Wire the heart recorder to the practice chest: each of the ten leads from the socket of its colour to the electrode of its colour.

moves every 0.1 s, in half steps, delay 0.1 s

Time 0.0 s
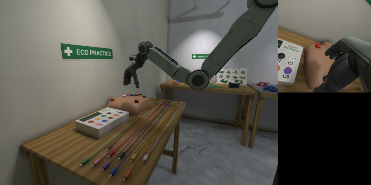C513 R486538481500600500436500577115t519487648i527625649m505626650r484626645e577522428

hold
Rm500498500
Ri497500500m500477498r500488501
Ri495500500m501448482r500451492
Ri493500499m502435455r502429465
Rm502452449r503438437
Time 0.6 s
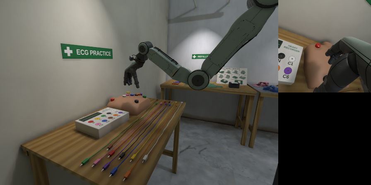C513 R486538481500600500436500577100t519487648i524625649m506587641r483594644e577522428

Rm502478463r503470443
hold
Rm501498492r500500491
Rm500500494r500500498
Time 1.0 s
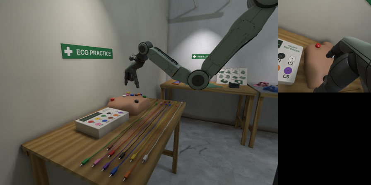C513 R486538481500600500436500577080t520487647i520621650m508553595r486548581e577522428

B505500500
B516500500
B529500500
B534500500
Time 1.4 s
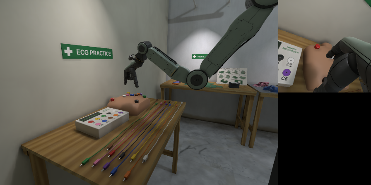C513 R484537484500600500436499577081t520487647i520621650m508553590r486548580e575522430

B530500500
B518500500
hold
hold
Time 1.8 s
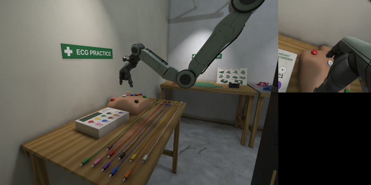C513 R475539494501600499436501577081t520487647i520621650m508553590r486548580e567522440

hold
hold
hold
hold
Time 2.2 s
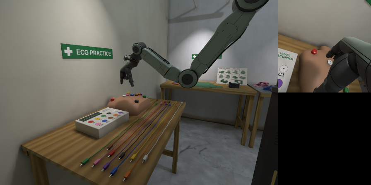C513 R477538493500600500436500577081t520487647i520621650m508553590r486548580e567522439

hold
hold
hold
R500502504i500501500
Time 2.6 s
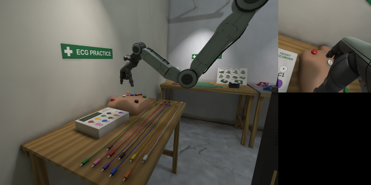C513 R477537492500600500436500577081t520487647i520621650m508553590r486548580e567522440

R511502509t500503501i500497500
R529500516502498498500t500507501i500494500
R558498530504496496500t500510501i500491500
R581498544507494492500t500511501i500490500
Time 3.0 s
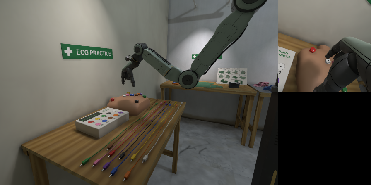C513 R481538495501600501435500576073t520492649i520616650m508553590r486548580e569523440

R598502555507490490500t499511500i499490500
R606504562509488489500t500511500i500489500
R610504562511490487500t500510500i500489500
R610504560511488487500t500510500i500489500
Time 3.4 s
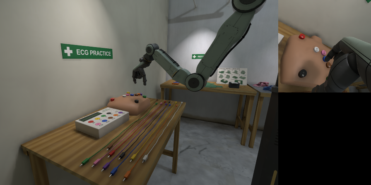C513 R504538508508599508430500571053t519506649i520603650m508553590r486548580e580527442

R610506560513488487500t500510500i500489500
R608508560515488487500t500509500i500489500
R608508560515486487500t500509500i500489500
R610508560515486487500t500510500i500489500
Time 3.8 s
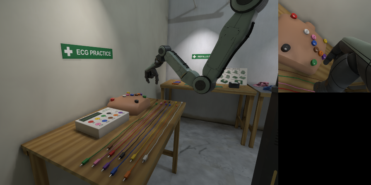C513 R528539522515597519423500564035t519517649i520589650m508553590r486548580e591531443

R610508560515488487500t500510500i501488500
R610510560515488487500t500510500i501492500
R608512560515488489500t500511500i501494500
R610514560515488489500t500511500i500496500
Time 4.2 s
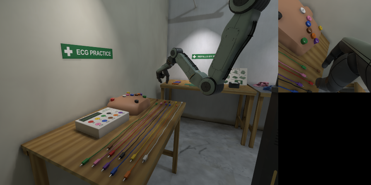C513 R553541536521593532417500556017t519528649i521577650m508553590r486548580e601533442

R610518560515488489500t500502499i500495499r500500499
R610522558513490491500t501507497i501489497m500500497r500500497
R608528558513490493500t500502500i500499500m500499500r501500500
R604534558510492495500t500504500i500498500m500499500r500500501
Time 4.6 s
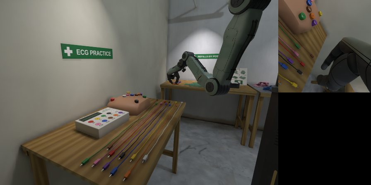C513 R578545550523587543412500548005t520537648i522569649m508553588r486548578e610534442

R596540553506496496500t501508498i501495498m500500498r500501498
R583540546t500499501i500504501m500501501r500500501
R558532532502500498500t499499501i499505501r500500501
R533520518m500500502
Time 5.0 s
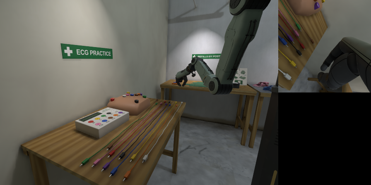C513 R598554561523585547411500545001t520541648i522569649m508553588r487548579e615534444

R514508507
hold
hold
hold
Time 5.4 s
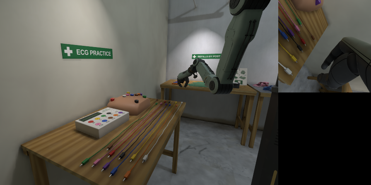C513 R600556563524585547411500545005t519538649i521573650m508553590r487548580e617534445

hold
R500508500e500508502
R500520500e500520502
R500534500e500534500
R500546500e500540498
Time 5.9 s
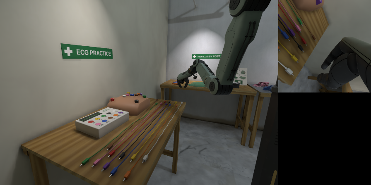C513 R600558563524585547411500545005t519538649i521573650m508553590r487548580e617536445

R500552500e500542496
R500546500e500540498
R500540500e500540500
R500538500e500540502
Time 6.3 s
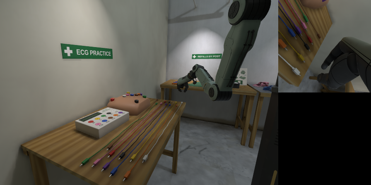C513 R600568563524585547411500545005t519538649i521573650m508553590r487548580e617545445

R500540500e500540500
R500538500e500540500
R500540500e500540500
R500538500e500540500
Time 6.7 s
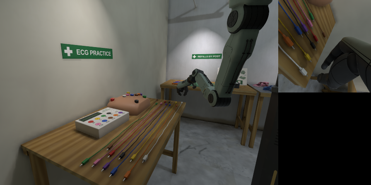C513 R600577563524585547411500545005t519538649i521573650m508553590r487548580e617554445

R500536500e500540502
R500528500e500540504
R500514500e500526504
hold
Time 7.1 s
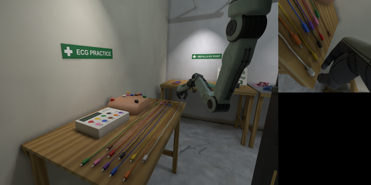C513 R600585563524585547411500545005t519538649i521573650m508553590r487548580e617562445

R500500500
hold
hold
hold
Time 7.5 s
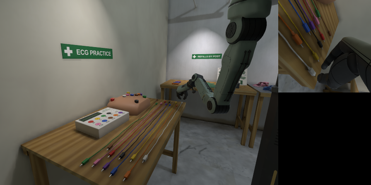C513 R600585563524585547411500545005t519538649i521573650m508553590r487548580e617563445

R498506498506500496500
R498514496515500491500
R497524492527500486500
R497528490537500483500
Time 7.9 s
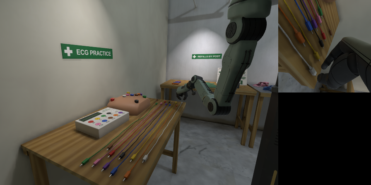C513 R600587563528580554411500545005t519538649i521573650m508553590r487548580e616564442

R497530488540498481500
R499530490533498482500
R498528494521500490500
R498524498510500495500
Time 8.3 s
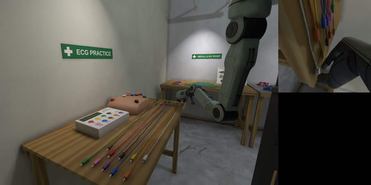C513 R600593562536560572411500545005t519539649i521573650m508553590r487548580e616567426

R498516500
R500508500t500503500i500499500
Rt501506500i501496500
hold
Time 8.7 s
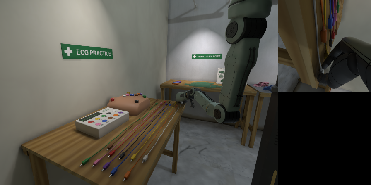C513 R600596562537557573411500545004t519540649i521573650m508553590r487548580e616568424

Rt500506500i500495500
Rt500505498i500496498r500500499
Rt501511496i501489496m500500497r500500497
Rt502518493i503483493m500500496r500500496
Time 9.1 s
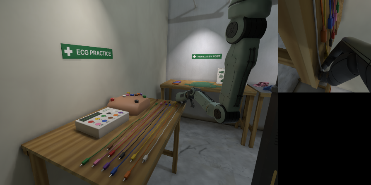C513 R600595562537557573411500545000t519543649i521571650m508553590r487548579e616568424

Rt502519493i503482493
Rm500500496r500500496
Rm500500496
Rt503517494r500500497
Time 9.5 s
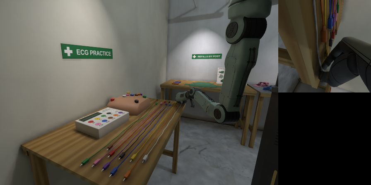C513 R600596562537557573411500545000t519544648i521570650m508553585r487549575e616568424

Rm500500496r500501497
hold
Rm500500496r500501497
R498490498
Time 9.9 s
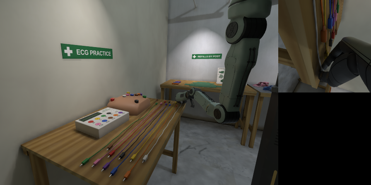C513 R600596562537557573411500545000t519544648i521570650m508553580r487549571e616568424

R494474496m500500497r500501497
R474452496
R452432496498500502500m500501498r500501498
R424420502488502505500
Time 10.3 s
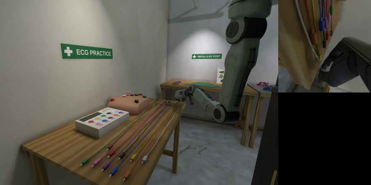C513 R596588561537557573410500545000t519544648i521570650m508553577r487550568e616568424

R403418507477502510500
R399418509469504516500
R401422507462504519500
R399428505458506523500
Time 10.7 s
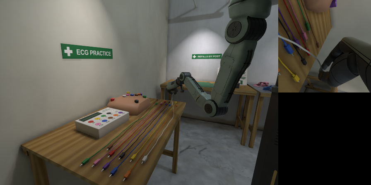C513 R576571561533573561412501547000t519544648i521570650m508554576r487551567e610565439

R398434500456506525500
R396442496454504525500
R396450492454504527500
R396456490454506529500
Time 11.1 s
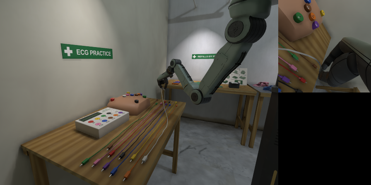C513 R552558560520593532413501550000t519544648i521570650m508554576r487551567e598554463

R399462488454506529500
R397468484454506529500
R395472482456506531500
R391478478456506531500
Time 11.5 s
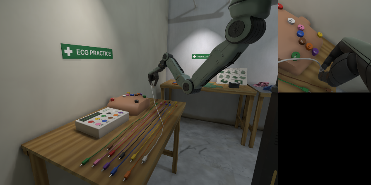C513 R529550555500600497416502554000t519544648i521570650m508554576r487551567e588541478

R387480476456506531500
R384482473458506531500t504518494r500501500
R380482473462506529500
R378484469470506526500
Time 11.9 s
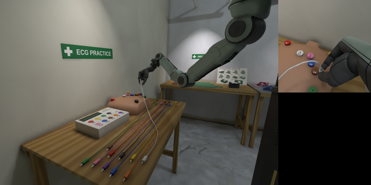C513 R503545548479591465418503557000t519544648i521570650m508554576r487551567e580531485

R376486465476506520500
R382506463487504513500
R393528462
R424552472
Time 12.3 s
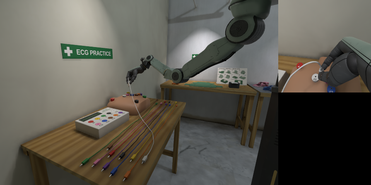C513 R476544539469582453419502558000t519544648i521570650m508554576r487552567e570524485

R465568487
R492558497500502502500
R502536500
R502516502
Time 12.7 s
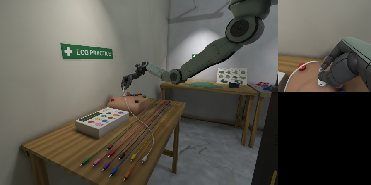C513 R468556536468582453419502559000t519544648i521570650m508554576r487552567e566524482

hold
hold
hold
R502506500
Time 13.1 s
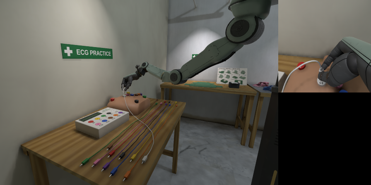C513 R468557537467582453419502559000t519544648i521570650m508554576r487552567e566525482

R502510500500500502500
R502512500
R502510500
R500508498
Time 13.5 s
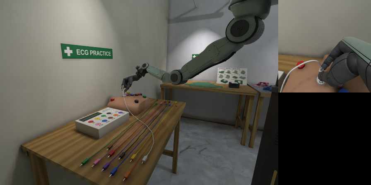C513 R469559537467582453419501559000t519544648i521570650m508554576r487552567e566526481

R500506498
R500506500
R500506500
R500504500
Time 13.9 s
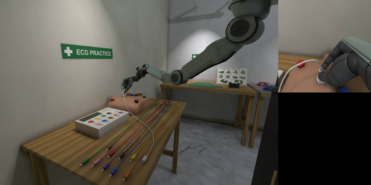C513 R469560537467582453419501559000t519544648i521570650m508554576r487552567e567526481

hold
hold
R500508500t505527489i505474489
R500514498t505531486i506470486
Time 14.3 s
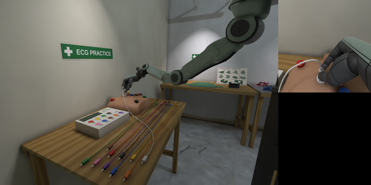C513 R469560537467582453419501559000t520544648i521570650m508554576r487552567e567526481

R500516498t505532486i506469486
R498518498
R498516498
R498518496
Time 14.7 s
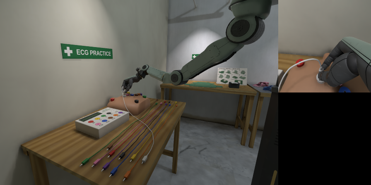C513 R469562537466582453419500559000t520545648i522570650m508554576r487552567e567526481

R498520496
R498524496
R498526496
R498528494
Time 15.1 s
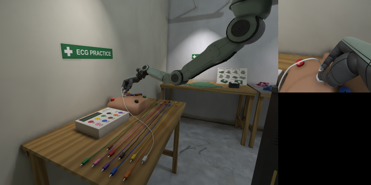C513 R469562537466582453419500559000t521545648i522570650m508554576r487552567e567526481

R498532494
R498534494
hold
hold
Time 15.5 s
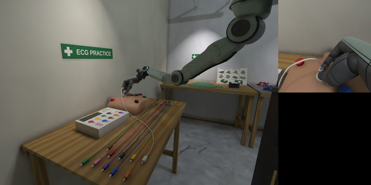C513 R469564536465581454419499559000t521545648i522570650m508554576r487552567e567527481

R498518498t501516494i502484494
R500508500t500501500i500499500
R500504500t500499500i500501500
R500498500
R504486504t500500499i500501500
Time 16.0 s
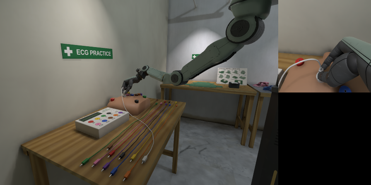C513 R469564537466582453419501559001t520543649i521571650m508554576r487552567e567527481

R507468511
R513436519t501497500i500503500
R517414519t500495500m500499502r500499502
R521408494m500501505r500498506
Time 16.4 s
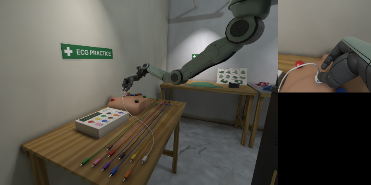C513 R471556539467582453419501559002t521542648i522573650m508554576r487552567e567525483

R521420459498498500500t499497500i499501500m500499508r500497508
R515456427498496500500m500499504r500498508
R511486407498496500500m500497506r500499506
R512506391496496500500m500500506r500500504
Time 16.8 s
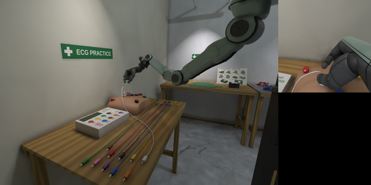C513 R475540532466582453419500559007t520537648i521575650m508553583r487549575e568528480

R515508381494494502500
R517510373494494502500t499499500m500501504
R518512371494494500500t500504499i501495499m500500501
R518516371494494500500t499500500i500499500m500500501r500500501
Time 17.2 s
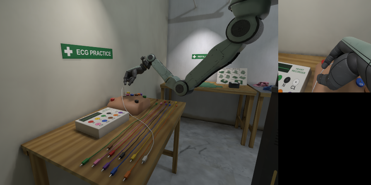C513 R478541506467580451418501557008t520537648i521575650m508553589r487549579e572543466

R519516373494494502500t500501500i500498500
R519516373494492502500t500507499i501493498m500500498r500500498
R520516371494492500500t500499501i500501501m499500500r500499500
R519516373496494500500t500501500i500499500
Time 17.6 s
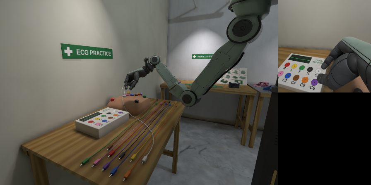C513 R483544479468579447416502554004t520539648i521572650m508553589r487549580e579554450

R519518373496494500500t500497501i499505501m500500501r500500501
R519520373494492500500
R521520373494492502500
R525522376494494502500
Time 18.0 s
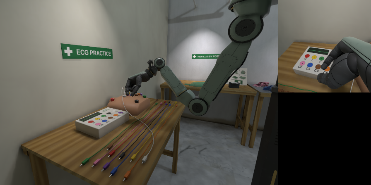C513 R487547451470577444414503550004t520539648i521573650m508553589r487548579e586561435

R529526378494494500500
R531532382
R535540386496496500500
R542548391496494502500
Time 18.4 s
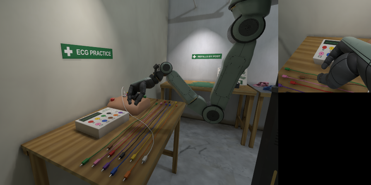C513 R493553423472576441412504547005t520539649i521574650m508553589r487548579e599566422

R548556397496494502500
R551562404
R555570410496498500500
R550576425
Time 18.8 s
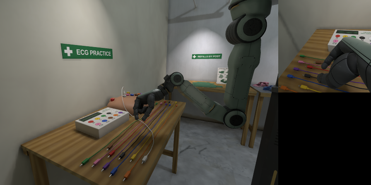C513 R503565400473574439411504544005t520539649i521574650m508553589r487548579e621568415

R538582443
R525574464
R511554485
R502530498
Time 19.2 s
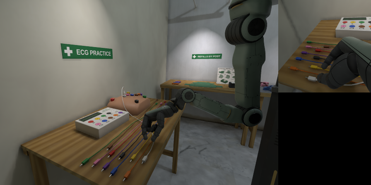C513 R512582387474574438410505544005t520539649i521574650m508553589r487548579e638566416

R500512500
hold
hold
R494502494506500498500
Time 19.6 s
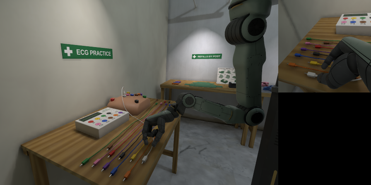C513 R513586386474573437410505544005t520539649i521574650m508553589r487548579e640565417

R491504483512498497500
R488506473523498494500
R483508465531500492500
R481518460529500492500
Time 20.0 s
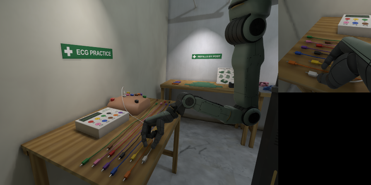C513 R511587383476580445410503543005t520539649i521574650m508553589r487548579e635566418

R483526463520500495500
R490526477
R499520492
R504512500500500500500
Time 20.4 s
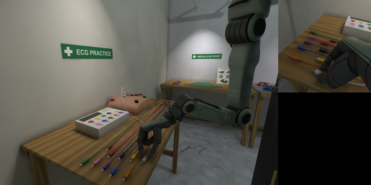C513 R508592377479588458410500544005t520539649i521574650m508553589r487548579e627567419

R504506500498500500500
R504504498492500501500
R506506500484500505500
R506508504473500506500
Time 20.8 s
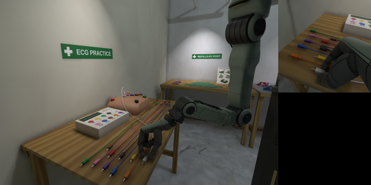C513 R508594376479587456410500544005t520539649i521574650m508553589r487548579e628567419

R504508506469500508500
R502506504475502508500
R502506502484502505500t500502500i500499500
Rt500505500i501496500
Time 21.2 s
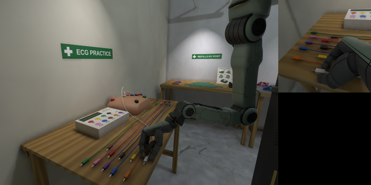C513 R509595376474576440410504544005t520539649i521574650m508553589r487548579e635566420

hold
Rt500505500i501496500
Rt500503499
Rt500509497i501491497m500500497r500500498
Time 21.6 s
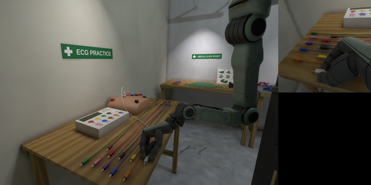C513 R509595376473573437410505544001t520542649i522572650m508553589r487548579e636566420

Rt501516494i502484494m500500496r500500496
Rt500509497i501490497
Rt500507498i501494498m500500496r500500496
Rm500500496r500500497
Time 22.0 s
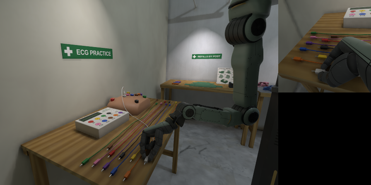C513 R509595376474573438410505544000t520543648i521570650m508553586r487549576e636566420

R500500502498500500500m500500496r500500497
Rm500500496r500501497
R500500500
R500498500i501493498m500500496r500501497
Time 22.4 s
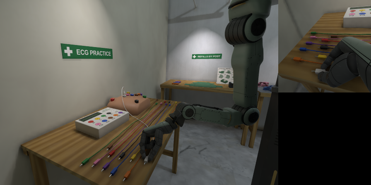C513 R509595376474573437410506544000t520543648i522571650m508553581r487549572e637566419

R500488502
R497474508t501507498m500501497r500501497
R484454525
R469438544504500500500
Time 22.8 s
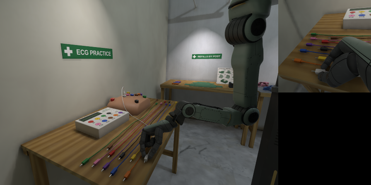C513 R509592377473573437410505544000t520543648i522571650m508553577r487550569e636566419

R450434556516498495500i501492497m500500499r500501499
R437438564529496488500
R433442565535496485500t501510497i501490497
R435446565541496483500t502512496i502489496
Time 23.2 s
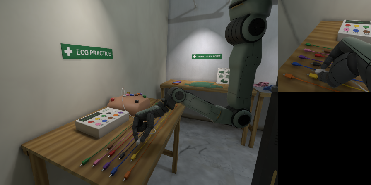C513 R499579389477580445410504543000t520543648i522570650m508554576r487551568e620568416

R439450568545496483500t502515495i502486495
R443454570549498484500t502516494i503484494
R445460572551498482500t502517494i503483494
R447468572551496482500
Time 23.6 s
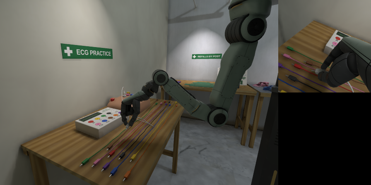C513 R486569406489596474409501542000t520544648i521570649m508554576r487551567e592565414

R450472575551498482500
R454478575553498482500
R454480577553498484500
R456484581553498484500
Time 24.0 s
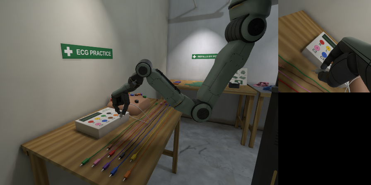C513 R476563424503599512408498540000t520544648i522570650m508554576r487551567e572558413

R453488587553498484500
R453490593553500486500
R452490601551500486500
R452492609549500488500
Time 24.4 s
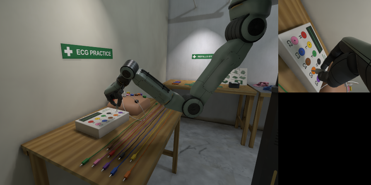C513 R466559445515586548408495538000t520544648i522570650m508554576r487551567e561552413

R452500613539498491500
R458520609520498495500
R471542590508498501500
R486562553
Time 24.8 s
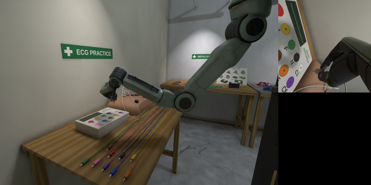C513 R456559470522569568407493537000t520544648i522570650m508554576r487551567e554546418

R495564518
R498546500
R500526496t502515495i502485494
Rt502509497i501490497
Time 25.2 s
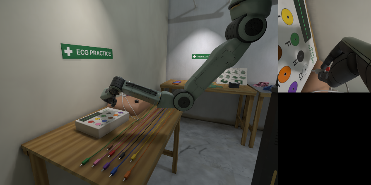C513 R454570477522569569407492537000t520544648i522570650m508554576r487551567e555547421

Rt501506498i500493498
hold
hold
hold
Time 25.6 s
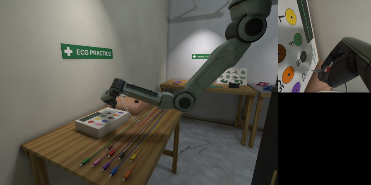C513 R455571477521569570407492536000t520543648i521571650m508554576r487551567e556548421

hold
hold
R498506500500500498500
R498510498500500496500
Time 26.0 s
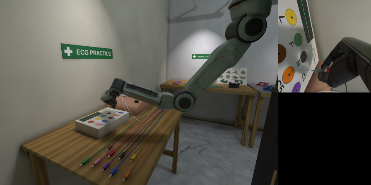C513 R454571477521569570407492536000t520543648i521571650m508554576r487551567e556548421

R498510498
R500510500
R500508500
R502506500
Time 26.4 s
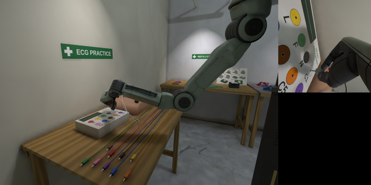C513 R454573476522568570407493536000t520543648i521571650m508554576r487551567e556547421

R500506500
R500506500
hold
hold
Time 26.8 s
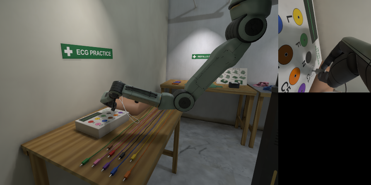C513 R454575476522568570407493536000t520543648i521571650m508554576r487551567e556548421

Rt501507498i501492497
R500504500t501509498i502490497
R500506500t501511497i502488496
R500508500t502513496i502487496
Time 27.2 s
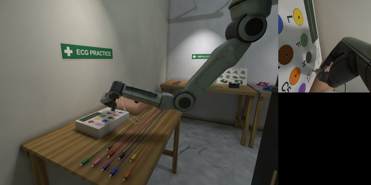C513 R454575476522568570407493536000t520543648i521570650m508554576r487551567e556548421

R502510502t502515495i502485495
R502510504494500502500t503516495i503483494
R504506506479498506500
R506504506471498512500
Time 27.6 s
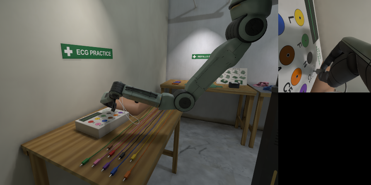C513 R454576476521569569407493536000t519544648i521571650m508554576r487551567e556548421

R506504506467498512500
R506504506467498512500
R504500506467498512500
R504502504473498510500
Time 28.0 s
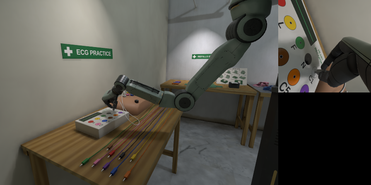C513 R455576477513585552407493536000t519544648i522571650m508554576r487551567e559549426

R502506502t503517494i503482494
R502508500
hold
hold
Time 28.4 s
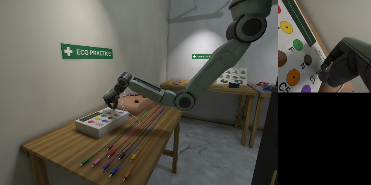C513 R455576477509591542407492536000t518545648i522570650m508554576r487551567e560550428

hold
hold
hold
R502510502t505526490i504473489
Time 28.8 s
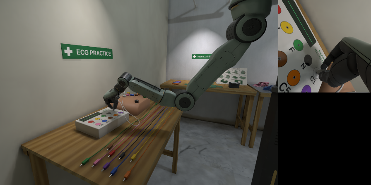C513 R455576477509590542407492536000t518545648i522570650m508554576r487551567e560550428

R504514502t506531487i506469486
R504516502i504468485
R506518502t508530487
R508520505
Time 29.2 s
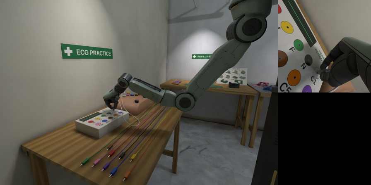C513 R455577477508591542407492536000t514546647i522570650m508554576r487551567e560550428

R508524505
R508528505
R508530505
R508530505
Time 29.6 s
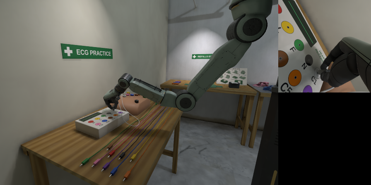C513 R455577477507590542407491536000t513547647i523570650m508554576r487551567e561550428

hold
hold
R510532507t511534484i506464481
R510534507t511535484i506463481
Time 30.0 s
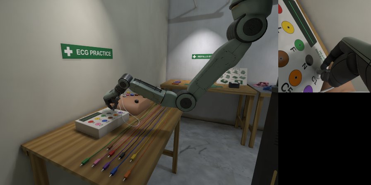C513 R455577476507590542407490536000t513547647i523570650m508554576r487551567e561550428

R510536507t511535483
R512536507
R512536503
R512534501
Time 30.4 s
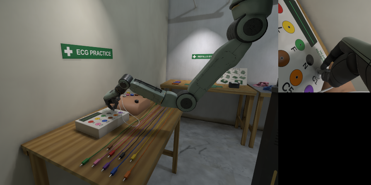C513 R455578476506590542407490535000t511547646i523569650m508554576r487551567e561551428

R512526503
R514526505
R513526509
R513526513
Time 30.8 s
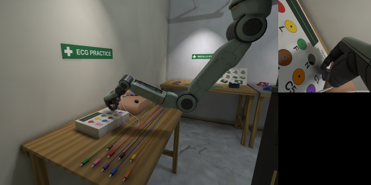C513 R455579476506590542407490535000t510548646i523570650m508554576r487551567e562551427

R511526515
R505526516
R503526512
R502526506
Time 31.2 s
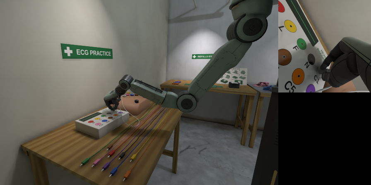C513 R455579476506591542407490535000t510547646i523569650m508554576r487551567e562551428

R506526506
R510526507
hold
hold
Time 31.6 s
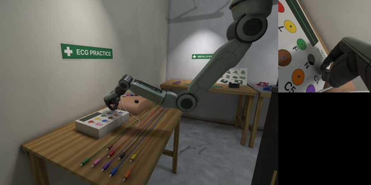C513 R455579476507590542407490536000t510547646i523568650m508554576r487551567e562551428

R506516506t513532486i505467483m500500501r500500501
R502508502t511516495i502482493m500499506r500498505
R500504502t510497501i499500499m500498509r500497508
R500498500t509491502i498507501m500500508r500499507
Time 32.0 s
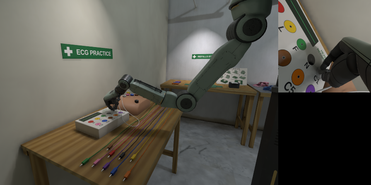C513 R455579476508591542407491536000t510546647i523568650m508553577r487551568e561551428

R500486494t510490502i498508501m500500504r500499508
R497466488i498507500m500500503r500500509
R494436479t501497500i499503500m500500503
R496408468496502500500t499500500i499500500r500500502
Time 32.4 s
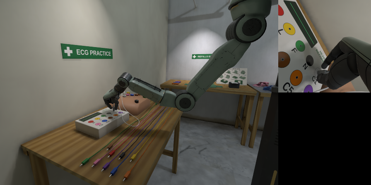C513 R455575475509591542407493536009t521536649i521576650m508552585r487548579e560550427

R508408446486504503500i500499500m499500503r500500498
R522426423475506506500
R537456404469508508500
R548486391465508509500t499502500i500498500
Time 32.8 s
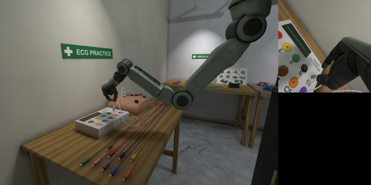C513 R456557463507594532408493539009t520536649i521576650m508552589r487549580e555547425

R555504386463510511500t500505499i501496499r500500499
R555510384461512513500t500502500i500499500r500499500
R555512384459512515500r500500501
R557512384457514517500r500500501
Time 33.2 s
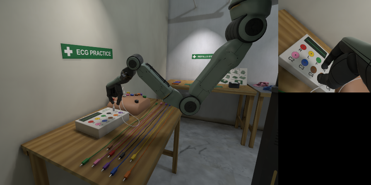C513 R467556437498600506412496547004t520539648i521573650m508552589r487548579e564553419

R559514384457514517500
R559516384458512519500
R557518384458512521500
R557522384460514519500
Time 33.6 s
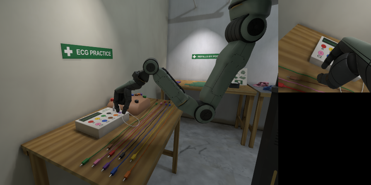C513 R479558410483596476417499556006t520538649i521575650m508552589r487548580e581561414

R557528384462514519500
R555534386466512520500
R552548390471510518500
R548564397475508516500
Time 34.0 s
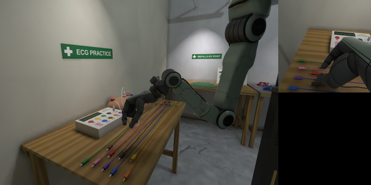C513 R490564384466582455423503564006t520538649i521575650m508552589r487548580e604567412

R538582419483506511500
R526588444
R512570471
R503546490
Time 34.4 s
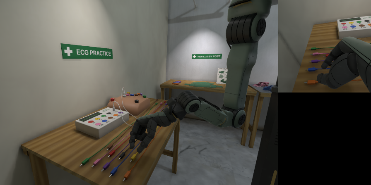C513 R498580365457573448426505567006t520538649i521575650m508552589r487548580e619568416

R502524500
R502508502
hold
hold
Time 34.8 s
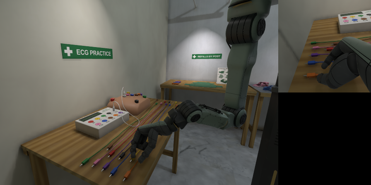C513 R499586364457573447426505567006t520538649i521575650m508552589r487548580e620568417

R489508489
R480516478
R470530468
R467540461500502500500
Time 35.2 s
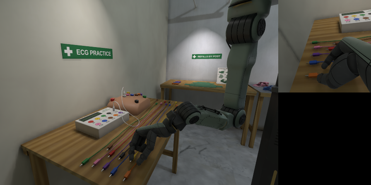C513 R497588362457573447426505567006t520538649i521575650m508552589r487548580e618568416

R478536474
R493524491
R500514500
R500506500
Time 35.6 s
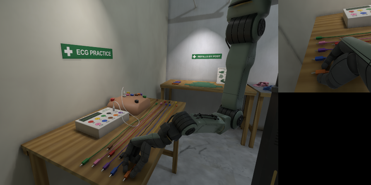C513 R492595356457573448427505568006t520538649i521575650m508552589r487548580e613568413

hold
hold
Rt500503500i500499501
Rt499506500i500496501
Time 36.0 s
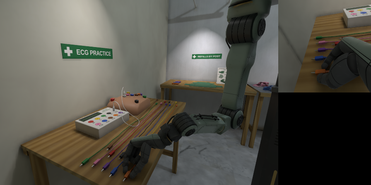C513 R492595356456573448427505568006t520538649i521574650m508552589r487548580e613568413

Ri500496500
Rt500505500i501493500
Rt500504498i501494498r500500499
Rt501511496i502487496m500500497r500500497
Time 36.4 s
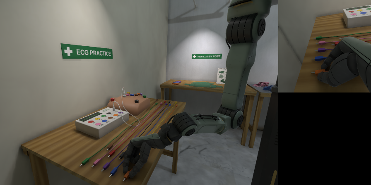C513 R492595356456573448427505568001t520542649i521572651m507552589r487548580e613568413

Rt502518494i503481493m501500496r500500496
Rt501520493i503481493
R502504500t501520493m500500496r500500496
Ri503481493m500500496
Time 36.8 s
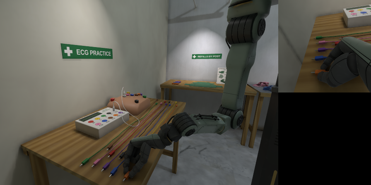C513 R492595356456573447427505568000t520543649i522569650m508552586r487548577e613568413

Rm500500496r500500497
Rm500500496r500501497
hold
R500502500m500500496r500501497
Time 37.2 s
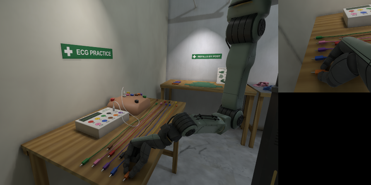C513 R492595356456573447427505568000t520543649i522569650m508552581r487549573e613568413

R502492502
R501478508m500501497r500501497
R492454521t501514495i502487495m500501498
R479432537t501509497i501491497m500501498r500501498
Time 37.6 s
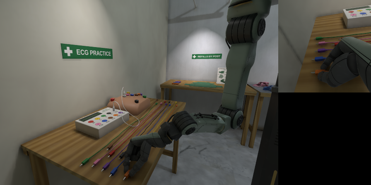C513 R492593357457573448427505568000t520543648i522569650m508553577r487550570e613568413

R462420555511500493500m500501499r500501498
R447414568523500484500t501510497i501490497
R443418572532498476500t501512496i502488496
R445422572536498475500t501515495i502485495
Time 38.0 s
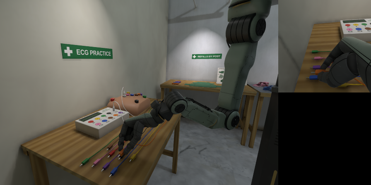C513 R484577369461579454427504568000t520543648i522570650m508554576r487551567e604567409

R448428574540500473500t502517494i503483494
R454434579542502469500t502519494i503481493
R458444581542502469500
R462452581544502469500i503481493
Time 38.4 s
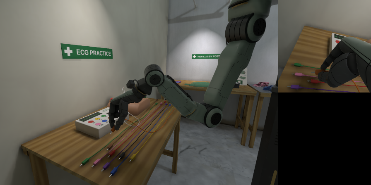C513 R474562386479595478427500568000t520543648i522570650m508554576r487551567e577559403

R466462584544504469500
R470466586544504469500
R471472588544504469500
R473476590542504469500
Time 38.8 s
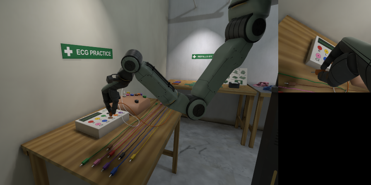C513 R467553406502599510427495568000t520543649i522570650m508554576r487551567e558548400

R475480594542504469500
R477480601544506471500
R476482607544506471500
R477486615542506471500
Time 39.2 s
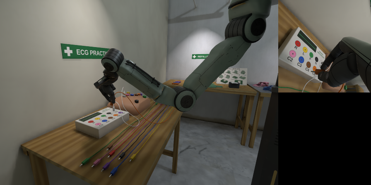C513 R463548428526588539428490569000t519543648i522569650m508554576r487551567e547539402

R482504613534504476500
R488528607527504482500
R494566576517502491500
R497602536
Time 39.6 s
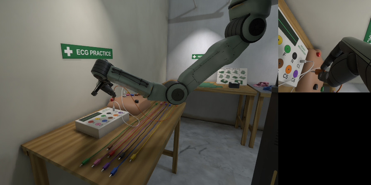C513 R460548453543569558429487569000t519543648i522569650m508554576r487551567e541534409

R501604510504498500500
R500584500
R500556498
R500530500
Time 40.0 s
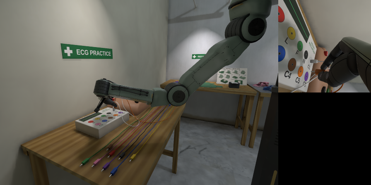C513 R459568458544566560429485569000t519543649i522569650m508554576r487551567e544537410

R500512500t503518494i503483494r500501500
Rt503512496i502488496
Rt502509497i501491497
hold
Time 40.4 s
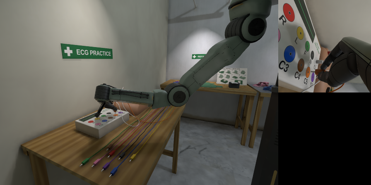C513 R459572458544567560429485568000t520543649i522570650m508554576r487552567e544537410

hold
hold
hold
hold
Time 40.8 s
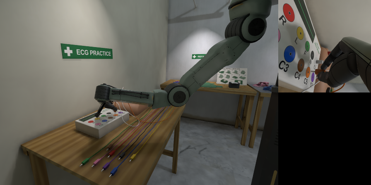C513 R459572458544567560429485568000t520543648i521570650m508554576r487552567e544538410

hold
hold
hold
hold
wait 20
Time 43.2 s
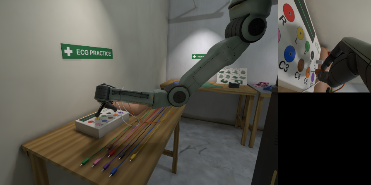C513 R459572458544567560429485568000t520543649i521570650m508554576r487552567e544538410

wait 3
R502504500504500498500
R504508498506500494500
R504508498
R502506500
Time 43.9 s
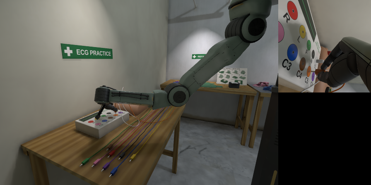C513 R460573458545564562428485568000t520543649i521570650m508554576r487552567e544537410

R500506502
R500506502
R500506500
R500506500
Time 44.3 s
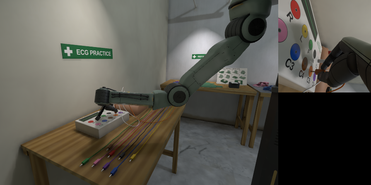C513 R460574458545564562428485568000t520543649i521570650m508554576r487552567e544537410

R500504500
hold
hold
hold
R500504500t500509497
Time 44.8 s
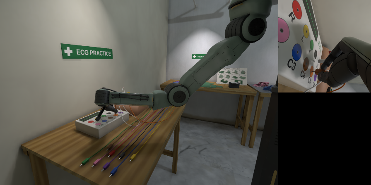C513 R460575458545564562428485568000t520543648i521570650m508554576r487552567e544537410

R500506500
R502508502t500510497i502490497
R502506502500500502500
R502504502489498509500t503512497i502488496
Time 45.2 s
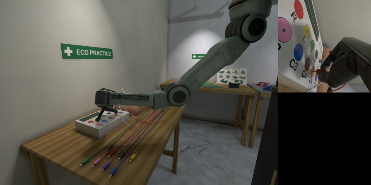C513 R460576458545564562428484568000t518543648i522570650m508554576r487552567e544537410

R504500502479496518500t504514496i502486495
R508498505474494524500t504515495i502484494
R508496505474494526500t505517495i503483494
R506498504474494524500t505519494i503481493
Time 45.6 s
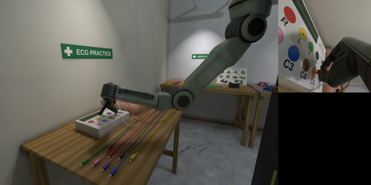C513 R460576458533578553428484568000t518544648i521569650m508554576r487552567e550543412

R506500504476494522500
R504502502485496515500t503518494i503480493
R502506500
hold
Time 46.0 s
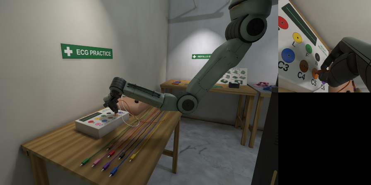C513 R461576459520589542428484567000t517544648i522569650m508554576r487552567e557549416

hold
hold
hold
hold
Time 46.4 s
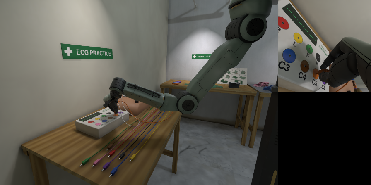C513 R460576459520588542428484567000t516544648i522569651m508554576r487552567e557549416

R500506502
R500508502
R502508500
R502508500
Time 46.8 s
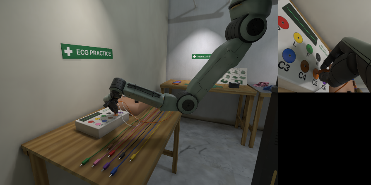C513 R460577459520588542428484567000t516544648i522569650m508554576r487552567e557549416

R502510500
R502510500
R502508500
hold
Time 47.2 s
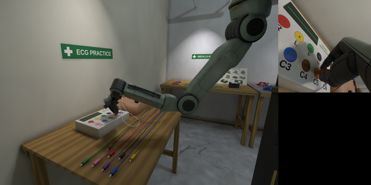C513 R461578459520588542428484567000t516544648i522569651m508554576r487552567e558549416

hold
hold
R502508500
R504510502t507528489i505471487m500500501r500499501
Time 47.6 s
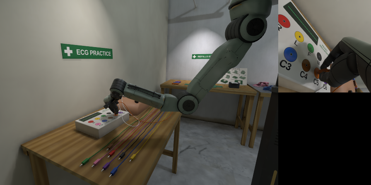C513 R461578459520588542428484567000t516544648i522569651m508554576r487552567e558549416

R504514502t508536484i507463481
R504516502t508537483i507462480
R506518500
R506522500m500500499
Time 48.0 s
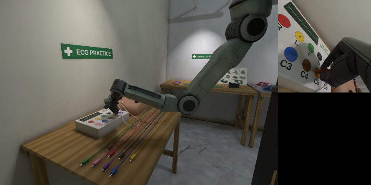C513 R461578459519589542428483567000t514545648i522569650m508554577r487551568e558550416

R506524502
R508526503
R510526503
hold
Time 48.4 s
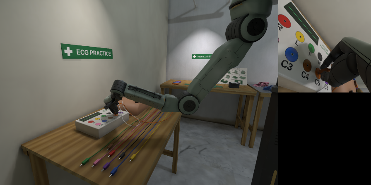C513 R461579459518589543428482567000t513547647i522569650m508554576r487551568e559550416

hold
R510526503t512538482i508459478r500501500
R510528501t512539480i508457476
R510530501t512540480
R512532503i509456475
R510530501
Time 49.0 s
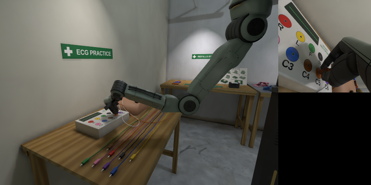C513 R461579459518589543428482567000t511548646i522570651m508554576r487552568e559550416

R510530497
R512528497
R514528499
R516526503
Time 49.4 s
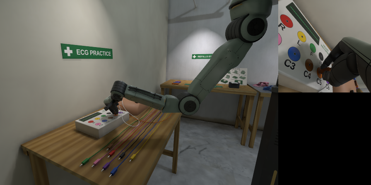C513 R461579458518588543428482567000t510550646i522571651m508554576r487552568e559550415

R518526507
R513526511
R511526513
R507526511
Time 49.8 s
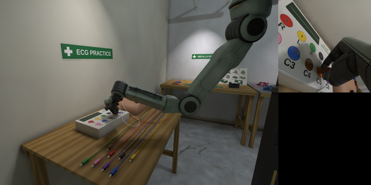C513 R461579458517589543428482567000t510550646i522571651m508554576r487552568e560551416

R504526506
R506526504
R510526503
hold
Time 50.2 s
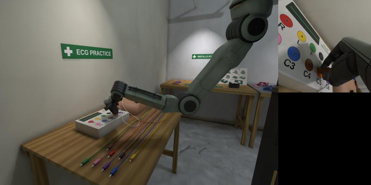C513 R461579458518588543428482567000t509550646i522571651m508554576r487552568e559550416

hold
R508520505t514533484i508458478m500500501r500499501
R504514502t512516494i504475490m500498504r500498505
R502508502t510496501i500496498m500498511r500499507
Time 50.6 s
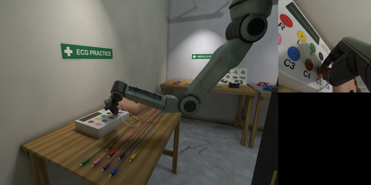C513 R461579458518589543428482567000t510549646i522571651m508554576r487552568e559550416

R500502502t509489502i498504499m500500508r500497509
R502496506490500493500t510488502i498506499m500500508r500498509
R501486510481500491500t508490502i498505500m500500503r500498508
R501480514477500492500t502496501i498503500m500500503
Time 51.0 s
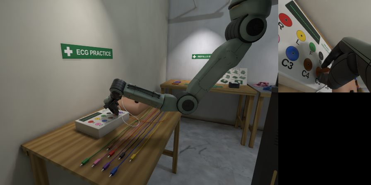C513 R461579459522590538428488568006t520538648i522575650m508553586r487548579e558549416

R503482514479500492500t499500500i499500500m499500503r500500501
R501490510t498502500i500499500r500500498
R500496502496500498500m499500503
Rt499501500
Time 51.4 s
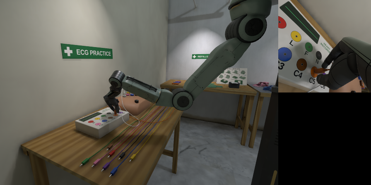C513 R461576461526593528427500569008t520536649i521576650m508552589r487548581e554546420

hold
Rm500501501
R500502502
R500504502
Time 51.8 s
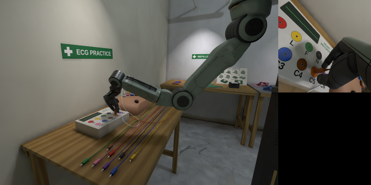C513 R461576460526593527427500569008t519537649i521575650m507552591r487548580e553546420

R500504502m501500500
hold
hold
R500502500500484500500
R500500498500466500500m500500499
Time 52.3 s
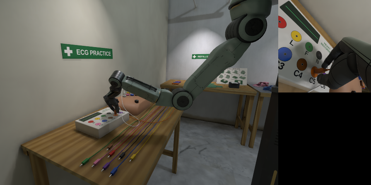C513 R461576461526593527427500569007t519537649i521575650m508553590r487548580e553546421

R502500498500460500500
R502500498500464502500t500502500i500499500
R500500498500478502500t500505500i500496500m499500500
hold
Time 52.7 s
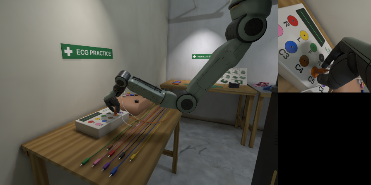C513 R461576461517593533412500547007t519537649i521575650m508553589r487548580e560551422

Rt500505500i501496500
Rt500500499i501495500
hold
Rt500505499i500496499
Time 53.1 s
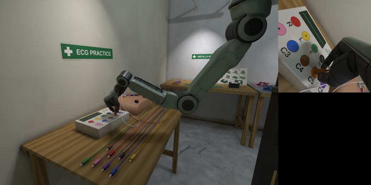C513 R461576460516593534410499544001t519541649i522571650m508553589r487548580e561551422

Rt501513497i501490496m500500497r500500497
Rt502520494i503484493m500500496r500500496
Rt502521493i503482493
Rm500500496r500500496
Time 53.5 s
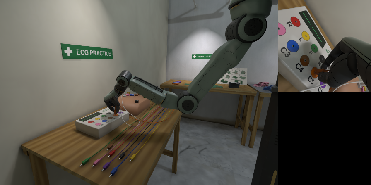C513 R461576460516593534410500544000t519543648i522569650m508553587r487548578e561551422

Rm500500496
Rr500500497
Rm500500496r500501497
hold
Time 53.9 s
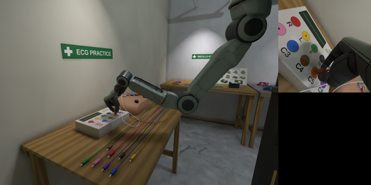C513 R461576460516593534410500544000t519543648i522569650m508553583r487548574e561551422

Rm500500496r500501497
hold
Rm500500497r500501497
R500498498m500501497
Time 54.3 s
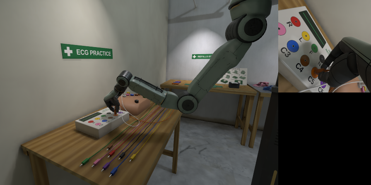C513 R461576460516593534410500544000t519543648i522569650m508553579r487549570e561551422

hold
Rr499502499
hold
hold
R502502500t504529488i505472487m500500501
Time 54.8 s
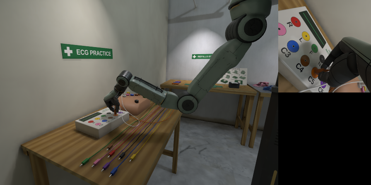C513 R461576460516593534410500544000t519544648i521570650m508554576r486552568e561551422

R504506498t506541479i508461478
R504510498t506542479i508460477
R504512498498500498500i507459477
R506516498m500500499
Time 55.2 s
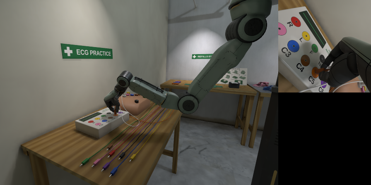C513 R461576460515593534410499544000t518545648i522570650m508554577r486552568e561551422

R506520498t508540479
R508522499
R508526499
R508530499
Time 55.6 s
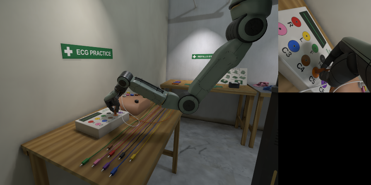C513 R461576460515593534410498544000t517546647i522570650m508554576r486552568e562552422

R508532497
R510536499
R510538499
hold
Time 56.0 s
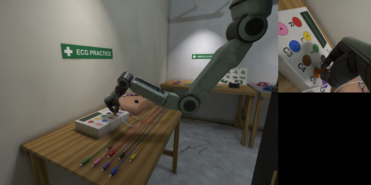C513 R461577459514593534410498544000t514547647i522571650m508554576r486552568e562552422

hold
hold
R512536501
hold
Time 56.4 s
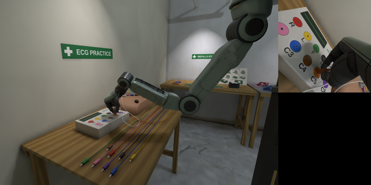C513 R461577459514593534410497544000t513548646i522571650m508554576r486552568e562552421

R514538501
R514538501
R514536499
R512530497
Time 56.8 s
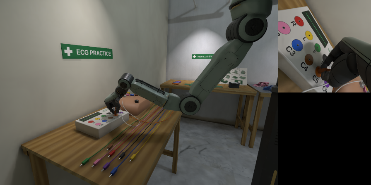C513 R462578459514593534410497544000t512548646i522571650m508554576r486552568e563553421

R514530497
R516530499
R516530501
R516530505
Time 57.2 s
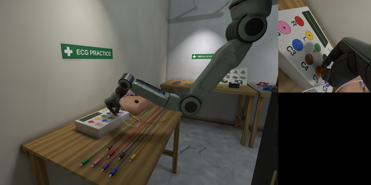C513 R462579459513593534410497544000t512549646i522572650m508554576r486552568e564553421

R513530509
R509530511
R506530506
R504530502
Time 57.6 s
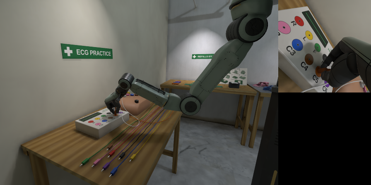C513 R462579459514593534410497544000t513548646i522571650m508554576r486552568e564553421

R508530501
R512530501
hold
hold
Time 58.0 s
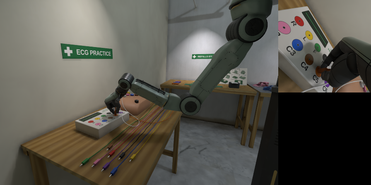C513 R462579459514593534410497544000t512548646i522572650m508554576r486552568e563553421

R506518502t506520492i503477491
R502510502t500499500i500499500
R502504502i500501500
R502496500
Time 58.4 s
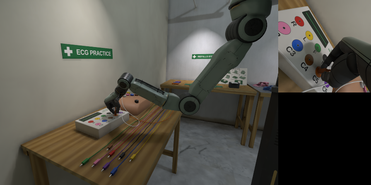C513 R461578459515593534410499544000t511546646i521572650m508554576r486552568e563552421

R498486496t501501500i500501500
R495468490t501500500
R491438481t501497499i500504499
R492414477
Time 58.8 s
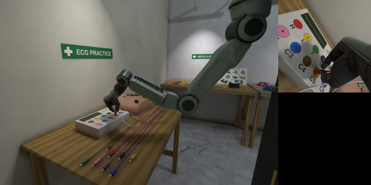C513 R461573457516593533410500544000t512545647i522574650m508554576r486552568e561551421

R513410493t503493501i499503500m500499506r500498505
R541422517502500498500t505494502i499499500m500499507r501497508
R575454548t505495502m500500507r501497508
R597486569502500496500t504497502i500498500m500500503r500499506
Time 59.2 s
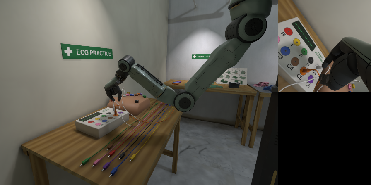C513 R466555458516593534410499544007t516539647i521577650m508553581r486549573e556548421

R607502578504502496500m500500503r500500504
R607506578504502496500t502500501m500499507r500500504
R605508578504500496500t501502500i500499500r500500502
R607508578504500496500t501508498i501493498m500500503r500500499
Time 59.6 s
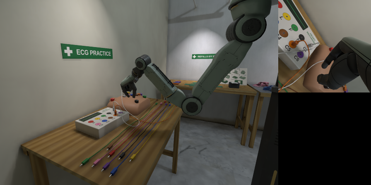C513 R489555474517591536410500544008t519537649i521576650m508552587r487549579e569556427

R607508576506502496500t500501500i500499500m500500501r500499500
R607508576506502494500t501506498i501494498m500500499r500500499
R605508576t501511497i501490497m500500496r500500497
R603508576504500496500t500498501i500502501m500500501r500500501
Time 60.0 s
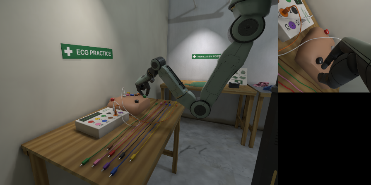C513 R512556491519590540410500544000t520542648i522571649m508552589r487548579e584561431

R603508576506500496500t500499501i500502501m500500501r500500501
R605510574506502496500t499491502i499507502m500500503r500500503
R603510574506502496500i499503501
R603510574
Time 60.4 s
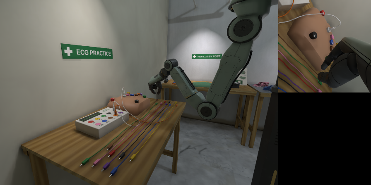C513 R535558508521588543410500544002t520541648i522572649m508552589r486548579e597565432

R603514576504500496500
R603518576504500496500
R601526574504502496500
R599532572504502496500
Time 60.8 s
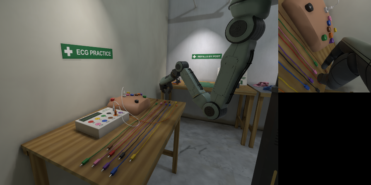C513 R558561525522587545410500544005t519539648i521574650m508552590r486548580e606566434

R593546567504500498500
R588562563504500498500
R571576549
R547580536
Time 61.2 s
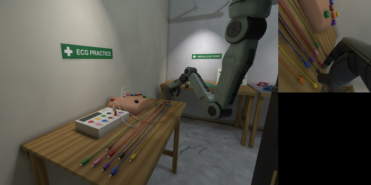C513 R579573540523585547410500544005t519539648i521574650m508552590r486548580e612566433

R523566518
R506544504
R498522500
hold
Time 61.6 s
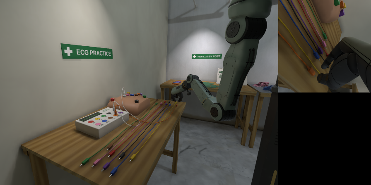C513 R583585543523585547410500544005t519539648i521574650m508552590r486548580e614567429

hold
hold
R500508500498500502500
R502520502494500504500
R502530502492500503500
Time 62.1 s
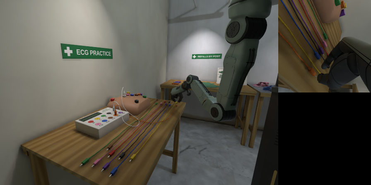C513 R583586543523585547410500544005t519539648i521574650m508552590r486548580e614567429

R500534502492500503500
R500528502
R500518500
R502508498
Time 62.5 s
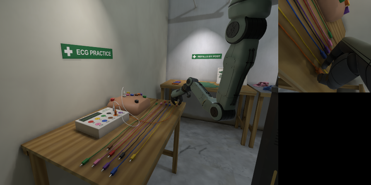C513 R583593544521588542410500544005t519539648i521574650m508552590r486548580e614567430

R504502498
R506502496504498498500
R509504493512500495500
R505508490527500488500
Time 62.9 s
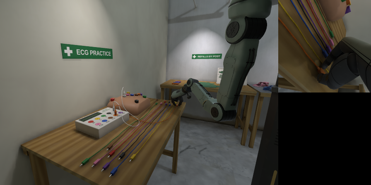C513 R584594543521588543410500544005t519539648i521574650m508552590r486548580e615567428

R501510490540500481500
R497512490544500479500
R497512492540500481500
R498510494529500484500
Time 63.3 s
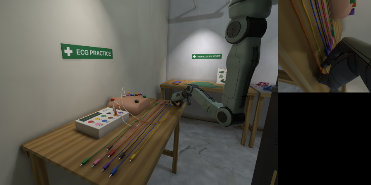C513 R585595542531571564410500544005t519539648i521574650m508552590r486548580e617568414

R498508498517500489500t500501500i500498500
R500506500508498497500t500504500i501494500
hold
R500504500500500500500t500504500i501493499
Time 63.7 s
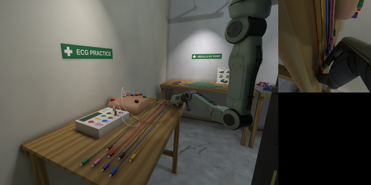C513 R585596542536557574410500544004t519540648i521573651m508552590r486548580e619568408

Rt500499500i501495499
Rt501506498i502490497m500500499r500500499
Rt502513496i503484495m500500496r500500496
Rt502519493i504480492
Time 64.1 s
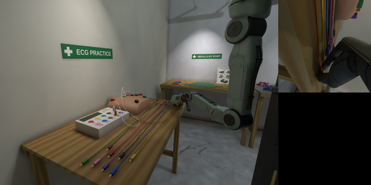C513 R585596542536557574410499544001t519541648i521570651m508552589r486548580e619568408

Rt502518494m500500496r500500496
Ri503480492m500500496r500500497
Rm500500496r500500497
Rm500500496r500500497
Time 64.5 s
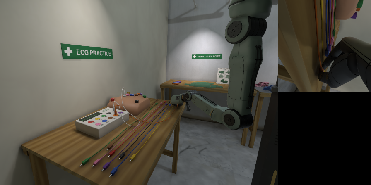C513 R585596542536557574410499544000t519543648i522569650m508552584r486549575e619568408

Rm500500496r500501497
R500502500
R500492498m500500496r500501497
R494476498
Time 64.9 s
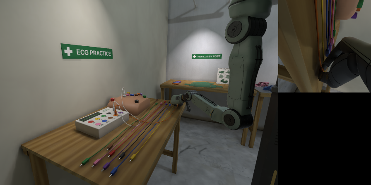C513 R585596542536557574410499544000t519543648i521569650m508553580r486549571e619568408

R476450502t502512497i502486496m500501497r500501497
R457428509496500500500t502507498i501491497
R444422520486502505500t502508498i501490497m500501499r500501498
R436424529475504512500r500501499
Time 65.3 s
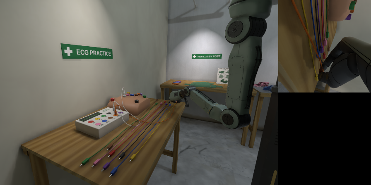C513 R580586542536558573410500544000t519542648i521569651m508553576r486550568e618568412

R432426531469504518500t502512496i502487496
R436430529466504520500t502514495i502486495
R440432530464504519500t503517495i503483494
R442434530462504519500t503518494i503481493
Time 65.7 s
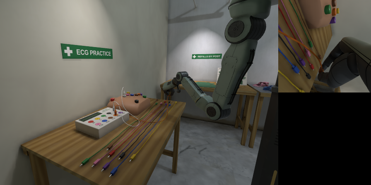C513 R565570548530576558411500546000t519542648i521569651m508554576r486551567e608566436

R442438530462506521500
R440440530460506523500t503518494
R438438527458504525500
R434438527458504527500
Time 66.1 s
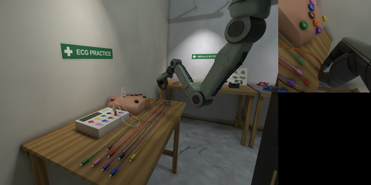C513 R551557553518593532413500550000t519542648i522568650m508554576r486551567e597555461

R430442527458506529500
R424444526456506529500
R418450522456506531500
R412454520458506531500
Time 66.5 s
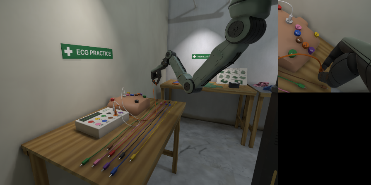C513 R535544558499600499415500553000t519543648i522568650m508554576r486551567e590538482

R405460515457506533500
R397470510459506533500
R392488502464506529500
R404516497470506524500
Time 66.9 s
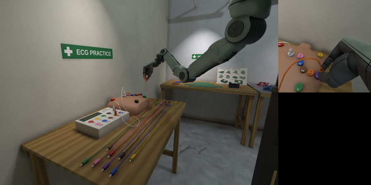C513 R513535560477591467418500557000t519543648i522568650m508554576r486551567e584522494

R442572496485504515500
R480612497
R498608498
R500580500502502502500
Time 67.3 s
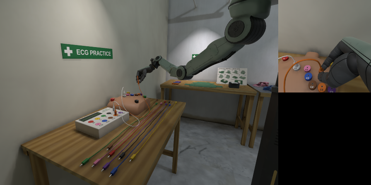C513 R499547558467583455419499558000t519543648i522568650m508554576r486551567e581521494

R500550500
R500528498
Rt503515495i502485494
Rt503509497i502491497
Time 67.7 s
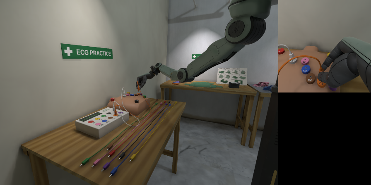C513 R499559558466582455419498559000t519543648i522568650m508554576r486551567e582524492

Rt503508498i501492498
hold
R500502500i501491497
R500506502500500502500t501508498
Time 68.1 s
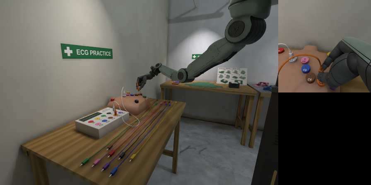C513 R499559558466583455419498559000t521542648i521569651m508554576r486551567e582524492

R500508502498500504500
R500508502
R500508502
R500508500
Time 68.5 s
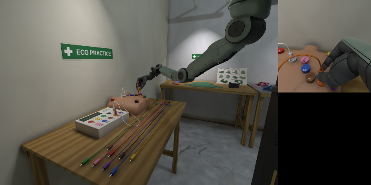C513 R499561558464582455419497559001t520542649i522569650m508554576r486551567e582524492

R500506500
R500506498
R500506500
R500504500
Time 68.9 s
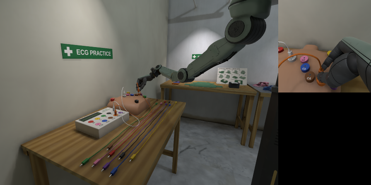C513 R499562558464582455419497559001t520542649i522569650m508554576r486551567e582524492

hold
hold
R500506498t501511497i501490497
R500512498t502518494i503484494m500500501r500500501
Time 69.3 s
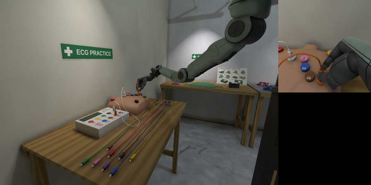C513 R499562559464582455419497559001t520542649i522569650m508554576r486551567e582524492

R500514498t502522492i503480492
R500514498t503525490i505475489
R500514498t503529488i505471487m500500499
R500516498t504532486i507468485r500500499
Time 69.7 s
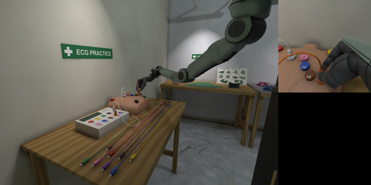C513 R499564558464582455419497559000t521543648i521569650m508554577r486551568e582524492

R500518496t504536483i507464482
R498522496t505539480i508460478
R498524496
R498522496t505538481
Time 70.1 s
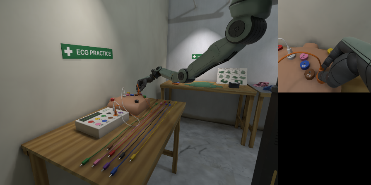C513 R499566558464582455419497559000t521544648i522569650m508554576r486551567e582525491

R498524494
R498528494
hold
hold
R498518496t502520492i504478491
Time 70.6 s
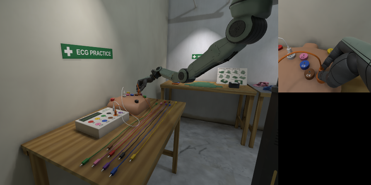C513 R499566558463581455419496559000t521544648i522569650m508554576r486551567e582525491

R498508498t499500500i500499500
R500502500t500499500i499500500
R500496500i499501500
R504486504t500500499
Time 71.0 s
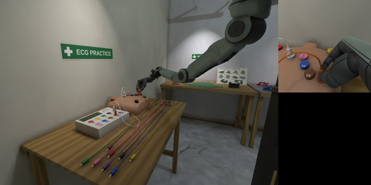C513 R499566558464582455419497559001t521542648i522570651m508554576r486551567e582525492

R507468511i500500499
R513436517502500500500t500496500i500504499m500500501r500500501
R520414522504500496500t500494501i500506499m500500502r500498506
R540408523513498489500t499495501i499505500m500499509
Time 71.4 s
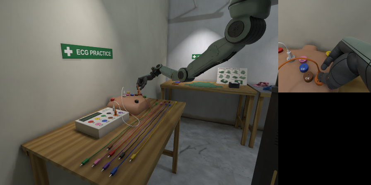C513 R501558560464582455419497559002t521541647i521571650m508554576r486551567e583523493

R560416523521496484500m500499506r500499506
R587452518528494478500m500499509r500499507
R609486516534494474500t499501500i500499500m499500507r500499507
R620506511536492475500t500501500r500499505
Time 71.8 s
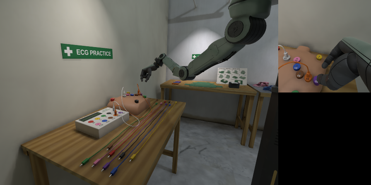C513 R514542566475591468418497557009t520537648i521577650m508552583r486549575e586521495

R622512509538492473500t500507498i501493498m500500501r500500501
R620518505540492471500t500501500i500498500m500500501r500500501
R618524503540492471500t501504499i501495499m501500500r500500499
R615538496540492471500t501508498i501491497m500500497r500500497
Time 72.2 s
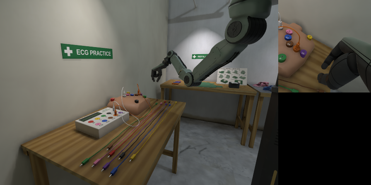C513 R542544569494600496415497552002t520541647i521572649m508552588r487548579e594532490

R609554490540492473500t500497501i500501501m500500501r501500500
R601568485538492475500t500498501i500501501r500500501
R594580481536494477500t499494502i499507502
R586592476532494478500
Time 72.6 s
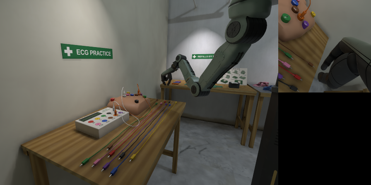C513 R566554569513596527412498547002t520541648i522571650m508552589r487548579e603548475

R580598474529494482500
R564596479519496489500
R545592485508500495500
R523570494
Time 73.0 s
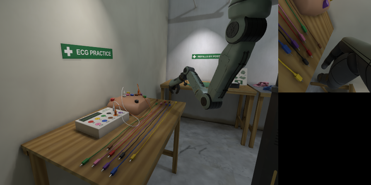C513 R584574565522586546410500544005t519539649i521574650m508552590r487548580e611561453

R508546497
R500522498
hold
R500500500
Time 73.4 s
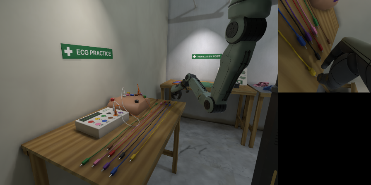C513 R587585564523585547410500544005t519539649i521574650m508552590r487548580e613563447

hold
R500500500502500498500
R498506500506500496500
R498514498512500495500
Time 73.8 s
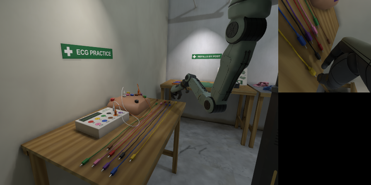C513 R587585564524584549410500544005t519539649i521574650m508552590r487548580e613563447

R498524496525500488500
R498530496538500481500
R496532494540498481500
R496532494537498483500
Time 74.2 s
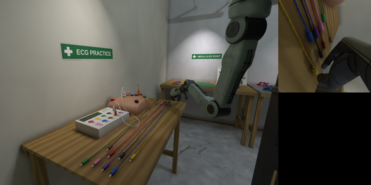C513 R587590564532570564410500544005t519539649i521574650m508552590r487548580e613566437

R498530498525500488500
R500526500
R500516500
R500508498t500501500
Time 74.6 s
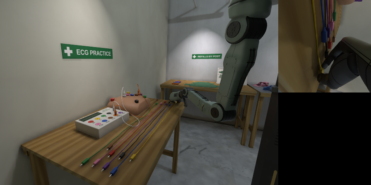C513 R587596564536557574410500544005t519539649i521574650m508552590r487548580e614567428

R500504498t500505500i500497500
hold
Rt500505500i500496500
R500504500t500504500i501495500
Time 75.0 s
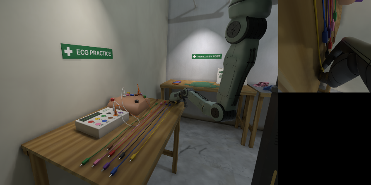C513 R587596564536557574410500544001t520542649i521573650m508552590r487548580e614567428

Rt500501499i500497499
Rt501508497i502491497m500500498r500500498
Rt502515494i503484494m500499496r500500496
Rt502518494i503481493
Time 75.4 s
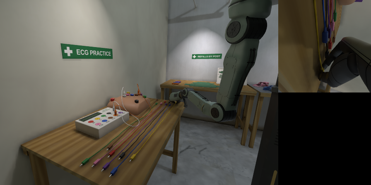C513 R587596564536557574410500544000t520544648i521572650m508552589r487548579e614567428

Rm500500496r500500496
Rm500500496r500500497
Rm500500496r500500497
Rm500500496r500501497
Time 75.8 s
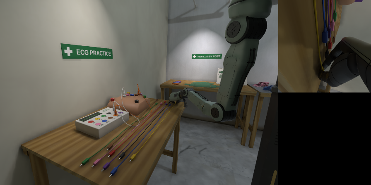C513 R587596564536557574410500544000t519545648i521572650m508552584r487549574e614567428

hold
R500494498m500500496r500501497
R496480496
R480452501t501511497i502487496m500500496r500501497
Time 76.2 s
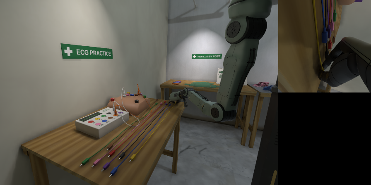C513 R587595564536557574410500544000t519545648i521571650m508552579r487550570e614567428

R461428507t501505499i501492498m500501497
R441416518487508507500r500501498
R428414527475514514500m500502499r500501499
R425416533471518518500t501508497i501492497
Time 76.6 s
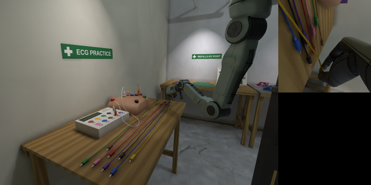C513 R577579566536563569412500547000t519544649i521571650m508553576r486551568e611566435

R430420531468520520500
R434424527466522522500t502511496i502490496
R434424527466522526500t502513496i502488496
R434428529466522530500t502515495i502486495
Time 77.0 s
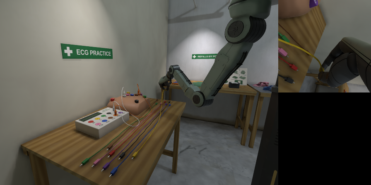C513 R561563572534582545420500561000t519544648i522571650m508554576r486551567e599557459

R434432527466524532500t502516495i502484495
R432436525467524534500t503517494i503483494
R430440523469524536500
R430446523471524536500
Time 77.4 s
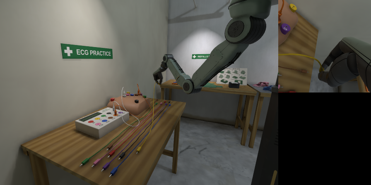C513 R545549576518597517433499574000t519545648i521571650m508554576r486551567e589541479

R428452521473524538500
R423458516475524540500
R417466512479524543500
R411474509481524543500
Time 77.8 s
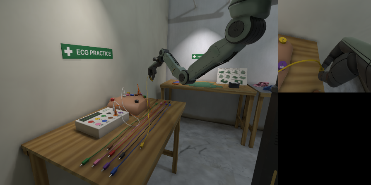C513 R527539579490599495448499586000t520545648i522571650m508554576r486551567e584527490

R403486507481524543500
R394494502483524543500
R384498497487522541500
R378500495491520537500
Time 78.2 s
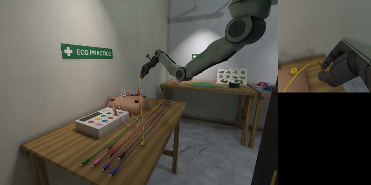C513 R504535580459590485465499594000t520545648i522571650m508554576r486551567e579522492

R385508487496512522500
R405518483501504508500
R445528490
R482534497
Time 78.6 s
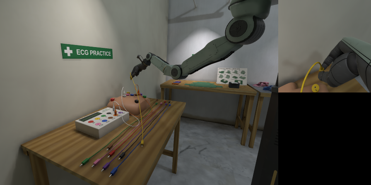C513 R480537577446583485471499596000t520545648i522571650m508554576r486551567e569518489

R500522500
R502508500t502511496i501489496
Rt502506498i500493498
Ri501493498
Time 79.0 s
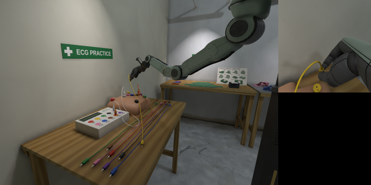C513 R480541577446583486472498596000t520544648i521571650m508554576r486551567e569519488

hold
hold
hold
R492502497
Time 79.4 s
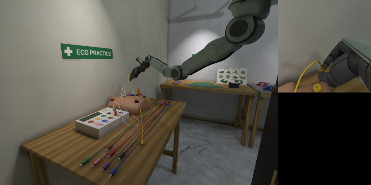C513 R479541577446583486472497596000t520544648i522571650m508554576r486551567e569519488

R484508493
R477520490
R475534488
R484552493
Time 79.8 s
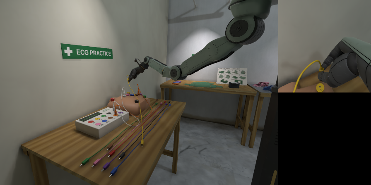C513 R476544576446583486472498596000t520544648i522571650m508554576r486551567e567519487

R496564498
R500560500t502508498i501492498
R502548500t502507498i501493498
R502532500
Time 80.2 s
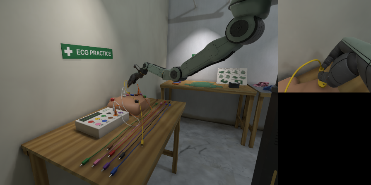C513 R474557575446583486472498596000t520544648i522571650m508554576r486551567e567521486

R500518500t501507498
R500506500
hold
hold
R500504502500500504500
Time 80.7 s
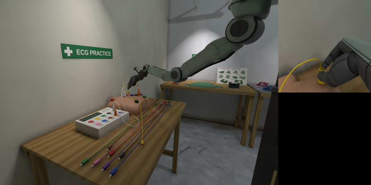C513 R474561575446583486472497596000t520544648i522571650m508554576r486551567e567522485

R502508504498500506500
R502510502
R500508500
R500506500
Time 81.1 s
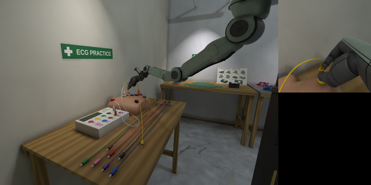C513 R475562576444581485472498596000t520544648i522571650m508554576r486551567e568522486

R500504500
R500506500
R500506500
R500504500
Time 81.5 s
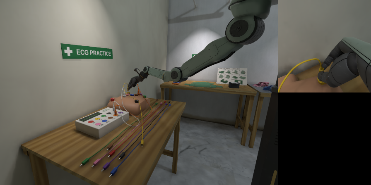C513 R474563576444581485472498596000t520544648i522571650m508554576r486551567e568522486

hold
hold
R502508498t501509498i501491497
R502514498t501515495i502485494m500500501r500500501
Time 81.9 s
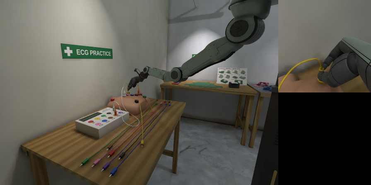C513 R474564576444581485472498596000t520544648i522571650m508554576r486551567e568522486

R500516498t502520493i503481493
R500518498t502524491i504477491
R498520498t503527489i505473489r500500499
R498520498t504531487i506469486m500500499
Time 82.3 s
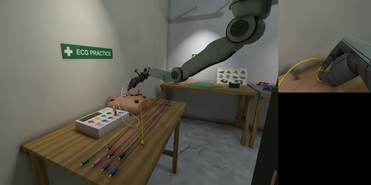C513 R475565576443581486472497596000t521545648i521571649m508554576r486551568e568522485

R498520496t504534484i507466483
R498524496t505538481i508463480
R498528496
R498530496t504537481
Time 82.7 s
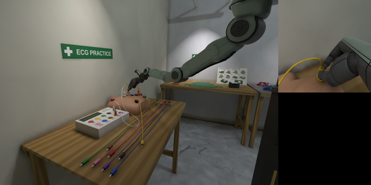C513 R475566576443581486472497596000t521545648i521570649m508554576r486551567e568522485

R498534496
R498538494
R496540494
R498538496
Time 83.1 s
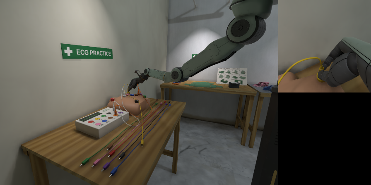C513 R475567576442581486472496596000t521546648i521571649m508554576r486551567e568522485

R498540494
R498544494
hold
hold
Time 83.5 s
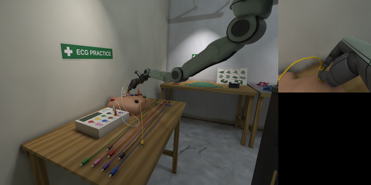C513 R475567576442580487472495596000t522546647i522570649m508554576r486551567e568522485

R498528496t501520492i503480492
R498514498t499500500i500499500
R498506500t500499500i500501500
R500498500
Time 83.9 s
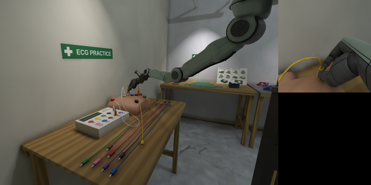C513 R475567576443581486472497596000t522545648i521571650m508554576r486551567e568522485

R506482500t500500499
R514464503i500500499
R522436506t500498500i499502500
R528414502t500497500m500500501r500500501
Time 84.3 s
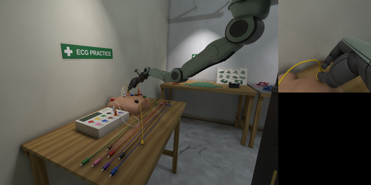C513 R476564576444581485472498596001t522543647i521573650m508554576r486551567e569523485

R529414482500496500500t499495501i500503501m500500502r500498506
R529426460498492502500t499495501i500501500m500498508
R527448436498490502500t498496501m500499505r500499506
R522474413498486502500m499499509r500499507
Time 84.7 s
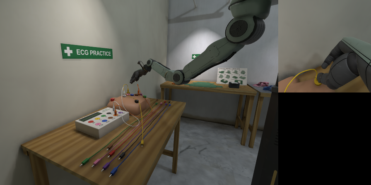C513 R482546572443581484470497595006t521539648i521576650m508554578r487550572e572527484

R520492395496482502500r500499506
R523498383496480502500m500500506
R525500378496476502500t500502500i500499500m500500504r500500502
R523504373494474502500t500503500
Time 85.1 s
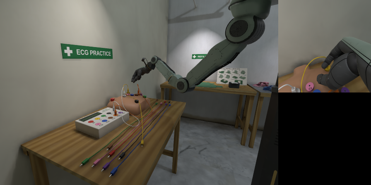C513 R488542551444580478460498592008t520537649i521576650m508552587r487548579e577540474

R523506373494474502500t499500500i500501500
R523508373494472500500t499500500i500501500
R523508373494472500500t501507498i501494498m500500499r500500499
R523510375494470502500t500501500i499499500m500501500r500499500
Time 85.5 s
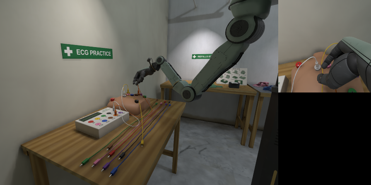C513 R493543523449579466444499583007t519538649i521576650m508552590r487549580e583550462

R523512373494470502500t501503500i500498500m500500499r500500499
R523510373494470500500t501507498i501494498m500500497r500500498
R523510373494472500500t500497501i500501501m500499500r500500499
R523512375494472500500m500500501r500500501
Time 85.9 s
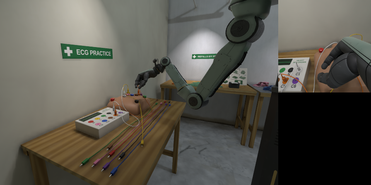C513 R499545495456577454428501570001t520542648i521572649m508553588r487548579e589558451

R523514375494472500500
R521516375494472502500t500498500
R521522373494474500500
R523530375494476500500
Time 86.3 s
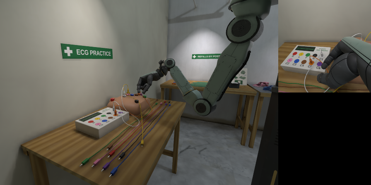C513 R505547467466576445416502555006t520538649i521574650m508552589r487548579e595563438

R523540379494476500500
R521554385494478500500
R520568393496480500500
R519584403496484500500
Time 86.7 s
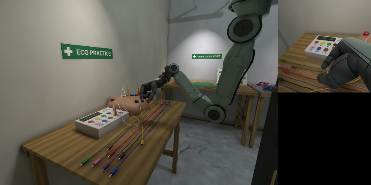C513 R510556441476574437408504540005t520539648i521574650m508552589r487548579e606567424

R516594417496490500500
R513598437
R509590457
R506566478
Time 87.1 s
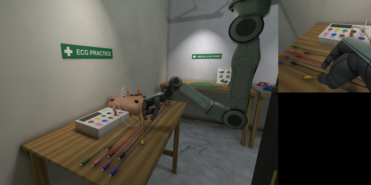C513 R514575422482573434405506532005t520539648i521574650m508552589r487548579e622568412

R500542494
R500520500
hold
hold
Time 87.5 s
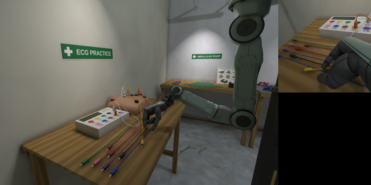C513 R514585420482573434406505532005t520539648i521574650m508552589r487548579e627567410

R494502494504496500500
R489502485508490499500
R482504477516484499500
R478504470524476500500
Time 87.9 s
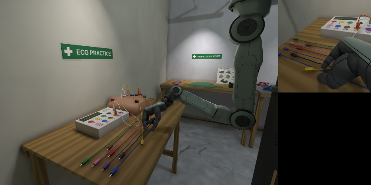C513 R513586418484575436404505529005t520539648i521574650m508552589r487548579e626568411

R475506464528470500500
R471508460528470502500
R469518458520480501500
R473528462508492501500
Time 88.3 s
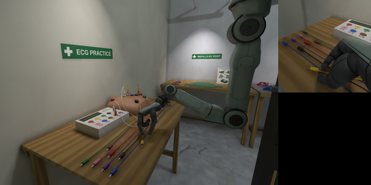C513 R508588411496586450400500509005t520539648i521574650m508552589r487548579e618568415

R486526477
R496520494
R504510500
R506504500
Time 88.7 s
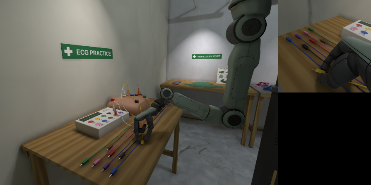C513 R504593406498588453400500505005t520539648i521574650m508552589r487548579e617568415

R510502501498500500500
R514502501492500499500
R512506503476502496500
R510510507464502495500
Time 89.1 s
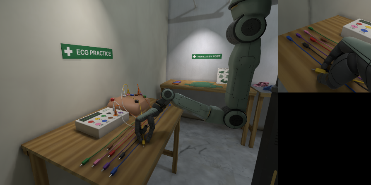C513 R507594406497587451400500506005t520539648i521574650m508552589r487548579e619568415

R504510506468500496500
R500508504478500496500t500501500i500497500
Rt500504500i501494500
R502502500498500500500
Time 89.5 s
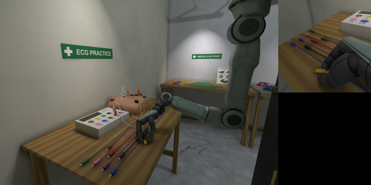C513 R508595406500574433400505506005t520539648i521574650m508552589r487548579e617568415

Rt500504500i501494499
hold
Rt500509497i501489496m500500497r500500498
Rt501516494i502482493m500500496r500500496
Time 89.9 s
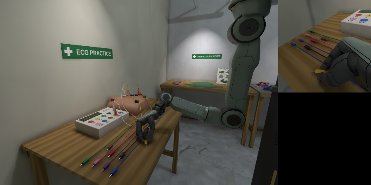C513 R508595406499573432400505506001t520541649i522570651m508552589r487548579e617568415

Rt501518493i503481492
Rt501513496i502487496m500500496r500500496
Rt500508498i501492498m500500496r500500497
Rr500500497
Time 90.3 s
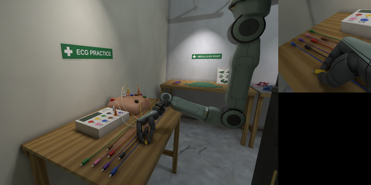C513 R508595406500573432400505506000t520542648i522568650m508553585r487548575e617568415

Rm500500496r500501497
Rm500500496r500501497
R500500500
R500490502m500500497r500501497
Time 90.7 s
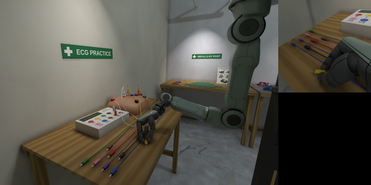C513 R508595406500573432400505506000t520541648i522568650m508553580r487549571e617568415

R498474506
R483448513m500501497r500501498
R468424522504500500500
R448406528522504500500t502511497i502490497r500501499
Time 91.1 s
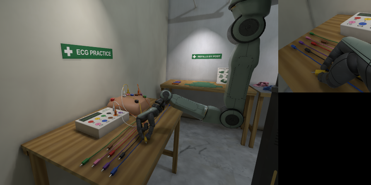C513 R507589407499573432400505506000t519541648i522569650m508553577r487550569e615568416

R434400529540506499500t502513496i502488496
R430404525548506500500t502514496i503486495
R434414523552508500500t502516495i503484494
R436424523552510498500t502518494i503482493
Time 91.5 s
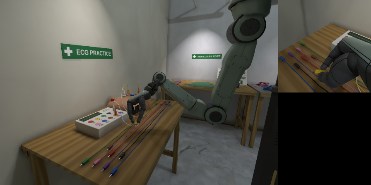C513 R493569414497588453401503511000t520542648i522569650m508554575r486551568e595566422

R436432521552510498500t502519494i502482493
R434442523552510498500
R432452525552510496500
R430460527553510494500
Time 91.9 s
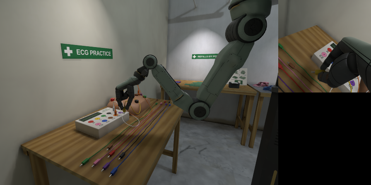C513 R479554421497599491402499519000t519542648i522568650m508554575r486551568e573558420

R426468527553512494500
R422478530553512492500
R419488532553512492500
R421494532549510492500
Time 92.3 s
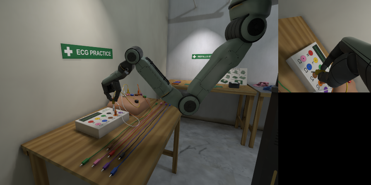C513 R463547429504596529404496527000t519542648i522568650m508554575r486551568e556548412

R425498533543508493500
R432502531539508493500
R442510530533506494500
R446518526526506496500
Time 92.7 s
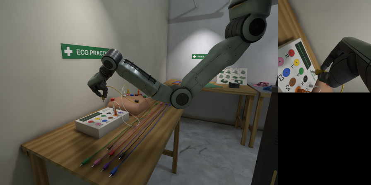C513 R447544437514581557406492533000t519542648i522568650m508554575r486551568e545538407

R448522526524506496500
R456540523520504495500
R473584514510500497500
R489614507504498500500
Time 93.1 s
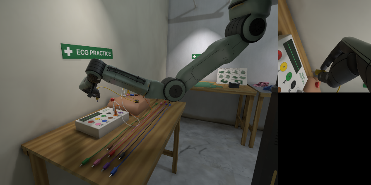C513 R436548443520569570408490537000t519542648i522568650m508554575r486551568e537529405

R500608504
R502582502
R502550502
R502526500t503517494i503484494
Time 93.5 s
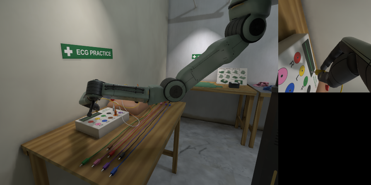C513 R435568444520567572407489536000t519542648i522568650m508554575r486551568e538530406

Rt502511496i502489496r500501499
R502504500t502508498i501493498
hold
hold
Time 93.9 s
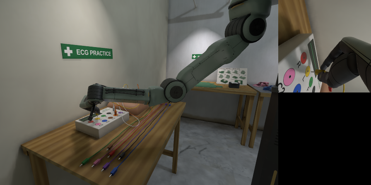C513 R435572444520567571407489536000t520542648i522569650m508554575r486552567e539531406

hold
R500500500
hold
hold
R500504498
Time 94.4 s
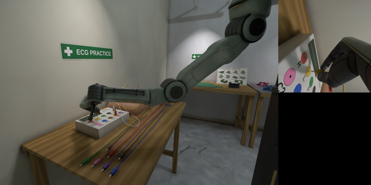C513 R435572444520567571407489536001t520542649i521569651m508554575r486552567e539531406

R498508498502500500500
R498508498
R500506498
R500506500
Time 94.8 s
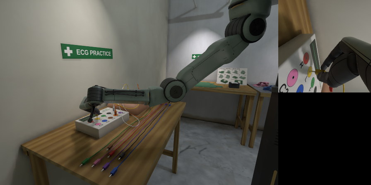C513 R435573444520567572407489536000t520542649i521569651m508554575r486552567e538530405

R502506500
R500506502
R500506500
hold
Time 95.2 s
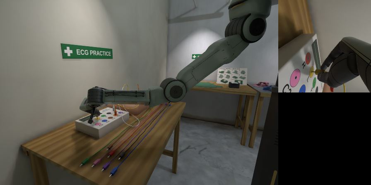C513 R435575444520567572407489536000t520542649i521569651m508554575r486552567e538530405

hold
hold
R500504502
R502508502
R502510502t501509497i502490497r500500501
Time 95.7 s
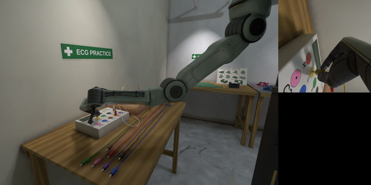C513 R435575444519567572407489536000t520542649i521569651m508554575r486552567e538530405

R502512502498500500500t501511497i502488496
R502508504486498505500t502513496i502486495
R503504508473498510500t503514495i502484494
R505502508467496512500t505516495i503483494
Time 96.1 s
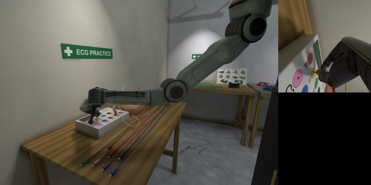C513 R435576444518570569407488536000t518543648i521569651m508554575r486552568e539532406

R505502508467496512500t505518494i503481493
R506502506467496512500
R504504506467496512500
R504508504479498506500
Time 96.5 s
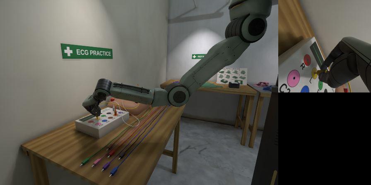C513 R435576444509586551407488536000t517543648i521569650m508554575r486552568e545538412

R504508504492500503500t504518494i504480492
hold
hold
hold
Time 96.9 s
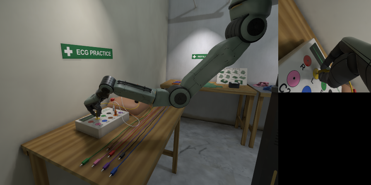C513 R435576444505590543407488536000t517543648i523568650m508554575r486552568e547541414

hold
hold
R500508504
R500508506
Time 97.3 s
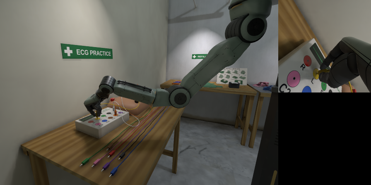C513 R435576445505590543407488536000t517543648i524568650m508554575r486552568e547541414

R502510506
R504512504
R504514502500500498500
R504510502
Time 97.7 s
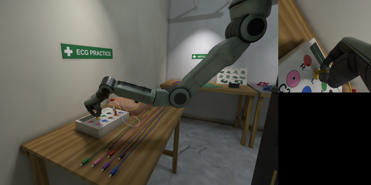C513 R435577445505590542407488536000t517543648i524568650m508554575r486552568e547541415

hold
hold
R502508502
hold
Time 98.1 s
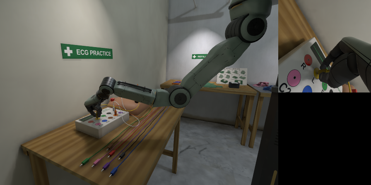C513 R435578445505590543407488535000t517543648i524568650m508554575r486552568e547541415

hold
R504512502
R504516502t506528489i503471487m500500501r500499501
R506518502t508538482i506461479
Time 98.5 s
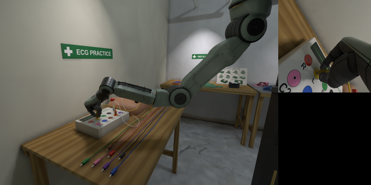C513 R435578445505590543407488535000t516543648i524568650m508554575r486552568e547541415

R506518502t508539481i506461478
R508522503i506460478r500500499
R510524505
R510524505
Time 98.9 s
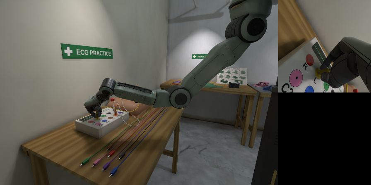C513 R435579445504590543407487535000t511546646i523568650m508554576r486551568e548541415

R510524507
R511526509
R511528511
hold
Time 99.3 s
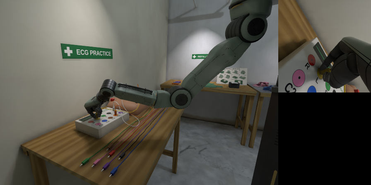C513 R435580444503590543407486535000t507547645i523566650m508554576r486551567e548542414

hold
R508522507t516532487i505464481r500500501
R506514504t514516495i502481491m500499505r500498506
R502508502t512498502i499501499m500500507r500497509
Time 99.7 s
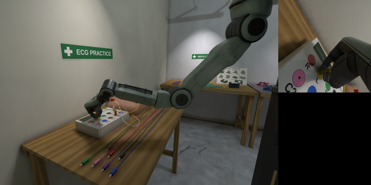C513 R435580444503590543407486535000t507547645i523566650m508554576r486551567e548542414

R500502502t511491503i498508500m500498510r500499509
R499494508495500492500t513491503i498509500m500500505r500499509
R499484512491500489500t510492502m500500505r500500508
R499482514489500487500t504496501m500500505r500499507
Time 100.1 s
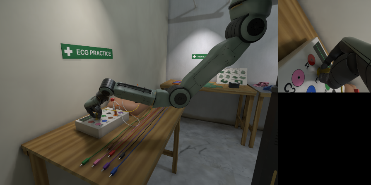C513 R435579445506591541407490536004t518540648i522573650m508552585r487549577e547540415

R499482514489500487500t500499500i500500501m499501506r500500503
Rt497501500m499501506r500500499
R502494504i500498500r500500497
Rt499501500
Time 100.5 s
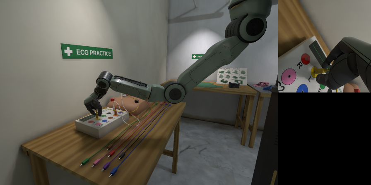C513 R435576447513593535407500536009t521536649i521576651m508553591r487548583e542536417

R500500500
hold
R500502498500486500500m500500499
R500502498500470500500
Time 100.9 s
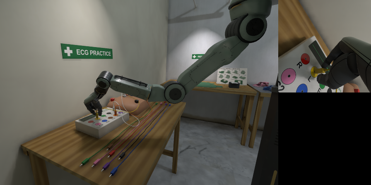C513 R435576447513593535407500536008t520537649i521575650m507553593r487548580e542536417

R502502500498462500500
R502500500498462500500t500502500m500499498
R500500500500476500500t500505500i501496500
R500500500500490500500t500506500
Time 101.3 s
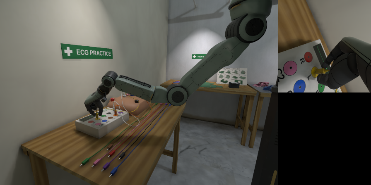C513 R435576447504593537401500511007t520538649i521575650m507553591r487548580e547540420

R500500500t500506500i501496500
Rt500500499i500496500
Rt500504499i500498500
Rt501511497i501490497m500500497r500500497
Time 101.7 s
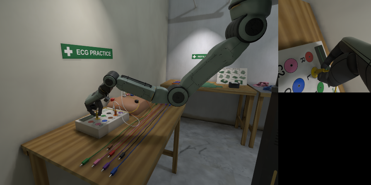C513 R435576446502593538400500506001t520541649i522571650m508552590r487548580e548541421

Rt502519494i503484494m501499496r500500496
Rt502521493i503481493
Rm500500496r500500496
Rm500500496
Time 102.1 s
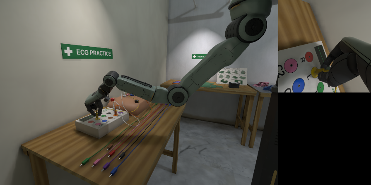C513 R435576446502593537400500507000t520543649i522569650m508551587r487548577e548541421

Rm500500496r500500497
Rm500500496r500501497
Rt503522492i504480492m500500496r500501497
R502504500t504535484i506468484m500500496r500501497
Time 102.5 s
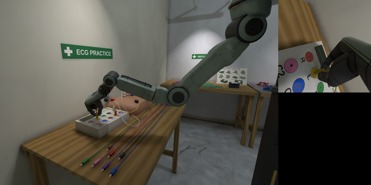C513 R435576446502593537400500507000t519543649i521569650m508552582r487549573e548541421

R504508498t506543478i508460477m500501497r500501497
R504512498m500501498
R506516498i508459477m500501498r500501498
R506520498m500501498r500501498
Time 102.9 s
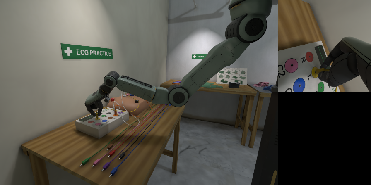C513 R435576446502593538400499507000t519545648i522569650m508553578r487550569e548541421

R506524500r500502499
R508528501
R508532501
R508534501
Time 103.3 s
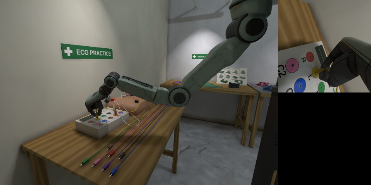C513 R436576446501593538400498506000t518545648i521570650m508554576r487552568e549542421

R510538501
R510542501
R510544503
R508536505
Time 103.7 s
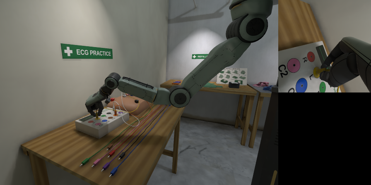C513 R436578446500593538400498506000t516546647i521570650m508554576r487552568e549543420

R508536505
hold
hold
R504524502t506526490i505473489
R502512502t501504499i501495499
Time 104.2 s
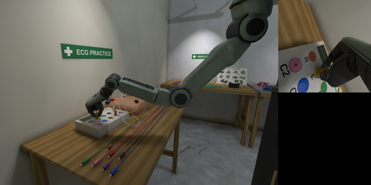C513 R436578445500593538400497506000t515546647i521570650m508554576r487552568e550543420

R500504502t500499500i500501500
R500498500
R500486494t500500499
R499470488i500500499
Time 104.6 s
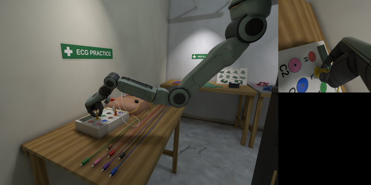C513 R436578445502593538400500507001t515543648i521573651m508554576r487552568e549542420

R498440478t500497499i499503499
R500414474t502493500i499506499m500500502r500498505
R519404489500502500500t503493501i499504500m500499509r500499506
R541410511502504498500t504496502m500499506r500499506
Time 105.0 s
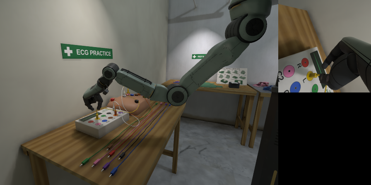C513 R436563441502593538400499507006t516539647i521576649m508554577r487551570e546540419

R567438543502506498500i500499501m500497507r500499506
R587468571502506498500m500498505r500498505
R598484581502508498500r500498505
R600488582504508496500
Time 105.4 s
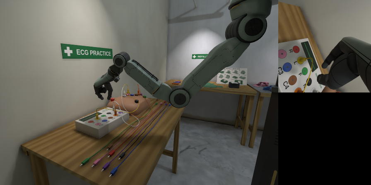C513 R452551452503592539401499510008t519537649i521577650m508550586r487549578e550543422

R598492581504508496500m500501502
R598494581504510496500t500501500i500498500m499502503
R600498582504512496500t501505499i501494499m499502501r500500499
R600500582504510496500t500502500i500498500m500501501r500500501
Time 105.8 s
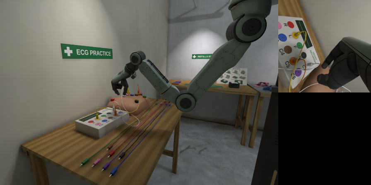C513 R473549469506591541401499516007t519537649i521575651m508552589r487548580e561551428

R598500581504510496500r500500501
R598500583504512496500t500499500m500500501r500500501
R600502584506512498500
R600502582506510498500
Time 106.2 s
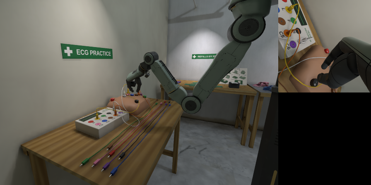C513 R495548487510590543403500524005t519539649i521574650m508552589r487548580e572556434

R600502582504510496500
R598502579504510496500
R596502579504512496500
R596504579504512496500
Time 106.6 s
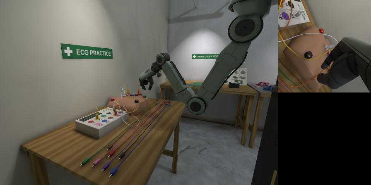C513 R517549505514588545405500531005t519539648i521574650m508552590r487548580e584560439

R596508579504510496500
R596512579506508498500
R596522579506508498500
R595532577504510496500
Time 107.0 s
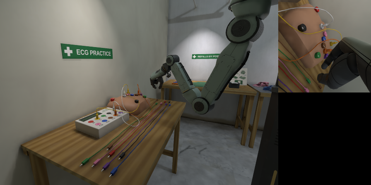C513 R539551522518586547407500537005t519539648i521574650m508552590r487548580e593561443

R587548573502508496500
R581562568504506498500
R576576560504506498500
R566588551
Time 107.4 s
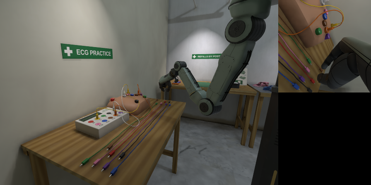C513 R558562538522585547409500542005t519539648i521574650m508552590r487548580e603563442

R549594540502502500500
R534588529
R517568515
R504542504
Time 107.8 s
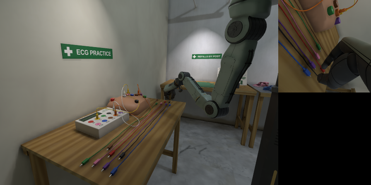C513 R568581547523585547410500544005t519539648i521574650m508552590r487548580e609565437

R498520498
R498506498
hold
hold
R500510502496500502500
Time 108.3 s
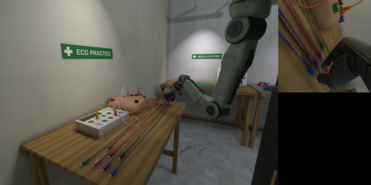C513 R568585547523585548410500544005t519539648i521574650m508552590r487548580e610566435

R500520502494500502500
R500530502492500503500
R500536502492500503500
R500528502
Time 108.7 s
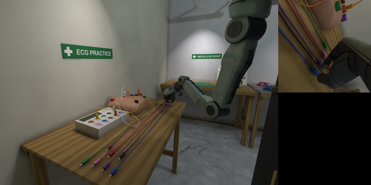C513 R568590547522587544410500544005t519539648i521574650m508552590r487548580e610566435

R500518500
R502508498500500502500
R504502496
R506502496506500496500
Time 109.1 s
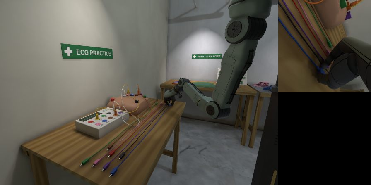C513 R569594547521588542410500544005t519539648i521574650m508552590r487548580e611566435

R507504492515500493500
R503508490529500486500
R501510490540500481500
R499510490542500479500
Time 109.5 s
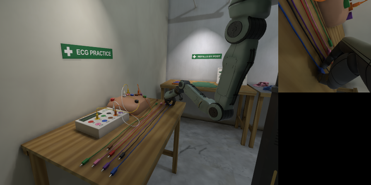C513 R570595546526581552410500544005t519539648i521574651m508552590r487548580e612567428

R499510492538500481500
R498510496529500486500
R498508498519498491500t500501500i500497499
Rt500504500i501494500
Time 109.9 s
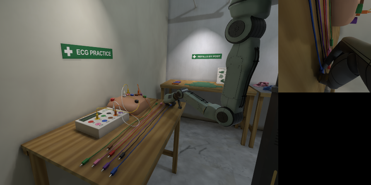C513 R570596545535560572410500544005t519539648i521574650m508552590r487548580e616568417

hold
Rt500504500i501494500
Rt500502499i501495498r500500499
Rt501509497i502488496m500500497r500500497
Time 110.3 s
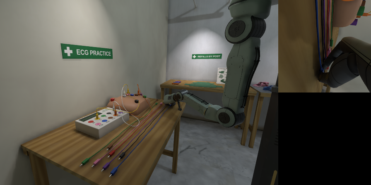C513 R570596545536557574410500543001t519541649i521571651m508552590r487548580e616568416

Rt502516494i503482493m500500496r500500496
Rt502519494i503481493
Rm500500496r500500496
Ri503481493m500500496
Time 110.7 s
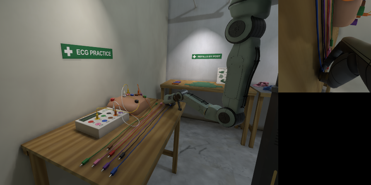C513 R570596545535557574410500543000t519543648i521569650m508552586r487548577e616568416

Rr500500497
Rm500500496r500501497
hold
R502502500m500500496r500501497
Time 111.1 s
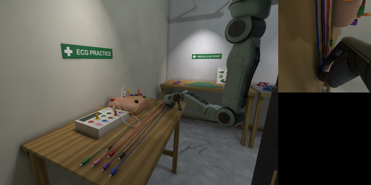C513 R570596545536557574410500543000t519543648i521569650m508553582r487549573e616568416

R500492498
R498478498m500500497r500501497
R486450499t502511496i502487495m500501497
R474426500498500502500t502507498i502491497r500501498
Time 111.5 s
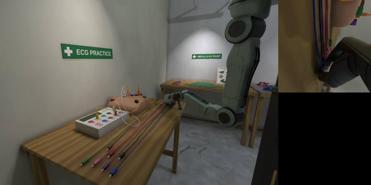C513 R570594545536557574410500543000t519543648i521569650m508553578r487550570e616568416

R457408507488502505500m500501498r500501498
R447400516477502510500t502509497
R445404518471502516500t502512496i502488496
R451410518467502518500t502514495i502486495
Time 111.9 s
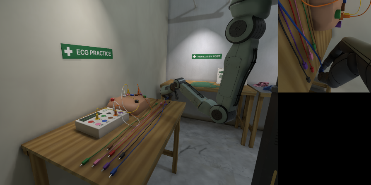C513 R561575546534565569410500544000t520542648i522569650m508554576r487551567e610567428

R452414519465500517500t502516495i502483494
R452418519462500519500t502518494i502482493
R452422519460502521500
R449426518458502521500t503518494
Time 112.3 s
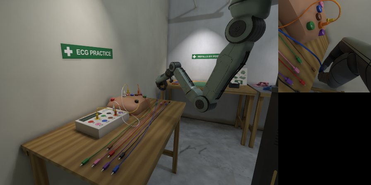C513 R550557549524584549410500544000t519543648i522569650m508554575r487551567e597559452

R443428516458502521500
R435432515458502523500
R429438513456500525500
R423448510454500525500
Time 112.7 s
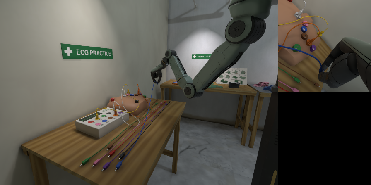C513 R536542551510597520411500546000t519543648i522569650m508554575r487551567e588544474

R417460510456502525500
R409472507456502527500
R402484503456502527500
R400492501460502525500
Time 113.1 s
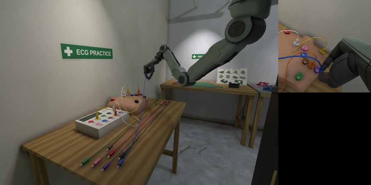C513 R517533551492599485411500546000t519543648i522569650m508554575r487551567e581528488

R400496499464502523500
R402508495468502522500
R404530491473502518500
R425562490481502515500
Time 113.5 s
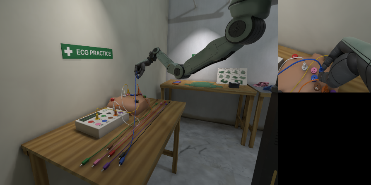C513 R495531550477588458412499547000t519543648i522569650m508554575r487551567e575516494

R458596493
R486608499
R498592500
R502566500
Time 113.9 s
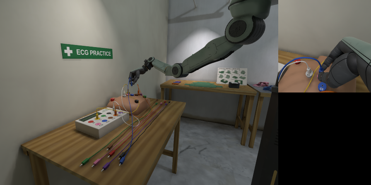C513 R484548548472582450412498547000t519543648i522569650m508554575r487551567e572516492

R500538500
R500520500t502515495i503483494
Rt501509497i502489496
Rt501507498i501492497
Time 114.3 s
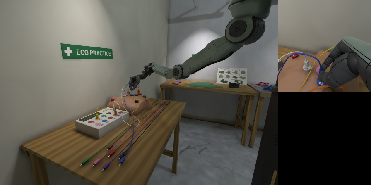C513 R484558548471582451412498547000t519543648i522569650m508554575r487551567e572518491

hold
hold
R500502500
R500504500496500498500
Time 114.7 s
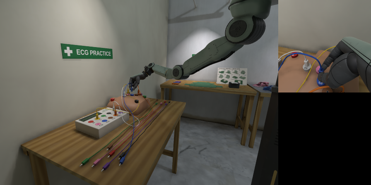C513 R484558548471582451412498548001t519542648i522569650m508554575r487551567e572518491

R498508502494500498500
R498508502
R500508500
R500508500
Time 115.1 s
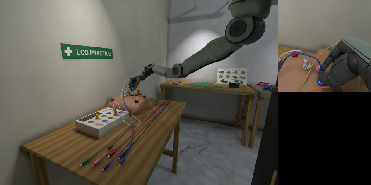C513 R484560548472581449412500548001t519542648i522569650m508554575r487551567e572516492

R500506500
R500504500
R500506500
hold
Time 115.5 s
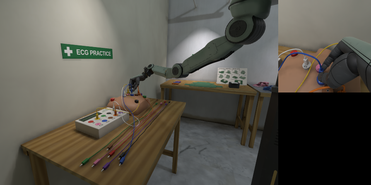C513 R484561548472581449412500548001t519542648i522569650m508554575r487551567e572516492

hold
hold
R500508500t501510498i502489497m500500501r500500501
R500512498t502516495i503484494
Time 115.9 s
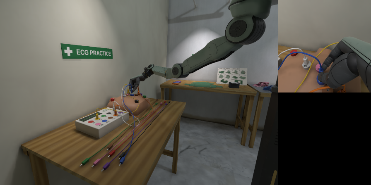C513 R484561548472581449412500548001t519542648i522569650m508554575r487551567e572516492

R500514498t502520493i504480492
R500516498t502524491i504476490
R500518498t503527489i504472487
R500520496498500498500t503531487i504469485
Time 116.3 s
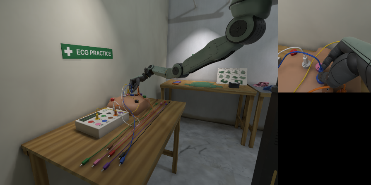C513 R484563548472581449412500548000t520543648i523568650m508554576r487551568e572516492

R500518496t504534484i505465482
R498522496t505537482i506462479
R498524496
R500526494
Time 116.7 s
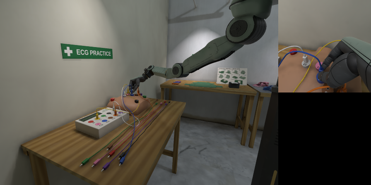C513 R484564548472581449412500548000t520544648i523568650m508554576r487551568e572515493

R500530494t505537482m500500499
R500532494
R500532494
hold
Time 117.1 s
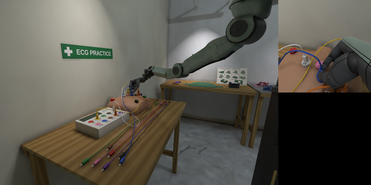C513 R484565548472581449412499548000t520544648i522568650m508554575r487551568e572516492

hold
R498516496t504533485i506465482m500500501
R500508498t502518493i503481492m500501504r500498505
R500504500t501500500i499500499m500499510r500499506
R500498500t500493501i498507500m500499508r500497509
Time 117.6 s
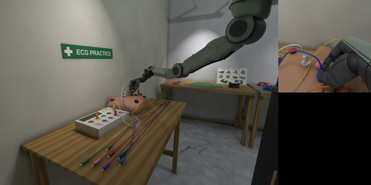C513 R484565548472581449412500548000t519544648i523569650m508554576r487551569e572516492

R504484504t500493501i498508500r500498508
R507466513t500493501i499507500m500500503r500499506
R510434521t500497500i500503500m500500503
R514412521
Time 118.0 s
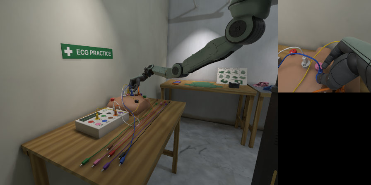C513 R485561549473581449412501548009t519537649i521576650m508553585r487548579e572515493

R512418499t500501500i500499500m500500502
R508440469m500500502
R504458448498498500500
R501476432m500500502
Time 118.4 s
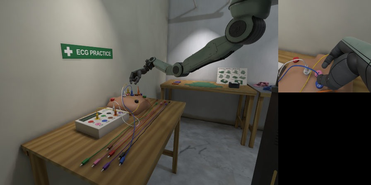C513 R487544549472581449412500548009t519536649i521576650m508553588r487548580e573516493

R500494416496496500500
R499504406496494502500
R498506396496494502500
R499508382496494500500t500501500
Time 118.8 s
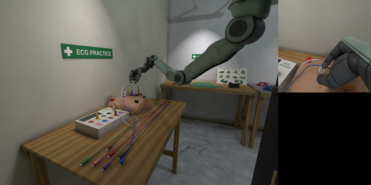C513 R488541532473581448411500546009t519536649i521576650m508553590r487548580e574529484

R497508371494494500500
R498510367494494500500t500505499i500497499m500500499r500500499
R498514365494492500500t500501500i500501500m500499500r500499500
R498514365494492500500i500500501r500499500
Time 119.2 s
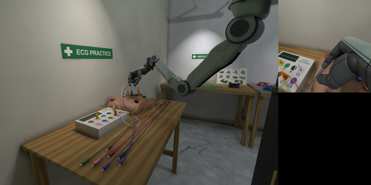C513 R487542505474580445410501544007t520538649i521576650m508553590r487548580e576543468

R498514365494492500500t501505498i501496499m500500499r500500499
R498514367494494500500t501513496i502487496m500499496r500500497
R498516365494494500500t500499500i500499500m499500500r500501500
R500516366494492502500t500499501i500500501m500500501
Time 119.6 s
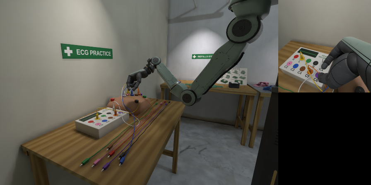C513 R487545476477578442408503540000t520544647i522570648m508552588r487548578e579553452

R500514368494492502500t500503499i500497499m500501498r500501498
R498514369494494500500t499496501i499503501m500501501r500500501
R498518369494494500500
R500522370496494500500t499493502
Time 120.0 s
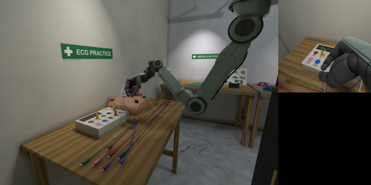C513 R487548446479576439407504536000t520546646i522568648m508553587r487549577e584560437

R499526372496494500500t500497501m500500501
R499532374496494500500
R499544378496496500500
R499556382496496502500
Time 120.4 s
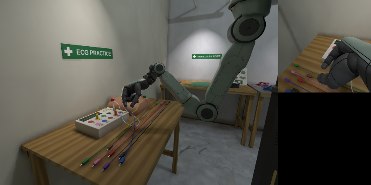C513 R487554417483575436405505531005t519539649i521574650m508553590r487548580e591564425

R500570392496496502500
R501586404
R500594424
R500594444
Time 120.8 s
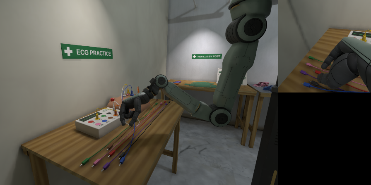C513 R487569393484574434404505529005t519539649i521574650m508553590r487548580e602567417

R500574470
R499550492
R500524502
R500508502
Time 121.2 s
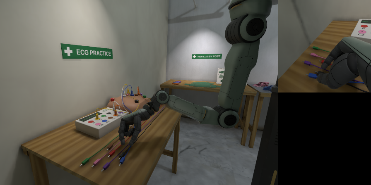C513 R487585385484573434404505529005t519539649i521574650m508553590r487548580e609568416

hold
hold
R498502494506500498500
R495504484512500499500
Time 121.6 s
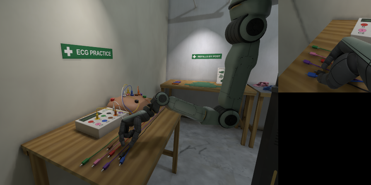C513 R487586385484573434404505529005t519539649i521574650m508553590r487548580e609568416

R494506469524500498500
R493508461532500496500
R493516457528500496500
R493528461520500497500
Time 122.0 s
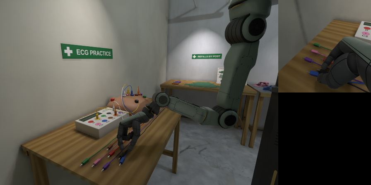C513 R486588380485583447404502530005t519539649i521574650m508553590r487548580e606567414

R496528476
R499520492502500500500
R504512498
R506504498
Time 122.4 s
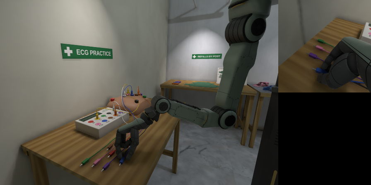C513 R485593374486588455405500530005t519539649i521574650m508553590r487548580e604567413

R512504497
R516504495i500499500
R517500493
R516498495
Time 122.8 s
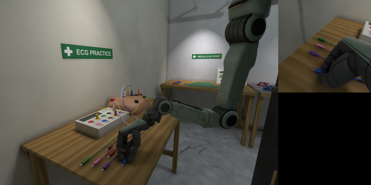C513 R487594374486588455405500530006t519539649i521574650m508553590r487548580e606567413

R512500497
R508498499
R502490498
R500484500t500498500i500502500
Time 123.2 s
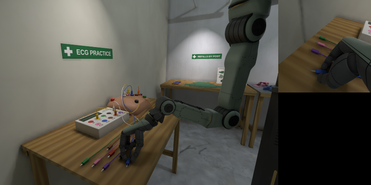C513 R490594373486588455405500530005t519539649i521574650m508553590r487548580e609568413

R498488502496500502500t500496500i499504500
R496498504488500501500
R498508506476500502500
R497514508468500504500i500501500
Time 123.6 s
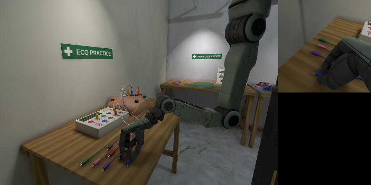C513 R489592373486586451405501530010t519536649i521576650m508553590r487548580e609568414

R499518508470500504500
R502518504480502503500
R500512502490502501500
R500508500t500502500i500498500
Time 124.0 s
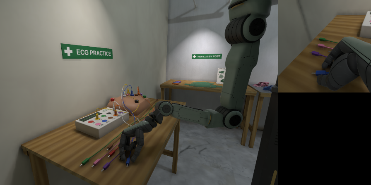C513 R489595373484574435405505529011t519535649i521577650m508553590r487548580e613568415

Rt500505500i500495500
hold
Rt500504500i500494500
Rt500504500i501494500
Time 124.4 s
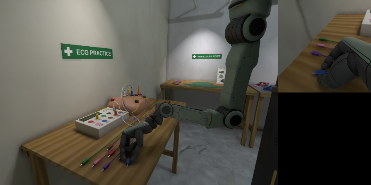C513 R489595374483573434405505530006t519539649i521574650m508553590r487548580e613568415

Rt500504500i501494500
Rt500502500
Rt500507498i501491497m500500499r500500499
Rt501515495i502483494m500499496r500500496
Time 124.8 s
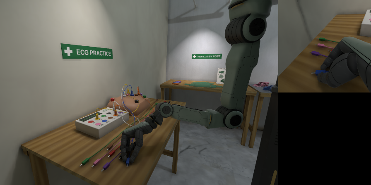C513 R489595374483573434405505530001t519541649i522570651m508553590r487548580e613568415

Rt502521493i504478492
Rm500500496r500500496
Rm500500496r500500497
Ri502480492m500500496r500500497
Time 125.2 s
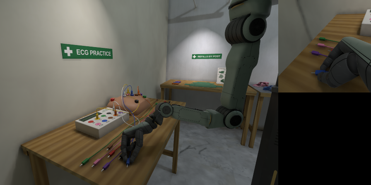C513 R489595373483573434405505530000t520542649i523568651m508552586r487549576e613568415

Rm500500496r500500497
Rm500500496r500501497
hold
R500494502m500500496r500501497
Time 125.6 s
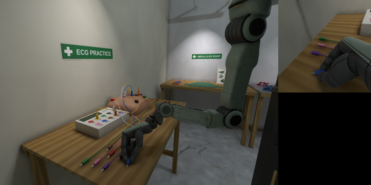C513 R489595373483573434405505530000t520542649i523568651m508552581r487549572e613568415

R500482504
R493458512t502517495i502483494m500501497r500501497
R482432525502500500500t501511497i500489496
R463412535516502497500t501510497i500490496m500502499r500502498
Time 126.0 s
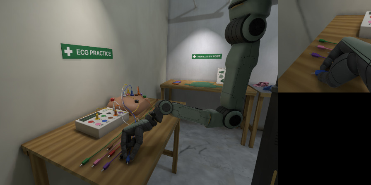C513 R489591375483573434405505530000t519542649i523568651m508553577r487550569e612568415

R447404542537502493500t501512497i501488496
R441408542547504489500t501514496i502486495
R443414538551506490500t502516495i503484494
R449424536553506490500t502518494i503482493
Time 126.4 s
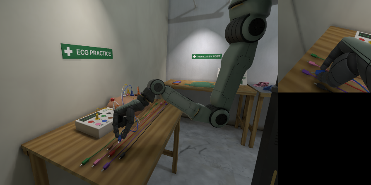C513 R479572384485586452405502533001t519541649i522568651m508554576r487552567e592565413

R453432539553506488500t502520494i503480493
R455440543553508486500t502521493i503480492
R455448545551508486500
R456456549551508486500i504479492
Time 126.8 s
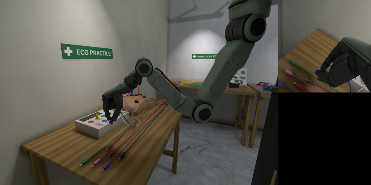C513 R468557395492599489407497537000t519542649i522568651m508555576r487552567e569556406

R456464553553510486500
R458472559553510486500
R459478565551510486500
R457484571551512486500
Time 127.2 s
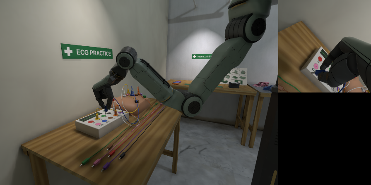C513 R459549408504596527409492542000t519542649i523568651m508555576r487552567e554545401

R454488577551512486500
R458500579549512486500
R464516580545512485500
R473546566537508489500
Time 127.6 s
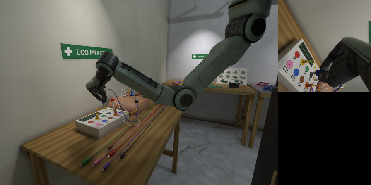C513 R450546426518579558413486546000t519542649i523568651m508555576r487552567e545537399

R485588537521504494500
R495608514
R500596502
R502570498
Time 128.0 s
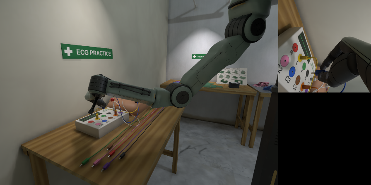C513 R447561436526567570414484548000t519542649i523568651m508555576r487552567e544536401

R502542498
R500520500t502518494i502482493
Rt502512496i501488495
Rt501510497i500490496
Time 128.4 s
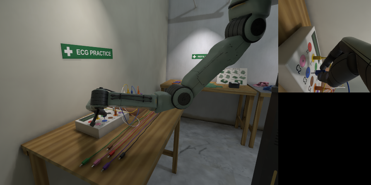C513 R447572436526567570414483548000t519542649i523568651m508555576r487552567e545537401

Ri500490497
hold
hold
hold
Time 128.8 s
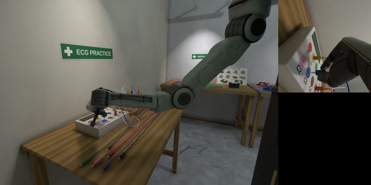C513 R447572436526567570414483548001t519541649i521568651m508555576r487552567e545537401

R502502500498500502500
R502504502496500506500
R502506502
R502508500
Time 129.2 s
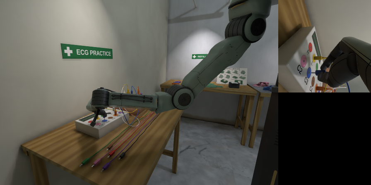C513 R447573436524569569414482548001t519541649i521568651m508555576r487552567e546538401

R500508500
R500506500
R500504500
R502506500
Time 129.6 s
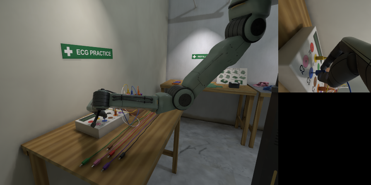C513 R447574436524569568414482548001t519541649i521568651m508555576r487552567e546538402

hold
hold
hold
R500504500
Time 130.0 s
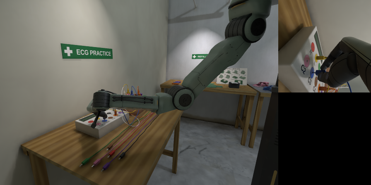C513 R447575436524569568414482548001t519541649i521568651m508555576r487552567e546539402

R500506502
R500508502t500511497i502488496
R502512502t501513496i503486495
R502512502t501515496i503484494
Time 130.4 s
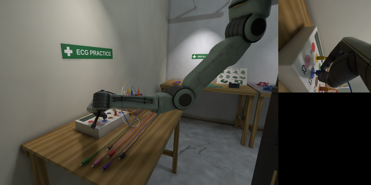C513 R447576436524569569414482548001t519542649i521568651m508555576r487552567e546538402

R502508502498500500500t504516495i503482493
R502500502487498507500t504518494i503481493
R504496504475494514500t504520493i503479492
R506496506469492518500
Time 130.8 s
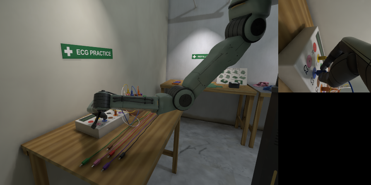C513 R447577436522572566414482548000t517542649i522568651m508555576r487552567e547540402

R506496506469494518500
R504496504469494516500t505519494
R502498504471494516500
R504500502483496511500
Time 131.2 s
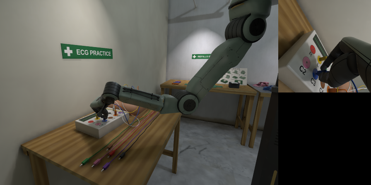C513 R448576437509587548414482548000t516542648i522568651m508555576r487552567e555547408

R504504502t506520494
Rt505518494i503482493
Rt505516495i503484494
Rt505518494i503482493
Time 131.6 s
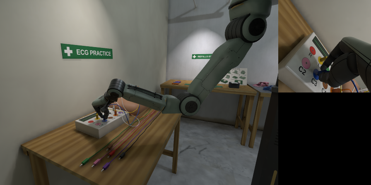C513 R448577437503591541414482548000t516542648i522568651m508555576r487552567e558549410

Rt505520494i503480492
Ri504479492
Rt506524492i505476490m500499500r500500501
R500506500t508536484i507464481m500499501
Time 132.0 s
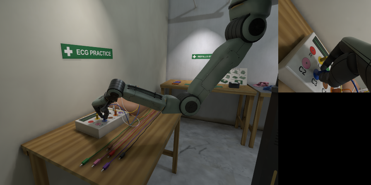C513 R448577437503591541414482548000t516542649i522568651m508555576r487552567e558549410

R502510502t510543478i509457475
R502512502t510544478i509457475
R504516502m500500499
R504518502
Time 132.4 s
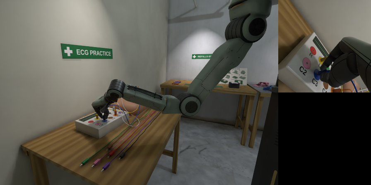C513 R448577437503591541414481547000t513544648i522567650m508554577r487552568e558549410

R506522504
R508524505
R510528505
R510530507
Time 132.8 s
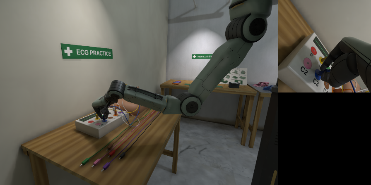C513 R448578436502591542414480547000t510546647i523567650m508554576r487552568e558549410

R509530509
R509528511
R511528511498502494500
Ri507459475
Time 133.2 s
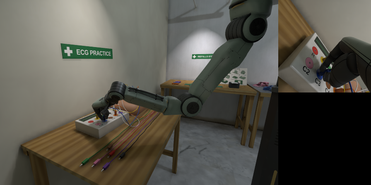C513 R448579436501591542414479547000t506547646i524564650m508554576r487552568e559550410

R509526511
hold
Rt519539482i507460476
R507518509t517528489i504470484m500500503r500499502
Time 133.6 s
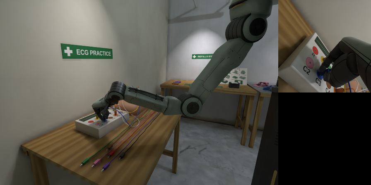C513 R448579436501591541414480547000t505547646i524563650m508554576r487552568e559550410

R504512506t515508499i500493496m500499507r500499506
R502506504t511493502i497509500m500499513r500496509
R500500502t512491503i497512501r500497509
R499494510495500490500t509489502i497514501m500500507r500498509
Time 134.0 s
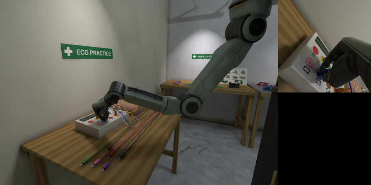C513 R448579436503591541414481548000t513547647i523564649m508552583r487550573e558550410

R499488516491500481500t504493501i497511501r500500507
R499486518490500479500t502498500
R499486516487500481500i499500500
R499490508493500487500t499501500i500497500r500500498
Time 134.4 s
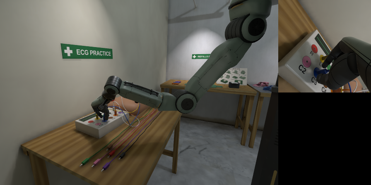C513 R448577438513592536413493548010t520537649i520579650m508552589r487548583e553545412

R500496504i500496500r500500497
Ri500497500
hold
R500500500500504500500
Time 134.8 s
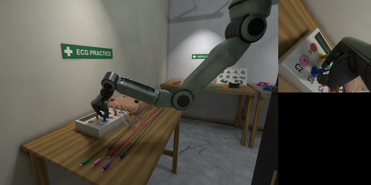C513 R448576439518593533412500548007t520537649i521575650m508552589r487548580e550543413

R498502500500518500500m499500501
R496502500500532500500
R496502500500538500500
R496502500500536500500t500501500i500498500
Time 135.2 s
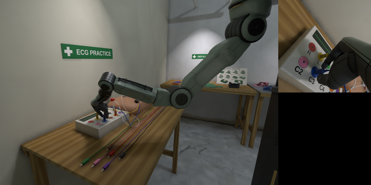C513 R448576439522593531420500559007t520537649i521575650m507552590r487548580e546540412

R498502500500522500500t500505500i501494500
Rm501500500
Rt500505500i501494500
Rt500502499i500497499
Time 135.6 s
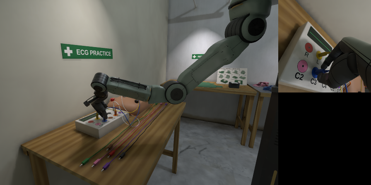C513 R448576439527593526431500573003t520540649i521571651m507552590r487548580e541534410

Rt500509497i501490497m500500498r500500498
Rt501517495i503483494m500499496r500500496
Rt502521493i504479492
Rm500500496r500500496
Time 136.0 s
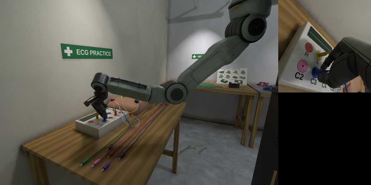C513 R448576439527593526431500572000t519541649i522569650m508552588r487548578e541534410

Rm500500496r500500497
Rm500500496r500500497
Rm500500496r500500497
hold
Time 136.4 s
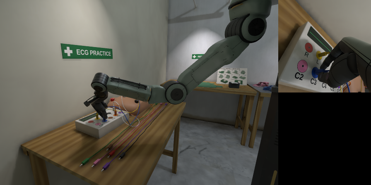C513 R448576439527593526431500572000t519542648i523568650m508552583r487548574e541534410

Rm500500496r500501497
Rt503523492i503477491m500501497r500501497
R504504498t505536484i506465482
R506508498t507543479i507459476m500502498r500501498
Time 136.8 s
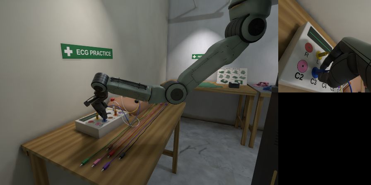C513 R448576439527593526431500572000t519542648i524568650m508552578r487549570e541535410

R508512497i506459476
R510514497t509543478r500502499
R512518497r499502499
R514522499m500500499
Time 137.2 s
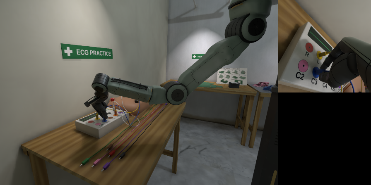C513 R448577439526593527431499572000t516543648i522567650m508554576r487550568e542535410

R514526499
R516528497
R516528499
hold
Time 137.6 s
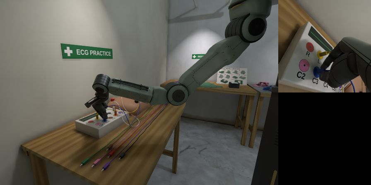C513 R448577438525593527431498572000t516544647i522569650m508554576r486552568e543536410

R516526499
hold
Rt509540480i509456476
R510518501t508531486i507465483m500500502r501499502
R504508500t505511496i502486494m500498509r501499506
R502502502t504494501i500504499m500499507r501496509
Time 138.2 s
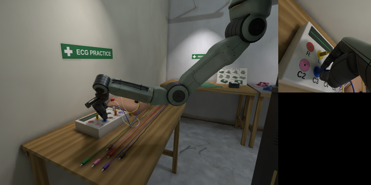C513 R448577438525593527431498572000t516545647i522569650m508554576r486552568e543536410

R500498500t504492501i499507500m500499510r500497508
R496486496t504492501i499508500m499500507r500499506
R491470491m499500508r500500504
R485442487t500498500i500501500m500500504r500500502
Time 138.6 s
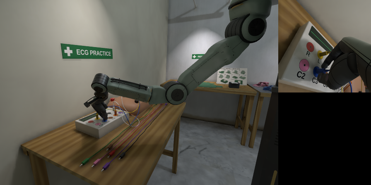C513 R448576438527593526431500572007t520538648i521575650m508552587r487548578e541535410

R483416485t499500500m500500501
R496404500t499501500m500500499
R520408522500498498500
R548434552500496498500
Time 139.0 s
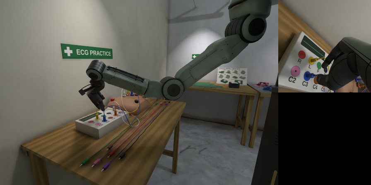C513 R446560436527593526431500572009t520536648i521576650m508552590r487548580e537529409

R571466575500496498500
R582484586502496496500
R586486591502494496500
R589488593502494496500
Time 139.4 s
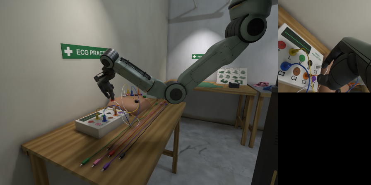C513 R459549450527592528428500570009t520536648i521576650m508552590r487548580e543537416

R591492593504494496500
R589494593504494494500
R589496595504492494500t500505499i500495499m500500499r500500499
R589498595504492496500t500501500i500499500m500501500r499500500
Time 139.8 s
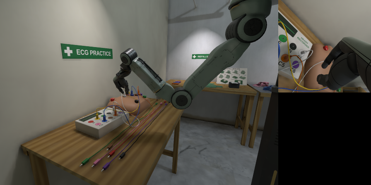C513 R479547470527591531425500566009t520536648i521576650m508552590r487548580e555547425

R587498593504492496500t500502500i500498500m500500499r500501500
R588498591504492496500t501508498i501493498m500500498r500500498
R588500591504492496500t500500501i500500501m500500501r501500500
R588502591504492496500t500503499i500497499m500500501
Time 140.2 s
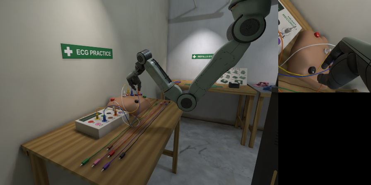C513 R498546491526590535420499560004t520540648i521573649m508552589r486549579e567553434

R590502591502494496500t499495501i499504501
R590500591502494496500t500498500r500500501
R588500591504492496500t500497501
R588502591504492498500
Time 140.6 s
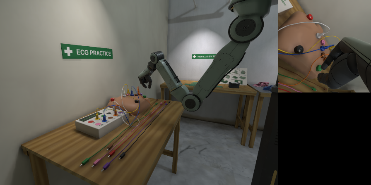C513 R518547512526589539417500556004t520540648i521573650m508553590r487548579e578556443

R588504591504492498500
R588508591504492496500
R588514591504492496500
R586524589504494498500
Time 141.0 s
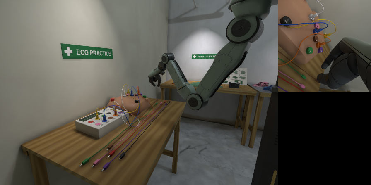C513 R537547532525587543413500550005t520538649i521573650m508553590r487548580e588557451

R584532588504494498500
R580546584504494498500
R576562578504494498500
R569578571
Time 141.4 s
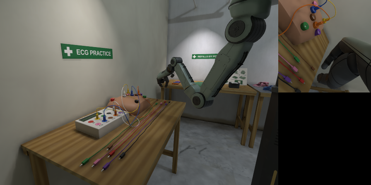C513 R556555552524586546411501545005t520538649i521573650m508553590r487548580e598558456

R561588565502498500500
R550592552
R535592537
R519576519
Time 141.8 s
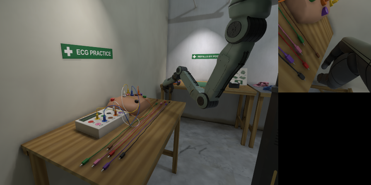C513 R570573566523585547410500543005t520538649i521573650m508553590r487548580e606559456

R506552506
R498526500
R498510498
hold
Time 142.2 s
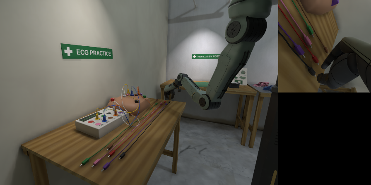C513 R573585569523585547410500543005t520538649i521573650m508553590r487548580e608560454

hold
hold
hold
R498506500508500497500
R498514500517500493500
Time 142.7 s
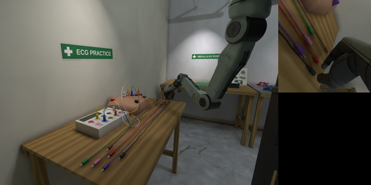C513 R572585569523584548410500543005t520538649i521573650m508553590r487548580e608560453

R496524496527500486500
R494530494537500483500
R496534494540500481500
R498534496535498483500
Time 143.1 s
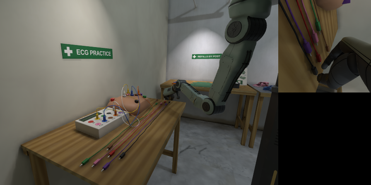C513 R572590569531569565410500544005t520538649i521573650m508553590r487548580e608564443

R498530498523498490500
R498526498
R498514498
R500508498t500502500
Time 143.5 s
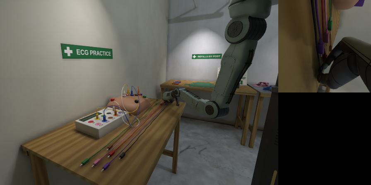C513 R572596569535557574410500543005t520538649i521573650m508553590r487548580e609566436

Rt500506500i501497500
hold
Rt500505500i501496500
Rt499500500i500497500
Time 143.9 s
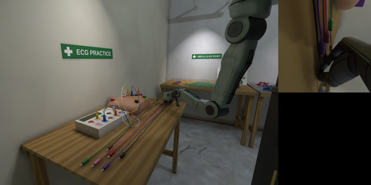C513 R572596569535557574410499543001t520543649i521573650m508553590r487548580e609566436

Rt500506498i501493498m500500499r500500499
Rt501513495i502487495m500499496r500500496
Rt502519493i503481493
Rm500500496r500500496
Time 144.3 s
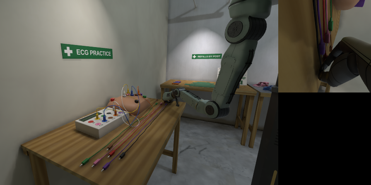C513 R572596569535557574410499543000t519545648i521572650m508552587r487548577e609566436

Rm500500496r500500497
Rm500500496r500500497
Rm500500496r500500497
Rm500500496r500500497
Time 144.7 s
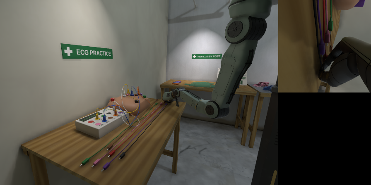C513 R572596569535557574410499543000t519545648i521572650m508552583r487548573e609566436

R500502500m500500496r500501497
R500492498m500500496r500501497
R498478496
R491448489t502511497i502488496m500501498r499501498
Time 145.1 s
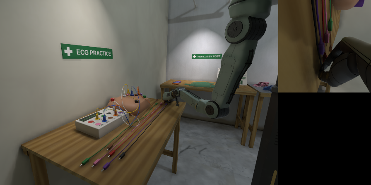C513 R572595569535557574410500543000t519545648i521571650m508552578r487549570e609566436

R481422483498500500500t502506499i501492498m500501498r499501498
R472402478490502503500t502507498i501491497m500502498
R464392475481502509500t502511496i502489496m500501499r500502499
R462392475473502512500t502513495i502487495
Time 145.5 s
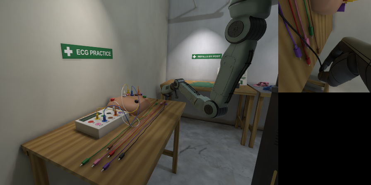C513 R567577565534561571410500543000t520544649i521571650m508554575r486550568e608565437

R466398477469502514500t502515495i502486495
R460402475465502517500t502517494i503484494
R450406468460502519500t502518494i503483494
R443412462456502521500
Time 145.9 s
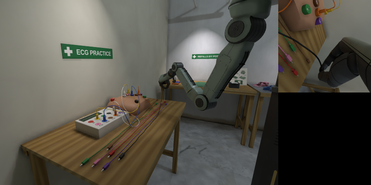C513 R558556558526580554410500544000t520545648i522571649m508554575r486552567e601560452

R433424455454502523500
R425436450452502523500
R422450446452502523500
R418460444452502525500
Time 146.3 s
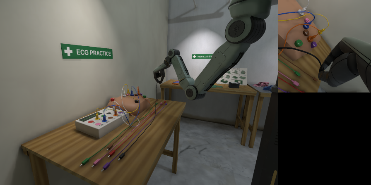C513 R542541546512596524411500545000t520545648i522571650m508554575r486552567e591549469

R416472442452502525500
R412482439452502525500
R409486435452502525500
R405488433454502525500
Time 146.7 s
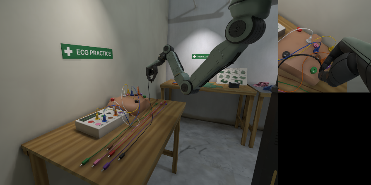C513 R523536532495599489412501547000t520545648i522571650m508554575r486552567e584542476

R403490431456502525500
R403498429462502521500
R407518433471502516500
R420546442479502512500
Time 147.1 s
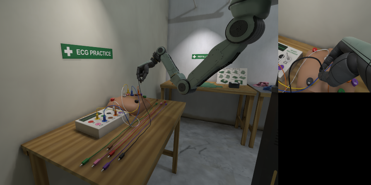C513 R501534515480590461412501547000t519545648i522571650m508554575r486552567e578540474

R451584462
R481606485
R496596496
R500570500t504517494
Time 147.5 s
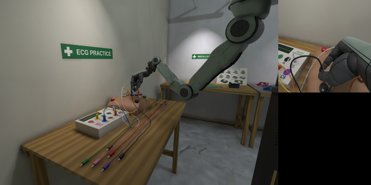C513 R492552508477587455412501548000t519545648i522571650m508554575r486552567e579547465

R500542500t503516494
R500522500t503510497i501489497
R500508500t500507498i501493498
hold
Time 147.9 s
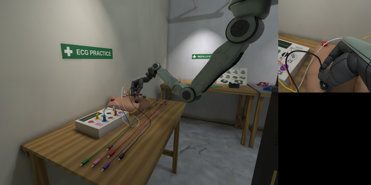C513 R492561508476586456412501548000t520545648i521571650m508554575r486552567e581550461

R500500500
hold
hold
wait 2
R502504502496500504500
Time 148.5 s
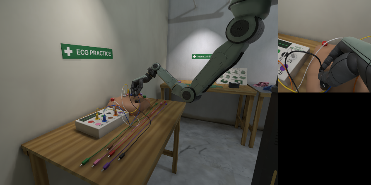C513 R492561508476586456412500548000t519544648i522572650m508554575r486552567e582550461

R504510504491500507500
R506512506489500509500
R508510507489502509500
R508506507
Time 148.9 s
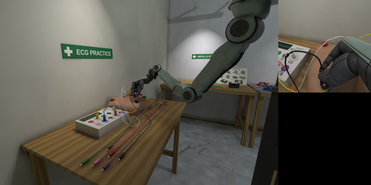C513 R492562509473583451412499548000t519544648i522572650m508554575r486552567e583551462

R510502507
R512500507
R514500507
R508500507500498500500
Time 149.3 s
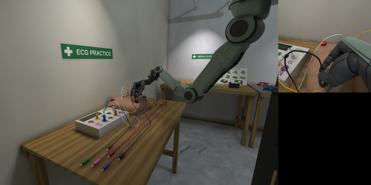C513 R494563510470581449413498549000t519544648i522572650m508554575r486552567e585551462

R502502502
R500504500
R500506500
R500506500
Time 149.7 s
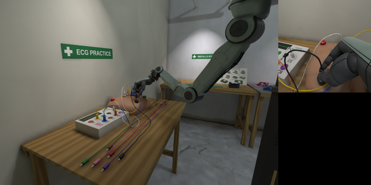C513 R495563511471581449412498548000t519544648i522572650m508554575r486552567e585551462

R500504500
R500502500
hold
hold
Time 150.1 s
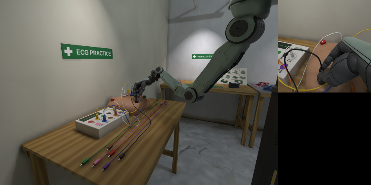C513 R495564511471581449412498548000t519544648i522572650m508554575r486552567e586551462

R498508498t502512496i502487496m500500501r500499501
R498512498t502517494i503483494
R498514498t502520493i503480493
R498516498t502523491i504476491
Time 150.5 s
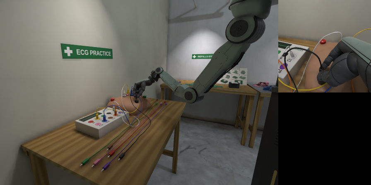C513 R495565511470581449412498548000t520545648i522571650m508554576r486551568e586551462

R498518498t502527489i504473488r500501499
R500516498t503531487i505469486
R500518496t504534484i504466483m500500499
R498522496t505537481i505462480
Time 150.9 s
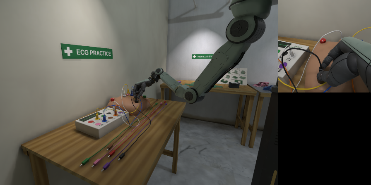C513 R495566511470581449412498548000t520546648i523571650m508554576r486552567e586552462

R498526496
R498528496
Rt504537482
hold
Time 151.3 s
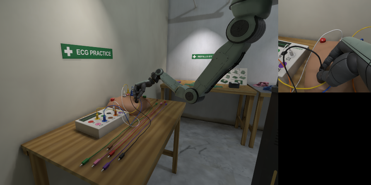C513 R495568511470581449412497548000t521546648i522570650m508554575r486552567e586552461

hold
R498512498t503534484i506466483m500499501r500499501
R498506500t501518493i503480492m500498504r500498505
R498502500t500498500i500498499m500500507r500497510
R500496500t499491501i499505500m500499508r500499509
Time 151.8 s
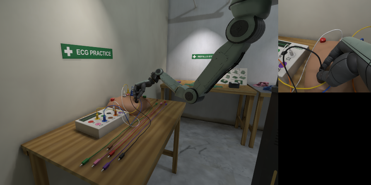C513 R495568511470581449412498548000t520545648i522571650m508553578r486550570e586552461

R504484506t499491501i499506501r500499507
R507466513t500491501i499506501m500500503r500499504
R513434519t500497500i499502500m500500503
R515408519
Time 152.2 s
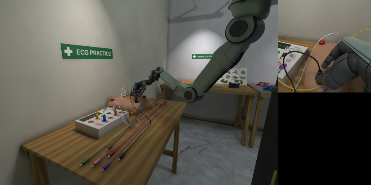C513 R496562513471581449412498548010t519535649i521577651m508553585r486548579e585551463

R509410487m500500503
R502428444498498500500t500501500m500500503
R495462401496498500500
R489492377494498500500t500501500i500499500
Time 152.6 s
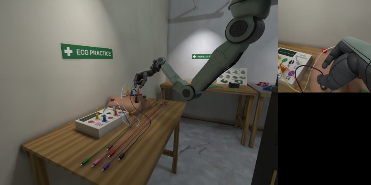C513 R498544506470581449412498548009t519536649i521576650m508552588r486548580e583548466

R486508367494496500500t500502500i500498500
R486512365494496500500t500508498i501493498m500500498r500500498
R488516367494496500500t500502500i500498500m499500500r500501500
R488516367494496500500t501505499i501495499r500500499
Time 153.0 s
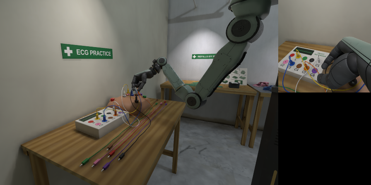C513 R495546477472579446412500547003t520540648i521572649m508552588r486548579e585556451

R488514367494498500500t500497501i500503501r500500501
R488516369494498500500t500501500i500499500
R488518371494496502500t499497501i499503501
R488520371494496502500
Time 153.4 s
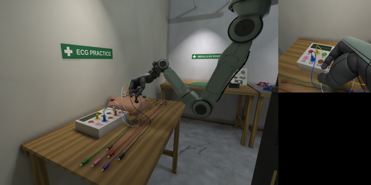C513 R492549448473577443411502545003t520540648i521572650m507552589r486548579e590562435

R490524371494498500500
R489530373494498500500t500499500
R489540375494498500500
R489550379494498502500
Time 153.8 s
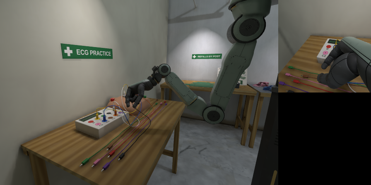C513 R490555419474575439410504543005t519539649i521574650m507552589r486548580e597566423

R490570393496498502500
R491588407496498500500
R493598429
R496596452
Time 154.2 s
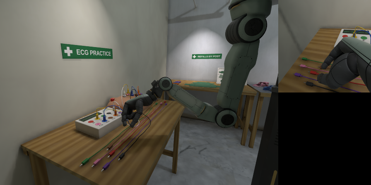C513 R488571396475574437409506542006t519538649i521574650m507552589r486548580e607568416

R498574476
R498550494
R500524502
hold
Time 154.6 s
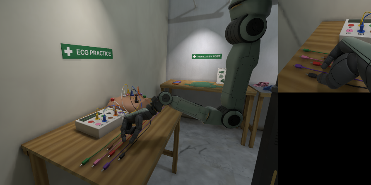C513 R487585391475573437409506542006t519538649i521574650m507552589r486548580e613568415

hold
hold
R497502492506500500500
R491506483512500497500
R488508473523502494500
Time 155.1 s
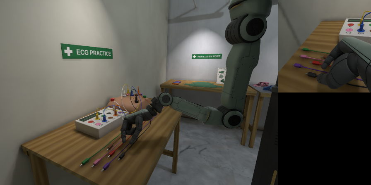C513 R487586390475574438409505542006t519538649i521574650m507552589r486548580e614568415

R485510465533502492500
R483518461529500494500
R485526463520500495500
R490526477
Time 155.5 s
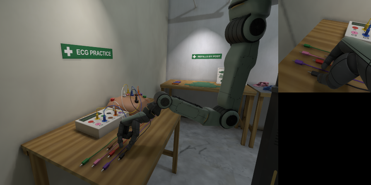C513 R484589384478586454410501543006t519538649i521574650m507552589r486548580e607567414

R496520494
R502512500500500500500
R504506500
R506504500492500501500
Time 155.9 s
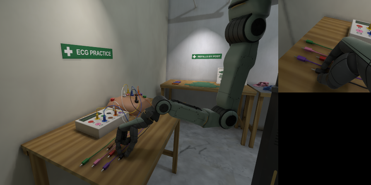C513 R483594381479588458410500544006t519538649i521574650m507552589r486548580e605567413

R506506500482500505500
R504506502473500508500
R504508506469502508500
R504508506473502506500
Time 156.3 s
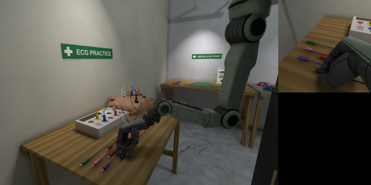C513 R484595381477582448410502543006t519538649i521574650m507552589r486548580e609568414

R502506502484500505500t500502500i500498500
Rt500505500i501495500
R500504500498500500500
Rt500505500i501494500
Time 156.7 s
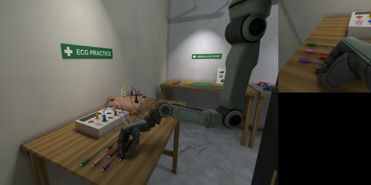C513 R484595381473573437410505543003t519540649i521572650m507552589r486548580e613568415

Rt500503499i500496499
Rt500510496i501490496m501500498r500500498
Rt501517494i502483493m501500496r500500496
Rt501519493i503482493
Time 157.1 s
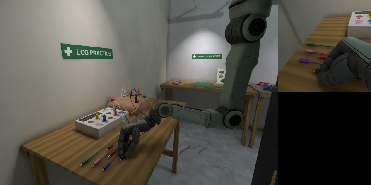C513 R484595381473573437410505543000t520541649i522569650m508552589r486548579e613568415

Rm500500496r500500496
Rm500500496r500500497
Rm500500496r500500497
Rm500500496r500501497
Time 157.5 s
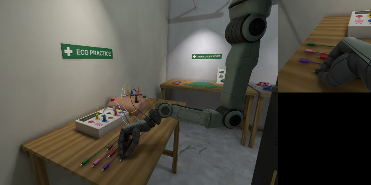C513 R484595381474573437410505543000t520543648i522569650m508553584r486548574e613568415

hold
R500500498m500500496r500501497
R500492500
R500478504t501515496i503485495m500500497r500501497
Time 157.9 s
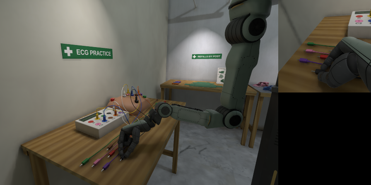C513 R484595381474573437410505543000t520543648i522569650m508553580r486549571e613568415

R493452516t501509498i502491497m500501498
R484432527502500498500t501507498i501492497m500501498r500501498
R467414540512498495500t501508497r500502499
R454404549525498490500t501511497i501489497
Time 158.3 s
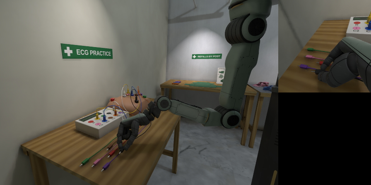C513 R483586384474573437410505544000t519543649i522570650m508554576r486550568e609568415

R448406550535496487500t502513496i502488496
R450412546539496485500t502515495i502485495
R452418549543496483500t502517494i503483493
R454422553548496481500t502518494i503482493
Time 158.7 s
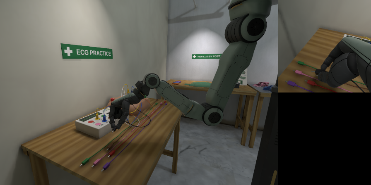C513 R473567396482588455410503542000t519543648i521569650m508554576r486552567e585563414

R456432557548496481500
R457442561548496481500t503517494
R461454565549498484500
R463462569549498484500
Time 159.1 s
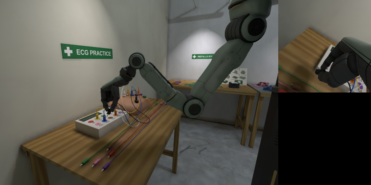C513 R464552410496599488409501540000t519543648i522569650m508554576r486552567e561551412

R466474574549498484500
R468482580549498486500
R468490584549498486500
R469496590549498486500
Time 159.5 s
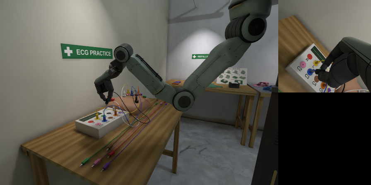C513 R457546428508597524408498539000t519543648i522569650m508554575r486552567e549543411

R471500596549498486500
R470502604549500486500
R474516602543500489500
R481542595535498491500
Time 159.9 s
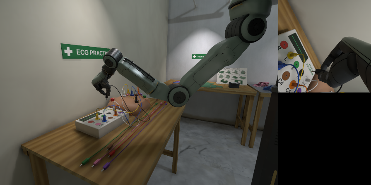C513 R450544450519581556407495538000t519543648i522569650m508554575r486552567e544538413

R491576566523498494500
R498604532
R499602508
R500582500
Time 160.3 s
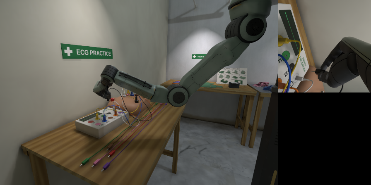C513 R448558466523569568407494537000t519543648i522569650m508554575r486552567e547540417

R500554498
R500532500i503483494
R502514500t502511496i502489496
Rt502507498i501493498
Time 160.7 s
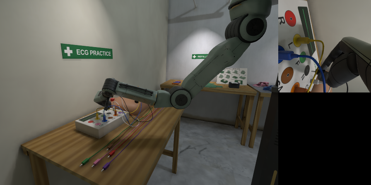C513 R448571466522569569407494536000t519543648i522569650m508554575r486552567e549543416

hold
R500500500
hold
hold
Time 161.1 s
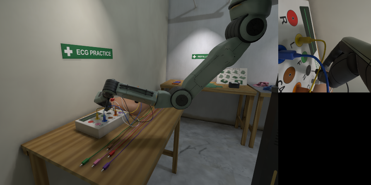C513 R448571465522569569407494536000t520542648i521570650m508554575r486552567e550543417

R500500500
hold
R498504500504500502500
R498508500508500505500
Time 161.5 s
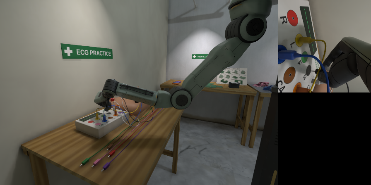C513 R448572466522569569407494536000t520542648i521570650m508554575r486552567e550543417

R500510500
R500508500
R500508500502500500500
R500508500
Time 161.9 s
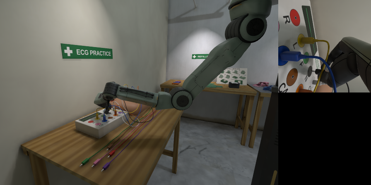C513 R447573466521567571407490536000t520542648i521570650m508554575r486552567e551544416

R500506500
R500506500
hold
hold
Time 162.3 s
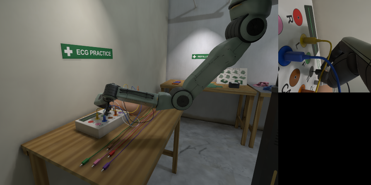C513 R447575466521567572407490536000t520542648i521570650m508554575r486552567e551544416

Rt501510498i502490497
R502502500t501512497i502488496
Rt501514496i502486495
Rt502515495i502484494
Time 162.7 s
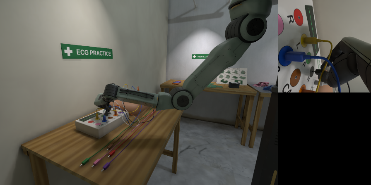C513 R448575466521567572407490536000t519543648i522570650m508554575r486552567e551544416

R500504500t502514496i502485495
R502506500t502510497i502488497
R502510500t502512496i502486496
R502512502t503515495i503484494
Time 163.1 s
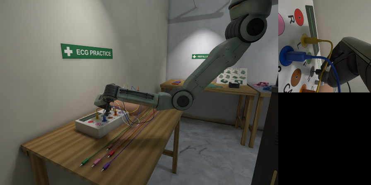C513 R448575465520567572407490536000t519543648i521570650m508554575r486552567e551544416

R504514502t503517494i503481493
R504512502498500500500t503519494i504480492
R504504502488498503500
R504500504475498508500
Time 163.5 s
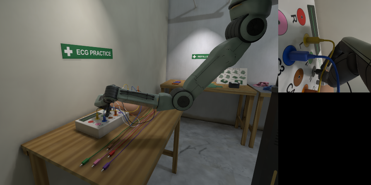C513 R448576465520567572407490536000t518544648i521570650m508554575r486552567e552545416

R503500508469498512500
R503500508469496512500
R504500506467496512500
R504500504467496512500
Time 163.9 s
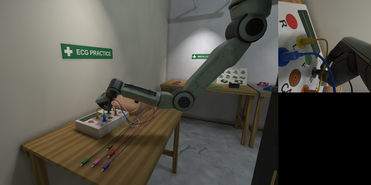C513 R448576466513581557407489536000t518544648i523570650m508554575r486552567e554547420

R504502502479498506500
R504506500492500501500
R502508498
R502508498498500500500
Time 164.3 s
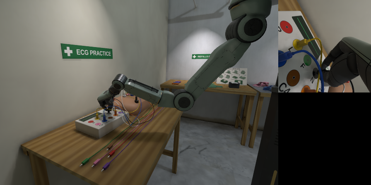C513 R448576466507589544407490536000t517544648i523570650m508554575r486552567e556548423

hold
hold
hold
R504512500t505522491i503476490m500500501r500499500
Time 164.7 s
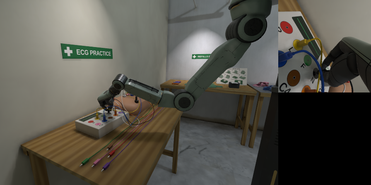C513 R448576466507590544407489536000t517544648i523570650m508554575r486552567e557548423

R504516500t507535483i505463481r500499501
R506520500t509541479i506458476
R506520502
R508522505t513539480r500500499
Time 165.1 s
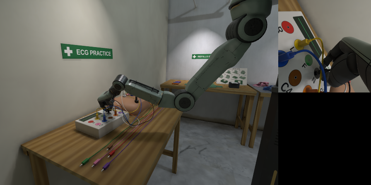C513 R448577465506590544407489535000t511547647i524567650m508554576r486551568e557549423

R512524507t515540480i507460477m500500499
R514528507
R514532507
R513536509
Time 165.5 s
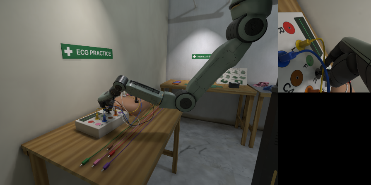C513 R448578465505590544407488535000t508547646i523567650m508554576r486551567e558549423

R515538513
hold
hold
hold
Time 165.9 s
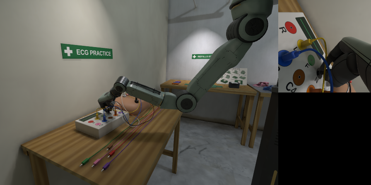C513 R449578465504590544407487535000t506549645i523567650m508554575r486551567e559550423

hold
hold
R513534513
Rt518537482
R509526511t517528488i505468483m500500503r500500503
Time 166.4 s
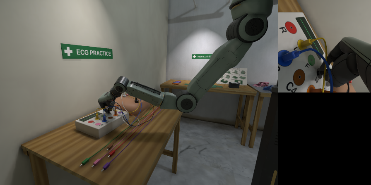C513 R449578464504590544407487535000t506550645i523567650m508554575r486551567e559550423

R505518508t514508498i501488495m500498508r500497507
R502510506t511491503i499505500m500499509r500499509
R500502504t511489503i498509501m499500507r500500509
R499490510494502494500t506483504i497513502m499500507r500499507
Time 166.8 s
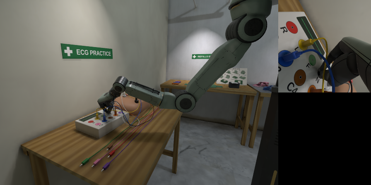C513 R449579464506590544407489535000t517548646i523566648m508552583r486549575e558549423

R499484516491500491500t503492502i497509501m500500503
R497486516489500491500i499502500m500500503
R497486516489500491500t499501500m500500502
R499492510492500493500i500498500
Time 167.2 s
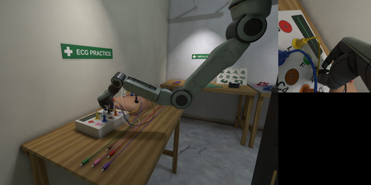C513 R448576467512592537407497536009t520536649i521577650m508553588r487548580e554546425

R500496504m500500501
hold
R500500502
hold
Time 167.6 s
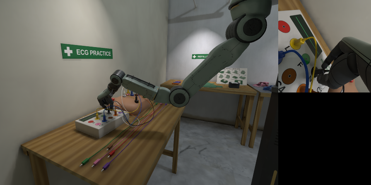C513 R448576468514593535407500536007t519537649i521575650m508552590r487548580e552544427

R500500502
hold
R500500500500514500500
R498500500500530500500
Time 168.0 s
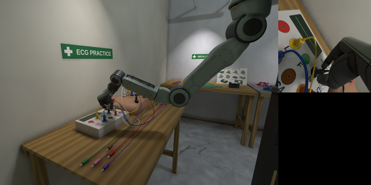C513 R448576468514593535407500537007t519537649i521575650m508552589r487548580e552544427

R496500500500536500500
R496500500500538500500t500502500i500498500
R498500500500526500500t500505500i501495500
R500500500t500506500i501494500
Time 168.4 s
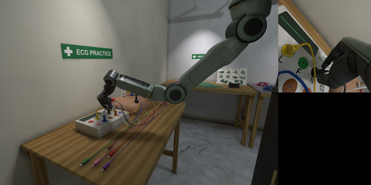C513 R448576468523593530420500561006t519538649i521574650m508552589r487548580e546539425

Rt500506500i501494500
R500500500500500500500t500503499i500497499
R500500500t501512496i502488496m500500498r500501498
Rt502519493i503481493m500499496r500500496
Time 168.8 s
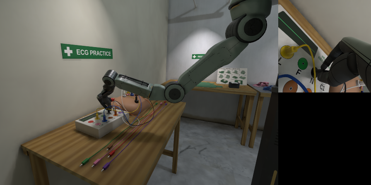C513 R448576468523593529422500562001t519541649i521571651m508552590r487548580e545538425

Rt502522493i504479493
Rm500500496r500500496
Rm500500496r500500497
Ri502480492m500500496r500500497
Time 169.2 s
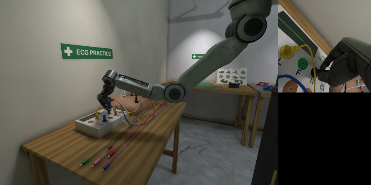C513 R448576468523593530422500562000t519543649i523569651m508552585r487548575e545538425

Rm500500496r500501497
hold
R502500500t503523491i503478491m500500496r500501497
R504502500t506536484i506466483m500501497r500501497
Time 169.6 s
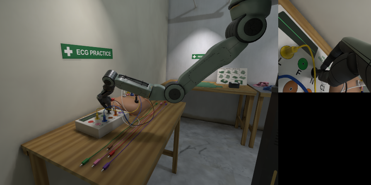C513 R448576468523593530422500562000t518543649i522569650m508552580r486549572e545538425

R504506500t508544477i509458476r500501497
R504510498m500501498
R506514496m500501498r500501498
R508516499
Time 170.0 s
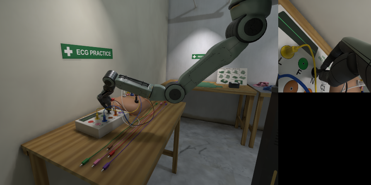C513 R448576468522593530422499562000t517544648i522569650m508553577r486550569e545538425

R508520499
R510524499
R510528497
R512530499
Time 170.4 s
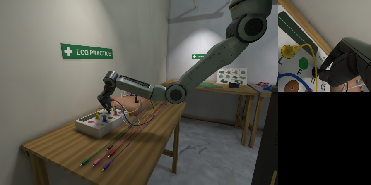C513 R448576468521593530421498562000t516545648i522569650m508554576r486551567e546539424

R512534499
R512536499
R514538499
R514538499
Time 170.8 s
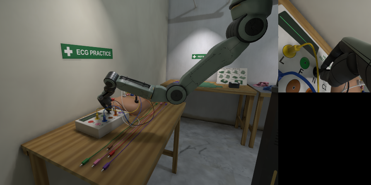C513 R448577467521593531421497562000t515547647i521571651m508554576r486551567e546539424

hold
hold
R508520503t510538481i509457477
R502510502t507523491i505471487m500500502r500499504
R500504500t505501499i501493497m500499508r500499506
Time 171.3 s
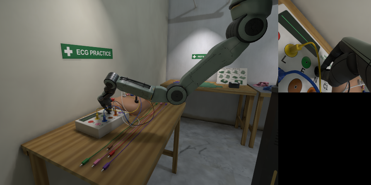C513 R449578467521593531421497562000t515547647i521571651m508554576r486551567e547540424

R500498500t504491501i499505499m500499512r500496509
R496486494t504490501i498506499r500498508
R493466489t503490501i498506500m500499506r500499506
R487434483498500502500t501496501m500500503
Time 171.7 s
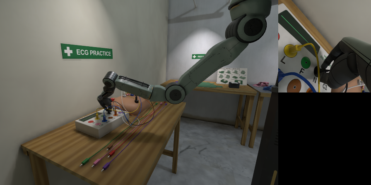C513 R448577467523593530422500562004t519540648i521574650m508553587r487548576e545538424

R484412475496500504500i500500501
R487408453487502509500t500502500i500499500r500500501
R499424430477502514500
R511454405470502520500
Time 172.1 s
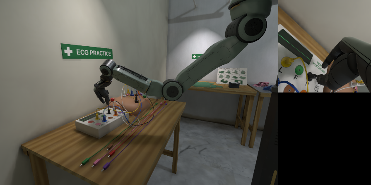C513 R445560460519595525422499562010t520536649i521577650m508553590r486548579e541534422

R522486387468504522500t499502500i500498500
R529500380464504523500t500505499i501496499m500500499r500500499
R533504378462504527500t500501500i500499500m499500500r500501500
R535506380462504527500r500501500
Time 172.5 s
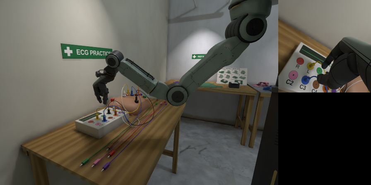C513 R448554435503600502423501564006t519538649i521574650m508553590r486548580e547540417

R537510380460504527500r500500501
R539516381460504529500
R545526383462504529500
R554540390464504527500
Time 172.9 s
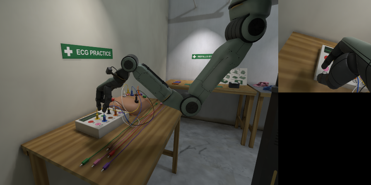C513 R455555408480595474425502566006t520538649i521574650m507553590r486549580e562552411

R562554398466504526500
R566566415468502522500
R565576429472502520500
R556584444483502513500
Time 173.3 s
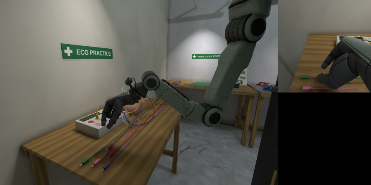C513 R467565385462580453426504567006t520538649i521574650m507553590r486548580e587563409

R543588457492500505500
R526572474496500502500
R511550491
R502526498
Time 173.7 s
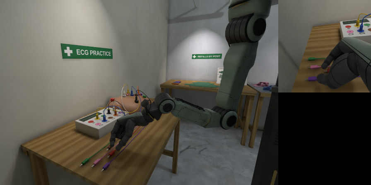C513 R477582375457573448426505568006t520538649i521574650m507553590r486548580e605567411

hold
R500500500
hold
hold
R492506493
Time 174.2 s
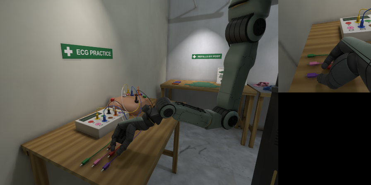C513 R477586374457573447426505567006t520538649i521574650m507553590r486548580e606567412

R483514483
R472526470
R467538463
R474536472
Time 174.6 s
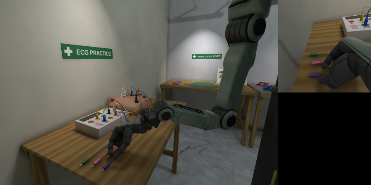C513 R474589371457573447426505567006t520538649i521574650m507553590r486548580e602567410

R491528487
R500514498
R502506500
hold
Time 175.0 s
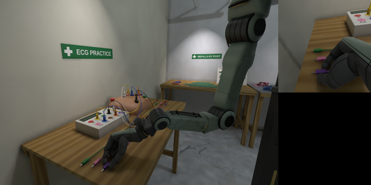C513 R470595367457573447426505567006t520538649i521574650m507553590r486548580e599566409

hold
Rt500503500i500498500
R500502500t500505500i501496500
hold
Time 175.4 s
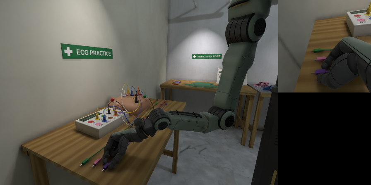C513 R470595367457573447426505567005t520539649i521574650m507553590r486548580e599566409

Rt499505500i500495500m501500500
Rt500502499i500498499r500500499
Rt500509497i501491497m500500498r500500497
Rt501516494i502485494m500499496r500500496
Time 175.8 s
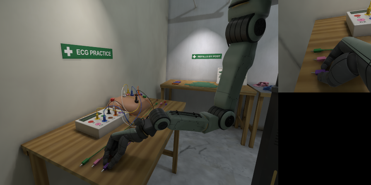C513 R470595367457573447426505567001t520542649i521571650m508553590r486548580e599566409

Rt501517494i502484494
Rt500510497i501491497m500500496r500500496
Rt500506498i501494498m500500496
Rm500500496r500500497
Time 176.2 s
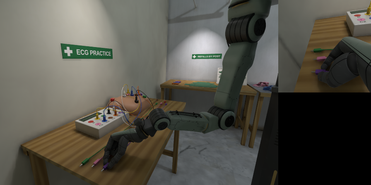C513 R470595367457573447426505567000t520543648i521570649m508552585r487549575e599566409

Rt500507498m500500496r500501497
Rm500500496r500501497
R500496502
R502486504m500500496r500501497
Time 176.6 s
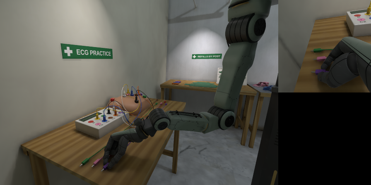C513 R470595367457573447426505567000t520543648i522570649m508552580r486549571e599566409

R501466510
R500438522
R499414534504500496500m500502498r500501498
R499404542517500489500t500509498i501492498
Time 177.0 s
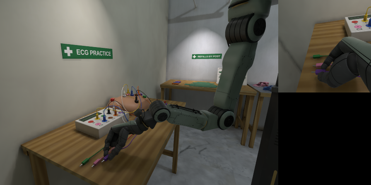C513 R470585371457574448426505568000t520543648i521570649m508553577r486550569e599566409

R495404546525498482500t501511497i502490497r500501499
R492404550532498476500t501513496i502488496
R492406556538500473500t501514495i502486495
R491414566542500471500t501516494i502484494
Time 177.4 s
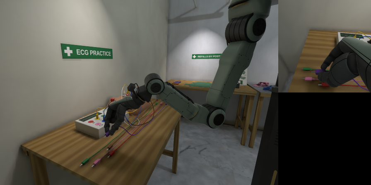C513 R470565382468588464427502568000t520543648i522570650m508555575r486551568e586563406

R490428575542500469500t501517494i503483494
R490444581545502467500
R490456585545502467500
R490468587545504467500
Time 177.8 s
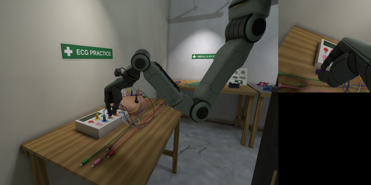C513 R469551400490599494427496568000t519544648i522570650m508555575r486551568e565553402

R489480591547504467500
R491488596547504467500
R491494598545506467500
R488498603544506469500t504517494
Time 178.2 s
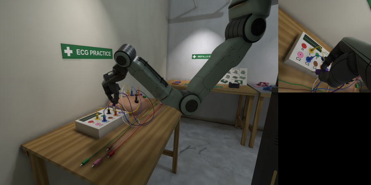C513 R468547422515595527428492568000t518544648i522570650m508555575r486551568e554545402

R488500611544506469500
R489502618542506471500
R491502624540506473500
R493508622530504480500
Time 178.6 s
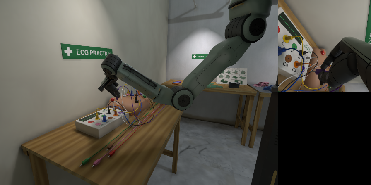C513 R467546448537577552429487569000t519544648i522570650m508555575r486551568e548541407

R496514614515500491500
R498522584
R501532540
R499528510
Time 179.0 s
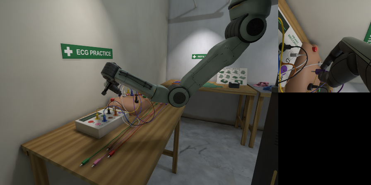C513 R466550469543569559429486569000t519544648i522570650m508555575r486551568e546540415

Rt503511497i501489497
Rt502506498i500493498
hold
R502500502
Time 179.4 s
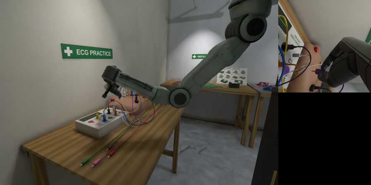C513 R466552469542569559428485568000t520543648i521571650m508554575r486551568e548541416

hold
hold
hold
hold
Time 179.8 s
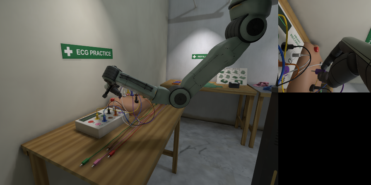C513 R466552469542569559428485568000t521543648i521570650m508554575r486551568e548541416

hold
hold
hold
hold
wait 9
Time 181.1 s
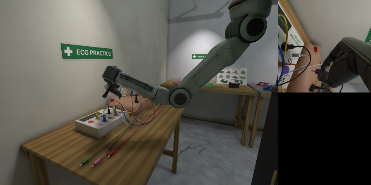C513 R466552469542569559428485568000t521543648i521570650m508554575r486551568e548541416

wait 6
Rt499507498
hold
hold
hold
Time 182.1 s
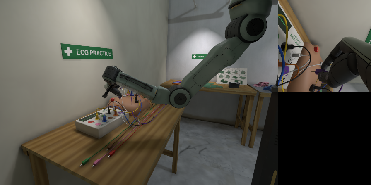C513 R466552469542569559428485568000t520543648i521570650m508554575r486551568e548541416

hold
hold
hold
hold
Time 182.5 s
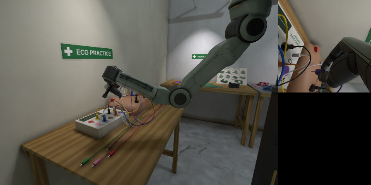C513 R466552469542569559428485568000t519543648i521570650m508554575r486551568e548541416

R496508502
R492522501
R492544501
R496562500
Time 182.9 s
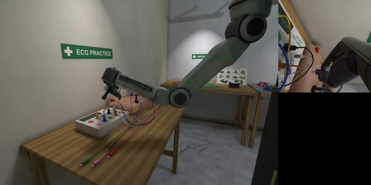C513 R465556470542569559428485568000t519543648i521570650m508554575r486551568e548541416

R498568500
R500562500
R502544500t501509498i501492498
R502526500t501508498i501493498
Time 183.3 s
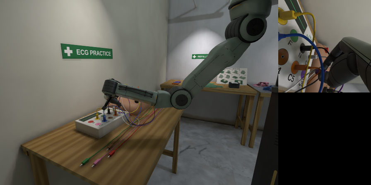C513 R465570470542568559428485568000t519543648i521570650m508554575r486551568e549543416

R500510500
Ri501492498
R500500500
hold
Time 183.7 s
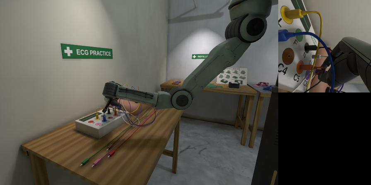C513 R465572470542569559428485568000t519543648i521571650m508554575r486551568e550543416

hold
R500486500
R500468500
R500440500
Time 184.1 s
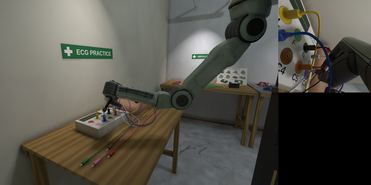C513 R465570470542569559428485568000t519543648i521571650m508554575r486551568e550543416

R500418500
R500424500
R500446500t501509498i502490497
R500472500i502491497
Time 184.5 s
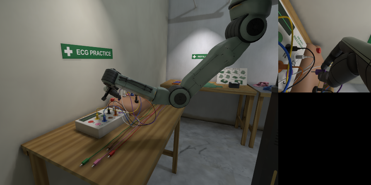C513 R465555469542569559428485568000t519543648i521571650m508554575r486551568e548541416

hold
R500500500i501492497
hold
hold
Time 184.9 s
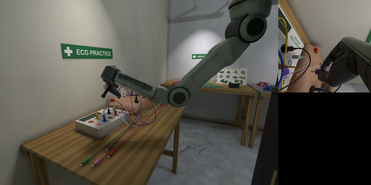C513 R464552469542569559428485568000t519543649i522570650m508554575r486551568e547540416

R508502499
R516506495
R529518490
R533530486
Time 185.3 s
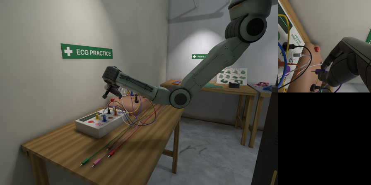C513 R467553469542569559428485568000t519543649i522571650m508554575r486551568e548542416

R523552490
R508566497
R500562500
R500550502
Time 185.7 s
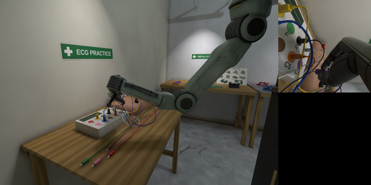C513 R471565467542568559428485568000t519543649i522571650m508554575r486551568e554547415

R500534500
R502518500
R500506500
hold
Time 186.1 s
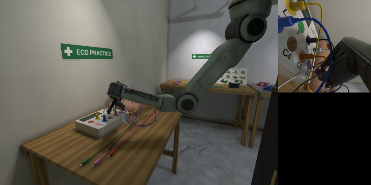C513 R471572467542568559428485568000t519543649i522571650m508554575r486551568e556548415

hold
hold
R500504498506500498500
R498508496510500497500
R496510494512500495500
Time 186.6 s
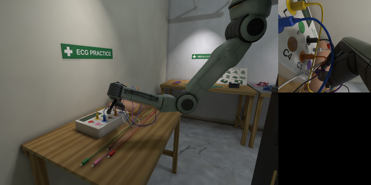C513 R471572467542567561428484568000t519543649i522571650m508554575r486551568e556548415

R494508494512500495500
R492504497
R490502503
R487500507500500500500
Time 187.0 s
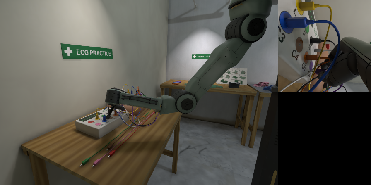C513 R470573466544561566428481567000t519543649i522571650m508554575r486551568e554547413

R487500507
R486498505
R488500505
R494502504
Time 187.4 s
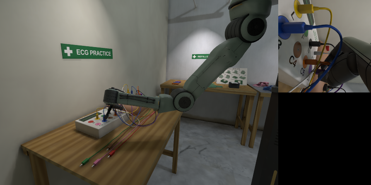C513 R467573468545561566428481567000t519543649i522571650m508554575r486551568e551544414

hold
R500504500
hold
R500506500
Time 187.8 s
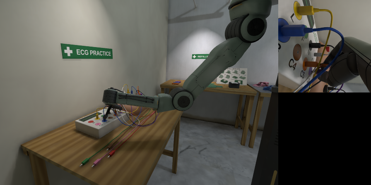C513 R466574468545561566428481567000t519543649i522571650m508554575r486551568e551544414

R500506500
R500504500
hold
hold
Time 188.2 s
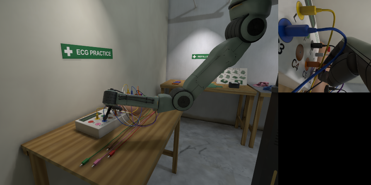C513 R466575468544561566428481567000t519543649i522571650m508554575r486551568e551544414

R500506500
R502512502
R502512502i501490497
R504512502t502511497i502488497
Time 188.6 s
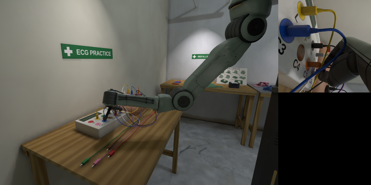C513 R466576468544561566428481566000t518544649i521571650m508554575r486551568e551544414

R504510502t503513496i502486496
R504510502t504515495i503484495
Rt504517494i503482493
Rt504519494i503480493
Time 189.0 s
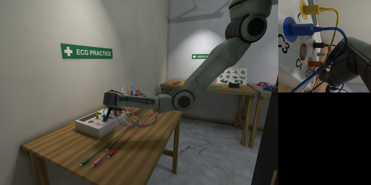C513 R466577468544561566428481566000t517544648i521571650m508555575r486551568e551544414

hold
hold
hold
Rt504516494i503482493m500499502r500500501
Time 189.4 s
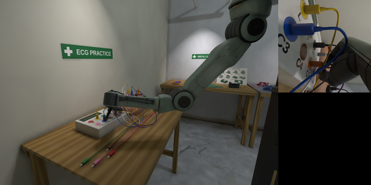C513 R466577468544561566428481566000t517545648i521570650m508555575r486551568e551544414

R500502500t504507497i502491496m500500502r500498505
Rt503497500i500501499m500499507r500499506
R502500502498500500500t502493500i499505500m500499508r500497509
R504496506488500505500t503493501m500499508r500498508
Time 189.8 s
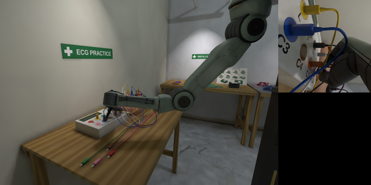C513 R466577468544561565428481566001t518542648i522571650m508553579r486550573e551544414

R505494510473498512500t502494501i499504501m500500506r500499506
R505492512467496514500t501498500i500502500m500500506
R505492512467496514500
R505492512467498514500t499501500i500499500
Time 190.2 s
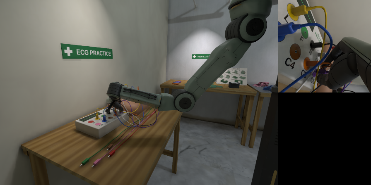C513 R467576470537576553428488568008t520537649i521576650m508553588r486548580e554547417

R505492510467498514500
R505492510467498514500
R505494512469498514500
R503496508481498509500
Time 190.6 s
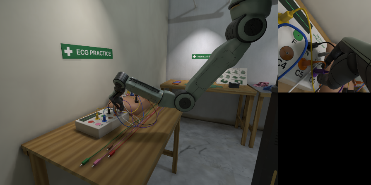C513 R468575471528591532427498568007t519537649i521574650m508553589r486549580e557549423

hold
hold
Rm499500501
hold
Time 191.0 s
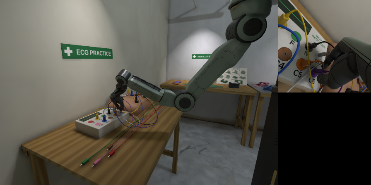C513 R468575471525593528426500568007t519537649i521574650m508553589r486549580e558549425

R502500500500498500500
R502502498500492500500
R500502498500488500500
R500502498500488500500
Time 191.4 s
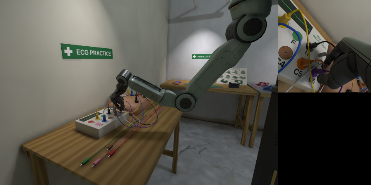C513 R468575471524593529424500565007t519537649i521574650m507553590r486549580e559550425

R500502498500490500500
hold
Rm501500500
Rt500503500i500497500
Rt500506500i501494500
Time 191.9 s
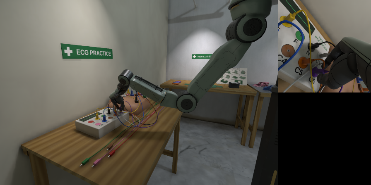C513 R468575471522593530420500560007t519537649i521575650m508553590r486549580e561551425

hold
Rt500501500i501493500
Ri501492499
Ri501491499
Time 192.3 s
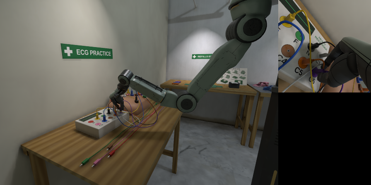C513 R468575471522593530420500560003t519539650i521571651m508553590r486549580e561551425

Rt501506498i501494498
Rt501514497i502488496m500500497r500500498
Rt502522494i504481493m500499496r500500496
Rt502524492i504478491
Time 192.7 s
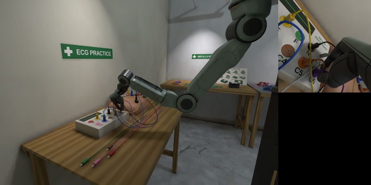C513 R468575471522593530420500560001t519540649i522568651m508553588r486549579e561551425

Rm500500496r500500496
Ri502477491m500500496r500500497
Rm500500496r500500497
Rt503521493m500500496r500501497
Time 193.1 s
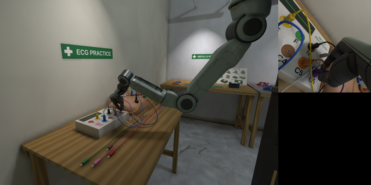C513 R468576471522593530420500560000t518542649i521568651m508552583r487549574e561551425

Rm500500496r500501497
hold
Rt504525491i505474489m500500497r500501497
R502504500t506537483i508462480m500501498
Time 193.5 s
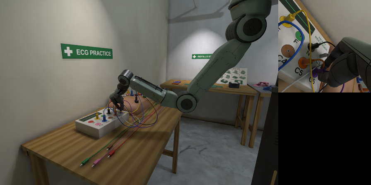C513 R468575471522593530420500560000t518542649i521568651m508552579r486550571e561551425

R502508500t507544478i510455475m500501498r500501498
R504512498t507545477i510456474m500501498r500501498
R504516498
R504518498i510455474m500501499r500501499
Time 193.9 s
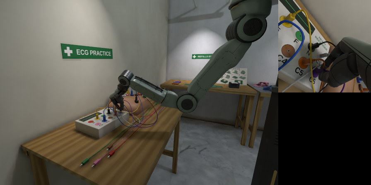C513 R468576471522593530420499561000t517543648i522568651m508553577r486551568e561551425

R506522496
R508524497
R510528497
R510530497
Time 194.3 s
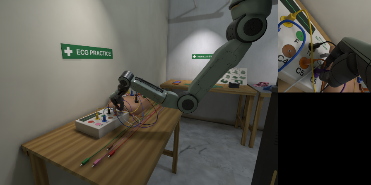C513 R468577471521593531420498560000t516545648i521569651m508554576r486552567e562551425

R512534497
hold
hold
hold
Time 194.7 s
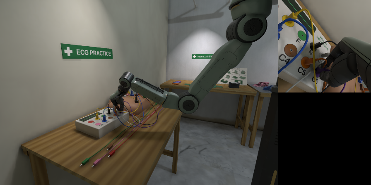C513 R468578470520593531420497560000t516546648i521570651m508554576r486552567e563552424

R506518500t508538482i509455476r500500501
R502508500t506522491i505472488m500498504r500498505
R502502500t504501499i501496497m499498510r500499506
R500496500t503492501i499506499m499499511r500497509
R496484494t503491501i498507499m500499509r500498508
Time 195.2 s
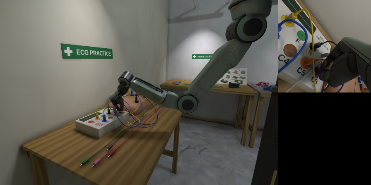C513 R468577471522593530420499561000t517544648i523570651m508552580r486550571e562552425

R493466487t503492501i498506499m500500504r500499507
R487434481t501496500m500500503r500500504
R485408481t499500500i499501500r500500501
R504398500500498498500t499501500
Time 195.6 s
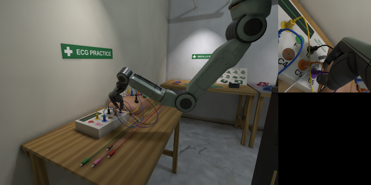C513 R466570468522593530420500560010t520535649i521577649m508552589r486549580e558549424

R532406524i500499500
R564428555502496498500i500498500
R586452579504496496500
R598472589504496496500
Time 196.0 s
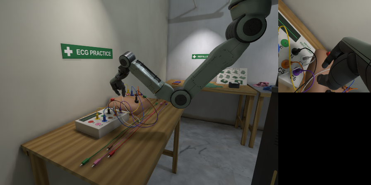C513 R472550473522592531419499559009t519536649i521577650m508552590r487548580e555546427

R600482590504496496500t500502500
R600488590504496494500i500499500
R598492587504494494500t501508498i501493498m500500498r500500498
R598496587504494496500t500501500i500498500m500501500r500500499
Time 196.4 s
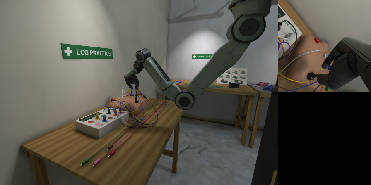C513 R494545492523591535417499556007t519537649i521576650m508552590r487548580e565551436

R600498590504496496500t501506499i501495499m500500499r500500499
R600500590504496496500t499497501i499503501m500500501r500500501
R598502587506494496500t500502500i500498500
R598506587506494496500t499497501i499502501
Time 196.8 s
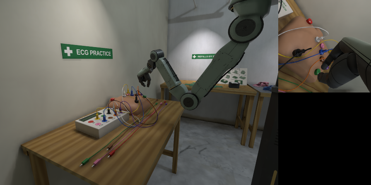C513 R516544512523589539414500552001t520542648i521571649m508552589r487548579e577555445

R596512585504496496500
R596522585504496496500
R594534585506496496500i500501500
R588552579506496496500
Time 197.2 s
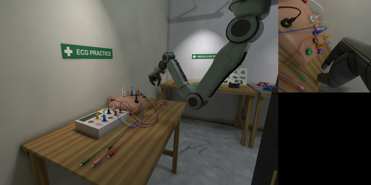C513 R537547531523587543412500548004t519539649i521573650m508552590r487548580e589557451

R579570570504496496500
R568590561504496498500
R554604550
R540608535
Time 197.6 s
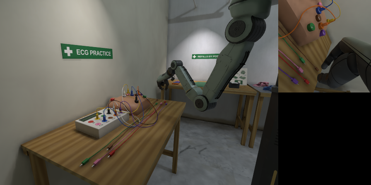C513 R555561548523586546411500545005t519539649i521574650m508552590r487548580e600561449

R526602524
R513576511
R502548502502498498500
R498522500
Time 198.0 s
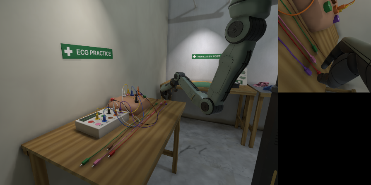C513 R562582554523585546411500545005t519539649i521574650m508552590r487548580e606564443

hold
hold
hold
hold
R498508498506500498500
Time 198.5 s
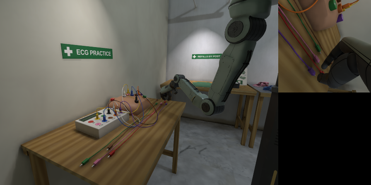C513 R562585554524585547410500544005t519539649i521574650m508552590r487548580e606564442

R498516498515500493500
R496524496527500486500
R496528494537502483500
R497532492540500481500
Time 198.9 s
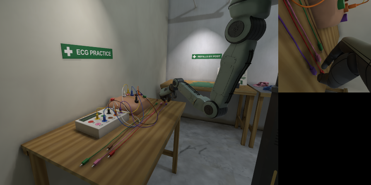C513 R562589554530575559410500545005t519539649i521574650m508552590r487548580e607565437

R496532494535500483500
R498528498523500490500
R498524498
R500516500
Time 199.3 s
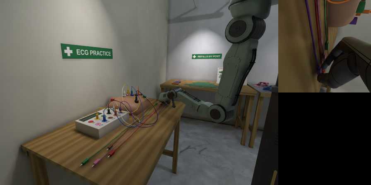C513 R561594554537558573411500545005t519539649i521574650m508552590r487548580e610567427

R500508500t500503500i500498500
R500502500t500506500i500495500
Rt500506500
Rt500506500i501494500
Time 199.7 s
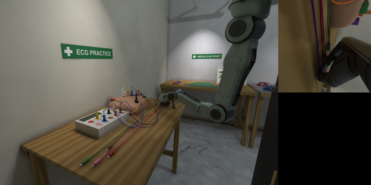C513 R561596554536558573411500545001t519542649i521572651m508552590r487548580e611567426

Rt501505498i501495498m500500499
Rt502512495i502488495m500500497r500500497
Rt502519492i503481492m500499496r500500496
Rt501513495i502486495m500500496
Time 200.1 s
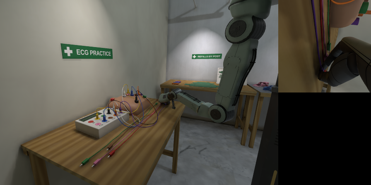C513 R561596554536558573411500545000t519544649i521571650m508553588r487548578e611567426

Rt502514495i503485495m500500496r500500496
Rt502516495i503483494m500500496
Rt502518494i503481493m500500496r500500497
Rt503518494m500500496r500501497
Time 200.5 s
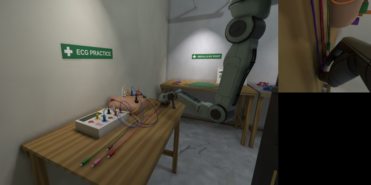C513 R561596554536558573411500545000t519544648i522571650m508552583r487548574e611567426

Rt503515495i503484494m500500496r500501497
R500500500t503518494i503481493m500500496r500501497
R500490498m500500497r500501497
R496474498m500501497
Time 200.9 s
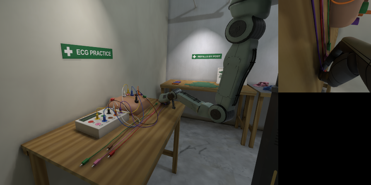C513 R561596553536558573411500545000t519544648i521570650m508553578r487550570e611567426

R486446499t502512496i502487496r500501498
R476424504496500502500t502507498i502492498m500501498r500502498
R467412512483504509500t502508498i502490497
R460408519471506514500t502510497i502488496
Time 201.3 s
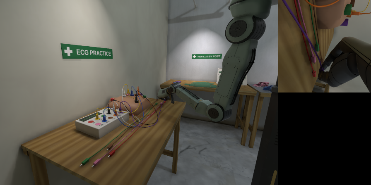C513 R558583554536560571411500545000t519544648i522571650m508554576r486551567e609567429

R458408523464508519500t502513496i502486495
R460410523462510521500t502515495i502485495
R462414523458510523500t502518494i502483494
R464418523456508527500t503519493i503482493
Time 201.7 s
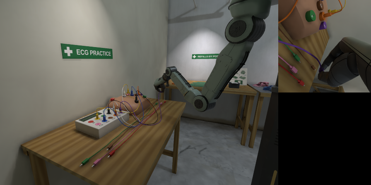C513 R548564557529581550414500551000t519544648i522570650m508554575r486552567e598560449

R464420523456510529500i503482493
R462424523458510529500
R458428525458510529500
R456436523458510529500
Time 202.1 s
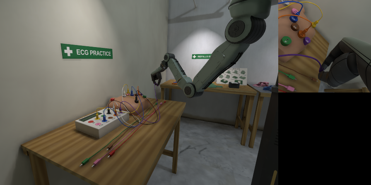C513 R539548561513597519418499557000t519544648i522570650m508554575r486552567e589546473

R450440522460510531500
R442450522462510531500
R432464521461510533500
R422482518461510535500
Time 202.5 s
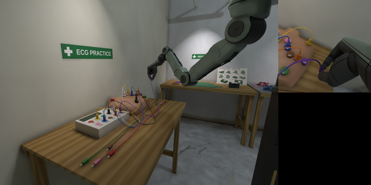C513 R526536564491599488422500563000t519544648i522570650m508554575r486552567e586530489

R415500516463510535500
R413522514465510536500
R427552509470510530500
R460592505483506519500
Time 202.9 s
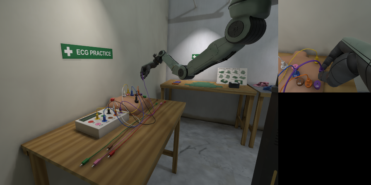C513 R507537566466586462426501568000t519544648i522570650m508554575r486552567e583519496

R486612501
R498600500
R500574498
R500544500
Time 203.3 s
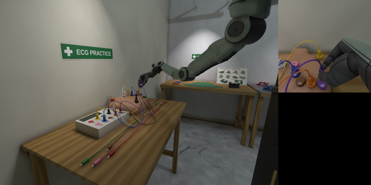C513 R503557567461582458427500569000t519544648i522570650m508554575r486552567e584522494

R500522500502502500500t503517495i502483494
Rt503511497i501489496
Rt503508498i501492498
R500500500
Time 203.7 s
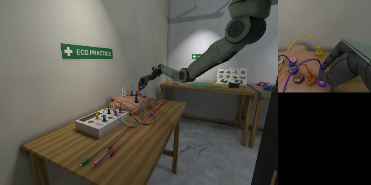C513 R503561566460582459428500569000t520544649i521570650m508554575r486552567e584524493

hold
hold
hold
R500504500
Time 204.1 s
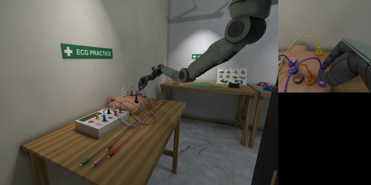C513 R503561566460582459428500569000t521543649i521571650m508554575r486552567e584524493

R502508500
R502510500
R500508500
R500508500
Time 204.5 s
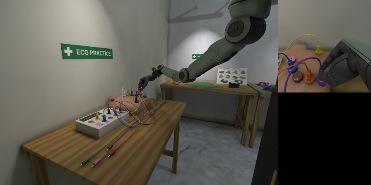C513 R504563567460582459428500569000t521543649i521571650m508554575r486552567e584524493

R500506498
R500506498t500508498
R500506500
hold
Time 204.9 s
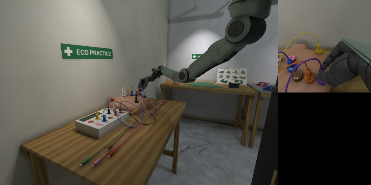C513 R504564566460582459428499569000t520543649i521571650m508554575r486552567e584524493

hold
Rt502510497i502489496
Rt502512496i502487495
Rt502517494i503483493m500500501r500499501
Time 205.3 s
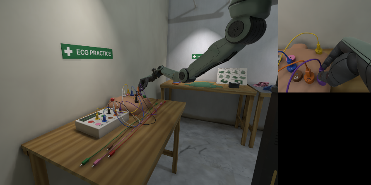C513 R504565567460582459428499569000t520543649i522570650m508554575r486552567e584524493

R500506498t502520493i503481493
R498512498t502518494i503482494r500500501
R498514498t502520493i503480493
R498514498t503524490i505476490
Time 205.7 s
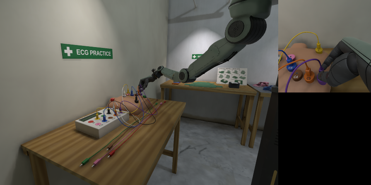C513 R504566566460582459428499569000t520544649i521570650m508554576r486551568e584524493

R500514498t503528488i505472487
R500516498t504532486i505469485
R498516498t504533485i500464481r500500499
R496520496t506536482i504461478
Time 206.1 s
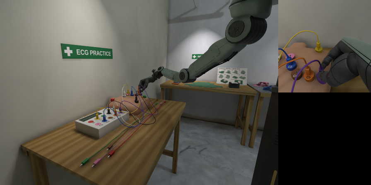C513 R504567566460582459428499569000t519545648i523570650m508554576r486552568e585525493

R498524496t507537482i507462480
R498524496
R500524496
R498528494
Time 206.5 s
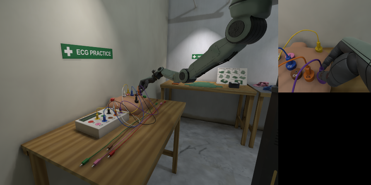C513 R504568566459582460428498569000t519546648i523570650m508554576r487552567e585525492

hold
Rt505538481
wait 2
R498518496t503520493i503479492
R498508498t501500500i500499500
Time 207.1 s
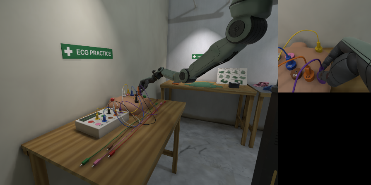C513 R504568566459582460428498569000t519546648i523570650m508554576r487552567e585525492

R498504500t500499500i499500500
R500498500i499500500
R504486502t500500499i500500499
R509468509t500500499i500500499
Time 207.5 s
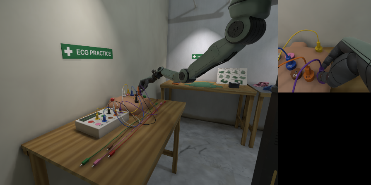C513 R504567566460582459428500569001t519543648i522573651m508554576r487552567e585525493

R515438515504498498500t500495500i500504499m500500501r500500501
R521414520509496493500t500493500i499504499m500499506r500498506
R532404522517494481500t500494501i498503500m500499505
R546406523528490474500t501499501i499499501m500499512r500497511
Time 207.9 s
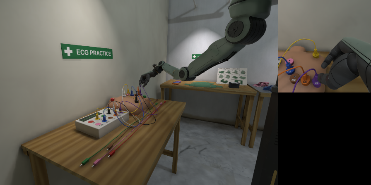C513 R508553570464586462427499568007t519538648i522576650m508553579r487550570e585522495

R568442523534488470500i499500500
R587480520536486469500t501509498i501493498m500500505r500499504
R593506515536486469500t500501500i500498500m500500502r500500502
R589518511538486469500
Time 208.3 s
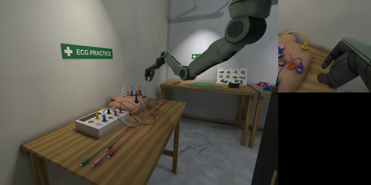C513 R525543576487598485421499561002t520542648i521573649m508552588r487548579e586521496

R582536500538486471500
R577554490538486471500
R571570483540488471500
R568582479542488473500t500499500
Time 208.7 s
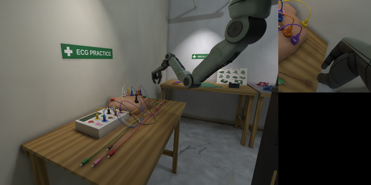C513 R544551577508599515415499553004t520539649i521574650m508552589r487548580e592534488

R562594475540488477500
R558598472536488479500
R550598478525492484500
R537594485515496489500
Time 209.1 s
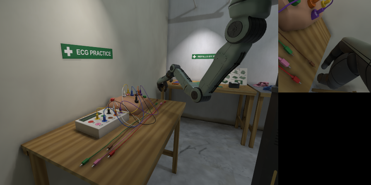C513 R558571573521588543411499545005t519539649i521574650m508552589r487548580e599552467

R521574492508498495500
R506550496
R500524500
hold
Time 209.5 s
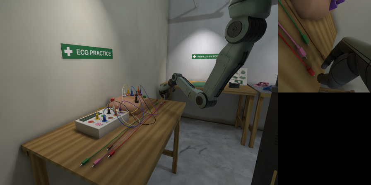C513 R562585572523585548410500544005t519539649i521574650m508552589r487548580e603558457

R500500498
hold
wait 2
R498508500506500496500
R498516500515500493500
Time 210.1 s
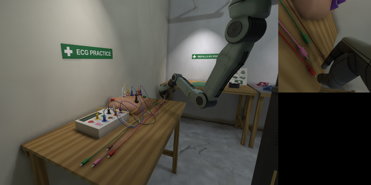C513 R562585572524584548410500544005t519539649i521574650m508552589r487548580e603558456

R498524496527500486500
R496528496538500481500
R494532494540500481500
R496532496535498485500
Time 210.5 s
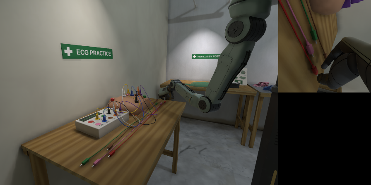C513 R562590572532569565410500544005t519539649i521574650m508552589r487548580e604562448

R498530498521498490500
R498524498508500497500
R500516498
R500508500t500501500i500498500
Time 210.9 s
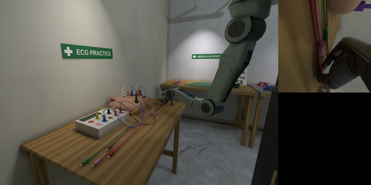C513 R561596572536558573410500544005t519539649i521574650m508552589r487548580e605564441

Rt500504500i501494500
hold
Rt500504500i501493499
R502504500t500501500i501496499
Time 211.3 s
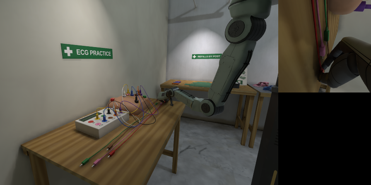C513 R561596572536558574410499544001t520541649i521571651m508552589r487548580e605564441

Rt501507498i502490497m500500499r500500498
Rt502514495i503484494m500500496r500500496
Rt502519493i504479492
Rm500500496r500500496
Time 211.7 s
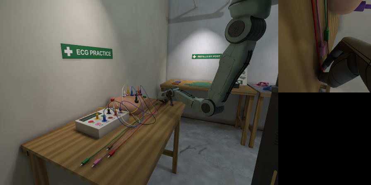C513 R561596572535557574410499544000t520543648i522569650m508552587r487548577e605564441

Rm500500496r500500497
Rm500500496r500500497
R502506498498500498500m500500496r500501497
hold
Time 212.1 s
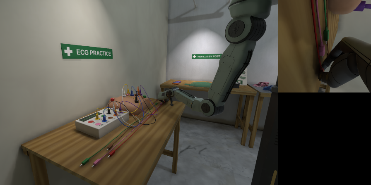C513 R561595572536557574410499544000t519544648i523569651m508552582r487548573e605564441

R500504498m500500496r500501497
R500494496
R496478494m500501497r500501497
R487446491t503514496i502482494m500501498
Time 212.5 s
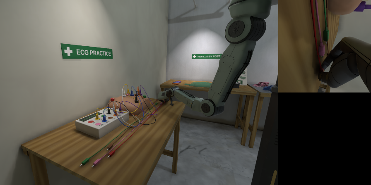C513 R561595571536557573410500544000t519543648i523569651m508552578r487550570e605564441

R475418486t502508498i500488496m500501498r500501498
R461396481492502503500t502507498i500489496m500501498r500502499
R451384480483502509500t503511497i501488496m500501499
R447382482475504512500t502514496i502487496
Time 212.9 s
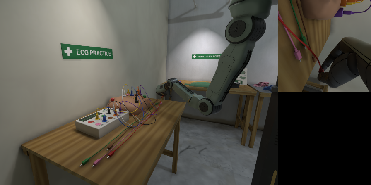C513 R555575568535561571410500544001t520541649i522568650m508554575r487551568e603563443

R447386482469504516500t503517494i503485494
R439388479465504517500t502518494i503482493
R430390477460506521500t502519494i503481493
R416402472456506523500
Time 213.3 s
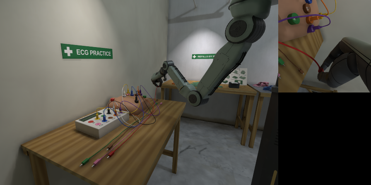C513 R542552562528579554412500547000t520542648i522568650m508554575r487552568e592555458

R404418467454506525500
R397436462454506527500
R391452460452506527500
R389470458454506529500
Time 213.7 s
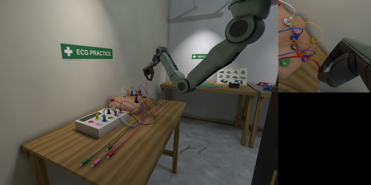C513 R520536553513596523414500551000t520543648i522569651m508554575r487552568e578539475

R387482458454506529500
R387492458456506529500
R385498455458506531500
R385502455460506531500
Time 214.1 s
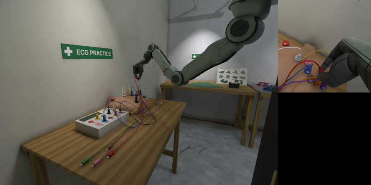C513 R494533542494599489416501555000t520543648i522569651m508554575r487552568e568528481

R383502455462506529500
R381504453464506525500
R381504451468506524500
R385514451476506520500
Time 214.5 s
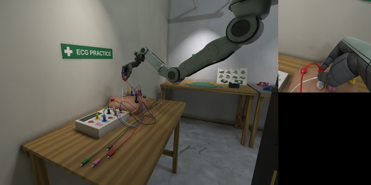C513 R467533531475589462418502557000t520543648i522569651m508554575r487552568e561522480

R389530454487504515500
R418566466493502508500
R457602481
R484608495
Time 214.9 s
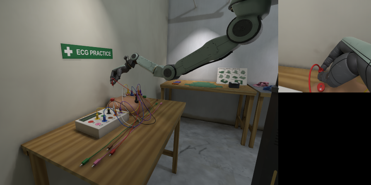C513 R447543521468583454419502558000t520543649i522569651m508554575r487552568e553517477

R496590500
R500558502502502502500
R502534500
R502514500t503517494i503483493
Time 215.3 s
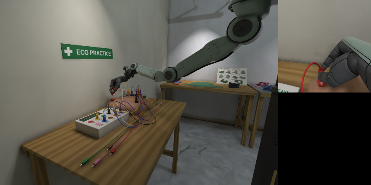C513 R446559521467582454419501559000t520543648i522569651m508554575r487552568e554521474

Rt502511496i502488496r500500499
Rt502508497i502491497
R500500500
hold
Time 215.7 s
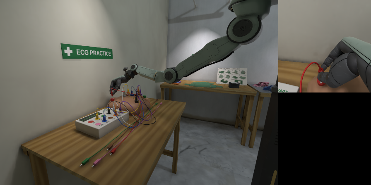C513 R446560521467583454419500559001t520542648i522569650m508554575r487552567e554522474

R500502502494500506500t501509498
R502502504485500511500
R504506506481502515500
R504510506481500515500
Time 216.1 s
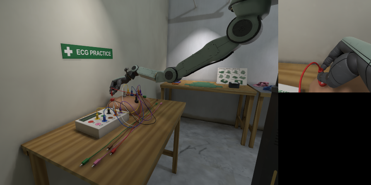C513 R446561521463577449419500559001t520542649i522569650m508554575r487552567e555521475

R504514504485500509500
R500510502t502511497i501490497r500500501
R500508500
R500504500t501509497i500492497
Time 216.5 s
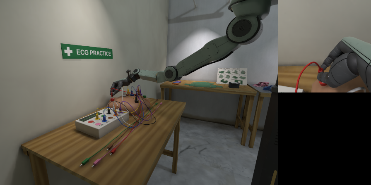C513 R446563522459571442419501559001t520542649i522569651m508554575r487552567e556519478

R500506500i501491497
R500506500
hold
hold
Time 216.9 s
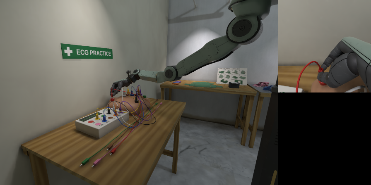C513 R446564522458571443419501559001t520542648i521569650m508554575r487552568e556519478

R500508498t502511497i502489497m500500501
R500514498t502517495i503483494r500499500
R502516498t502521493i503479492
R502516496500500500500t502524491i504475490
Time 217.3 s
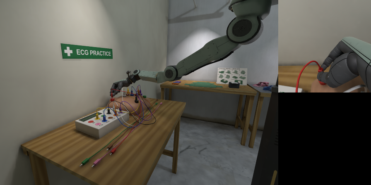C513 R446565522458570443420500559000t521543648i522569651m508554576r487552568e556519478

R500520496t502528488i505472487
R500518496t503531486i506468484
R500518496t503535484i505464481m500500499
R500522496t504537482i506461479r500501500
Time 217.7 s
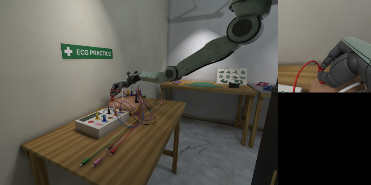C513 R446566521457570443420500559000t521544648i523569650m508554576r487551568e556519478

R500524496
R500528494
R501530492t504537482
R501532492
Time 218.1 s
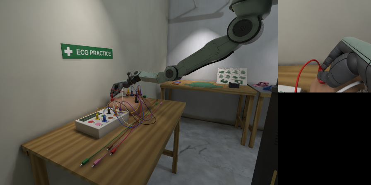C513 R446567522457570443420499560000t522544648i522569650m508554575r487552568e556519478

R501536492
R501532492
hold
hold
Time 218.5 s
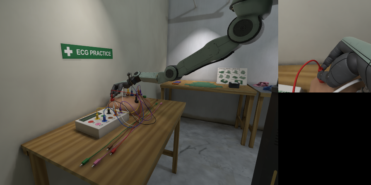C513 R446568522456570443420499560000t522544648i522568650m508554575r487552568e556519478

R500520496t501520493i504479492
R500510498t500501500i500500501
R498504498t500499500i499500500
R498496498i499501500
R502484504t499500500i499500499
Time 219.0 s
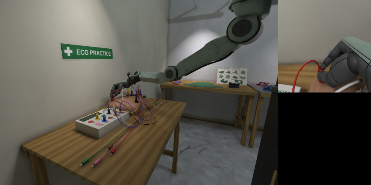C513 R446568522458570443420500560001t522542648i522570651m508554575r487552568e556519478

R507468511t500500499i500500499
R515438519t500496500i499504499m500500501r500500501
R519416519t499495500i499506499m500500502r500498505
R518418497500498500500t499496501i499505500m500498508r500499506
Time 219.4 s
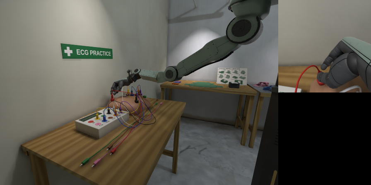C513 R448560524458570443420500560003t522541648i522571650m508554576r487552568e557520479

R518430473500496500500t498498500m500499506r500499506
R520450451500496498500m499499509r500499506
R517476429498494498500t499500500r500498505
R517498411m500500506r500498504
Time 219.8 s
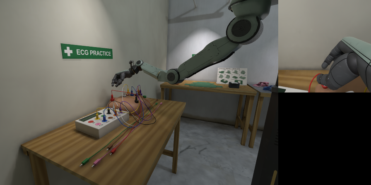C513 R452544520459571443419500559009t520537648i521576650m508553583r487550575e560525476

R518506395498494500500
R521510381498492498500i500499500m500500503r500500502
R523512373498490498500t500501500i500498500r500500501
R523514373498490498500t501506498i501493498m500500499r500500499
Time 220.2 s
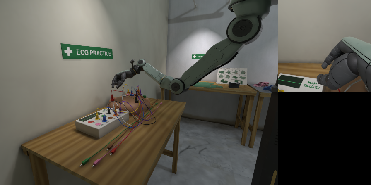C513 R456544498462571441417501556009t520536649i521576650m508552589r487548579e564539464

R523516373498490498500t500502500i500498500m499500500r500499500
R523516373498488498500t500504499i500495499m500500499r500500499
R523516373498488498500t500509498i501491498m500500497r500500497
R521516373498490498500t500499501i500502501m500500501r500500501
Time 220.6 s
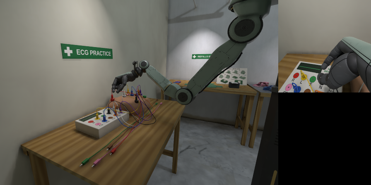C513 R462547470466572439414502550003t520540648i521572650m508552589r487548579e570550449

R523520373500490498500i499505501
R523522373500490498500t499494502
R523524377498492498500
R523528379498492498500
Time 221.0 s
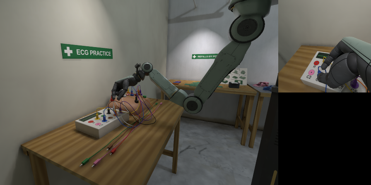C513 R467551442471573438411503545004t520540649i521573650m508552590r487548580e577558435

R523540383498492498500
R520550387500492498500
R520566397500494498500
R517582411500494500500
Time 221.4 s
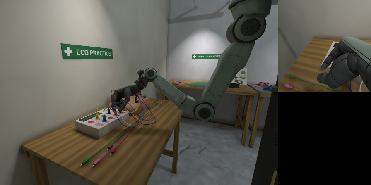C513 R473560416476573436408505540005t519539649i521574650m508552590r487548580e587563424

R515592431498496500500
R512594453
R506576474
R503550490
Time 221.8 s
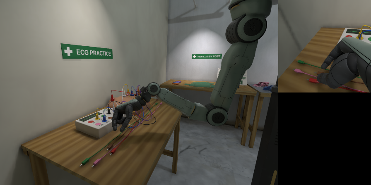C513 R476579400478573435407505537005t519539649i521574650m508552590r487548580e598566418

R500524500
R500510502
hold
R500500500
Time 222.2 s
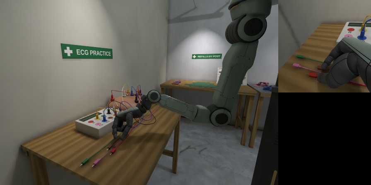C513 R476586399478573435407505537005t519539649i521574650m508552590r487548580e601567417

hold
R498500494504500498500
R495502488510500499500
R492506477520500497500
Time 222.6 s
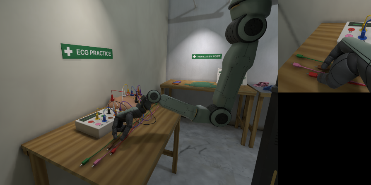C513 R476586398478574437407505538005t519539649i521574650m508552590r487548580e601567417

R488508467531500494500
R485514463531500494500
R485526465524500496500
R492528475514500497500
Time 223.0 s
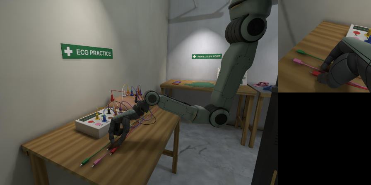C513 R473590392481586453408501538005t519539649i521574650m508552590r487548580e597566415

R497522490
R500514498
R504506498
R508502497498500500500
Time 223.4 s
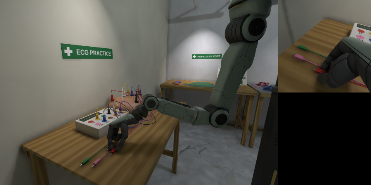C513 R473594390482588457408500538005t519539649i521574650m508552590r487548580e596566414

R512500497496500502500
R514504499482500505500
R514510503466500505500
R510512505466500505500
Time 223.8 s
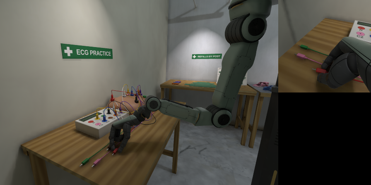C513 R475595389480583448408502538005t519539649i521574650m508552590r487548580e599566414

R504508504475502506500t500502500
R500506502486502503500t500505500i500496500
Rt500506500
Rt500506500i501495500
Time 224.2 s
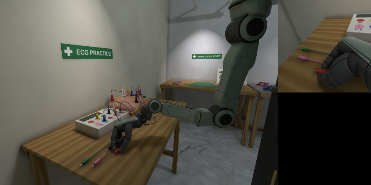C513 R476595389477573435408505538002t520541649i521572650m508552590r487548580e603567416

Rt500505498i501496498m500500499r500500499
Rt501512496i502489496m500500496r500500497
Rt501518493i503483493r500500496
Rt501519493i503482494m500500496
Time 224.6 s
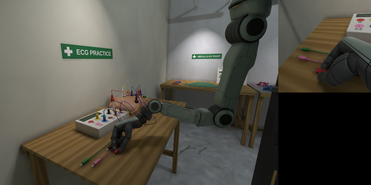C513 R476595389477573435408505538000t520543649i522571650m508553588r487548578e603567416

R500502500m500500496r500500496
hold
Rm500500496r500500497
Rm500500496r500501497
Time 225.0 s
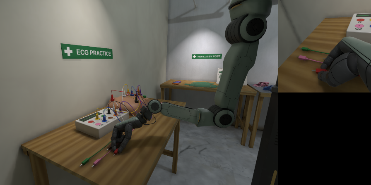C513 R476595389477573435408505538000t521544648i522571650m508553583r487548574e603567416

R500494500
R500482504m500500496r500501497
R493458512t501513496i502485495r500501497
R483432519502500500500t500507498i501490497m500500497r500501497
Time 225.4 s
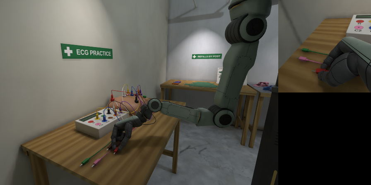C513 R476593389478573436408505538000t520545648i522571650m508553579r487549571e603567416

R466414524516496495500t500506498i501491497m500501498r500501498
R452408527535494489500t500508498i501490497r500502498
R446408526545494485500t501511497i502488496
R448414522549494486500t501514495i502486495
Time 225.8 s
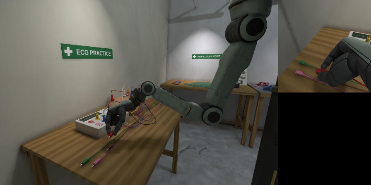C513 R468575396483584449407503537000t520543649i522571650m508554576r487551568e589564416

R452422523551494486500t501515495i502485495
R454428523551494486500t501517494i502483493
R454436523549494486500t502517494i503482493
R452444525549494488500
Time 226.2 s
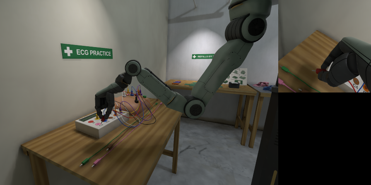C513 R458559402494598483406500533000t520544648i521571650m508554576r487552567e564553412

R452450529551496488500
R452456531551496488500
R449466536551496490500
R447478544551496492500
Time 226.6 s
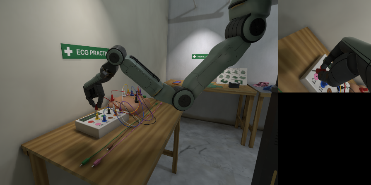C513 R447548411504598520405498530000t520544648i522571650m508554576r487552567e548541406

R444488552551496492500
R442496558553496492500
R446510558551498492500
R452528555547498493500
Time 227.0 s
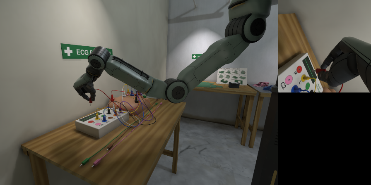C513 R435545424511582556404494527000t520544648i522571650m508554576r487552567e539531402

R463552545538496495500
R480590527524496498500
R493610510510498501500
R500600502504498502500
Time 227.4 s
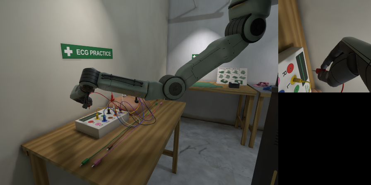C513 R429558433514567573403493524000t520544648i522571650m508554576r487552567e536526401

R500572500
R502544500
R500522500t502516495i502483494m500500499
Rt501510497i501489496
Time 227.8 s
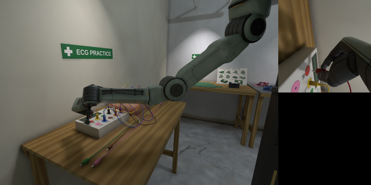C513 R429572433512566574403491524000t520544648i522571650m508554576r487552567e537528401

Rt501507498i501492498
hold
R502500500
hold
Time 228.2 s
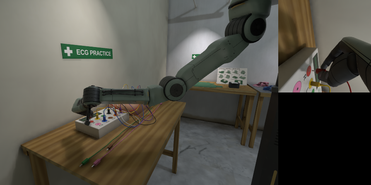C513 R429572433512566574403491524000t520544648i522571650m508554575r487552567e537528401

hold
R502504502498500502500
R506506504496500504500
R506508504
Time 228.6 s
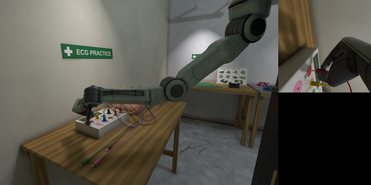C513 R429573433511567573403491524000t520544648i522571650m508554575r487552567e537529401

R502508502
R498506500
R498506500
R500506500
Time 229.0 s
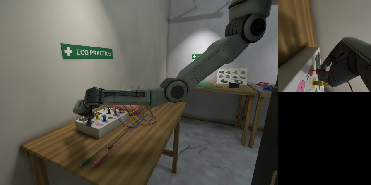C513 R429574433511568573403490524000t520544648i522571650m508554575r487552567e538530402

R502504500
hold
R500502500
hold
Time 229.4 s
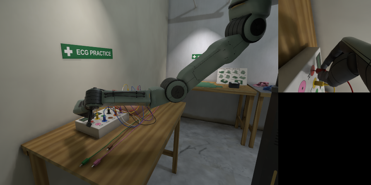C513 R430575433511568573403490524000t521544648i522571650m508554575r487552567e538530402

hold
R502508502
R502514502
R502514502t501508497i502489496
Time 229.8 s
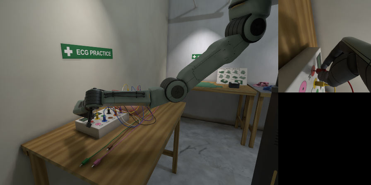C513 R429576433511568573403490524000t520544648i522571650m508554575r487552567e538530402

R502510502t502510497i502487495
R502508502t502512496i502485495
R504510502t502515495i502485494
Rt503517494i503483494
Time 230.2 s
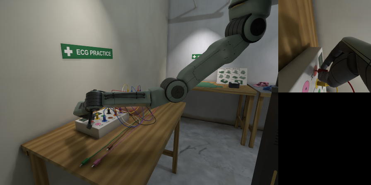C513 R430578433511568573403490524000t520543648i521570650m508554575r487552567e538530402

Rt503517494i503482493
hold
hold
hold
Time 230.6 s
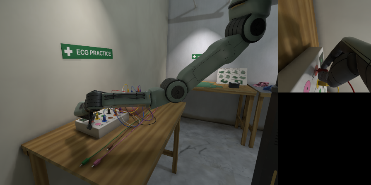C513 R430578434511568573403490524000t520544648i521570650m508554575r487552567e538530402

Rt501509497i502490497
Rt500501500i500499500
Rt500499500i500501500
hold
Rt500499500i500500499
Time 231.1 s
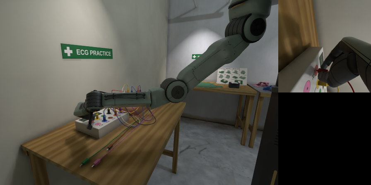C513 R430578433511568573403490524001t520543648i521572650m508554575r487552567e538530402

R500500502t500499500i500500499
Rt500498500i500501500
hold
hold
hold
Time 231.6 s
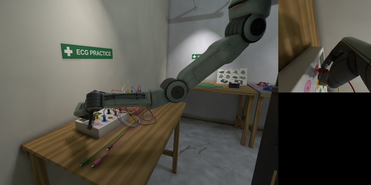C513 R430578434511568573403490524004t520541648i521574650m508554575r487552567e538530402

R500498502492500501500m500500501r500500501
R499492508476500500500t500498500m500500502r500498506
R499488512466498501500t500497500m500499508
R499486512462498501500m500497508r500499506
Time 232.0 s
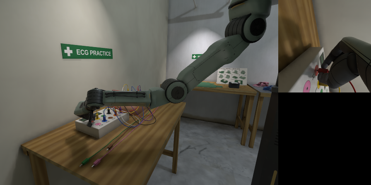C513 R430578434511573567403492524004t520541648i521574650m508554576r487551569e539531404

R499488512460498501500m500499509r500499506
R497488512460498501500i499501500m500501505r500499506
R499492510468498500500m500502504
R500494506m500500503r500499503
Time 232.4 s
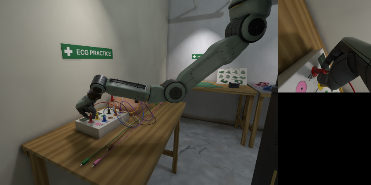C513 R429576436509590543403498524006t519538648i521574650m508552586r487549577e540533412

R500498502496500500500m500500502
Rm500500502
hold
Rm500500501
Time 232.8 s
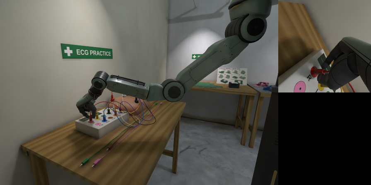C513 R429575436509593536403500524007t519538648i521575650m508553589r487548580e540533414

R500502500500496500500
R502502498500494500500
R502502498500494500500
R502502498500494500500
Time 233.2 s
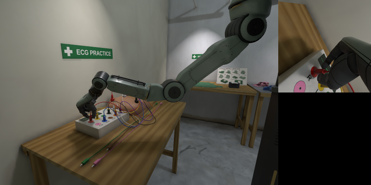C513 R429575436508593537402500521007t519538648i521575650m508553590r487548580e540533414

hold
Rr500501500
Ri500499500
Rt500503500i501496500
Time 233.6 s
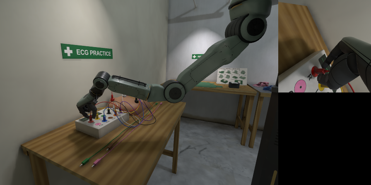C513 R430576436507593537402500519007t519538648i521575650m508553590r487548580e541534414

hold
Ri500495500r500499500
Rt500503500i500496500
Rt500498500i500496500
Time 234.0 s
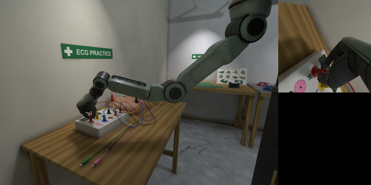C513 R430576436507593537402500519003t520540648i522571650m508553590r487549579e541534414

Rt500503500i500496499
Rt501511497i502489496m500500497r500501498
Rt502518494i503483493m500500496r500500496
Rt502519494i503481493
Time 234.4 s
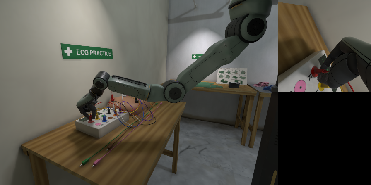C513 R429576436507593537402500519001t520541649i522569650m508553589r487548579e541534414

Rm500500496r500500497
Rm500500496r500500497
R500500500t502518494m500500496r500500497
Rm500500496r500501497
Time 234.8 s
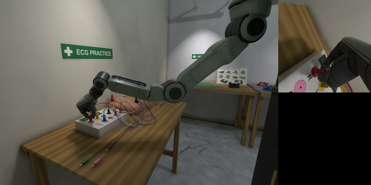C513 R429576436507593537402500519000t519542648i522568650m508553584r487548574e541534414

Rm500500496r500501497
hold
Rt503523492i504477491m500500497r500501497
R502504500t505536484i507465482m500501498
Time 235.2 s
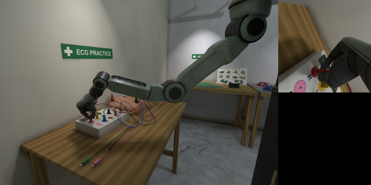C513 R429576436507593537402500519000t519542648i522568650m508553579r487549571e541534414

R502508500t506542480i509459477m500501498r500501498
R504512500t506542479i509459476r500502499
R504516500m500500499
R506520498t507542479i509458476m500500499
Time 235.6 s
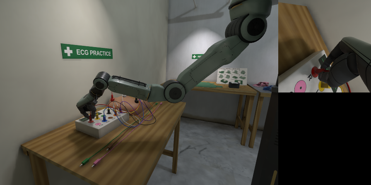C513 R429576436506593537402499519000t518543648i522568650m508554577r487551568e541534414

R508522499r500500499
R508526501
R510530501
R512532501
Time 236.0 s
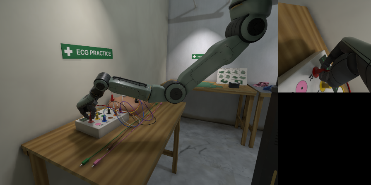C513 R429577435505593537402498519000t516544648i522569650m508554576r487552567e542535414

R512528501
R514532501
R514536501
hold
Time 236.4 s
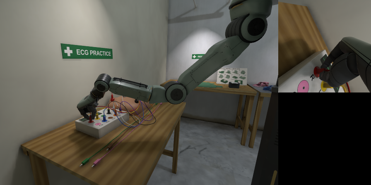C513 R430578435505593537402497519000t516545647i521570650m508554576r487552567e542536414

hold
R512536503
hold
R512534503t509538481
R508522503t508528488i507466484m500500502r500499503
R502510500t505508497i502487495m500497505r500498506
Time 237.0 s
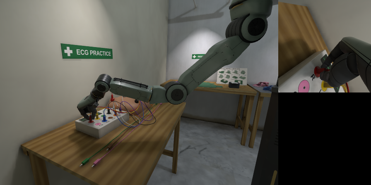C513 R430578435504593537402497519000t515546647i521570650m508554576r487552567e542536414

R502504500t504493501i500504499m500498511r500497511
R502498498t504491501i499506499m500499507r500498510
R500486494t504491502i499506500m500500504r500499509
R497468488t501494501i499505500m499500504r500500506
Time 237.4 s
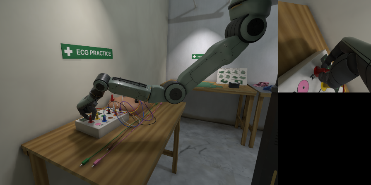C513 R430577435507593537402500519002t519541648i521574650m508552585r487548577e541535414

R494440479t500499500i500501500m500500503r500500504
R496414476m500500503r500500499
R511402489500502500500m500501502
R529400512
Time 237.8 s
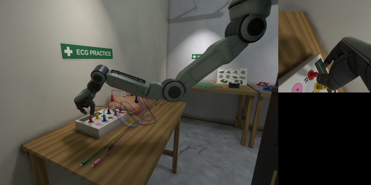C513 R429565431507593537402500519009t520536649i521577650m508552588r487548582e539532412

R555422548502502498500r500500499
R574444578502504498500
R582460588502506498500
R584466590502506496500
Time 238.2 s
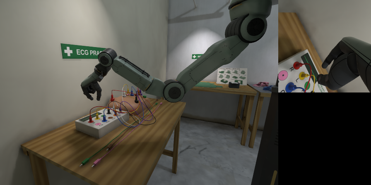C513 R440547440507592538402499520009t520537648i521576650m508553590r487548580e541535416

R585474593504506496500
R585480593504506496500
R587486595504506496500t500502500i500497500
R587490595504508496500t500504499m500500499r500500499
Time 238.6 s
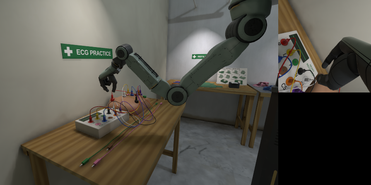C513 R458541459509591539403499524009t520537648i521576650m508553590r487548580e549542425

R587494595504508496500t499500500i500501500m499500500
R587498595504506496500t500501500i500499500m500500501
R587500595504506496500t500504499i500495499m500500499r500500499
R589500593504508498500t500499501i500501501m501500500r500500501
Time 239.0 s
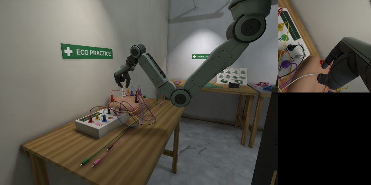C513 R477539480512590542404499528006t519538648i521575650m508553590r487548579e558547434

R587500593506508498500t500500501i500501500r500500501
R585502593504508496500t501506498i501494498m500500498r500500499
R585502593504508496500t500499500i500499500m499500500r499500500
R586502591504506498500t500499500i500501501r499500500
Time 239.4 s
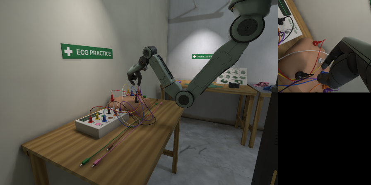C513 R497539501515589544406500533004t520540648i521573649m508553589r487548580e567551443

R586504591504506498500r500500501
R588510591504506496500m500500501
R586518591504506496500
R582526590504506498500
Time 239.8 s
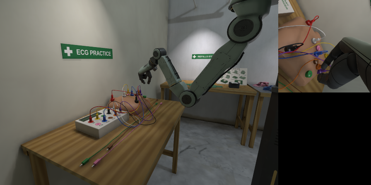C513 R516540521518587545407500537005t520539648i521573650m507553589r486548580e577553451

R580540586504506498500
R578554582504506498500
R571570573504506498500
R561584565504504498500
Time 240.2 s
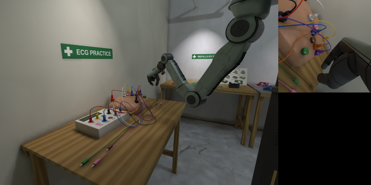C513 R534549540521586546409500541005t520539648i521574650m508553590r487548580e588556455

R554596558
R548602552502502500500
R537600539
R524592526
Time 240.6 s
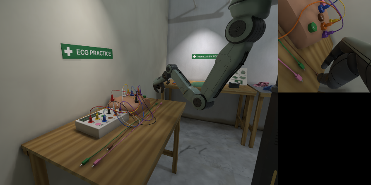C513 R547569554523585547410500544005t520539648i521574650m508553590r487548580e598559452

R511568511
R502542502
R498520500
R498506500
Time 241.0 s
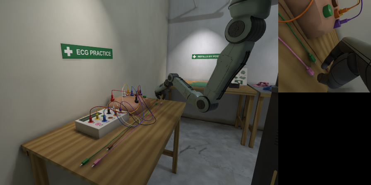C513 R550584558523585547410500544005t520539648i521574650m508553590r487548580e601561448

R498500500502500500500
hold
hold
R500506498506500496500
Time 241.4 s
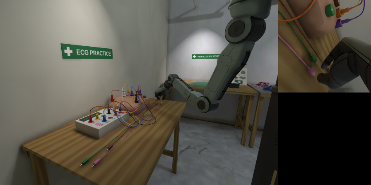C513 R550585558523585548410500544005t520539648i521574650m508553590r487548580e601562448

R498514496515500493500
R496524494527500486500
R496530494538502481500
R497532492538502481500
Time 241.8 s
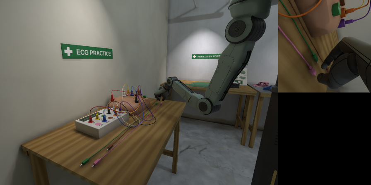C513 R550588558528577557410500544005t520539648i521574650m508553590r487548580e602563442

R497530492533500482500
R498526496523500490500
R498524498
R500516498
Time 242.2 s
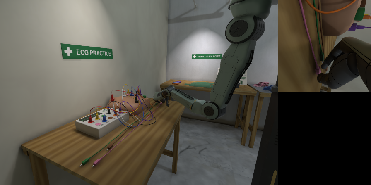C513 R550593557537558572411500545005t520539648i521574650m508553590r487548580e605566433

R502508498t500501500i500498500
Rt500505500i500495500
R502500500
Ri501494500
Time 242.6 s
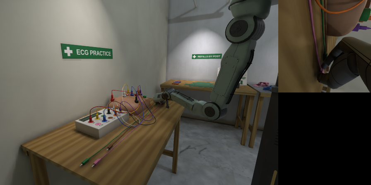C513 R550595557537558573411500545003t520540649i521572650m508553590r487548580e605566433

Rt500503499i501495498
Rt501510497i502488496m500500497r500500497
Rt502517494i503483493m500500496r500500496
Rt502519493i503482493
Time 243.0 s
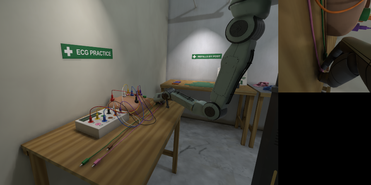C513 R550595557537558573411500545000t520542649i522569650m508553589r487548579e605566433

Rt502519493i503481493m500500496r500500496
Rt502518494m500500496
Rr500500497
Rt503518494m500500496r500501497
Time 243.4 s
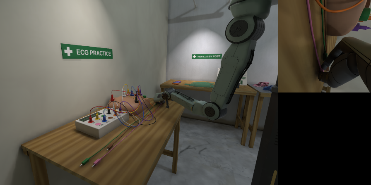C513 R550595557537558573411500545000t519543648i522569650m508553584r487548574e605566433

hold
R500498500m500500496r500501497
R498488498
R496472496m500500497r500501497
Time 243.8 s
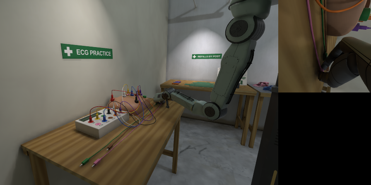C513 R550595557537558573411500545000t519543648i522569650m508553580r487549571e605566433

R490444493
R482418493m500501498r500501498
R474402496488508505500
R470398502475516512500
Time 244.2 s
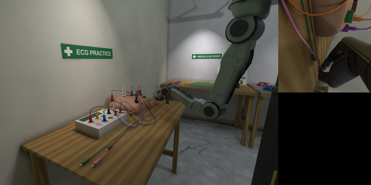C513 R548584555536558573411500545000t519543648i522569650m508553577r487550568e604565434

R467394506469518518500
R468396504464522521500
R468398504462524525500
R464402503462526527500
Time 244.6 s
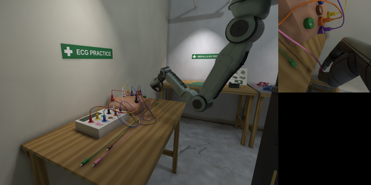C513 R541562555536576554417500556000t519543648i522569650m508554576r487551567e591558450

R458412503462526529500
R450422502464526531500
R446432502465526534500
R440442500467524536500
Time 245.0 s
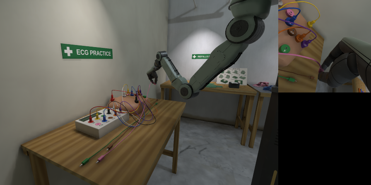C513 R531543554525594524429501571000t519543648i522569650m508554576r487551567e579544469

R434456497469524538500
R428468497471526538500
R422478494473526538500
R418486492477524540500t504518494r500501500
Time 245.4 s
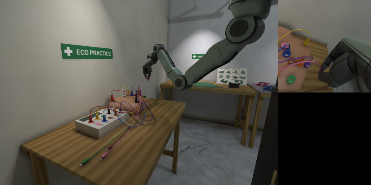C513 R516533552500600498444502583000t519543648i522569650m508554576r487551567e573533479

R415492490479524543500
R409494487479526545500
R403502487483526543500
R395518484487524541500
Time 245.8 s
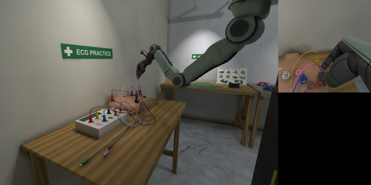C513 R495530550467593483460503592000t520543648i522569650m508554576r487552567e570531479

R411548485490518533500
R446590492497510518500
R478610496
R496600500
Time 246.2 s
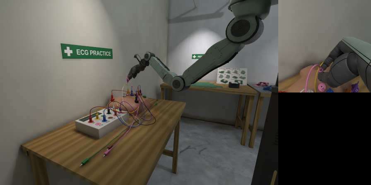C513 R476540547446582481472503596000t520543648i522569650m508554576r487552567e568536472

R502572500502500502500
R502544498
R502520498
R502506500
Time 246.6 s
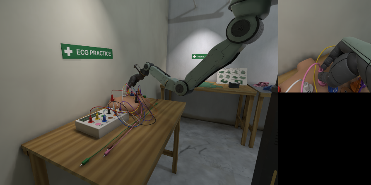C513 R475557547445581481472503596000t520543648i522569650m508554576r487552567e572541468

Rt502518494
hold
R500500500
R500502500
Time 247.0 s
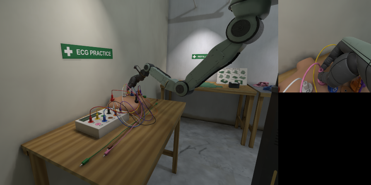C513 R476557547445581482472502596000t519543648i522569650m508554576r487552567e572541468

R500506502498500500500
R500508504
R500508502498500500500
R502508500
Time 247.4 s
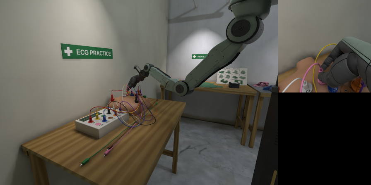C513 R475558547445581481472503596000t519543648i522569650m508554576r487552567e572541468

R502508500
R500506500
R500506500
R500506500
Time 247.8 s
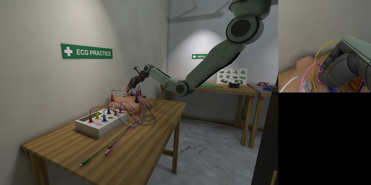C513 R476560547445581481472504596000t519543648i522569650m508554576r487552567e572541468

hold
hold
R500506500
R500508500
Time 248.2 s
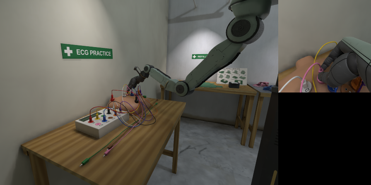C513 R476560547445581481472504596000t519543648i522569650m508554576r487552567e572542468

R498512500
R498514500
R498516498
R498516498500500496500
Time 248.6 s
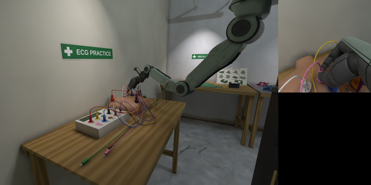C513 R476561547445581481472503596000t520543648i522569650m508554576r487552567e573542468

R496506500505500484500
R494500498508498471500
R490500497509498465500
R492500497511498463500
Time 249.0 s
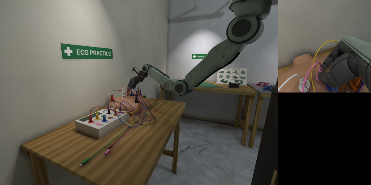C513 R476562547454587483472503596000t520543648i522569650m508554576r487552567e569539468

R494500498511498463500
R494502498508500467500
R494504498506500478500
R498508498
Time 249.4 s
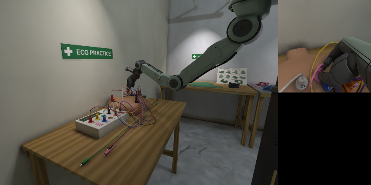C513 R475562547478597490472504596000t519543648i522569650m508554576r487552567e560532469

R502510498
hold
hold
R500510500
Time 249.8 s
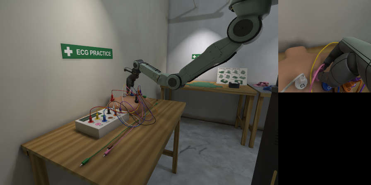C513 R475562547481598491472503596000t519543648i522569650m508554576r487552567e559531469

Rt503523492i504477491
R500514498t504535485i506466483r500500501
R500518498t505538481i506462479
R500520498t506538482i505461479
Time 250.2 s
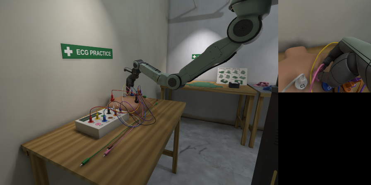C513 R475562547481598491472503596000t519544648i525569650m508554576r486552568e559531469

R500524498r500500499
R500528498
R500530498
R500534496
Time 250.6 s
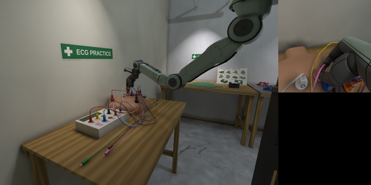C513 R475562547481598492472503596000t517544648i522568650m508554576r486552568e559531468

R498530496
R498534496
R498538496
hold
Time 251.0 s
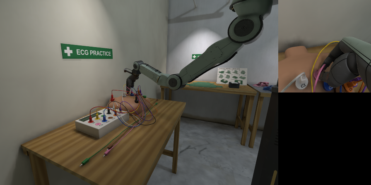C513 R475563547480598492472502596000t517544648i522568650m508554576r487552567e559531468

R498538496
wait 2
R498524498t503520493i503479492
R498512500t500499500i500499500
R500504500i500501500
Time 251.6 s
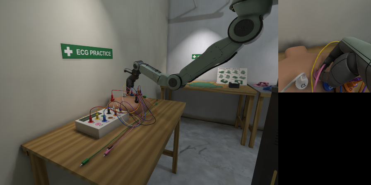C513 R475563547481598492472503596000t516544648i522569650m508554576r487552567e559531468

R502498500
R506484502t501500500
R514464507i500500499
R521430512t501495499i500504499m500500501r500500501
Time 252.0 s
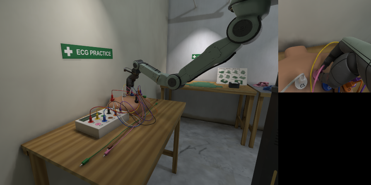C513 R475561547482598491472504596002t517542648i522571651m508554576r487552567e559531469

R526408506t502495500i499506500m500501504r500498506
R520410475498494502500i499505500m500500506r500497508
R513428439498490506500m500499509r500497508
R503460400497486508500t501499501i499500500m500499505r500499506
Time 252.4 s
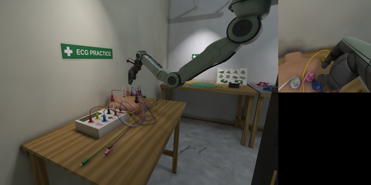C513 R480543545480598490470504595008t518537648i521576650m508554581r487549574e559529471

R495488375495482510500r500500504
R490504367493478510500m500500503r500500503
R490510367491478511500t501502500m500499505r500500502
R492512367489476511500t500503500i500498500
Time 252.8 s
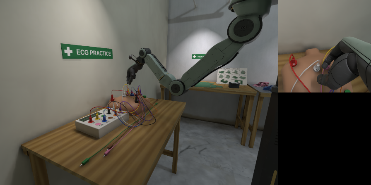C513 R479540518474596485457503590009t519536649i521576650m508553586r487548579e562539461

R492512367489474511500t501509498i501492498m500500501r500500499
R490512367489474513500t500501500i500499500m500500501r500500501
R490514367489474513500i500500501
R490516367487474513500m500500501r500500501
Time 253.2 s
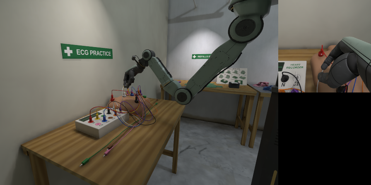C513 R477542489469592474441503581001t520542648i521572649m508552589r487548579e567549449

R490516369487474511500i500501500
R490514369487474511500
R490516369485474511500
R488520369485474511500
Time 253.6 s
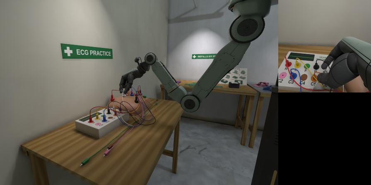C513 R475545460468586461427504568005t519539649i521574650m508552590r487548580e573555438

R488522369485474509500
R490528371485476509500
R489538375485478507500
R489550377487480507500
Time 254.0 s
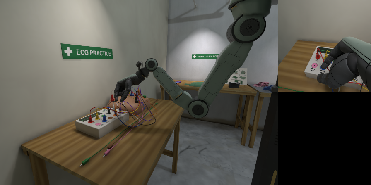C513 R473551431471580447415505553005t519539649i521574650m508552590r487548580e579560429

R491562383487482507500
R492582395490484505500
R493596411492488503500
R495602429494494502500
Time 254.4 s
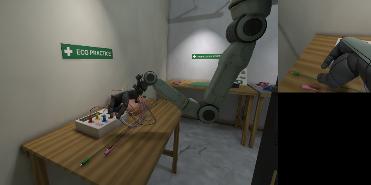C513 R471566406476575438409505541005t519539649i521574650m508552590r487548580e588564421

R498598448
R498576472
R499548490
R502524498500500502500
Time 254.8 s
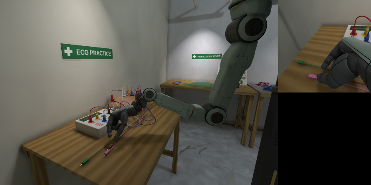C513 R470584397477573436408506539005t519539649i521574650m508552590r487548580e595566417

R502508500
hold
hold
R496502494506500498500
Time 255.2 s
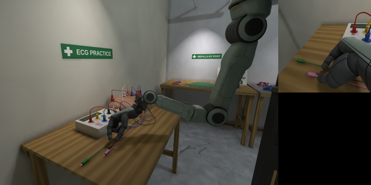C513 R470586397477573436408505539005t519539649i521574650m508552590r487548580e596566417

R493504483512500497500
R488506471523500494500
R485510463533500492500
R485518461529500494500
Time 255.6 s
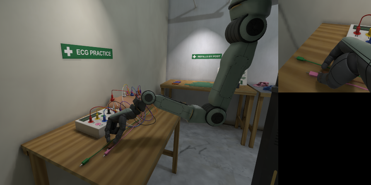C513 R468587393479582446408503540005t519539649i521574650m508552590r487548580e593565416

R487526463520500495500
R492526477
R497520492
R502512500
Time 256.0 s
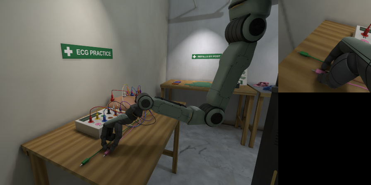C513 R466593387482588457408500540005t519539649i521574650m508552590r487548580e589564412

R504504500
R506500498
R510500495
R514500497490502503500
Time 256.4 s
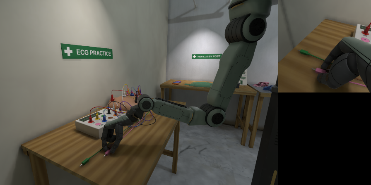C513 R467594387481588457408500540005t519539649i521574650m508552590r487548580e590564412

R514504499480502505500
R512508503471500506500
R508510503469500508500
R504510502477500506500
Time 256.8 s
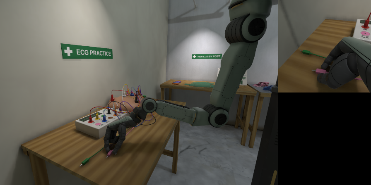C513 R469594386478579443409503540005t519539649i521574650m508552590r487548580e595566414

R500506502486500503500t500502500i500499500
Rt500505500i500496500
Rt500505500
Rt500505500i500496500
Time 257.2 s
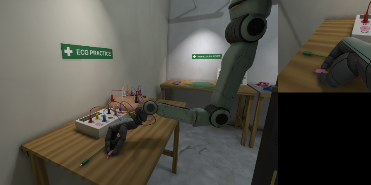C513 R469595386476573436408505540001t520542649i521572650m508552590r487548580e598566415

Rt500503499
Rt501510497i502491497m500500497r500500497
Rt502517494i503484494m500499496r500500496
Rt502518493i503482493
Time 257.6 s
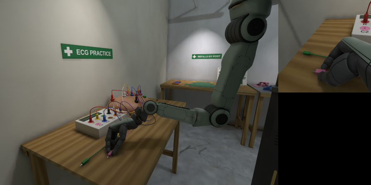C513 R469595386476573436408505540000t520543649i522571650m508552588r487548579e598566415

Rt501516494i502485494m500500496r500500496
Rt501513495i502487495m500500496
Rt501512496i502489496m500500496r500500497
Rt500509497i501492497m500500496r500501497
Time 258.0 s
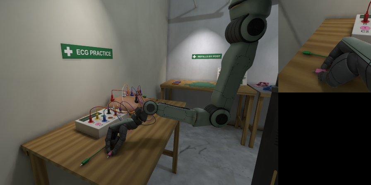C513 R470595386476573436408505540000t520544648i521570650m508552583r487548574e598566415

Rt500507498i501493498m500500496r500501497
R500498500m500500496r500501497
R502490502m500500496r500501497
R500478504m500501497r500501497
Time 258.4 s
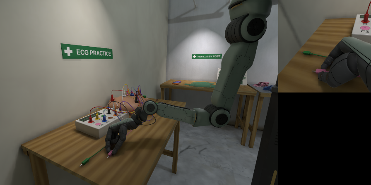C513 R470595386477573436408505540000t519544648i521571650m508552579r487550570e598566415

R493452512
R485428519506500498500t501507498m500502499r500502498
R470414524523498492500t501508498i501492498
R458410525539496487500t502510497i502490497
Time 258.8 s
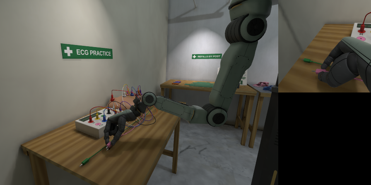C513 R468583389477576439409505540000t519544648i521571650m508554576r486551567e594566415

R454414521547496485500t502512496i502488496
R458422519549498484500t502513496i502486495
R465428517549498484500t501515495i502484494
R465432517549498484500t502517494i503483493
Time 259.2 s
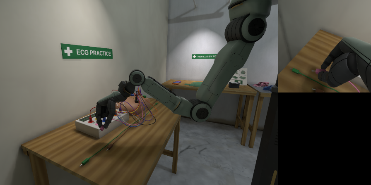C513 R459566395488594468408501540000t520544648i521571650m508554576r486552567e572558412

R464438519549498486500i503483494
R466442522549498486500
R466448524547500485500
R466454530547500485500
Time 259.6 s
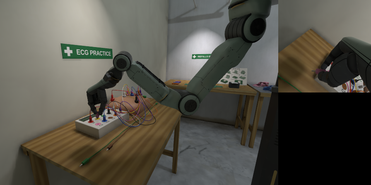C513 R452553402499600504408498538000t520544648i522570650m508554576r486552567e554546405

R467462540549500486500
R469472546549500486500
R470482556549500486500
R471496560549502486500
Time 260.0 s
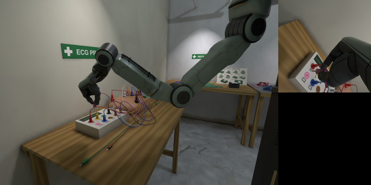C513 R445545412511591539407495537000t520544648i522570650m508554576r486552567e543535399

R478522559549502488500
R486550549547500489500
R494584530533500492500
R497606510516500495500
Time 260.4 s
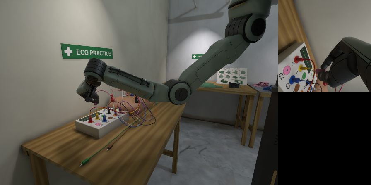C513 R441551425520572567407491537000t520544648i522570650m508554576r486552567e540531398

R500598502
R502576500502498502500
R502546500
R502524500t502514496i502486495
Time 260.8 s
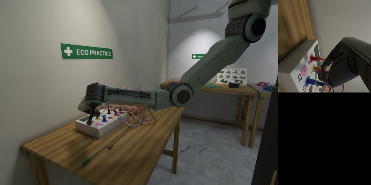C513 R441570426521568571407490536000t520544648i522570650m508554576r486552567e542534397

R500510500t502512497i502487496
R500504500t502506498i501493498m500500499
hold
hold
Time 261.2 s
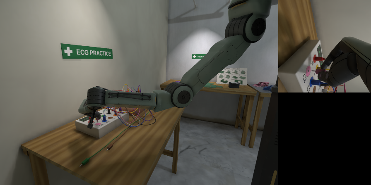C513 R441572426520568571407490536000t520543648i522571650m508554576r486552567e543534398

hold
hold
R502504498502500496500
R504508496504500494500
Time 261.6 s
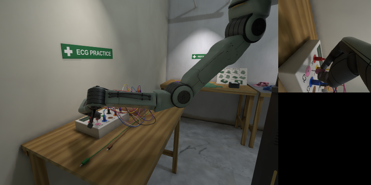C513 R441572426520568571407490536000t521543648i522571650m508554575r486552567e543534398

R502510496504500496500
R500510498
R500506500
R500504500
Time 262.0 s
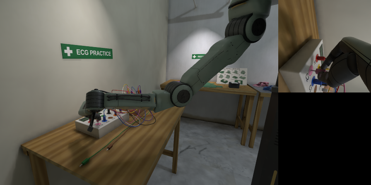C513 R442574425522566572407492536000t521543648i522571650m508554575r486552567e542533397

R500506500
R500506500
Rt500507498
hold
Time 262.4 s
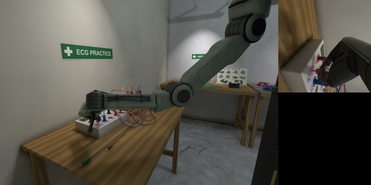C513 R442575425522566572407492536000t521543648i522571650m508554575r486552567e542533397

hold
R502508502
R502514502
R502512502t501508498i501491497m500500501
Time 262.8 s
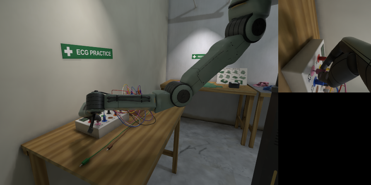C513 R442576426522566572407492536000t519543648i522571650m508554575r486552567e542533397

R502510502t502510498i502490497
Rt502512497i502488496
R502508500t502514496i502486495
Rt503515495i502484495
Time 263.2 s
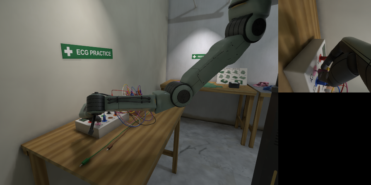C513 R442577426522566572407491536000t519544648i522571650m508554576r486552567e542533397

Rt503517494i503483494
R502504502
Ri503482493
hold
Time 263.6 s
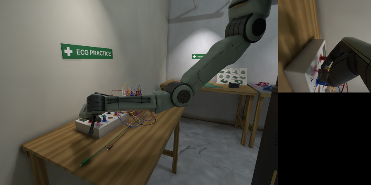C513 R442577426522566572407491536000t519545648i522571650m508554576r486552567e542533397

hold
R500506500
R498506500
R498506502
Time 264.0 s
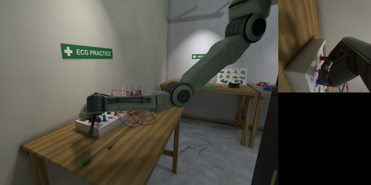C513 R442577425522566572407491536000t519544648i521570650m508554576r486552567e542533397

R500508502
R502508502
R504506500t505515495i503485495
Rt505517494i503483494
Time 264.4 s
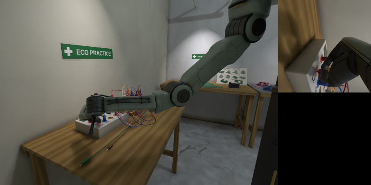C513 R442578426522566572407491536000t518544648i521570650m508554576r486552567e542533397

hold
hold
Rt504516494
Rt502508497i501491497
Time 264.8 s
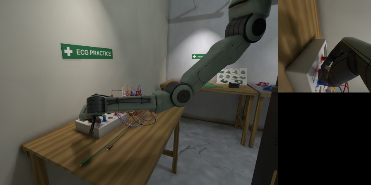C513 R442578426522566572407491536000t520544648i522570650m508554576r486552567e542533397

Rt499500500i501500500
R500502500t500499500i500501500
R500500500i500501500
R500496504490500501500t501500500
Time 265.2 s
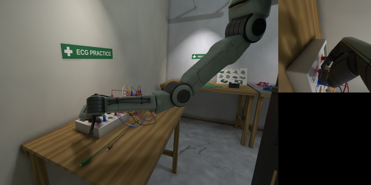C513 R442578425522566572407492536002t519542648i522572650m508554576r486552567e542533397

R501490510474500504500t501499500i500501500
R503486514463498507500t501498500i500502500
R503484514459498509500t500498500i500503500
R503486514459498509500i500501500
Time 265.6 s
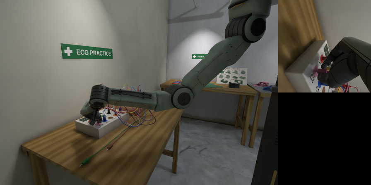C513 R442577427518580557407496536004t520541648i522574650m508554576r486552567e545537401

R501488514459498507500t500498500m500501504r500498505
R501492512469500506500t500498500m500498508r500498506
R502496506486500503500m500499505r500499506
Rm500500503r500499506
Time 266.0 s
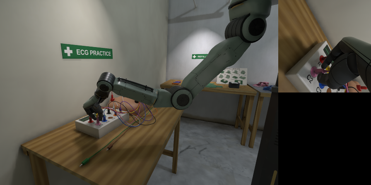C513 R442575428513593535407500536006t520539648i522574650m508553581r487550572e547541409

Rt500499500i499500500m500500506r500499506
Rr500498505
Rm500499505r500499503
Rm499500502r500499502
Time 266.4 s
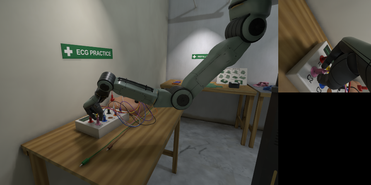C513 R442575428513593535407500536007t520538648i521575650m508553587r487549578e548541409

R500500500m499500502r500500502
Rm499500503
hold
R500502500m500500502
R500504498500498500500
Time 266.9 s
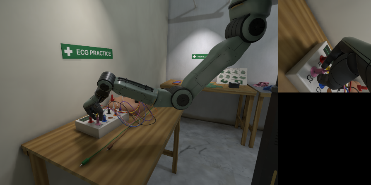C513 R442575428513593535407500536007t520538648i521575650m507552590r487548580e547541409

Ri500499500
R500502500500498500500t500504500i501495500m500500499
Rm500500499r500500499
R500500500i501495500
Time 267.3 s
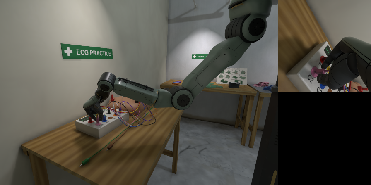C513 R442576428513593536406500534004t520539648i521572650m508552590r487548580e548541409

Rt500504500i499500500
Rt500503499i500496499
R500500500t501510497i502488496m500500497r500500497
Rt501517494i503481493m500500496r500500496
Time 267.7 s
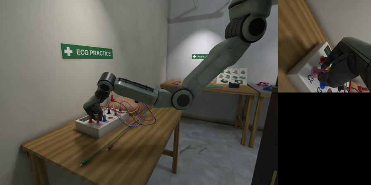C513 R442576428513593535406500534001t520542649i521571650m508552590r487548579e548541409

Rt502518494i504480493
Rt502518494i503481493m500500496r500500497
Rm500500496r500500497
Rr500500497
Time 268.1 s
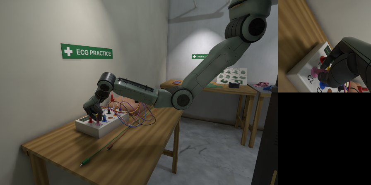C513 R442576428513593535406500534000t519542648i522568650m508553585r487548575e548541409

Rm500500496r500501497
Rm500500496r500501497
Rt503521493i504480492r500501497
R502502500t504533486i506468484m500500497
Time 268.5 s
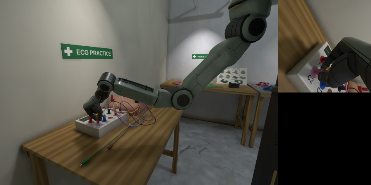C513 R442576428513593535406500534000t519542648i522568650m508553580r487549571e548541409

R502506498t506542479i509460477m500501497r500501498
R504510498i508459476
R504514498r500501498
R506516498r500501499
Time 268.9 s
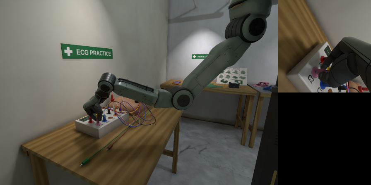C513 R442576428512593536406499534000t518544648i522568650m508554577r487550569e548541409

R508520499m500500499
R508524499
R508526499
R510528501
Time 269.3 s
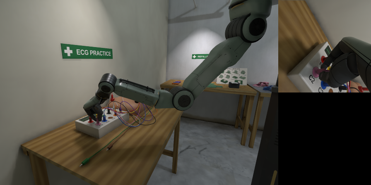C513 R442577427511593536406498534000t517544648i522569650m508554576r487551568e549542409

R512532501
R512534501
R512530501
R514532501
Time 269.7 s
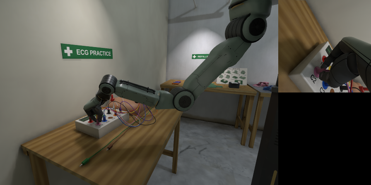C513 R442578427511593536406497534000t517545647i522569650m508554576r487551568e549542409

hold
hold
R506520502t508538481i509456476
R502508500t507531486i507464482m500500502r500500501
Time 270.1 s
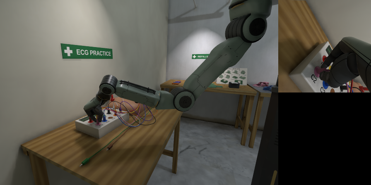C513 R442578427510593536406497534000t516546647i521570650m508554576r487551568e550543409

R502504500t505512496i503484494m500499506r500499506
R502498500t503495501i500502499m500500508r500498510
R500484494t503491501i499506500m500499511r500499508
R497466486t502491501i498506500r500499508
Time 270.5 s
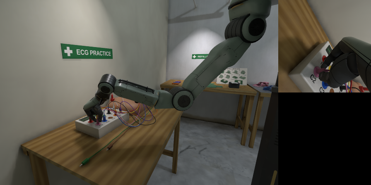C513 R442577427513593536406500534000t518543648i522572650m508553582r487549575e549542409

R492434477i499505500m500499505r500499505
R494408475t500498501i500501500m500500502r500499503
R517400491r500499500
R545408511500498498500t500501500i500499500r500500499
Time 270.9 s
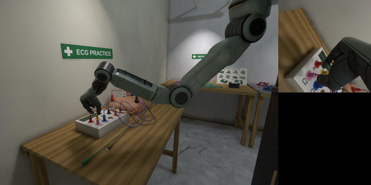C513 R442561422512593535406499534010t519535649i521577650m508552589r487548581e545538406

R572434533502496498500
R587458549502496498500
R596472561502496496500
R601474570504496496500
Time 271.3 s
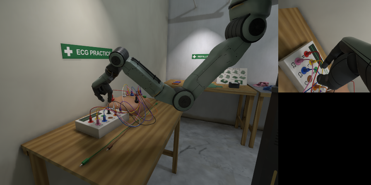C513 R458548430511592537405499531009t520536649i521576650m508552589r487548580e549542409

R604476580504496496500
R602480588504496496500
R595486595504494496500t500502500i500498500
R591492599504494496500t501508498i501493498m500500498r500500498
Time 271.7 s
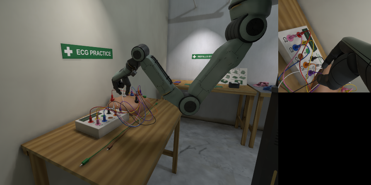C513 R480542448510591540404499527009t520536649i521576650m508552589r487548580e560551417

R587496603504494496500t500503499i500497499m499500500r500500499
R585498605504494496500t500499500i500501500m500500501r500500501
R582498606506494496500r500500501
R580498608506494496500
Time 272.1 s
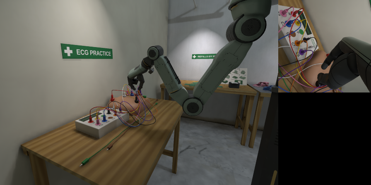C513 R498541471509590543402499521004t520539648i521573649m508552589r487548580e571556428

R578500606504494496500
R577500602504494498500
R575502602506494498500
R573504602506494498500
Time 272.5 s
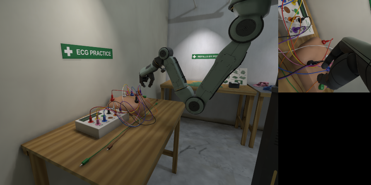C513 R515541494507588546401500516006t520538648i521575650m508552590r487548580e581559438

R571506603504494498500
R570514607504494498500
R566526609504494500500
R558538611504494500500
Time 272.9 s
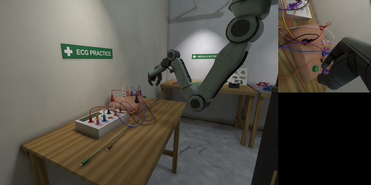C513 R531543518506587549401500511006t520538648i521575650m508552590r487548580e590559448

R544552608504496498500
R529570602506496498500
R515586595506496500500
R506596587
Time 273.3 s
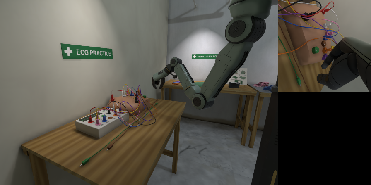C513 R540557541504586552400500507007t520538648i521575650m508552590r487548580e597559454

R499600574502498500500
R496602556
R495590534
R495564514
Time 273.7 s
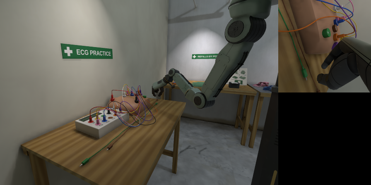C513 R540578557503585552400500506007t520538648i521575650m508552590r487548580e600558456

R496536502
R498514496502500500500
hold
hold
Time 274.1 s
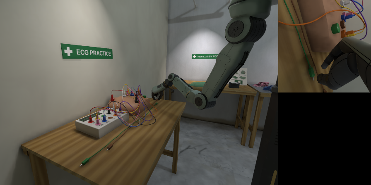C513 R540585557503585553400500506007t520538648i521575650m508552590r487548580e601559454

R498500500
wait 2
R498506498506500498500
R498514498516500499500
R498524496528500498500
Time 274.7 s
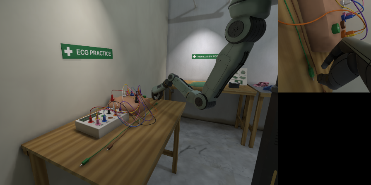C513 R540585557503584554400500506007t520538648i521575650m508552590r487548580e601559453

R498530494540500497500
R499532492544500497500
R499532492540500499500
R500530496526500500500
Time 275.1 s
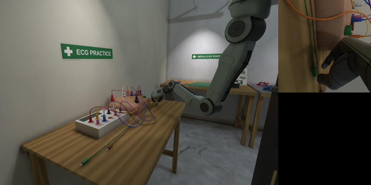C513 R539591557505567574400500506007t520538648i521575650m508552590r487548580e604564441

R500526498512498499500
R500516500
R500508500500500500500t500501500
R500502500t500504500i500497500
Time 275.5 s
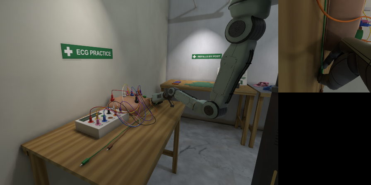C513 R539596557505557582400500505007t520538648i521575650m508552590r487548580e606565435

R500502500
Rt499504500
Rt500504500i501496500
Rt500501500i500498500
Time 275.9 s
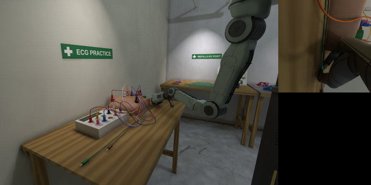C513 R539596557505557582400500506003t520541648i521573650m508552590r487548580e606565435

Rt501508497i501491497m500500497r500500498
Rt502514495i503484494m500499496r500500496
Rt502517494i503482493
Rm500500496r500500496
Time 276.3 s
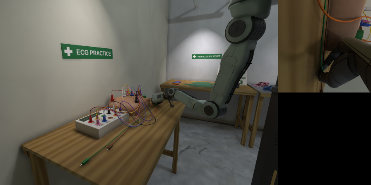C513 R539596557505557582400500506000t519543648i521571649m508552588r487549578e606565435

Rm500500496r500500497
Rt503517494i502485495m500500496r500500497
Rm500500496r500501497
R500500500
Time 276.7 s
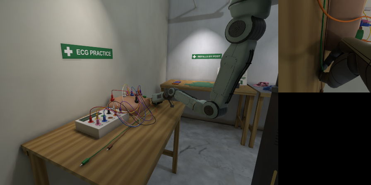C513 R539596557505557582400500506000t519543648i522570649m508552583r487549574e606565435

R500492498m500500496r500501497
R498480498t503514496i502487496m500500496r500501497
R494452496498500500500t503509498i501493498r500501497
R492428493496500502500t503506499i501495499m500501498r500501497
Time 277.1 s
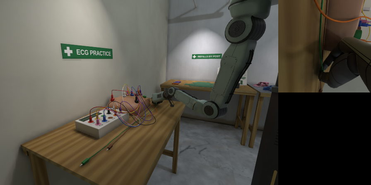C513 R539594557505557582400500506000t519543648i522570649m508552579r487550570e606566435

R490416497484502503500t503509497i501493498m500502498r500501498
R490414501470504504500t502511496i501491497r500501499
R490412503462504505500t503514495i502488496
R492412505456506505500t502515495i502486495
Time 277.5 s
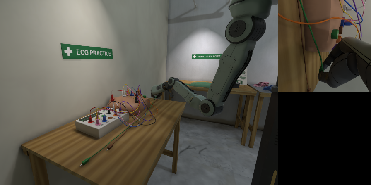C513 R537577555504567574400499507000t520543648i521570650m508554576r487551567e603563442

R492412505449506506500t503517494i503485494
R490416505449504508500
R490420505449504508500t503518494i503484494
R488424505449504508500i502485495
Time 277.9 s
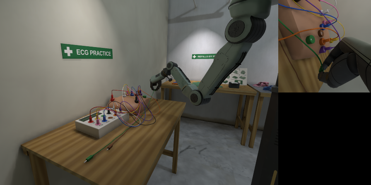C513 R535559555503588547401497511000t520543648i522570649m508554576r487551567e595553463

R486426505449504510500
R482430501449504510500
R476436496451504510500
R465444491451504510500t503515495i502486495
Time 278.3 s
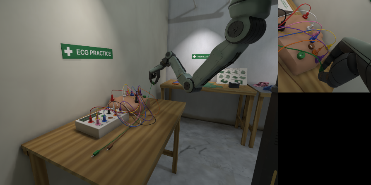C513 R532544554497599511401495515000t520544648i522570650m508554576r487551567e590538483

R453456486453504513500t503513496i501487496
R441474480453502513500t503511497i501489497
R436498477453502513500t503513496i502488496
R439526479453504515500t503512496i501490496
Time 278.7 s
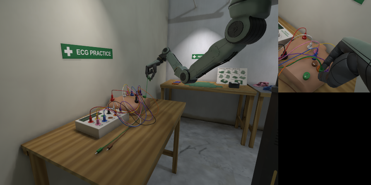C513 R521534549489596474402494520000t520543648i521570650m508554575r487551567e586524493

R455558485459504513500t503514496i502488496
R477592492475502510500t503516494i502486495
R494606498490502505500t504518494i503484495
R500592500i503484494
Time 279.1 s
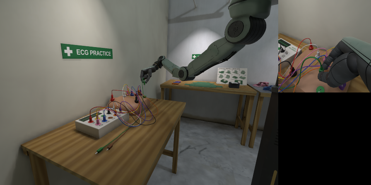C513 R511545545481583448403492523000t520543648i521570650m508554575r487551567e584522494

R502564502
R502538500
R500518500t503516495i502486495
R500506500502500500500t503510497i501492498
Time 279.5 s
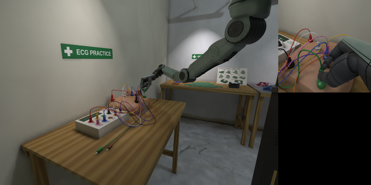C513 R511560544480582446403492524000t520544648i522570649m508554575r487551567e585525493

Rt502507498i500495499
hold
R500500500
Ri501493498
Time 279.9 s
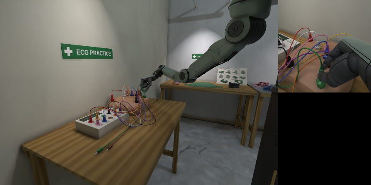C513 R511561545480582447403492524000t521543648i521571650m508554575r487551567e585525493

hold
R500500500500500502500
R502500502501500508500
R506502502503500512500
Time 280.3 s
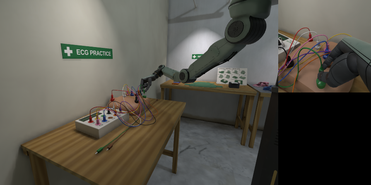C513 R511561545480582447403491524000t521543648i521571650m508554575r487551567e585525493

R506504500503500514500
R504508500501500512500
R502510500
R500508500
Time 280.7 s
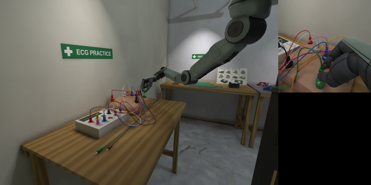C513 R512562545472581449405482523000t521543648i521571650m508554575r487551567e588528491

R500506500
R500506500
R500506500
R500504500
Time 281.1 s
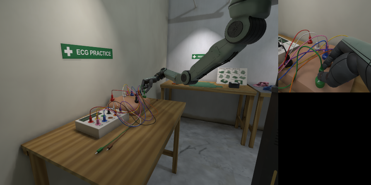C513 R512564545471581448405481523000t521543648i521571650m508554575r487551567e588528491

R500504500
hold
Ri501492497
Rt501509497i501490496
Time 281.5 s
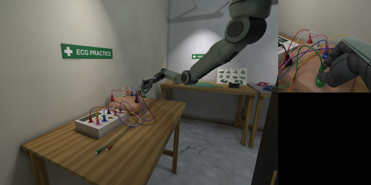C513 R512564545471581448405481523000t521543648i521571650m508554575r487551567e588528492

R498504498t502517494i503483494m500500501r500500501
R498508498t502519493i503481493
R500512498t502521492i504480492
R500514496t502524490i504476490
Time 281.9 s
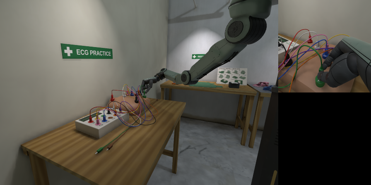C513 R512565545471581449405481523000t521544648i522570650m508554576r487551568e588528491

R500516496t502528489i505472488r500500499
R498516498t503531486i506469485m500500499
R498516496t504534484i507465483
R498520496t504536482i507464481
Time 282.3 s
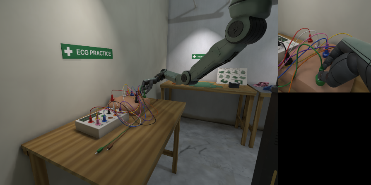C513 R512566545471581449405481523000t521545648i522570649m508554576r487551568e588528491

R498522496
R498524494t503535483
R498526494500500498500
hold
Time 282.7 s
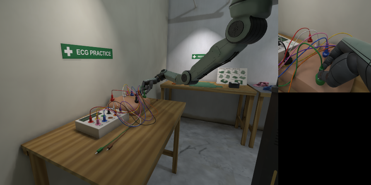C513 R512567545471581449405480523000t522546647i522571649m508554575r487551567e588528491

hold
R498512496t502529487i505470486
R500506498t501511496i502488496
R500502500t500499500i499500500
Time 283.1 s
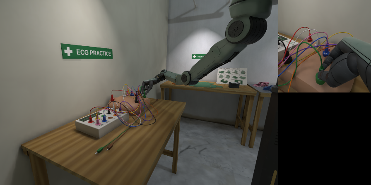C513 R512568545471581449405481524000t522546647i523571650m508554575r487551567e588528491

R500496500i499500500
R502484504t500499500i499500500
R505468510i500500499
R511438519t500498499i500502499
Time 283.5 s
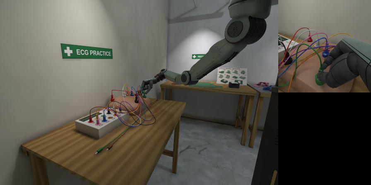C513 R512565545472581449405481523001t522543648i521573650m508554575r487551567e588528491

R512414521t500497500m500500501r500500501
R504410496t499495501i500503501m500500502r500498506
R491424463498502498500t499495501m500498509r500497508
R477454432496502498500t498496501m500499506r500497508
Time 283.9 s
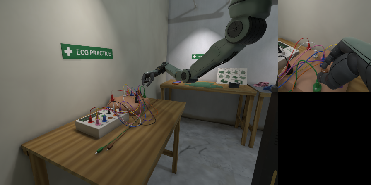C513 R514548546471581449405481524006t521540648i521575650m508554577r487550571e589525494

R468484411496502498500i499500500m500499509r500499506
R462502397494502498500m499500506r500500504
R458504387494504496500m499500506r500500503
R457504380494504496500t500501500i500499500r500500502
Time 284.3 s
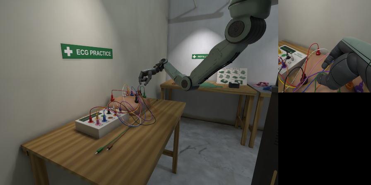C513 R506544527472581448405484527008t520537649i521576650m508552587r487548578e586537483

R457504378492504495500t500505499i501495499m500500501r500500501
R457504378492504497500t500501500i500499500m500500501
R457504380492504495500t500503499i500497499
R457502380492504495500t501509498i501491498m500500498r500501497
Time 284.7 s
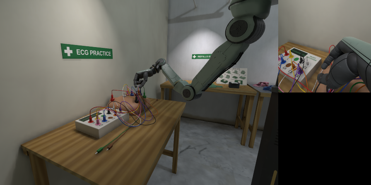C513 R497545500472580446406489531005t520539648i521573650m508552589r487548580e584548466

R457502380492506495500t500499500i500501500m500500501r500500501
R457504380492506495500t500504499i501496499m500500499r500500499
R457504380494506498500t499495502i499506502m500500502r500500502
R457504380494506498500
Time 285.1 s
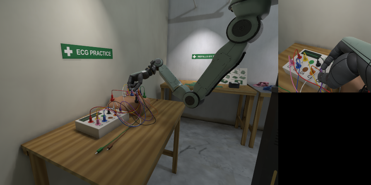C513 R487545473473578443407494536000t520542647i522570649m508552589r487548579e582555451

R457504380492506495500i499504501m500500501r500500501
R457508382492506495500
R457514382494506498500
R459522383494506498500
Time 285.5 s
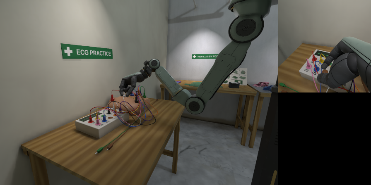C513 R478547446473576441409499541005t519539649i521573650m508552590r487549580e581559438

R461530383494506498500
R460542389494504498500
R462558397494504498500
R467576407494504498500
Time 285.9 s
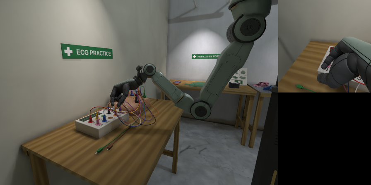C513 R468554421472574439410503544005t519539649i521573650m508552590r487549580e582561427

R472592418496504500500
R477600432498504500500
R482598451
R488586471
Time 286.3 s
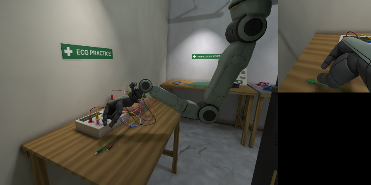C513 R463574403472573438411506546005t519539649i521573650m508552590r487549580e587563419

R495562490
R500536500
hold
hold
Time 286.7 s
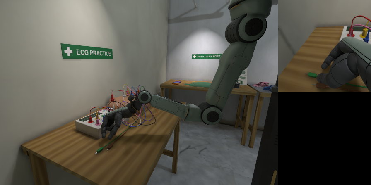C513 R461586401472573438412505546005t519539649i521573650m508552590r487549580e590564418

R500500502
hold
R496504496
R491510483
R484520469
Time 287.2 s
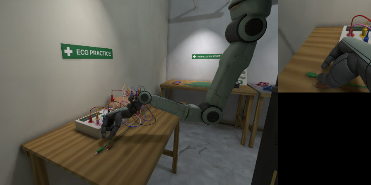C513 R461586400472573438412505547005t519539649i521573650m508552590r487549580e590564418

R479536456
R481540460
R490532477
R496520494
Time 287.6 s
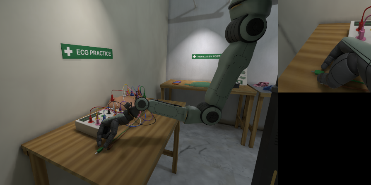C513 R457593392472573438412505546005t519539649i521573650m508552590r487549580e587564416

R500510500
hold
hold
Rt500503499
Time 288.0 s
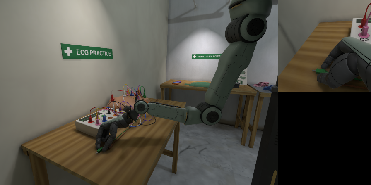C513 R457595392471573438412505547005t520539649i521573650m508552590r487549580e587564415

Rt499507500i500496501
hold
Rt500505500i501495500
Rt500506498i501494498m500500499r500500499
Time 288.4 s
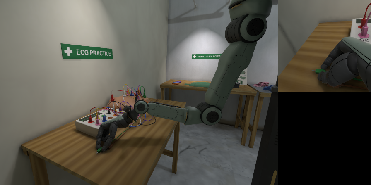C513 R457595392471573438412505547000t519542650i521571651m508552590r487549580e587564416

R500506498t501513495i502487495m500500496r500500496
Rt502519492i503481492
Rm500500496r500500496
Rt501520493i503481493m500500496r500500497
Rm500500496r500500497
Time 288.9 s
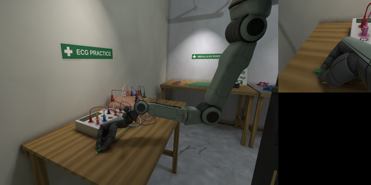C513 R457595392471573438412505547000t520544648i521570650m508553586r487549576e587564415

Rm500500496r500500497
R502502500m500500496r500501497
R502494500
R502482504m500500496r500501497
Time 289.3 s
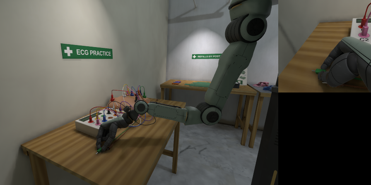C513 R457595392471573438412505547000t520544648i521570650m508553581r487549572e587564415

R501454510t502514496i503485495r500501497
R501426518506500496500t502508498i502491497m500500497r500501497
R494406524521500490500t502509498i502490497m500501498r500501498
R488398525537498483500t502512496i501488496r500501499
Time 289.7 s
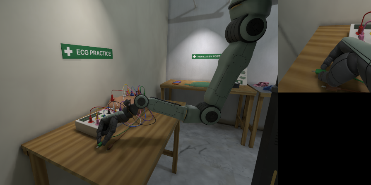C513 R457586394472575440412505547000t519544649i522570650m508553577r487550569e586563416

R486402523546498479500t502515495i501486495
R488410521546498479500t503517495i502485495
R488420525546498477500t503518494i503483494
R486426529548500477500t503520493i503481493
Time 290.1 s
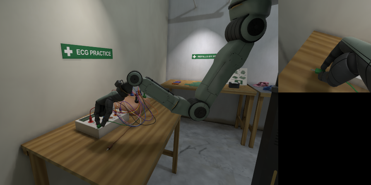C513 R455566400483592465412502547000t519544649i521570650m508554576r487551568e569556413

R483436535548500477500
R483446541546500477500
R482458547546500477500
R482466553548500479500
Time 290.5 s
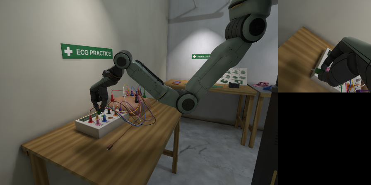C513 R452552409499600498412500548000t519544649i521570650m508554576r487551568e552544408

R482478557548500479500
R479488561548500477500
R477496566548502477500
R476500574548502479500
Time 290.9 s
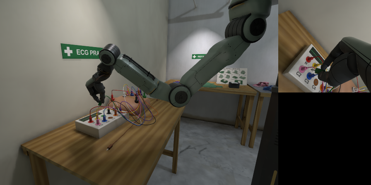C513 R449547423515593532412498548000t519544649i521570650m508554576r487551568e542535405

R474502584548502479500
R473504592546502481500
R475512592531500486500
R478522585517498493500
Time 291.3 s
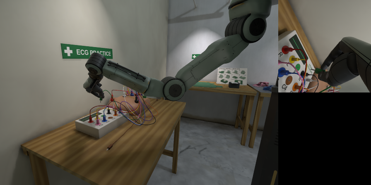C513 R444546442530573561413495549000t519544649i521570650m508554576r487551568e536528406

R488528557
R496530524
R500522504t503517494i503483494
Rt503511497i502488497m500500499
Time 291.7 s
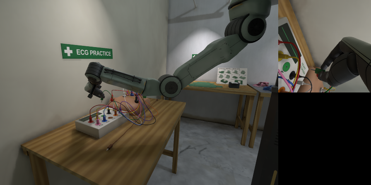C513 R441552455532568566413495548000t519544649i521570650m508554576r487551568e535527410

Rt502509497i501491497
hold
hold
R504508506
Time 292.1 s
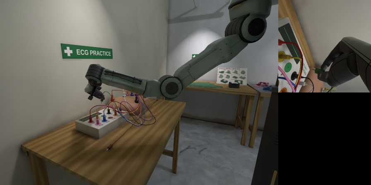C513 R441553455532568566412494548000t520543649i521570650m508554575r487551568e535528410

R507520509
R505542508
R504562506
R502568502
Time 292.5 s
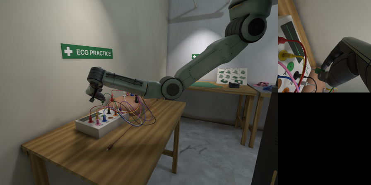C513 R442557456532568566412494548000t520544649i521571650m508554575r487551568e537529411

R502560500
R500542500
R500526500
hold
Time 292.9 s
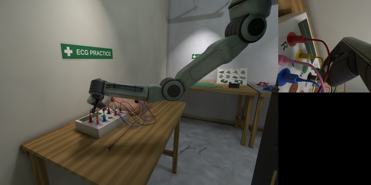C513 R442570457532568566412494548000t520544649i521571650m508554575r487551568e538531411

R502504500500500500500
hold
hold
R496502494513494493500
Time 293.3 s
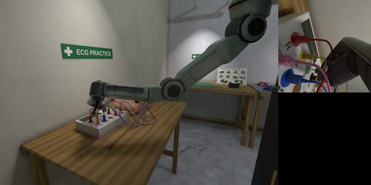C513 R442572457532568566412494548000t520544649i521571650m508554575r487551568e538531411

R495504488525488488500
R495508484529486486500t500510497i502489497
R495512486525488486500t500509497i501490497
R497510492515492491500
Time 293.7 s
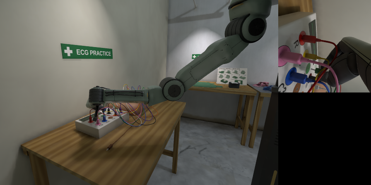C513 R442572455532555578409494541000t520544649i521571650m508554575r487551568e537530408

R500508498
R502508502i502490497
R500508502t501511497i502488496
R500508500t501509498i501490497
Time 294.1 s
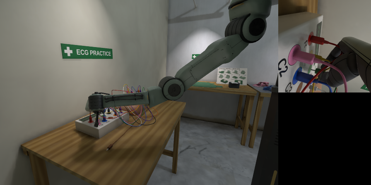C513 R441574454531548582407496537000t519544648i521571650m508554575r487551568e537529407

R500508500502500500500t502511497i502488496
Rt502513496i502487496
Rt502515495i502485495
Rt502517494i503483494
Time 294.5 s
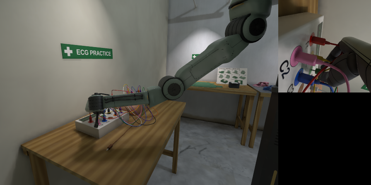C513 R441575454531548582407495537000t519544649i521570650m508554575r487551568e536528407

Rt502518494i503481493
Rt503519493i504480492
R500498502
R498494502
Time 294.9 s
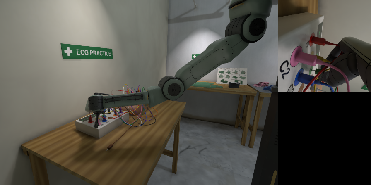C513 R441575454530548582407495537000t518544648i521570650m508554575r487551568e536528407

R498496502
R498500502t502513496i501486495
R498502502t502508498i500491497
R498504500
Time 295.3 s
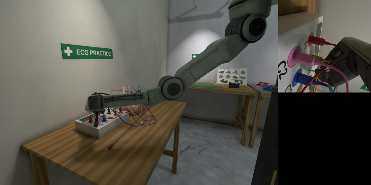C513 R440574454531548582407495537000t519544648i523570650m508554575r487551568e536528407

R500506500
R500506500
R500506500t502510497
R500504500
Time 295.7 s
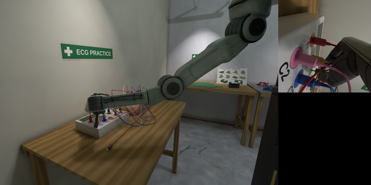C513 R440575454531548582407495537000t519543649i522570650m508554575r487551568e535527407

Rt502511497i501490497
Rt502513496i501488496m500500501
Rt503514496i502486496
Rt503516495i503484495
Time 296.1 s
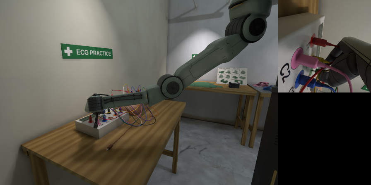C513 R440575454531548582407495537000t518543649i521570650m508554575r487551568e535526407

R502504500t504521492i504480492
R506508498t505529489i505472488
R510514497t505529488i505471487
R510516499
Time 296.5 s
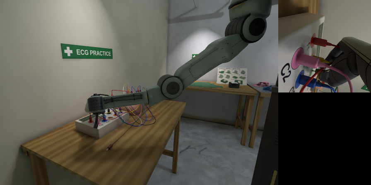C513 R440576454531548582407495537000t518544648i522570650m508554576r487551568e535527407

R508516501
R508518503
R508518503
hold
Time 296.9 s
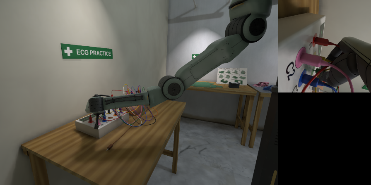C513 R441577454530548582407494537000t518545648i521570650m508554576r487551568e536528407

R508514501
hold
hold
R506512500
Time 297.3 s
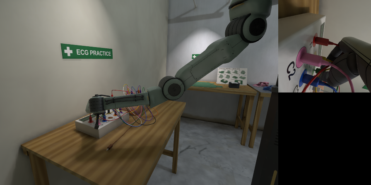C513 R441577454530549582407494537000t518545648i521570650m508554576r487551568e536529407

R504508500t504520492i504479491m500500502r500499502
R502504500t502505498i501493497m500497505r500497507
R500502502500500496500t501494500i500504500m500499511r500498508
R502500504490500501500t500493500i499505500m500499508r500499507
R503496508477500506500t500493500i499505500m500500507r500500506
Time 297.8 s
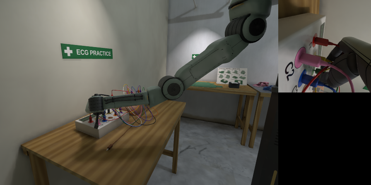C513 R441577454530550581407495538001t519542648i521572650m508552583r487549574e536528407

R505494510469500510500m500501506
R505490512467498512500t500496500i500501500m500501506
R507492513467498512500m499502506r500500501
R505492512465498511500t500498501m500500501
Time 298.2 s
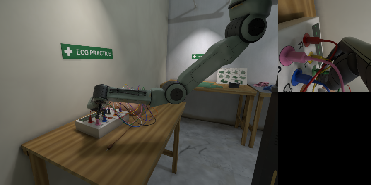C513 R441576455525570567408497538009t520536648i521575650m508553591r487549579e541535411

R503494512465498511500t500499501m500500499
R503494512465500511500t500501500m500499497
R505494510465500509500t500503500
R503494510467500510500
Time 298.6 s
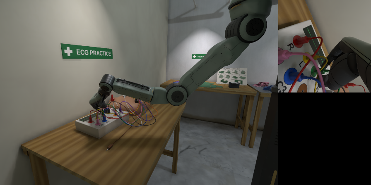C513 R442576457518587546407499538009t520535649i521575650m508553590r487549579e545539418

R501496508479500508500
R502498504492500503500
hold
hold
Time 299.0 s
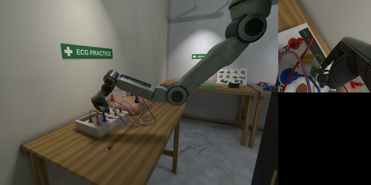C513 R442575458514593535407500537007t520537649i521575650m508552590r487549579e547540422

R498502500
hold
hold
R500502498500498500500t500502500i500499500
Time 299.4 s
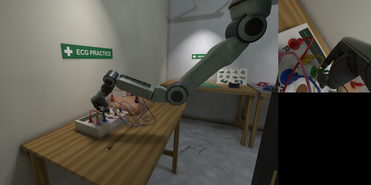C513 R442575458514593535407500538007t520537649i521575650m508552590r487549579e547540422

Rt500505500i500496500
Rt500505500
Rt500505500i501496500
Rt500500499i501496500
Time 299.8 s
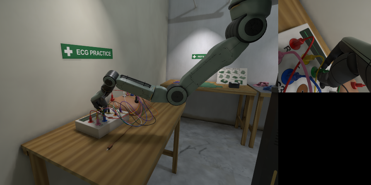C513 R442576457514593535407500537002t520541649i521572650m508552589r487549579e547540422

Ri501496500
Rt500509498i500494498m500500499r500500499
Rt501517496i502488496m500500496r500500496
Rt502522493i503483493
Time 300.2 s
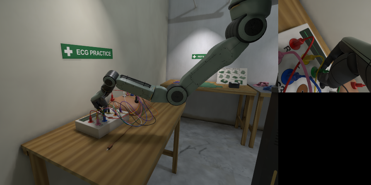C513 R442576457514593535407500537000t520541649i522569650m508552589r487549579e547540422

Rt502521493i503482493m500500496r500500496
Rm500500496r500500497
Rm500500496r500500497
Rm500500496r500501497
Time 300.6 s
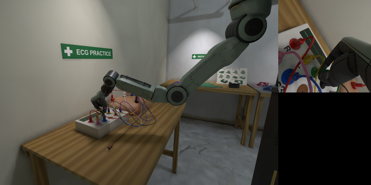C513 R442576457514593535407500537000t519544649i521570650m508553584r487549574e547540422

hold
Rt503524491i504478491m500500496r500501497
R502502500t505537483i507465483r500501497
R502506498t506543478i508460478m500500497
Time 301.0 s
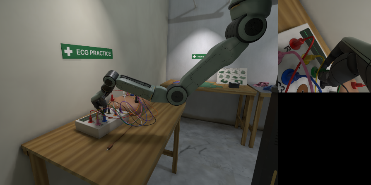C513 R442576457514593535407500537000t519544649i522569650m508553579r487550571e547540422

R504510498t507543478i509460477m500501498r500501498
R506514498i509459477m500501498r500501498
R506516498
R508520499
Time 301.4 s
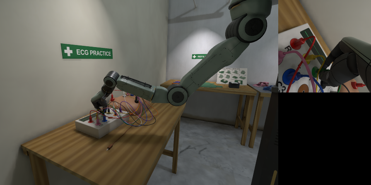C513 R442576457513593535407499537000t517545648i521570650m508554577r487551568e548541422

R508524499
R510526499
R510528499
R510532501
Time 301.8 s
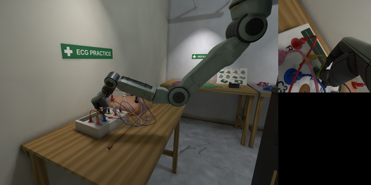C513 R442577457512593535407498537000t517545648i521570650m508554576r487551567e548541422

R512528501
R512532501
R512532501
R512532501
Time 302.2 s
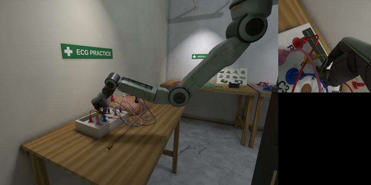C513 R442578457512593536407497537000t516546648i521570650m508554576r487551567e549542422

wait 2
R506520502t504522492i504477491
R502510502t500499500i500499500
R502504502i500501500
R500498500
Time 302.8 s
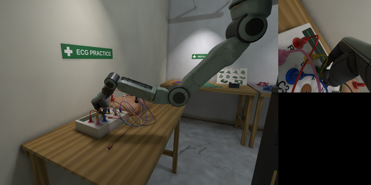C513 R442578457513593535407499537000t516545648i521571650m508554576r487551567e548542422

R498484496t500500499i500500499
R497468490i500500499
R492438479t500496500i499504500m500500501r500500501
R492414477t502493501i499505500m500499506r500498506
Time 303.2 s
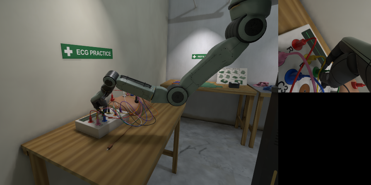C513 R442575456514593535407500537001t516544647i521573650m508554576r487551567e547540421

R503400492t503493501i500503500m500499505
R519400513m500499509r500499506
R542416551r500499507
R562438581502502498500i500499500m500500506
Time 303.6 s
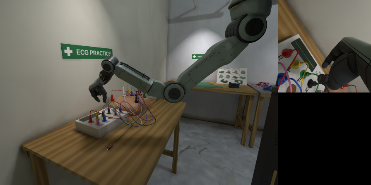C513 R443554454513593535407500537009t519537648i521577650m508552582r487549573e542536421

R571454596
R573458598504500496500m500500503r500500502
R573466598504500496500
R575476600504502496500t501501500
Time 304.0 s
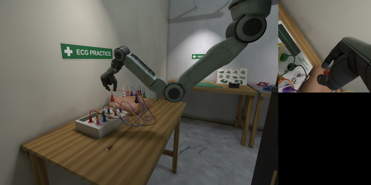C513 R457542473514592537407499537008t519537648i521576650m508552588r487549579e546538430

R577482602i500499500
R577488602504502498500t501506499i501493499m500500498r500500498
R577494602504500496500t500501500i500498500m500501500r500499500
R575496600504500496500t500504499i500496499r500500499
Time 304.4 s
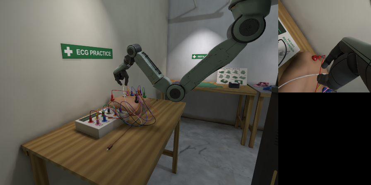C513 R474537495515591539407499538006t520538648i521575650m508552589r487549579e553542441

R575498600504502498500t501510497i501491497m500500497r500500498
R575500600504502498500t500498500i500501500m500500501r500500501
R577500600504502498500t500503499i500497499m500500499r500500499
R577500600504500498500t500507498i501493498m500500497r500501497
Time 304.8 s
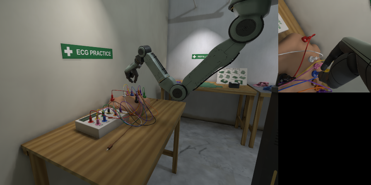C513 R490537517517589542407500538000t520545646i522567648m508553587r487548578e562544452

R575500600504500498500t501514496i502486495r500500496
R575500600504502498500i502489496m500500496r500500497
R575506600504502496500t499490503i498510503m500499504r500499504
R575512600506500498500
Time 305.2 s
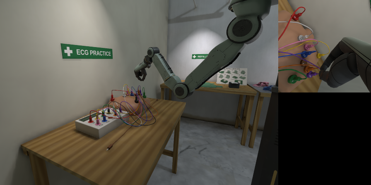C513 R507537540518588544408500538000t520549645i523563647m508553584r487549575e570543463

R573520598506500498500
R573530594m500501502
R569544591504500498500
R566560585
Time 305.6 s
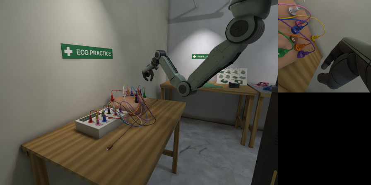C513 R524541562520586546408500538004t519539648i521573650m508552589r487548579e579543472

R559578577504500500500
R551592568
R544600557504500498500
R538604551
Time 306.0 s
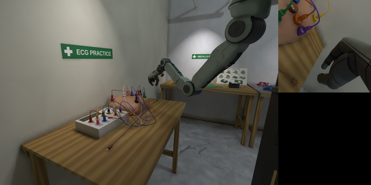C513 R537558580520586548408500538005t519538648i521573650m508553590r487548579e588544475

R529604540
R520594526
R511570511
R502544502
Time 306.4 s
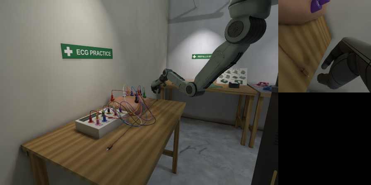C513 R544579589521585548408501539005t519538648i521573650m508553590r487548579e593545475

R496520498
hold
hold
hold
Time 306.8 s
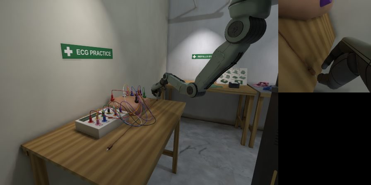C513 R545585589521585549408500538005t519538648i521573650m508553590r487548579e594546474

R498506500506500498500
R498514498514500495500
R496526494527500488500
R496530494539500483500
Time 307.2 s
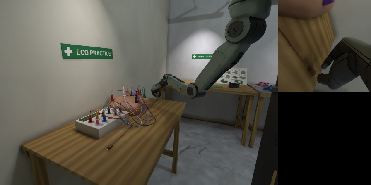C513 R545587589522582553408500539005t519538648i521573650m508553590r487548579e594548472

R496532494541500483500
R496532496537500485500
R498530496523500492500
R500524498508500497500
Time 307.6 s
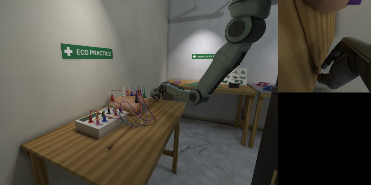C513 R544592589531561573408500539005t519538648i521573650m508553590r487548579e594554462

R500514500
R498506500t500501500i500499500
Rt500505500i500496500
R500502500
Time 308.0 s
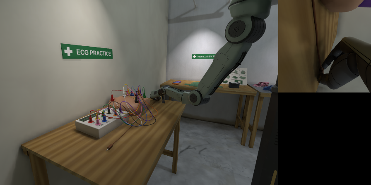C513 R544596589532557576408500539005t519539648i521573650m508553590r487548579e594555460

Ri500496500
Rt501500500i500499500
Rt501507498i501492498m500500498r500501499
Rt502514495i503485494m500499496r500500496
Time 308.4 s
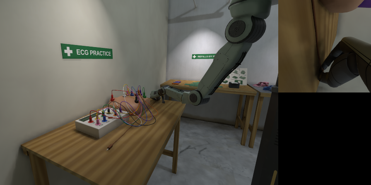C513 R544596589532557576408500539001t519542649i521571651m508553590r487548579e594555460

Rt502518494i504481493
Ri503482493m500500496r500500496
Rt502517494i503481493m500500496r500500497
Rm500500496r500500497
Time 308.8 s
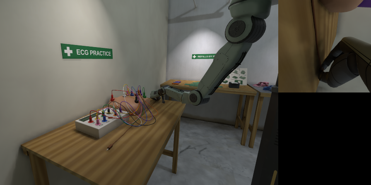C513 R544595589532557576408500539000t520544648i522570650m508552586r487548575e594555460

Rm500500496r500501497
Rm500500496r500501497
R500500500
R500490498m500500496r500501497
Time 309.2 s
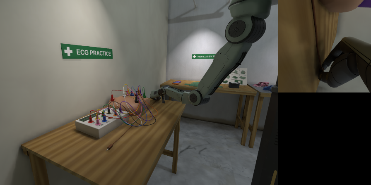C513 R544596589532557576408500539000t519544648i522570650m508552581r487549572e594555460

R498476496t502514496i502484495r500501497
R493444491t501508498i501490497m500501497
R487418487498500502500t501506498i501492497r500501498
R483402487485502507500t502508498i502491497m500502499r500502499
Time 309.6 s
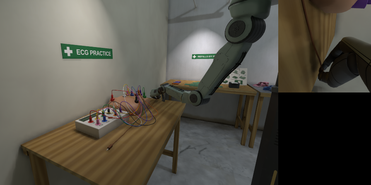C513 R544590588532557576408500539000t519543648i521570650m508553577r487550568e594555460

R481394489471502512500t502511497i502489497
R479390492463502515500t502513496i502488496
R480390493457504517500t502515495i502485495
R479392490454504521500t502517494i502483493
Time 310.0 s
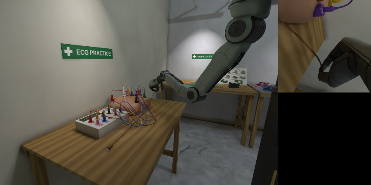C513 R539568585527572564408500539000t520543648i522570650m508554576r487552567e590550467

R475398488452504523500t503518494i503482493
R469406484450504522500i503482493
R463414479450504522500
R454428475450504522500
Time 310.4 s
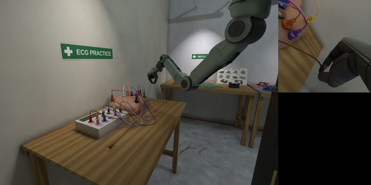C513 R533547580515593534409499542000t519543648i522569650m508555576r487552567e585534484

R446442468450504522500
R439456461450504524500
R433472457452504525500
R427486452452504525500
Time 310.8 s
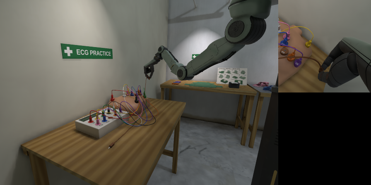C513 R520534572499600498410500544000t519543648i522569650m508555576r487552567e581519495

R422492446452504525500
R416502444454504525500
R412520441456504525500
R427550451464504519500
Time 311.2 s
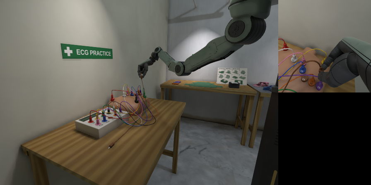C513 R503532559482591464411501546000t519543648i522569650m508555576r487552567e577512497

R460592471483504511500
R485610489
R498596498
R502566500
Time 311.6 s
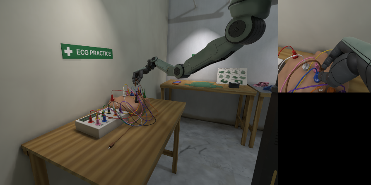C513 R492549551474583450412501548000t519543648i522569650m508555576r487552567e576517493

R502540500
R500520500t502516495i503484494
R500508502500500500500t501510497i502489497
Rt501508498i501492498
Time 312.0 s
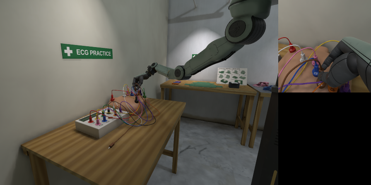C513 R492559551473583451412500548000t520543648i522569650m508555576r487552567e576519492

hold
Ri501491497
R500502500
R500508500496500500500
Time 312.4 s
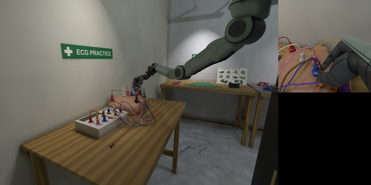C513 R492559551473583450412500548000t520543649i522570650m508555576r487552567e576519493

R502510502494500500500
R504506502
R506504498t500510497i501491497
R508502497t501512496i502489496
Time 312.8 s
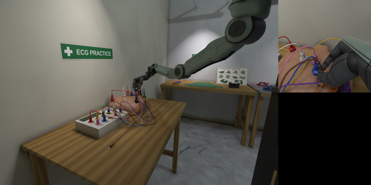C513 R492560551473581448412502548001t520542649i522570650m508555576r487552567e576518494

R506502496t501514496i502487496
R504504498t501515495i502485495
Rt501512496i502488496
R500504500t501509498i502490497
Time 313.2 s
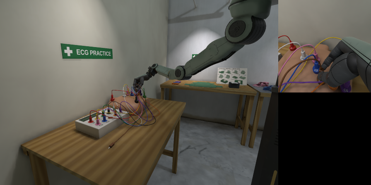C513 R494561550473581448412502548000t519543648i521570650m508555576r487552567e577520493

R498506500t501511497i502488496
R498508500t502513496i502486495
R500508500t502515495i502484495
Rt502517494i503483494
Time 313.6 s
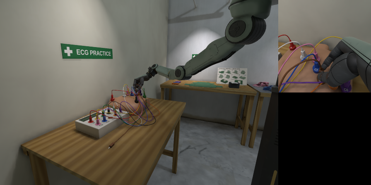C513 R494562550473582449412502548000t519543649i522570650m508555576r487552567e577520493

Rt502519494i503481493
Rt502519493i503480492
hold
hold
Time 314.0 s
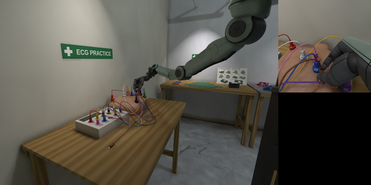C513 R494562550473582449412502548000t519543649i521569650m508555576r487552567e577520493

R500508500
R500510500
R498514500
R498516500
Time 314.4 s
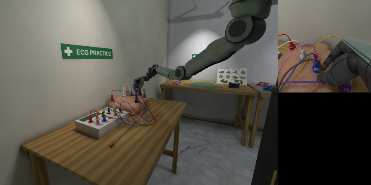C513 R494562550473582449412501548000t519543648i522569650m508555576r487552567e577520493

R498516500
R498514498502500498500
R498508498515500491500
R496504496525498484500
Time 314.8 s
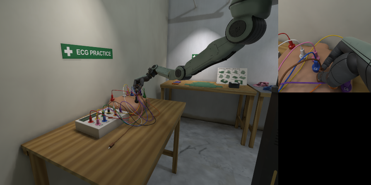C513 R494563550473582450413501548000t520543648i522569650m508555576r487552566e577520492

R496502494529498482500
R497502492531498482500
R496502494531500482500
R496502496527500484500
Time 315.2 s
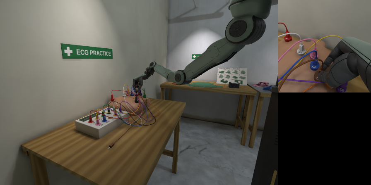C513 R494563550484594469412501548000t519543648i522569650m508555576r487552567e575527485

R498506496517500489500
R500508498
hold
hold
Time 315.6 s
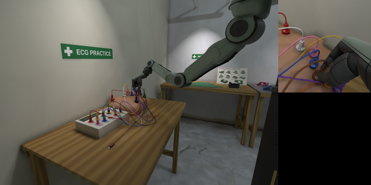C513 R493563550492598482413501549000t519543648i522569650m508555576r487552567e573531481

hold
hold
hold
R500510498t503524492i504477491m500499500r500499501
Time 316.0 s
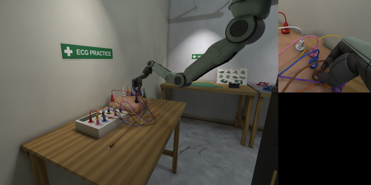C513 R493564550492598482413501549000t519543648i522569650m508555576r487552567e573531481

R500514496t505536484i507466483m500499501
R500516494t506540481i508462480
R500520494i508462479
R500522494r500500499
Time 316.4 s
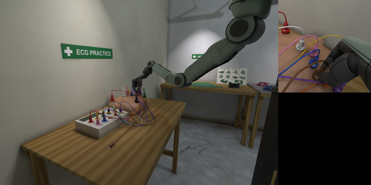C513 R493564550491598482413501549000t517544648i522568650m509554576r487551568e573531481

R502520496m500501499
R502524496
R502526494
hold
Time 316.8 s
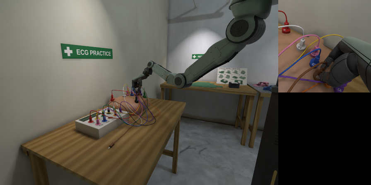C513 R493565550491598483413500549000t515544648i522568650m508554576r487551567e573532480

R502526496
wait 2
R500518498t509535484i507465482m500499501r500500501
R500508498t507519493i503481492m500498504r500498505
R500504500t505500499i500501499m499499507r500497508
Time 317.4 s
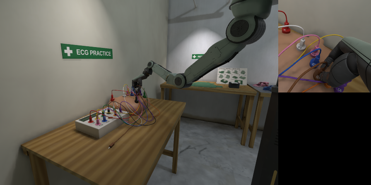C513 R493565550491598483413501549000t515544648i522568650m509554576r487551567e573532480

R500498500t505493501i499508501m499499508r500499507
R504484504t505492501i499508501r500499507
R505464512t503493501i498508501r500500506
R508434521t500497500i499503500m500500503r500499504
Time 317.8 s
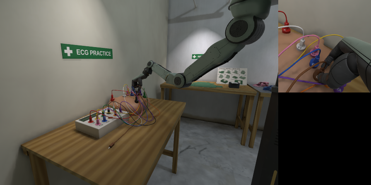C513 R493564550492598482413502548005t520539648i521574650m508552584r487549576e573531481

R510412521i499500500
R507410492496498502500t499501500i500499500m500500503
R498424452494498504500m500500503
R487456409492498503500
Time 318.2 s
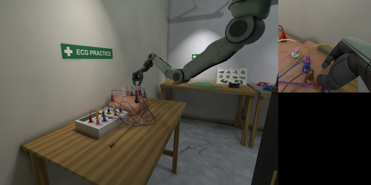C513 R495547552491598481412502548010t520536649i520577651m508552587r487548580e572524486

R481488380490496503500
R478504370488496503500
R478504370486496505500t500502500i500497500
R478506370484496505500t500503499i501495499
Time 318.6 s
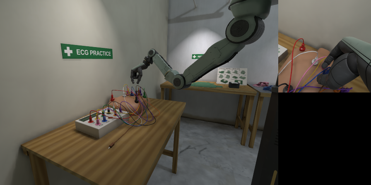C513 R492541529488596475412502547009t520536649i521577651m508552589r487548580e571534476

R478508370484496505500t501509498i502489497m500500498r500500498
R478508370483496507500t500501500i500499500m500500501r500501500
R478508368481496507500m500500501r500500501
R480506370482496505500r500500501
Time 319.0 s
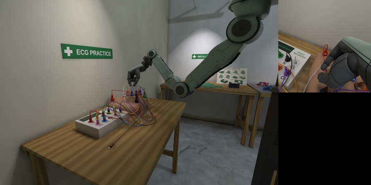C513 R487542500485592465410502544000t520542648i522569649m508552588r487548579e571544463

R480506370484496505500
R477508372483496507500i500501500
R477510372483496507500
R479514372484496505500
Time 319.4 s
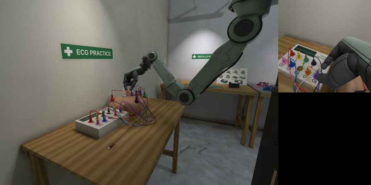C513 R482543471482587454409503542005t520539649i521573650m508552590r487548580e573551450

R479520374484496505500
R479530376484496505500
R481542380486496505500
R482558388488498505500
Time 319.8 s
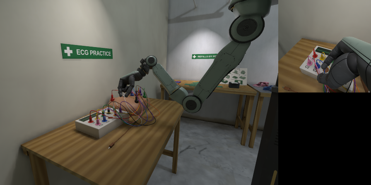C513 R477547443480580444408505539005t520539649i521573650m508552590r487548580e576557436

R484574397488498505500
R485592411490498503500
R487604427492500503500
R490606443
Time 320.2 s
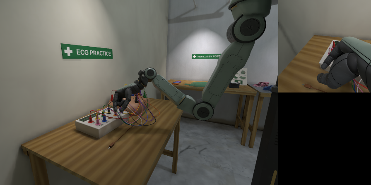C513 R473563420480575437407506537005t520539649i521573650m508552590r487548580e586563425

R493600461
R497576480
R500548496
R500522502
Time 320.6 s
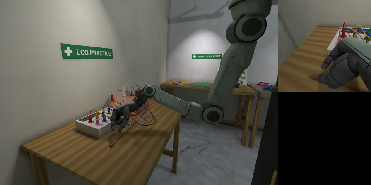C513 R472583410479573435407506537005t520539649i521573650m508552590r487548580e594565421

R500508502500500500500
hold
hold
R497508490
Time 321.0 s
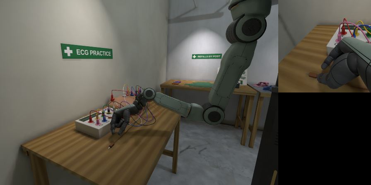C513 R472586410479573435407505537005t520539649i521573650m508552590r487548580e595566420

R492518475500502500500
R487532461500504500500
R485540457500506500500
R490536471
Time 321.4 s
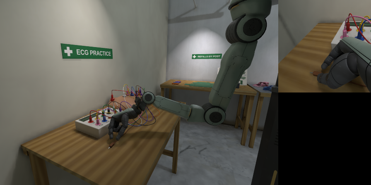C513 R469591404477573436408505538005t520539649i521573650m508552590r487548580e595566419

R497524490
R500512498
R500506500
hold
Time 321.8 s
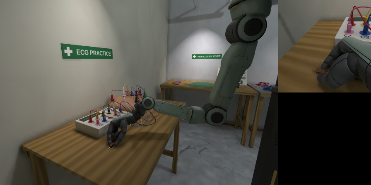C513 R468595401476573436408505540005t520539649i521573650m508552590r487548580e596566418

hold
Rt500502500i500499500
Rt500505500i500496500
hold
Rt499505500i500495500
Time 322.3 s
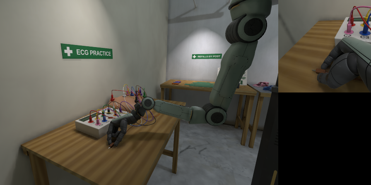C513 R468595401476573436408505540003t520540649i522572650m508552590r487548580e596566418

Rt500503499i500496499m500500499
Rt501510496i502489496m500500497r500500497
Rt502517494i503482493m500499496r500500496
Rt502519494i503481493m500500496
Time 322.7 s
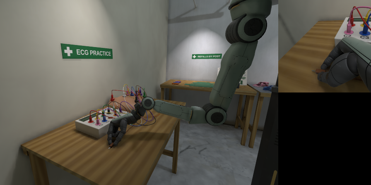C513 R468595401476573436408505540000t520542649i522570650m508553589r487548579e596566418

Rt501519494m500500496r500500496
Rm500500496
Rm500500496r500500497
Rm500500496r500501497
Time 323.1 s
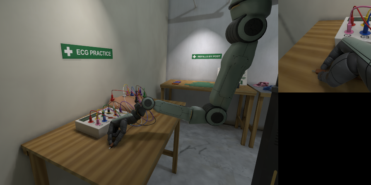C513 R468595401476573436408505540000t520543648i521569650m508552584r487549574e596566418

hold
R500502500m500500496r500501497
R500492502
R502476504502500500500m500500497r500501497
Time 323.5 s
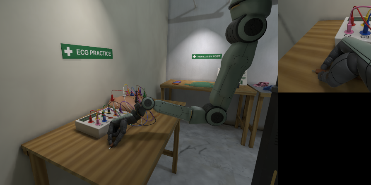C513 R468595401477573436408505540000t520543648i521570650m508553579r487550570e596566418

R499444510508500499500t502515495i503485494m500501498
R499418514517500493500t502509497i502490497m500501498r500501498
R495404514531500488500t502511497i502488496r500502499
R489404513543500483500t502513496i502486495
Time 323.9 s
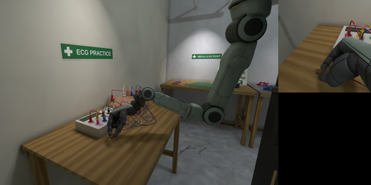C513 R468582404479579443409504540000t520543648i522570650m508554576r487551568e593565418

R487410511549500482500t502515495i502484494
R489418511552502480500t502517494i503482493
R489426513552502480500t502518493
R489430515552502480500
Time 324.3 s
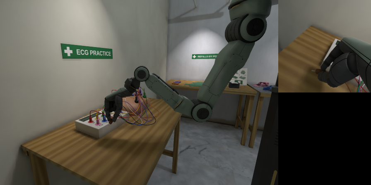C513 R466564408490597476410501543000t520543648i522570650m508554576r487552567e575559415

R487438519552502478500t502518494
R484444525550502478500
R481452535550504480500
R481462543552504480500
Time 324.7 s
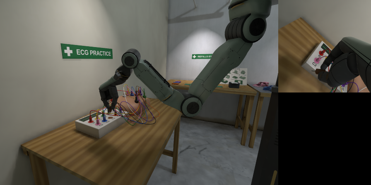C513 R464552415505599513410499545000t519544648i522570650m508554576r487552567e558549408

R478476551552504478500
R476488558550504478500
R473496568550504478500
R470502576550506480500
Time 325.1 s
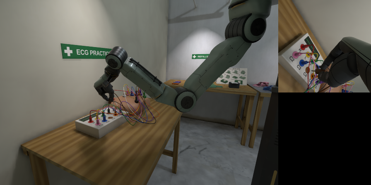C513 R460547428522585547412496547000t519544648i522570650m508554576r487552567e549542403

R470510584539504485500
R474518584525502490500
R484528557512500495500
R494532524
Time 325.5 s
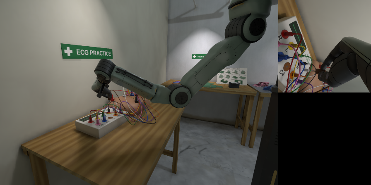C513 R454549446532568565413494549000t519544648i522570650m508554576r487552567e544537406

R500522504502498500500
Rt503512496i502488496
Rt502507498i500492498
hold
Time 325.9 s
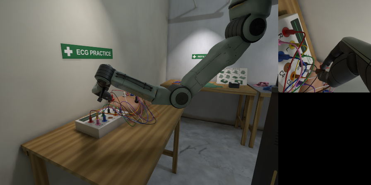C513 R454552447532568567413494548000t520543648i522570650m508554576r487552567e545538407

hold
hold
hold
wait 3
R502510500
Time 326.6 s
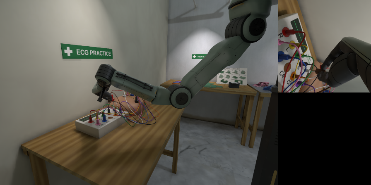C513 R454552447532568567412494548000t521543648i521570651m508554576r487552567e545538407

R502524502
R502546502
R500562502
R500566500
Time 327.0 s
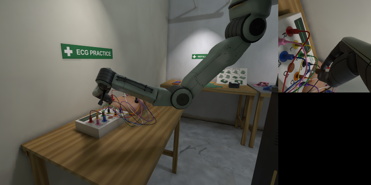C513 R454558448532568567413494548000t521543648i521570651m508554576r487552567e547540407

R500560500
R502544500t500509498i502490497
R500526500
hold
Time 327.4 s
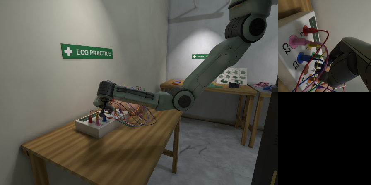C513 R454571448532567567413494548000t521543648i521570651m508554576r487552567e549542407

R500502500
hold
hold
R500504494504500502500
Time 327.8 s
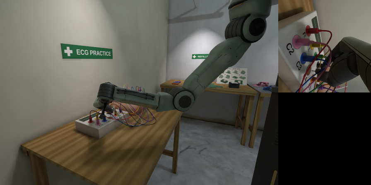C513 R454572448532568567412494548000t520543649i522570651m508554576r487552567e549542407

R499506488508500503500
R499506492506500502500
R500506498
R502506500
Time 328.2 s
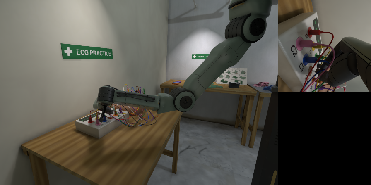C513 R454573446530566569413490548000t520543649i522570651m508554576r487552567e549542406

R500506500
R500506500
R500506500
hold
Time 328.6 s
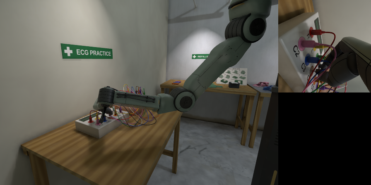C513 R454574446530566569413490548000t519543649i522570651m508554576r487552567e550542406

Rt501510497i501488496
Rt501509498i501489497
Rt501509497
R502502500t501511497i502488496
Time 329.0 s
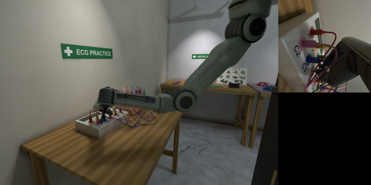C513 R454575446531566569413490548000t519543649i521570651m508554576r487552567e550542406

R502508502t501514496i502485495
R502512502i503484495
R502512502t502517494i503482493
R504512502t503520493i504479492
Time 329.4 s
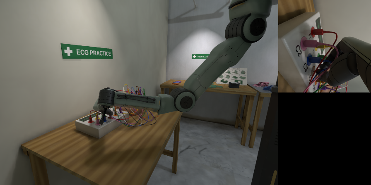C513 R454576446530566569413490548000t518544649i521570651m508554576r487552567e550543406

R504512502t503522492i504476491
R504514502500500498500t504525490i505473489
Rt504527489i505470487
Rt505529488i506469486
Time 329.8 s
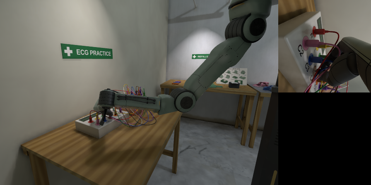C513 R454577446530565569413490548000t518545648i521570651m508554576r487552567e550543406

hold
hold
R502506502t504525490i505472488m500500501r500499501
R502504502t503513495i503484494m500499506r500498505
R502502500t501498499i500499498m500499512r500497508
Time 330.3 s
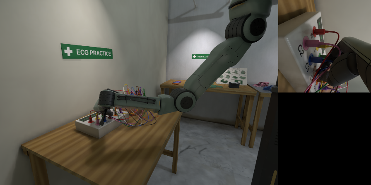C513 R454577446530565569413490548000t518545648i521570651m508554576r487552567e550543406

R500500502496500500500t501493500i499504499m500500508r500499507
R502496506484500505500t501493501i499505500m500500505r500499507
R503492512469498510500t501493501m500500505r500499505
R505490516461498513500t500497500m500501505
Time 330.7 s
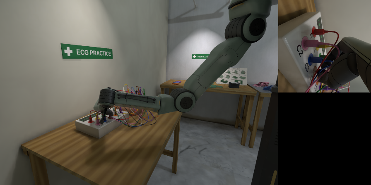C513 R454577447529569566413491548004t519539648i521573650m508553585r487550576e551543407

R505492518459498513500i500501500m500500504
R505492516459498513500t500501500i500499500m500500501
R505492514463498511500i500499500
R503496508477500506500
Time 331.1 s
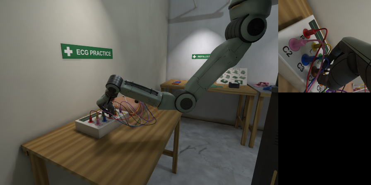C513 R455576449520588542412498548008t519537648i521576650m508553590r487548579e554547415

hold
hold
R498500500
hold
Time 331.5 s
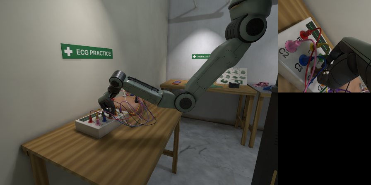C513 R455575450518593533412500548007t519537649i521575650m508552590r487548579e555547417

R500500500500496500500
R500502498500494500500
R500502496500494500500
R500500496500494500500
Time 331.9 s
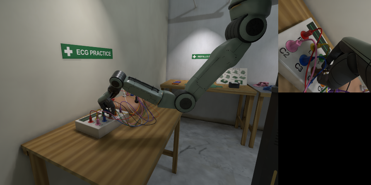C513 R455575450517593533411500546007t519537649i521575650m508552590r487548579e555548418

R500500498
hold
Rt500502500i500498500
Rt500505500i501495500
Ri501494500
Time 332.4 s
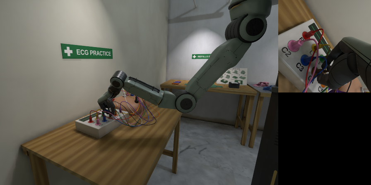C513 R455576449516593534410500544007t519538649i521574650m508552590r487548579e556548418

Rt500505500i501494500
Rt500500499
Rt501508498i501492498m500500498r500500499
Rt501516495i502484494m500499496r500500497
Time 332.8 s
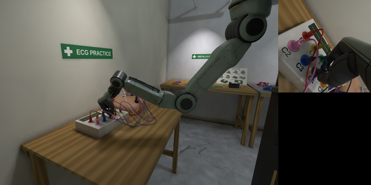C513 R455575449516593534410500544001t519541649i522570651m508552590r487548579e556548418

Rt502522493i503479492r500500496
Rm500500496
Rm500500496r500500497
Rm500500496r500500497
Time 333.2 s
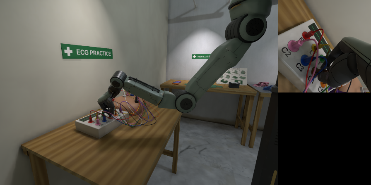C513 R455576449516593534410500544000t519542649i522568650m508552586r487548576e556548418

Rm500500496r500500497
Rm500500496r500501497
Rt503525491i505476490m500500496r500501497
R502504498t505538483i508464481m500501497r500501497
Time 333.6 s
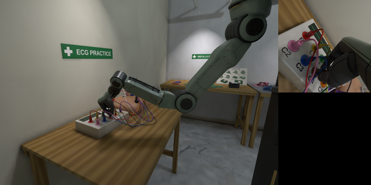C513 R455576449516593534410500544000t519542649i522568651m508552581r487549572e556548418

R502508498t506543478i507458475m500501498
R506512498i499459476m500501498r500501498
R508512503t512541479i506457475m500501498
R510514503t513541479r500502498
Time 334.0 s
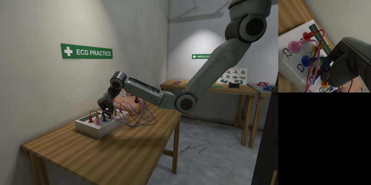C513 R454576449515593534410499544000t512545647i523568650m508553578r487550569e556548417

R510518503t513542479
R510522503
R512524503
R514526501
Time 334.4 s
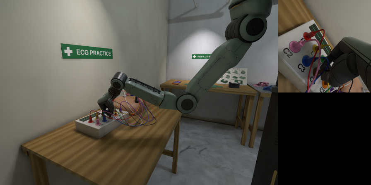C513 R454577449514593534410498543000t511546647i523568650m508554576r487552567e557549417

R514530503
R514532503
R514534503
hold
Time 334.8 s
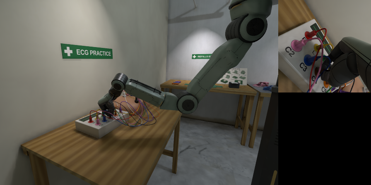C513 R455578448514593534410497543000t511546647i522569650m508554576r487552567e558549417

hold
R508518503t513537482i508459478m500500501r500500501
R504508502t511519493i504477490m500499506r500498505
R502504502t509498500i500499498m500498511r499500508
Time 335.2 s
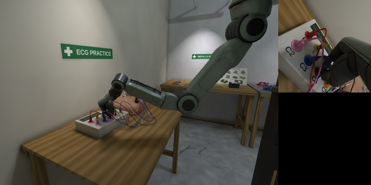C513 R455578448514593534410498543000t511546647i522569650m508554576r487552567e558549417

R500498500t508491502i498507500m500500509r500497510
R497486490t507491501i495509500m500500507r500498508
R493466485t506492501i497507500m500500504
R490432479t501497500i498503500m500500502
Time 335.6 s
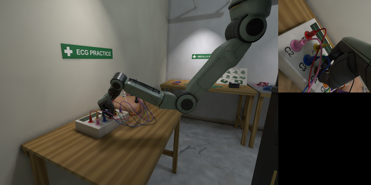C513 R455577448516593534410500544006t519539649i522574650m508553587r487549578e556548417

R490404473502498500500i499500500m500500501
R501386462508494501500i500499500
R520384451518492499500t499498500i500501500
R546392443524490500500t499495500i499505500
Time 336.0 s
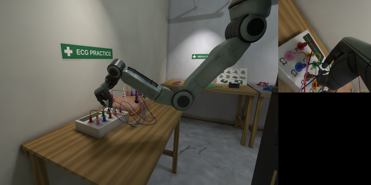C513 R453558442515592537409498541010t520535649i521577650m508553589r487548580e550543414

R567406435526488500500t499493500i499507500
R584426426530486500500
R594444417532486500500
R601462411532488502500
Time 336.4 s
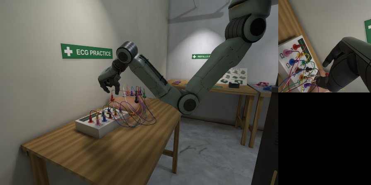C513 R466536428509583555406489531019t519529649i520583650m508553589r487548580e555546403

R605472410532490502500
R605480412532490502500
R605484412530492504500
R598488417524494504500
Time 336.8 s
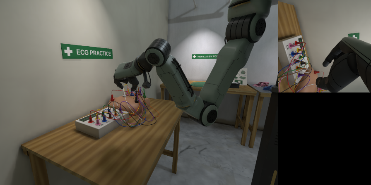C513 R488528410500568573404480518020t519528649i520584650m508553589r487548580e572554392

R588492426518496503500
R562496448514498501500
R538500469508500501500
R517502487
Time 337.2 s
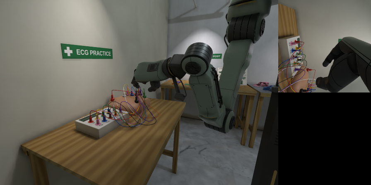C513 R507526394494557582404474511020t519528649i520584650m508553589r487548580e585559387

R504502496
R500500500500500498500
hold
hold
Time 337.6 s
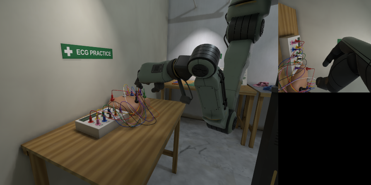C513 R509526393494556583404474510020t519528649i520584650m508553589r487548580e586559386

hold
hold
hold
hold
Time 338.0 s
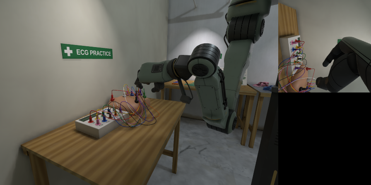C513 R509526393494556583404474510020t519528649i520584650m508553589r487548580e586559386

hold
hold
hold
hold
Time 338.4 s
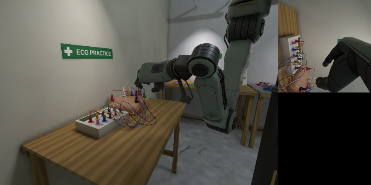C513 R509526393494556583404474510020t519528649i520584650m508553589r487548580e586559386

done
